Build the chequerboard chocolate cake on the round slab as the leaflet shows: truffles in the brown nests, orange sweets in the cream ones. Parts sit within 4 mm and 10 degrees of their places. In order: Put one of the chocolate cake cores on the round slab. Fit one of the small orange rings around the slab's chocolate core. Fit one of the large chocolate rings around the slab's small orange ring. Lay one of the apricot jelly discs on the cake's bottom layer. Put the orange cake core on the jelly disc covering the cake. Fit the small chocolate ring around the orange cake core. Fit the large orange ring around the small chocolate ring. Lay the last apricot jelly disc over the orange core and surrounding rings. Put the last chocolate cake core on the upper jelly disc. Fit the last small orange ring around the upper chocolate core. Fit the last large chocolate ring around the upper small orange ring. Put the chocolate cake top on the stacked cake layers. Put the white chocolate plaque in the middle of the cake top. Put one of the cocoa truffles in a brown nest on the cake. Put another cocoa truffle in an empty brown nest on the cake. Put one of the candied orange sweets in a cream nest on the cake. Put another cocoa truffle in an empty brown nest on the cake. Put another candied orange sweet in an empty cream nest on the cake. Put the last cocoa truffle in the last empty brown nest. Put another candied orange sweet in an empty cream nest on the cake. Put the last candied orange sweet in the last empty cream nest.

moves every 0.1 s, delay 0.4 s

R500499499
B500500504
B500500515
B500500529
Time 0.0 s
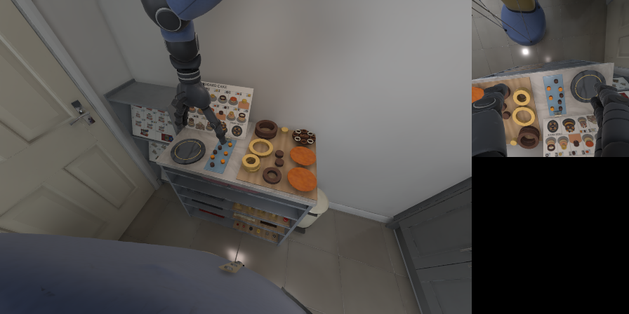C549 R465592363500600500412500548152t500408677i515590678m485590678e556461312 E528548

B500500543
B500500554
B500500564
B500500570
B500500572
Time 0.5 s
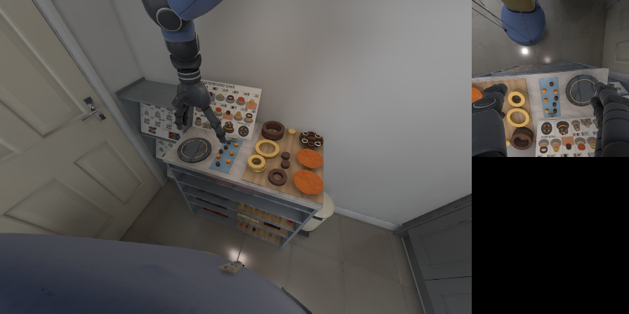C549 R465591363500600499412500548152t500408677i515590678m485590678e556461312 E528548

B500500571
B500500566
B500500560
B500500549
B500500537
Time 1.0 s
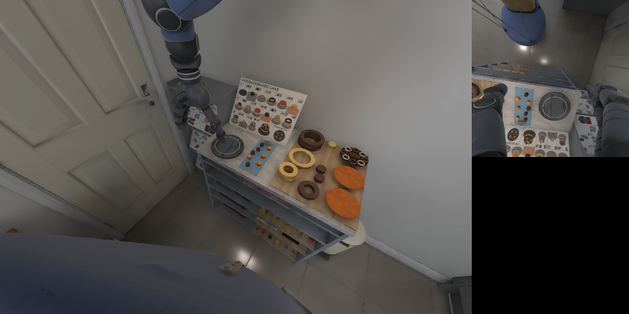C549 R465592363500600499412500548152t500408677i515590678m485590678e556461312 E528548

B500500523
hold
hold
hold
hold
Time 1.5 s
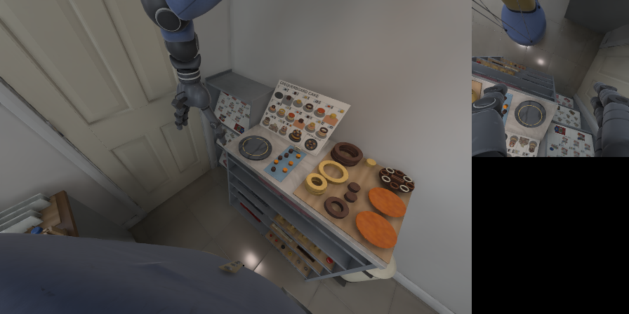C549 R465592363500600499412501548152t500408677i515590678m485590678e556461311 E528548

hold
hold
E488500
E461501
E428502
E402503
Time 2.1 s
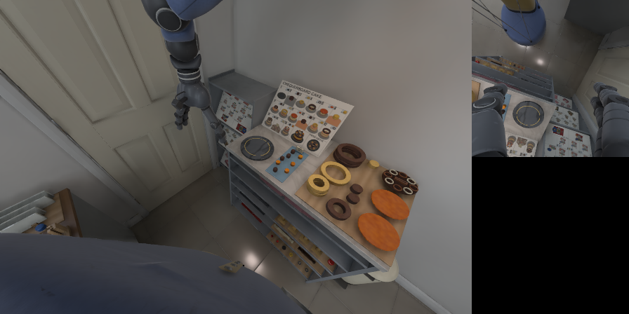C549 R465592363500600499412500548152t500408677i515590678m485590678e556461312 E528548

E395504
E409503
E440502
hold
hold
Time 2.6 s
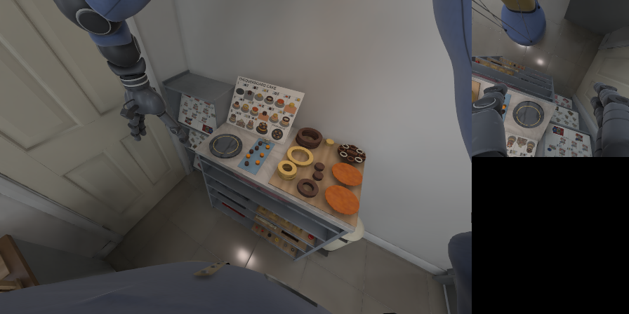C549 R420591343500600499401500513152t500408677i515590678m485590678e523461328 E507549

hold
hold
hold
hold
R508498502t500503500i500497500m500497500
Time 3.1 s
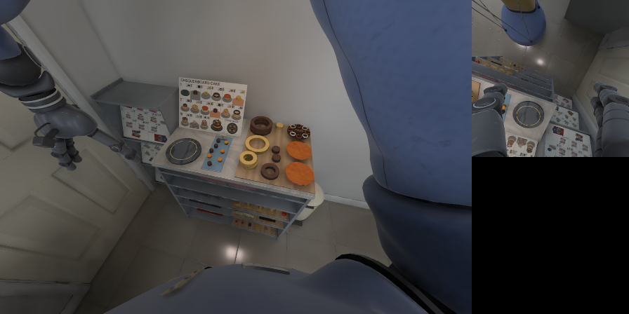C550 R398591325500600499400500493152t500408677i515590678m485590678e502461331 E495549

R517498506t500512500i500489500m500489500
R530503511i500488500m500488500
R541510515t500510499i500489499m500489499e533500516
R547514517t500508499i500490499m500490499e537501517
R550516518t500507500i500489500m500489500e539503518
R549517518t500506500i500488500m500488500e539505517
R548518519t500506500i500487500m500487500e538506515
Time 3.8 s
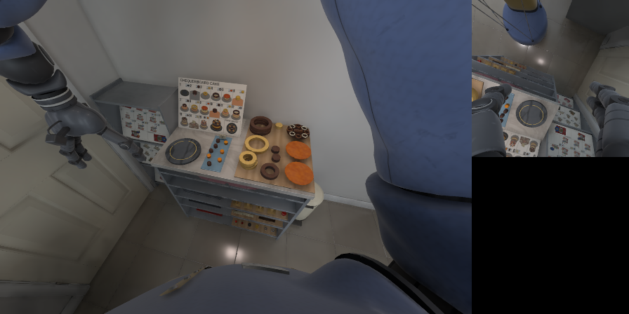C550 R408592329500600500400500493137t500419677i515579679m485579679e513460336 E495549

R547517519t500507500i500488500m500488500e537506514
R547517518t500508500i500488500m500488500e538507513
R549518518t500508500i500488500m500488500e539508513
R549518519t500509500i500488500m500488500e538509511
R548518519t500509500i500488500m500488500e538508509
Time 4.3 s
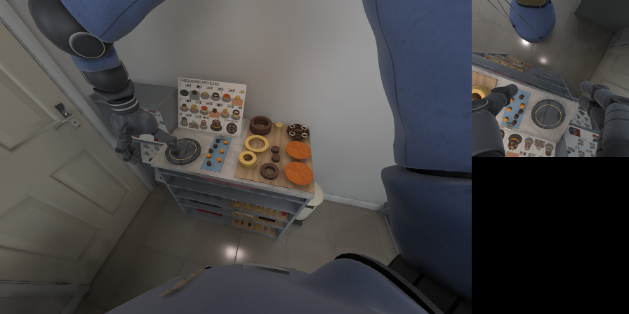C550 R434602339499600499400499492109t500430677i515561678m485561678e534462344 E495549

R547518518t500510500i500495500m500495500e538510508
R547517518t500510500i500495500m500495500e538510507
R548518519t500511500i500496500m500496500e539511506
R547518518t500512500e539512505
R548517518t500503500i500497500m500497500e539512503
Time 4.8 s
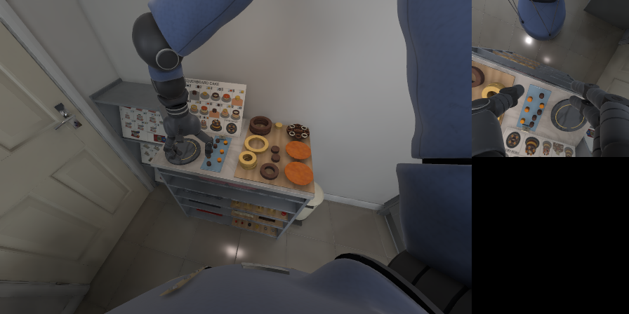C550 R461612350499600499400499492079t500443677i515544678m485544678e556466349 E495549

R547517519t500510498i500490498m500490498e539512502
R548517519t500502500i500499500m500499500e546524506
R548518518t500510498i500494499m500494499e554535509
R548518518t500499501i500504501m500504501e559544508
R548518519e555540503
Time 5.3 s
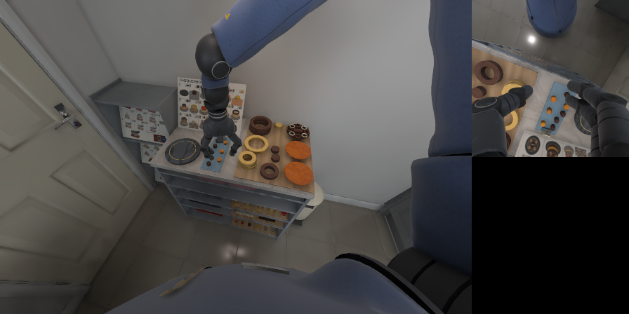C550 R488623360499600499400499493061t500456677i515539678m485539678e579472351 E495549

R548518519e554541499
R546517518e550538496
R547517518e550542493
R548517518e545535489
R547519519e538528487
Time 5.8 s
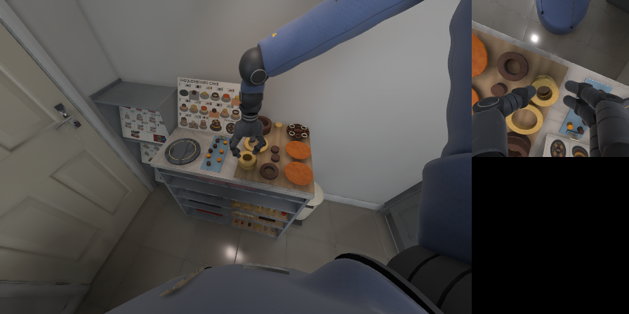C550 R514633371499600499400499492055t500460677i515537678m485537678e609493352 E495549

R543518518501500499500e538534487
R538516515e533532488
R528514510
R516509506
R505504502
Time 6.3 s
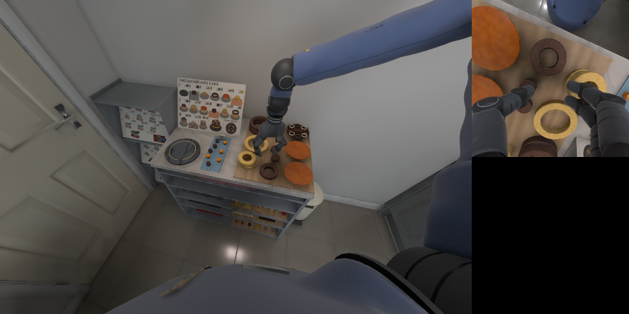C550 R540643382499600499400499492056t500460677i515538678m485538678e633511346 E495549

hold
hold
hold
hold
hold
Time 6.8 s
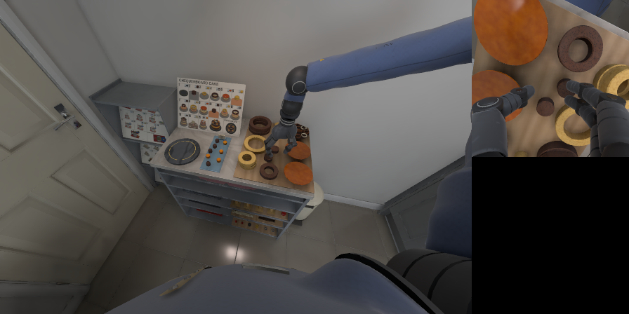C550 R551649386500600500400500492056t500460677i515538678m485538678e639516343 E495549

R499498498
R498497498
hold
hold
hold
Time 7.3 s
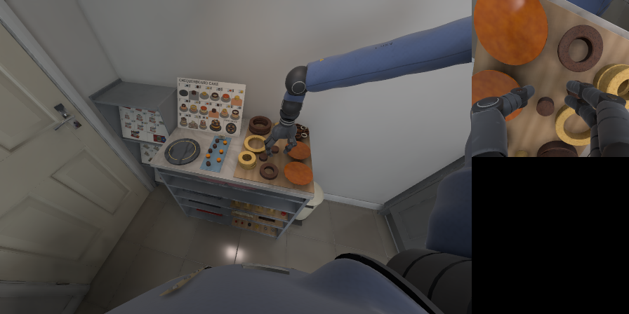C550 R551649386500600500400500492056t500460677i515538678m485538678e639516343 E495549

R499495504500496500500
R499493509500492500500
R500495513500487500500
R501498514500484500500
R500501513501483500500e493498504
R500502513501482500500e494499504
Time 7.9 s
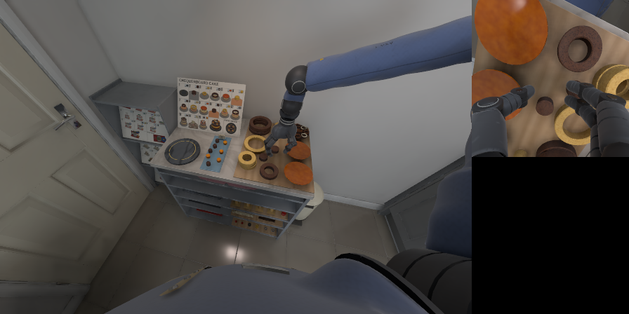C550 R551648387500600500401500488056t500460677i515538678m485538678e638515343 E495549

R500501512500482500500e499509504
R500502512500482500500e502517504
R501504512501482500500e500513504
R501504513501483500500e495505505
R500505511501485499500e496505505
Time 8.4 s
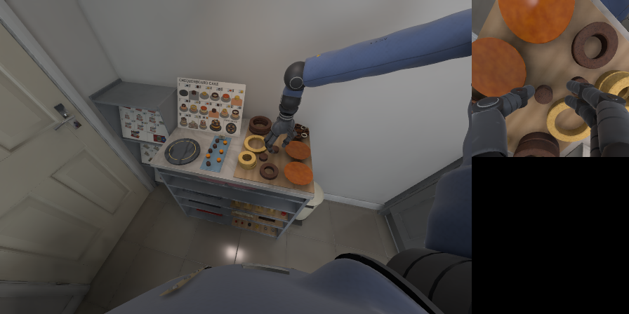C550 R551648395500600500409500458056t500460677i515538678m485538678e636515345 E495549

R499506508501488499500e496506505
R499503504500493500500e499503502
hold
hold
hold
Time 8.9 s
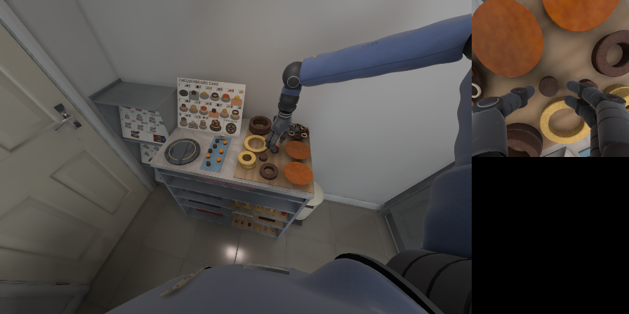C550 R552652402500600500426500432056t500460677i515538678m485538678e634519348 E495549

R499503498
R499509498
R499513498
R500513499
R500511499
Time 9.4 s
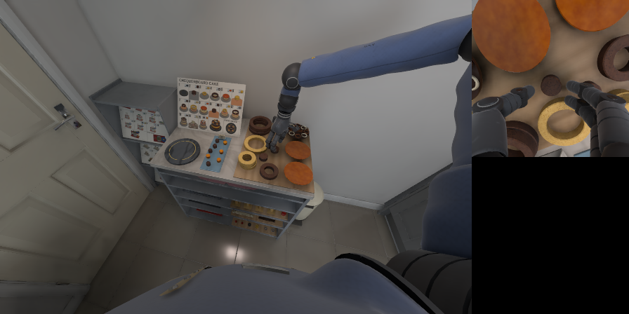C550 R552652403500600500429500429056t500460677i515538678m485538678e634519348 E495549

R499507499
R499503498
hold
hold
hold
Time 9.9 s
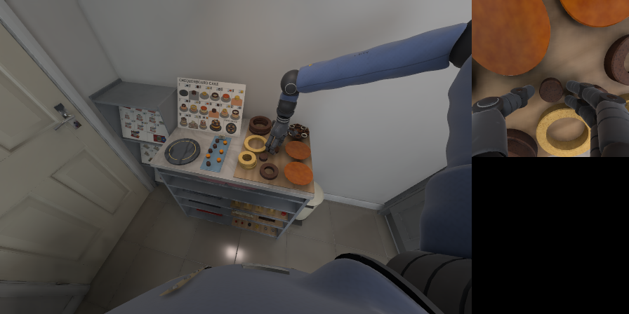C550 R552659402500600500429500429056t500460677i515538678m485538678e633523350 E495549

Rt500504500i500496500m500496500
Rt500505500i500495500m500495500
Rt500505500i500495500m500495500
Rt500505500i500495500m500495500
Rt500506500i500495500m500495500
Rt500505500i500495500m500495500
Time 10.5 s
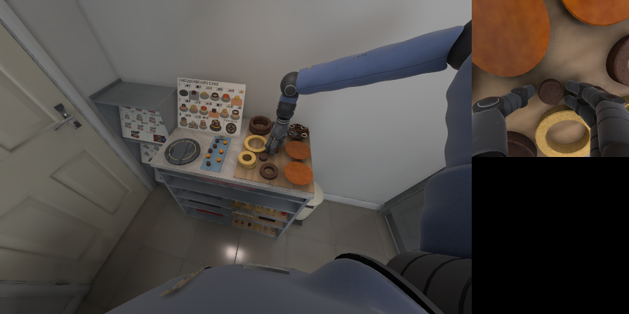C550 R552660402500600500429500429051t500462677i515536678m485536678e633524350 E495549

Rt500505500i500495500m500495500
Rt500502500i500499500m500499500
Rt500504498i500498499m500498499
hold
R499497499t500505499i500496499m500496499
R498490499
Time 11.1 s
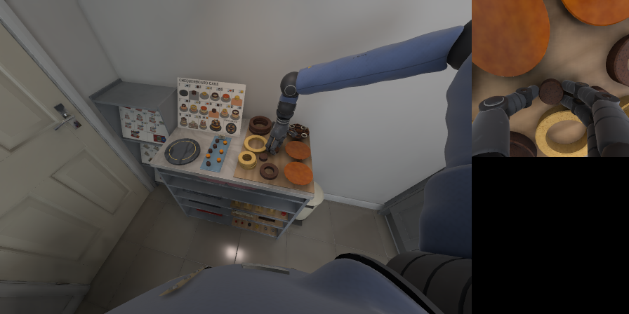C550 R552660402500600500429500429039t500468677i515530678m485530678e633524350 E495549

R495482500e498491499
R481475503e487486505
R466474507e475487513
R454482510e465493520
R447491511e458498524
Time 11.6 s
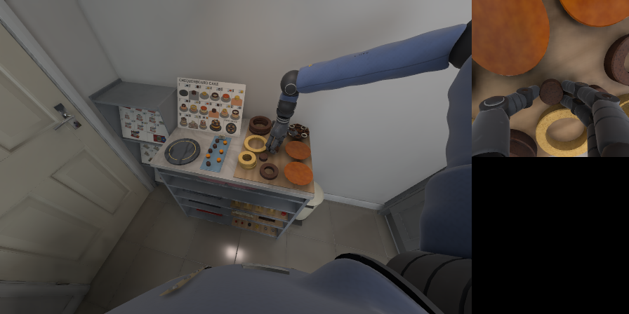C550 R551656402500600500429500430037t500470677i515529678m485529678e633521349 E495549

R444497508e454502525
R443498505501500500500e455503523
R445499502e457504520
R444498500e456505518
R443498499e454506517
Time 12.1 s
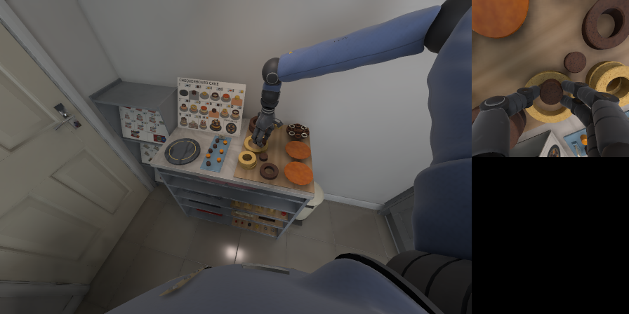C550 R527649407500600499429500430036t500470677i515529678m485529678e614517360 E495549

R443498498e454506515
R443498497e455505513
R444499495e455505511
R444498495
R444499495
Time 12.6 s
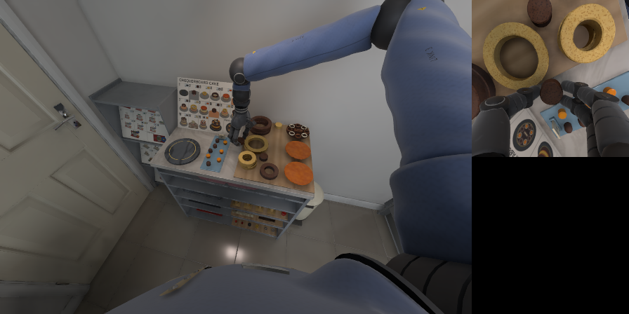C550 R497649408500600500429500430035t500471677i515529678m485528678e588518370 E495549

R443499495
R443499495e449506504
R445499495e449506502
R444498495e449507500
R443499494e448509498
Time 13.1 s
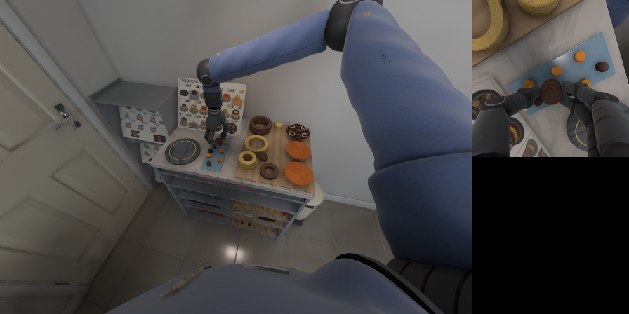C550 R467649407500600500429500430035t500471677i515528678m485528678e562521375 E495549

R445500494e449510496
R448502495e450510494
R455504496
R468506497
R482506498
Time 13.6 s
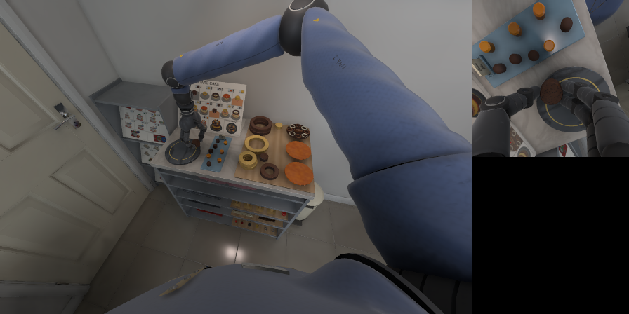C550 R437649404500600500429500430035t500471677i515528678m485528678e534524374 E495549

R492504498
hold
hold
hold
hold
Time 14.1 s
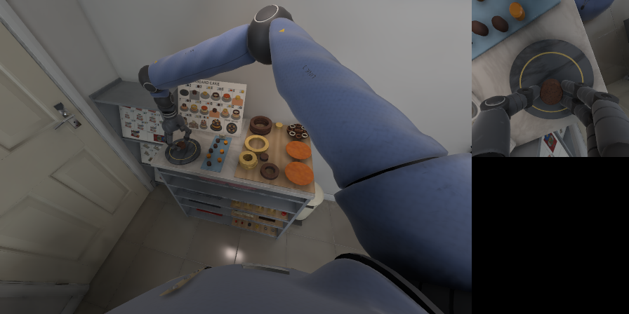C550 R422652403500600500429500430035t500471677i515528678m485528678e520527372 E495549

hold
R501499499
hold
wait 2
R499505499
R499511499
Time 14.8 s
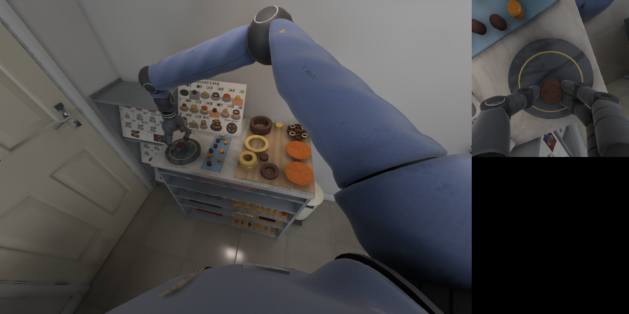C550 R422652403500600500429500430035t500471677i515528678m485528678e520527372 E495549

R500512498
R500509498
hold
R499500499
hold
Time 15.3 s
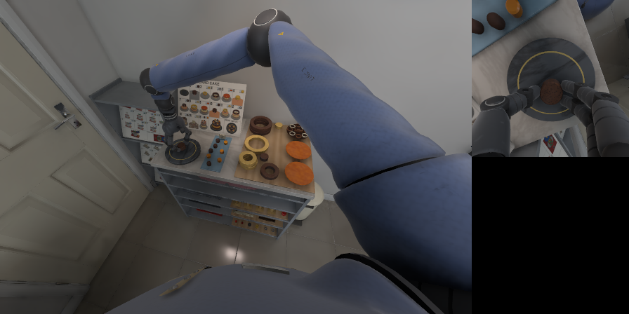C550 R422656404500600500429500430035t500471677i515528678m485528678e520530373 E495549

hold
R500500499i500498500
Rt500501500i500499500m500499500
R500500499t500499500i500501500m500501500
Rt500498500i500502500m500502500
Rt500496500i500504500m500504500
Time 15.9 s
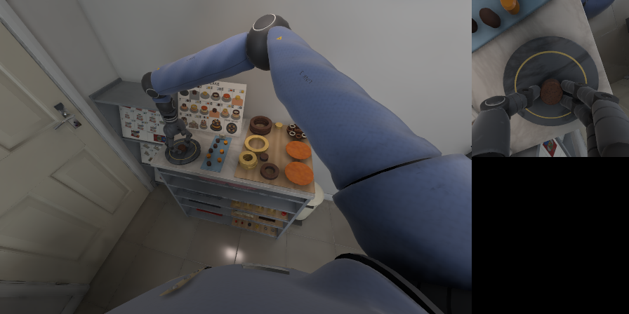C550 R422658403500600500429500430035t500471677i515528678m485528678e520531373 E495549

R499497499t500495500i500505500m500505500
R500489499t500488500i500512500m500512500
R503481498t500481500i500519500m500519500
R517478495t500476500i500525500m500525500
R533480490t500478500i500522500m500522500e532482504
R544483488e543483505
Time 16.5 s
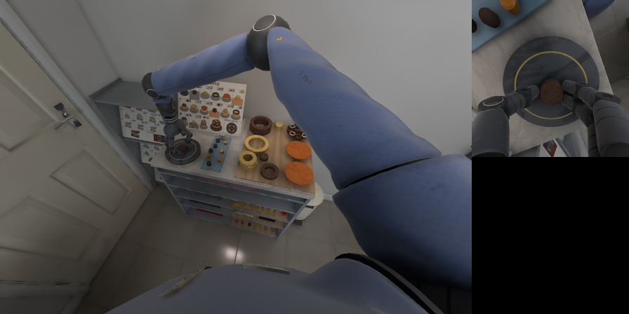C550 R422657403500600500429500429044t500466677i515533678m485533678e520530373 E495549

R551488486
R554493486
R553495486
R552497485e549495500
R552497485e548493497
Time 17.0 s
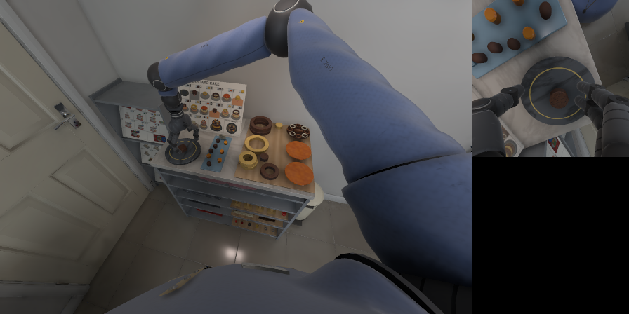C550 R437648399500600501429501430101t500437677i515561678m485561678e540522374 E495549

R553496485
R552496486
R552496486
R552497486e549496490
R552497486e549494487
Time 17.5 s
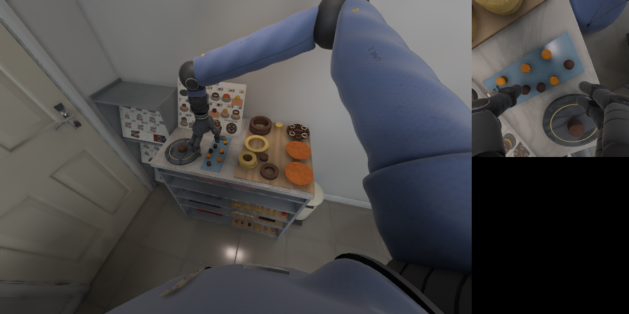C550 R466646392499600501429501430103t500436677i515562678m485562678e569517373 E495549

R552497486
R548498486
R543499488
R529501491e527501490
R517502494
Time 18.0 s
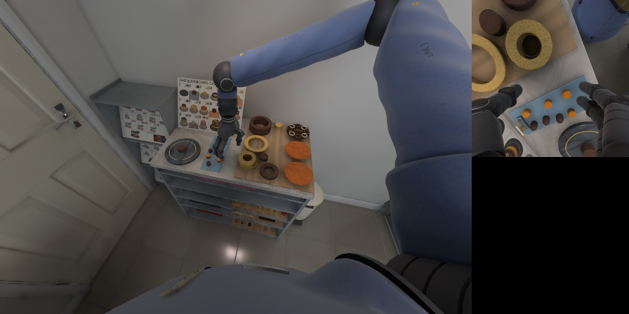C550 R495644385499600501429500430103t500436677i515562678m485562678e596515367 E495549

R506501497
hold
R500499499
hold
R500499499
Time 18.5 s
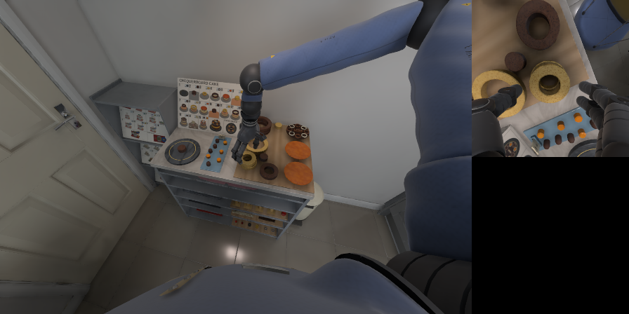C550 R512645380500600501429500430103t500436677i515562678m485562678e609516362 E495549

R498504500
R497509501
R498514500
R499516499
R499513499
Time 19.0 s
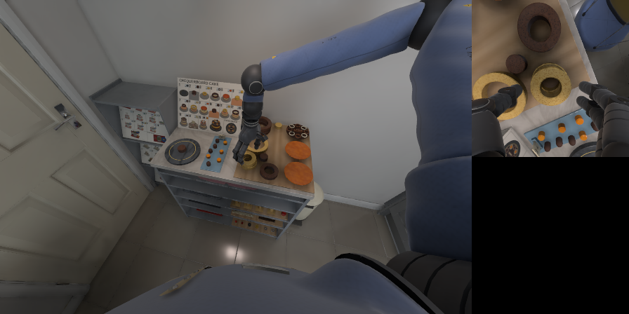C550 R512646380500600501429500430103t500436677i515562678m485562678e609517362 E495549

R499508499
hold
R499500499
hold
R499499499
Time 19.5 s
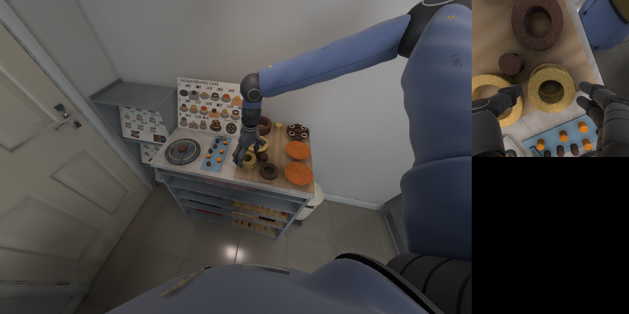C550 R512653381500600500429500430103t500436677i515562678m485562678e608522364 E495549

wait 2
Rt500506500i500495500m500495500
hold
Rm500495500
Ri500495500m500495500
Ri500495500m500495500
Rt500501500i500495500m500495500
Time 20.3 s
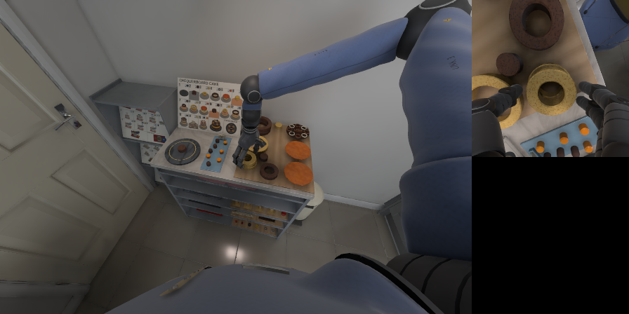C550 R512654380500600500429500430096t500440677i515559678m485559678e608522364 E495549

Rt500502500i500495500m500495500
Rt500503500i500495500m500495500
Rt500504500i500495500m500495500
Rt500500499i500499500m500499500
Rt500501500m500499500
hold
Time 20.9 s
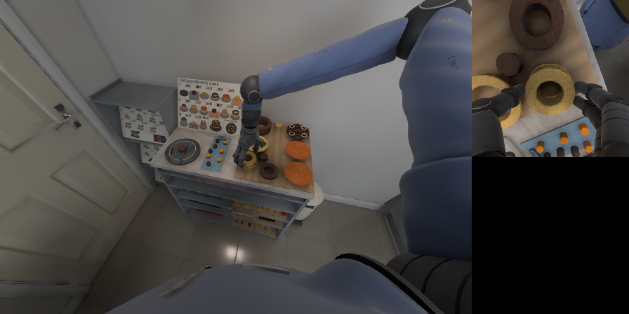C550 R512654381500600500429500430086t500443677i515551678m485552678e608522364 E495549

R497495499t500503500i500499500
R493489500e495493500
R483487503m500498500e485490503
R468488507i500498500
R456490510
R450493511
R448496512e452503514
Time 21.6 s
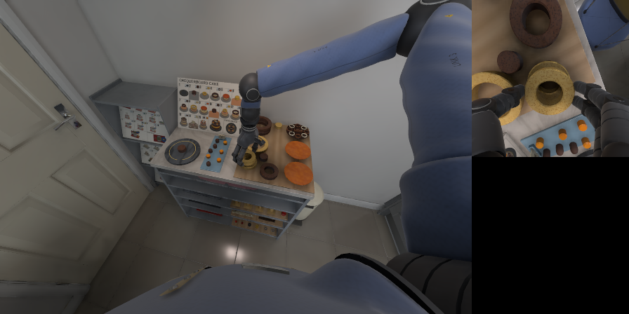C550 R508651381500600500429500430085t500443677i515551678m485551678e605519364 E495549

R448497511e451502512
R449497511e452504510
R448497511e452505508
R448497512e452505506
R447497512e451507505
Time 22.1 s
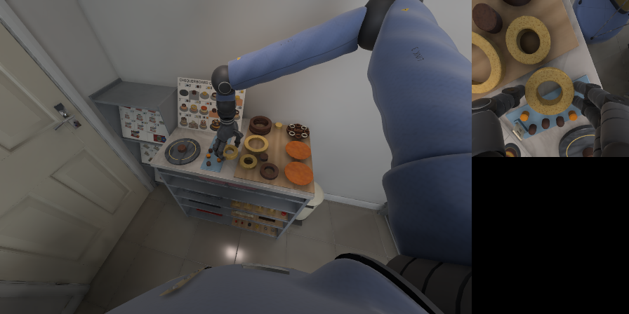C550 R483648388501600500429500430085t500443677i515551678m485551678e581518372 E495549

R448497512e451507503
R448497511e450505500
R448497511t500502500i500498500m500498500
R448498512
R450500511
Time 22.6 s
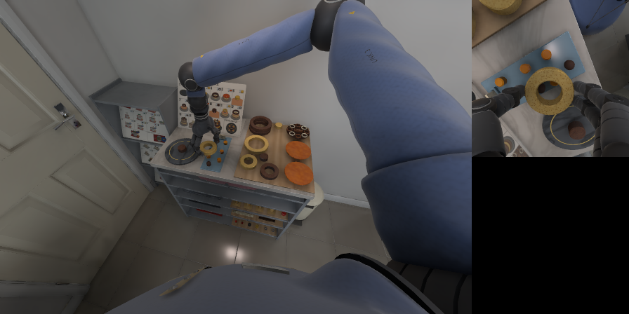C550 R455647395501600500429500430084t500444677i515550678m485551678e553520375 E495549

R454503510t500503500
R465504507501499500500
R479506504m500498500e475508496
R490505502e488505498
R497502500
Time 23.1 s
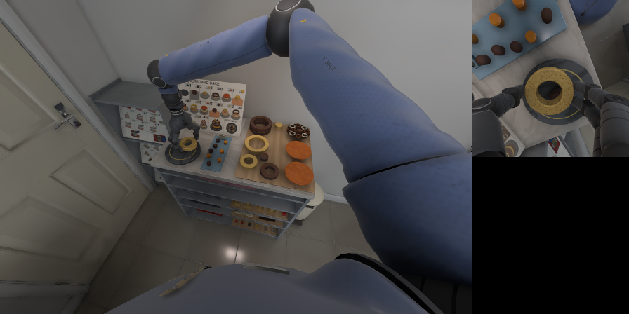C550 R428647402500600499429500429084t500444677i515550678m485550678e527524373 E495549

hold
hold
hold
R499502498
R499506497
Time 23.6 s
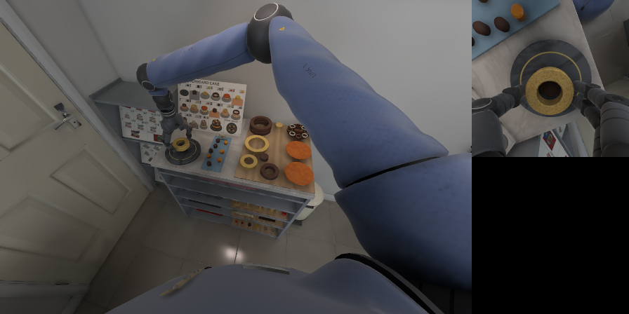C550 R422650403501600500430500429083t500444677i515550678m485550678e520526372 E495549

R499508497
R499508499
R499508499
R500508499i500497500m500497500
R500507499
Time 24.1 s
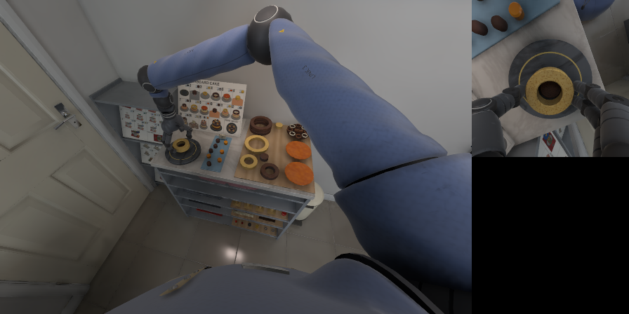C550 R422653403500600500430500429083t500445677i515550678m485550678e520528372 E495549

R500506499
hold
hold
hold
hold
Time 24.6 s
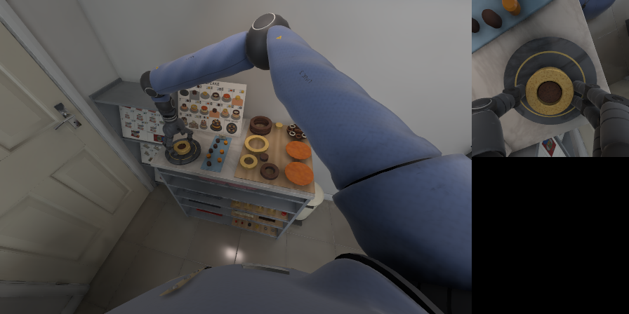C550 R422657403500600500430500429082t500445677i515549678m485549678e519531372 E495549

R499499499i500499500m500499500
R499500499t500501500
Rt500499500i500501500m500501500
R500500499t500497500i500503500m500503500
Rt500496500i500504500m500504500
R500497498t500495500i500505500m500505500
R500489498t500489500i500514500m500514500
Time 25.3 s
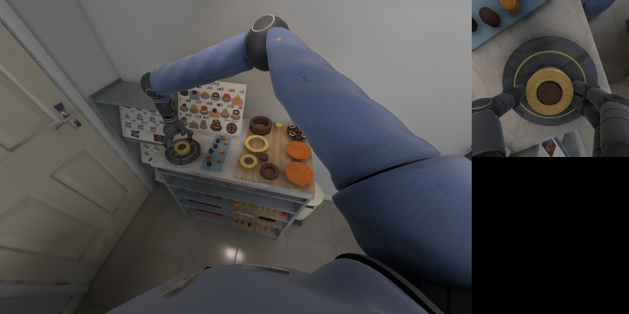C550 R422658403500600500430500429082t500445677i515549678m485549678e519532373 E495549

R502481500500501500500t500484500i500521500m500521500
R512474503t500477500i500522500m500522500
R524471505500502500500t500479500i500518500m500518500e524481502
R538475509500503500500t500489500i500515499m500514499e535482504
R547484511499503500500t500494500i500511499m500510499e542489505
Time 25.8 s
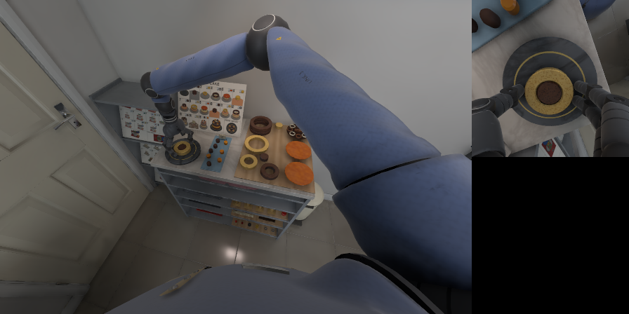C550 R422655403500600500430500429101t500435677i515559679m485559679e520529372 E495549

R550491513499503500500t500496499e544494505
R551493513499504500500t500497500m500503500e544497504
R551493513500504499500t500500499e543496502
R550494512500504499500t500501500e541496500
R550493512500504499500e541497499
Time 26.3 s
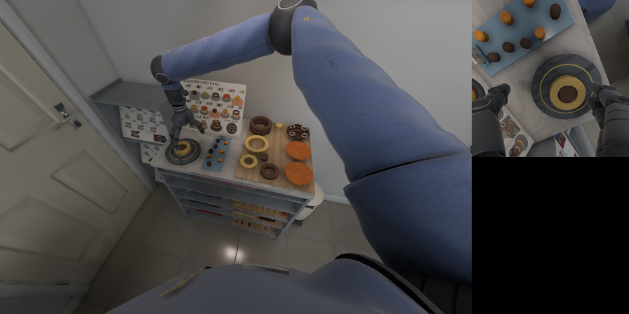C550 R440644408500600500426500432150t500412677i515586678m485585678e541520374 E495549

R550493512500504500500e541498498
R551494513500505500500e541497496
R551494513499505499500
R550493514499505499500
R549493515500504499500
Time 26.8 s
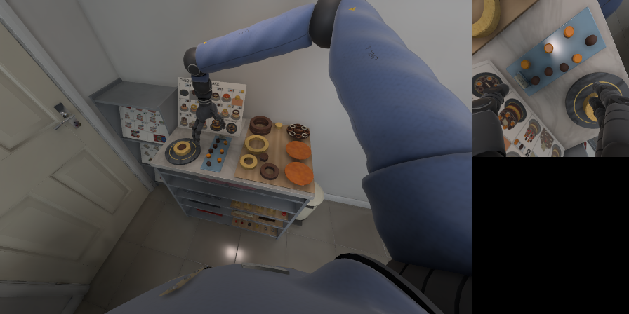C550 R468641415500600501422500438152t500411676i515587678m485587678e566517374 E495549

R549493516500504499500e534497492
R549493518500505500500e531497492
R548493521500505500500e528499492
R546494522500504499500
R544493526500504499500
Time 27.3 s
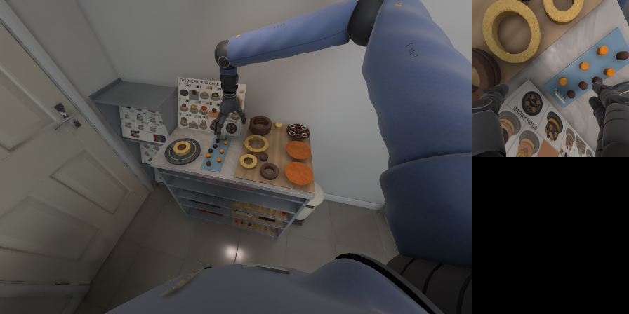C550 R496638423500600500417500445152t500411676i515587678m485587678e586515369 E495549

R542493530500504499500
R539497533501504499500
R535502535501504499500e500507502
R527513529e495512505
R520523522501502499500e494518507
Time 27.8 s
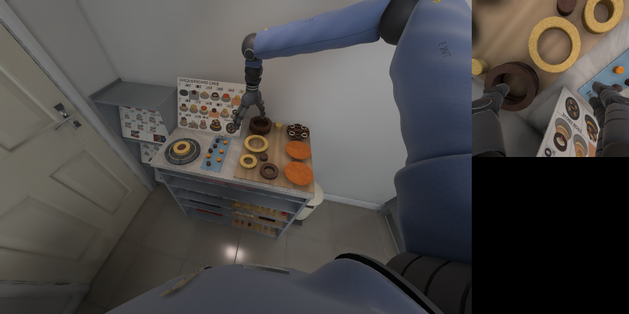C550 R521635436500600499412499452152t500411676i515587678m485587678e599515365 E495549

R510523511501502499500
R503516504
R500508499
hold
hold
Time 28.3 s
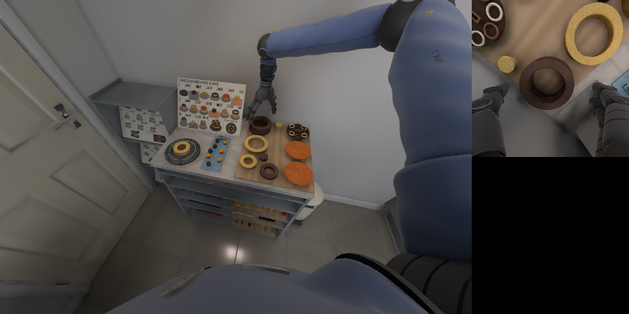C550 R538642452500600499410500457152t500411676i515587678m485587678e598521367 E495549

hold
hold
hold
R498498499
hold
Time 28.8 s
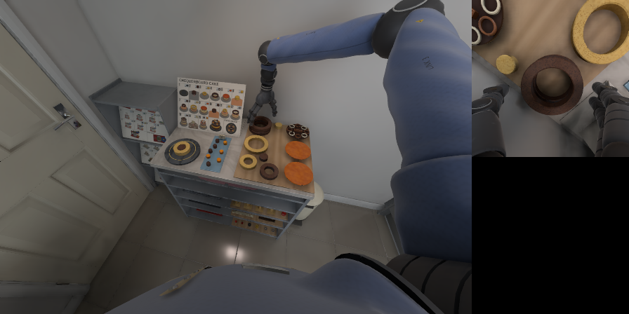C550 R538646452501600500410501457152t500411676i515587678m485587678e598522367 E495549

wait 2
R497504500
R495509502
R496515501
R498517500
R499515498
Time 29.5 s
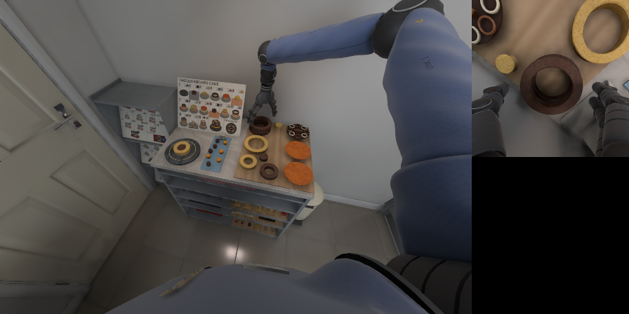C550 R538646452501600500409501457152t500411676i515587678m485587678e598523368 E495549

R499509498
R499503498
hold
hold
Rt500506500i500495500m500495500
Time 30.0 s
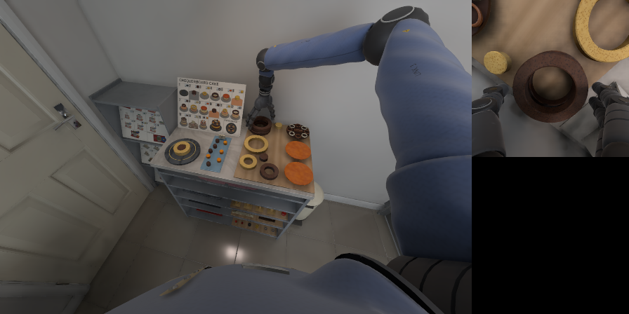C550 R537654453501600500409500457152t500411676i515587678m485587678e596528369 E495549

R499499499
Ri500495500
Rt500503500i500495500m500496500
Ri500495500m500496500
Rt500503500i500495500m500496500
Rt500503500i500495500m500496500
Rt500499500i500501500m500496500
Rt500498500i500501500
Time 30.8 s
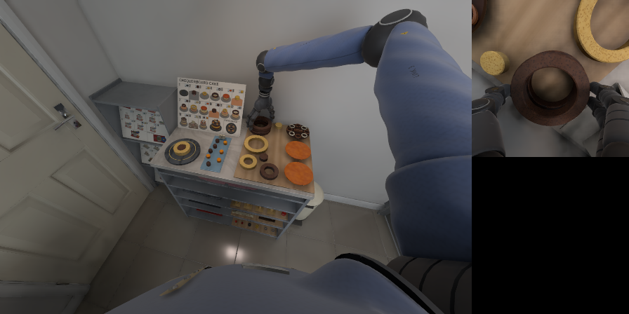C550 R536655453501600500409501457137t500419677i515578678m485578679e596529369 E495549

Rt500503501i500498501m500501500
Rt500506501i500496500m500501500
Rt500505501i500496500m500499500
R499494499m500496501
R499486499i500496501
R498474497e498487498
R497462494e501480495
R494455488e504477493
R489456478e507479492
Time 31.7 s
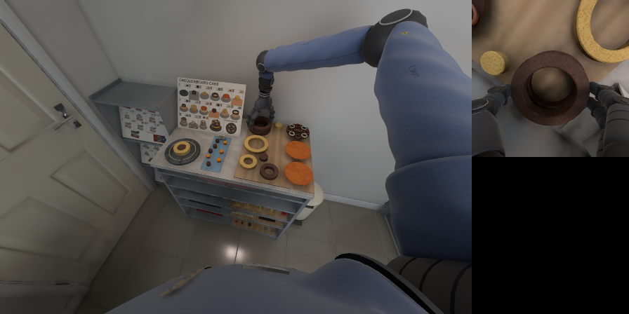C550 R536654453501600500410501457133t500420677i515576678m485576678e597527369 E495549

R484467467e509483492
R479483458e510490493
R474495455499500500500e507496496
R470502456e502502500
R465506460e494505504
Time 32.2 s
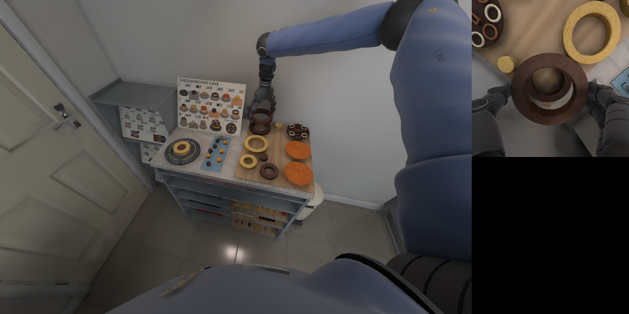C550 R533634446500600501409501458132t500420677i515575678m485575679e602514364 E495549

R459508464e487507507
R455507470e478507510
R453507475e473507511
R451506479e468507512
R449506482e464510513
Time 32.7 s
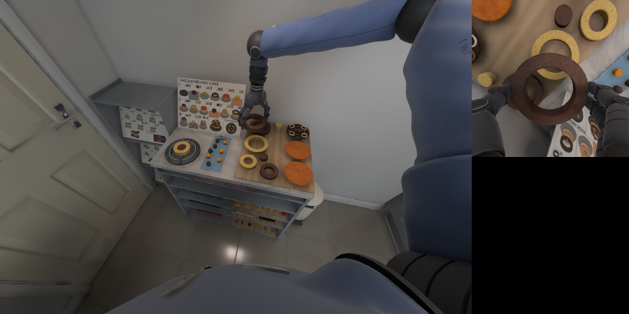C550 R517633424501600501409501458131t500420677i515574678m485574679e601513364 E495549

R449506487t500503500i500497500e462509512
R448507490500500501500e458510511
R447506491e458509509
R447507491t500503501m500498500e456510508
R448506492i500497501e455511507
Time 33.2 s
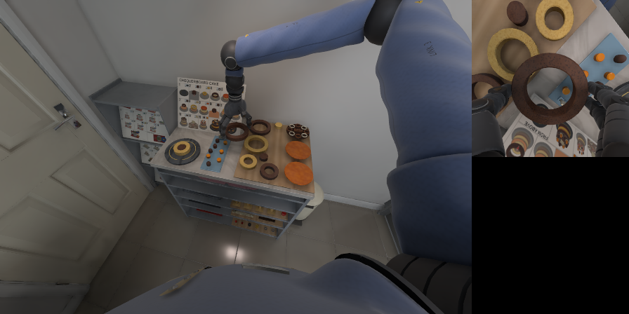C550 R492638412501600500409501458131t500421677i515574678m485574679e582517371 E495549

R447506492m500498500e453510505
R447506492
R448506492
R448507492
R447507492
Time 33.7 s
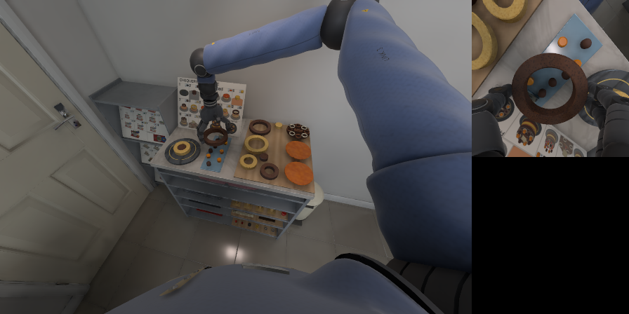C550 R463642409500600500409500458129t500422677i515574678m485574679e557520375 E495549

R450507492e451510495
R455507493
R465507495
R477507496
R488504498
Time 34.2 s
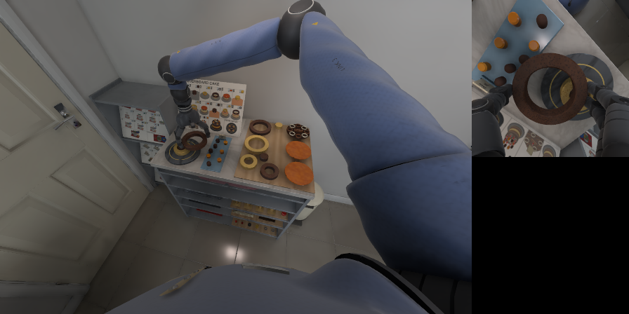C550 R435647405500600499409500458129t500422677i515573679m485573679e531526374 E495549

hold
hold
hold
hold
hold
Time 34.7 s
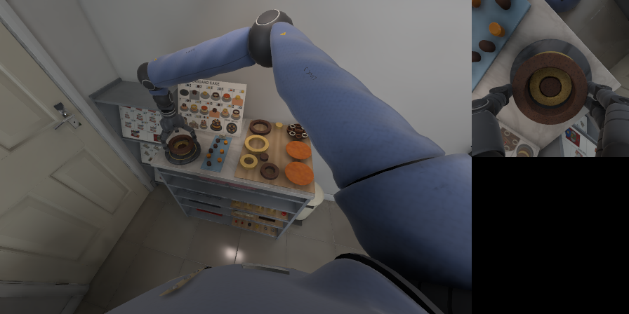C550 R422650403500600500409500458128t500422677i515573679m485573679e521529372 E495549

Ri500497500m500498500
R500499499
R501499498
Rt500503500
hold
Ri500497500
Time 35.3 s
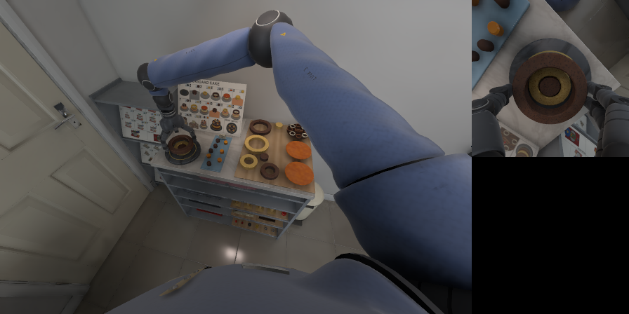C550 R422650404500600500409500458128t500422677i515572679m485573679e521529373 E495549

hold
R499499499502500501500
R499500498504500501500t500503500m500498500
R500500497504500502500
R500500497504500502500
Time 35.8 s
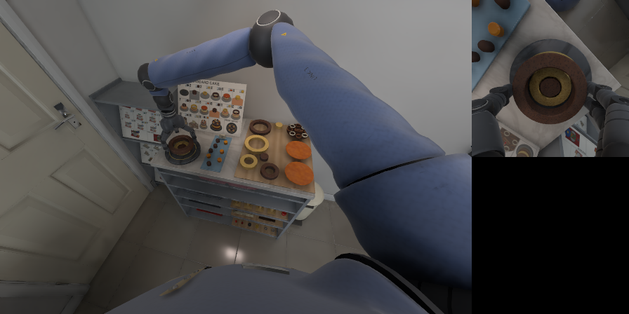C550 R422651403500600500409500458127t500423677i515572678m485572679e521529373 E495549

hold
hold
hold
R499501499m500498500
R500503499t500501500i500499500m500499500
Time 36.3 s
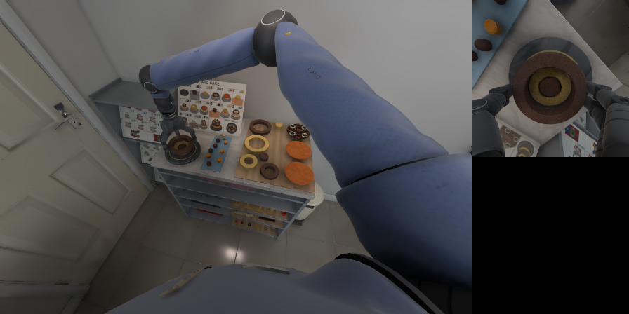C550 R422651403497600506409500458126t500423676i515572678m485572679e524529373 E495549

R500503499t500499500i500501500m500501500
R500502499t500498500i500502500m500502500
R499501499
R499501499
R499501499
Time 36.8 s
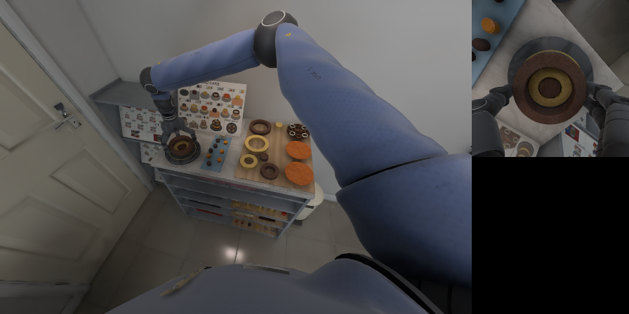C550 R422653403497600506409500458126t500423676i515572678m485572679e524530374 E495549

R500502499
R500503499
R500504499t500501500
R500505499
R500506499
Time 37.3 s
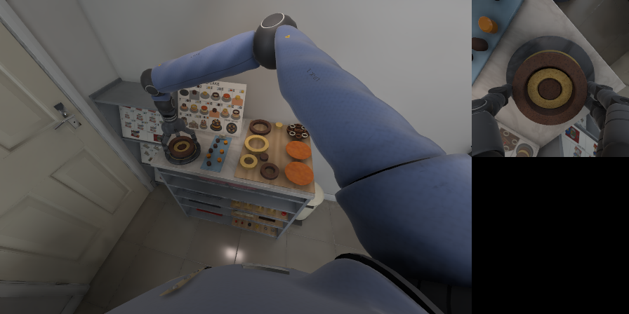C550 R422654403497600506409500458131t500421676i515574678m485574678e524531374 E495549

R499506499t500502500i500498500
R499504499t500502501
R500502499
hold
Ri500498501
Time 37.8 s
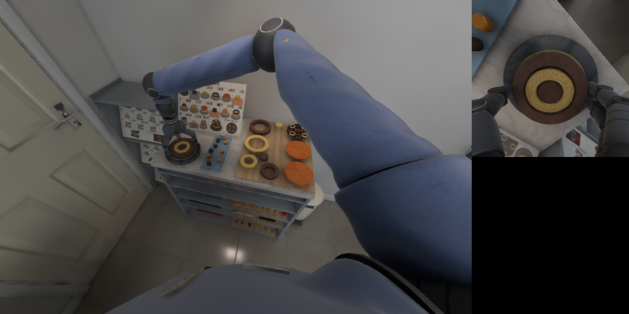C550 R422657403497600506409500458131t500421676i515574678m485574678e524533374 E495549

hold
Rt500497500i500503501m500504500
Rt500495501i500508501m500509500
R499500499t500494501i500513500m500513500
R499500499t500494500i500509500m500508500
Ri500503499
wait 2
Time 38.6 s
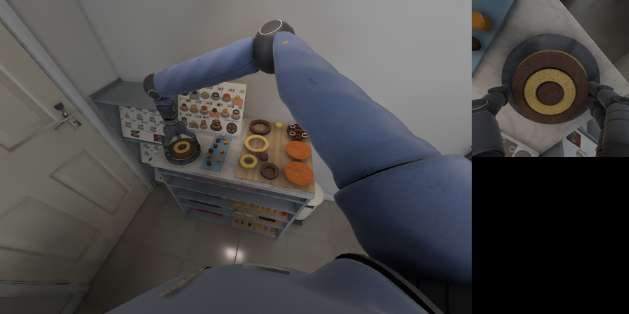C550 R422658403497600506409500458141t500417677i515580679m485581678e524534374 E495549

R500498499
R500496499
R500490498
R501482498e501490499
R512475496e511482500
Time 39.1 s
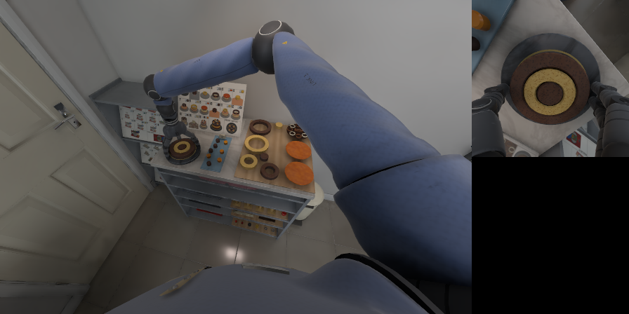C550 R422658403497600506409500458151t500412677i515586678m485587678e524534374 E495549

R525473492499500500500
R538480488
R547488486
R551494485499500499500e546492503
R551498485
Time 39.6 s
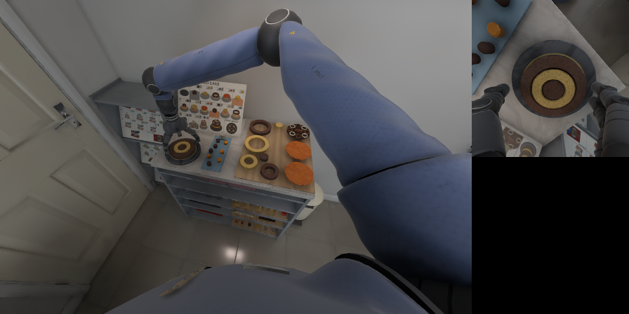C550 R428650401497600506409500458151t500412677i515586678m485587678e531527374 E495549

R550500484
R550500484498500499500
R551500485e547498497
R551500485e547498495
R550500484499500499500e547498493
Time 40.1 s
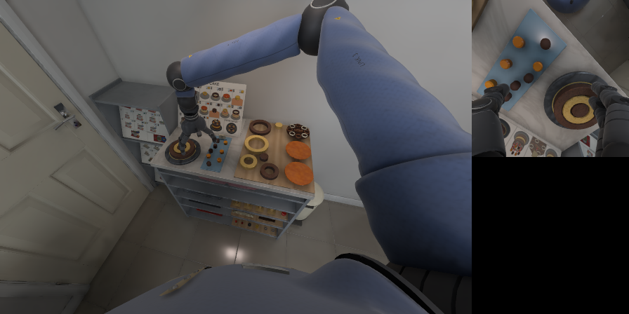C550 R454646394497600506409500458151t500412677i515586678m485587678e557523375 E495549

R550500484e547499491
R551500484e548500489
R550500485499500499500e547502488
R550499485e548500485
R550499485498500499500
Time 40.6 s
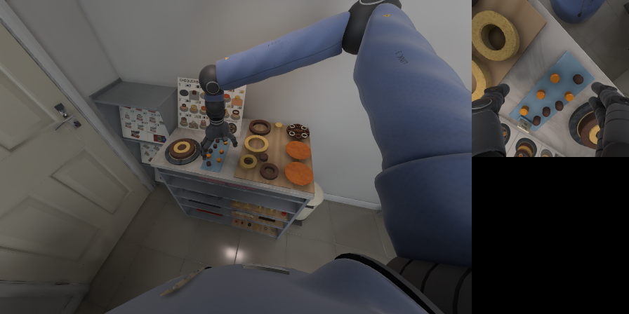C550 R482647386498600504409500458151t500412677i515586678m485587678e584521372 E495549

R550500484
R550500484e547502479
R550500485e548501476
R550500485499500499500e548503474
R550500484e546506472
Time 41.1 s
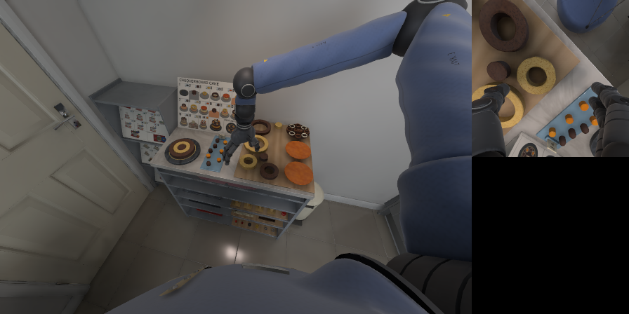C550 R510647377498600503409500458151t500412677i515586678m485587678e611521362 E495549

R550499484e548505468
R550500484499500499500e546506466
R550500485e544507464
R550500485
R549500484499500499500
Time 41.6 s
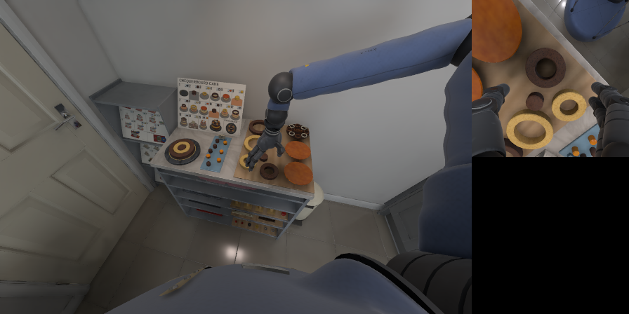C550 R537648369498600502409500458151t500412677i515586678m485587678e636522347 E495549

R546501486
R539502488e530508465
R527504491499500498500e520506477
R515503494e512507487
R507502498e507504493
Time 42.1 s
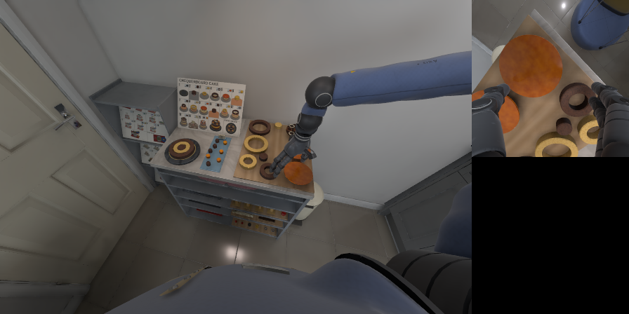C550 R564649362499600501410499457151t500412677i515586678m485587678e660527325 E495549

R502500499
hold
hold
hold
hold
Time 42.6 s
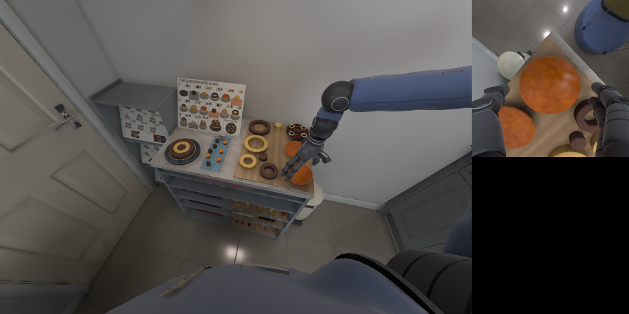C550 R573651359500600500410500457151t500412677i515586678m485587678e666529318 E495549

R498498499
hold
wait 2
R499503501
R499507502
R499511501
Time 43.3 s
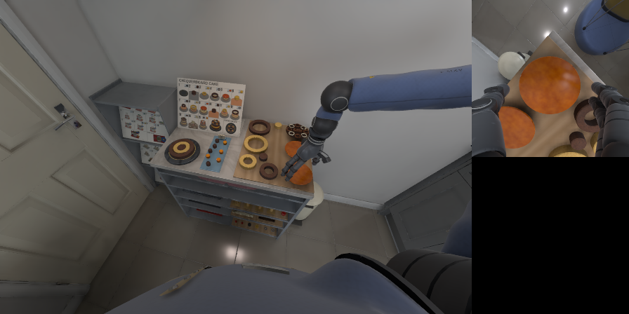C550 R573650359500600500410500457151t500412677i515586678m485587678e665529319 E495549

R499513500
R499511499
R499507499
R499503499
hold
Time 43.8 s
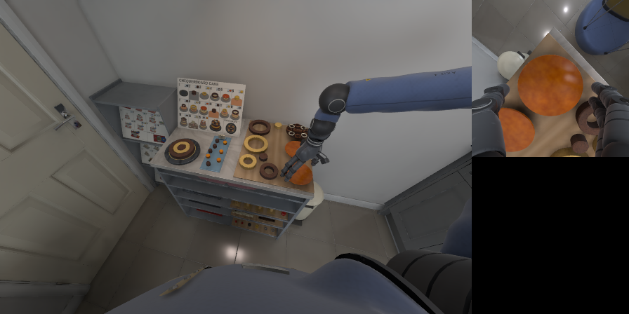C550 R573655360500600500410500457151t500412677i515586678m485587678e665531321 E495549

hold
Rt500504500i500495500m500496500
Rt500505500i500494500
Ri500495500m500496500
Rt500503500i500495500m500496500
Rt500503500i500495500m500496500
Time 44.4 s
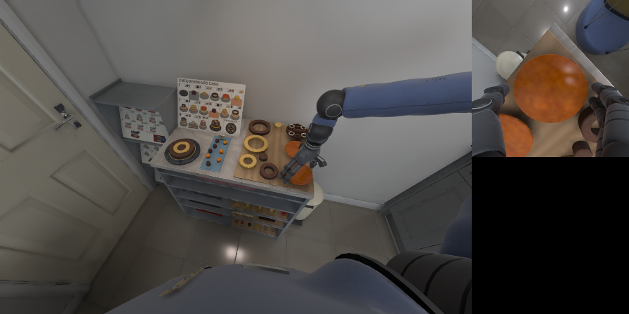C550 R573658360500600500410500457149t500413677i515584678m485585678e664533321 E495549

Ri500495500m500496500
Rt500503500i500495500m500497500
Rt500498499i500500501m500497499
Rt500498500i500501500m500497499
Rm500496499
Rm500495500
Rm500494500
Rt500506501i500498501m500498501
Rt500508501i500496501m500498501
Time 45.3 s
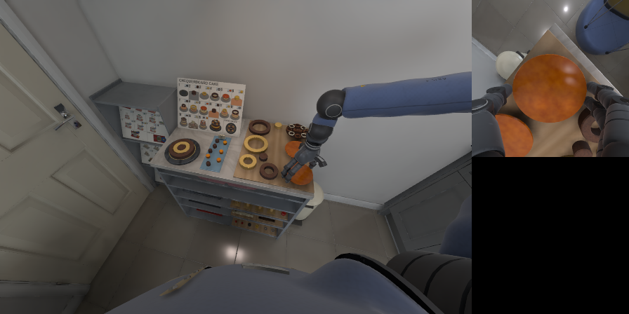C550 R573658360500600500410500457135t500417677i515576678m485574678e664533321 E495549

Rt500508501m500497501
Rm500494501
R499497499t500504501i500497500
R497490499
R492482501
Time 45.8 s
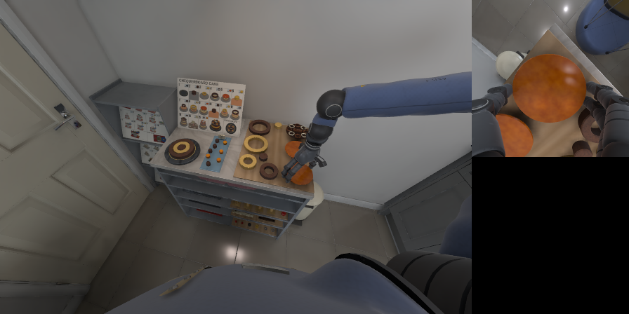C550 R573658360500600500410500457131t500421677i515574679m485574678e664532321 E495549

R478478505e487486513
R463480509e475482527
R451485513e464486538
R446490515t500505500i500498500e458489541
R446495514e457492539
R446497513e457495536
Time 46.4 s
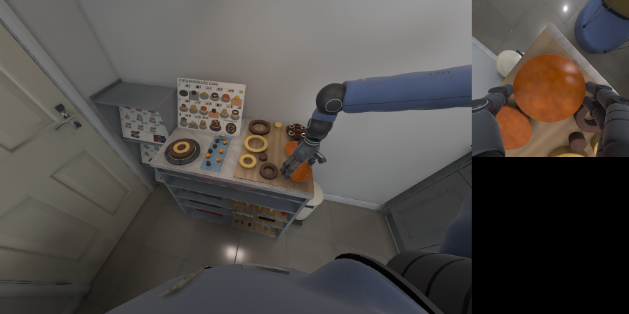C550 R566651362500600500409500457129t500421677i515573678m485572678e658526328 E495549

R446497513e455497534
R445498513e454499532
R444497514e454500529
R446498514t500505501i500496500m500493500e454501526
R446498514e453501524
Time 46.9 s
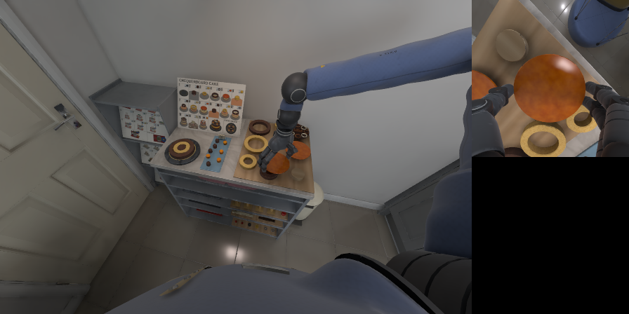C550 R538648370501600500409501457127t500422676i515572678m485572678e632521350 E495549

R445498514e453502522
R446498514e453503519
R445498514e452503517
R445498514e451503515
R445498514e452504513
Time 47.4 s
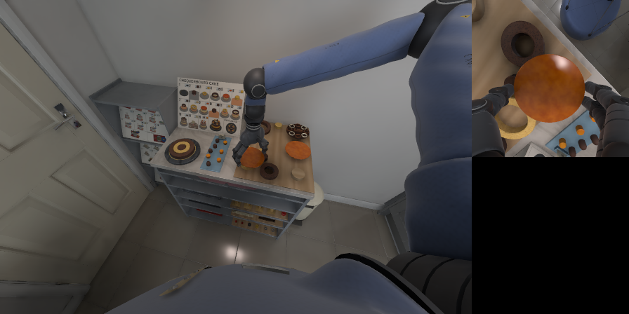C550 R509648378501600500410501457125t500422676i515571678m485570678e604521365 E495549

R446497514e452505511
R445497514e451505509
R446498514e450506507
R445498514e450504504
R445498514e449504502
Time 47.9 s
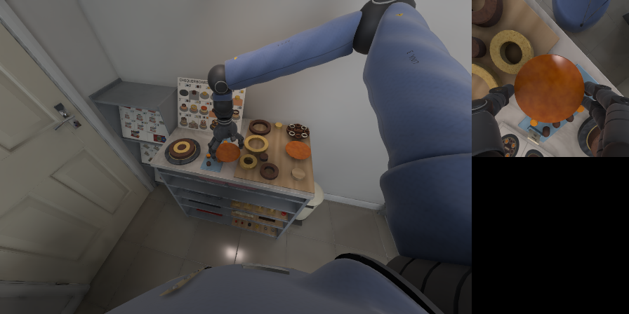C550 R480647387501600499410500457124t500423676i515570678m485569678e576521373 E495549

R446498513t500506501i500497501m500495501e449508501
R446498514e450509499
R446500514e447508496
R450503513e449509494
R456504511e456512494
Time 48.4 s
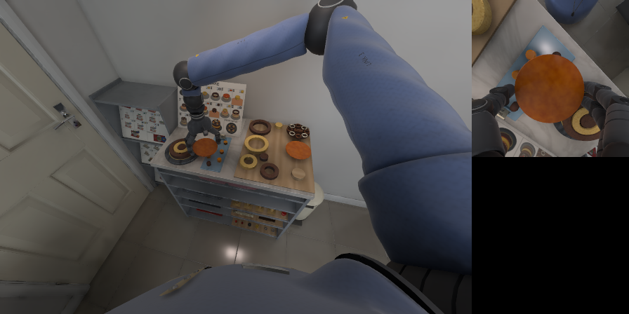C550 R451647395501600499410500457123t500423677i515570678m485569678e547524375 E495549

R469506508e468511495
R483507504e481509497
R494504501e493506499
R499500500501501501500
hold
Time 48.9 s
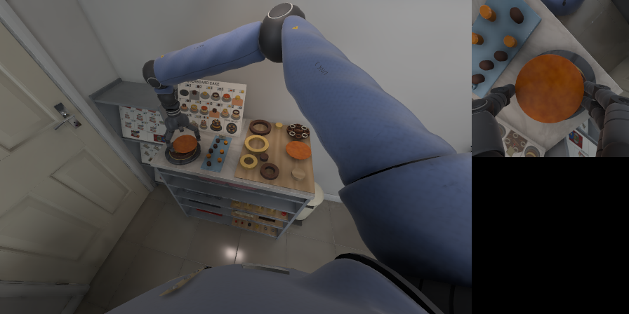C550 R425649402501600499410500457122t500425677i515569679m485569678e522528373 E495549

hold
hold
hold
hold
R500499498
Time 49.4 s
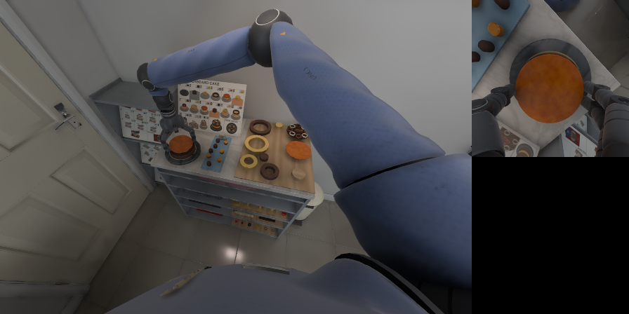C550 R422650403500600500409500458121t500425677i515569679m485568678e521529373 E495549

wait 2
R500499499
hold
R499502499
R498507498
R498507498
R498502498
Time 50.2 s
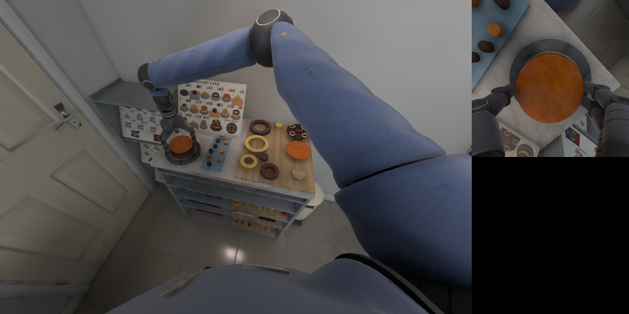C550 R422651403500600500409500458120t500426677i515569679m485568678e521529373 E495549

hold
hold
hold
hold
R500500499t500502500m500498500
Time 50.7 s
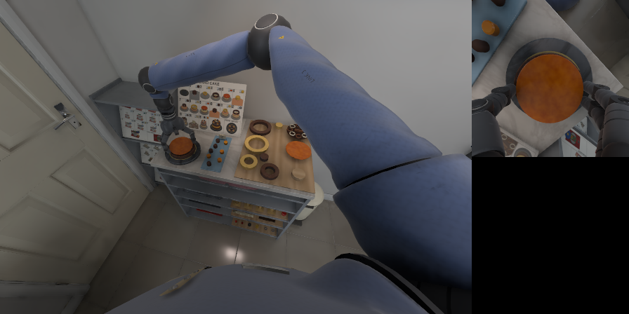C550 R421653403500600500409500458120t500426677i515569679m485568678e520531373 E495549

Rt500499500i500501500m500501500
R499500499t500498500i500502500m500502500
Rt500497500i500503500m500503500
R500499499t500496500i500504500m500504500
R500498499t500493500i500509500m500510500
Rt500493501i500513500m500514500
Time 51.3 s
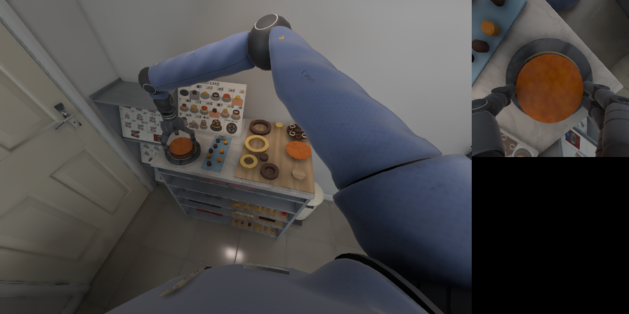C550 R421653403500600500409500458121t500425677i515569679m485568678e520531373 E495549

R500497499t500493500
R500493499i500506499
R499490499
R499492499
hold
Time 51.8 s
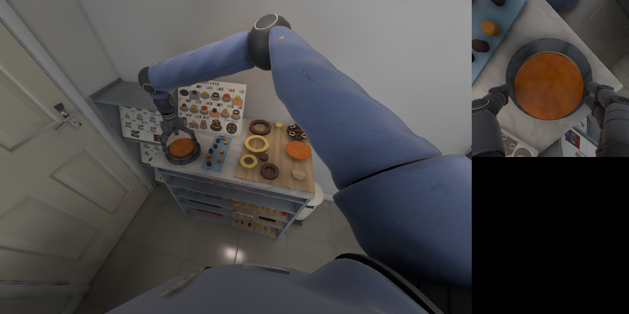C550 R421653403500600500409500458145t500415677i515583679m485583678e520531373 E495549

hold
Rt500501500
R500498498t500505500i500496500m500496500
R503491499501501499500t500513500i500488500m500488500
R509485501502502499500i500488500
R524483503502505499500t500509500i500489500m500489500e518486502
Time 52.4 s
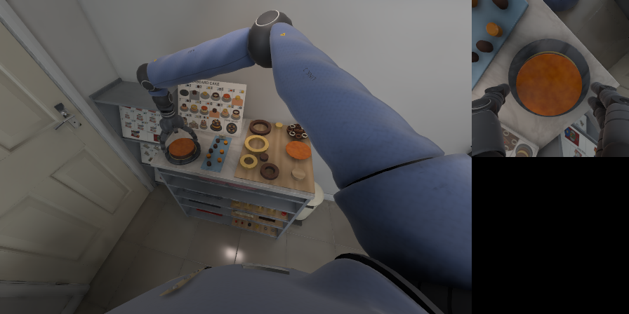C550 R421651403500600500409500458148t500414677i515584678m485585678e521529373 E495549

R540486505501508498500t500505500i500489500m500489500e528476501
R550491507501510499500t500504500i500488500m500489500e536478502
R553497508502511499500t500505500i500489500m500489500e542490504
R555501509502512499500t500507500i500489500m500489500e545498505
R554501509502513499500t500508500i500488500m500489500
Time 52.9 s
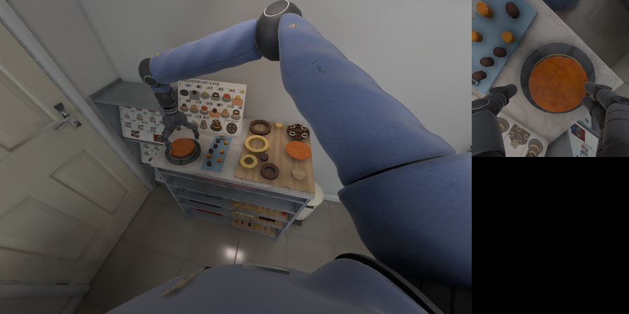C550 R432645405502600503406503465118t500428677i515569678m485569678e529522373 E495549

R553501508502514499500t500509500i500488500m500488500
R553501508502515498500t500509500i500488500m500488500
R554501508502515498500t500509500i500488500m500488500e541502499
R554501508502515499500t500509500i500488500m500488500e543500497
R554500508502516500500t500509500i500495500m500495500e544502496
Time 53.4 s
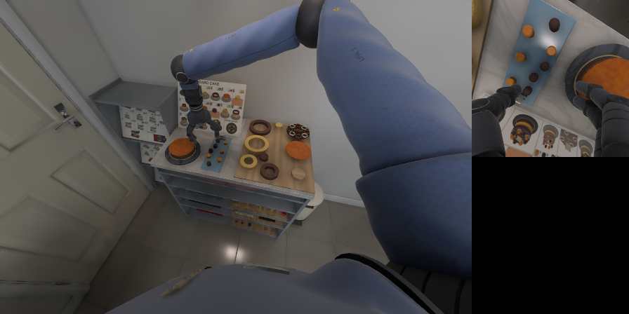C550 R461645410504600506401505488091t500438677i515551678m485552678e554519374 E495549

R553501508502516499500t500511500i500495500m500495500e543505495
R554501509503516499500t500512500m500496500e541506494
R553501509503516499500t500507500i500499500m500499500e542505492
R553500510503517500500t500503499i500496499m500495499e540505491
R554501511503517500500t500504500i500499500m500499500e539506490
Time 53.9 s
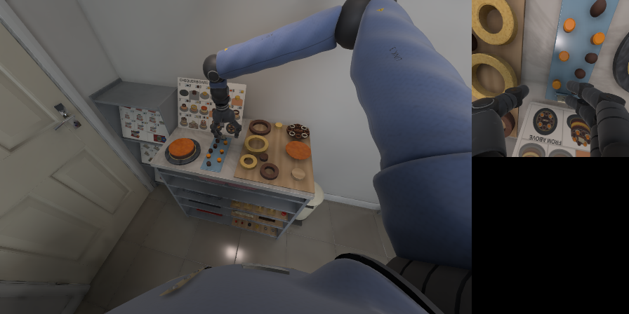C550 R491646415507599508402505518064t500452677i515538678m485539678e579519372 E495549

R552501513503515500500t500503499i500498499m500498499e537505489
R552501515504515500500t500505499i500498500m500498500e534506489
R550501518504515500500t500502500i500501500m500501500e532507489
R549501522504515500500m500501500e528508490
R547501526503514500500e522508492
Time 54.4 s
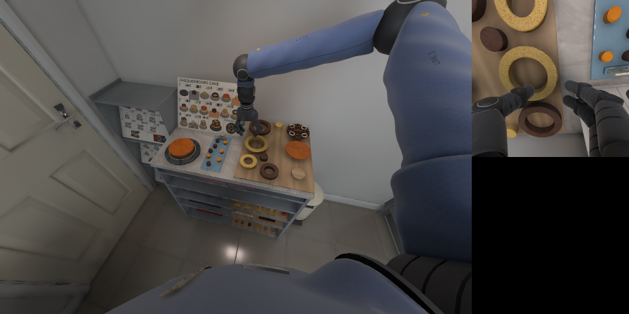C550 R520647421510599511412503547051t500461677i515535678m485535678e601520366 E495549

R545500530503513500500e517509494
R541500534504513500500e512509496
R538501537504512499500e505508499
R534501536504510499500
R529502532504508499500
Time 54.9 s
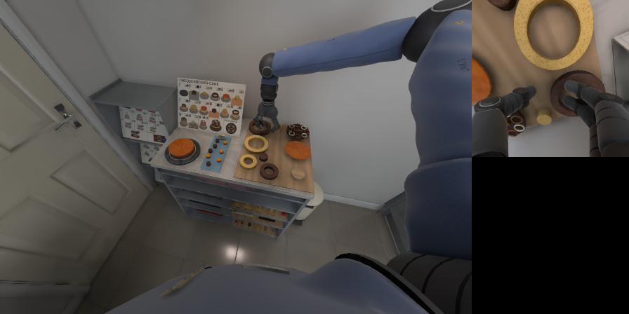C550 R547649435512598514428499569050t500463677i515535678m485535678e616523360 E495549

R521503523504505499500
R512503513503503499500e501513502
R504501505e501513502
Re500507501
hold
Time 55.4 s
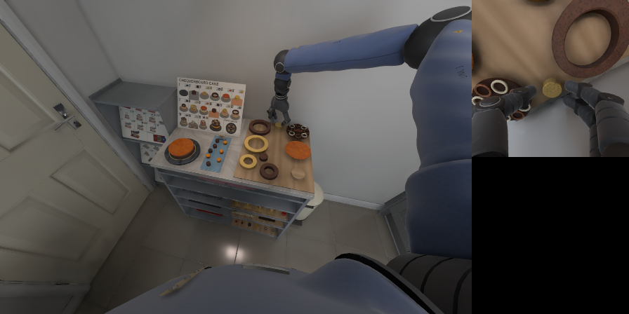C550 R565651452515597517441495581050t500463677i515535678m485535678e617527360 E495549

R499498499501500499500
R499498499
hold
hold
hold
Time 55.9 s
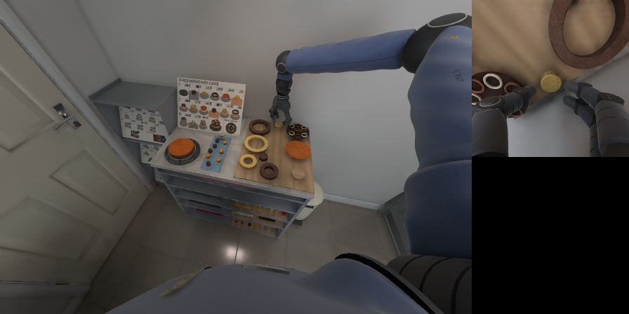C550 R566651454516597518442494581050t500463677i515535678m485535678e618529360 E495549

hold
R498497499
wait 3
R498504499
R498510499
R498515499
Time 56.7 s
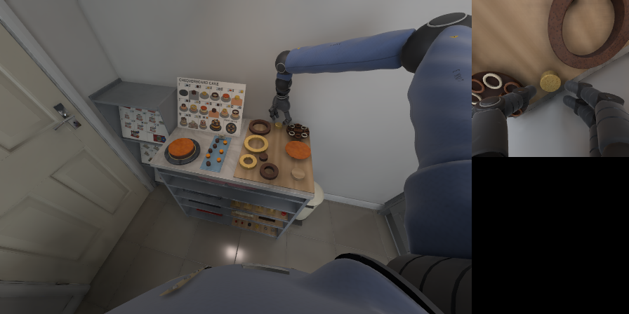C550 R566651454517597519442494581050t500463677i515535678m485535678e618529360 E495549

R499517499
R499514498
R499509498
R499504498
hold
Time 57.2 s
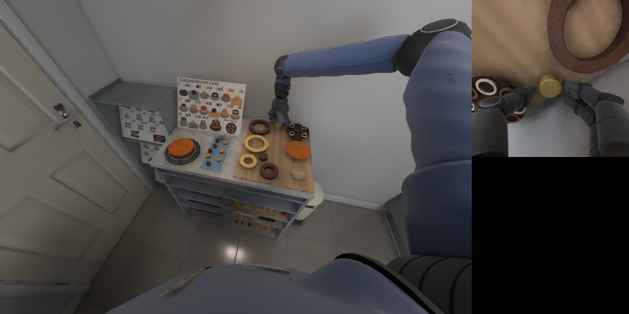C550 R566657454517597518442495581050t500463677i515535678m485535678e617533361 E495549

hold
Rt500505500i500495500m500496500
hold
Rm500496500
Rt500505500i500496500m500496500
Rt500505500i500496500m500496500
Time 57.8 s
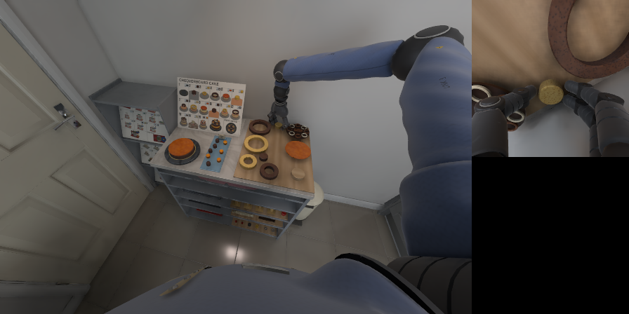C550 R566660454517597518442495581049t500463677i515535678m485535678e617535362 E495549

Rt500501500i500496500m500501500
Ri500496500m500501500
Ri500495500
Rt500504499i500499500m500498500
Rt500506499m500497500
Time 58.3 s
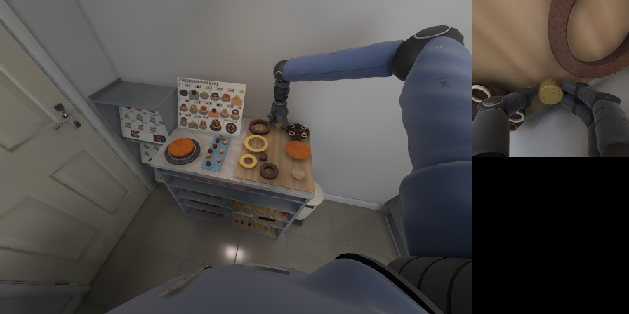C550 R566660454517597518442495581039t500468677i515529678m485531678e617535362 E495549

R500496499
R499488499t500504499i500498499m500497499
R494476496e498487499
R486466491
R475466485i500498500
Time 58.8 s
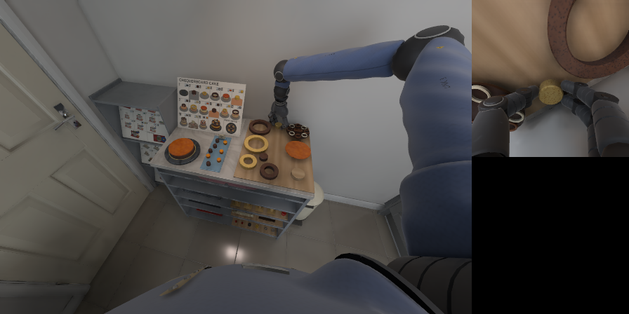C550 R566660454517597518442494581038t500470677i515529678m485531678e617535362 E495549

R463475478m500498500
R456485474e483493507
R453493473e479496509
R452497473i500497499m500497499e474489509
R452498472i500498499e470484509
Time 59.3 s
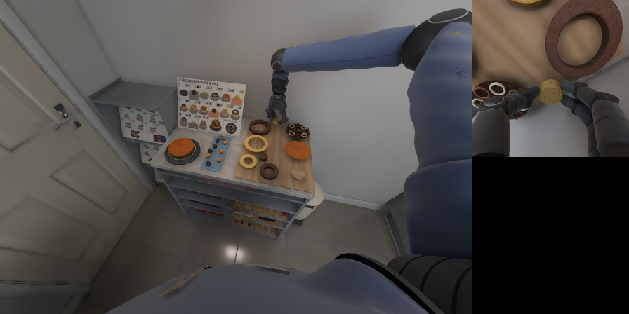C550 R556646448516597519442494581037t500470676i515528678m485530678e616527361 E495549

R453496473e471489509
R453497472e473497509
R453498474e468490508
R451498476500500501500e460484508
R449497477e460489508
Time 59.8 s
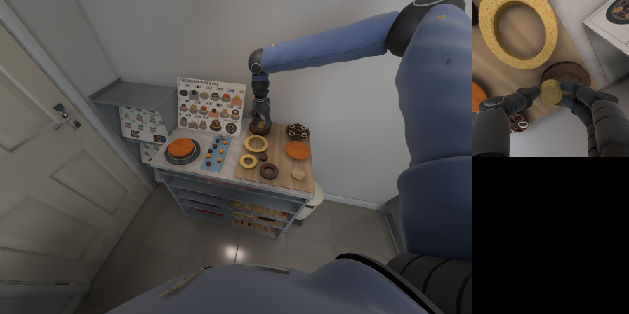C550 R530644434517597519442494581036t500470676i515527677m485530678e602520366 E495549

R450497477e463499508
R450497479e461499507
R450497481e452489504
R449497482e450489503
R447497483e453497503
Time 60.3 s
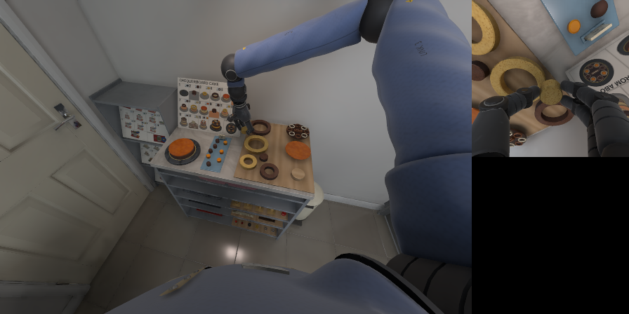C550 R504644421516597519442494581036t500470676i515527677m485530678e582514370 E495549

R448498484e456504503
R448498487e456507502
R448497488e455507501
R447497489e453507499
R446497489e447498493
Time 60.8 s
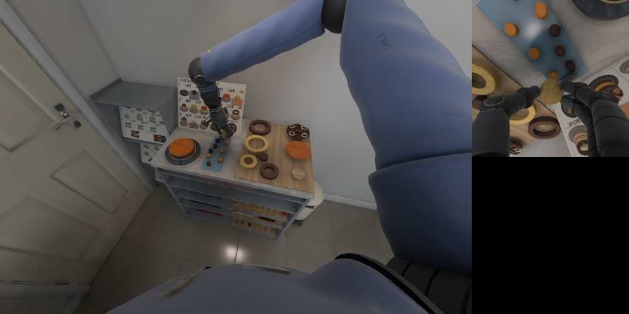C550 R477643412517597519442494581036t500470676i515527677m485530677e556510372 E495549

R446498489e444494489
R446498490e446499489
R448500490e450507490
R450504490
R455507491
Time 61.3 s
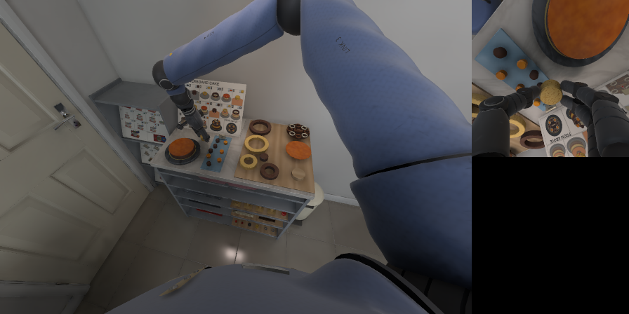C550 R448642407517597518442494581036t500470676i515527677m485530677e528509369 E495549

R466509493
R480510496
R491508498
R498503499
hold
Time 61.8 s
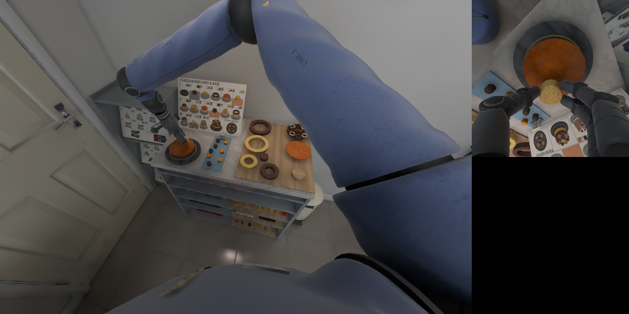C550 R424645403517597518442495582036t500470676i515527677m485530677e506515365 E495549

hold
hold
hold
hold
R502499499
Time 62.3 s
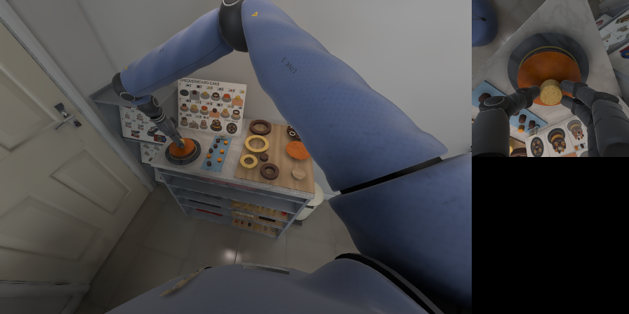C550 R421648403516597519442494581036t500470676i515527677m485530677e503517364 E495549

hold
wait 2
R500502498
R499506498e495504499
R499507498e495507500
R500505499e498507501
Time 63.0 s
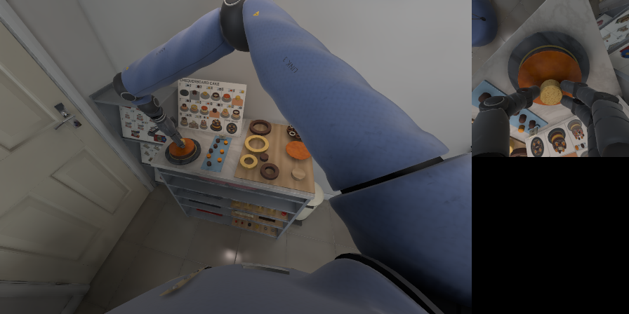C550 R422648403516597519442494581036t500470676i515527677m485530677e504517365 E495549

R500502499
hold
hold
hold
R500500499t500501500i500499500m500499500
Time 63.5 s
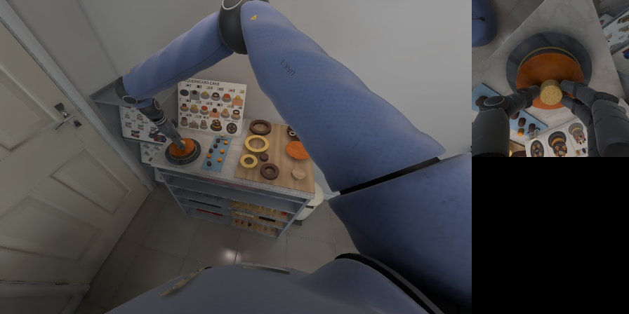C550 R422651402516597519442494581035t500470676i515527677m485530677e503519365 E495549

hold
R500501499t500499500i500501500m500501500
Rt500498500i500502500m500502500
Rt500496500i500504500m500504500
R500498499t500494500i500505500m500505500
R500490498499500501500t500484500i500516500m500512500
R502481498t500476500i500522500m500519500
R513474496498497501500t500474500i500526500m500525500
R526472491497494501500t500480500i500521500m500520500e532477505
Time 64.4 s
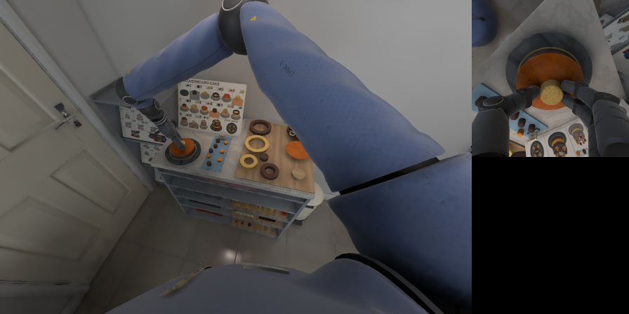C550 R422651403516597519442494581041t500468676i515530677m485533678e503519365 E495549

R539479487497492501500i500513500e542477507
R548489485496491500500m500505500e549484509
R551497484496489500500e551490509
R552501483496488499500e551492507
R552504482496487499500e550495506
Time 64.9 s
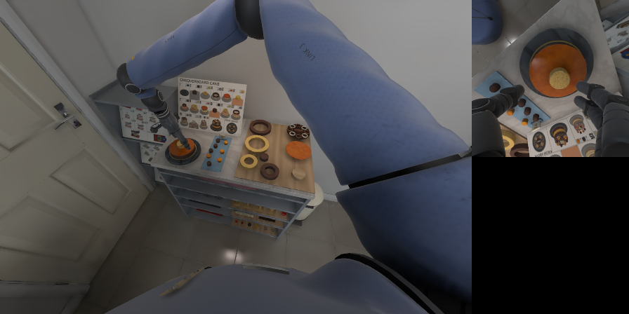C550 R432640399513598516436496577101t500437676i515561678m485560678e517508366 E495549

R551505482495487499500e550496504
R551504483495486499500e550496502
R550504483496486500500e550496500
R550504483496486500500e549496498
R551504483496485499500e549497496
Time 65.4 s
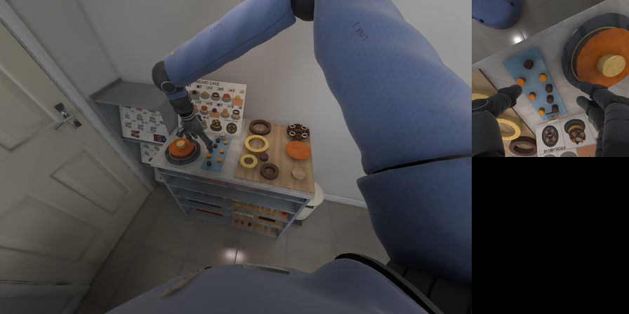C550 R459641390510599513420500560104t500436676i515562678m485562678e545503369 E495549

R550504483496485499500e550500495
R550504483496486500500e551501493
R551504483497486500500e552500490
R550504483497486500500e551501488
R549504483496486500500e552502486
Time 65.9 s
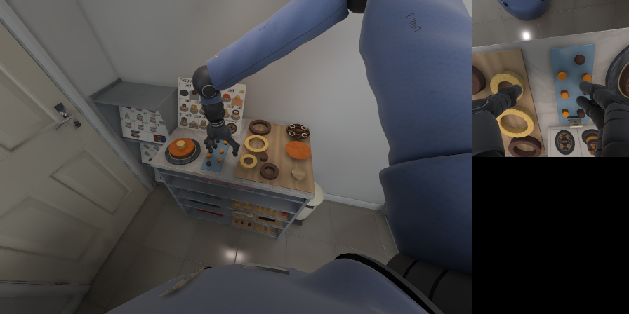C550 R487644381507599509406503535104t500436676i515562678m485562678e572500367 E495549

R549504484497487500500e553503484
R550505483497488500500e553506482
R550505482497489501500e554507479
R546506484498491501500e551507478
R540506486498493501500e546511479
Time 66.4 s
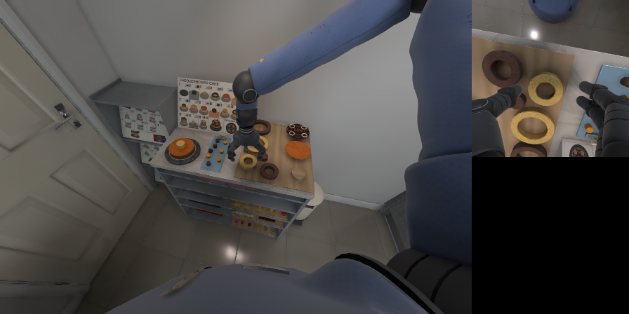C550 R514646372504600505400503509104t500436676i515562678m485562678e601499359 E495549

R527505490497495501500e538520485
R516504494498497500500e531525491
R507503497499499500500e516519496
hold
hold
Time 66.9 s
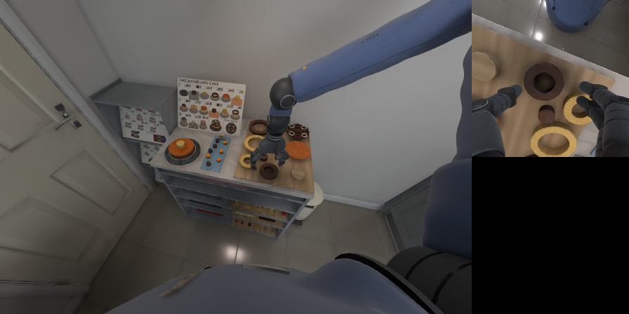C550 R537650365500600501400500493104t500436676i515562678m485562678e626505348 E495549

R499498499
R500499499
R499504500e502512502
R497509502e502520505
R497514501e506528505
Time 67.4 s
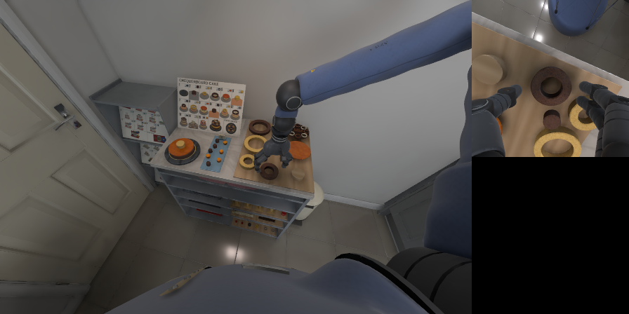C550 R539651364500600500400500492104t500436676i515562678m485562678e630509347 E495549

R498516500e509533504
R500514499e509529502
R500509499e505522501
Re505512499
hold
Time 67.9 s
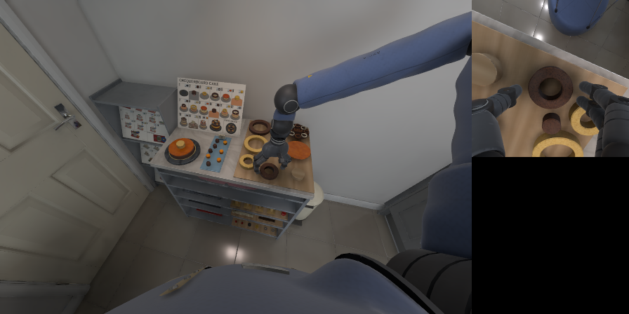C550 R539657365500600500400500492104t500436676i515562678m485562678e632520349 E495549

hold
R499499499
hold
R498499499
R498499499
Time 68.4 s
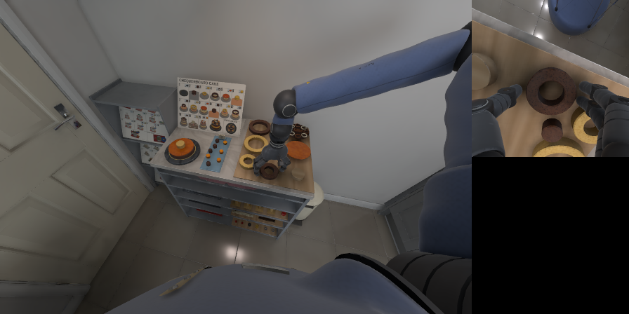C550 R539660365500600500400500492104t500436676i515562678m485562678e634525350 E495549

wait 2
Rt500508500i500495500m500496500
Rt500509500i500494500m500495500
Rt500507500m500495500
Rt500501500i500494500m500495500
Ri500494500m500495500
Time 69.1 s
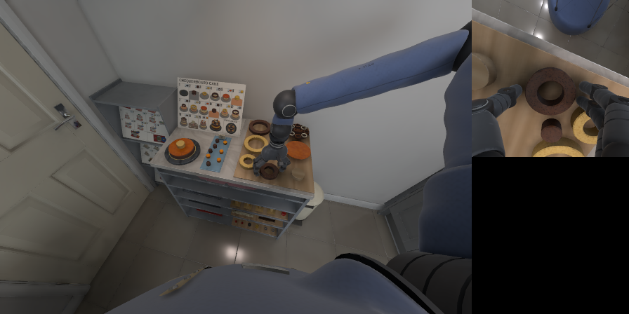C550 R538660365500600500400500492102t500437676i515562678m485562678e633525350 E495549

Rt500500501m500495500
Rt500502500i500495500m500495500
Rt500499500i500500501m500495500
Rt500501500i500499500m500499500
Rt500502500i500498500
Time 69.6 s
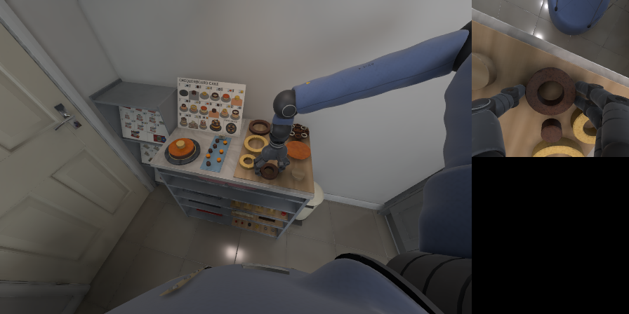C550 R538660365500600500400500492088t500443677i515553678m485553678e633525350 E495549

R499497499t500503500
R498491500m500499500
R495483501t500503500i500498500m500498500
R483477504
R470475508i500497500
R459479512e465486518
R452485514e456489522
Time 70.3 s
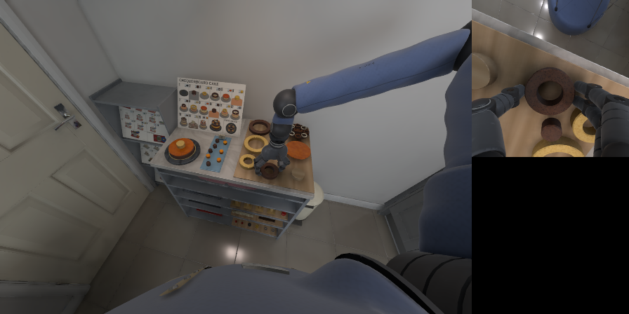C550 R538658365499600500400499492087t500443676i515552678m485552678e633523349 E495549

R449489515e454493522
R450492515e455497520
R449494515e455500519
R449494515e454500517
R449494515
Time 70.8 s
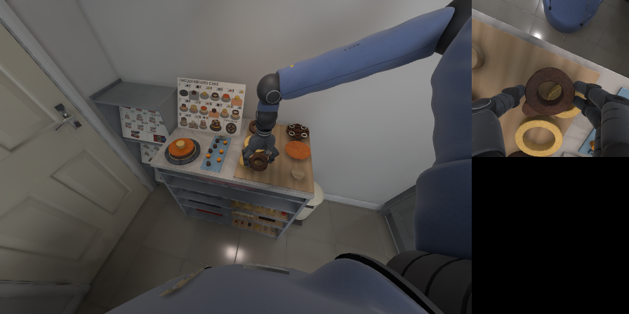C550 R519648371500600500400500492086t500443676i515551678m485552678e613516360 E495549

R449494515
R449495515
R450495515e453502510
R450494514e452501508
R449494515e452502506
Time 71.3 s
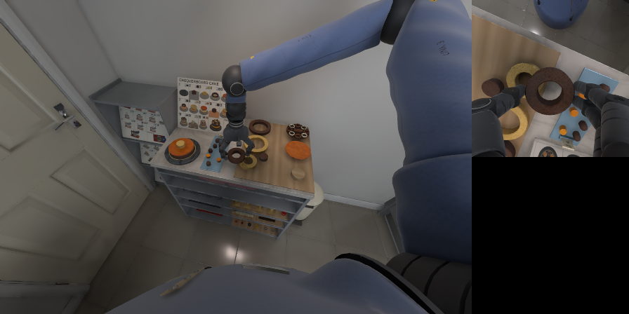C550 R492645380500600499400500492085t500444676i515551678m485552678e587515369 E495549

R450495515e453503504
R450494515
R449494515
R449495515501500500500
R449496514e447504497
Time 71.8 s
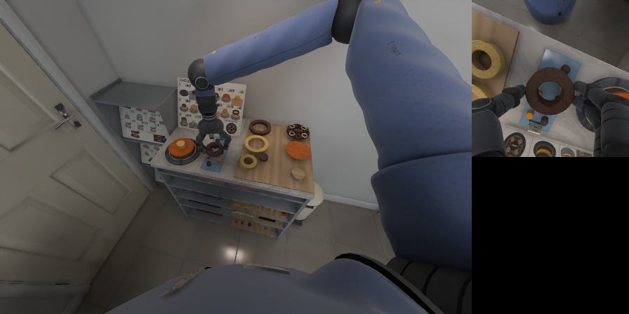C550 R465643389500600499400500492085t500444676i515551678m485552678e561515373 E495549

R450497514t500502500i500498500m500498500
R453498513
R459501511
R473504508t500503500
R485506504i500498500
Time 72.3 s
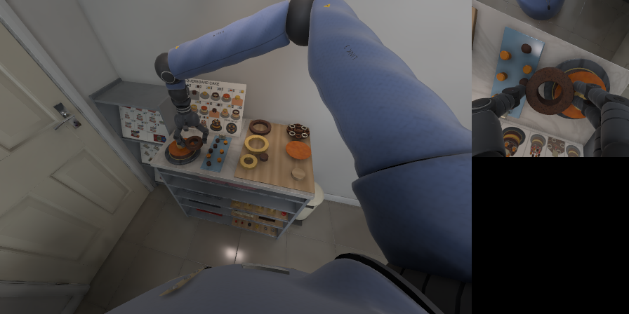C550 R438641398501600499400501492084t500444676i515551678m485551678e534517372 E495549

R494504501m500498500
hold
hold
hold
hold
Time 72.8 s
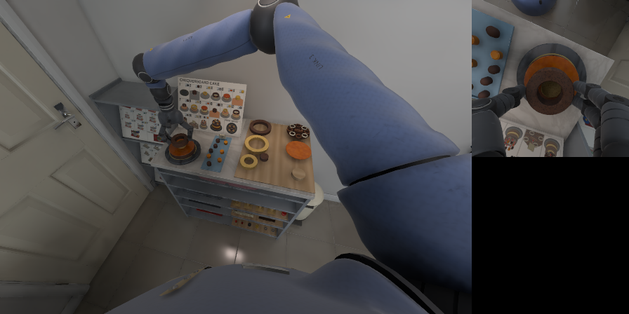C550 R422643403501600499400500492083t500445676i515551678m485551678e520521371 E495549

hold
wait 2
R500503499
R500508499
R500511499
R499511499e496506500
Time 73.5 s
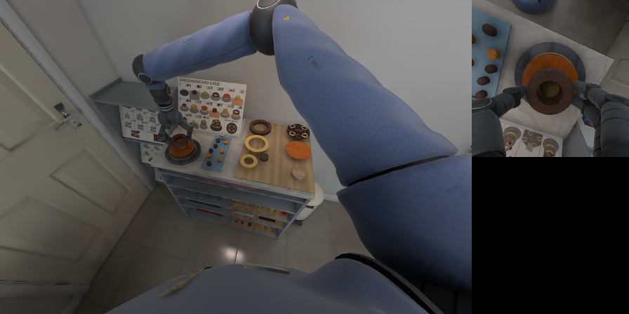C550 R422643403500600500400500492083t500445676i515550678m485551678e521521371 E495549

R499510498e496505500
R500507498e497508501
R500504499
hold
hold
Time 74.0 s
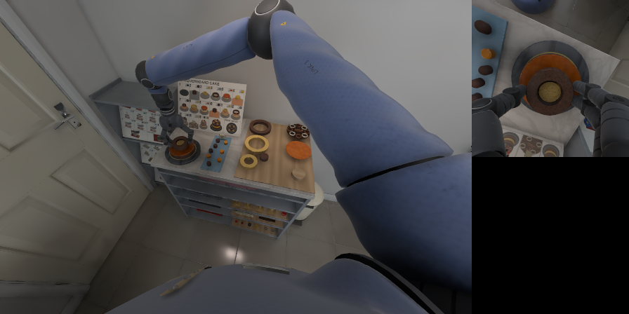C550 R422649403500600500400500492082t500445676i515550678m485550678e520524371 E495549

hold
Rt500501500m500499500
R500500499t500499500i500501500m500501500
Rt500498500i500502500m500502500
Rt500497500i500503500m500503500
Rt500496500i500504500m500504500
R499497498t500493500i500509500m500509500
R499489498t500485500i500517500m500516500
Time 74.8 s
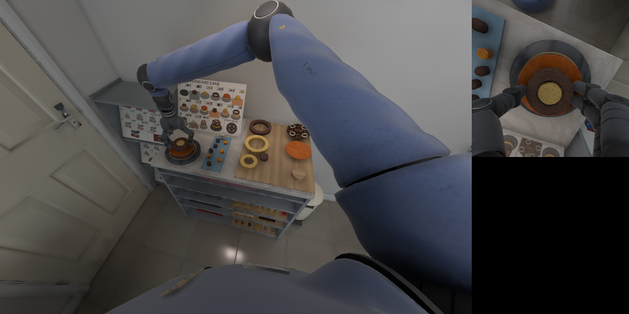C550 R422651403500600500400500492083t500445677i515551678m485551678e520525372 E495549

R503481499t500481500i500522500m500522500
R516475501t500475500i500526500m500524500
R531474502t500485501m500515500
R545482503t500492500i500511499m500511499e541486505
R553493504t500495499e546490505
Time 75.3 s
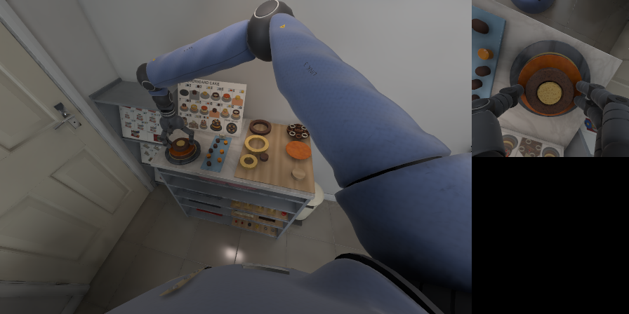C550 R422648403500600500400500492108t500433677i515564679m485564679e521523371 E495549

R555500505e549496505
R555503505t500498500e549500504
R555505505t500501500e548501502
R553505503e546501500
R553505503e546501498
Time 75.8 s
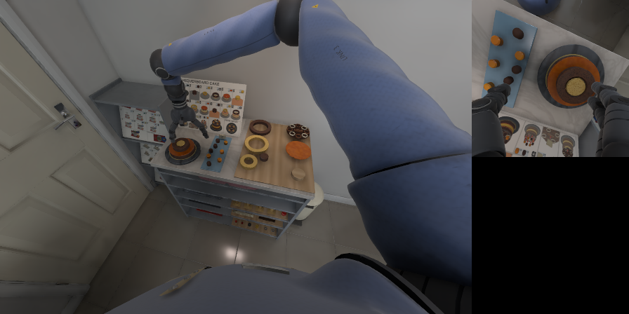C550 R443640405500600501400500492152t500412677i515587678m485586678e544516373 E495549

R554505504e546503497
R555505505e546503495
R555505505e545501493
R554505504
R553505504
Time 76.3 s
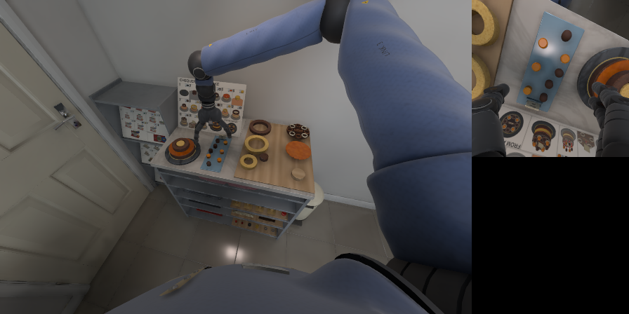C550 R473643407500600500400500492152t500412677i515587678m485586678e571515372 E495549

R554506504e542504489
R553506504e540503488
R550506503e537504488
R544506503e531505489
R532507502
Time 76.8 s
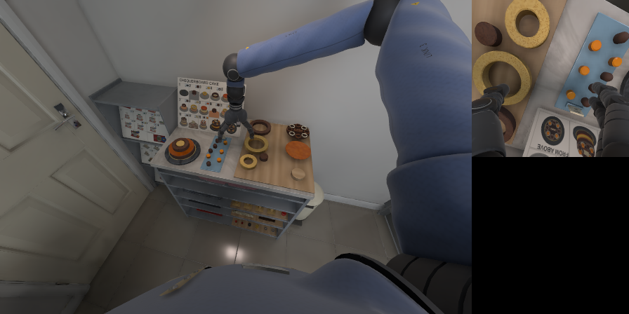C550 R503646410499600500400499491152t500412677i515587678m485586678e596516367 E495549

R518505501
R507502500
R501500499
hold
hold
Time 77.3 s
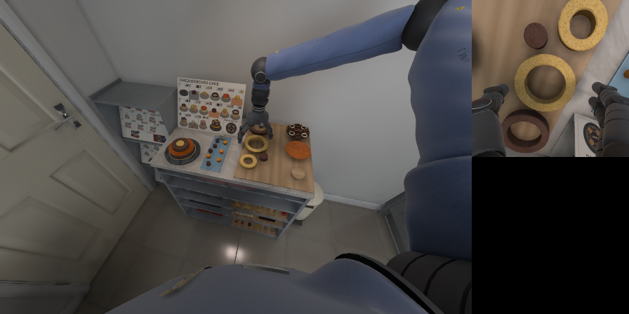C550 R525650412499600500400499492152t500412677i515587678m485586678e611517361 E495549

hold
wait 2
R498498500
hold
R499498499
hold
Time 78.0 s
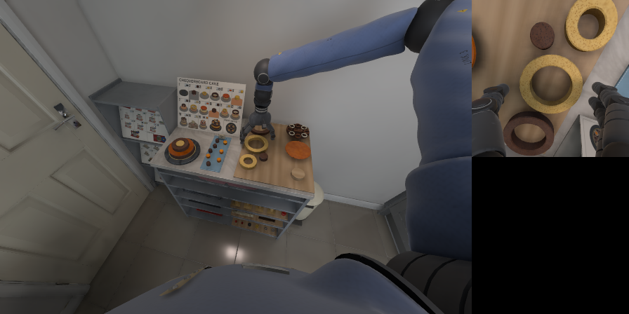C550 R527651412500600500400500492152t500412677i515587678m485586678e611518361 E495549

hold
R499504499
R498510499
R498516499
R499517499
R500514499
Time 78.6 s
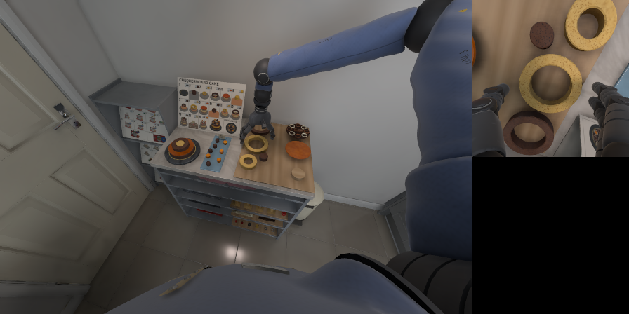C550 R527652412500600500400500492152t500412677i515587678m485586678e611518361 E495549

R499509498e497506503
R499504498
hold
hold
hold
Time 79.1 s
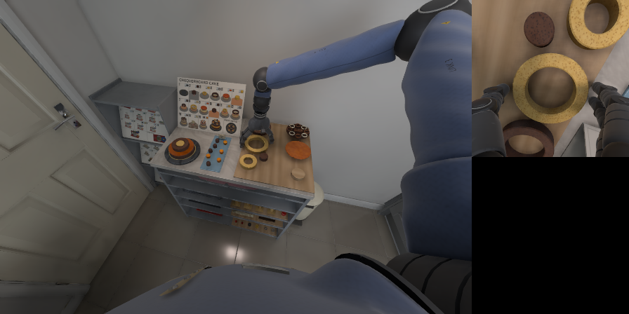C550 R527660412500600500400500492152t500412677i515587678m485586678e610523363 E495549

Rt500504500i500495500m500496500
Rt500505500m500495500
Rt500505500i500495500m500495500
Rt500504500i500495500m500495500
Ri500495500m500495500
Rt500502500i500495500m500495500
Rt500503500i500495500m500495500
Rt500499500i500499500m500499500
Rt500503501i500499500m500499500
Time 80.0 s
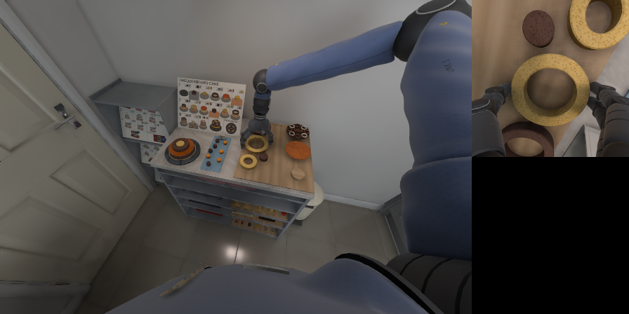C550 R527661412500600500400500492137t500419677i515578678m485578678e610523363 E495549

hold
R499497499t500505501i500497500m500497500
R497490499
R494482499t500504501i500496501m500496501
R481475497i500497501
R465472496e477487506
R453476495e464490511
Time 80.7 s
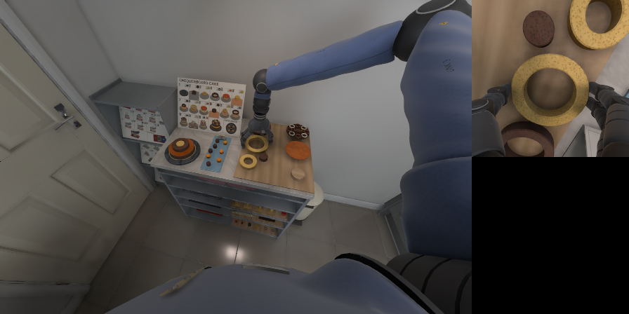C550 R526659412500600500400500492133t500420677i515576678m485576678e610522363 E495549

R447482495e459495513
R445489494e458498513
R444491493e456499512
R445492493e456501511
R445492494e455504510
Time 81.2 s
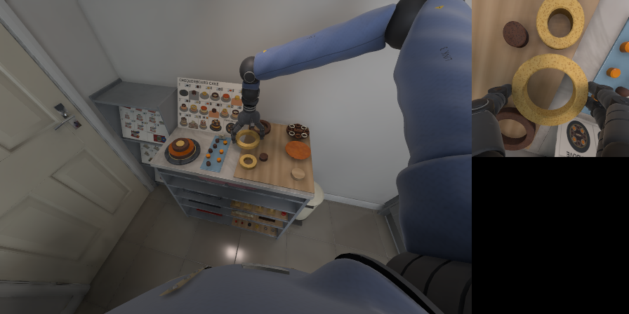C550 R508647411500600500400500492132t500420677i515575678m485575678e596516367 E495549

R444491494e454503508
R444492494e453502506
R444492494e453501504
R444492493
R444492493
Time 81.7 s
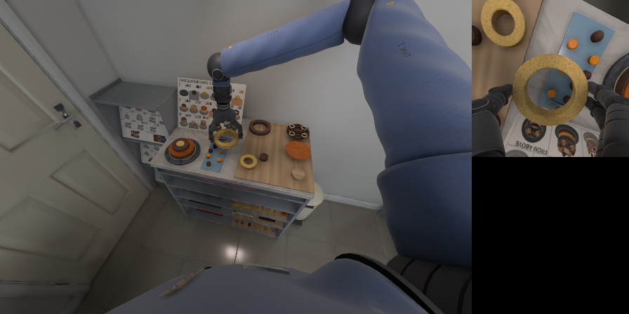C550 R478644408501600500400501492131t500421677i515574678m485574678e571515372 E495549

R444492494
R445494494e449504497
R445496493e448504495
R448499494e452507494
R455503495i500498500
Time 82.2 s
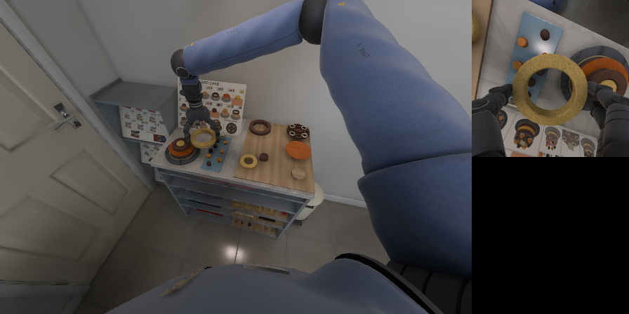C550 R448640406500600500400500492130t500421677i515574678m485574678e545516374 E495549

R470508496
R485509497t500503500
R495505499i500498500m500497500
R499501499i500497500
Rt500503500m500497500
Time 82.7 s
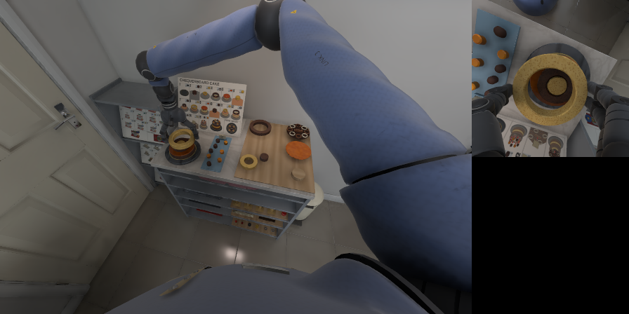C550 R424642403501600499400501492130t500421677i515574678m485574679e522520371 E495549

hold
R500498499
hold
hold
R501499499
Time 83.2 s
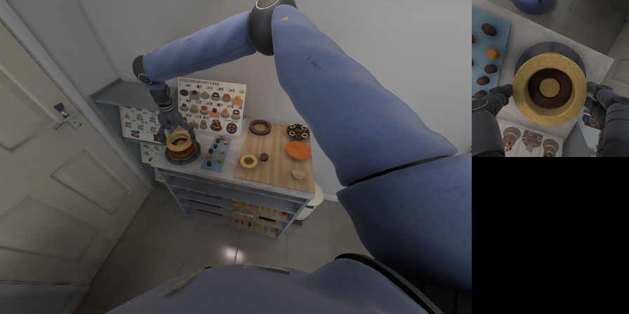C550 R422643403500600500400500492128t500422677i515573678m485573678e520521371 E495549

Rt500504500i500497500m500497500
hold
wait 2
R499501498t500501500i500499500m500499500
R499504498t500499500i500501500m500501500
R500504498t500498500i500502500m500502500
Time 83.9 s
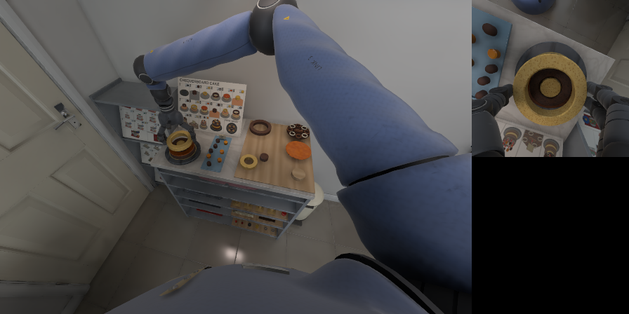C550 R422644403500600500400500492126t500423676i515572678m485572678e521521371 E495549

R500503499
R500501499
R499501499
R499501499t500501500i500502500m500501500
R500502498t500502500
R500504499i500501500
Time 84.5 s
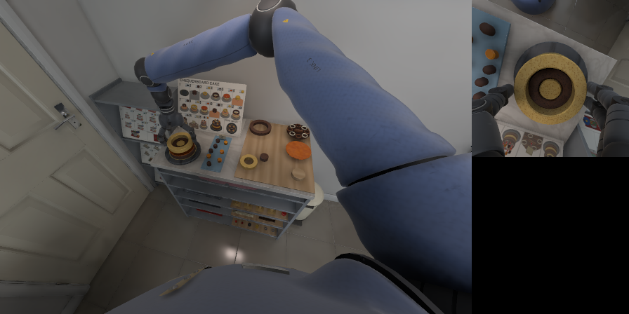C550 R422646403500600500400500492130t500421676i515574678m485574678e521523371 E495549

R500505499
R499505499
R500506498t500501501
R500507498
R500507499
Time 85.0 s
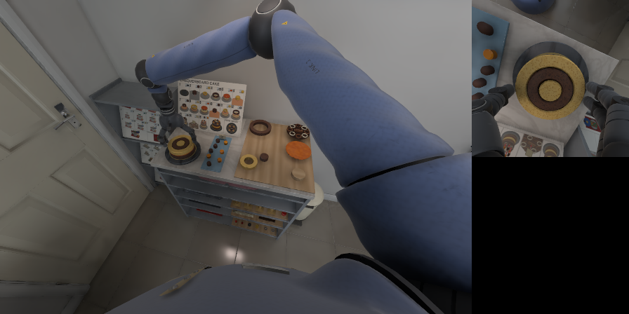C550 R422648403500600500400500492130t500423676i515575678m485575678e520524372 E495549

Rt500504501i500498501m500498501
hold
Rt500505501m500497501
hold
Ri500497501
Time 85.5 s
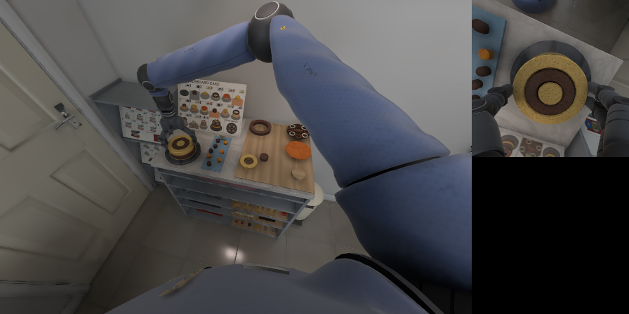C550 R422651403500600500400500492133t500421676i515576678m485577678e520526372 E495549

Ri500496501
R499500498
hold
Ri500498500
R499500499
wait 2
Rt500502500i500499500m500499500
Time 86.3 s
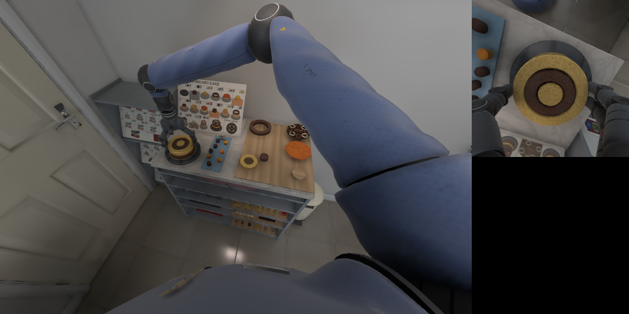C550 R422651403500600500400500492130t500422676i515575678m485576678e520526372 E495549

R499500499t500499500i500501500m500501500
R499501499t500498500i500502500m500502500
Rt500497500i500503500m500503500
Rt500496500i500504500m500504500
R500498499t500497501i500508500m500508500
R500497499t500494500i500508500m500507500
R500496499t500495500m500505500
R499490499
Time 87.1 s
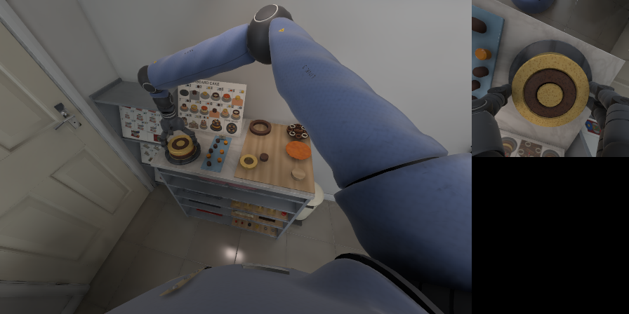C550 R422652403500600500400500492137t500419676i515578678m485579678e520527372 E495549

R502482499e501489498
R515477498e515483500
R530477497
R544483498
R551491498
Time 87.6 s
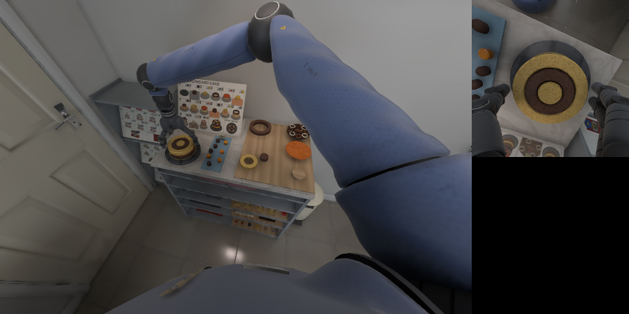C550 R422648403500600500400500492151t500413676i515586678m485586678e521524371 E495549

R554497498e549493504
R553499497
R553500497
R554501497
R553501497e547498497
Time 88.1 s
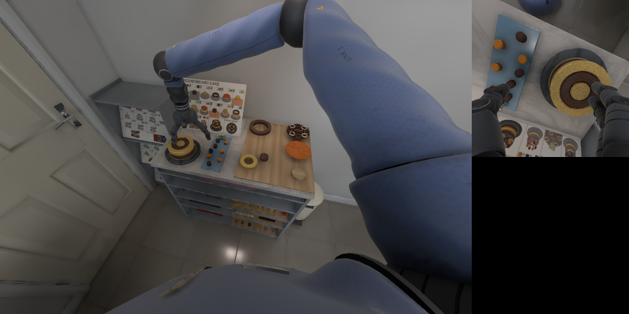C550 R445641402500600501400500492151t500412676i515586678m485586678e544516373 E495549

R553501498e545496495
R553501498e546499494
R552501497e547500492
R553502497e546501490
R553501497e546500488
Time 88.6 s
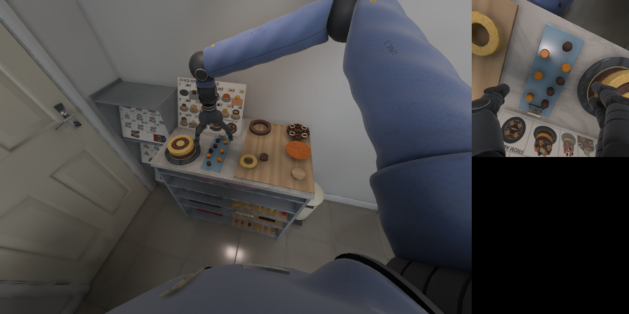C550 R475642401500600500400500492151t500412676i515586678m485586678e572514372 E495549

R552500497e545501487
R552500498e545502485
R553501498e545502483
R553501497e542502482
R553500497e543503480
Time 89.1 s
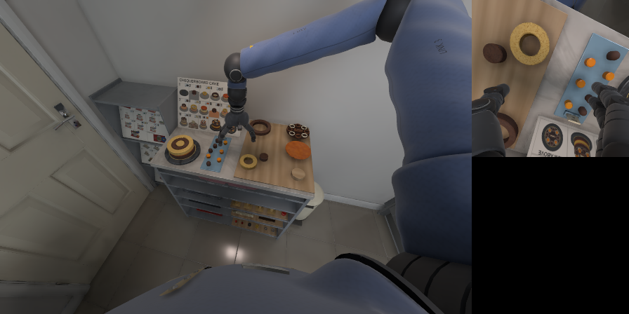C550 R504643400500600500400500492151t500412676i515586678m485586678e598513365 E495549

R552500497e542504479
R553501498e541504477
R553501498e539505476
R553501497e538506475
R552500497e537505474
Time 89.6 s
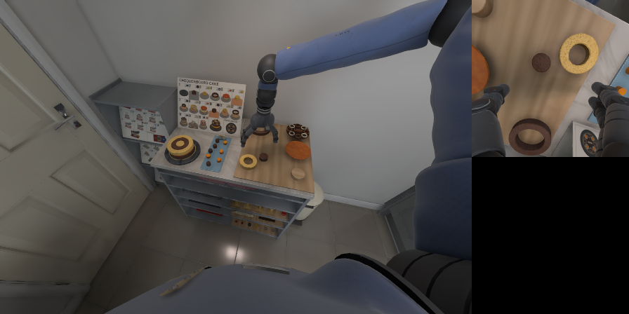C550 R533644399500600500400500492151t500412676i515586678m485586678e623514354 E495549

R552501497e536507473
R551501498e534509473
R548502498e529508475
R543503498e524507478
R530504497
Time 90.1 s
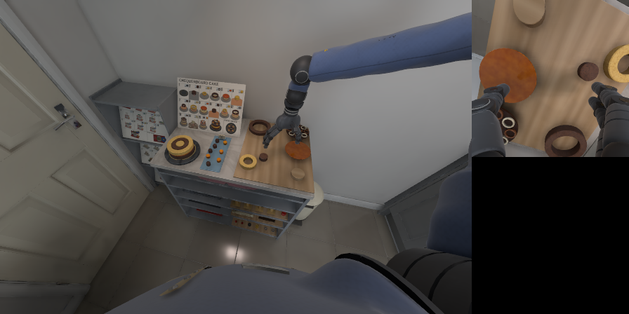C550 R562645398499600500400499492151t500412676i515586678m485586678e644516339 E495549

R517503498
R507501499
hold
hold
R499499499
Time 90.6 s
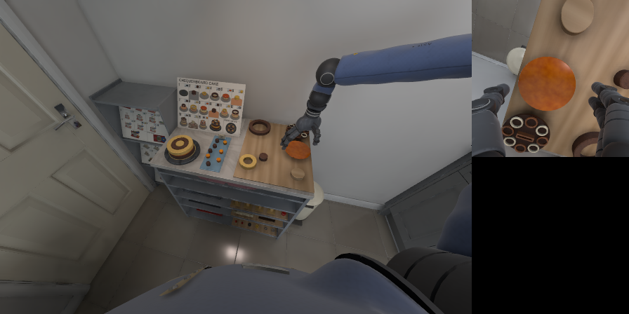C550 R582647397499600500400499492151t500412676i515586678m485586678e655519328 E495549

hold
hold
R499498500
hold
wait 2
R498504500
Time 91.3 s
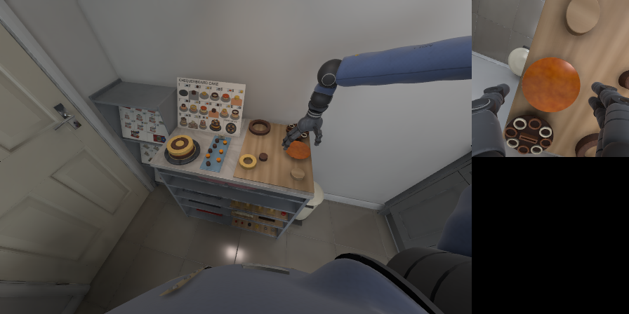C550 R583648397500600500400500492151t500412676i515586678m485586678e655519328 E495549

R498511501e500514505
R498516501e502522505
R498518501e501520505
R499516500e500514504
R499510499e499508503
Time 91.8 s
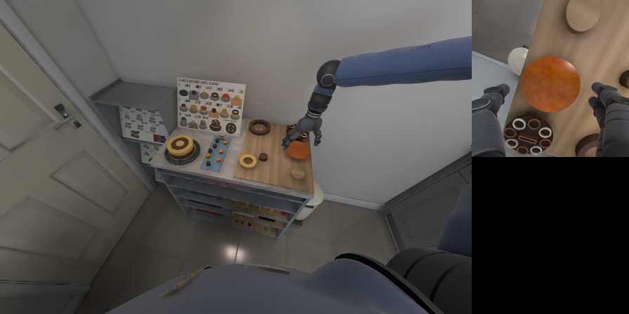C550 R583650398500600500400500492151t500412676i515586678m485586678e655522329 E495549

R499503498e500505501
Re501504500
hold
hold
Rt500506500i500495500m500496500
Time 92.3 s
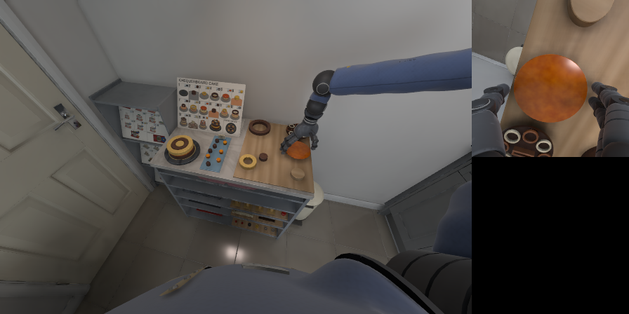C550 R582658398500600500400500492151t500412676i515586678m485586678e655527331 E495549

R499499499t500507500m500495500
Ri500495500m500495500
Rt500503500i500495500m500496500
Rt500502500i500495500m500496500
Ri500495500m500496500
Rt500503500i500495500m500496500
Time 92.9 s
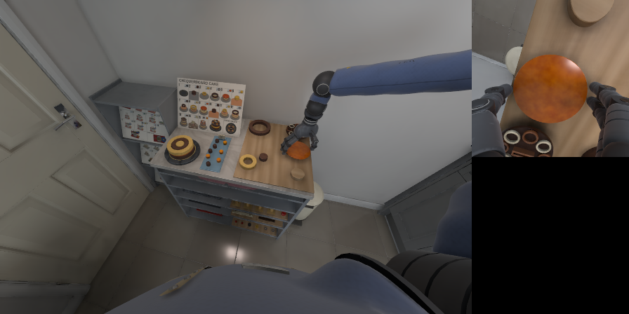C550 R582658398500600500400500492139t500419676i515580678m485581678e655528331 E495549

Rt500498500i500501500m500496500
Rt500500501i500499500m500501500
Rt500504502i500497501m500499501
Rm500498501
Rt500505501i500496501
R499497499
R497491499
R493483499
R480478500m500497500
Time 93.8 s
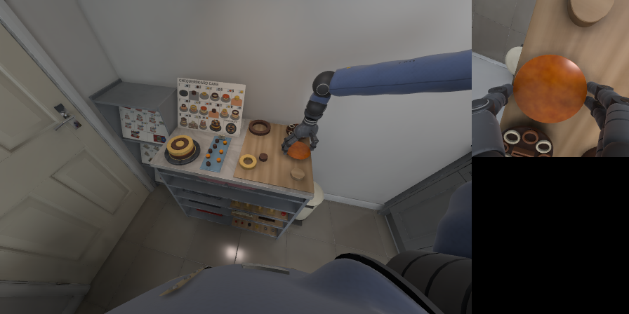C550 R582658398500600500400500492132t500421677i515575678m485576679e655528331 E495549

R465477500500499500500
R453481501e473488523
R448487501e468490527
R446492501e466494528
R446495500e464496528
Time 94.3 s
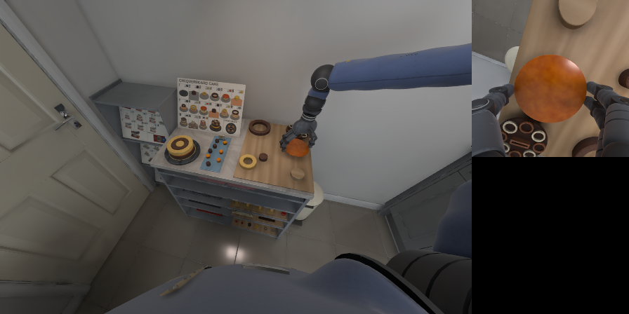C550 R574650399500600500400500491130t500422677i515574679m485575679e651524334 E495549

R446495500t500503500i500496500
R445494500
R445495499e461501525
R446496500t500504500m500497500e460499523
R447496501e461499521
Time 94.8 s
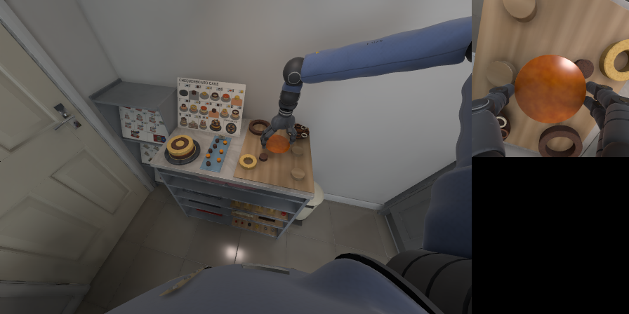C550 R546646400501600500400501491129t500422677i515574679m485574679e632519349 E495549

R446495500e457501521
R446495500e458502519
R446496500t500505501i500496501m500497501e458502517
R446495500e456503516
R446495500e456502514
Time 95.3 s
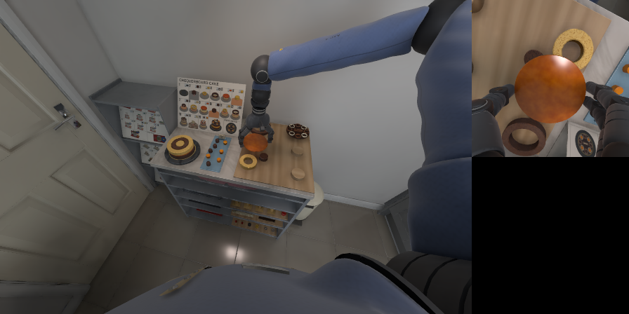C550 R517645400501600500400501491127t500423677i515573678m485573678e609518362 E495549

R446496500e454503513
R446496500e454504511
R446495500e453503509
R446496500e454503507
R446495500
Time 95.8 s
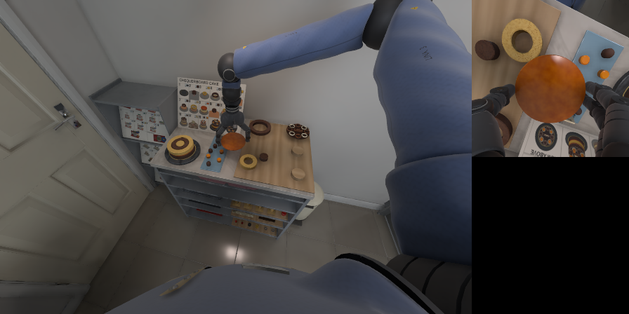C550 R488643401501600500400500491126t500424677i515572679m485573679e584518371 E495549

R445495500
R446496501
R447496501e450505500
R446497500e448503497
R447498500
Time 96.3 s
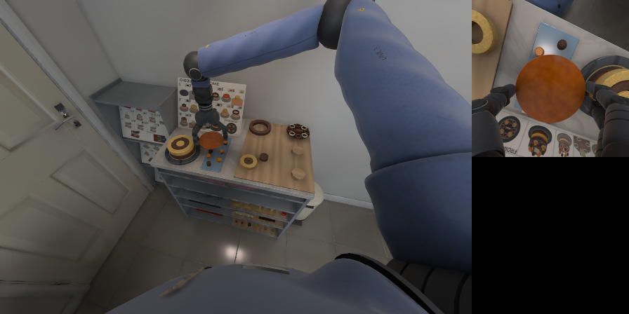C550 R459641402500600499400500491125t500425677i515572679m485572679e557519374 E495549

R451500499
R457502500
R470505500
R483506499
R493503499
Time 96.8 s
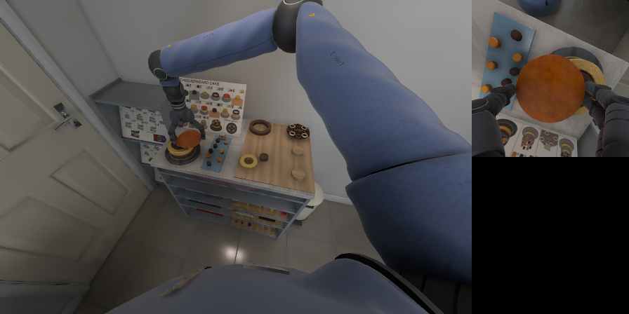C550 R431641403501600499400500491124t500425677i515572679m485572679e530522373 E495549

hold
hold
hold
hold
hold
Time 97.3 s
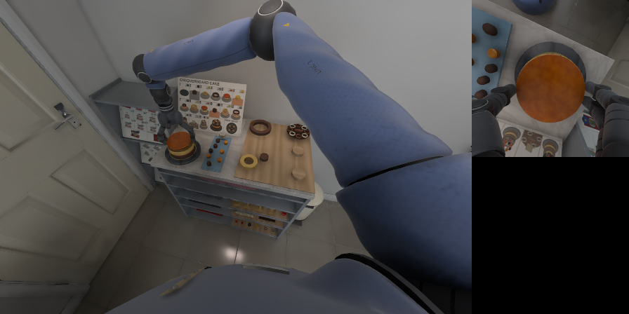C550 R422643403500600500400500491124t500425677i515571679m485572679e521525372 E495549

Ri500497500m500498500
R500499498
hold
Rt500503500i500497500m500498500
hold
Rt500504500m500497500
R500501499
R499505499
R499506499
R499503499
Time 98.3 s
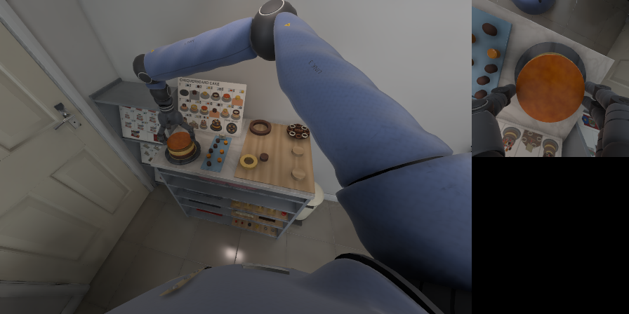C550 R422643403500600500400500491122t500426677i515570678m485571679e522525372 E495549

R499500499t500504501i500496500m500497500
hold
hold
hold
R500499499t500503500i500498500m500498500
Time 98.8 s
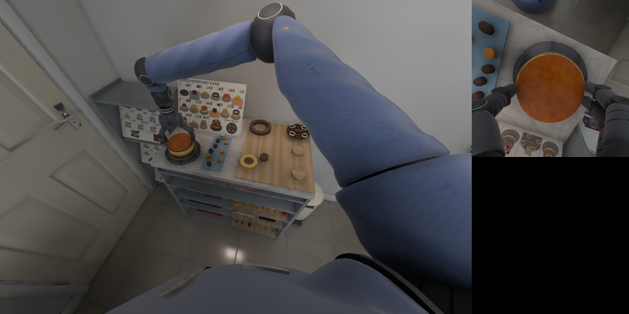C550 R422646403500600500400500491121t500426677i515570678m485570679e521526372 E495549

Rt500501500i500499500m500499500e497499499
R499500499t500499500i500501500m500501500
Rt500498500i500502500m500503500
Rt500496500i500504500m500504500
R500498499t500491500i500511500m500510500
Rt500489500i500513500m500512500
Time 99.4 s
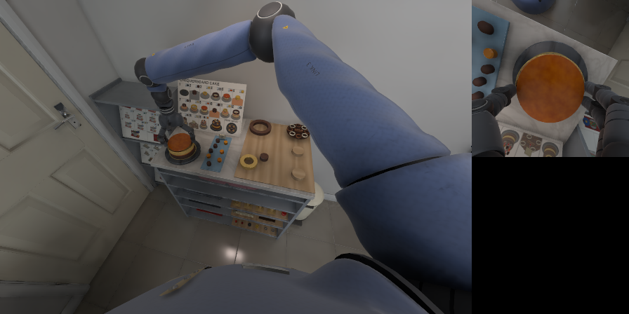C550 R422646403500600500400500491121t500426677i515570678m485570678e521525372 E495549

R500497499t500493500
R500493499t500496500i500505500
R500490499
R499493498t500500499m500501500
R499497498t500501500
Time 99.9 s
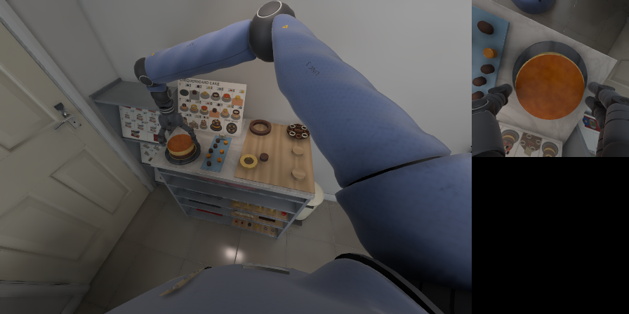C550 R422646403500600500400500491146t500414677i515583678m485583678e521525372 E495549

hold
hold
R504492498500501500500t500509500i500492500m500492500
R510486498500502500500t500512500i500488500m500489500e508490500
R524485496500504500500t500511500i500489500m500489500e521479500
R538489494500507500500t500507500i500489500m500489500e534480502
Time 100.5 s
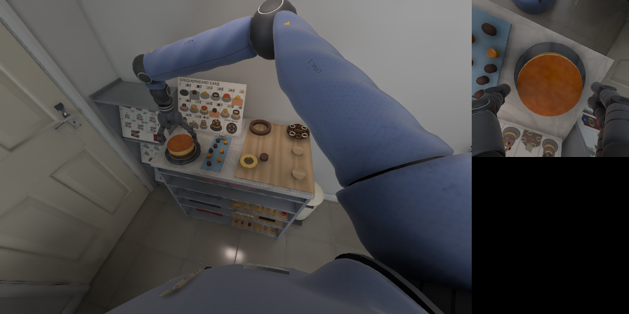C550 R422643403500600500400500491148t500414677i515585678m485585678e521524372 E495549

R548494493500509500500t500504500i500489500m500489500e545490505
R552499492500510500500t500504500i500489500m500489500e550498506
R552502492499511500500t500506500i500489500m500489500e551504506
R552503492499511500500t500508500i500489500m500489500e550505504
R551504492499512499500t500508500i500488500m500489500e549506502
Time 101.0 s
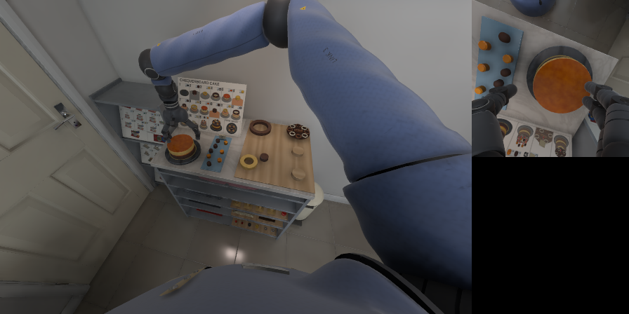C550 R434638401500600501400500499119t500428677i515570678m485570678e537515373 E495549

R551504492499513499500t500508500i500488500m500489500e548507500
R551504492500513499500t500508500i500488500m500488500e548507498
R552505492500513499500t500509500i500488500m500488500e550504495
R551504492499513500500t500509500i500495500m500495500e548505493
R551504492499513500500t500509500i500495500m500495500e549505491
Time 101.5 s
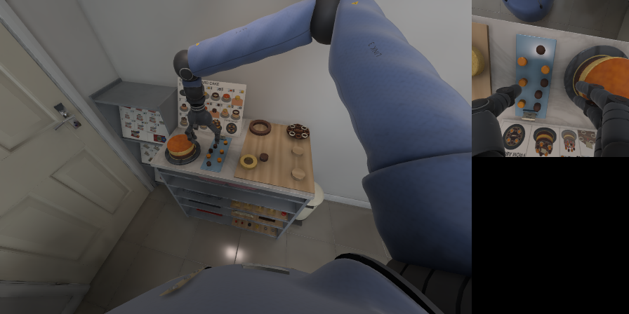C550 R462640397500600500402500521093t500437677i515552678m485553678e565517373 E495549

R550504492500513499500t500511500m500497500
R550504492500513499500t500500499i500499500m500498500
R551504492499512499500t500503499i500496499m500495499
R552504492499512500500t500504500i500499500m500499500e548506483
R552505492499511500500t500505500m500499500e546505481
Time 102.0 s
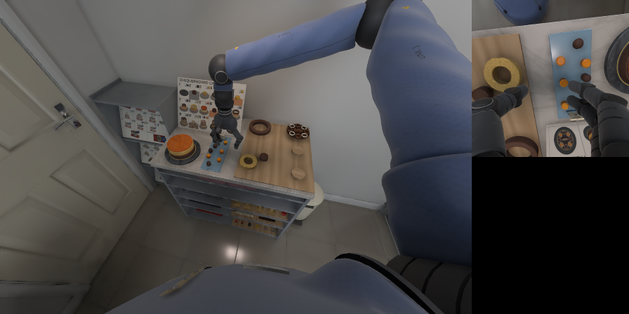C550 R491643393499600501410499544068t500450677i515541678m485542678e592518369 E495549

R550505492500510499500t500505500i500501500e545507480
R545507493500509499500t500501500i500499500m500499500e540510481
R538509494500507499500t500503499i500497499m500497499e535510483
R526509495500505499500t500502500i500501500m500501500e522508489
R514508497i500501500m500501500
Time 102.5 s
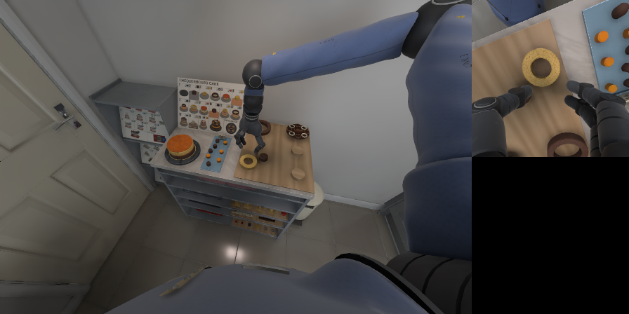C550 R519646389499600500422500563059t500457677i515539678m485539678e618522359 E495549

R505504498
hold
R499499499500501500500
hold
R499499499500500500500
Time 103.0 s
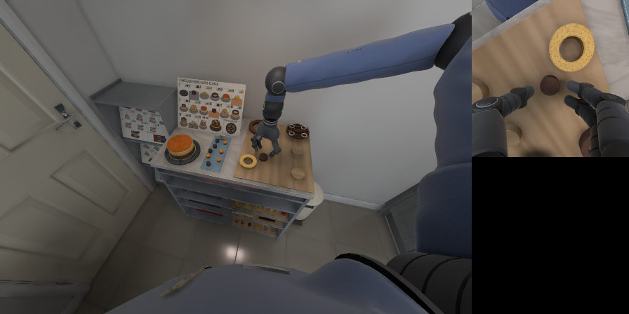C550 R534651387500600500429500570056t500460676i515538678m485538678e629525353 E495549

R499499499
R499503499
R498509499
R498514499
R499515499
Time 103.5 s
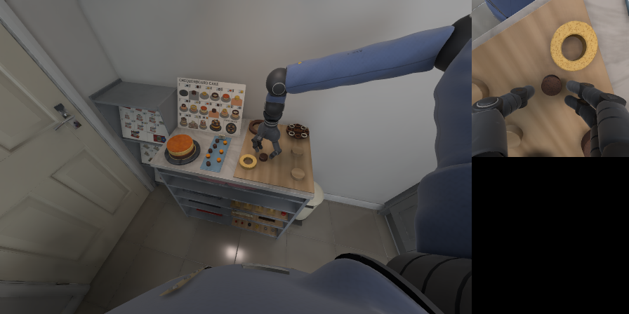C550 R535651387500600500429500571056t500460676i515538678m485539678e629525353 E495549

R500513499
R500509498
R499503499
R499500499
hold
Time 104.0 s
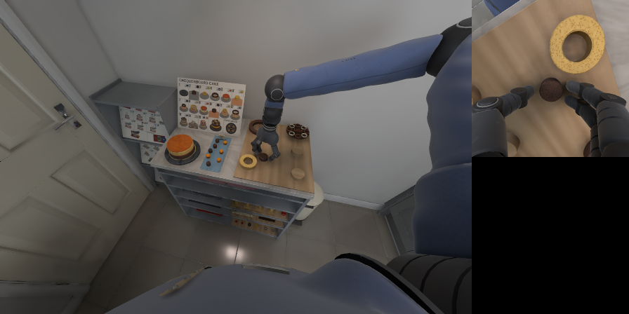C550 R534659387500600500429500571056t500460676i515538678m485539678e628530355 E495549

hold
hold
hold
R498498499
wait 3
Rt500505500i500495500m500495500
hold
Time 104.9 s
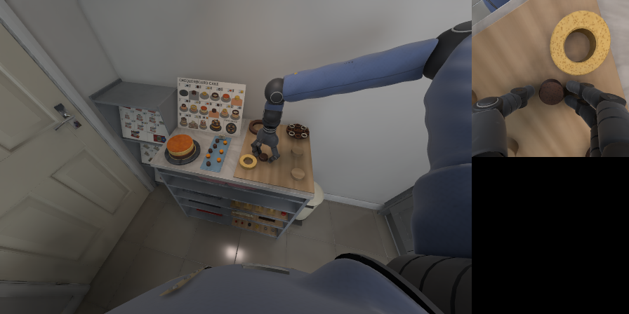C550 R534660387500600500429500571056t500460676i515538678m485539678e628531355 E495549

Rm500495500
Rt500505500i500495500m500495500
Rt500505500i500495500m500495500
Rm500495500
Rt500505500i500495500m500495500
Rt500499500i500495500m500501500
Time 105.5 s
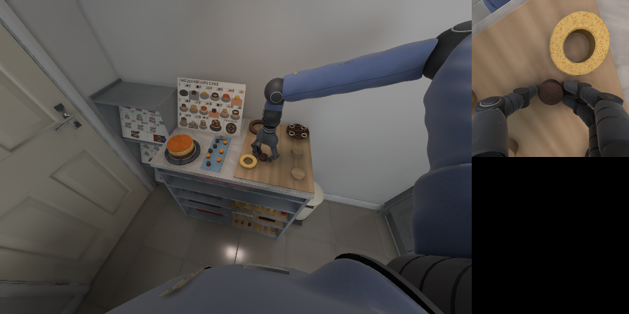C550 R534660387500600500429500571045t500465676i515533678m485533678e628531355 E495549

Rt500501500i500500501m500499500
Rt500503499i500499499m500497499
R499494499
R497487499t500504499i500498499e499493499
R489479501e492487502
R475473503e481485508
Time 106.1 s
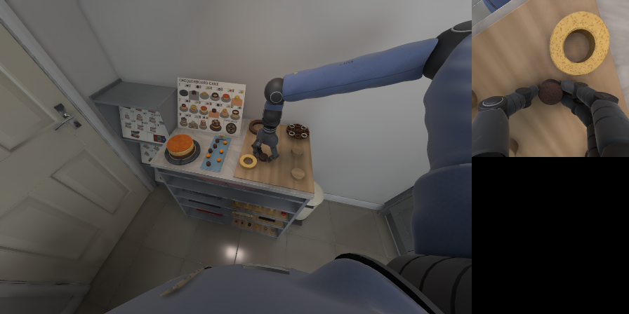C550 R534660387500600500429500571039t500468677i515529678m485530678e628531355 E495549

R462475504e471488514
R452481505e463490518
R447486506e457494520
R446489506e453498520
R446491506e454499518
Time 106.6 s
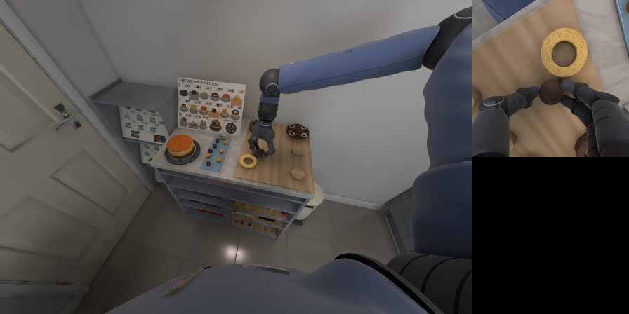C550 R525650389500600500429500571037t500469676i515529678m485529678e620524358 E495549

R447492506e454499516
R447492506e452498514
R447493506e448483509
R447493505e446484507
R445491506m500497500e449492506
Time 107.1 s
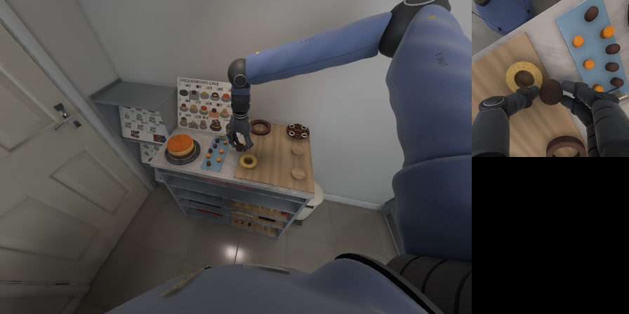C550 R496644393500600499429501571037t500470676i515528678m485529678e595521369 E495549

R446493506e452502506
R446493506e452504505
R446493506t500503499e451504503
R447493506e451504501
R447494505e450505499
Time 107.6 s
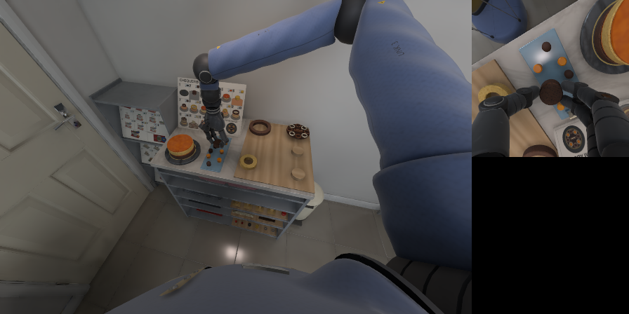C550 R468641397501600499429501571036t500470676i515528678m485529678e566515373 E495549

R446494506e448506497
R448496505e450506495
R452498505e453508494
R463501504e463509495
R477505502e476510497
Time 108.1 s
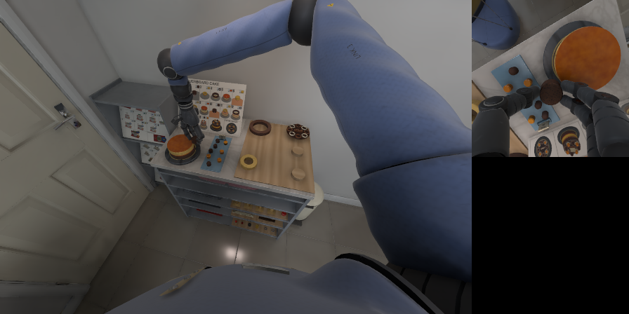C550 R439638401501600499429501571036t500470676i515528678m485529678e538517373 E495549

R489505501e488508499
R496502499e496505500
hold
hold
hold
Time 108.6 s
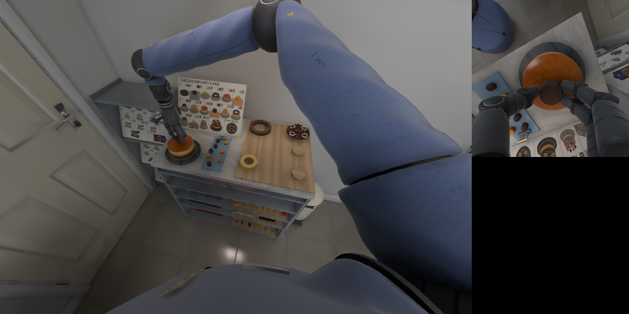C550 R422640403501600499429501571036t500470676i515528678m485529678e521520371 E495549

hold
R500503499
R499506499
R499507499
R499505498
R500502498
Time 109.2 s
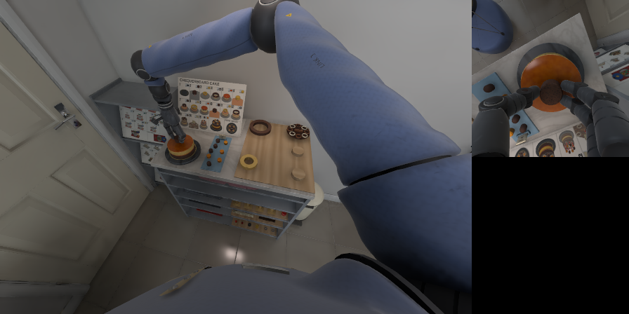C550 R422640403500600500429500571035t500470676i515528678m485529678e521520371 E495549

hold
hold
hold
Rt500501500m500498500
R499500499t500499500i500500501m500499500
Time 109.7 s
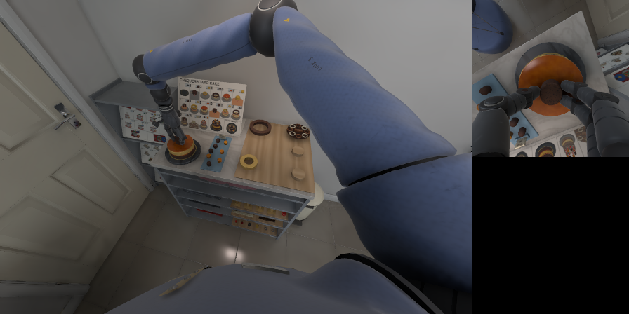C550 R422643403500600500429500571035t500470676i515528678m485529678e521522371 E495549

Rt500498500i500502500m500502500
R500500499t500497500i500503500m500503500
Rt500496500i500505500m500505500
R500497499t500492500i500508500m500509500
R500489499t500485500i500516500m500516499
R502480498t500478500i500522500m500522499
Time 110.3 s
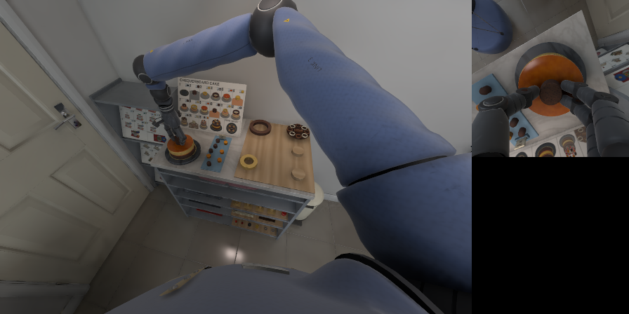C550 R422643403500600500429500571038t500469676i515529678m485529679e521522371 E495549

R515475494t500475501i500525500m500524500e517484500
R531477491e532482502
R545486489t500491500e546488505
R553498486e552497507
R555505486e553501506
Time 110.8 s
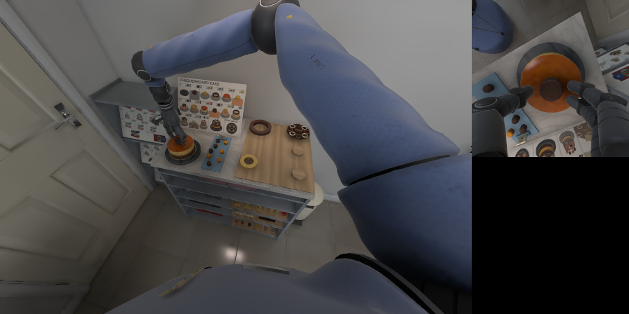C550 R423638402500600500429500571077t500449676i515548678m485549678e525518371 E495549

R553509486i500501500e550504504
R553511485e550505502
R552510485e549505500
R553510486e550506498
R553510486e549506496
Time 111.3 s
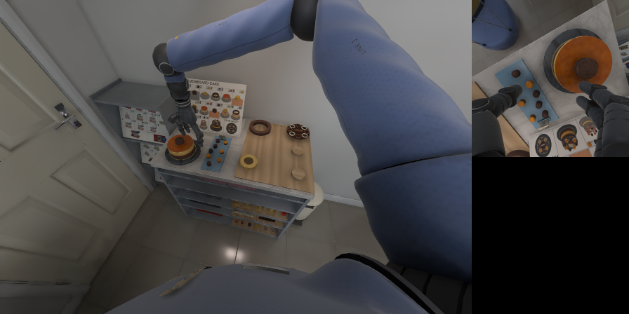C550 R449635396500600501429499571103t500436677i515562678m485562679e553514373 E495549

R554511486e549506494
R553510485e549504491
R552510485e547507490
R552511486e549507488
R548511487
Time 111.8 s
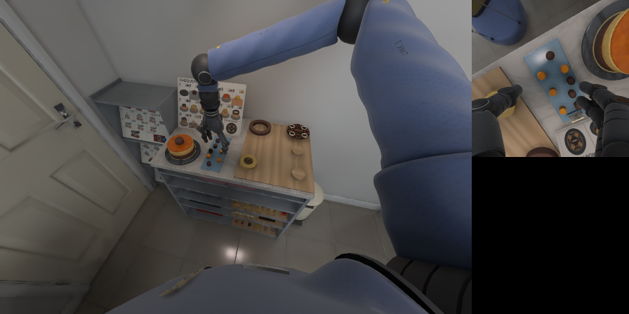C550 R478642389500600501429499571103t500437677i515562678m485562679e581516371 E495549

R543511488
R531509491
R517507495
R506504498
R501501498
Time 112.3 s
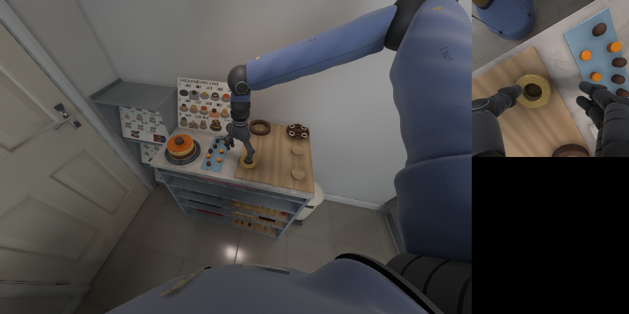C550 R506648381499600500429499571103t500437677i515562678m485562679e606519364 E495549

hold
hold
R500504499
R499510498e499506502
R499514498e498508503
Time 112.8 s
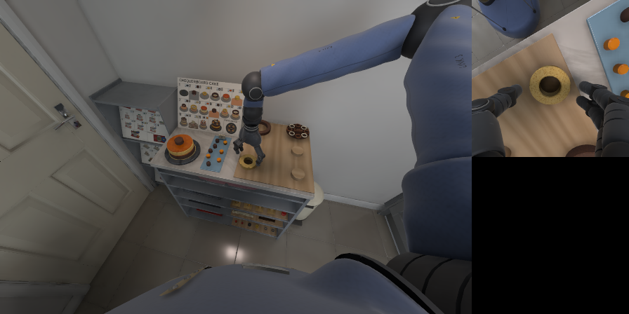C550 R513651380500600500429500571103t500437677i515562678m485562679e610521363 E495549

R499515499
R499513499
R499509499
R499504499
hold
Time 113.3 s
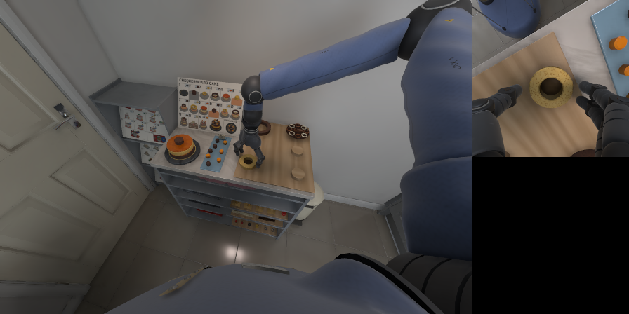C550 R513656379500600500429500571103t500437677i515562678m485562679e609524364 E495549

hold
Rt500504500i500496500m500497500
Rt500505500i500495500m500496500
hold
Rt500503500i500495500m500496500
Ri500495500m500496500
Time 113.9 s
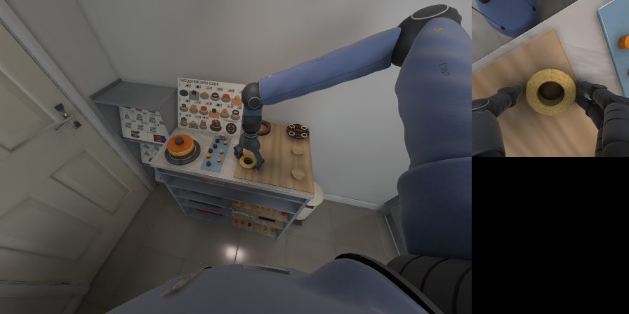C550 R513660379500600500429500571102t500437677i515562678m485562679e609526365 E495549

Ri500495500m500496500
Rt500502500i500495500m500496500
Rt500503500i500495500m500496500
Rt500504500i500495500m500496500
Rt500499500i500500499m500495500
Rt500501500i500499500m500500499
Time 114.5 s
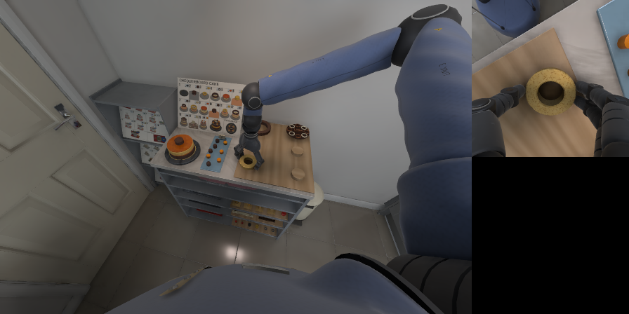C550 R513660379500600500429500571090t500442677i515554678m485555678e609526364 E495549

Rt500502500i500499500m500500499
R499497499t500504500i500498500
R498491499t500503500m500499500
R495483500
R485476502i500497500m500498500
R473472505e480482504
R462474509e468483508
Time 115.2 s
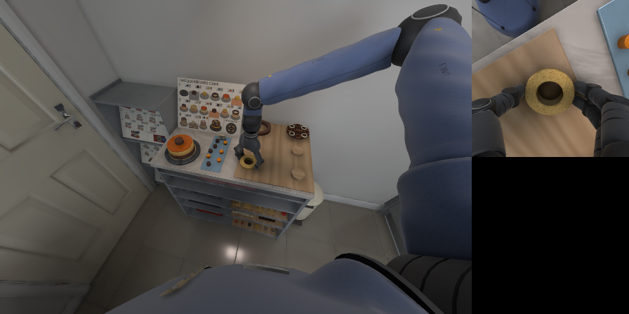C550 R513660379500600500429500571086t500444677i515551678m485553678e609526364 E495549

R454478511e461489511
R451483511e457495512
R451486511e457497511
R450487511e456497509
R451488511e456498508
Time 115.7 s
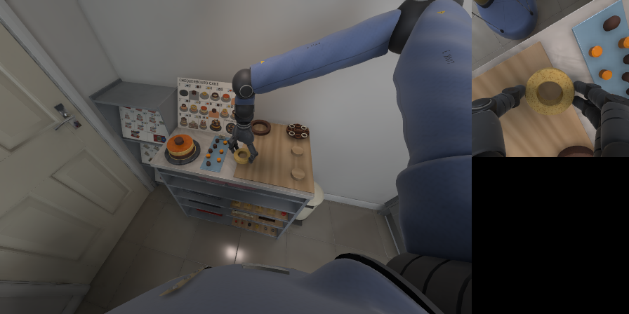C550 R500647383500600500429500571085t500444677i515551678m485552678e595517368 E495549

R450488511e456498506
R450488511e455499505
R451489511e455499503
R450488511e454498501
R450488511
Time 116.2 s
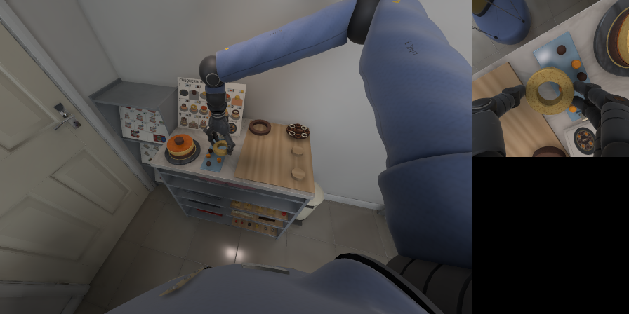C550 R474641390500600499429501571084t500444677i515550678m485552678e570515372 E495549

R451488511
R450490511
R450492511t500503500m500498500e450503495
R454497510e453504494
R461501509e460507494
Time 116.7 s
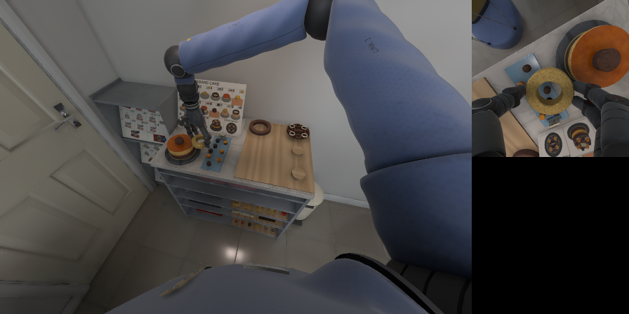C550 R447635396501600499429501571084t500444677i515550678m485552678e545514373 E495549

R474506505
R487508502i500497500
R496505500
hold
hold
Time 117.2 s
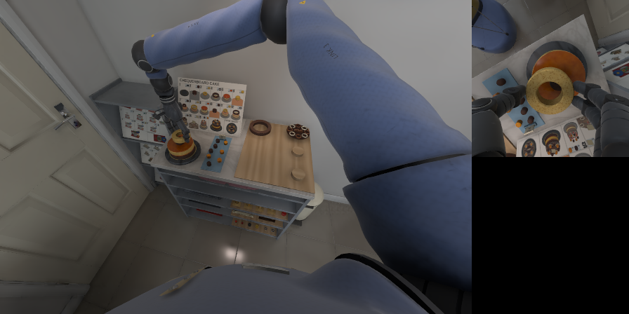C550 R424633403501600499429501571083t500445677i515550678m485551678e523516370 E495549

hold
R499499499
R498500499501500499500
R498501499503500497500
R498503499504500497500
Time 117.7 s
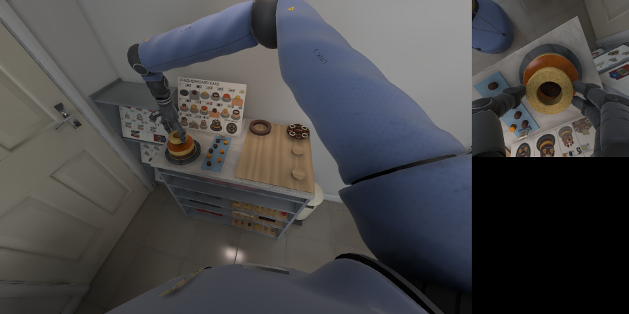C550 R422635403500600500429500571083t500445677i515549678m485551678e522517370 E495549

R499506499
R500509499
R500511499
R499510498
R499508498
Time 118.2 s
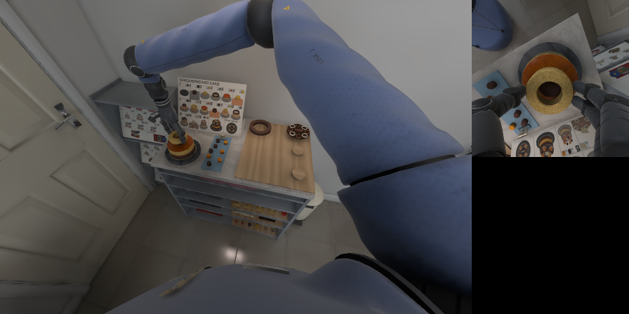C550 R422637403503600503429500571082t500445677i515549678m485551678e519517369 E495549

R500505499
R500502499
hold
hold
hold
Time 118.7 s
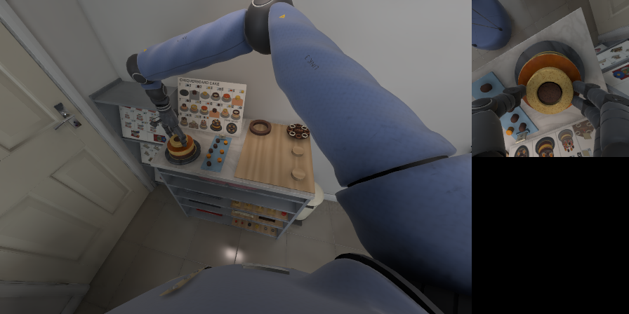C550 R421643403503600504429500571082t500445677i515549678m485551678e518521370 E495549

hold
hold
R500499498
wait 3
R500499499t500501500i500499500
R500500499t500499500i500501500m500501500
Rt500498500i500502500m500502500
Rt500497500i500503500m500503500
Rt500496500i500504500m500504500
R499497499t500492500i500510500m500509500
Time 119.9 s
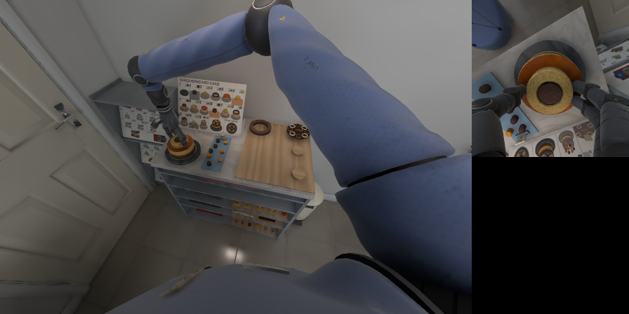C550 R422643403503600504429500571082t500445677i515549678m485551678e518521370 E495549

R499490499t500485500i500518500m500516500
R501480498t500481500i500523500m500521500e499488497
R509469498499500500500t500474500i500526500m500526500e509479497
R519464497499501500500t500484500m500518500e517465494
R535473495t500491500i500511500m500511500e531467497
R547487492499501500500t500497499i500503499e545484504
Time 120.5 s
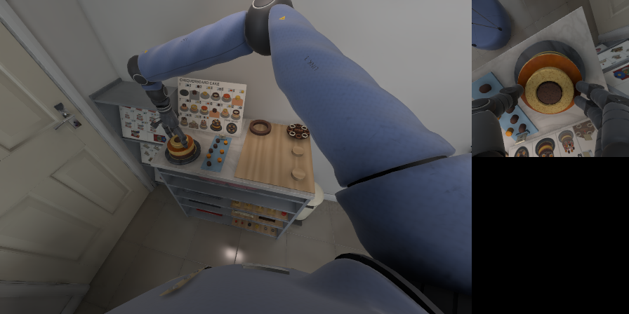C550 R422641403503600504429500571109t500433677i515564679m485564678e519518370 E495549

R554499493499502500500i500501500e552495507
R555505494499502500500t500499500e552501507
R553508492499502500500e551503505
R553508491e551503503
R552507491499502500500e549504501
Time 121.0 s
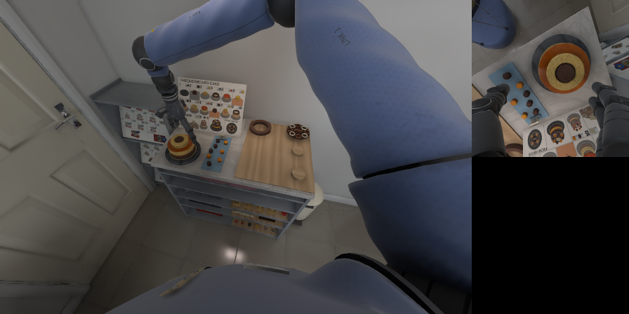C550 R439629401503600503430500572152t500412677i515586678m485587678e539505370 E495549

R551507491e549504499
R552508492499502500500e548504497
R552507493e548504495
R552507492499502500500e548506493
R552508492e548506491
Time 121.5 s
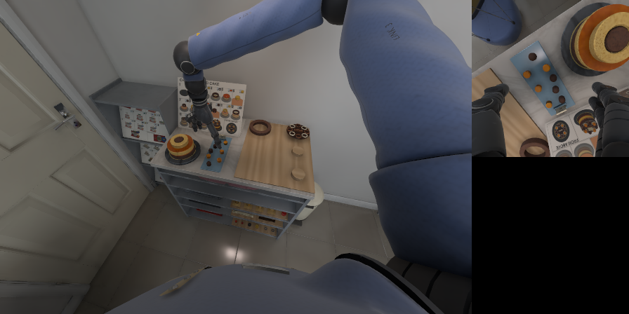C550 R468634397502600503433499574152t500411677i515587678m485587678e567506370 E495549

R553508495499502499500e551514491
R553508499500503499500
R552509506
R550508513499502500500
R545508523499502500500e532509489
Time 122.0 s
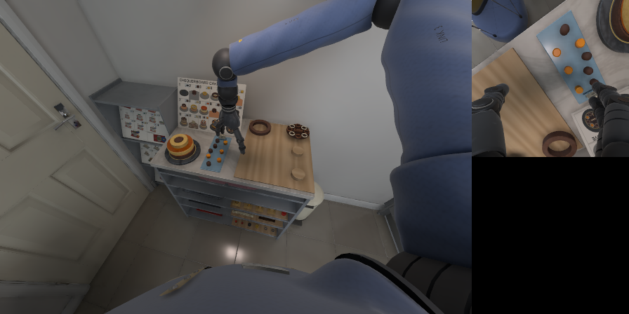C550 R497638393501600502435499576152t500411677i515587678m485587678e594509365 E495549

R539508532500502499500e520507493
R530507541500502499500e509508498
R522506546500502500500e499509503
R515504550e491509507
R509503551501502500500e483509511
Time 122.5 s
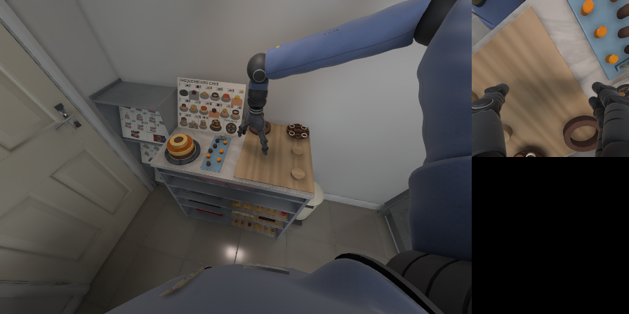C550 R523644401501600501438500579152t500411677i515587678m485587678e614514359 E495549

R506504552e477509513
R505504553501501500500
R504505549501501500500
R503505542
R502505530
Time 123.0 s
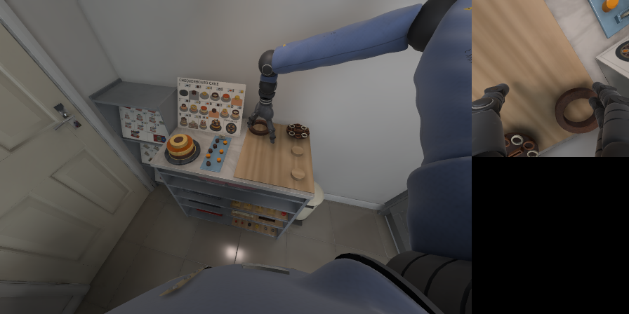C550 R534647427500600499441501581152t500411677i515587678m485587678e608518362 E495549

R501504518501501500500e485508507
R499501507
hold
hold
hold
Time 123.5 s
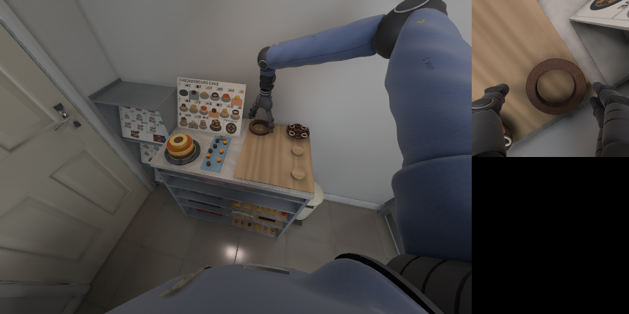C550 R537651449500600499442501582152t500411677i515587678m485587678e598523368 E495549

hold
R499499499
R499499499
R499498500
R498498500
hold
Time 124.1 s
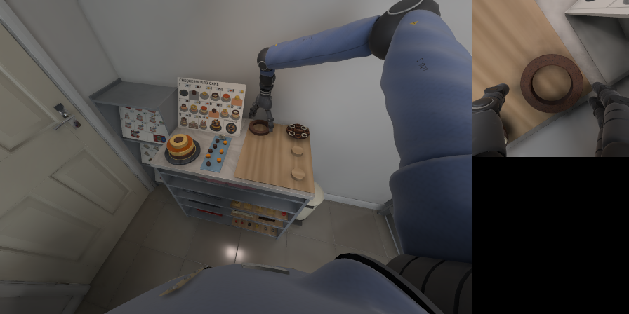C550 R537651451500600499443500582152t500411677i515587678m485587678e597523368 E495549

hold
hold
R499504499
R498510499
R498515499
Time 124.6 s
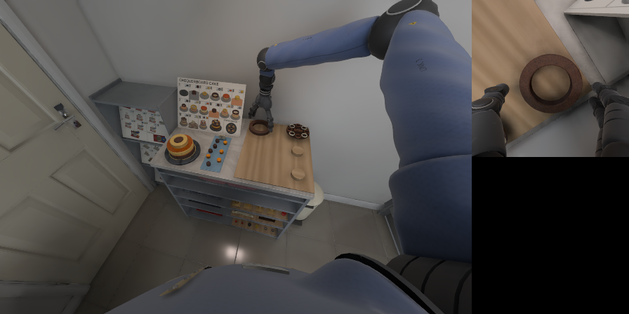C550 R536651451500600499443500582152t500411677i515587678m485587678e597523368 E495549

R498517499
R499514498
R500509498
R500504499501500499500
hold
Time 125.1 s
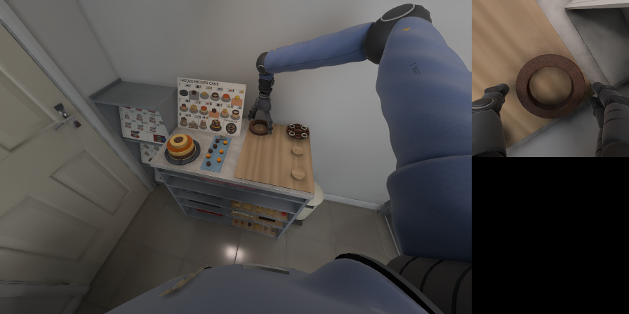C550 R536658451500600499443500582152t500411677i515587678m485587678e596528369 E495549

hold
hold
hold
Rt500504500i500496500m500496500
hold
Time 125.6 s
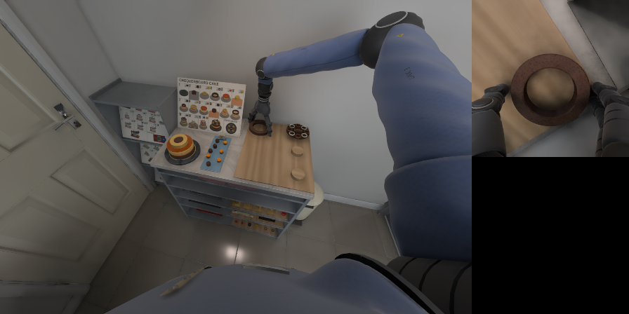C550 R536661451500600500443500582152t500411677i515587678m485587678e596529370 E495549

Rt500504500i500496500m500496500
Rt500503499i500496499m500496499
Rt500503500i500496500m500496500
Rt500503500i500496500m500496500
Rt500503500i500495500m500495500
Rt500503500
Rt500500499i500496500m500501500
Rt500501500i500500501m500499500
R499496498t500503501i500499500m500498500
R499490498
R499482495t500504501i500497500m500497500e501491498
R497475484t500504501m500496501e508484494
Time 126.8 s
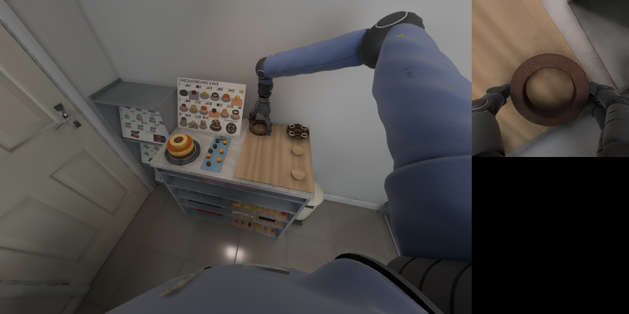C550 R536661451500600500443500582136t500419676i515576678m485577678e596530370 E495549

R495471471i500497501e516484491
R495477458e522487489
R495485451e524490488
R493492447e523494489
R491494446e521497490
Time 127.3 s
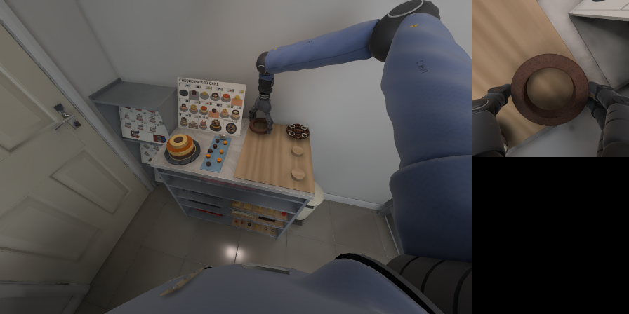C550 R535651444500600501443500582133t500420677i515575678m485576678e601522366 E495549

R488494447e516497492
R484494449e511497494
R476492452e502496498
R470492456e494496502
R462492464e484496507
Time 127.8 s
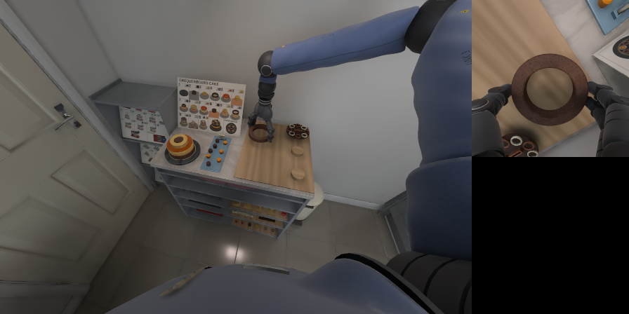C550 R531647417501600501443499582132t500420677i515575679m485575678e613517360 E495549

R455491471e475497511
R451491480e466498514
R448491488e461498515
R447491495e458499514
R447491501500500501500e456501513
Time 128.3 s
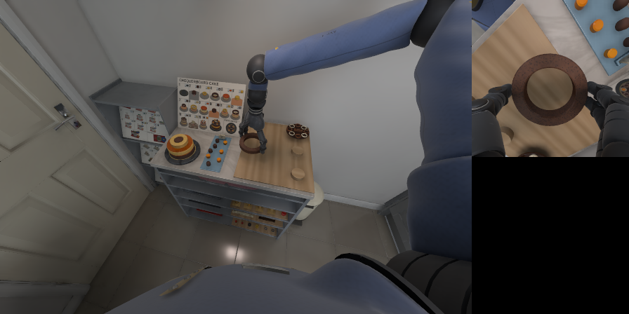C550 R514643396501600501443500582131t500421677i515574679m485575678e607514362 E495549

R447491504e456500511
R447491505e454500510
R447492505e453501508
R447491506i500498500e452500506
R447491506e452503505
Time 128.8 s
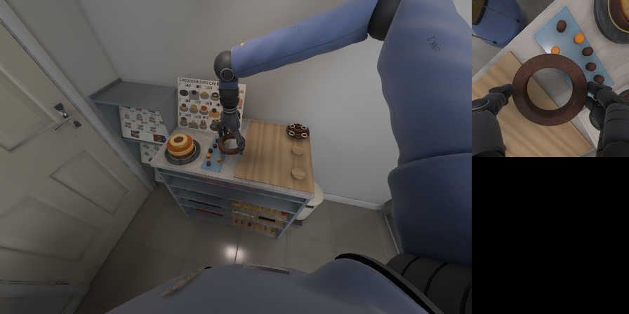C550 R486639394501600500443500582130t500421677i515574679m485575678e583512369 E495549

R447491506e452503503
R447492506t500503500m500497500e451503501
R447492505i500498500e450503499
R448493505e450505498
R447495505e449507496
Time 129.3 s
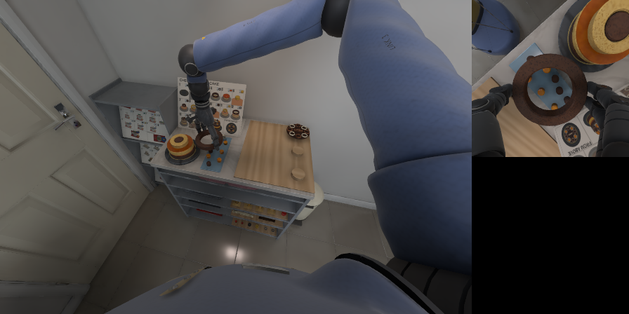C550 R457635398500600500443501582130t500422677i515573679m485574679e557512372 E495549

R452499505e452509495
R459504504e458511495
R472507503e471511497
R486508501
R495505500t500504500i500497500m500497500
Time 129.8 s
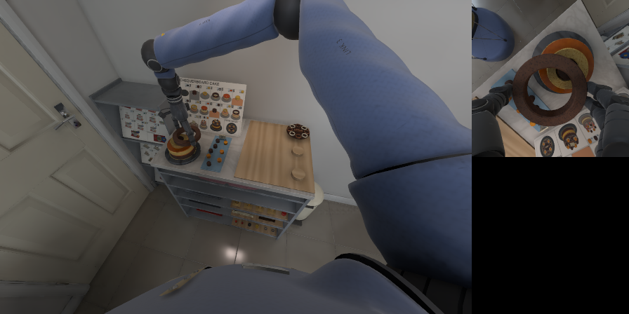C550 R430633402501600499443501582128t500422677i515573679m485573678e529514371 E495549

R500501499
hold
hold
hold
hold
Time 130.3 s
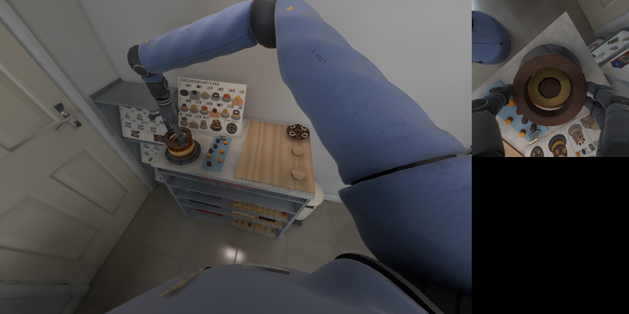C550 R422636403500600500443500582127t500423677i515572678m485573678e521517370 E495549

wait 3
R500503499t500501500i500499500m500499500
R500506499t500499500i500501500m500501500
R500505499t500498500i500502500m500502500
R500502499
R500501498
R499502498
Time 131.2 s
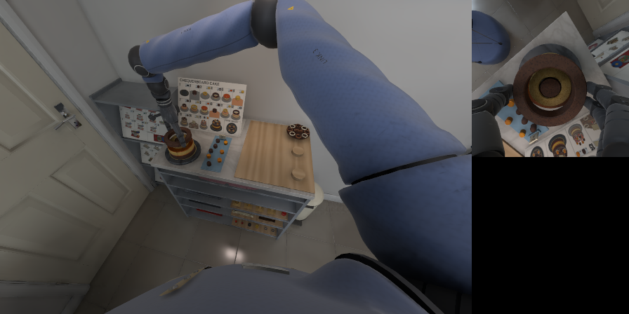C550 R422638403500600500443500582126t500423676i515572678m485573678e521518370 E495549

R499502499
R500502499t500501500m500499500
R500503499
R500505499t500502500i500501500m500501500
R499506499m500501500
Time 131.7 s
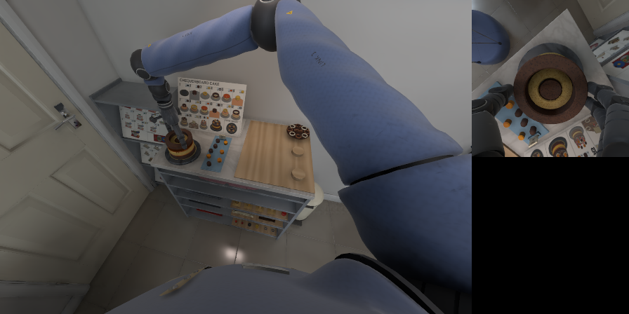C550 R422640403500600500443500582131t500421676i515574678m485575678e521519371 E495549

R500506499
R500506499i500499500
R500506499t500503501
Rm500498501
Rt500504501
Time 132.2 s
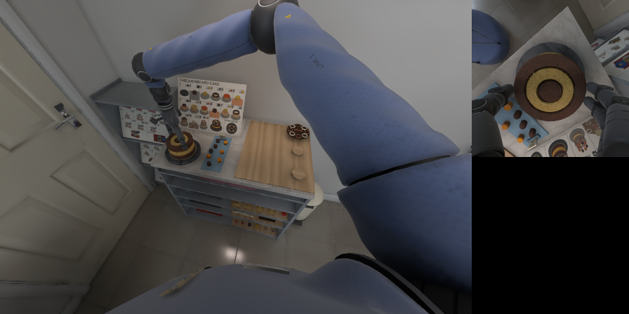C550 R422642403500600500443500582132t500421676i515576678m485576678e521521371 E495549

Ri500498501
Rt500504501
R499499499t500498502i500503501m500503501
Rt500494502i500508501m500511500
R499500499t500493502i500512500m500512500
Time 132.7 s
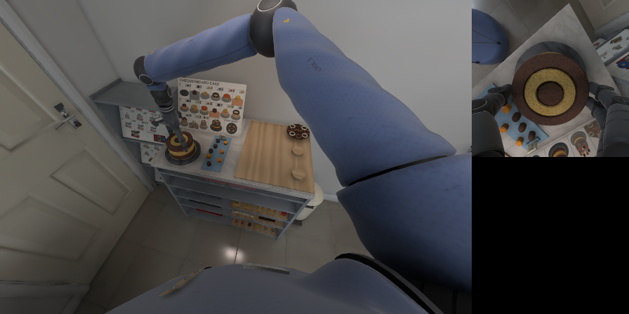C550 R422644403500600500443500582131t500422676i515576678m485576678e521522371 E495549

Rt500492499i500508499m500507499
R500500498m500501500
hold
R500498499
hold
R499496499
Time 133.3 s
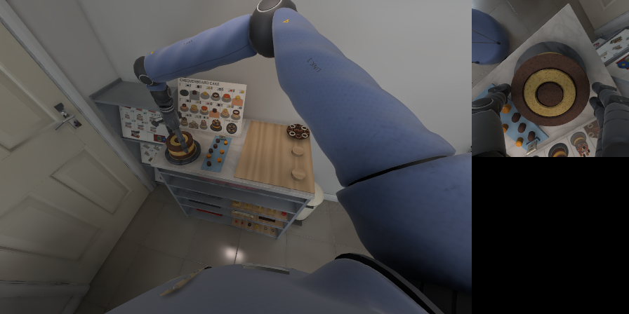C550 R422645403500600500443500582152t500413677i515587678m485587678e521523371 E495549

R499490499
R502482499e499488497
R514476500
R528474502
R542483504
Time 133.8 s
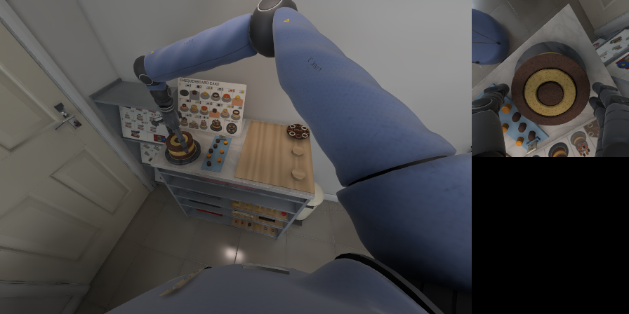C550 R422643403500600500443500582152t500411677i515587678m485587678e521522371 E495549

R551494505e546494506
R555501506e548497505
R554502505e547500504
R554503505e547501502
R552503505e544500500
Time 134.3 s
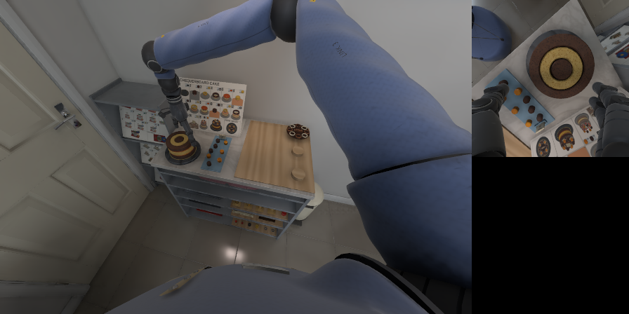C550 R439634405500600501443499582152t500411677i515588678m485587678e538513372 E495549

R553503505e546500498
R554503505e545501497
R553503505e542503496
R552503506e542502494
R552503507e540503493
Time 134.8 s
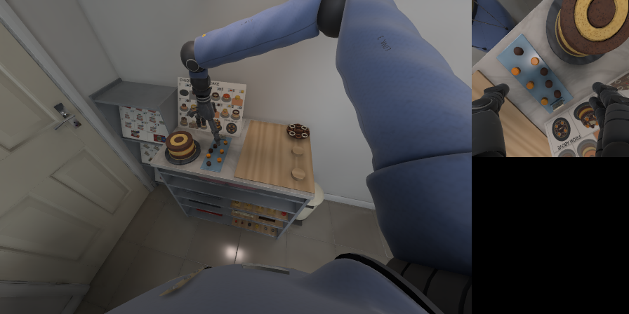C550 R469636408499600501443499582152t500411677i515588678m485587678e565512372 E495549

R552502508e541502491
R553503509e540503490
R553503509e538503489
R552503509e535504489
R552503510e534504488
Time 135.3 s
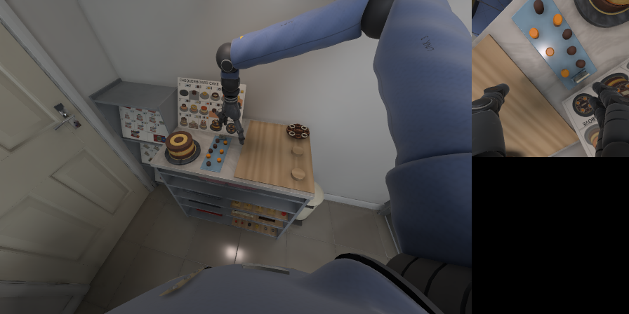C550 R498638412499600500443499582152t500411677i515588678m485587678e590512367 E495549

R552503512e533506488
R552502512e532505487
R551502513e527504488
R551502513500500499500e525504488
R550503514e525506488
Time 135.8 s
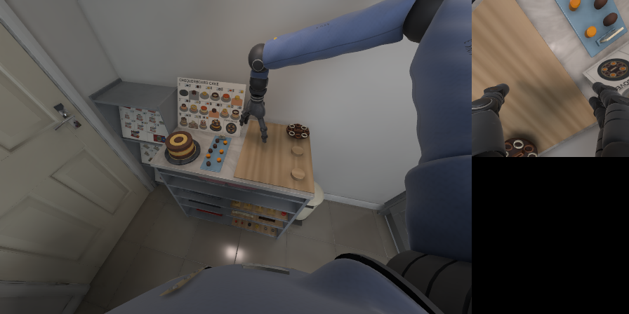C550 R527641418499600500443500582152t500411677i515588678m485587678e610513360 E495549

R551503514e523507489
R551503514e521506489
R552502514e521509489
R551503514e524520490
R550503514
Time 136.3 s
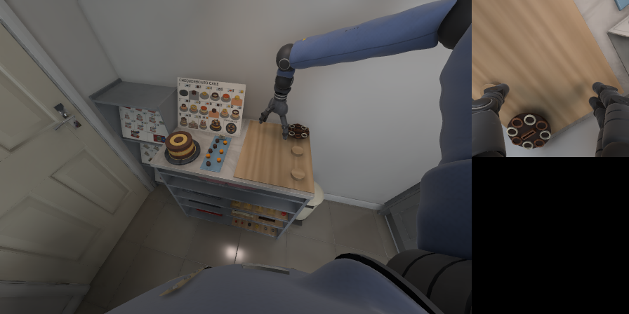C550 R555643426500600500442500582152t500411677i515588678m485587678e625515352 E495549

R548505512
R540504511
R529504508
R517504504
R507502501
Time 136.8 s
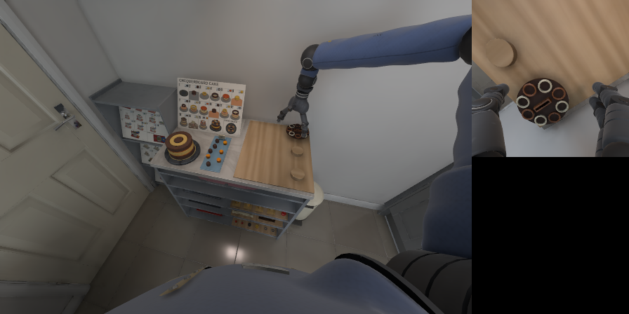C550 R583646434499600500442500582152t500411677i515588678m485587678e637521346 E495549

hold
R499498499
hold
hold
hold
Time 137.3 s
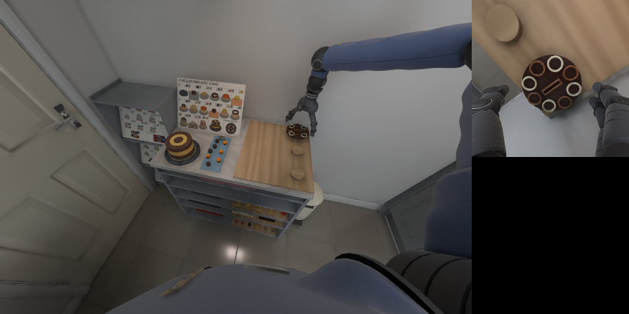C550 R592648437500600500443500582152t500411677i515588678m485587678e639523345 E495549

R498498499
R498497499
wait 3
R498505500
R498511500e494506506
R498517500e494510507
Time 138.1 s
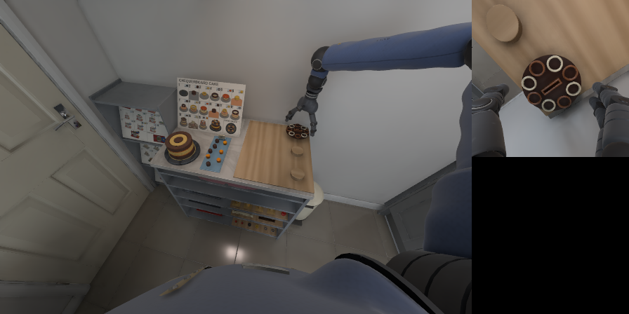C550 R592648437500600500443500582152t500411677i515588678m485587678e639523345 E495549

R498518500e499518505
R499516499e502523504
R500510498e503520502
R500504498
hold
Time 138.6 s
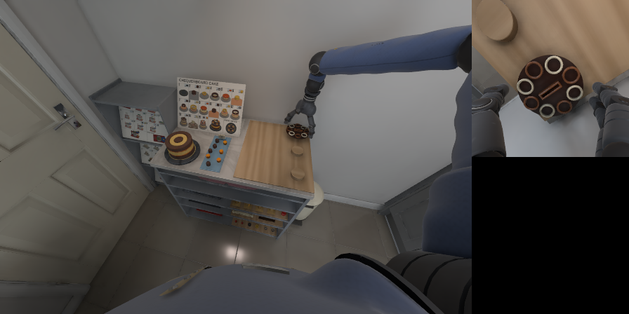C550 R592655437500600500443500582152t500411677i515588678m485587678e638527346 E495549

hold
hold
Rt500504500i500495500m500496500
Rt500505500i500494500m500495500
Rt500505500i500495500
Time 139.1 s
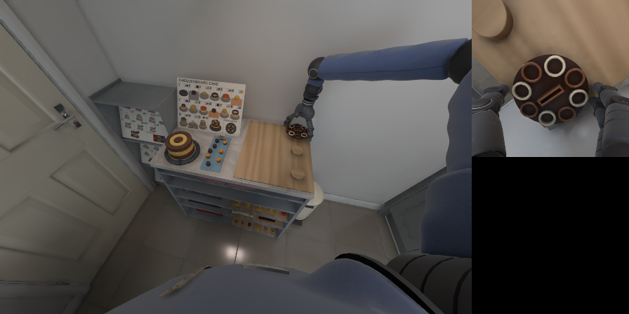C550 R592658437500600500443500582152t500411677i515588678m485587678e639531346 E495549

Rt500503500i500495500m500496500
Rt500503500i500495500m500496500
Ri500495500m500496500
Rt500503500i500495500m500496500
Rt500503500i500495500m500496500
Rt500499500i500501500m500496500
Rt500502501i500498501m500499500
Rt500506502i500496501m500498501
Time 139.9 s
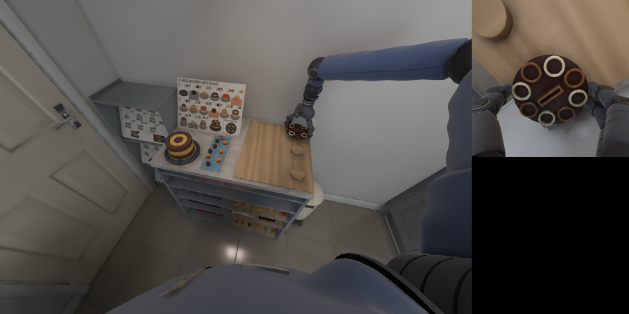C550 R592658437500600500443500582135t500419677i515576678m485577678e639531346 E495549

Ri500495501
Rt500507501i500495501m500496501
Ri500495501
R498497499
R497490498i500495501
R493482497i500494501m500496501
R480478492
R466478486
R455483482e487491508
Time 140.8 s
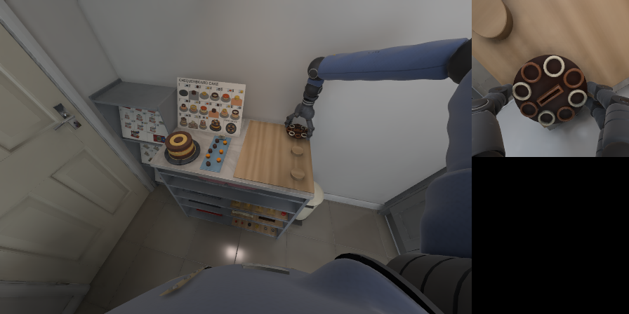C550 R591657437500600500443500582130t500422677i515574679m485575679e639530346 E495549

R450488482
R448491481
R449492480e483500512
R449492479t500505501i500496500m500497500e480497513
R449492480499501500500e478497514
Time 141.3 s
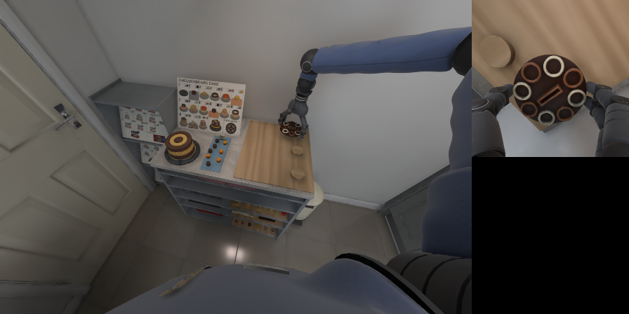C550 R573648430500600501443500582129t500422677i515573679m485574679e636525348 E495549

R448492480e478500514
R448493481t500506501i500495500m500497500e477501514
R448493482500500501500e474498514
R447492482e471498515
R447492483t500507500m500496500e468496515
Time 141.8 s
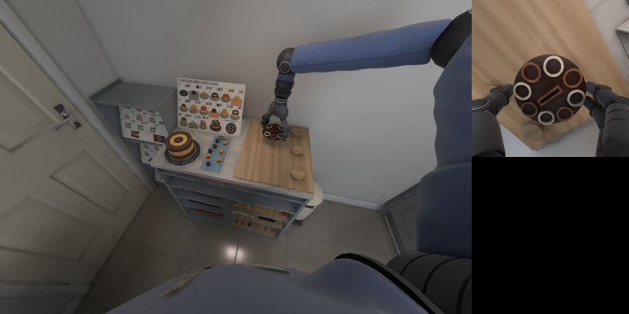C550 R545645420501600500443500582127t500423677i515572678m485573679e625523355 E495549

R447493485e460485514
R446492487500501500500i500494500e456484514
R447492488e459491513
R446493489e461499513
R446493490e460501512
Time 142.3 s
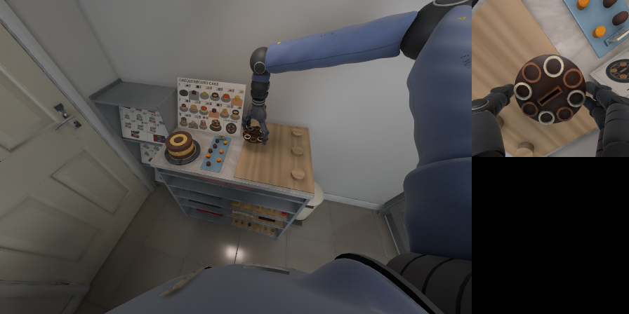C550 R517642411500600500444500583125t500424677i515571678m485572678e607518363 E495549

R446492492e458501511
R445492493e456502510
R445492494500501501500t500507501i500494501m500495500e456501508
R445493495e454503507
R445492496e453502505
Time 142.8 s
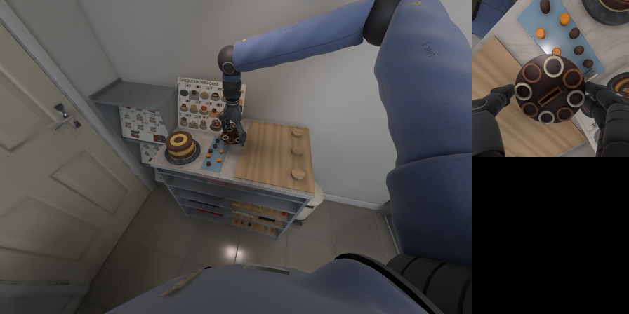C550 R488638406501600500444500583123t500425677i515570678m485571678e583515370 E495549

R446493496e450504504
R445492496e449504502
R445493496e449502499
R445494496
R446496497
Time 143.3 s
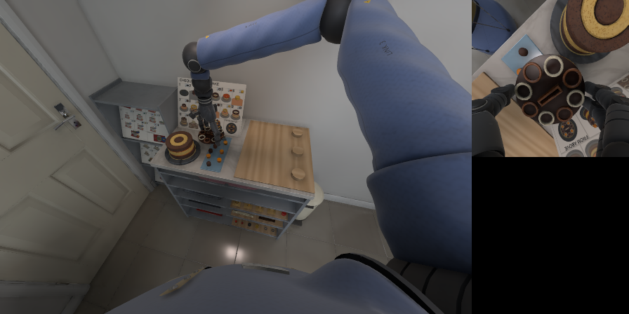C550 R459635405500600499445501584121t500426677i515569678m485570678e558515373 E495549

R450500497
R456505497501501500500t500507501i500494501m500495501e455509494
R471508497
R484508498
R495505499
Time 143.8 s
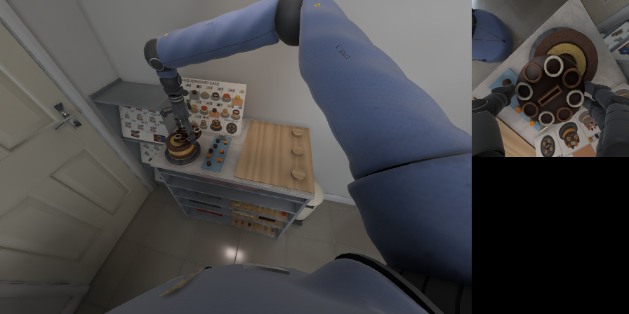C550 R430634403500600499445501584119t500427677i515568678m485569678e530518372 E495549

hold
hold
hold
hold
hold
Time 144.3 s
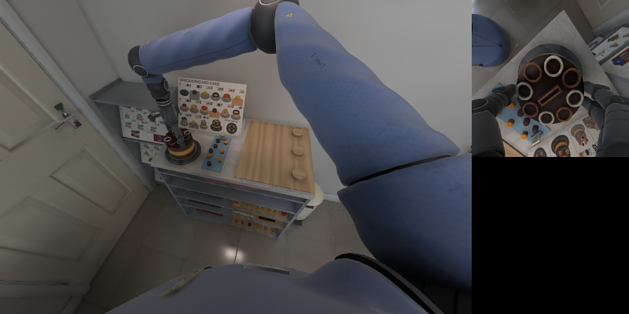C550 R422637403500600500446500584118t500427677i515567678m485568678e522520371 E495549

R500499499
R501500498
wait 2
R499498499
hold
R499500499
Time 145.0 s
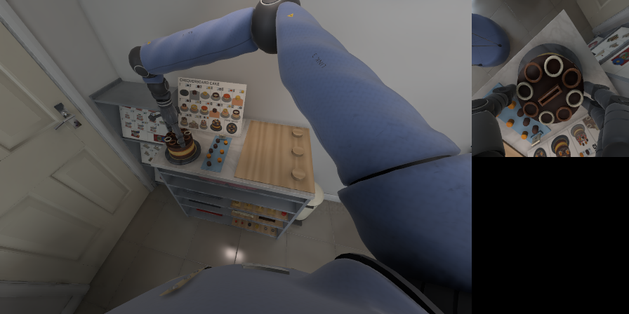C550 R422638403500600500446500584117t500428677i515567678m485568678e522520371 E495549

R498502500
R498502501
hold
R499498499500499500500
Rt500506500i500495500m500496500
hold
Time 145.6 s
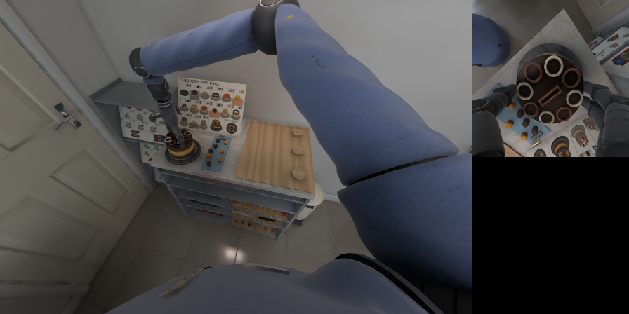C550 R421639403500600500446500584116t500428677i515566678m485568679e521521371 E495549

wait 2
R500499499t500503500i500498500m500498500
R500500499t500499500i500501500m500501500
Rt500498500i500502500m500502500
Rt500497500i500503500m500503500
Rt500496500i500504500m500504500
Rt500493500i500509500m500508500
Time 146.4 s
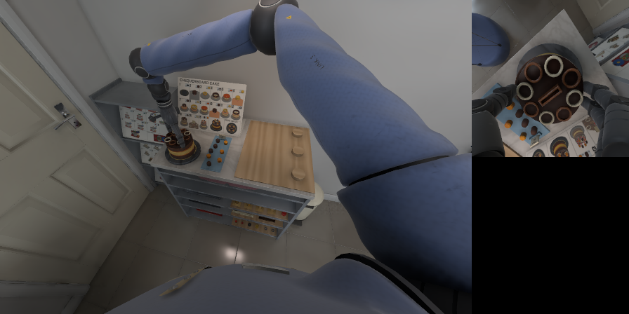C550 R421639403500600500445500584116t500429677i515566678m485567678e521521371 E495549

R499498499t500487500i500513500m500516500
R499497499t500488500i500513500m500513500
R500493499i500510500m500509500
R500490499
R500489499
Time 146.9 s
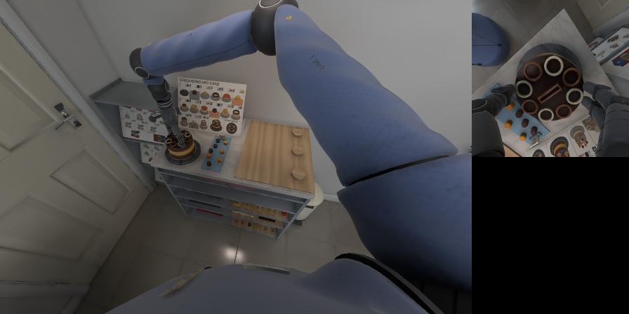C550 R421639404500600500445500584129t500422677i515573678m485574678e521521371 E495549

R499491498t500501500
R499494499
hold
hold
hold
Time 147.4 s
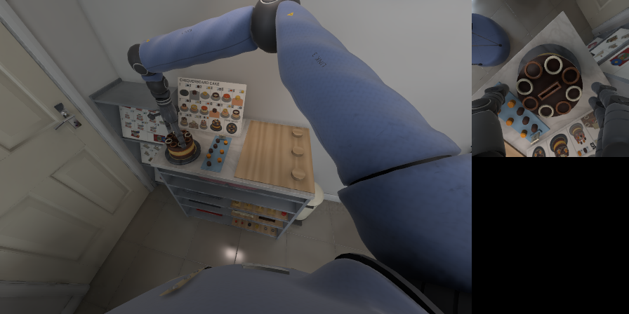C550 R421635404500600500445500584152t500411677i515586678m485587678e522519371 E495549

R504492500500497500500t500508500i500492500m500492500e502494499
R508486502500493500500t500512500i500489500m500489500e504482496
R514486505500488500500t500511500i500489500m500490500e508480496
R519490507500484500500t500508499i500490499m500490499
R520493508500482500500t500505500i500489500m500490500
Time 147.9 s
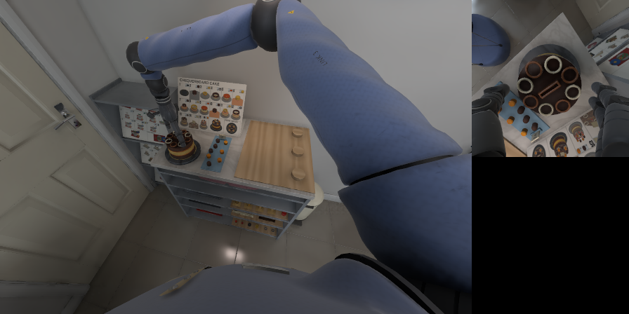C550 R422634404500600500444500583147t500414677i515584679m485585679e522518370 E495549

R519496508500482500500t500505500i500489500m500490500
R518498507500482500500t500506500i500488500m500489500
R518498506500483500500t500507500i500489500m500489500
R516499505500482499500t500508500i500489500m500489500e507491498
R515499506500482499500t500508500i500488500m500489500
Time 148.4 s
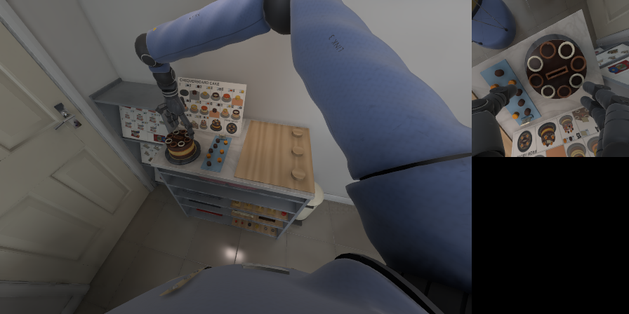C550 R431629408500600500422500563116t500428677i515566678m485567678e529509369 E495549

R515499506500482500500t500509500i500488500m500489500
R516500506500482500500t500509500i500488500m500489500
R515500506500482500500t500509500i500488500m500488500
R514499505500483500500t500509500i500488500m500488500
R514500505500483499500t500511500i500488500m500488500
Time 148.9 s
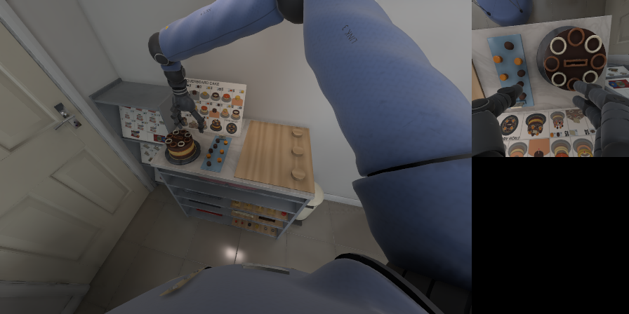C550 R441629412500600500405500533087t500440677i515548678m485551678e536504369 E495549

R513500505500482500500t500512500i500488500m500487500e503493498
R513500505500482500500t500512500i500487500m500487500
R514500505500482500500t500512500i500488500m500487500
R514501505500482500500t500512500i500494500m500493500
R514500505500482500500t500512500i500495500m500494500
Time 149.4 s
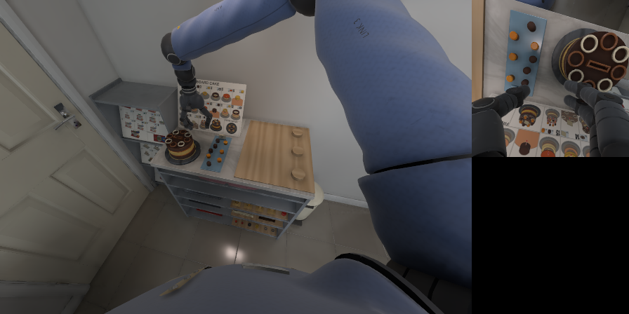C550 R449630415500600500400500499055t500455677i515531678m485533679e540500368 E495549

R514501505500482499500t500512500m500496500
R513501505501482500500t500501499i500497499m500497499
R514502505501482500500t500503499i500496499m500495499
R515502505500483500500t500502500i500499500m500499500
R513503505500482500500t500505499i500498499m500498499e509509504
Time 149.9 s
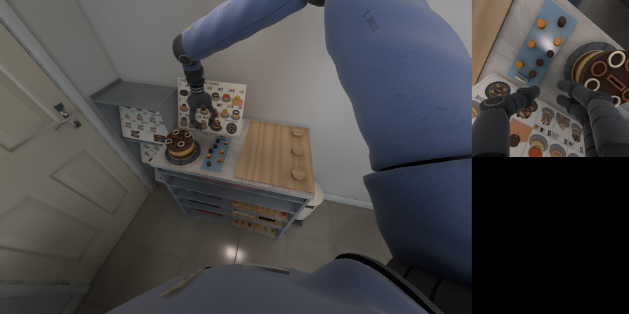C550 R457631419500600500406500465024t500473677i515520678m485521679e544496366 E495549

R513504505500482500500t500506499i500497499m500497499e512514507
R514506506500482499500t500502500i500501500m500501500e510511505
R514506505500482499500t500499500i500501500m500500501e509511505
R513509504500482500500t500502500i500499500m500499500e511514506
R513510505500483500500t500499500i500501500m500501500e509512505
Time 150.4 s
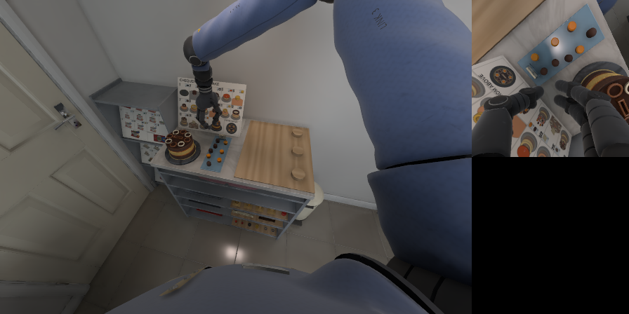C550 R465633422500600500424500435016t500478676i515516677m485517677e550497367 E495549

R513511505501483500500t500503500i500499500m500498499e508513505
R512514504501482500500t500500501i500502501m500502500e509518507
R510518503500482500500i500502501e505519507
R507520502500483499500t500500501m500502501e503521507
R503518501500486499500e503523507
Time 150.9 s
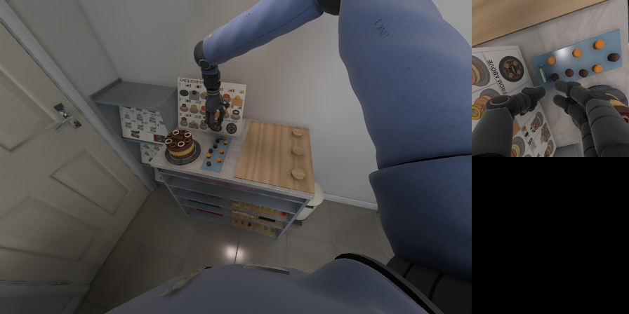C550 R473638425500600500449500414015t500479676i515516677m485517678e555502369 E495549

R501514500500489500500e502519506
R500507499e500509503
R500502498501498500500e499503501
Re498503501
hold
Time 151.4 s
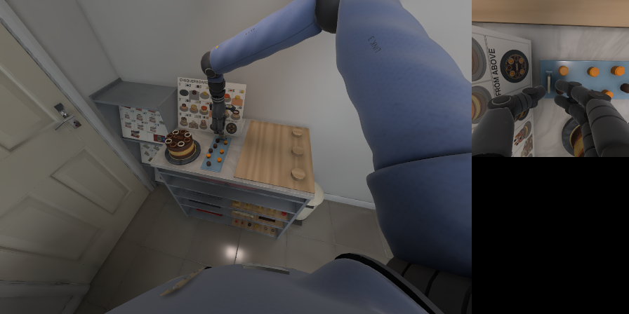C550 R476648427500600499476499403016t500480677i515518678m485519678e558511372 E495549

Rt500501500i500499500m500499500
R500503501t500504499i500497499m500497499
R501508501t500501500i500499500m500499500
R501512500m500499500
R500514500
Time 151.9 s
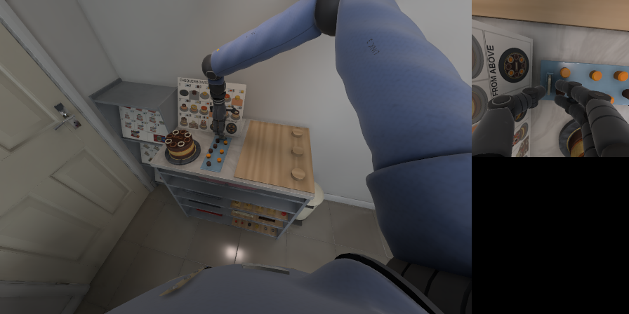C550 R477649427500600500478500402015t500480677i515518678m485518678e559511372 E495549

R500512499
R500509499
hold
hold
hold
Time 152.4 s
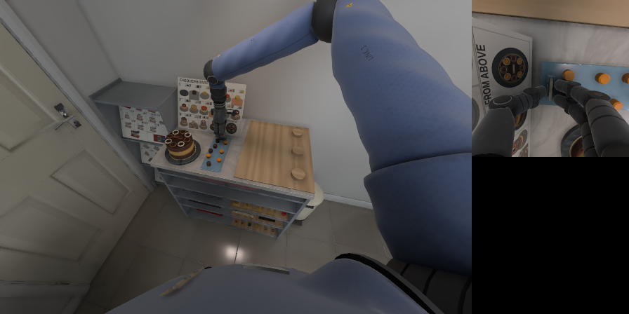C550 R477656427500600500478500402013t500482677i515517678m485517678e558516373 E495549

hold
R499499499t500504500i500496500m500496500
Rt500505500i500495500m500495500
Rt500505500i500495500m500495500
Rt500505500i500495500m500495500
Rt500505500i500495500m500495500
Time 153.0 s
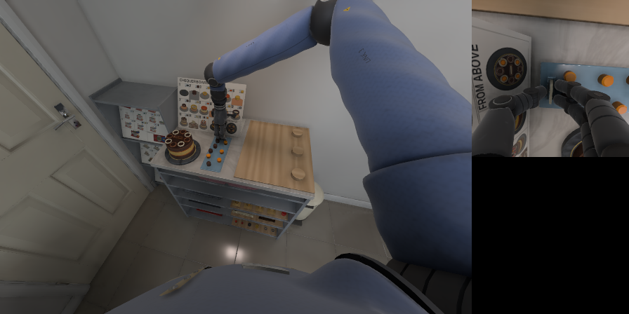C550 R477657428500600500478500402012t500482677i515516678m485516678e558517374 E495549

Rt500501499i500499499m500499499
Rt500504498i500497498m500497498
hold
R499497499t500505498i500496499m500496499
R499491499
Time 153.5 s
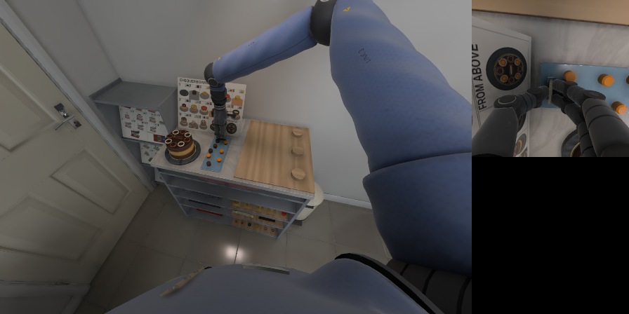C550 R477657428500600500478500402002t500487677i515512679m485511679e558517374 E495549

R499482498499500500500
R497470497
R492462496499500500500e496480494
R484458493499501500500e490478493
R476458489499501500500e485479493
R467464485499501500500
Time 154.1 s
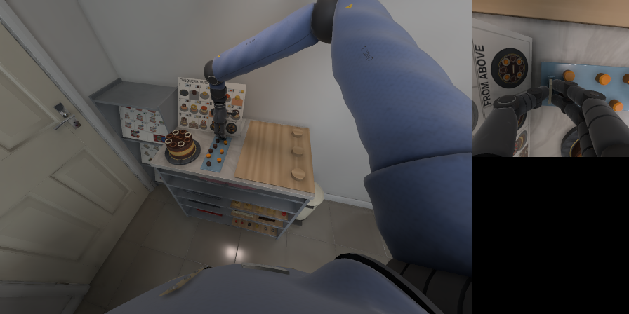C550 R477652427500600499478499402001t500487677i515511678m485511678e559513372 E495549

R461472482498502500500
R457480481
R454486479499502500500
R453490478499502500500
R453493478499502500500e463503497
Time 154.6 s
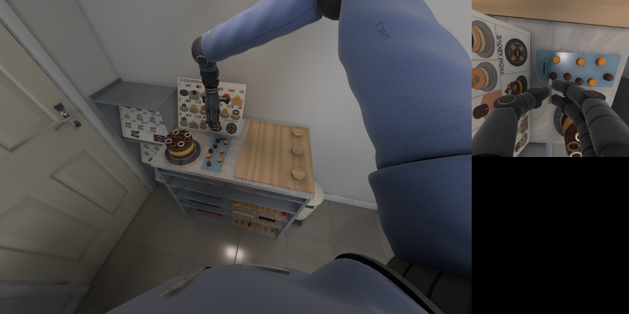C550 R465632422499600498476498403001t500487677i515511678m485511678e551502369 E495549

R452495478e461504496
R454496479499501500500e463507496
R459500481499501501500e467510497
R464504483499501501500e471510497
R477508489499501501500e479513500
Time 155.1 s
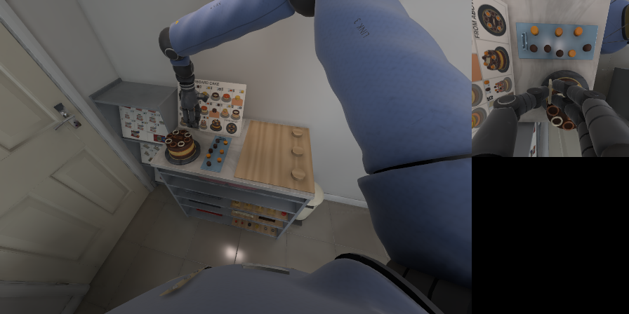C550 R440626411499600496473496404001t500487677i515511678m485511678e533501367 E495549

R488509494
R496505497
hold
hold
R500499499
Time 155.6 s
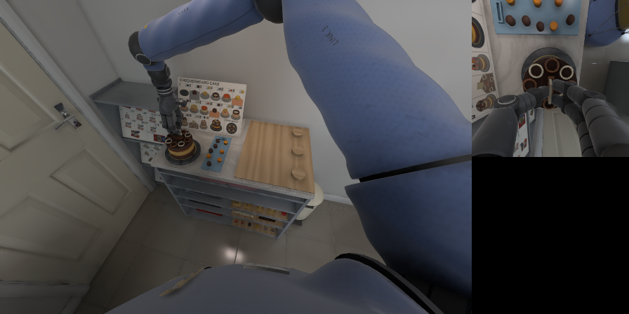C550 R423628404498600494471494404001t500487677i515511678m485511678e521506366 E495549

hold
R501500500
R502501500
hold
hold
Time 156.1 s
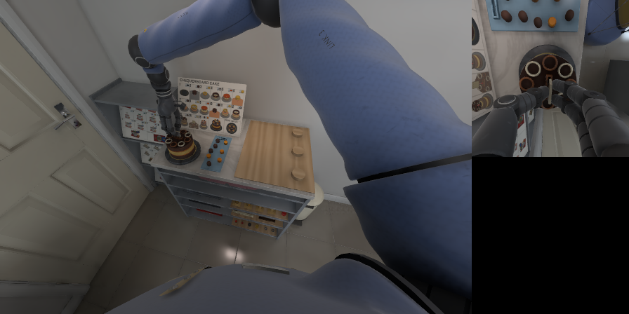C550 R422629403498600494471494404001t500487677i515511678m485511678e521506366 E495549

hold
R499502499
R499505499
R499505499
R500504499
hold
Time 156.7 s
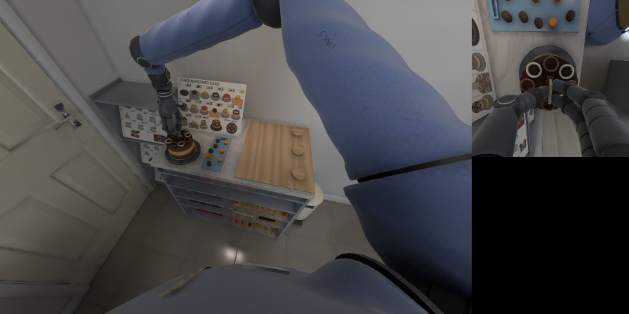C550 R423630404498600494471494404001t500487677i515511678m485511678e521507367 E495549

hold
hold
R499499498t500502499i500498499m500498499
R499500499t500499500i500499500m500499500
R499501499t500498500i500502500m500502500
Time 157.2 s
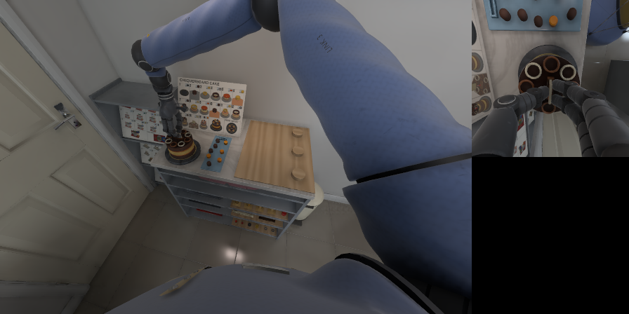C550 R423632404498600494471494404001t500487677i515511678m485511678e521508367 E495549

Rt500497500i500503500m500503500
Rt500497500i500505500m500505500
R500498498t500493500i500508500m500508500
R500497499t500491500i500510500m500510500
R500496499
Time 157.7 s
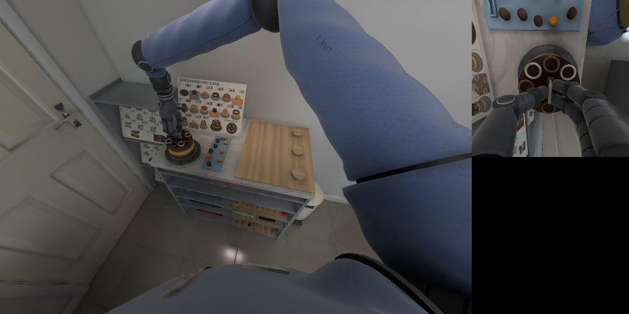C550 R423633404498600494471494404005t500485677i515513678m485513678e521508367 E495549

R500490498
R503484496501500499500
R515485489501501499500
R528491480501501499500
R539501474501501500500e540494506
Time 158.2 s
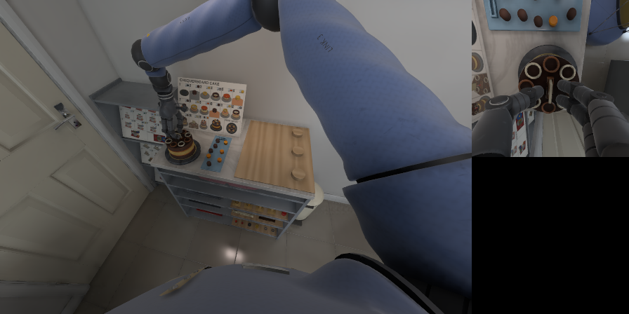C550 R423631403498600494471494404025t500476677i515523678m485523678e521507367 E495549

R542509472501501500500e542497506
R543515472e541502506
R541518472500501499500
R538523473500502499500
R535526475501501499500
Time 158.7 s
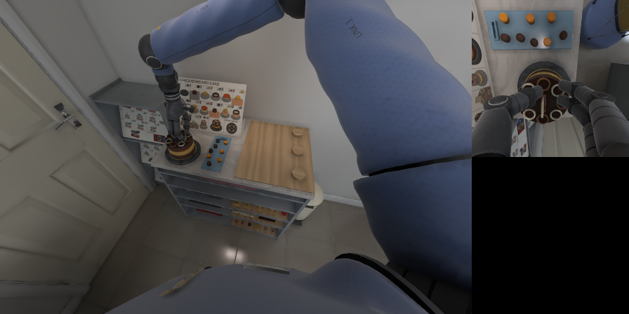C550 R438629393498600497470497405026t500475677i515524678m485524679e539502368 E495549

R529531479501501499500
R521532485e512519506
R511526491
R503517496501500499500
R500508498
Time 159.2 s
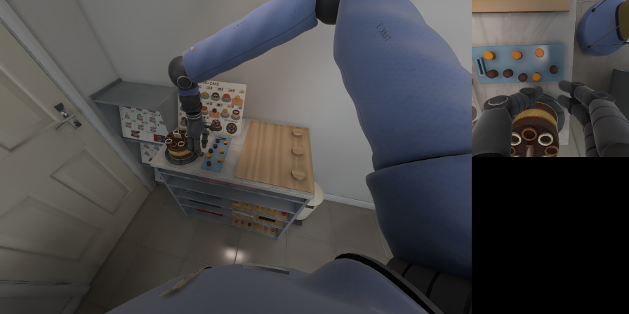C550 R458643380499600499468499405026t500475677i515524678m485524679e556507371 E495549

hold
hold
hold
R498504500
R498510501
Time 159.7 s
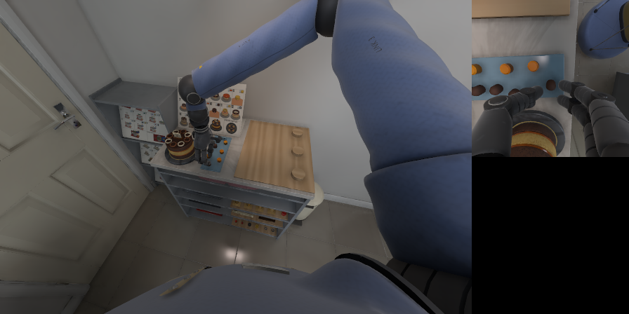C550 R462651378500600500467500406026t500475677i515524678m485524679e557512372 E495549

R498515500
R499517500
R500514499
R500509499
R499504498
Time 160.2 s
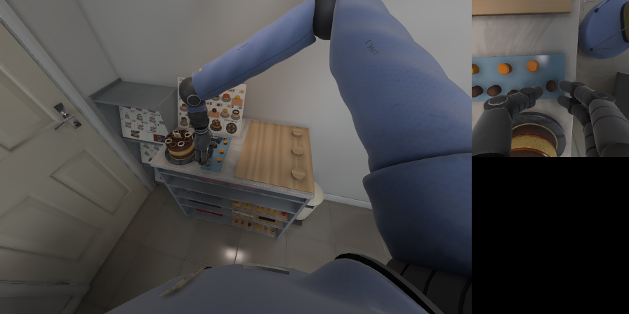C550 R461655379500600500467500406026t500475677i515524678m485524679e556515374 E495549

hold
R499499499
hold
Rt500505500i500495500m500495500
Rt500506500i500494500m500494500
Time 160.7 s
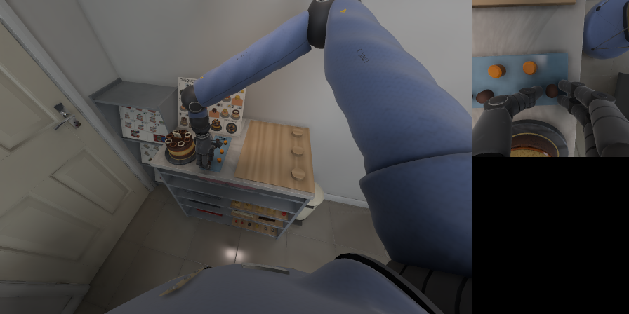C550 R461660378500600500467500406026t500475677i515524678m485524679e555518374 E495549

Ri500494500m500494500
Rt500503499i500497499m500497499
R499498499t500506498i500495498m500495498
R499492499e500495499
R499484499e501488497
R497472500
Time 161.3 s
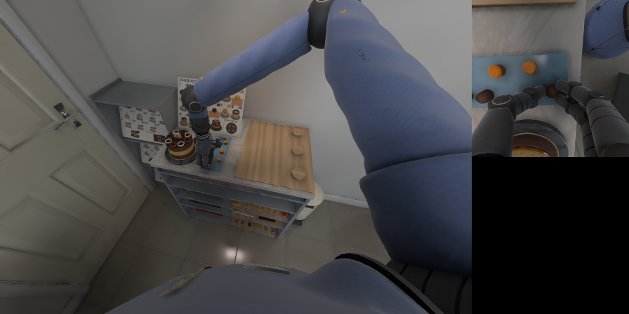C550 R461660379500600500467500406015t500480677i515518678m485518679e555518374 E495549

R495463502500499500500
R491458506500498500500
R485457511500498500500e493475492
R477463517499498499500
R469471522500497499500
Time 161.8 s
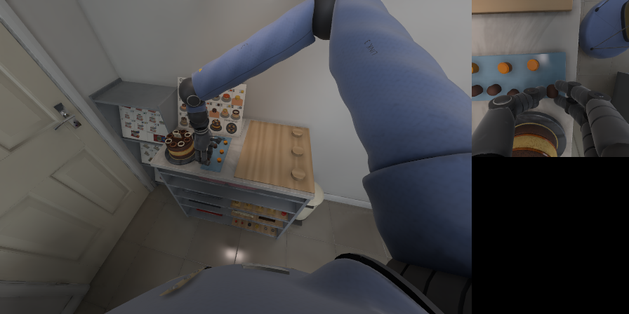C550 R461650379500600500468500405013t500482676i515517678m485518678e556511372 E495549

R464482526500497500500
R463489528500498500500
R466494526
R471497521501499500500e468504497
R480500514
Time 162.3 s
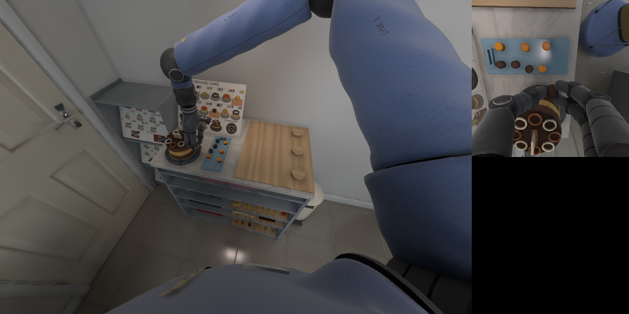C550 R448633390500600500472500404013t500482676i515517678m485518678e546502369 E495549

R488501508
R495501503
R498500500
R499499498501499500500
R499499498
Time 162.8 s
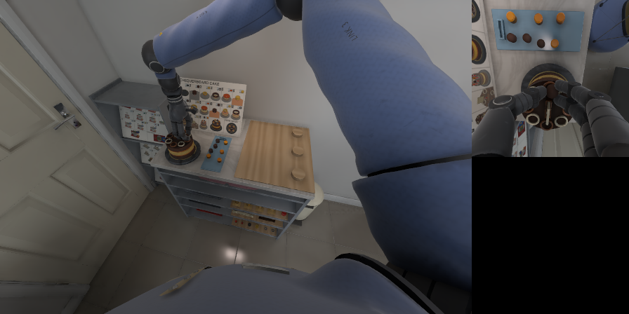C550 R435632400500600499474499404013t500482676i515517678m485518678e532503368 E495549

hold
hold
R500502499
R500506499
R500507499
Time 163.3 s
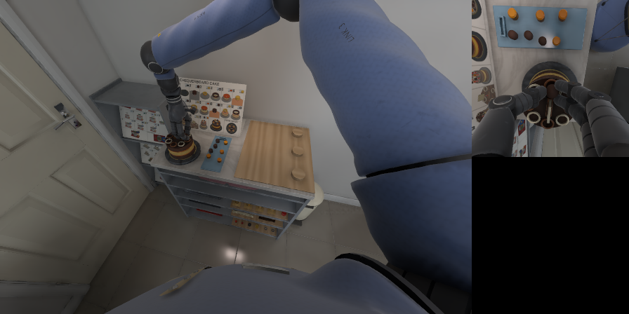C550 R434632401500600500475500403013t500482676i515517678m485518678e531503368 E495549

R500505499
R499502499
hold
hold
hold
Rt500502499i500499500m500498499
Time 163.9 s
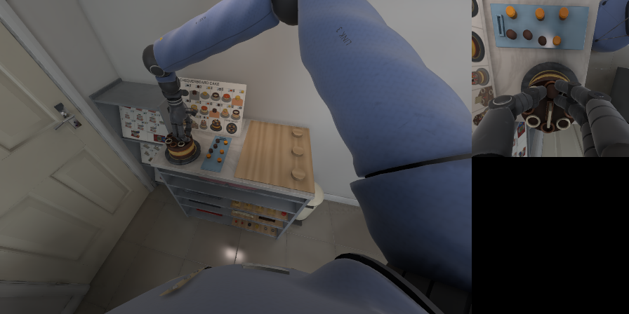C550 R435635401500600500475500403013t500482676i515517678m485518678e531506368 E495549

R500500499t500501500i500499500m500499500
R500501499t500498500i500502500m500502500
Rt500497500i500503500m500503500
Rt500496500i500504500m500504500
R499497499t500496500i500504500m500504500
R499490499t500496500
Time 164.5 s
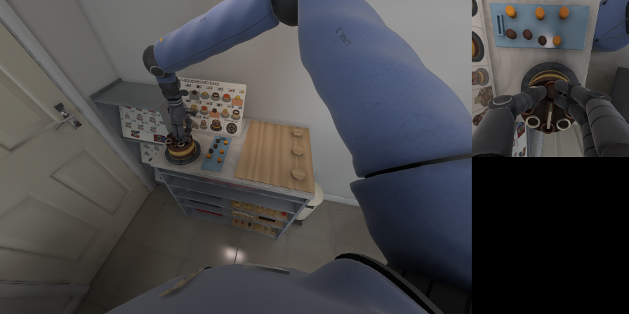C550 R435635401500600500475500403013t500482676i515517678m485518678e531506369 E495549

R500483500500501500500
R508479503500507500500i500501500
R516480508500513500500i500501500
R521487512500516500500
R522498513500517500500e518505504
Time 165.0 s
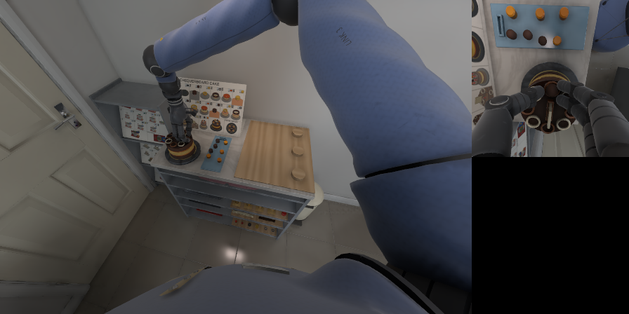C550 R435633401500600500474500403024t500476676i515522678m485523678e532504368 E495549

R522504512500517500500e517508505
R521506511500517500500e516511506
R519507510500517500500
R518508510500517500500
R518507510500518499500
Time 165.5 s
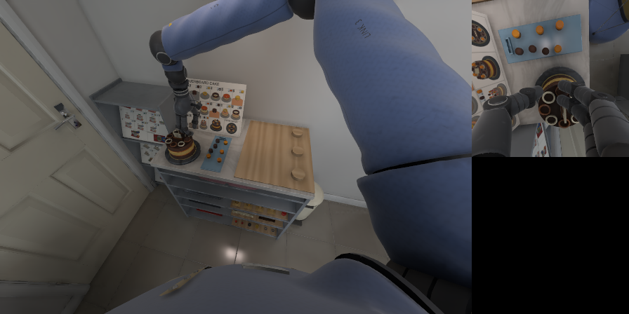C550 R444627407500600500450500413025t500475676i515523678m485523678e542503369 E495549

R517507509500517499500
R516509509500517500500
R517510509500517500500
R517511509500517500500
R516513508500517500500e510514504
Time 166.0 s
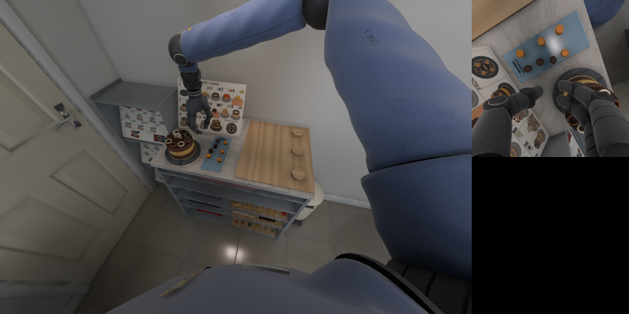C550 R455632413500600500425500434025t500475676i515523678m485523678e551510372 E495549

R515515508501517500500
R514517508501517500500
R513521507500517500500
R510523505500516499500
R506521502500512499500
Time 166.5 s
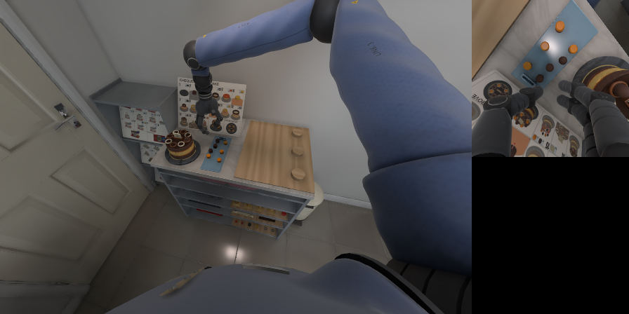C550 R465639418500600500408499462025t500475676i515523678m485523678e559517374 E495549

R502515501501507500500
R500507499501503500500
hold
hold
R499499499500500500500
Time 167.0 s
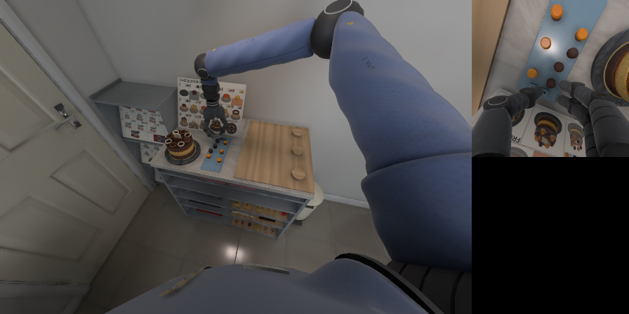C550 R470650421500600499401500488025t500475676i515523678m485523678e562527376 E495549

hold
R499504499
R498509498
R498515498
R499516499e495511502
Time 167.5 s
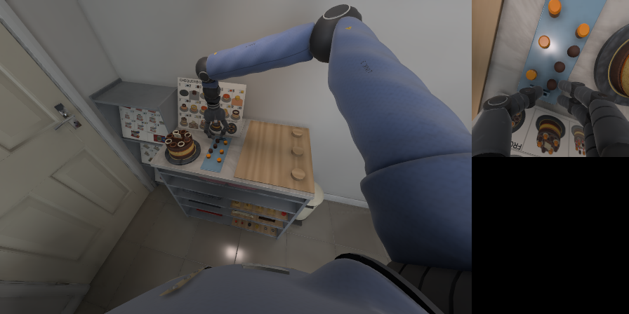C550 R470652421500600500400500490025t500475676i515523678m485523678e562528376 E495549

R499514499e497508501
R499509499
hold
hold
hold
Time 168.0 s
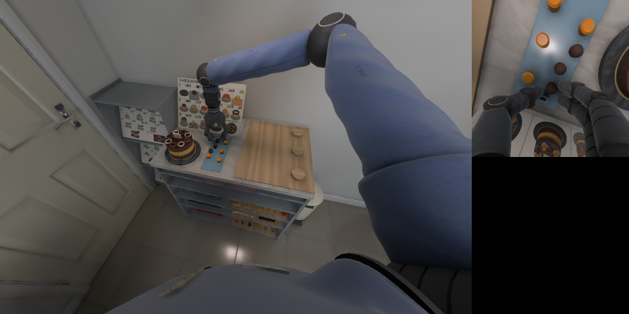C550 R470659421500600500401500490025t500475676i515523678m485523678e561531377 E495549

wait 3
Rt500504500i500496500m500495500
hold
Rt500504500i500496500m500495500
Rt500500501i500500501m500499500
Rt500503499i500498499m500497499
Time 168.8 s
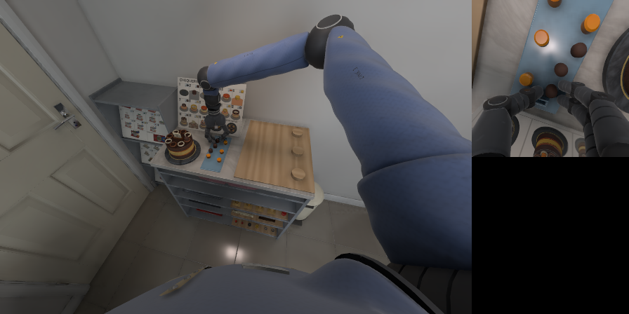C550 R470660421500600500401500490025t500475676i515523678m485523678e561532377 E495549

Rt500503500i500497500m500498500
Rt500503499i500498499m500498499
Rt500503499i500497499m500497499
R499495499i500498499
R499487499t500504499i500497499m500496499
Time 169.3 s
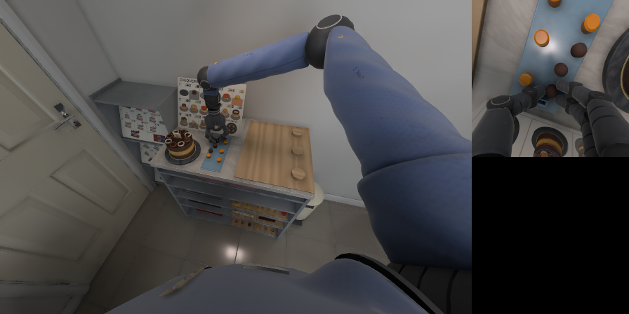C550 R470660421500600500401500490016t500480676i515519678m485518678e561532377 E495549

R497474498500498500500
R493462497500495500500t500503499
R486456495500492500500
R476454494500490500500t500504499e479472495
R467459492500489499500e470473494
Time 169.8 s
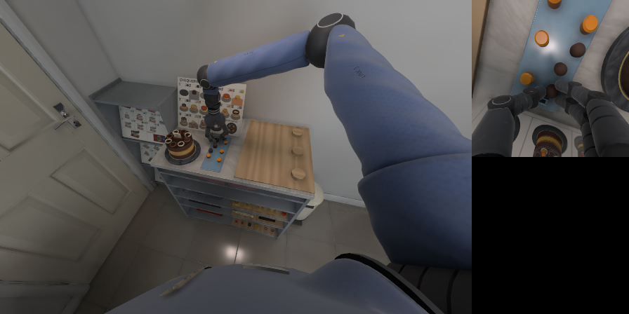C550 R470657421500600500401500490013t500481676i515517677m485517678e561529376 E495549

R459464490500488499500e463479494
R455473488499487499500m500496499e459486494
R451479488500487500500e456490494
R449484488500487500500e454494493
R449486487500487500500e452497492
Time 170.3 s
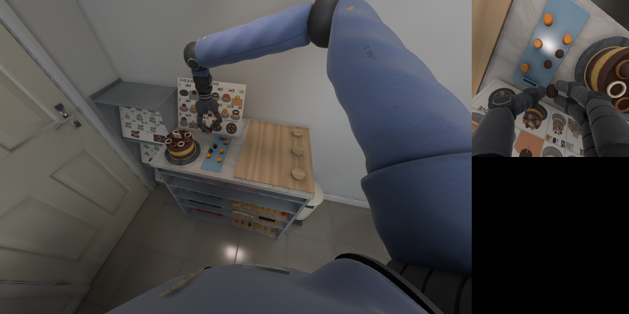C550 R458635419500600500404500473013t500482676i515517677m485517678e551514373 E495549

R449488487500488500500e452497490
R447492486500488500500e449500488
R451501488501490500500e453507489
R458512489501492501500e459514492
R472517493500494501500
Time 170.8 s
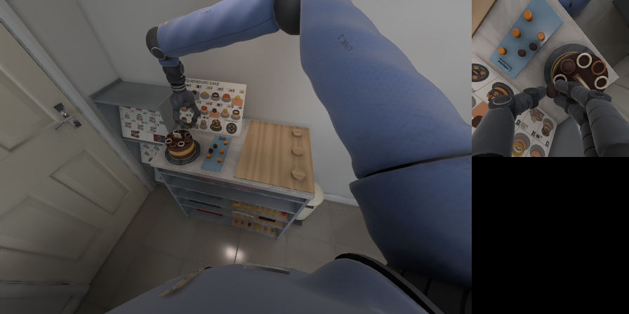C550 R432625413500600500413500450013t500482676i515517677m485517678e526509369 E495549

R486517496500496500500
R496511498501498500500
R500504498501499501500
hold
hold
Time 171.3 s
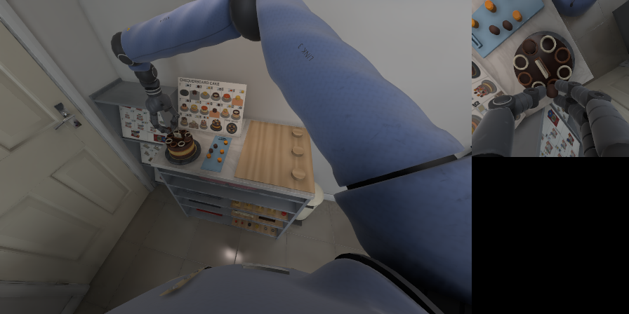C550 R411630408500600499423500437013t500482676i515517677m485517678e508514365 E495549

hold
hold
hold
R501499500
hold
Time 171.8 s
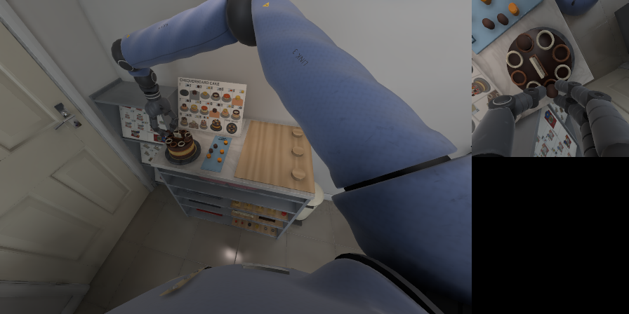C550 R410632408500600500424500436013t500482676i515517677m485517678e508515365 E495549

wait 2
R500502498
R500506498
R500507498
R500505499
hold
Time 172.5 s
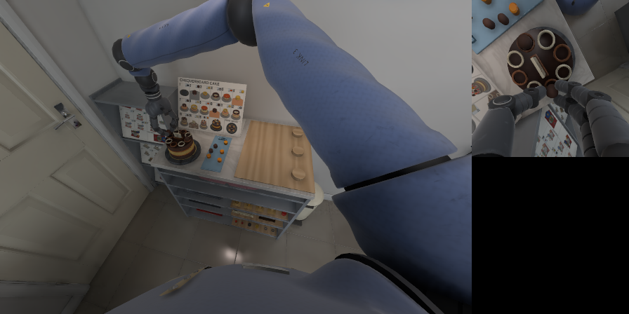C550 R411632408500600500423500436013t500482676i515517677m485517678e508515365 E495549

hold
hold
hold
R500500499t500503499i500499500m500497499
Rt500501500m500499500
R500500498t500499500i500501500m500501500
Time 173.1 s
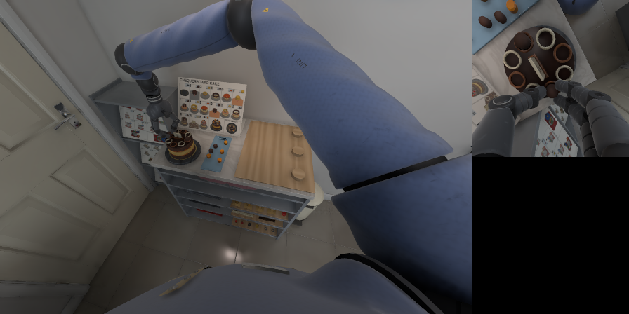C550 R411635408500600500423500436013t500482676i515517677m485517678e508517366 E495549

Rt500498500i500502500m500502500
Rt500496500i500504500m500504500
R500498499t500495500i500505500m500504500
R500491499i500503500
R501482499t500497500m500503500
R510472498i500501500
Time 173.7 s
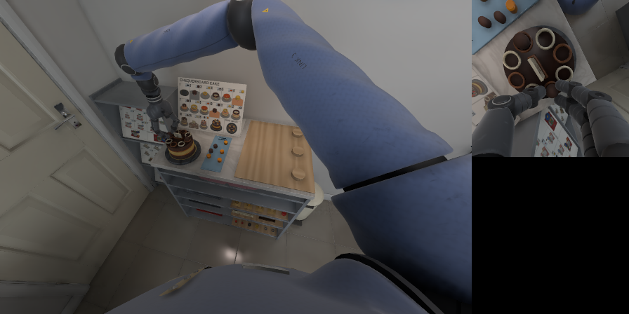C550 R411635408500600500423500436017t500480676i515519678m485519678e508517366 E495549

R521469497500501500500
R534476495500502500500e533482505
R545486494499503500500e544485507
R551496493499503500500
R552502494499503499500
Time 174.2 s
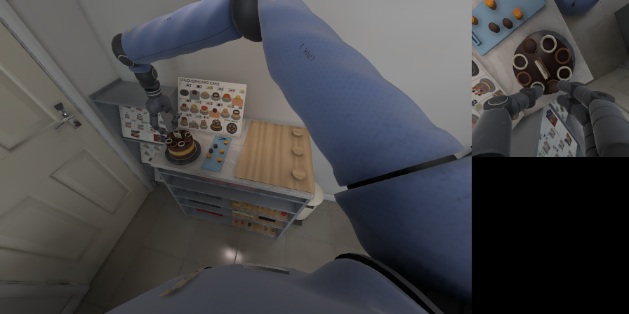C550 R415625407500600501423500436025t500475677i515523678m485523678e514510366 E495549

R550506494499503499500
R549508493499503500500
R549509493500503500500e547503504
R549510493500503499500e544503502
R548515493499503499500e542508502
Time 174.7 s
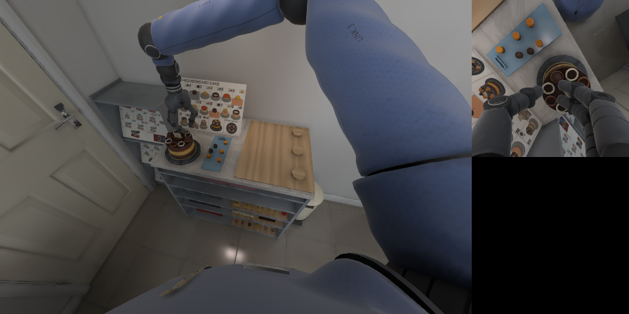C550 R441623404500600500420500441026t500475677i515523678m485524678e541505370 E495549

R545521494499504499500e539514503
R538530495e533519504
R531536495500502500500e524524505
R521538496500503500500e516525505
R512535497e508523505
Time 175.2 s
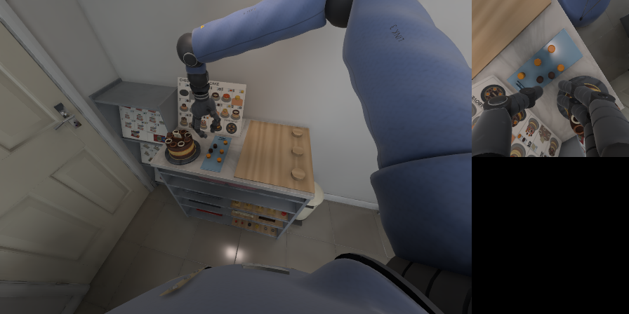C550 R467631401500600500416500446026t500475677i515523678m485524678e566508371 E495549

R505528498
R501517499
R499507498500501500500
hold
hold
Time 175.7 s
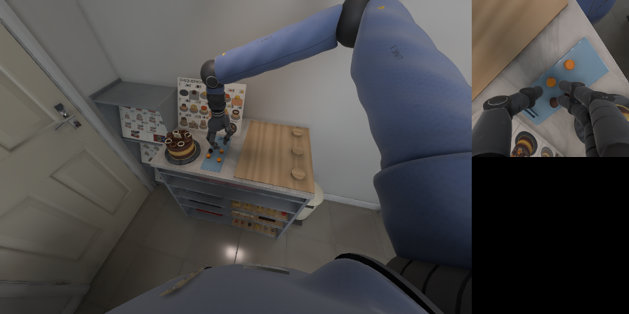C550 R478651400500600500414500448026t500475677i515523678m485524678e574519373 E495549

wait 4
R498498499
hold
hold
hold
R499504499
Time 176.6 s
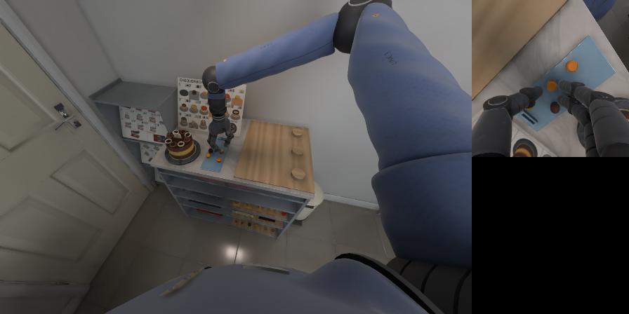C550 R478653400500600500414499449026t500475677i515523678m485524678e574521373 E495549

R499509499
R499513499
R499514499
R499511499
R500507499
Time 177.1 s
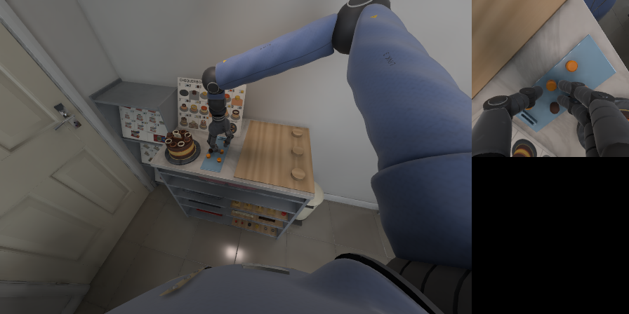C550 R477655400500600500414499449026t500475677i515523678m485524678e573522374 E495549

R500503498
hold
R499499499
hold
Rt500504500i500497500m500495500
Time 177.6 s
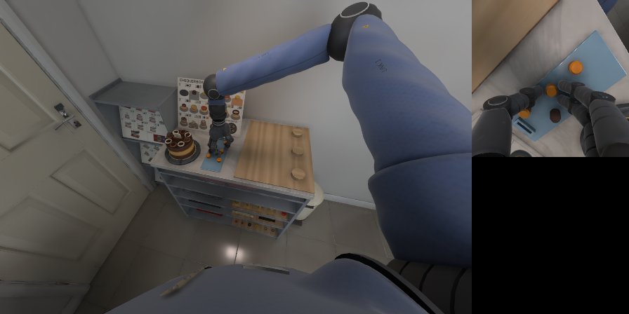C550 R478660400500600500414499449026t500475677i515523678m485524678e573526375 E495549

Rt500505500i500496500
Rt500505500m500495500
Rt500504500i500496500m500496500
Rt500502499i500499500m500498499
Rt500505498i500497499m500496498
R499498499t500503499i500498499m500497499
R499491499
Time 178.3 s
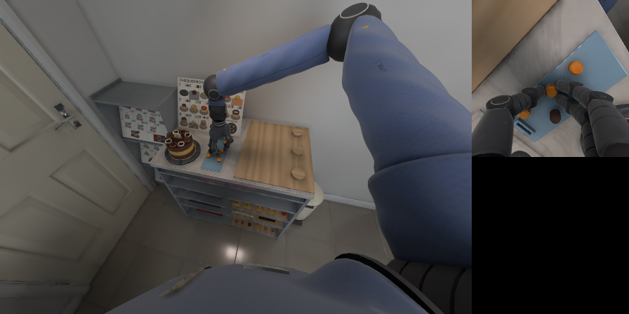C550 R477661400500600500414499449017t500480677i515520678m485519678e573526375 E495549

R498481499500501499500
R495469498500504499500e499481496
R490459497500508500500t500503499e497477495
R482454497500511500500i500498500
R474455495500513500500t500504499
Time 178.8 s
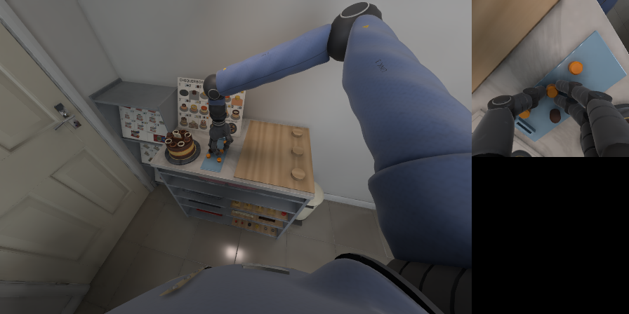C550 R477658400500600500414500449014t500481676i515519678m485517678e573524374 E495549

R465463494500515499500i500497499m500497499
R456469493500516499500i500496499e463486499
R451477492500516500500e454478495
R449482491500515500500e452483495
R449488490500514500500t500504499e453498498
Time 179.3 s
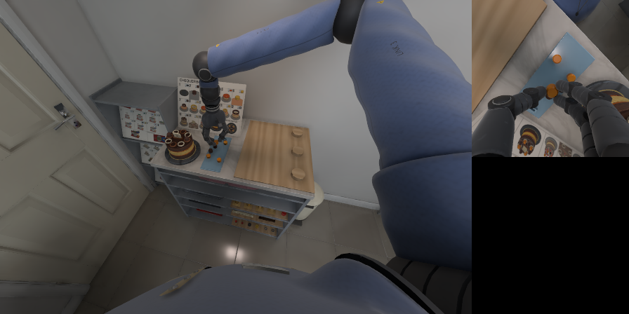C550 R469637398499600500406500466013t500482676i515519678m485517678e566513372 E495549

R450493491500514500500e455507499
R453500492500512501500e458512499
R461507493500509500500e464514499
R474511495501506500500e476515501
R488512497501504501500e489512502
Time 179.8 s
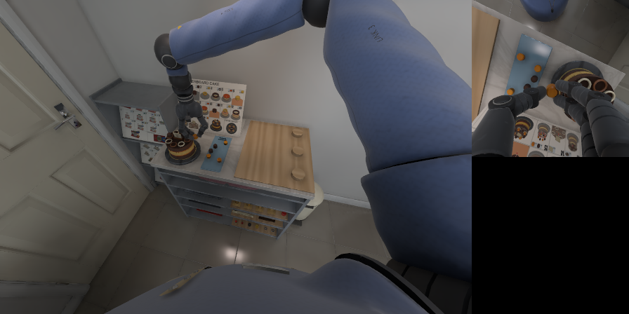C550 R443627394501600500400501495013t500482676i515518678m485517678e541508371 E495549

R497507498e498508502
R500501499
Rt500503499
hold
R499500499
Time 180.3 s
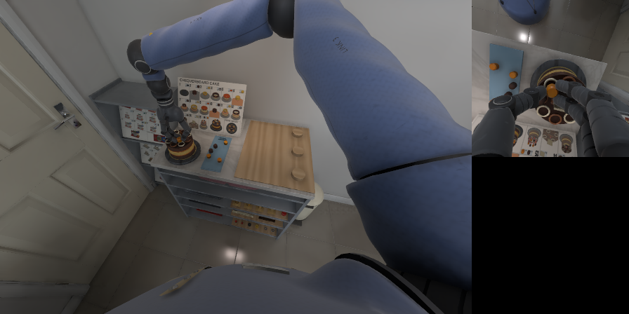C550 R428632392500600500400500508013t500482677i515518678m485517678e530512371 E495549

R500503499
R501506498
R501506498
R500505499
R499502499
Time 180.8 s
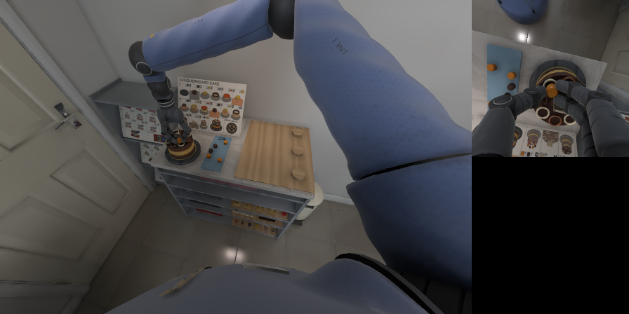C550 R428632393500600500400500508013t500482677i515518678m485517678e531513371 E495549

hold
hold
hold
hold
R499500499t500502499i500498499m500499500
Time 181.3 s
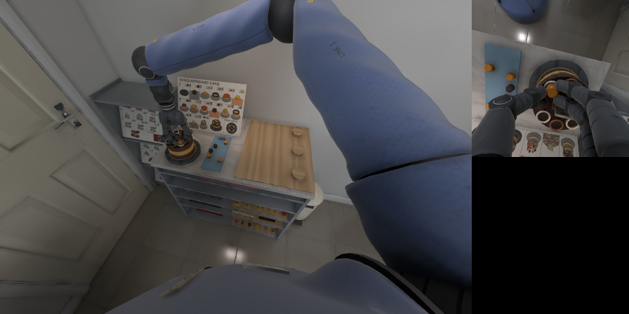C550 R429635392500600500400500508013t500482677i515518678m485517678e531515371 E495549

Rt500501500i500499500m500499500
R499500499t500498500i500502500m500502500
R500500499t500497500i500503500m500503500
Rt500496500i500504500m500504500
R499497498t500495500i500505500m500505500
R499490499i500502500
R502482500500502500500i500501500e501488497
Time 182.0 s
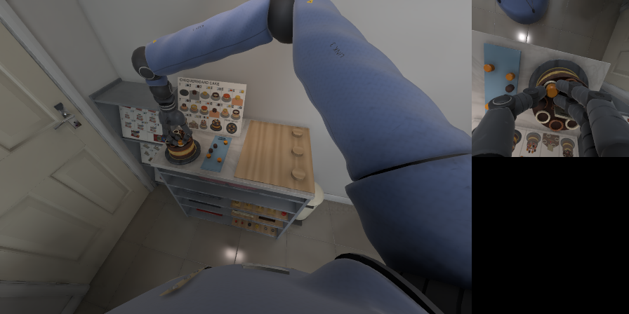C550 R429635392500600500400500508017t500480677i515520678m485518678e531515371 E495549

R513477502500506500500e509475494
R526477505500510500500e521475495
R538486509500513500500e533489501
R544498511499516500500e540502505
R544509511499517500500
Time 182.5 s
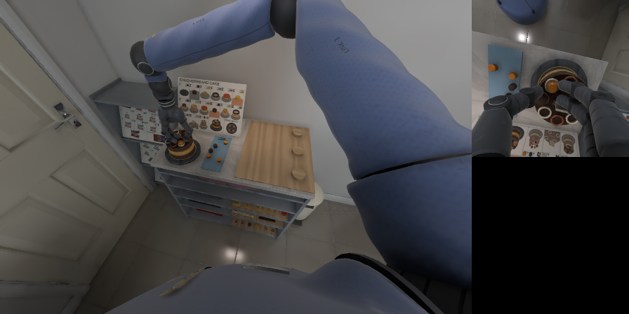C550 R431629393500600500401500512026t500475677i515524678m485523678e533508370 E495549

R540517510500517499500
R533527508500518499500
R524536505500517499500
R516539503500514499500e511529508
R508537501500512500500e504527507
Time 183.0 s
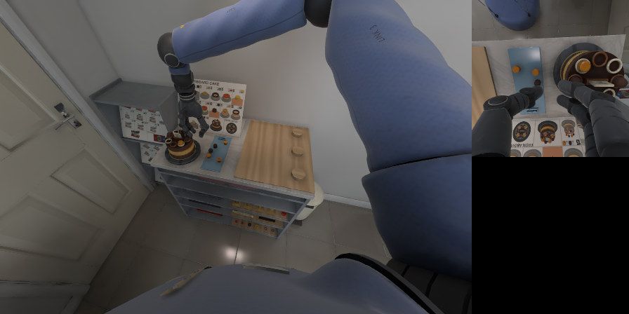C550 R453630399500600500409500540026t500475677i515524678m485523678e553508371 E495549

R503527499501508500500
R501517499501504500500
R500507499501502500500
hold
R499499499500500500500
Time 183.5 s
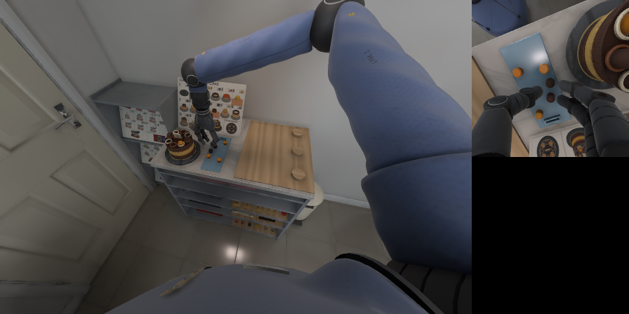C550 R461650400500600499421500562026t500475677i515524678m485523678e559523375 E495549

hold
R499500499
R500504498
R500510498
R500515499
R499517499
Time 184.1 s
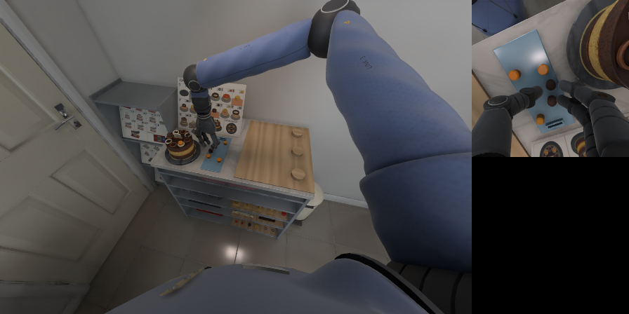C550 R462652401500600500423500563026t500475677i515524678m485523678e559524376 E495549

R499513499
R499509499e497506501
R499504498
hold
hold
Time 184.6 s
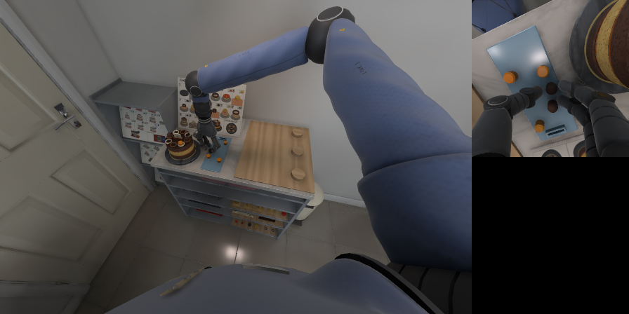C550 R462659401500600500423500563026t500475677i515524678m485523678e559530377 E495549

hold
Rt500505500i500495500m500495500
hold
Rt500505500i500495500m500495500
Ri500499500m500499500
Rt500505498i500497499m500497499
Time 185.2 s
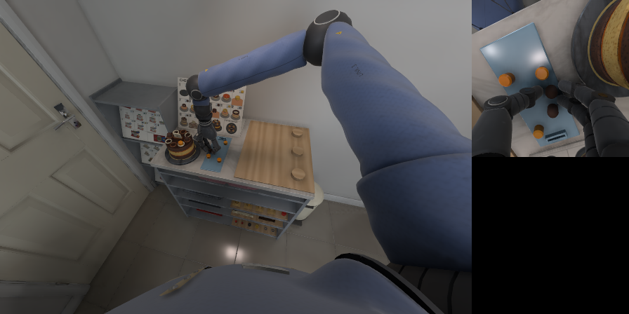C550 R462661400500600500423500563026t500475677i515523678m485523678e558530377 E495549

Rt500503499
R499494499
R499486499m500497499
R498475499
R496462499500501500500
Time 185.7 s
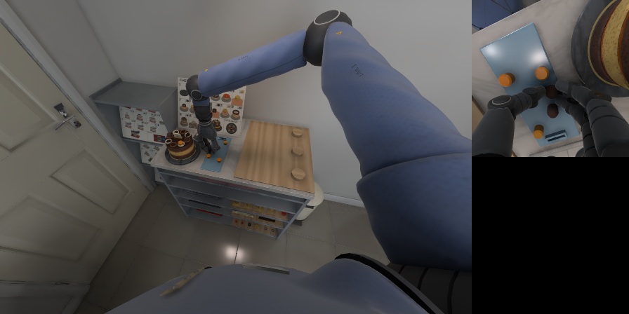C550 R462661400500600500423500563014t500481676i515518678m485519678e558530377 E495549

R491453498500502500500e496473494
R485451495500502500500e490470493
R476452493500502499500e481472493
R467457492500502499500e468466490
R459467490500502500500e460470489
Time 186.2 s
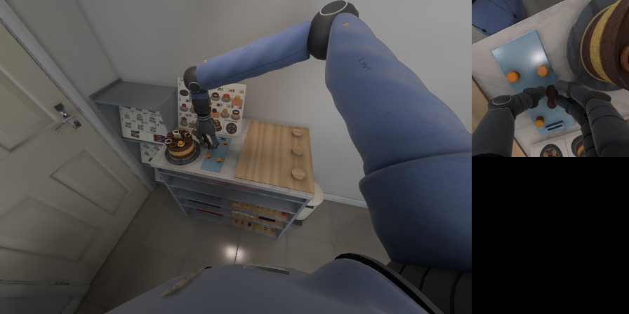C550 R461648400500600500423500564014t500481676i515517677m485518678e559521375 E495549

R453475489500503500500e457483491
R450485487499503500500e454497494
R448492487500502500500
R452502488500502500500
R460514490
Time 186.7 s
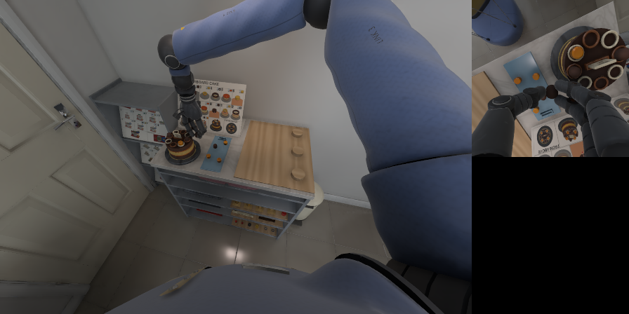C550 R444626397500600500426500567014t500481676i515517677m485518678e543505370 E495549

R472520493501501500500
R487519495501501501500e486513501
R496511497e496508502
R500503499
hold
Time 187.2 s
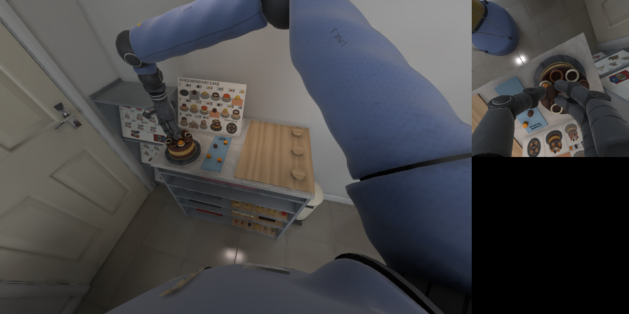C550 R420627391501600499428501570014t500481676i515517677m485518678e521510368 E495549

hold
hold
hold
R500499499
R501499499
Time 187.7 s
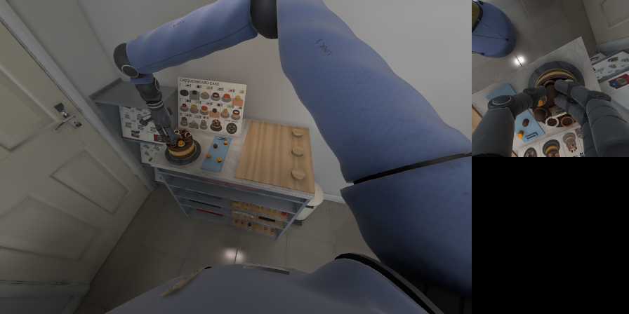C550 R418632391500600500429500570014t500481676i515517677m485518678e520512368 E495549

hold
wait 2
R500503498
R500506498
R500507498
R500505499
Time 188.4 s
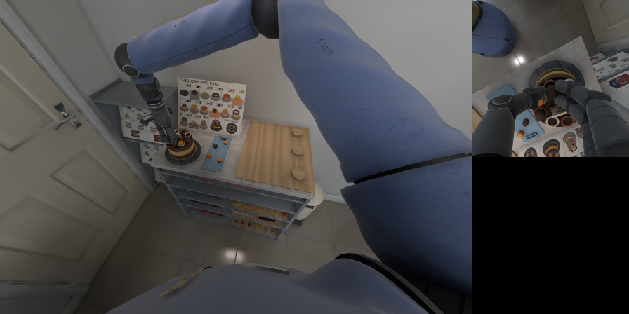C550 R419632391500600500429500570014t500481676i515517677m485518678e521512368 E495549

hold
R499500499
hold
hold
hold
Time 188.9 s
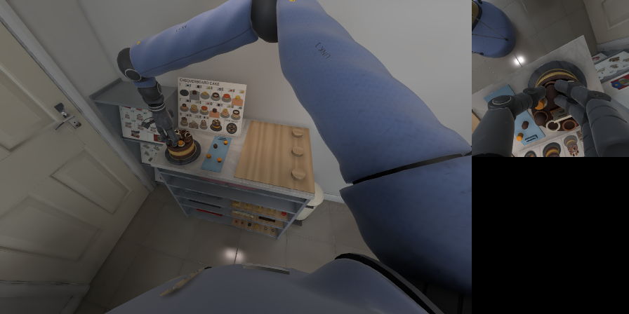C550 R419635391500600500429500570014t500481676i515517677m485518678e521514369 E495549

R500499499t500501500m500499500
R500500499t500499500i500501500m500501500
Rt500498500i500503500m500502500
Rt500496500i500504500m500504500
R499497499t500496500i500504500m500504500
R500489498t500496500i500503500
R503481498i500503501
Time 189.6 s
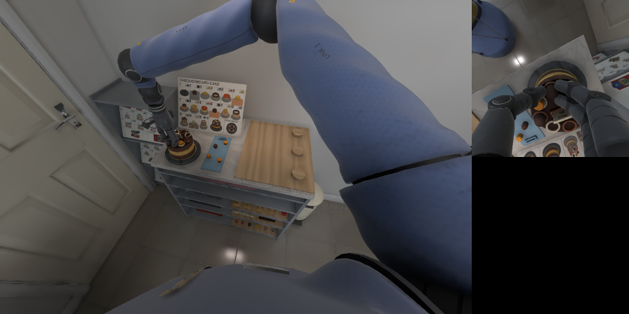C550 R419636391500600500429500570016t500480677i515518677m485520678e521514369 E495549

R516477497
R532479495e530485502
R545488494i500501500e541488504
R551499493e547496506
R553507493e548502506
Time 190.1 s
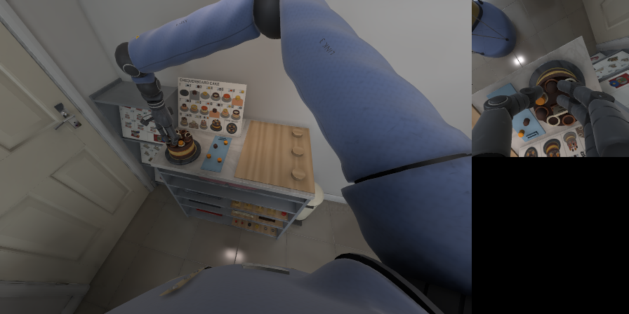C550 R422629390500600500429500570025t500475677i515523678m485523678e525510369 E495549

R553510493e548504505
R551513492e546507504
R550517492499499499500e544510503
R547523493e540515503
R541529494e534518503
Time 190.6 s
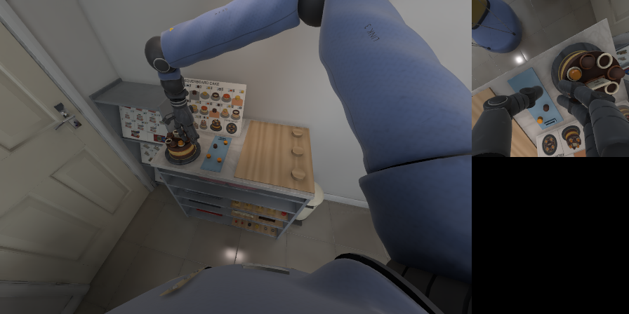C550 R448629387499600501429499570026t500475677i515523678m485523678e551506371 E495549

R532535496e525522504
R520535497e514524505
R510529497e506521505
R503518498e501513503
R501508498e500506501
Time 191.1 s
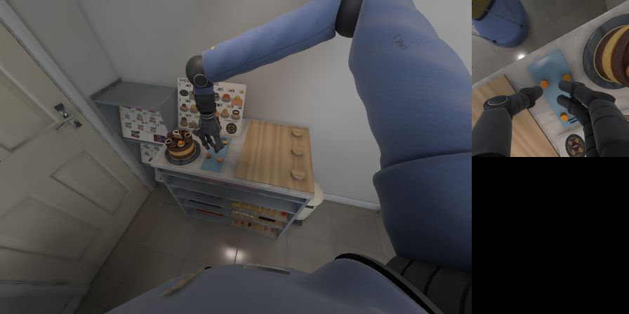C550 R472644384500600500428500570026t500475677i515523678m485523678e571514372 E495549

Re502505501
hold
hold
hold
hold
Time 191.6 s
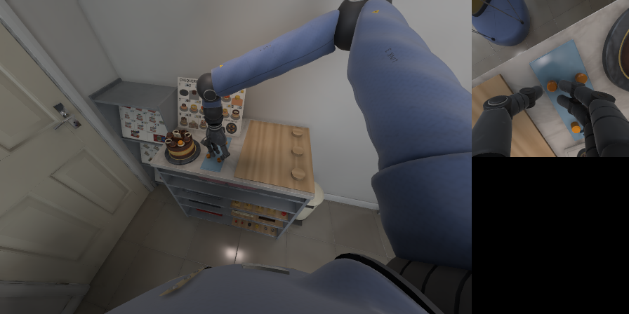C550 R475653383500600500428500570026t500475677i515523678m485523678e573520373 E495549

R498499499
hold
R498498499
hold
hold
hold
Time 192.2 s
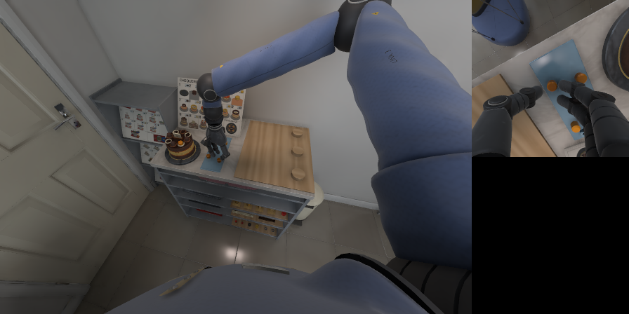C550 R475653383500600500428500570026t500475677i515523678m485523678e572520374 E495549

R499504499
R499509500
R499513499
R499514499
R499512499
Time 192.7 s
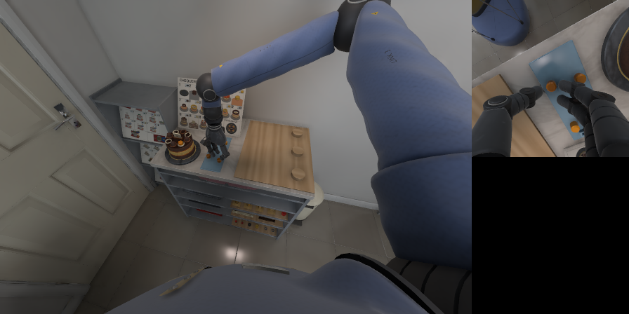C550 R475654384500600500428500570026t500475677i515523678m485523678e572521374 E495549

R499507499
R499503499
Re499499500
hold
hold
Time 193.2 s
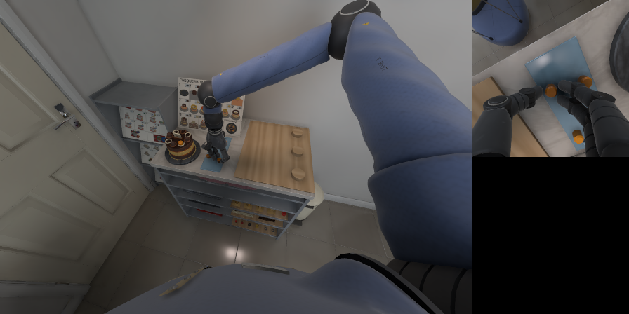C550 R475660384500600499428500570026t500475677i515523678m485523678e571526375 E495549

Rt500504500i500496500m500496500
Rt500505500i500495500m500495500
Rt500505500i500495500m500495500
Rt500501500i500499500m500499500
Rt500504499i500497499m500497499
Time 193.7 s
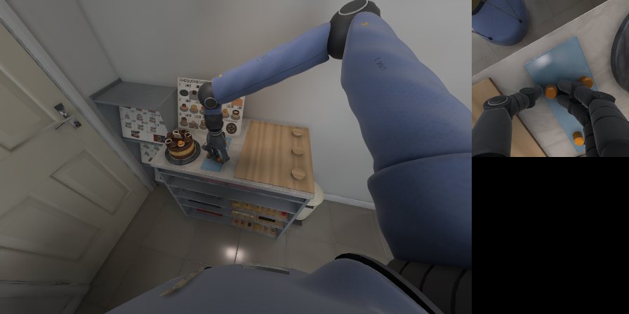C550 R475661384500600500428500570025t500476677i515523678m485523678e571525375 E495549

Ri500497499m500496499
R499498499t500503499i500498499m500497499
R499491499
R498483500i500499500
R495472503501498500500m500497499
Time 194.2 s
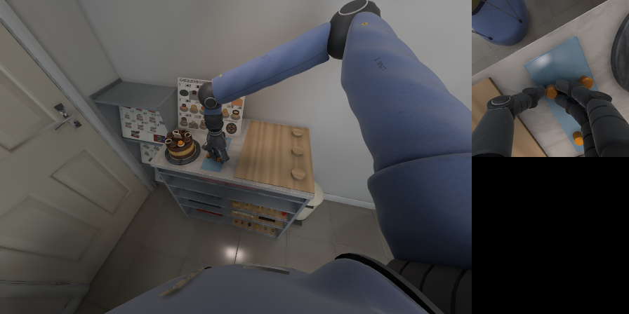C550 R475661384500600500428500570015t500481676i515518678m485519678e571525375 E495549

R489464508500496500500t500503499
R481463515500495499500e485478496
R474466522500495499500e475480497
R467472527500494500500i500498499e469485498
R465477530500494500500e466491499
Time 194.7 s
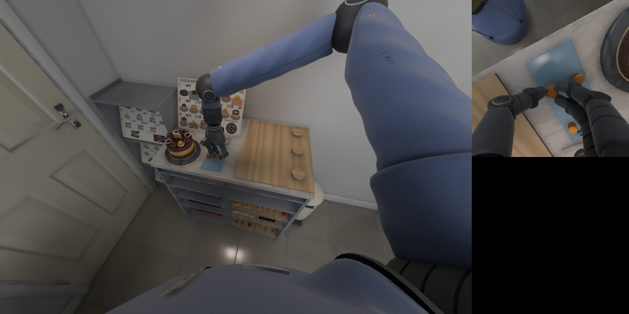C550 R473650386500600500426500568014t500481676i515517678m485518678e571519373 E495549

R464480529500494500500e462492498
R463480527501494500500m500496499
R460480523501494500500i500499500m500497499
R458481518501494500500
R459489510501495500500m500497499
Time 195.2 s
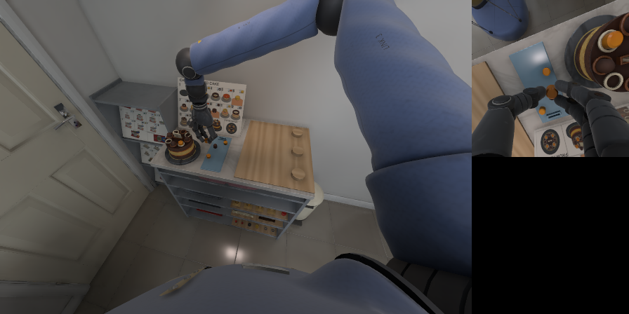C550 R456636400500600499419501559014t500481676i515517677m485518678e554510372 E495549

R465498503501496500500e464504496
R478506499e477506498
R491509498501499501500i500498499
R498507499501499501500t500504499m500496499
hold
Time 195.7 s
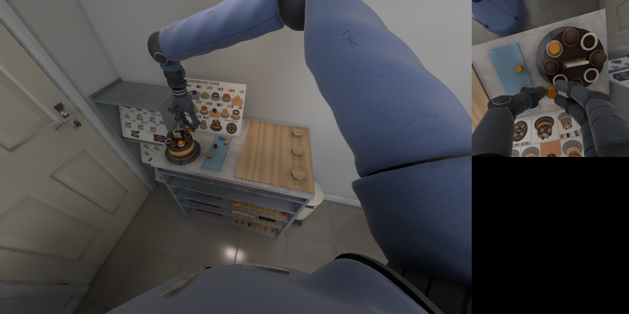C550 R436629409501600499414501551014t500481676i515517678m485518678e532508370 E495549

Rt500503499i500499500m500497499
Rt500502499
R499500498
R500503498
R500505499
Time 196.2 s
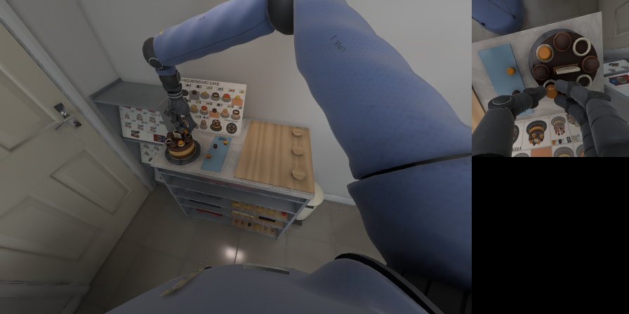C550 R433632409500600500413500550013t500482676i515517677m485518678e530510370 E495549

R500505499
R499505499
hold
hold
hold
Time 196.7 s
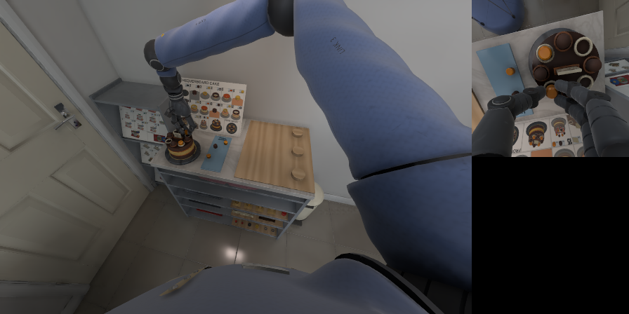C550 R434634409500600500413500550014t500481676i515517678m485518678e530511370 E495549

hold
R499500498m500498500
Rt500501500i500499500m500499500
R499500499t500499500i500501500m500501500
R500500499t500497500i500502500m500502500
Rt500496500i500504500m500504500
R499497499t500496500i500504500m500504500
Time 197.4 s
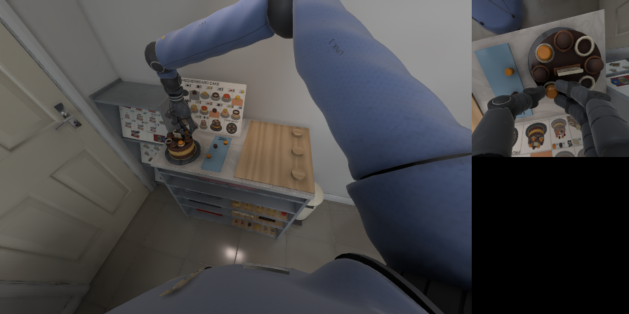C550 R433635409500600500413500550014t500481676i515517678m485518678e530512371 E495549

R499491499i500504500
R502484499t500498500i500503500
R514481499
R527482499e524486499
R539488501
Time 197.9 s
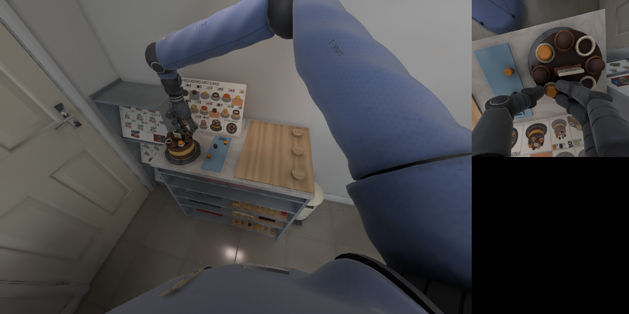C550 R433635409500600500413500550022t500477676i515521678m485522678e531511370 E495549

R546496501
R546507501
R543517500e534507504
R535528500
R525535499500499499500
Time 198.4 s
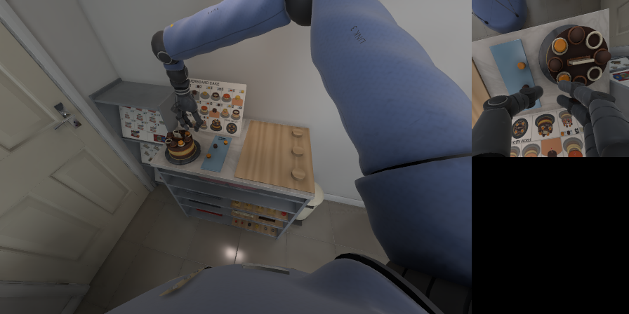C550 R447627409500600501413499550025t500475676i515523678m485523678e547505370 E495549

R515538499
R507534499e502522506
R503525499500500500500e498518505
R500514498e498512503
R500506498
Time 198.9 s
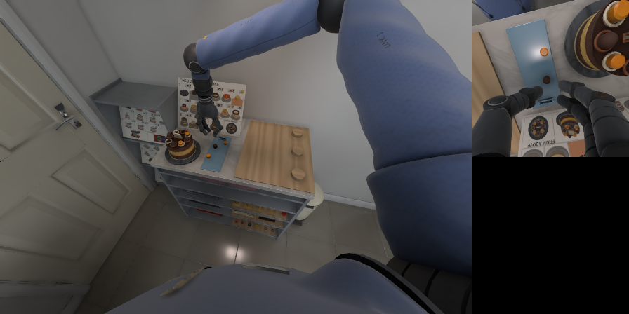C550 R466641410500600500413500549025t500475676i515523678m485523678e560513373 E495549

hold
hold
hold
R499505500
R499511500
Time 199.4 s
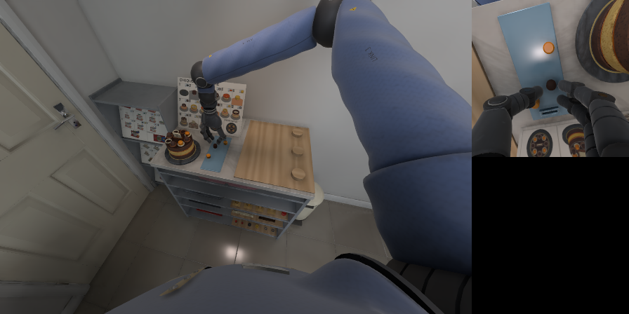C550 R468651410500600500413500549025t500475676i515523678m485523678e560518374 E495549

R499515499
R499516499
R499513499
R499509499
R499503499
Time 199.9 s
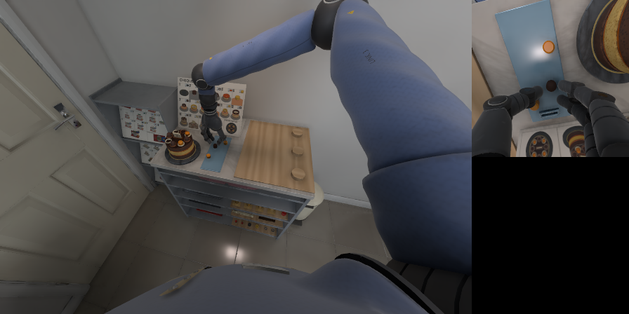C550 R468655410500600500413500549025t500475676i515523678m485523678e559521375 E495549

hold
hold
Rt500504500i500496500m500494499
hold
Rt500504500i500496500m500495500
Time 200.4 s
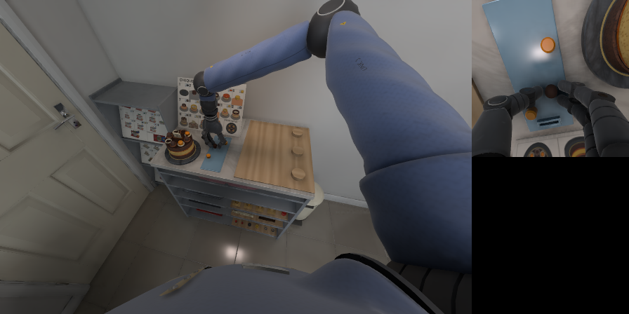C550 R467660410500600500413500549025t500475676i515523678m485523678e559524376 E495549

Rt500501500i500499500m500501500
Rt500503499i500498499m500498499
Rt500503499
R499495499i500499500e497498500
R499488499m500498500e499491498
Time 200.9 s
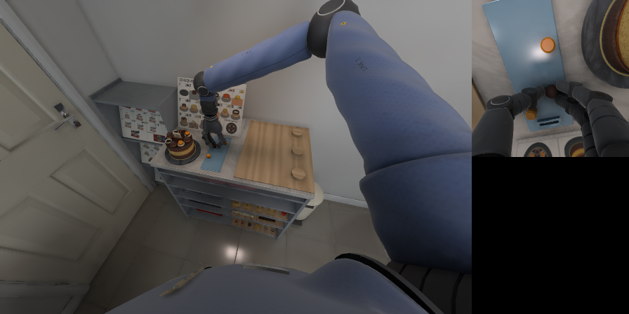C550 R467660410500600500413500549017t500479676i515519678m485518678e559524376 E495549

R498477499500497500500
R496466499500493500500
R490458500500489500500i500499500
R483455501500486500500e485470492
R476458502500484499500e475472492
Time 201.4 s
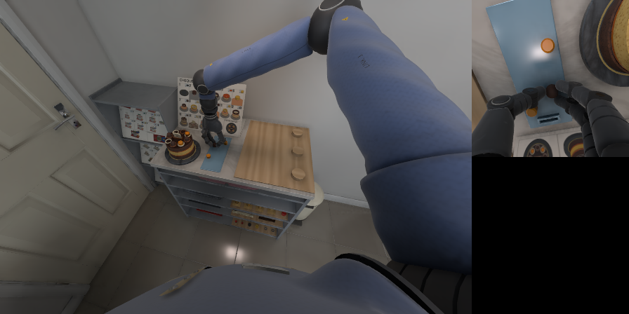C550 R467656410500600500412500547015t500481676i515519678m485518678e559520374 E495549

R469464503500483499500t500503499i500498499m500498499e469479493
R463472504499483500500m500497499e463485493
R459479505500484500500
R456485505500483500500t500503499
R453488505500483500500
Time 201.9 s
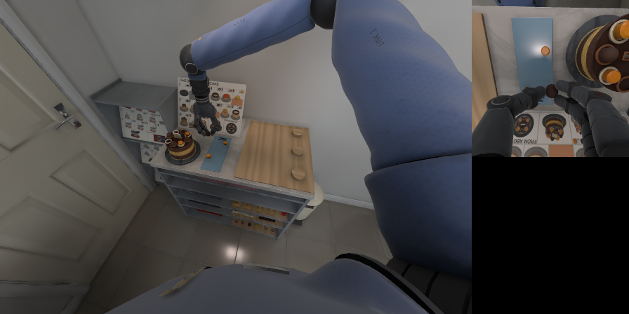C550 R457634411500600500403500522014t500481676i515518678m485518678e550505371 E495549

R455495505501486500500
R460503504501488500500e455508493
R471510502501491500500
R485512501501495500500
R496509499501497501500
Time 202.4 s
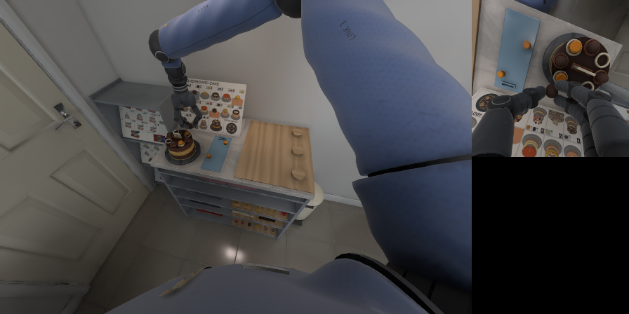C550 R434627415500600500400500492014t500481676i515518677m485517677e527502366 E495549

R500503499
Rm500497499
hold
hold
R499503499
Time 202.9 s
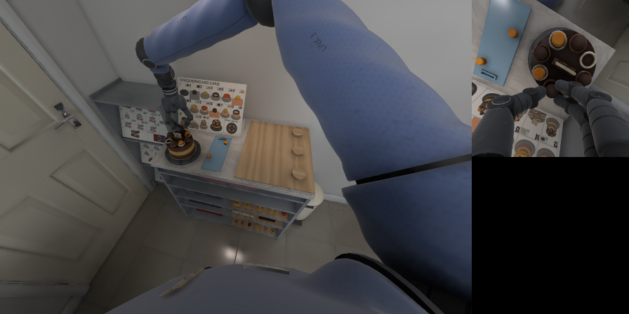C550 R426632416500600500402500482014t500481676i515518677m485517677e518505365 E495549

R500506499
R500506499
R500505498
R499502498
hold
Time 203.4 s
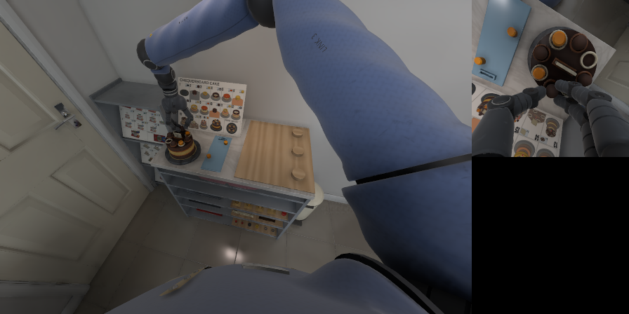C550 R426633416500600500402500482014t500481676i515518677m485517677e518507366 E495549

hold
hold
hold
hold
R500499499
hold
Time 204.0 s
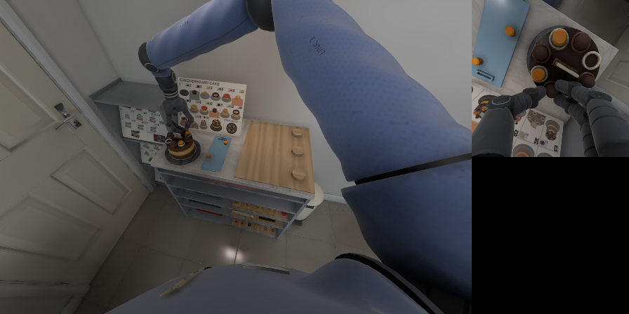C550 R426635416500600500402500482014t500481676i515518677m485517677e518508366 E495549

hold
R500499498
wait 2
Rt500501500i500499500m500498500
R499500499t500501500i500499500m500499500
Rt500498500i500502500m500502500
R500500499t500497500i500503500m500503500
R500499499t500496500i500504500m500504500
R500497499m500504500
R500489499t500498500i500502500
R503482499i500502500m500502500
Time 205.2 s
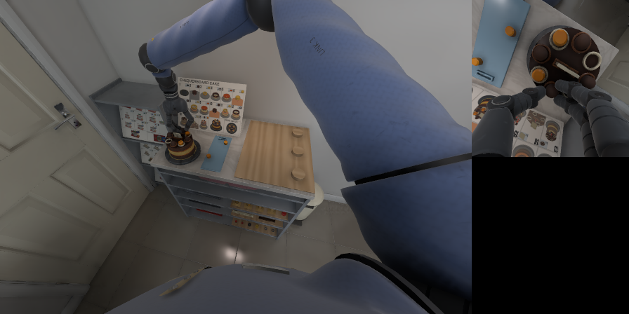C550 R426635416500600500402500482016t500480676i515519677m485518678e518508366 E495549

R517481499t500499500e513487499
R533485499m500501500e527486502
R546492500e539490505
R552500500499500500500e544496507
R552506501t500499500e543500506
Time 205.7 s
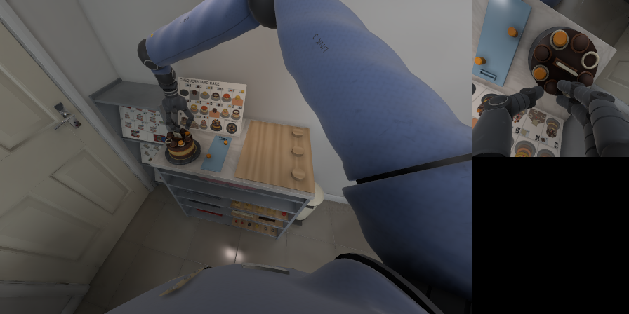C550 R428631416500600501402500482024t500476676i515523678m485522678e522503366 E495549

R552508501e543501505
R551511500e541503504
R549514500e539504503
R545521499
R541528500
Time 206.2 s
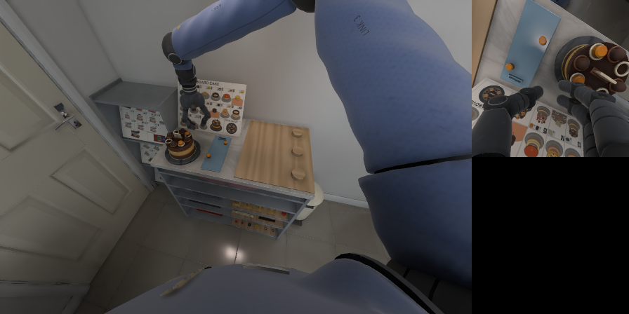C550 R453630416499600500402499482025t500475676i515523678m485523678e546499368 E495549

R531533500
R520534499500499499500
R509527499e501517506
R503517499e498512504
R500506499e499507502
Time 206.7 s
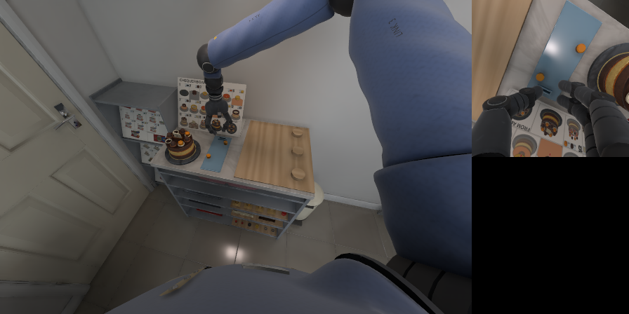C550 R478642417500600500402500482026t500475676i515523678m485523678e565505370 E495549

Re500504501
R499499499
hold
R499499499
hold
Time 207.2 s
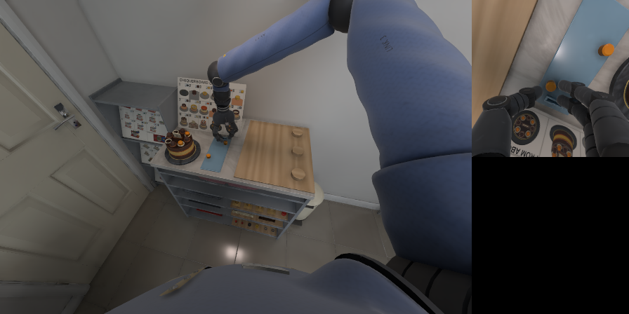C550 R482653417500600500402500481026t500475676i515523678m485523678e566509371 E495549

R500501499
R500506500e503514504
R500510501e507522506
R500514500e504525507
R499513499
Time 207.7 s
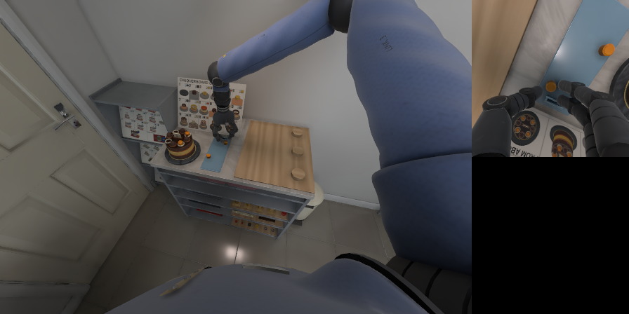C550 R482653417500600500402500481026t500475676i515523678m485523678e565510371 E495549

R498510498
R498504499
hold
hold
R500499499t500503500i500497500m500496500
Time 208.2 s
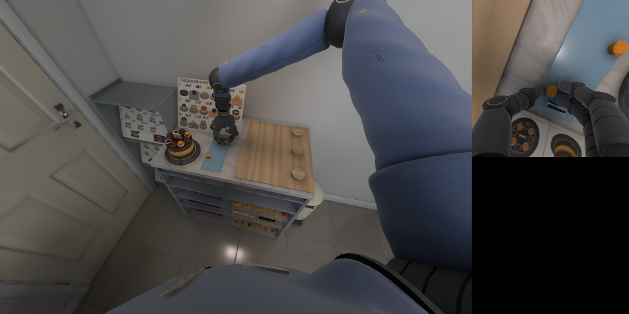C550 R482660417500600500402500481026t500475676i515523678m485523678e567518373 E495549

Rt500504500i500496500
Rm500496500
Rt500504500i500496500m500496500
Rt500501500i500500501m500499500
Rt500503499i500498499m500497499
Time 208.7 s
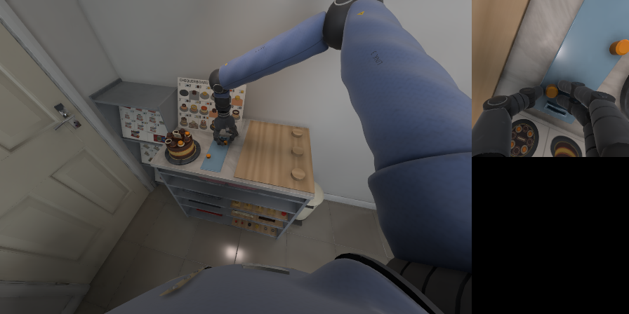C550 R483661417500600500402500481021t500477676i515521678m485521678e567519374 E495549

R499497499t500504499i500497499m500497499
R499490499
R498480498t500502500i500499500m500498500
R496466498i500498500e501482495
R492456497e498475493
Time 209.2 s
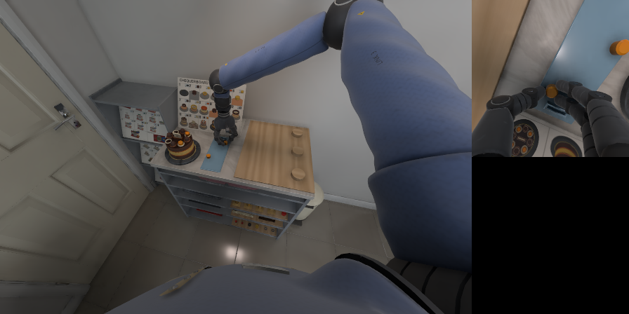C550 R482660417500600500402500481015t500480676i515518677m485518678e567519374 E495549

R484450494t500503499i500497499m500497499e493473492
R476451492t500504499e485476493
R466457490i500497499m500497499e476480494
R458466488499501500500e468486496
R452476487m500497499e463492498
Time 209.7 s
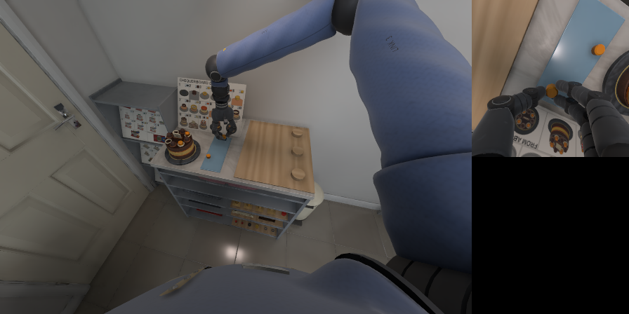C550 R479642416500600501402500481014t500481676i515518678m485517678e567507370 E495549

R448484485t500504498i500497499e458497499
R446489484e456501499
R446491483e455504498
R446491483e454504496
R446493483e453506495
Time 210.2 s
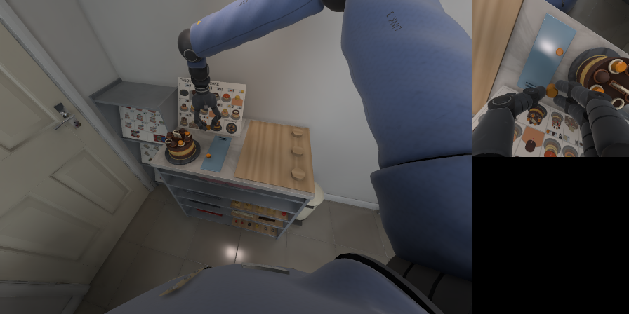C550 R456626410500600500402500482013t500481676i515518678m485517678e550499368 E495549

R446496484e452508494
R448502484e453511493
R454512485e457517495
R463520488e465520497
R478520493
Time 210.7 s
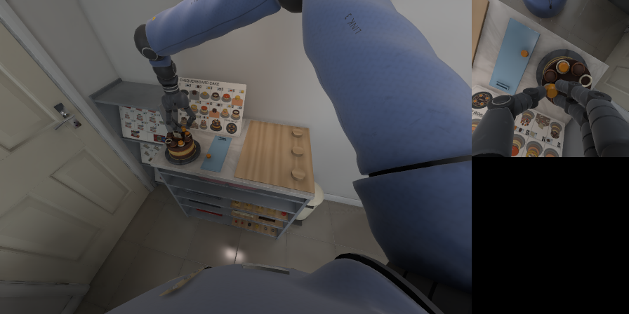C550 R428622402500600499402500482013t500481676i515518678m485517678e526500365 E495549

R492515497
R499508499
hold
hold
hold
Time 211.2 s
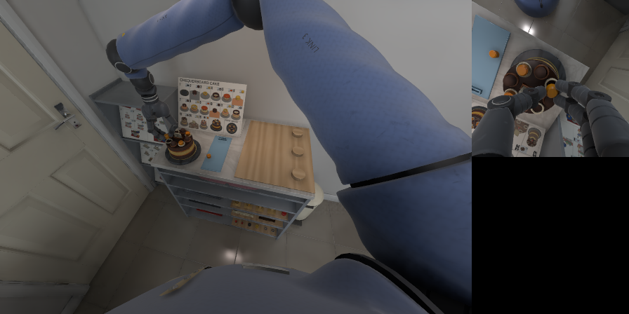C550 R412631397500600499402500482013t500481676i515518678m485517678e511508364 E495549

R500503499
R500506499
R500506499
R500505499
hold
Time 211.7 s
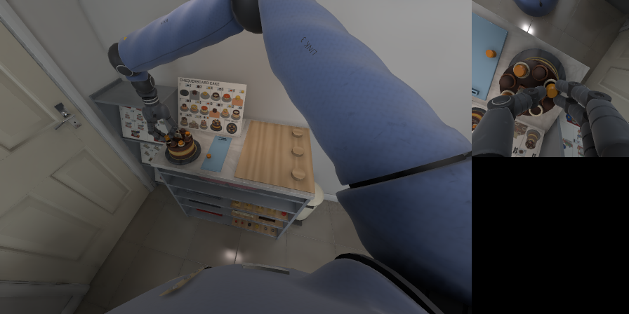C550 R411633398500600500402500482013t500481676i515518678m485517678e510509364 E495549

R500500498
hold
hold
R500500499t500503499
Rt500501500i500499500m500499500
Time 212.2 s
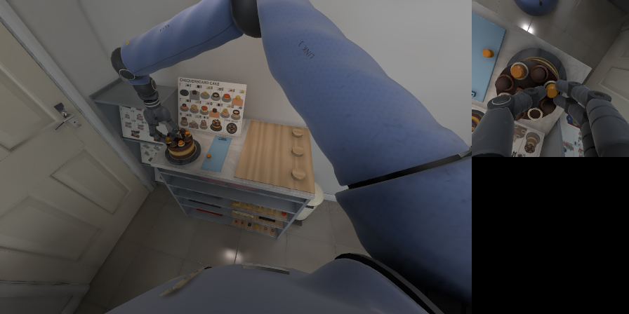C550 R412635398500600500402500482013t500481676i515518678m485517678e510510365 E495549

R500500499t500499500i500501500m500501500
R499500499t500498500i500502500m500502500
R499499499t500497500i500504500m500504500
R500496499501501500500t500497500i500504500m500504500
R501489499m500504500
R503481498500502500500t500498500m500503500
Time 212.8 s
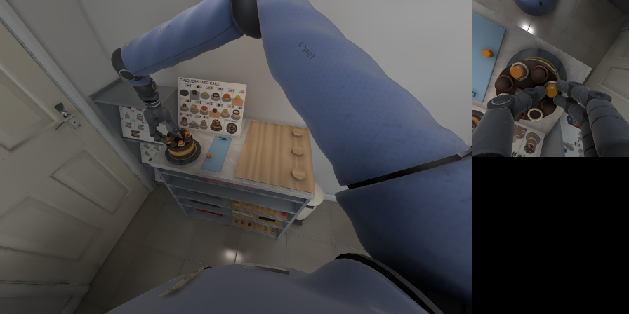C550 R411636398500600500402500482016t500480676i515519678m485518678e510511365 E495549

R515474496500506500500t500498500i500501500
R528471495500510500500e530483503
R541480495500514500500m500501500e541488507
R550493493499517500500e548498511
R551503493499518500500e550505512
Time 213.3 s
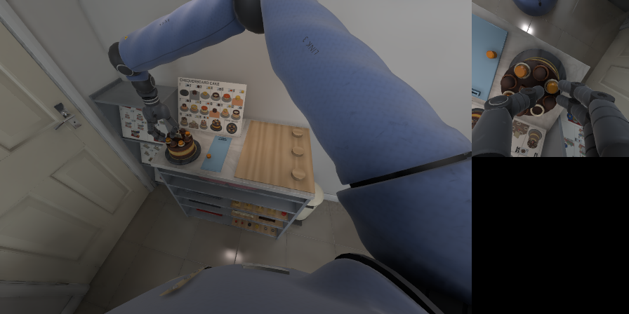C550 R414629397500600500401500487024t500476676i515523678m485523678e515506365 E495549

R548509493499518499500e546510511
R546515493499519499500e544514510
R542520493500519500500e540517509
R538528493500518499500e535523509
R532536494499517499500e527528509
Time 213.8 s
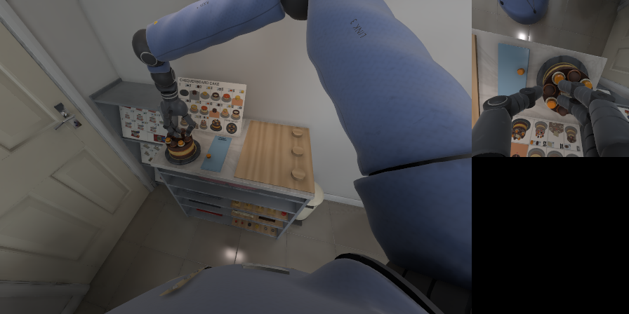C550 R439626394500600501402499517025t500475676i515523678m485524678e540504369 E495549

R522541496499515500500e517531509
R513540497500513500500
R506531497500509499500
R502519498500505499500
R500508499
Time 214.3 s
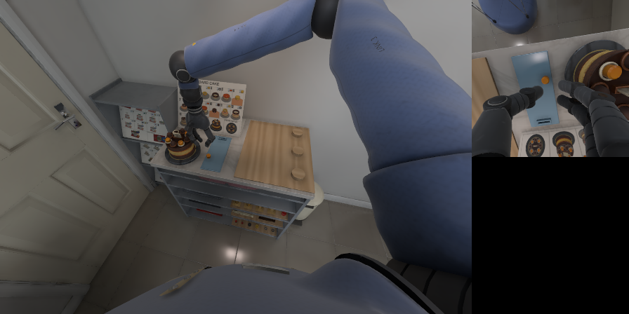C550 R458643391500600500413500549025t500475676i515523678m485524678e558516374 E495549

hold
hold
R500503499
R500509499
R499513499
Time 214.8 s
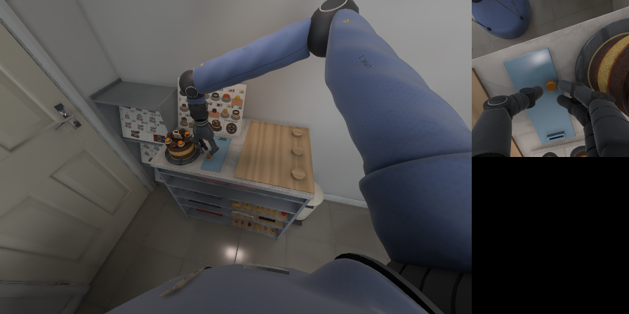C550 R460653391500600500417500556025t500475676i515523678m485524678e558524376 E495549

R499514498
R499512498
R499507499e500506501
R499503499e499501500
hold
hold
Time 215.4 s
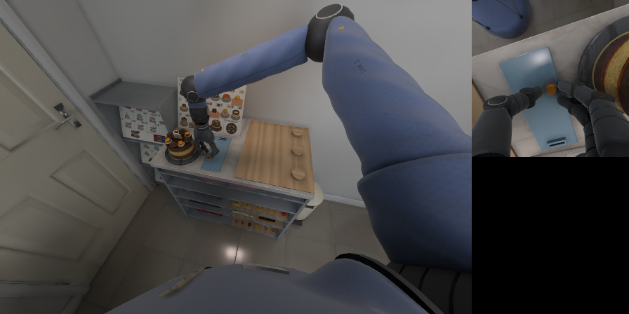C550 R460659390501600499417501556025t500475676i515523678m485524678e558529376 E495549

hold
Rt500503500i500496500m500496500
Rt500504500m500495500
Ri500496500
Rt500504500i500496500m500496500
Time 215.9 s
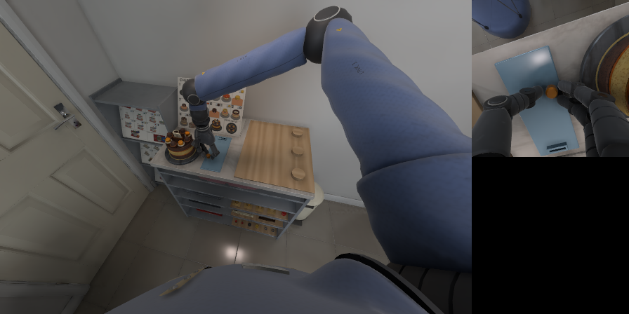C550 R460660391500600500417500556025t500475676i515523678m485524678e557528376 E495549

Rt500502500i500498500m500498500
Rt500504499i500497499m500497499
R499497499t500502499i500499499m500498499
R499490499i500498499m500497499
R498480499i500499500
R496466500501501500500t500502499
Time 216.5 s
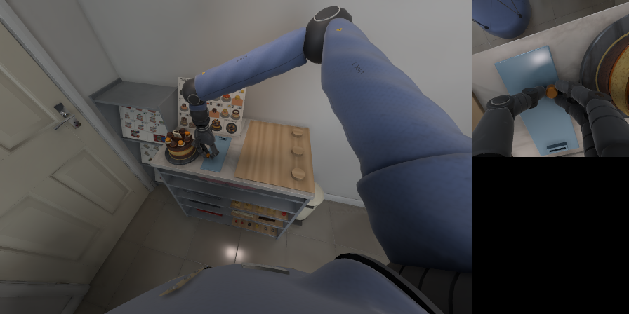C550 R460660391500600500417500556016t500480676i515518678m485519678e557528376 E495549

R493455502t500503499e500475495
R487450506500502500500i500498500e493470493
R478450510
R470457514499502500500t500503499m500497499
R462463519499503500500t500504499i500498499m500496499e461475491
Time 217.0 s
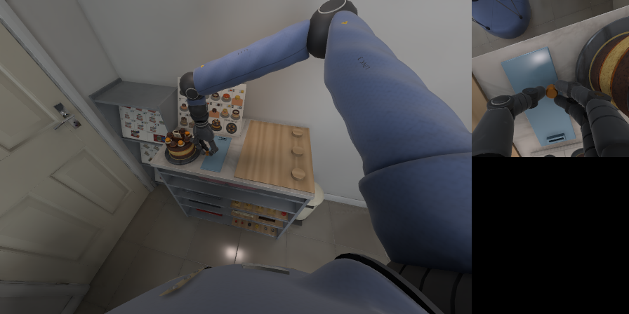C550 R459650391500600501418500557014t500481676i515517678m485518678e558520375 E495549

R456474522500503499500e448475488
R451480524501502499500e444487489
R451490524501502500500i500498499e445504493
R452497524501502500500e446511493
R457509521501502500500e449518493
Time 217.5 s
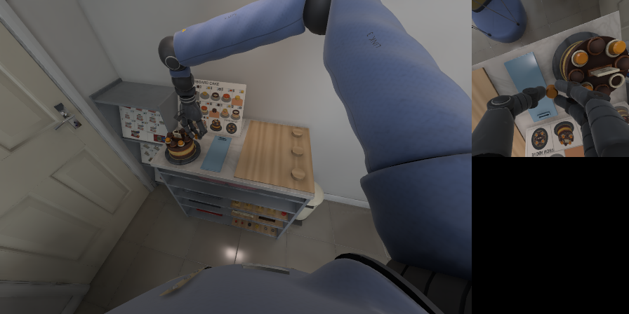C550 R444627399500600499420500560013t500481676i515517678m485518678e541505370 E495549

R465518517
R479520510501501501500
R492517503
R500510500
hold
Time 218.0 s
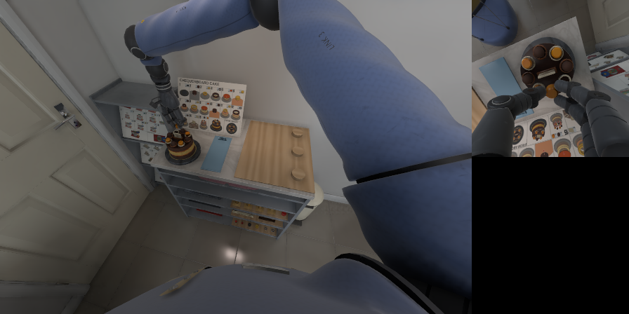C550 R420626412501600499423501563013t500481676i515517677m485518678e513511366 E495549

hold
hold
R500502499
R500506499
R500507499
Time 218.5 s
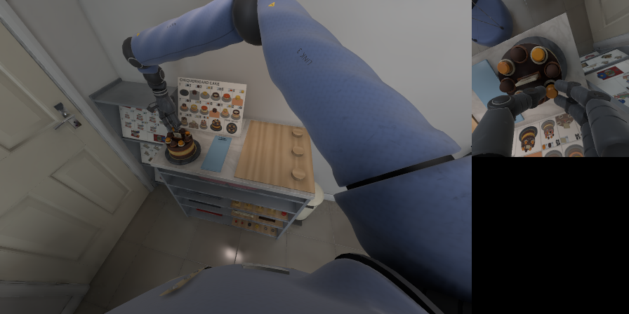C550 R416632414500600500423500564013t500481676i515517677m485518678e511514366 E495549

R500505499
hold
hold
hold
Rt500502500i500499500m500498500
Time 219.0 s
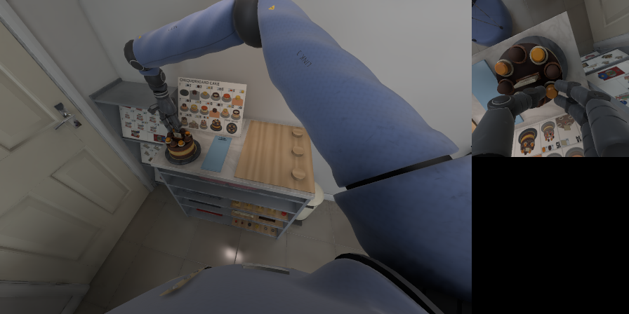C550 R416635414500600500423500564013t500481676i515517677m485518678e511516367 E495549

R500500499t500500501i500499500m500499500
R500501499t500498500i500502500m500502500
Rt500497500i500503500m500503500
Rt500496499i500505500m500504500
R500497498m500504500
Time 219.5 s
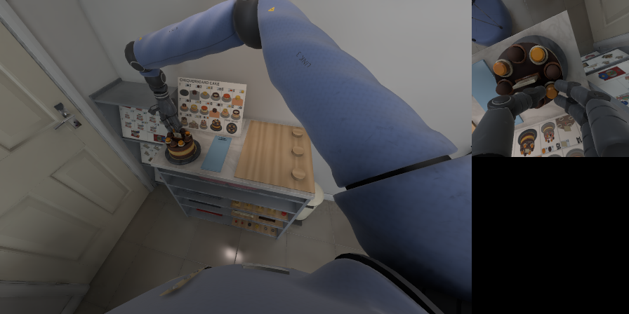C550 R416635414500600500423500564014t500481677i515517678m485518678e512517367 E495549

R500491498t500498500i500503500
R500484499t500499500i500502500
R500477499t500499501e496489496
R500474499e496484494
R499478498i500501500e496489495
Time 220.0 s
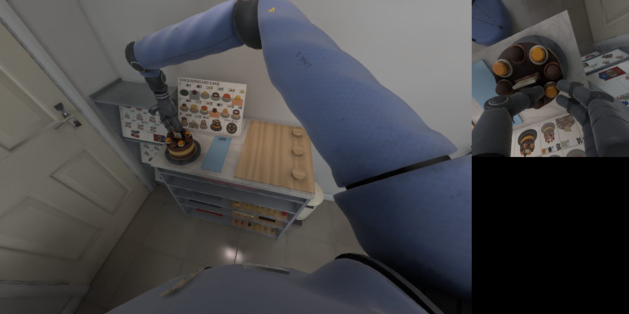C550 R416634414500600500423500564023t500476676i515522678m485523678e512516367 E495549

R500485499
R500492499
hold
hold
hold
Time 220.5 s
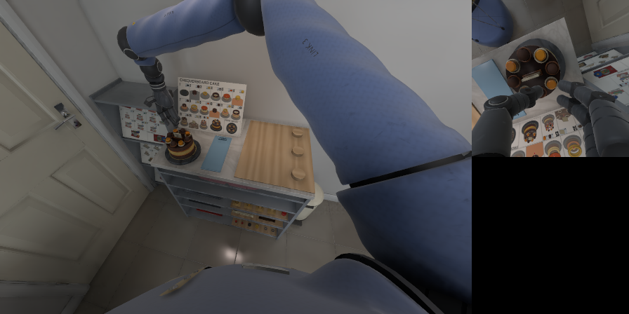C550 R416623414500600500423500564025t500475677i515523678m485523678e512509365 E495549

R500495492500498500500t500496500i500504501m500504500
R500489484500495500500t500488500i500512501m500512500
R500482475501491500500t500480500i500520500m500520500
R501479468500486500500t500475500i500525500m500525500
R501477465500483500500t500473499i500527499m500527499
R501477466500483500500t500473499i500528499m500528499e505476492
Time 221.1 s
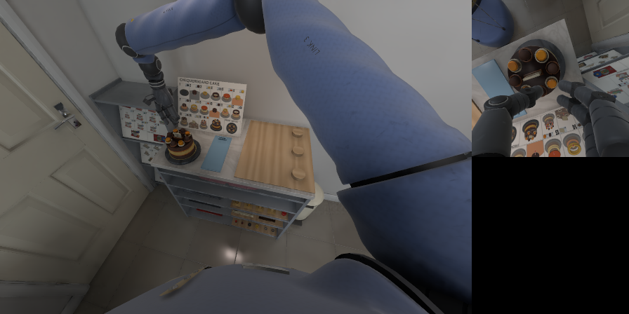C550 R416622412500600500422500562029t500473677i515525678m485525678e514507364 E495549

R501478466499484499500t500477500i500526500m500526500
R500478467499485499500t500484500
R499483475499490500500t500489500i500509500m500509500
R500489484499494500500
R500495492t500497500
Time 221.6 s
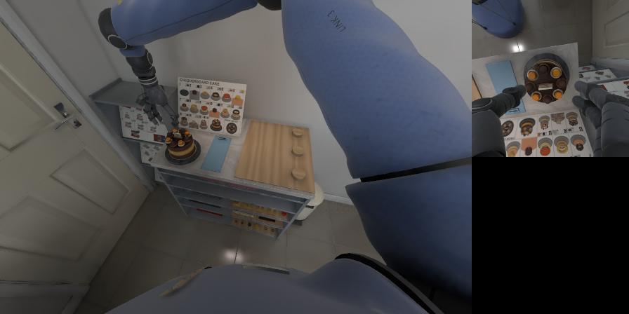C550 R417611395500600501408499539104t500436677i515562678m485562678e519494361 E495549

Rt500501500
Rt500501500
hold
hold
hold
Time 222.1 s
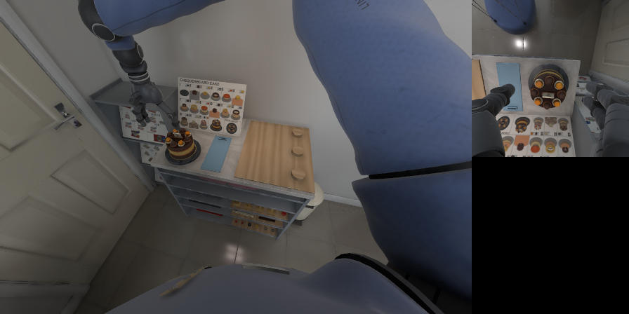C550 R417605386500600501403499525131t500422677i515575678m485575678e521489359 E495549

hold
hold
hold
hold
hold
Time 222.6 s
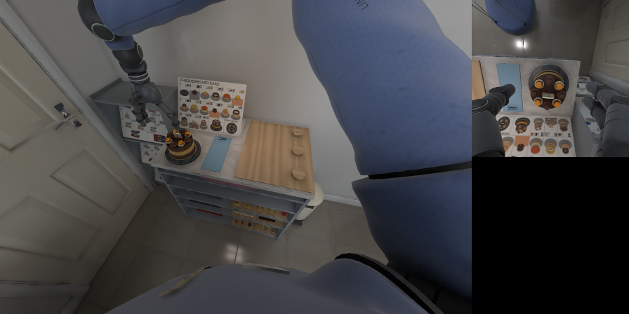C550 R417605386500600500403500526130t500423677i515575678m485575678e521489359 E495549

hold
hold
hold
hold
hold
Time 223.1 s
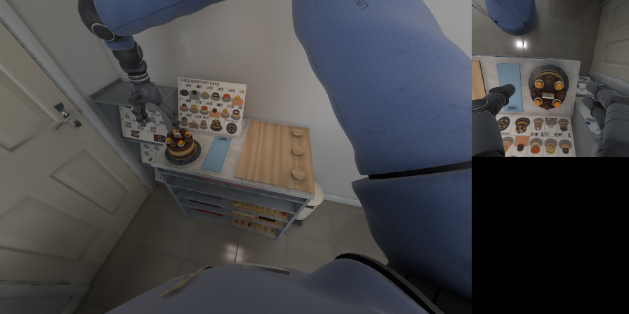C550 R417605386500600500403500526130t500423677i515575678m485575678e521489359 E495549

done
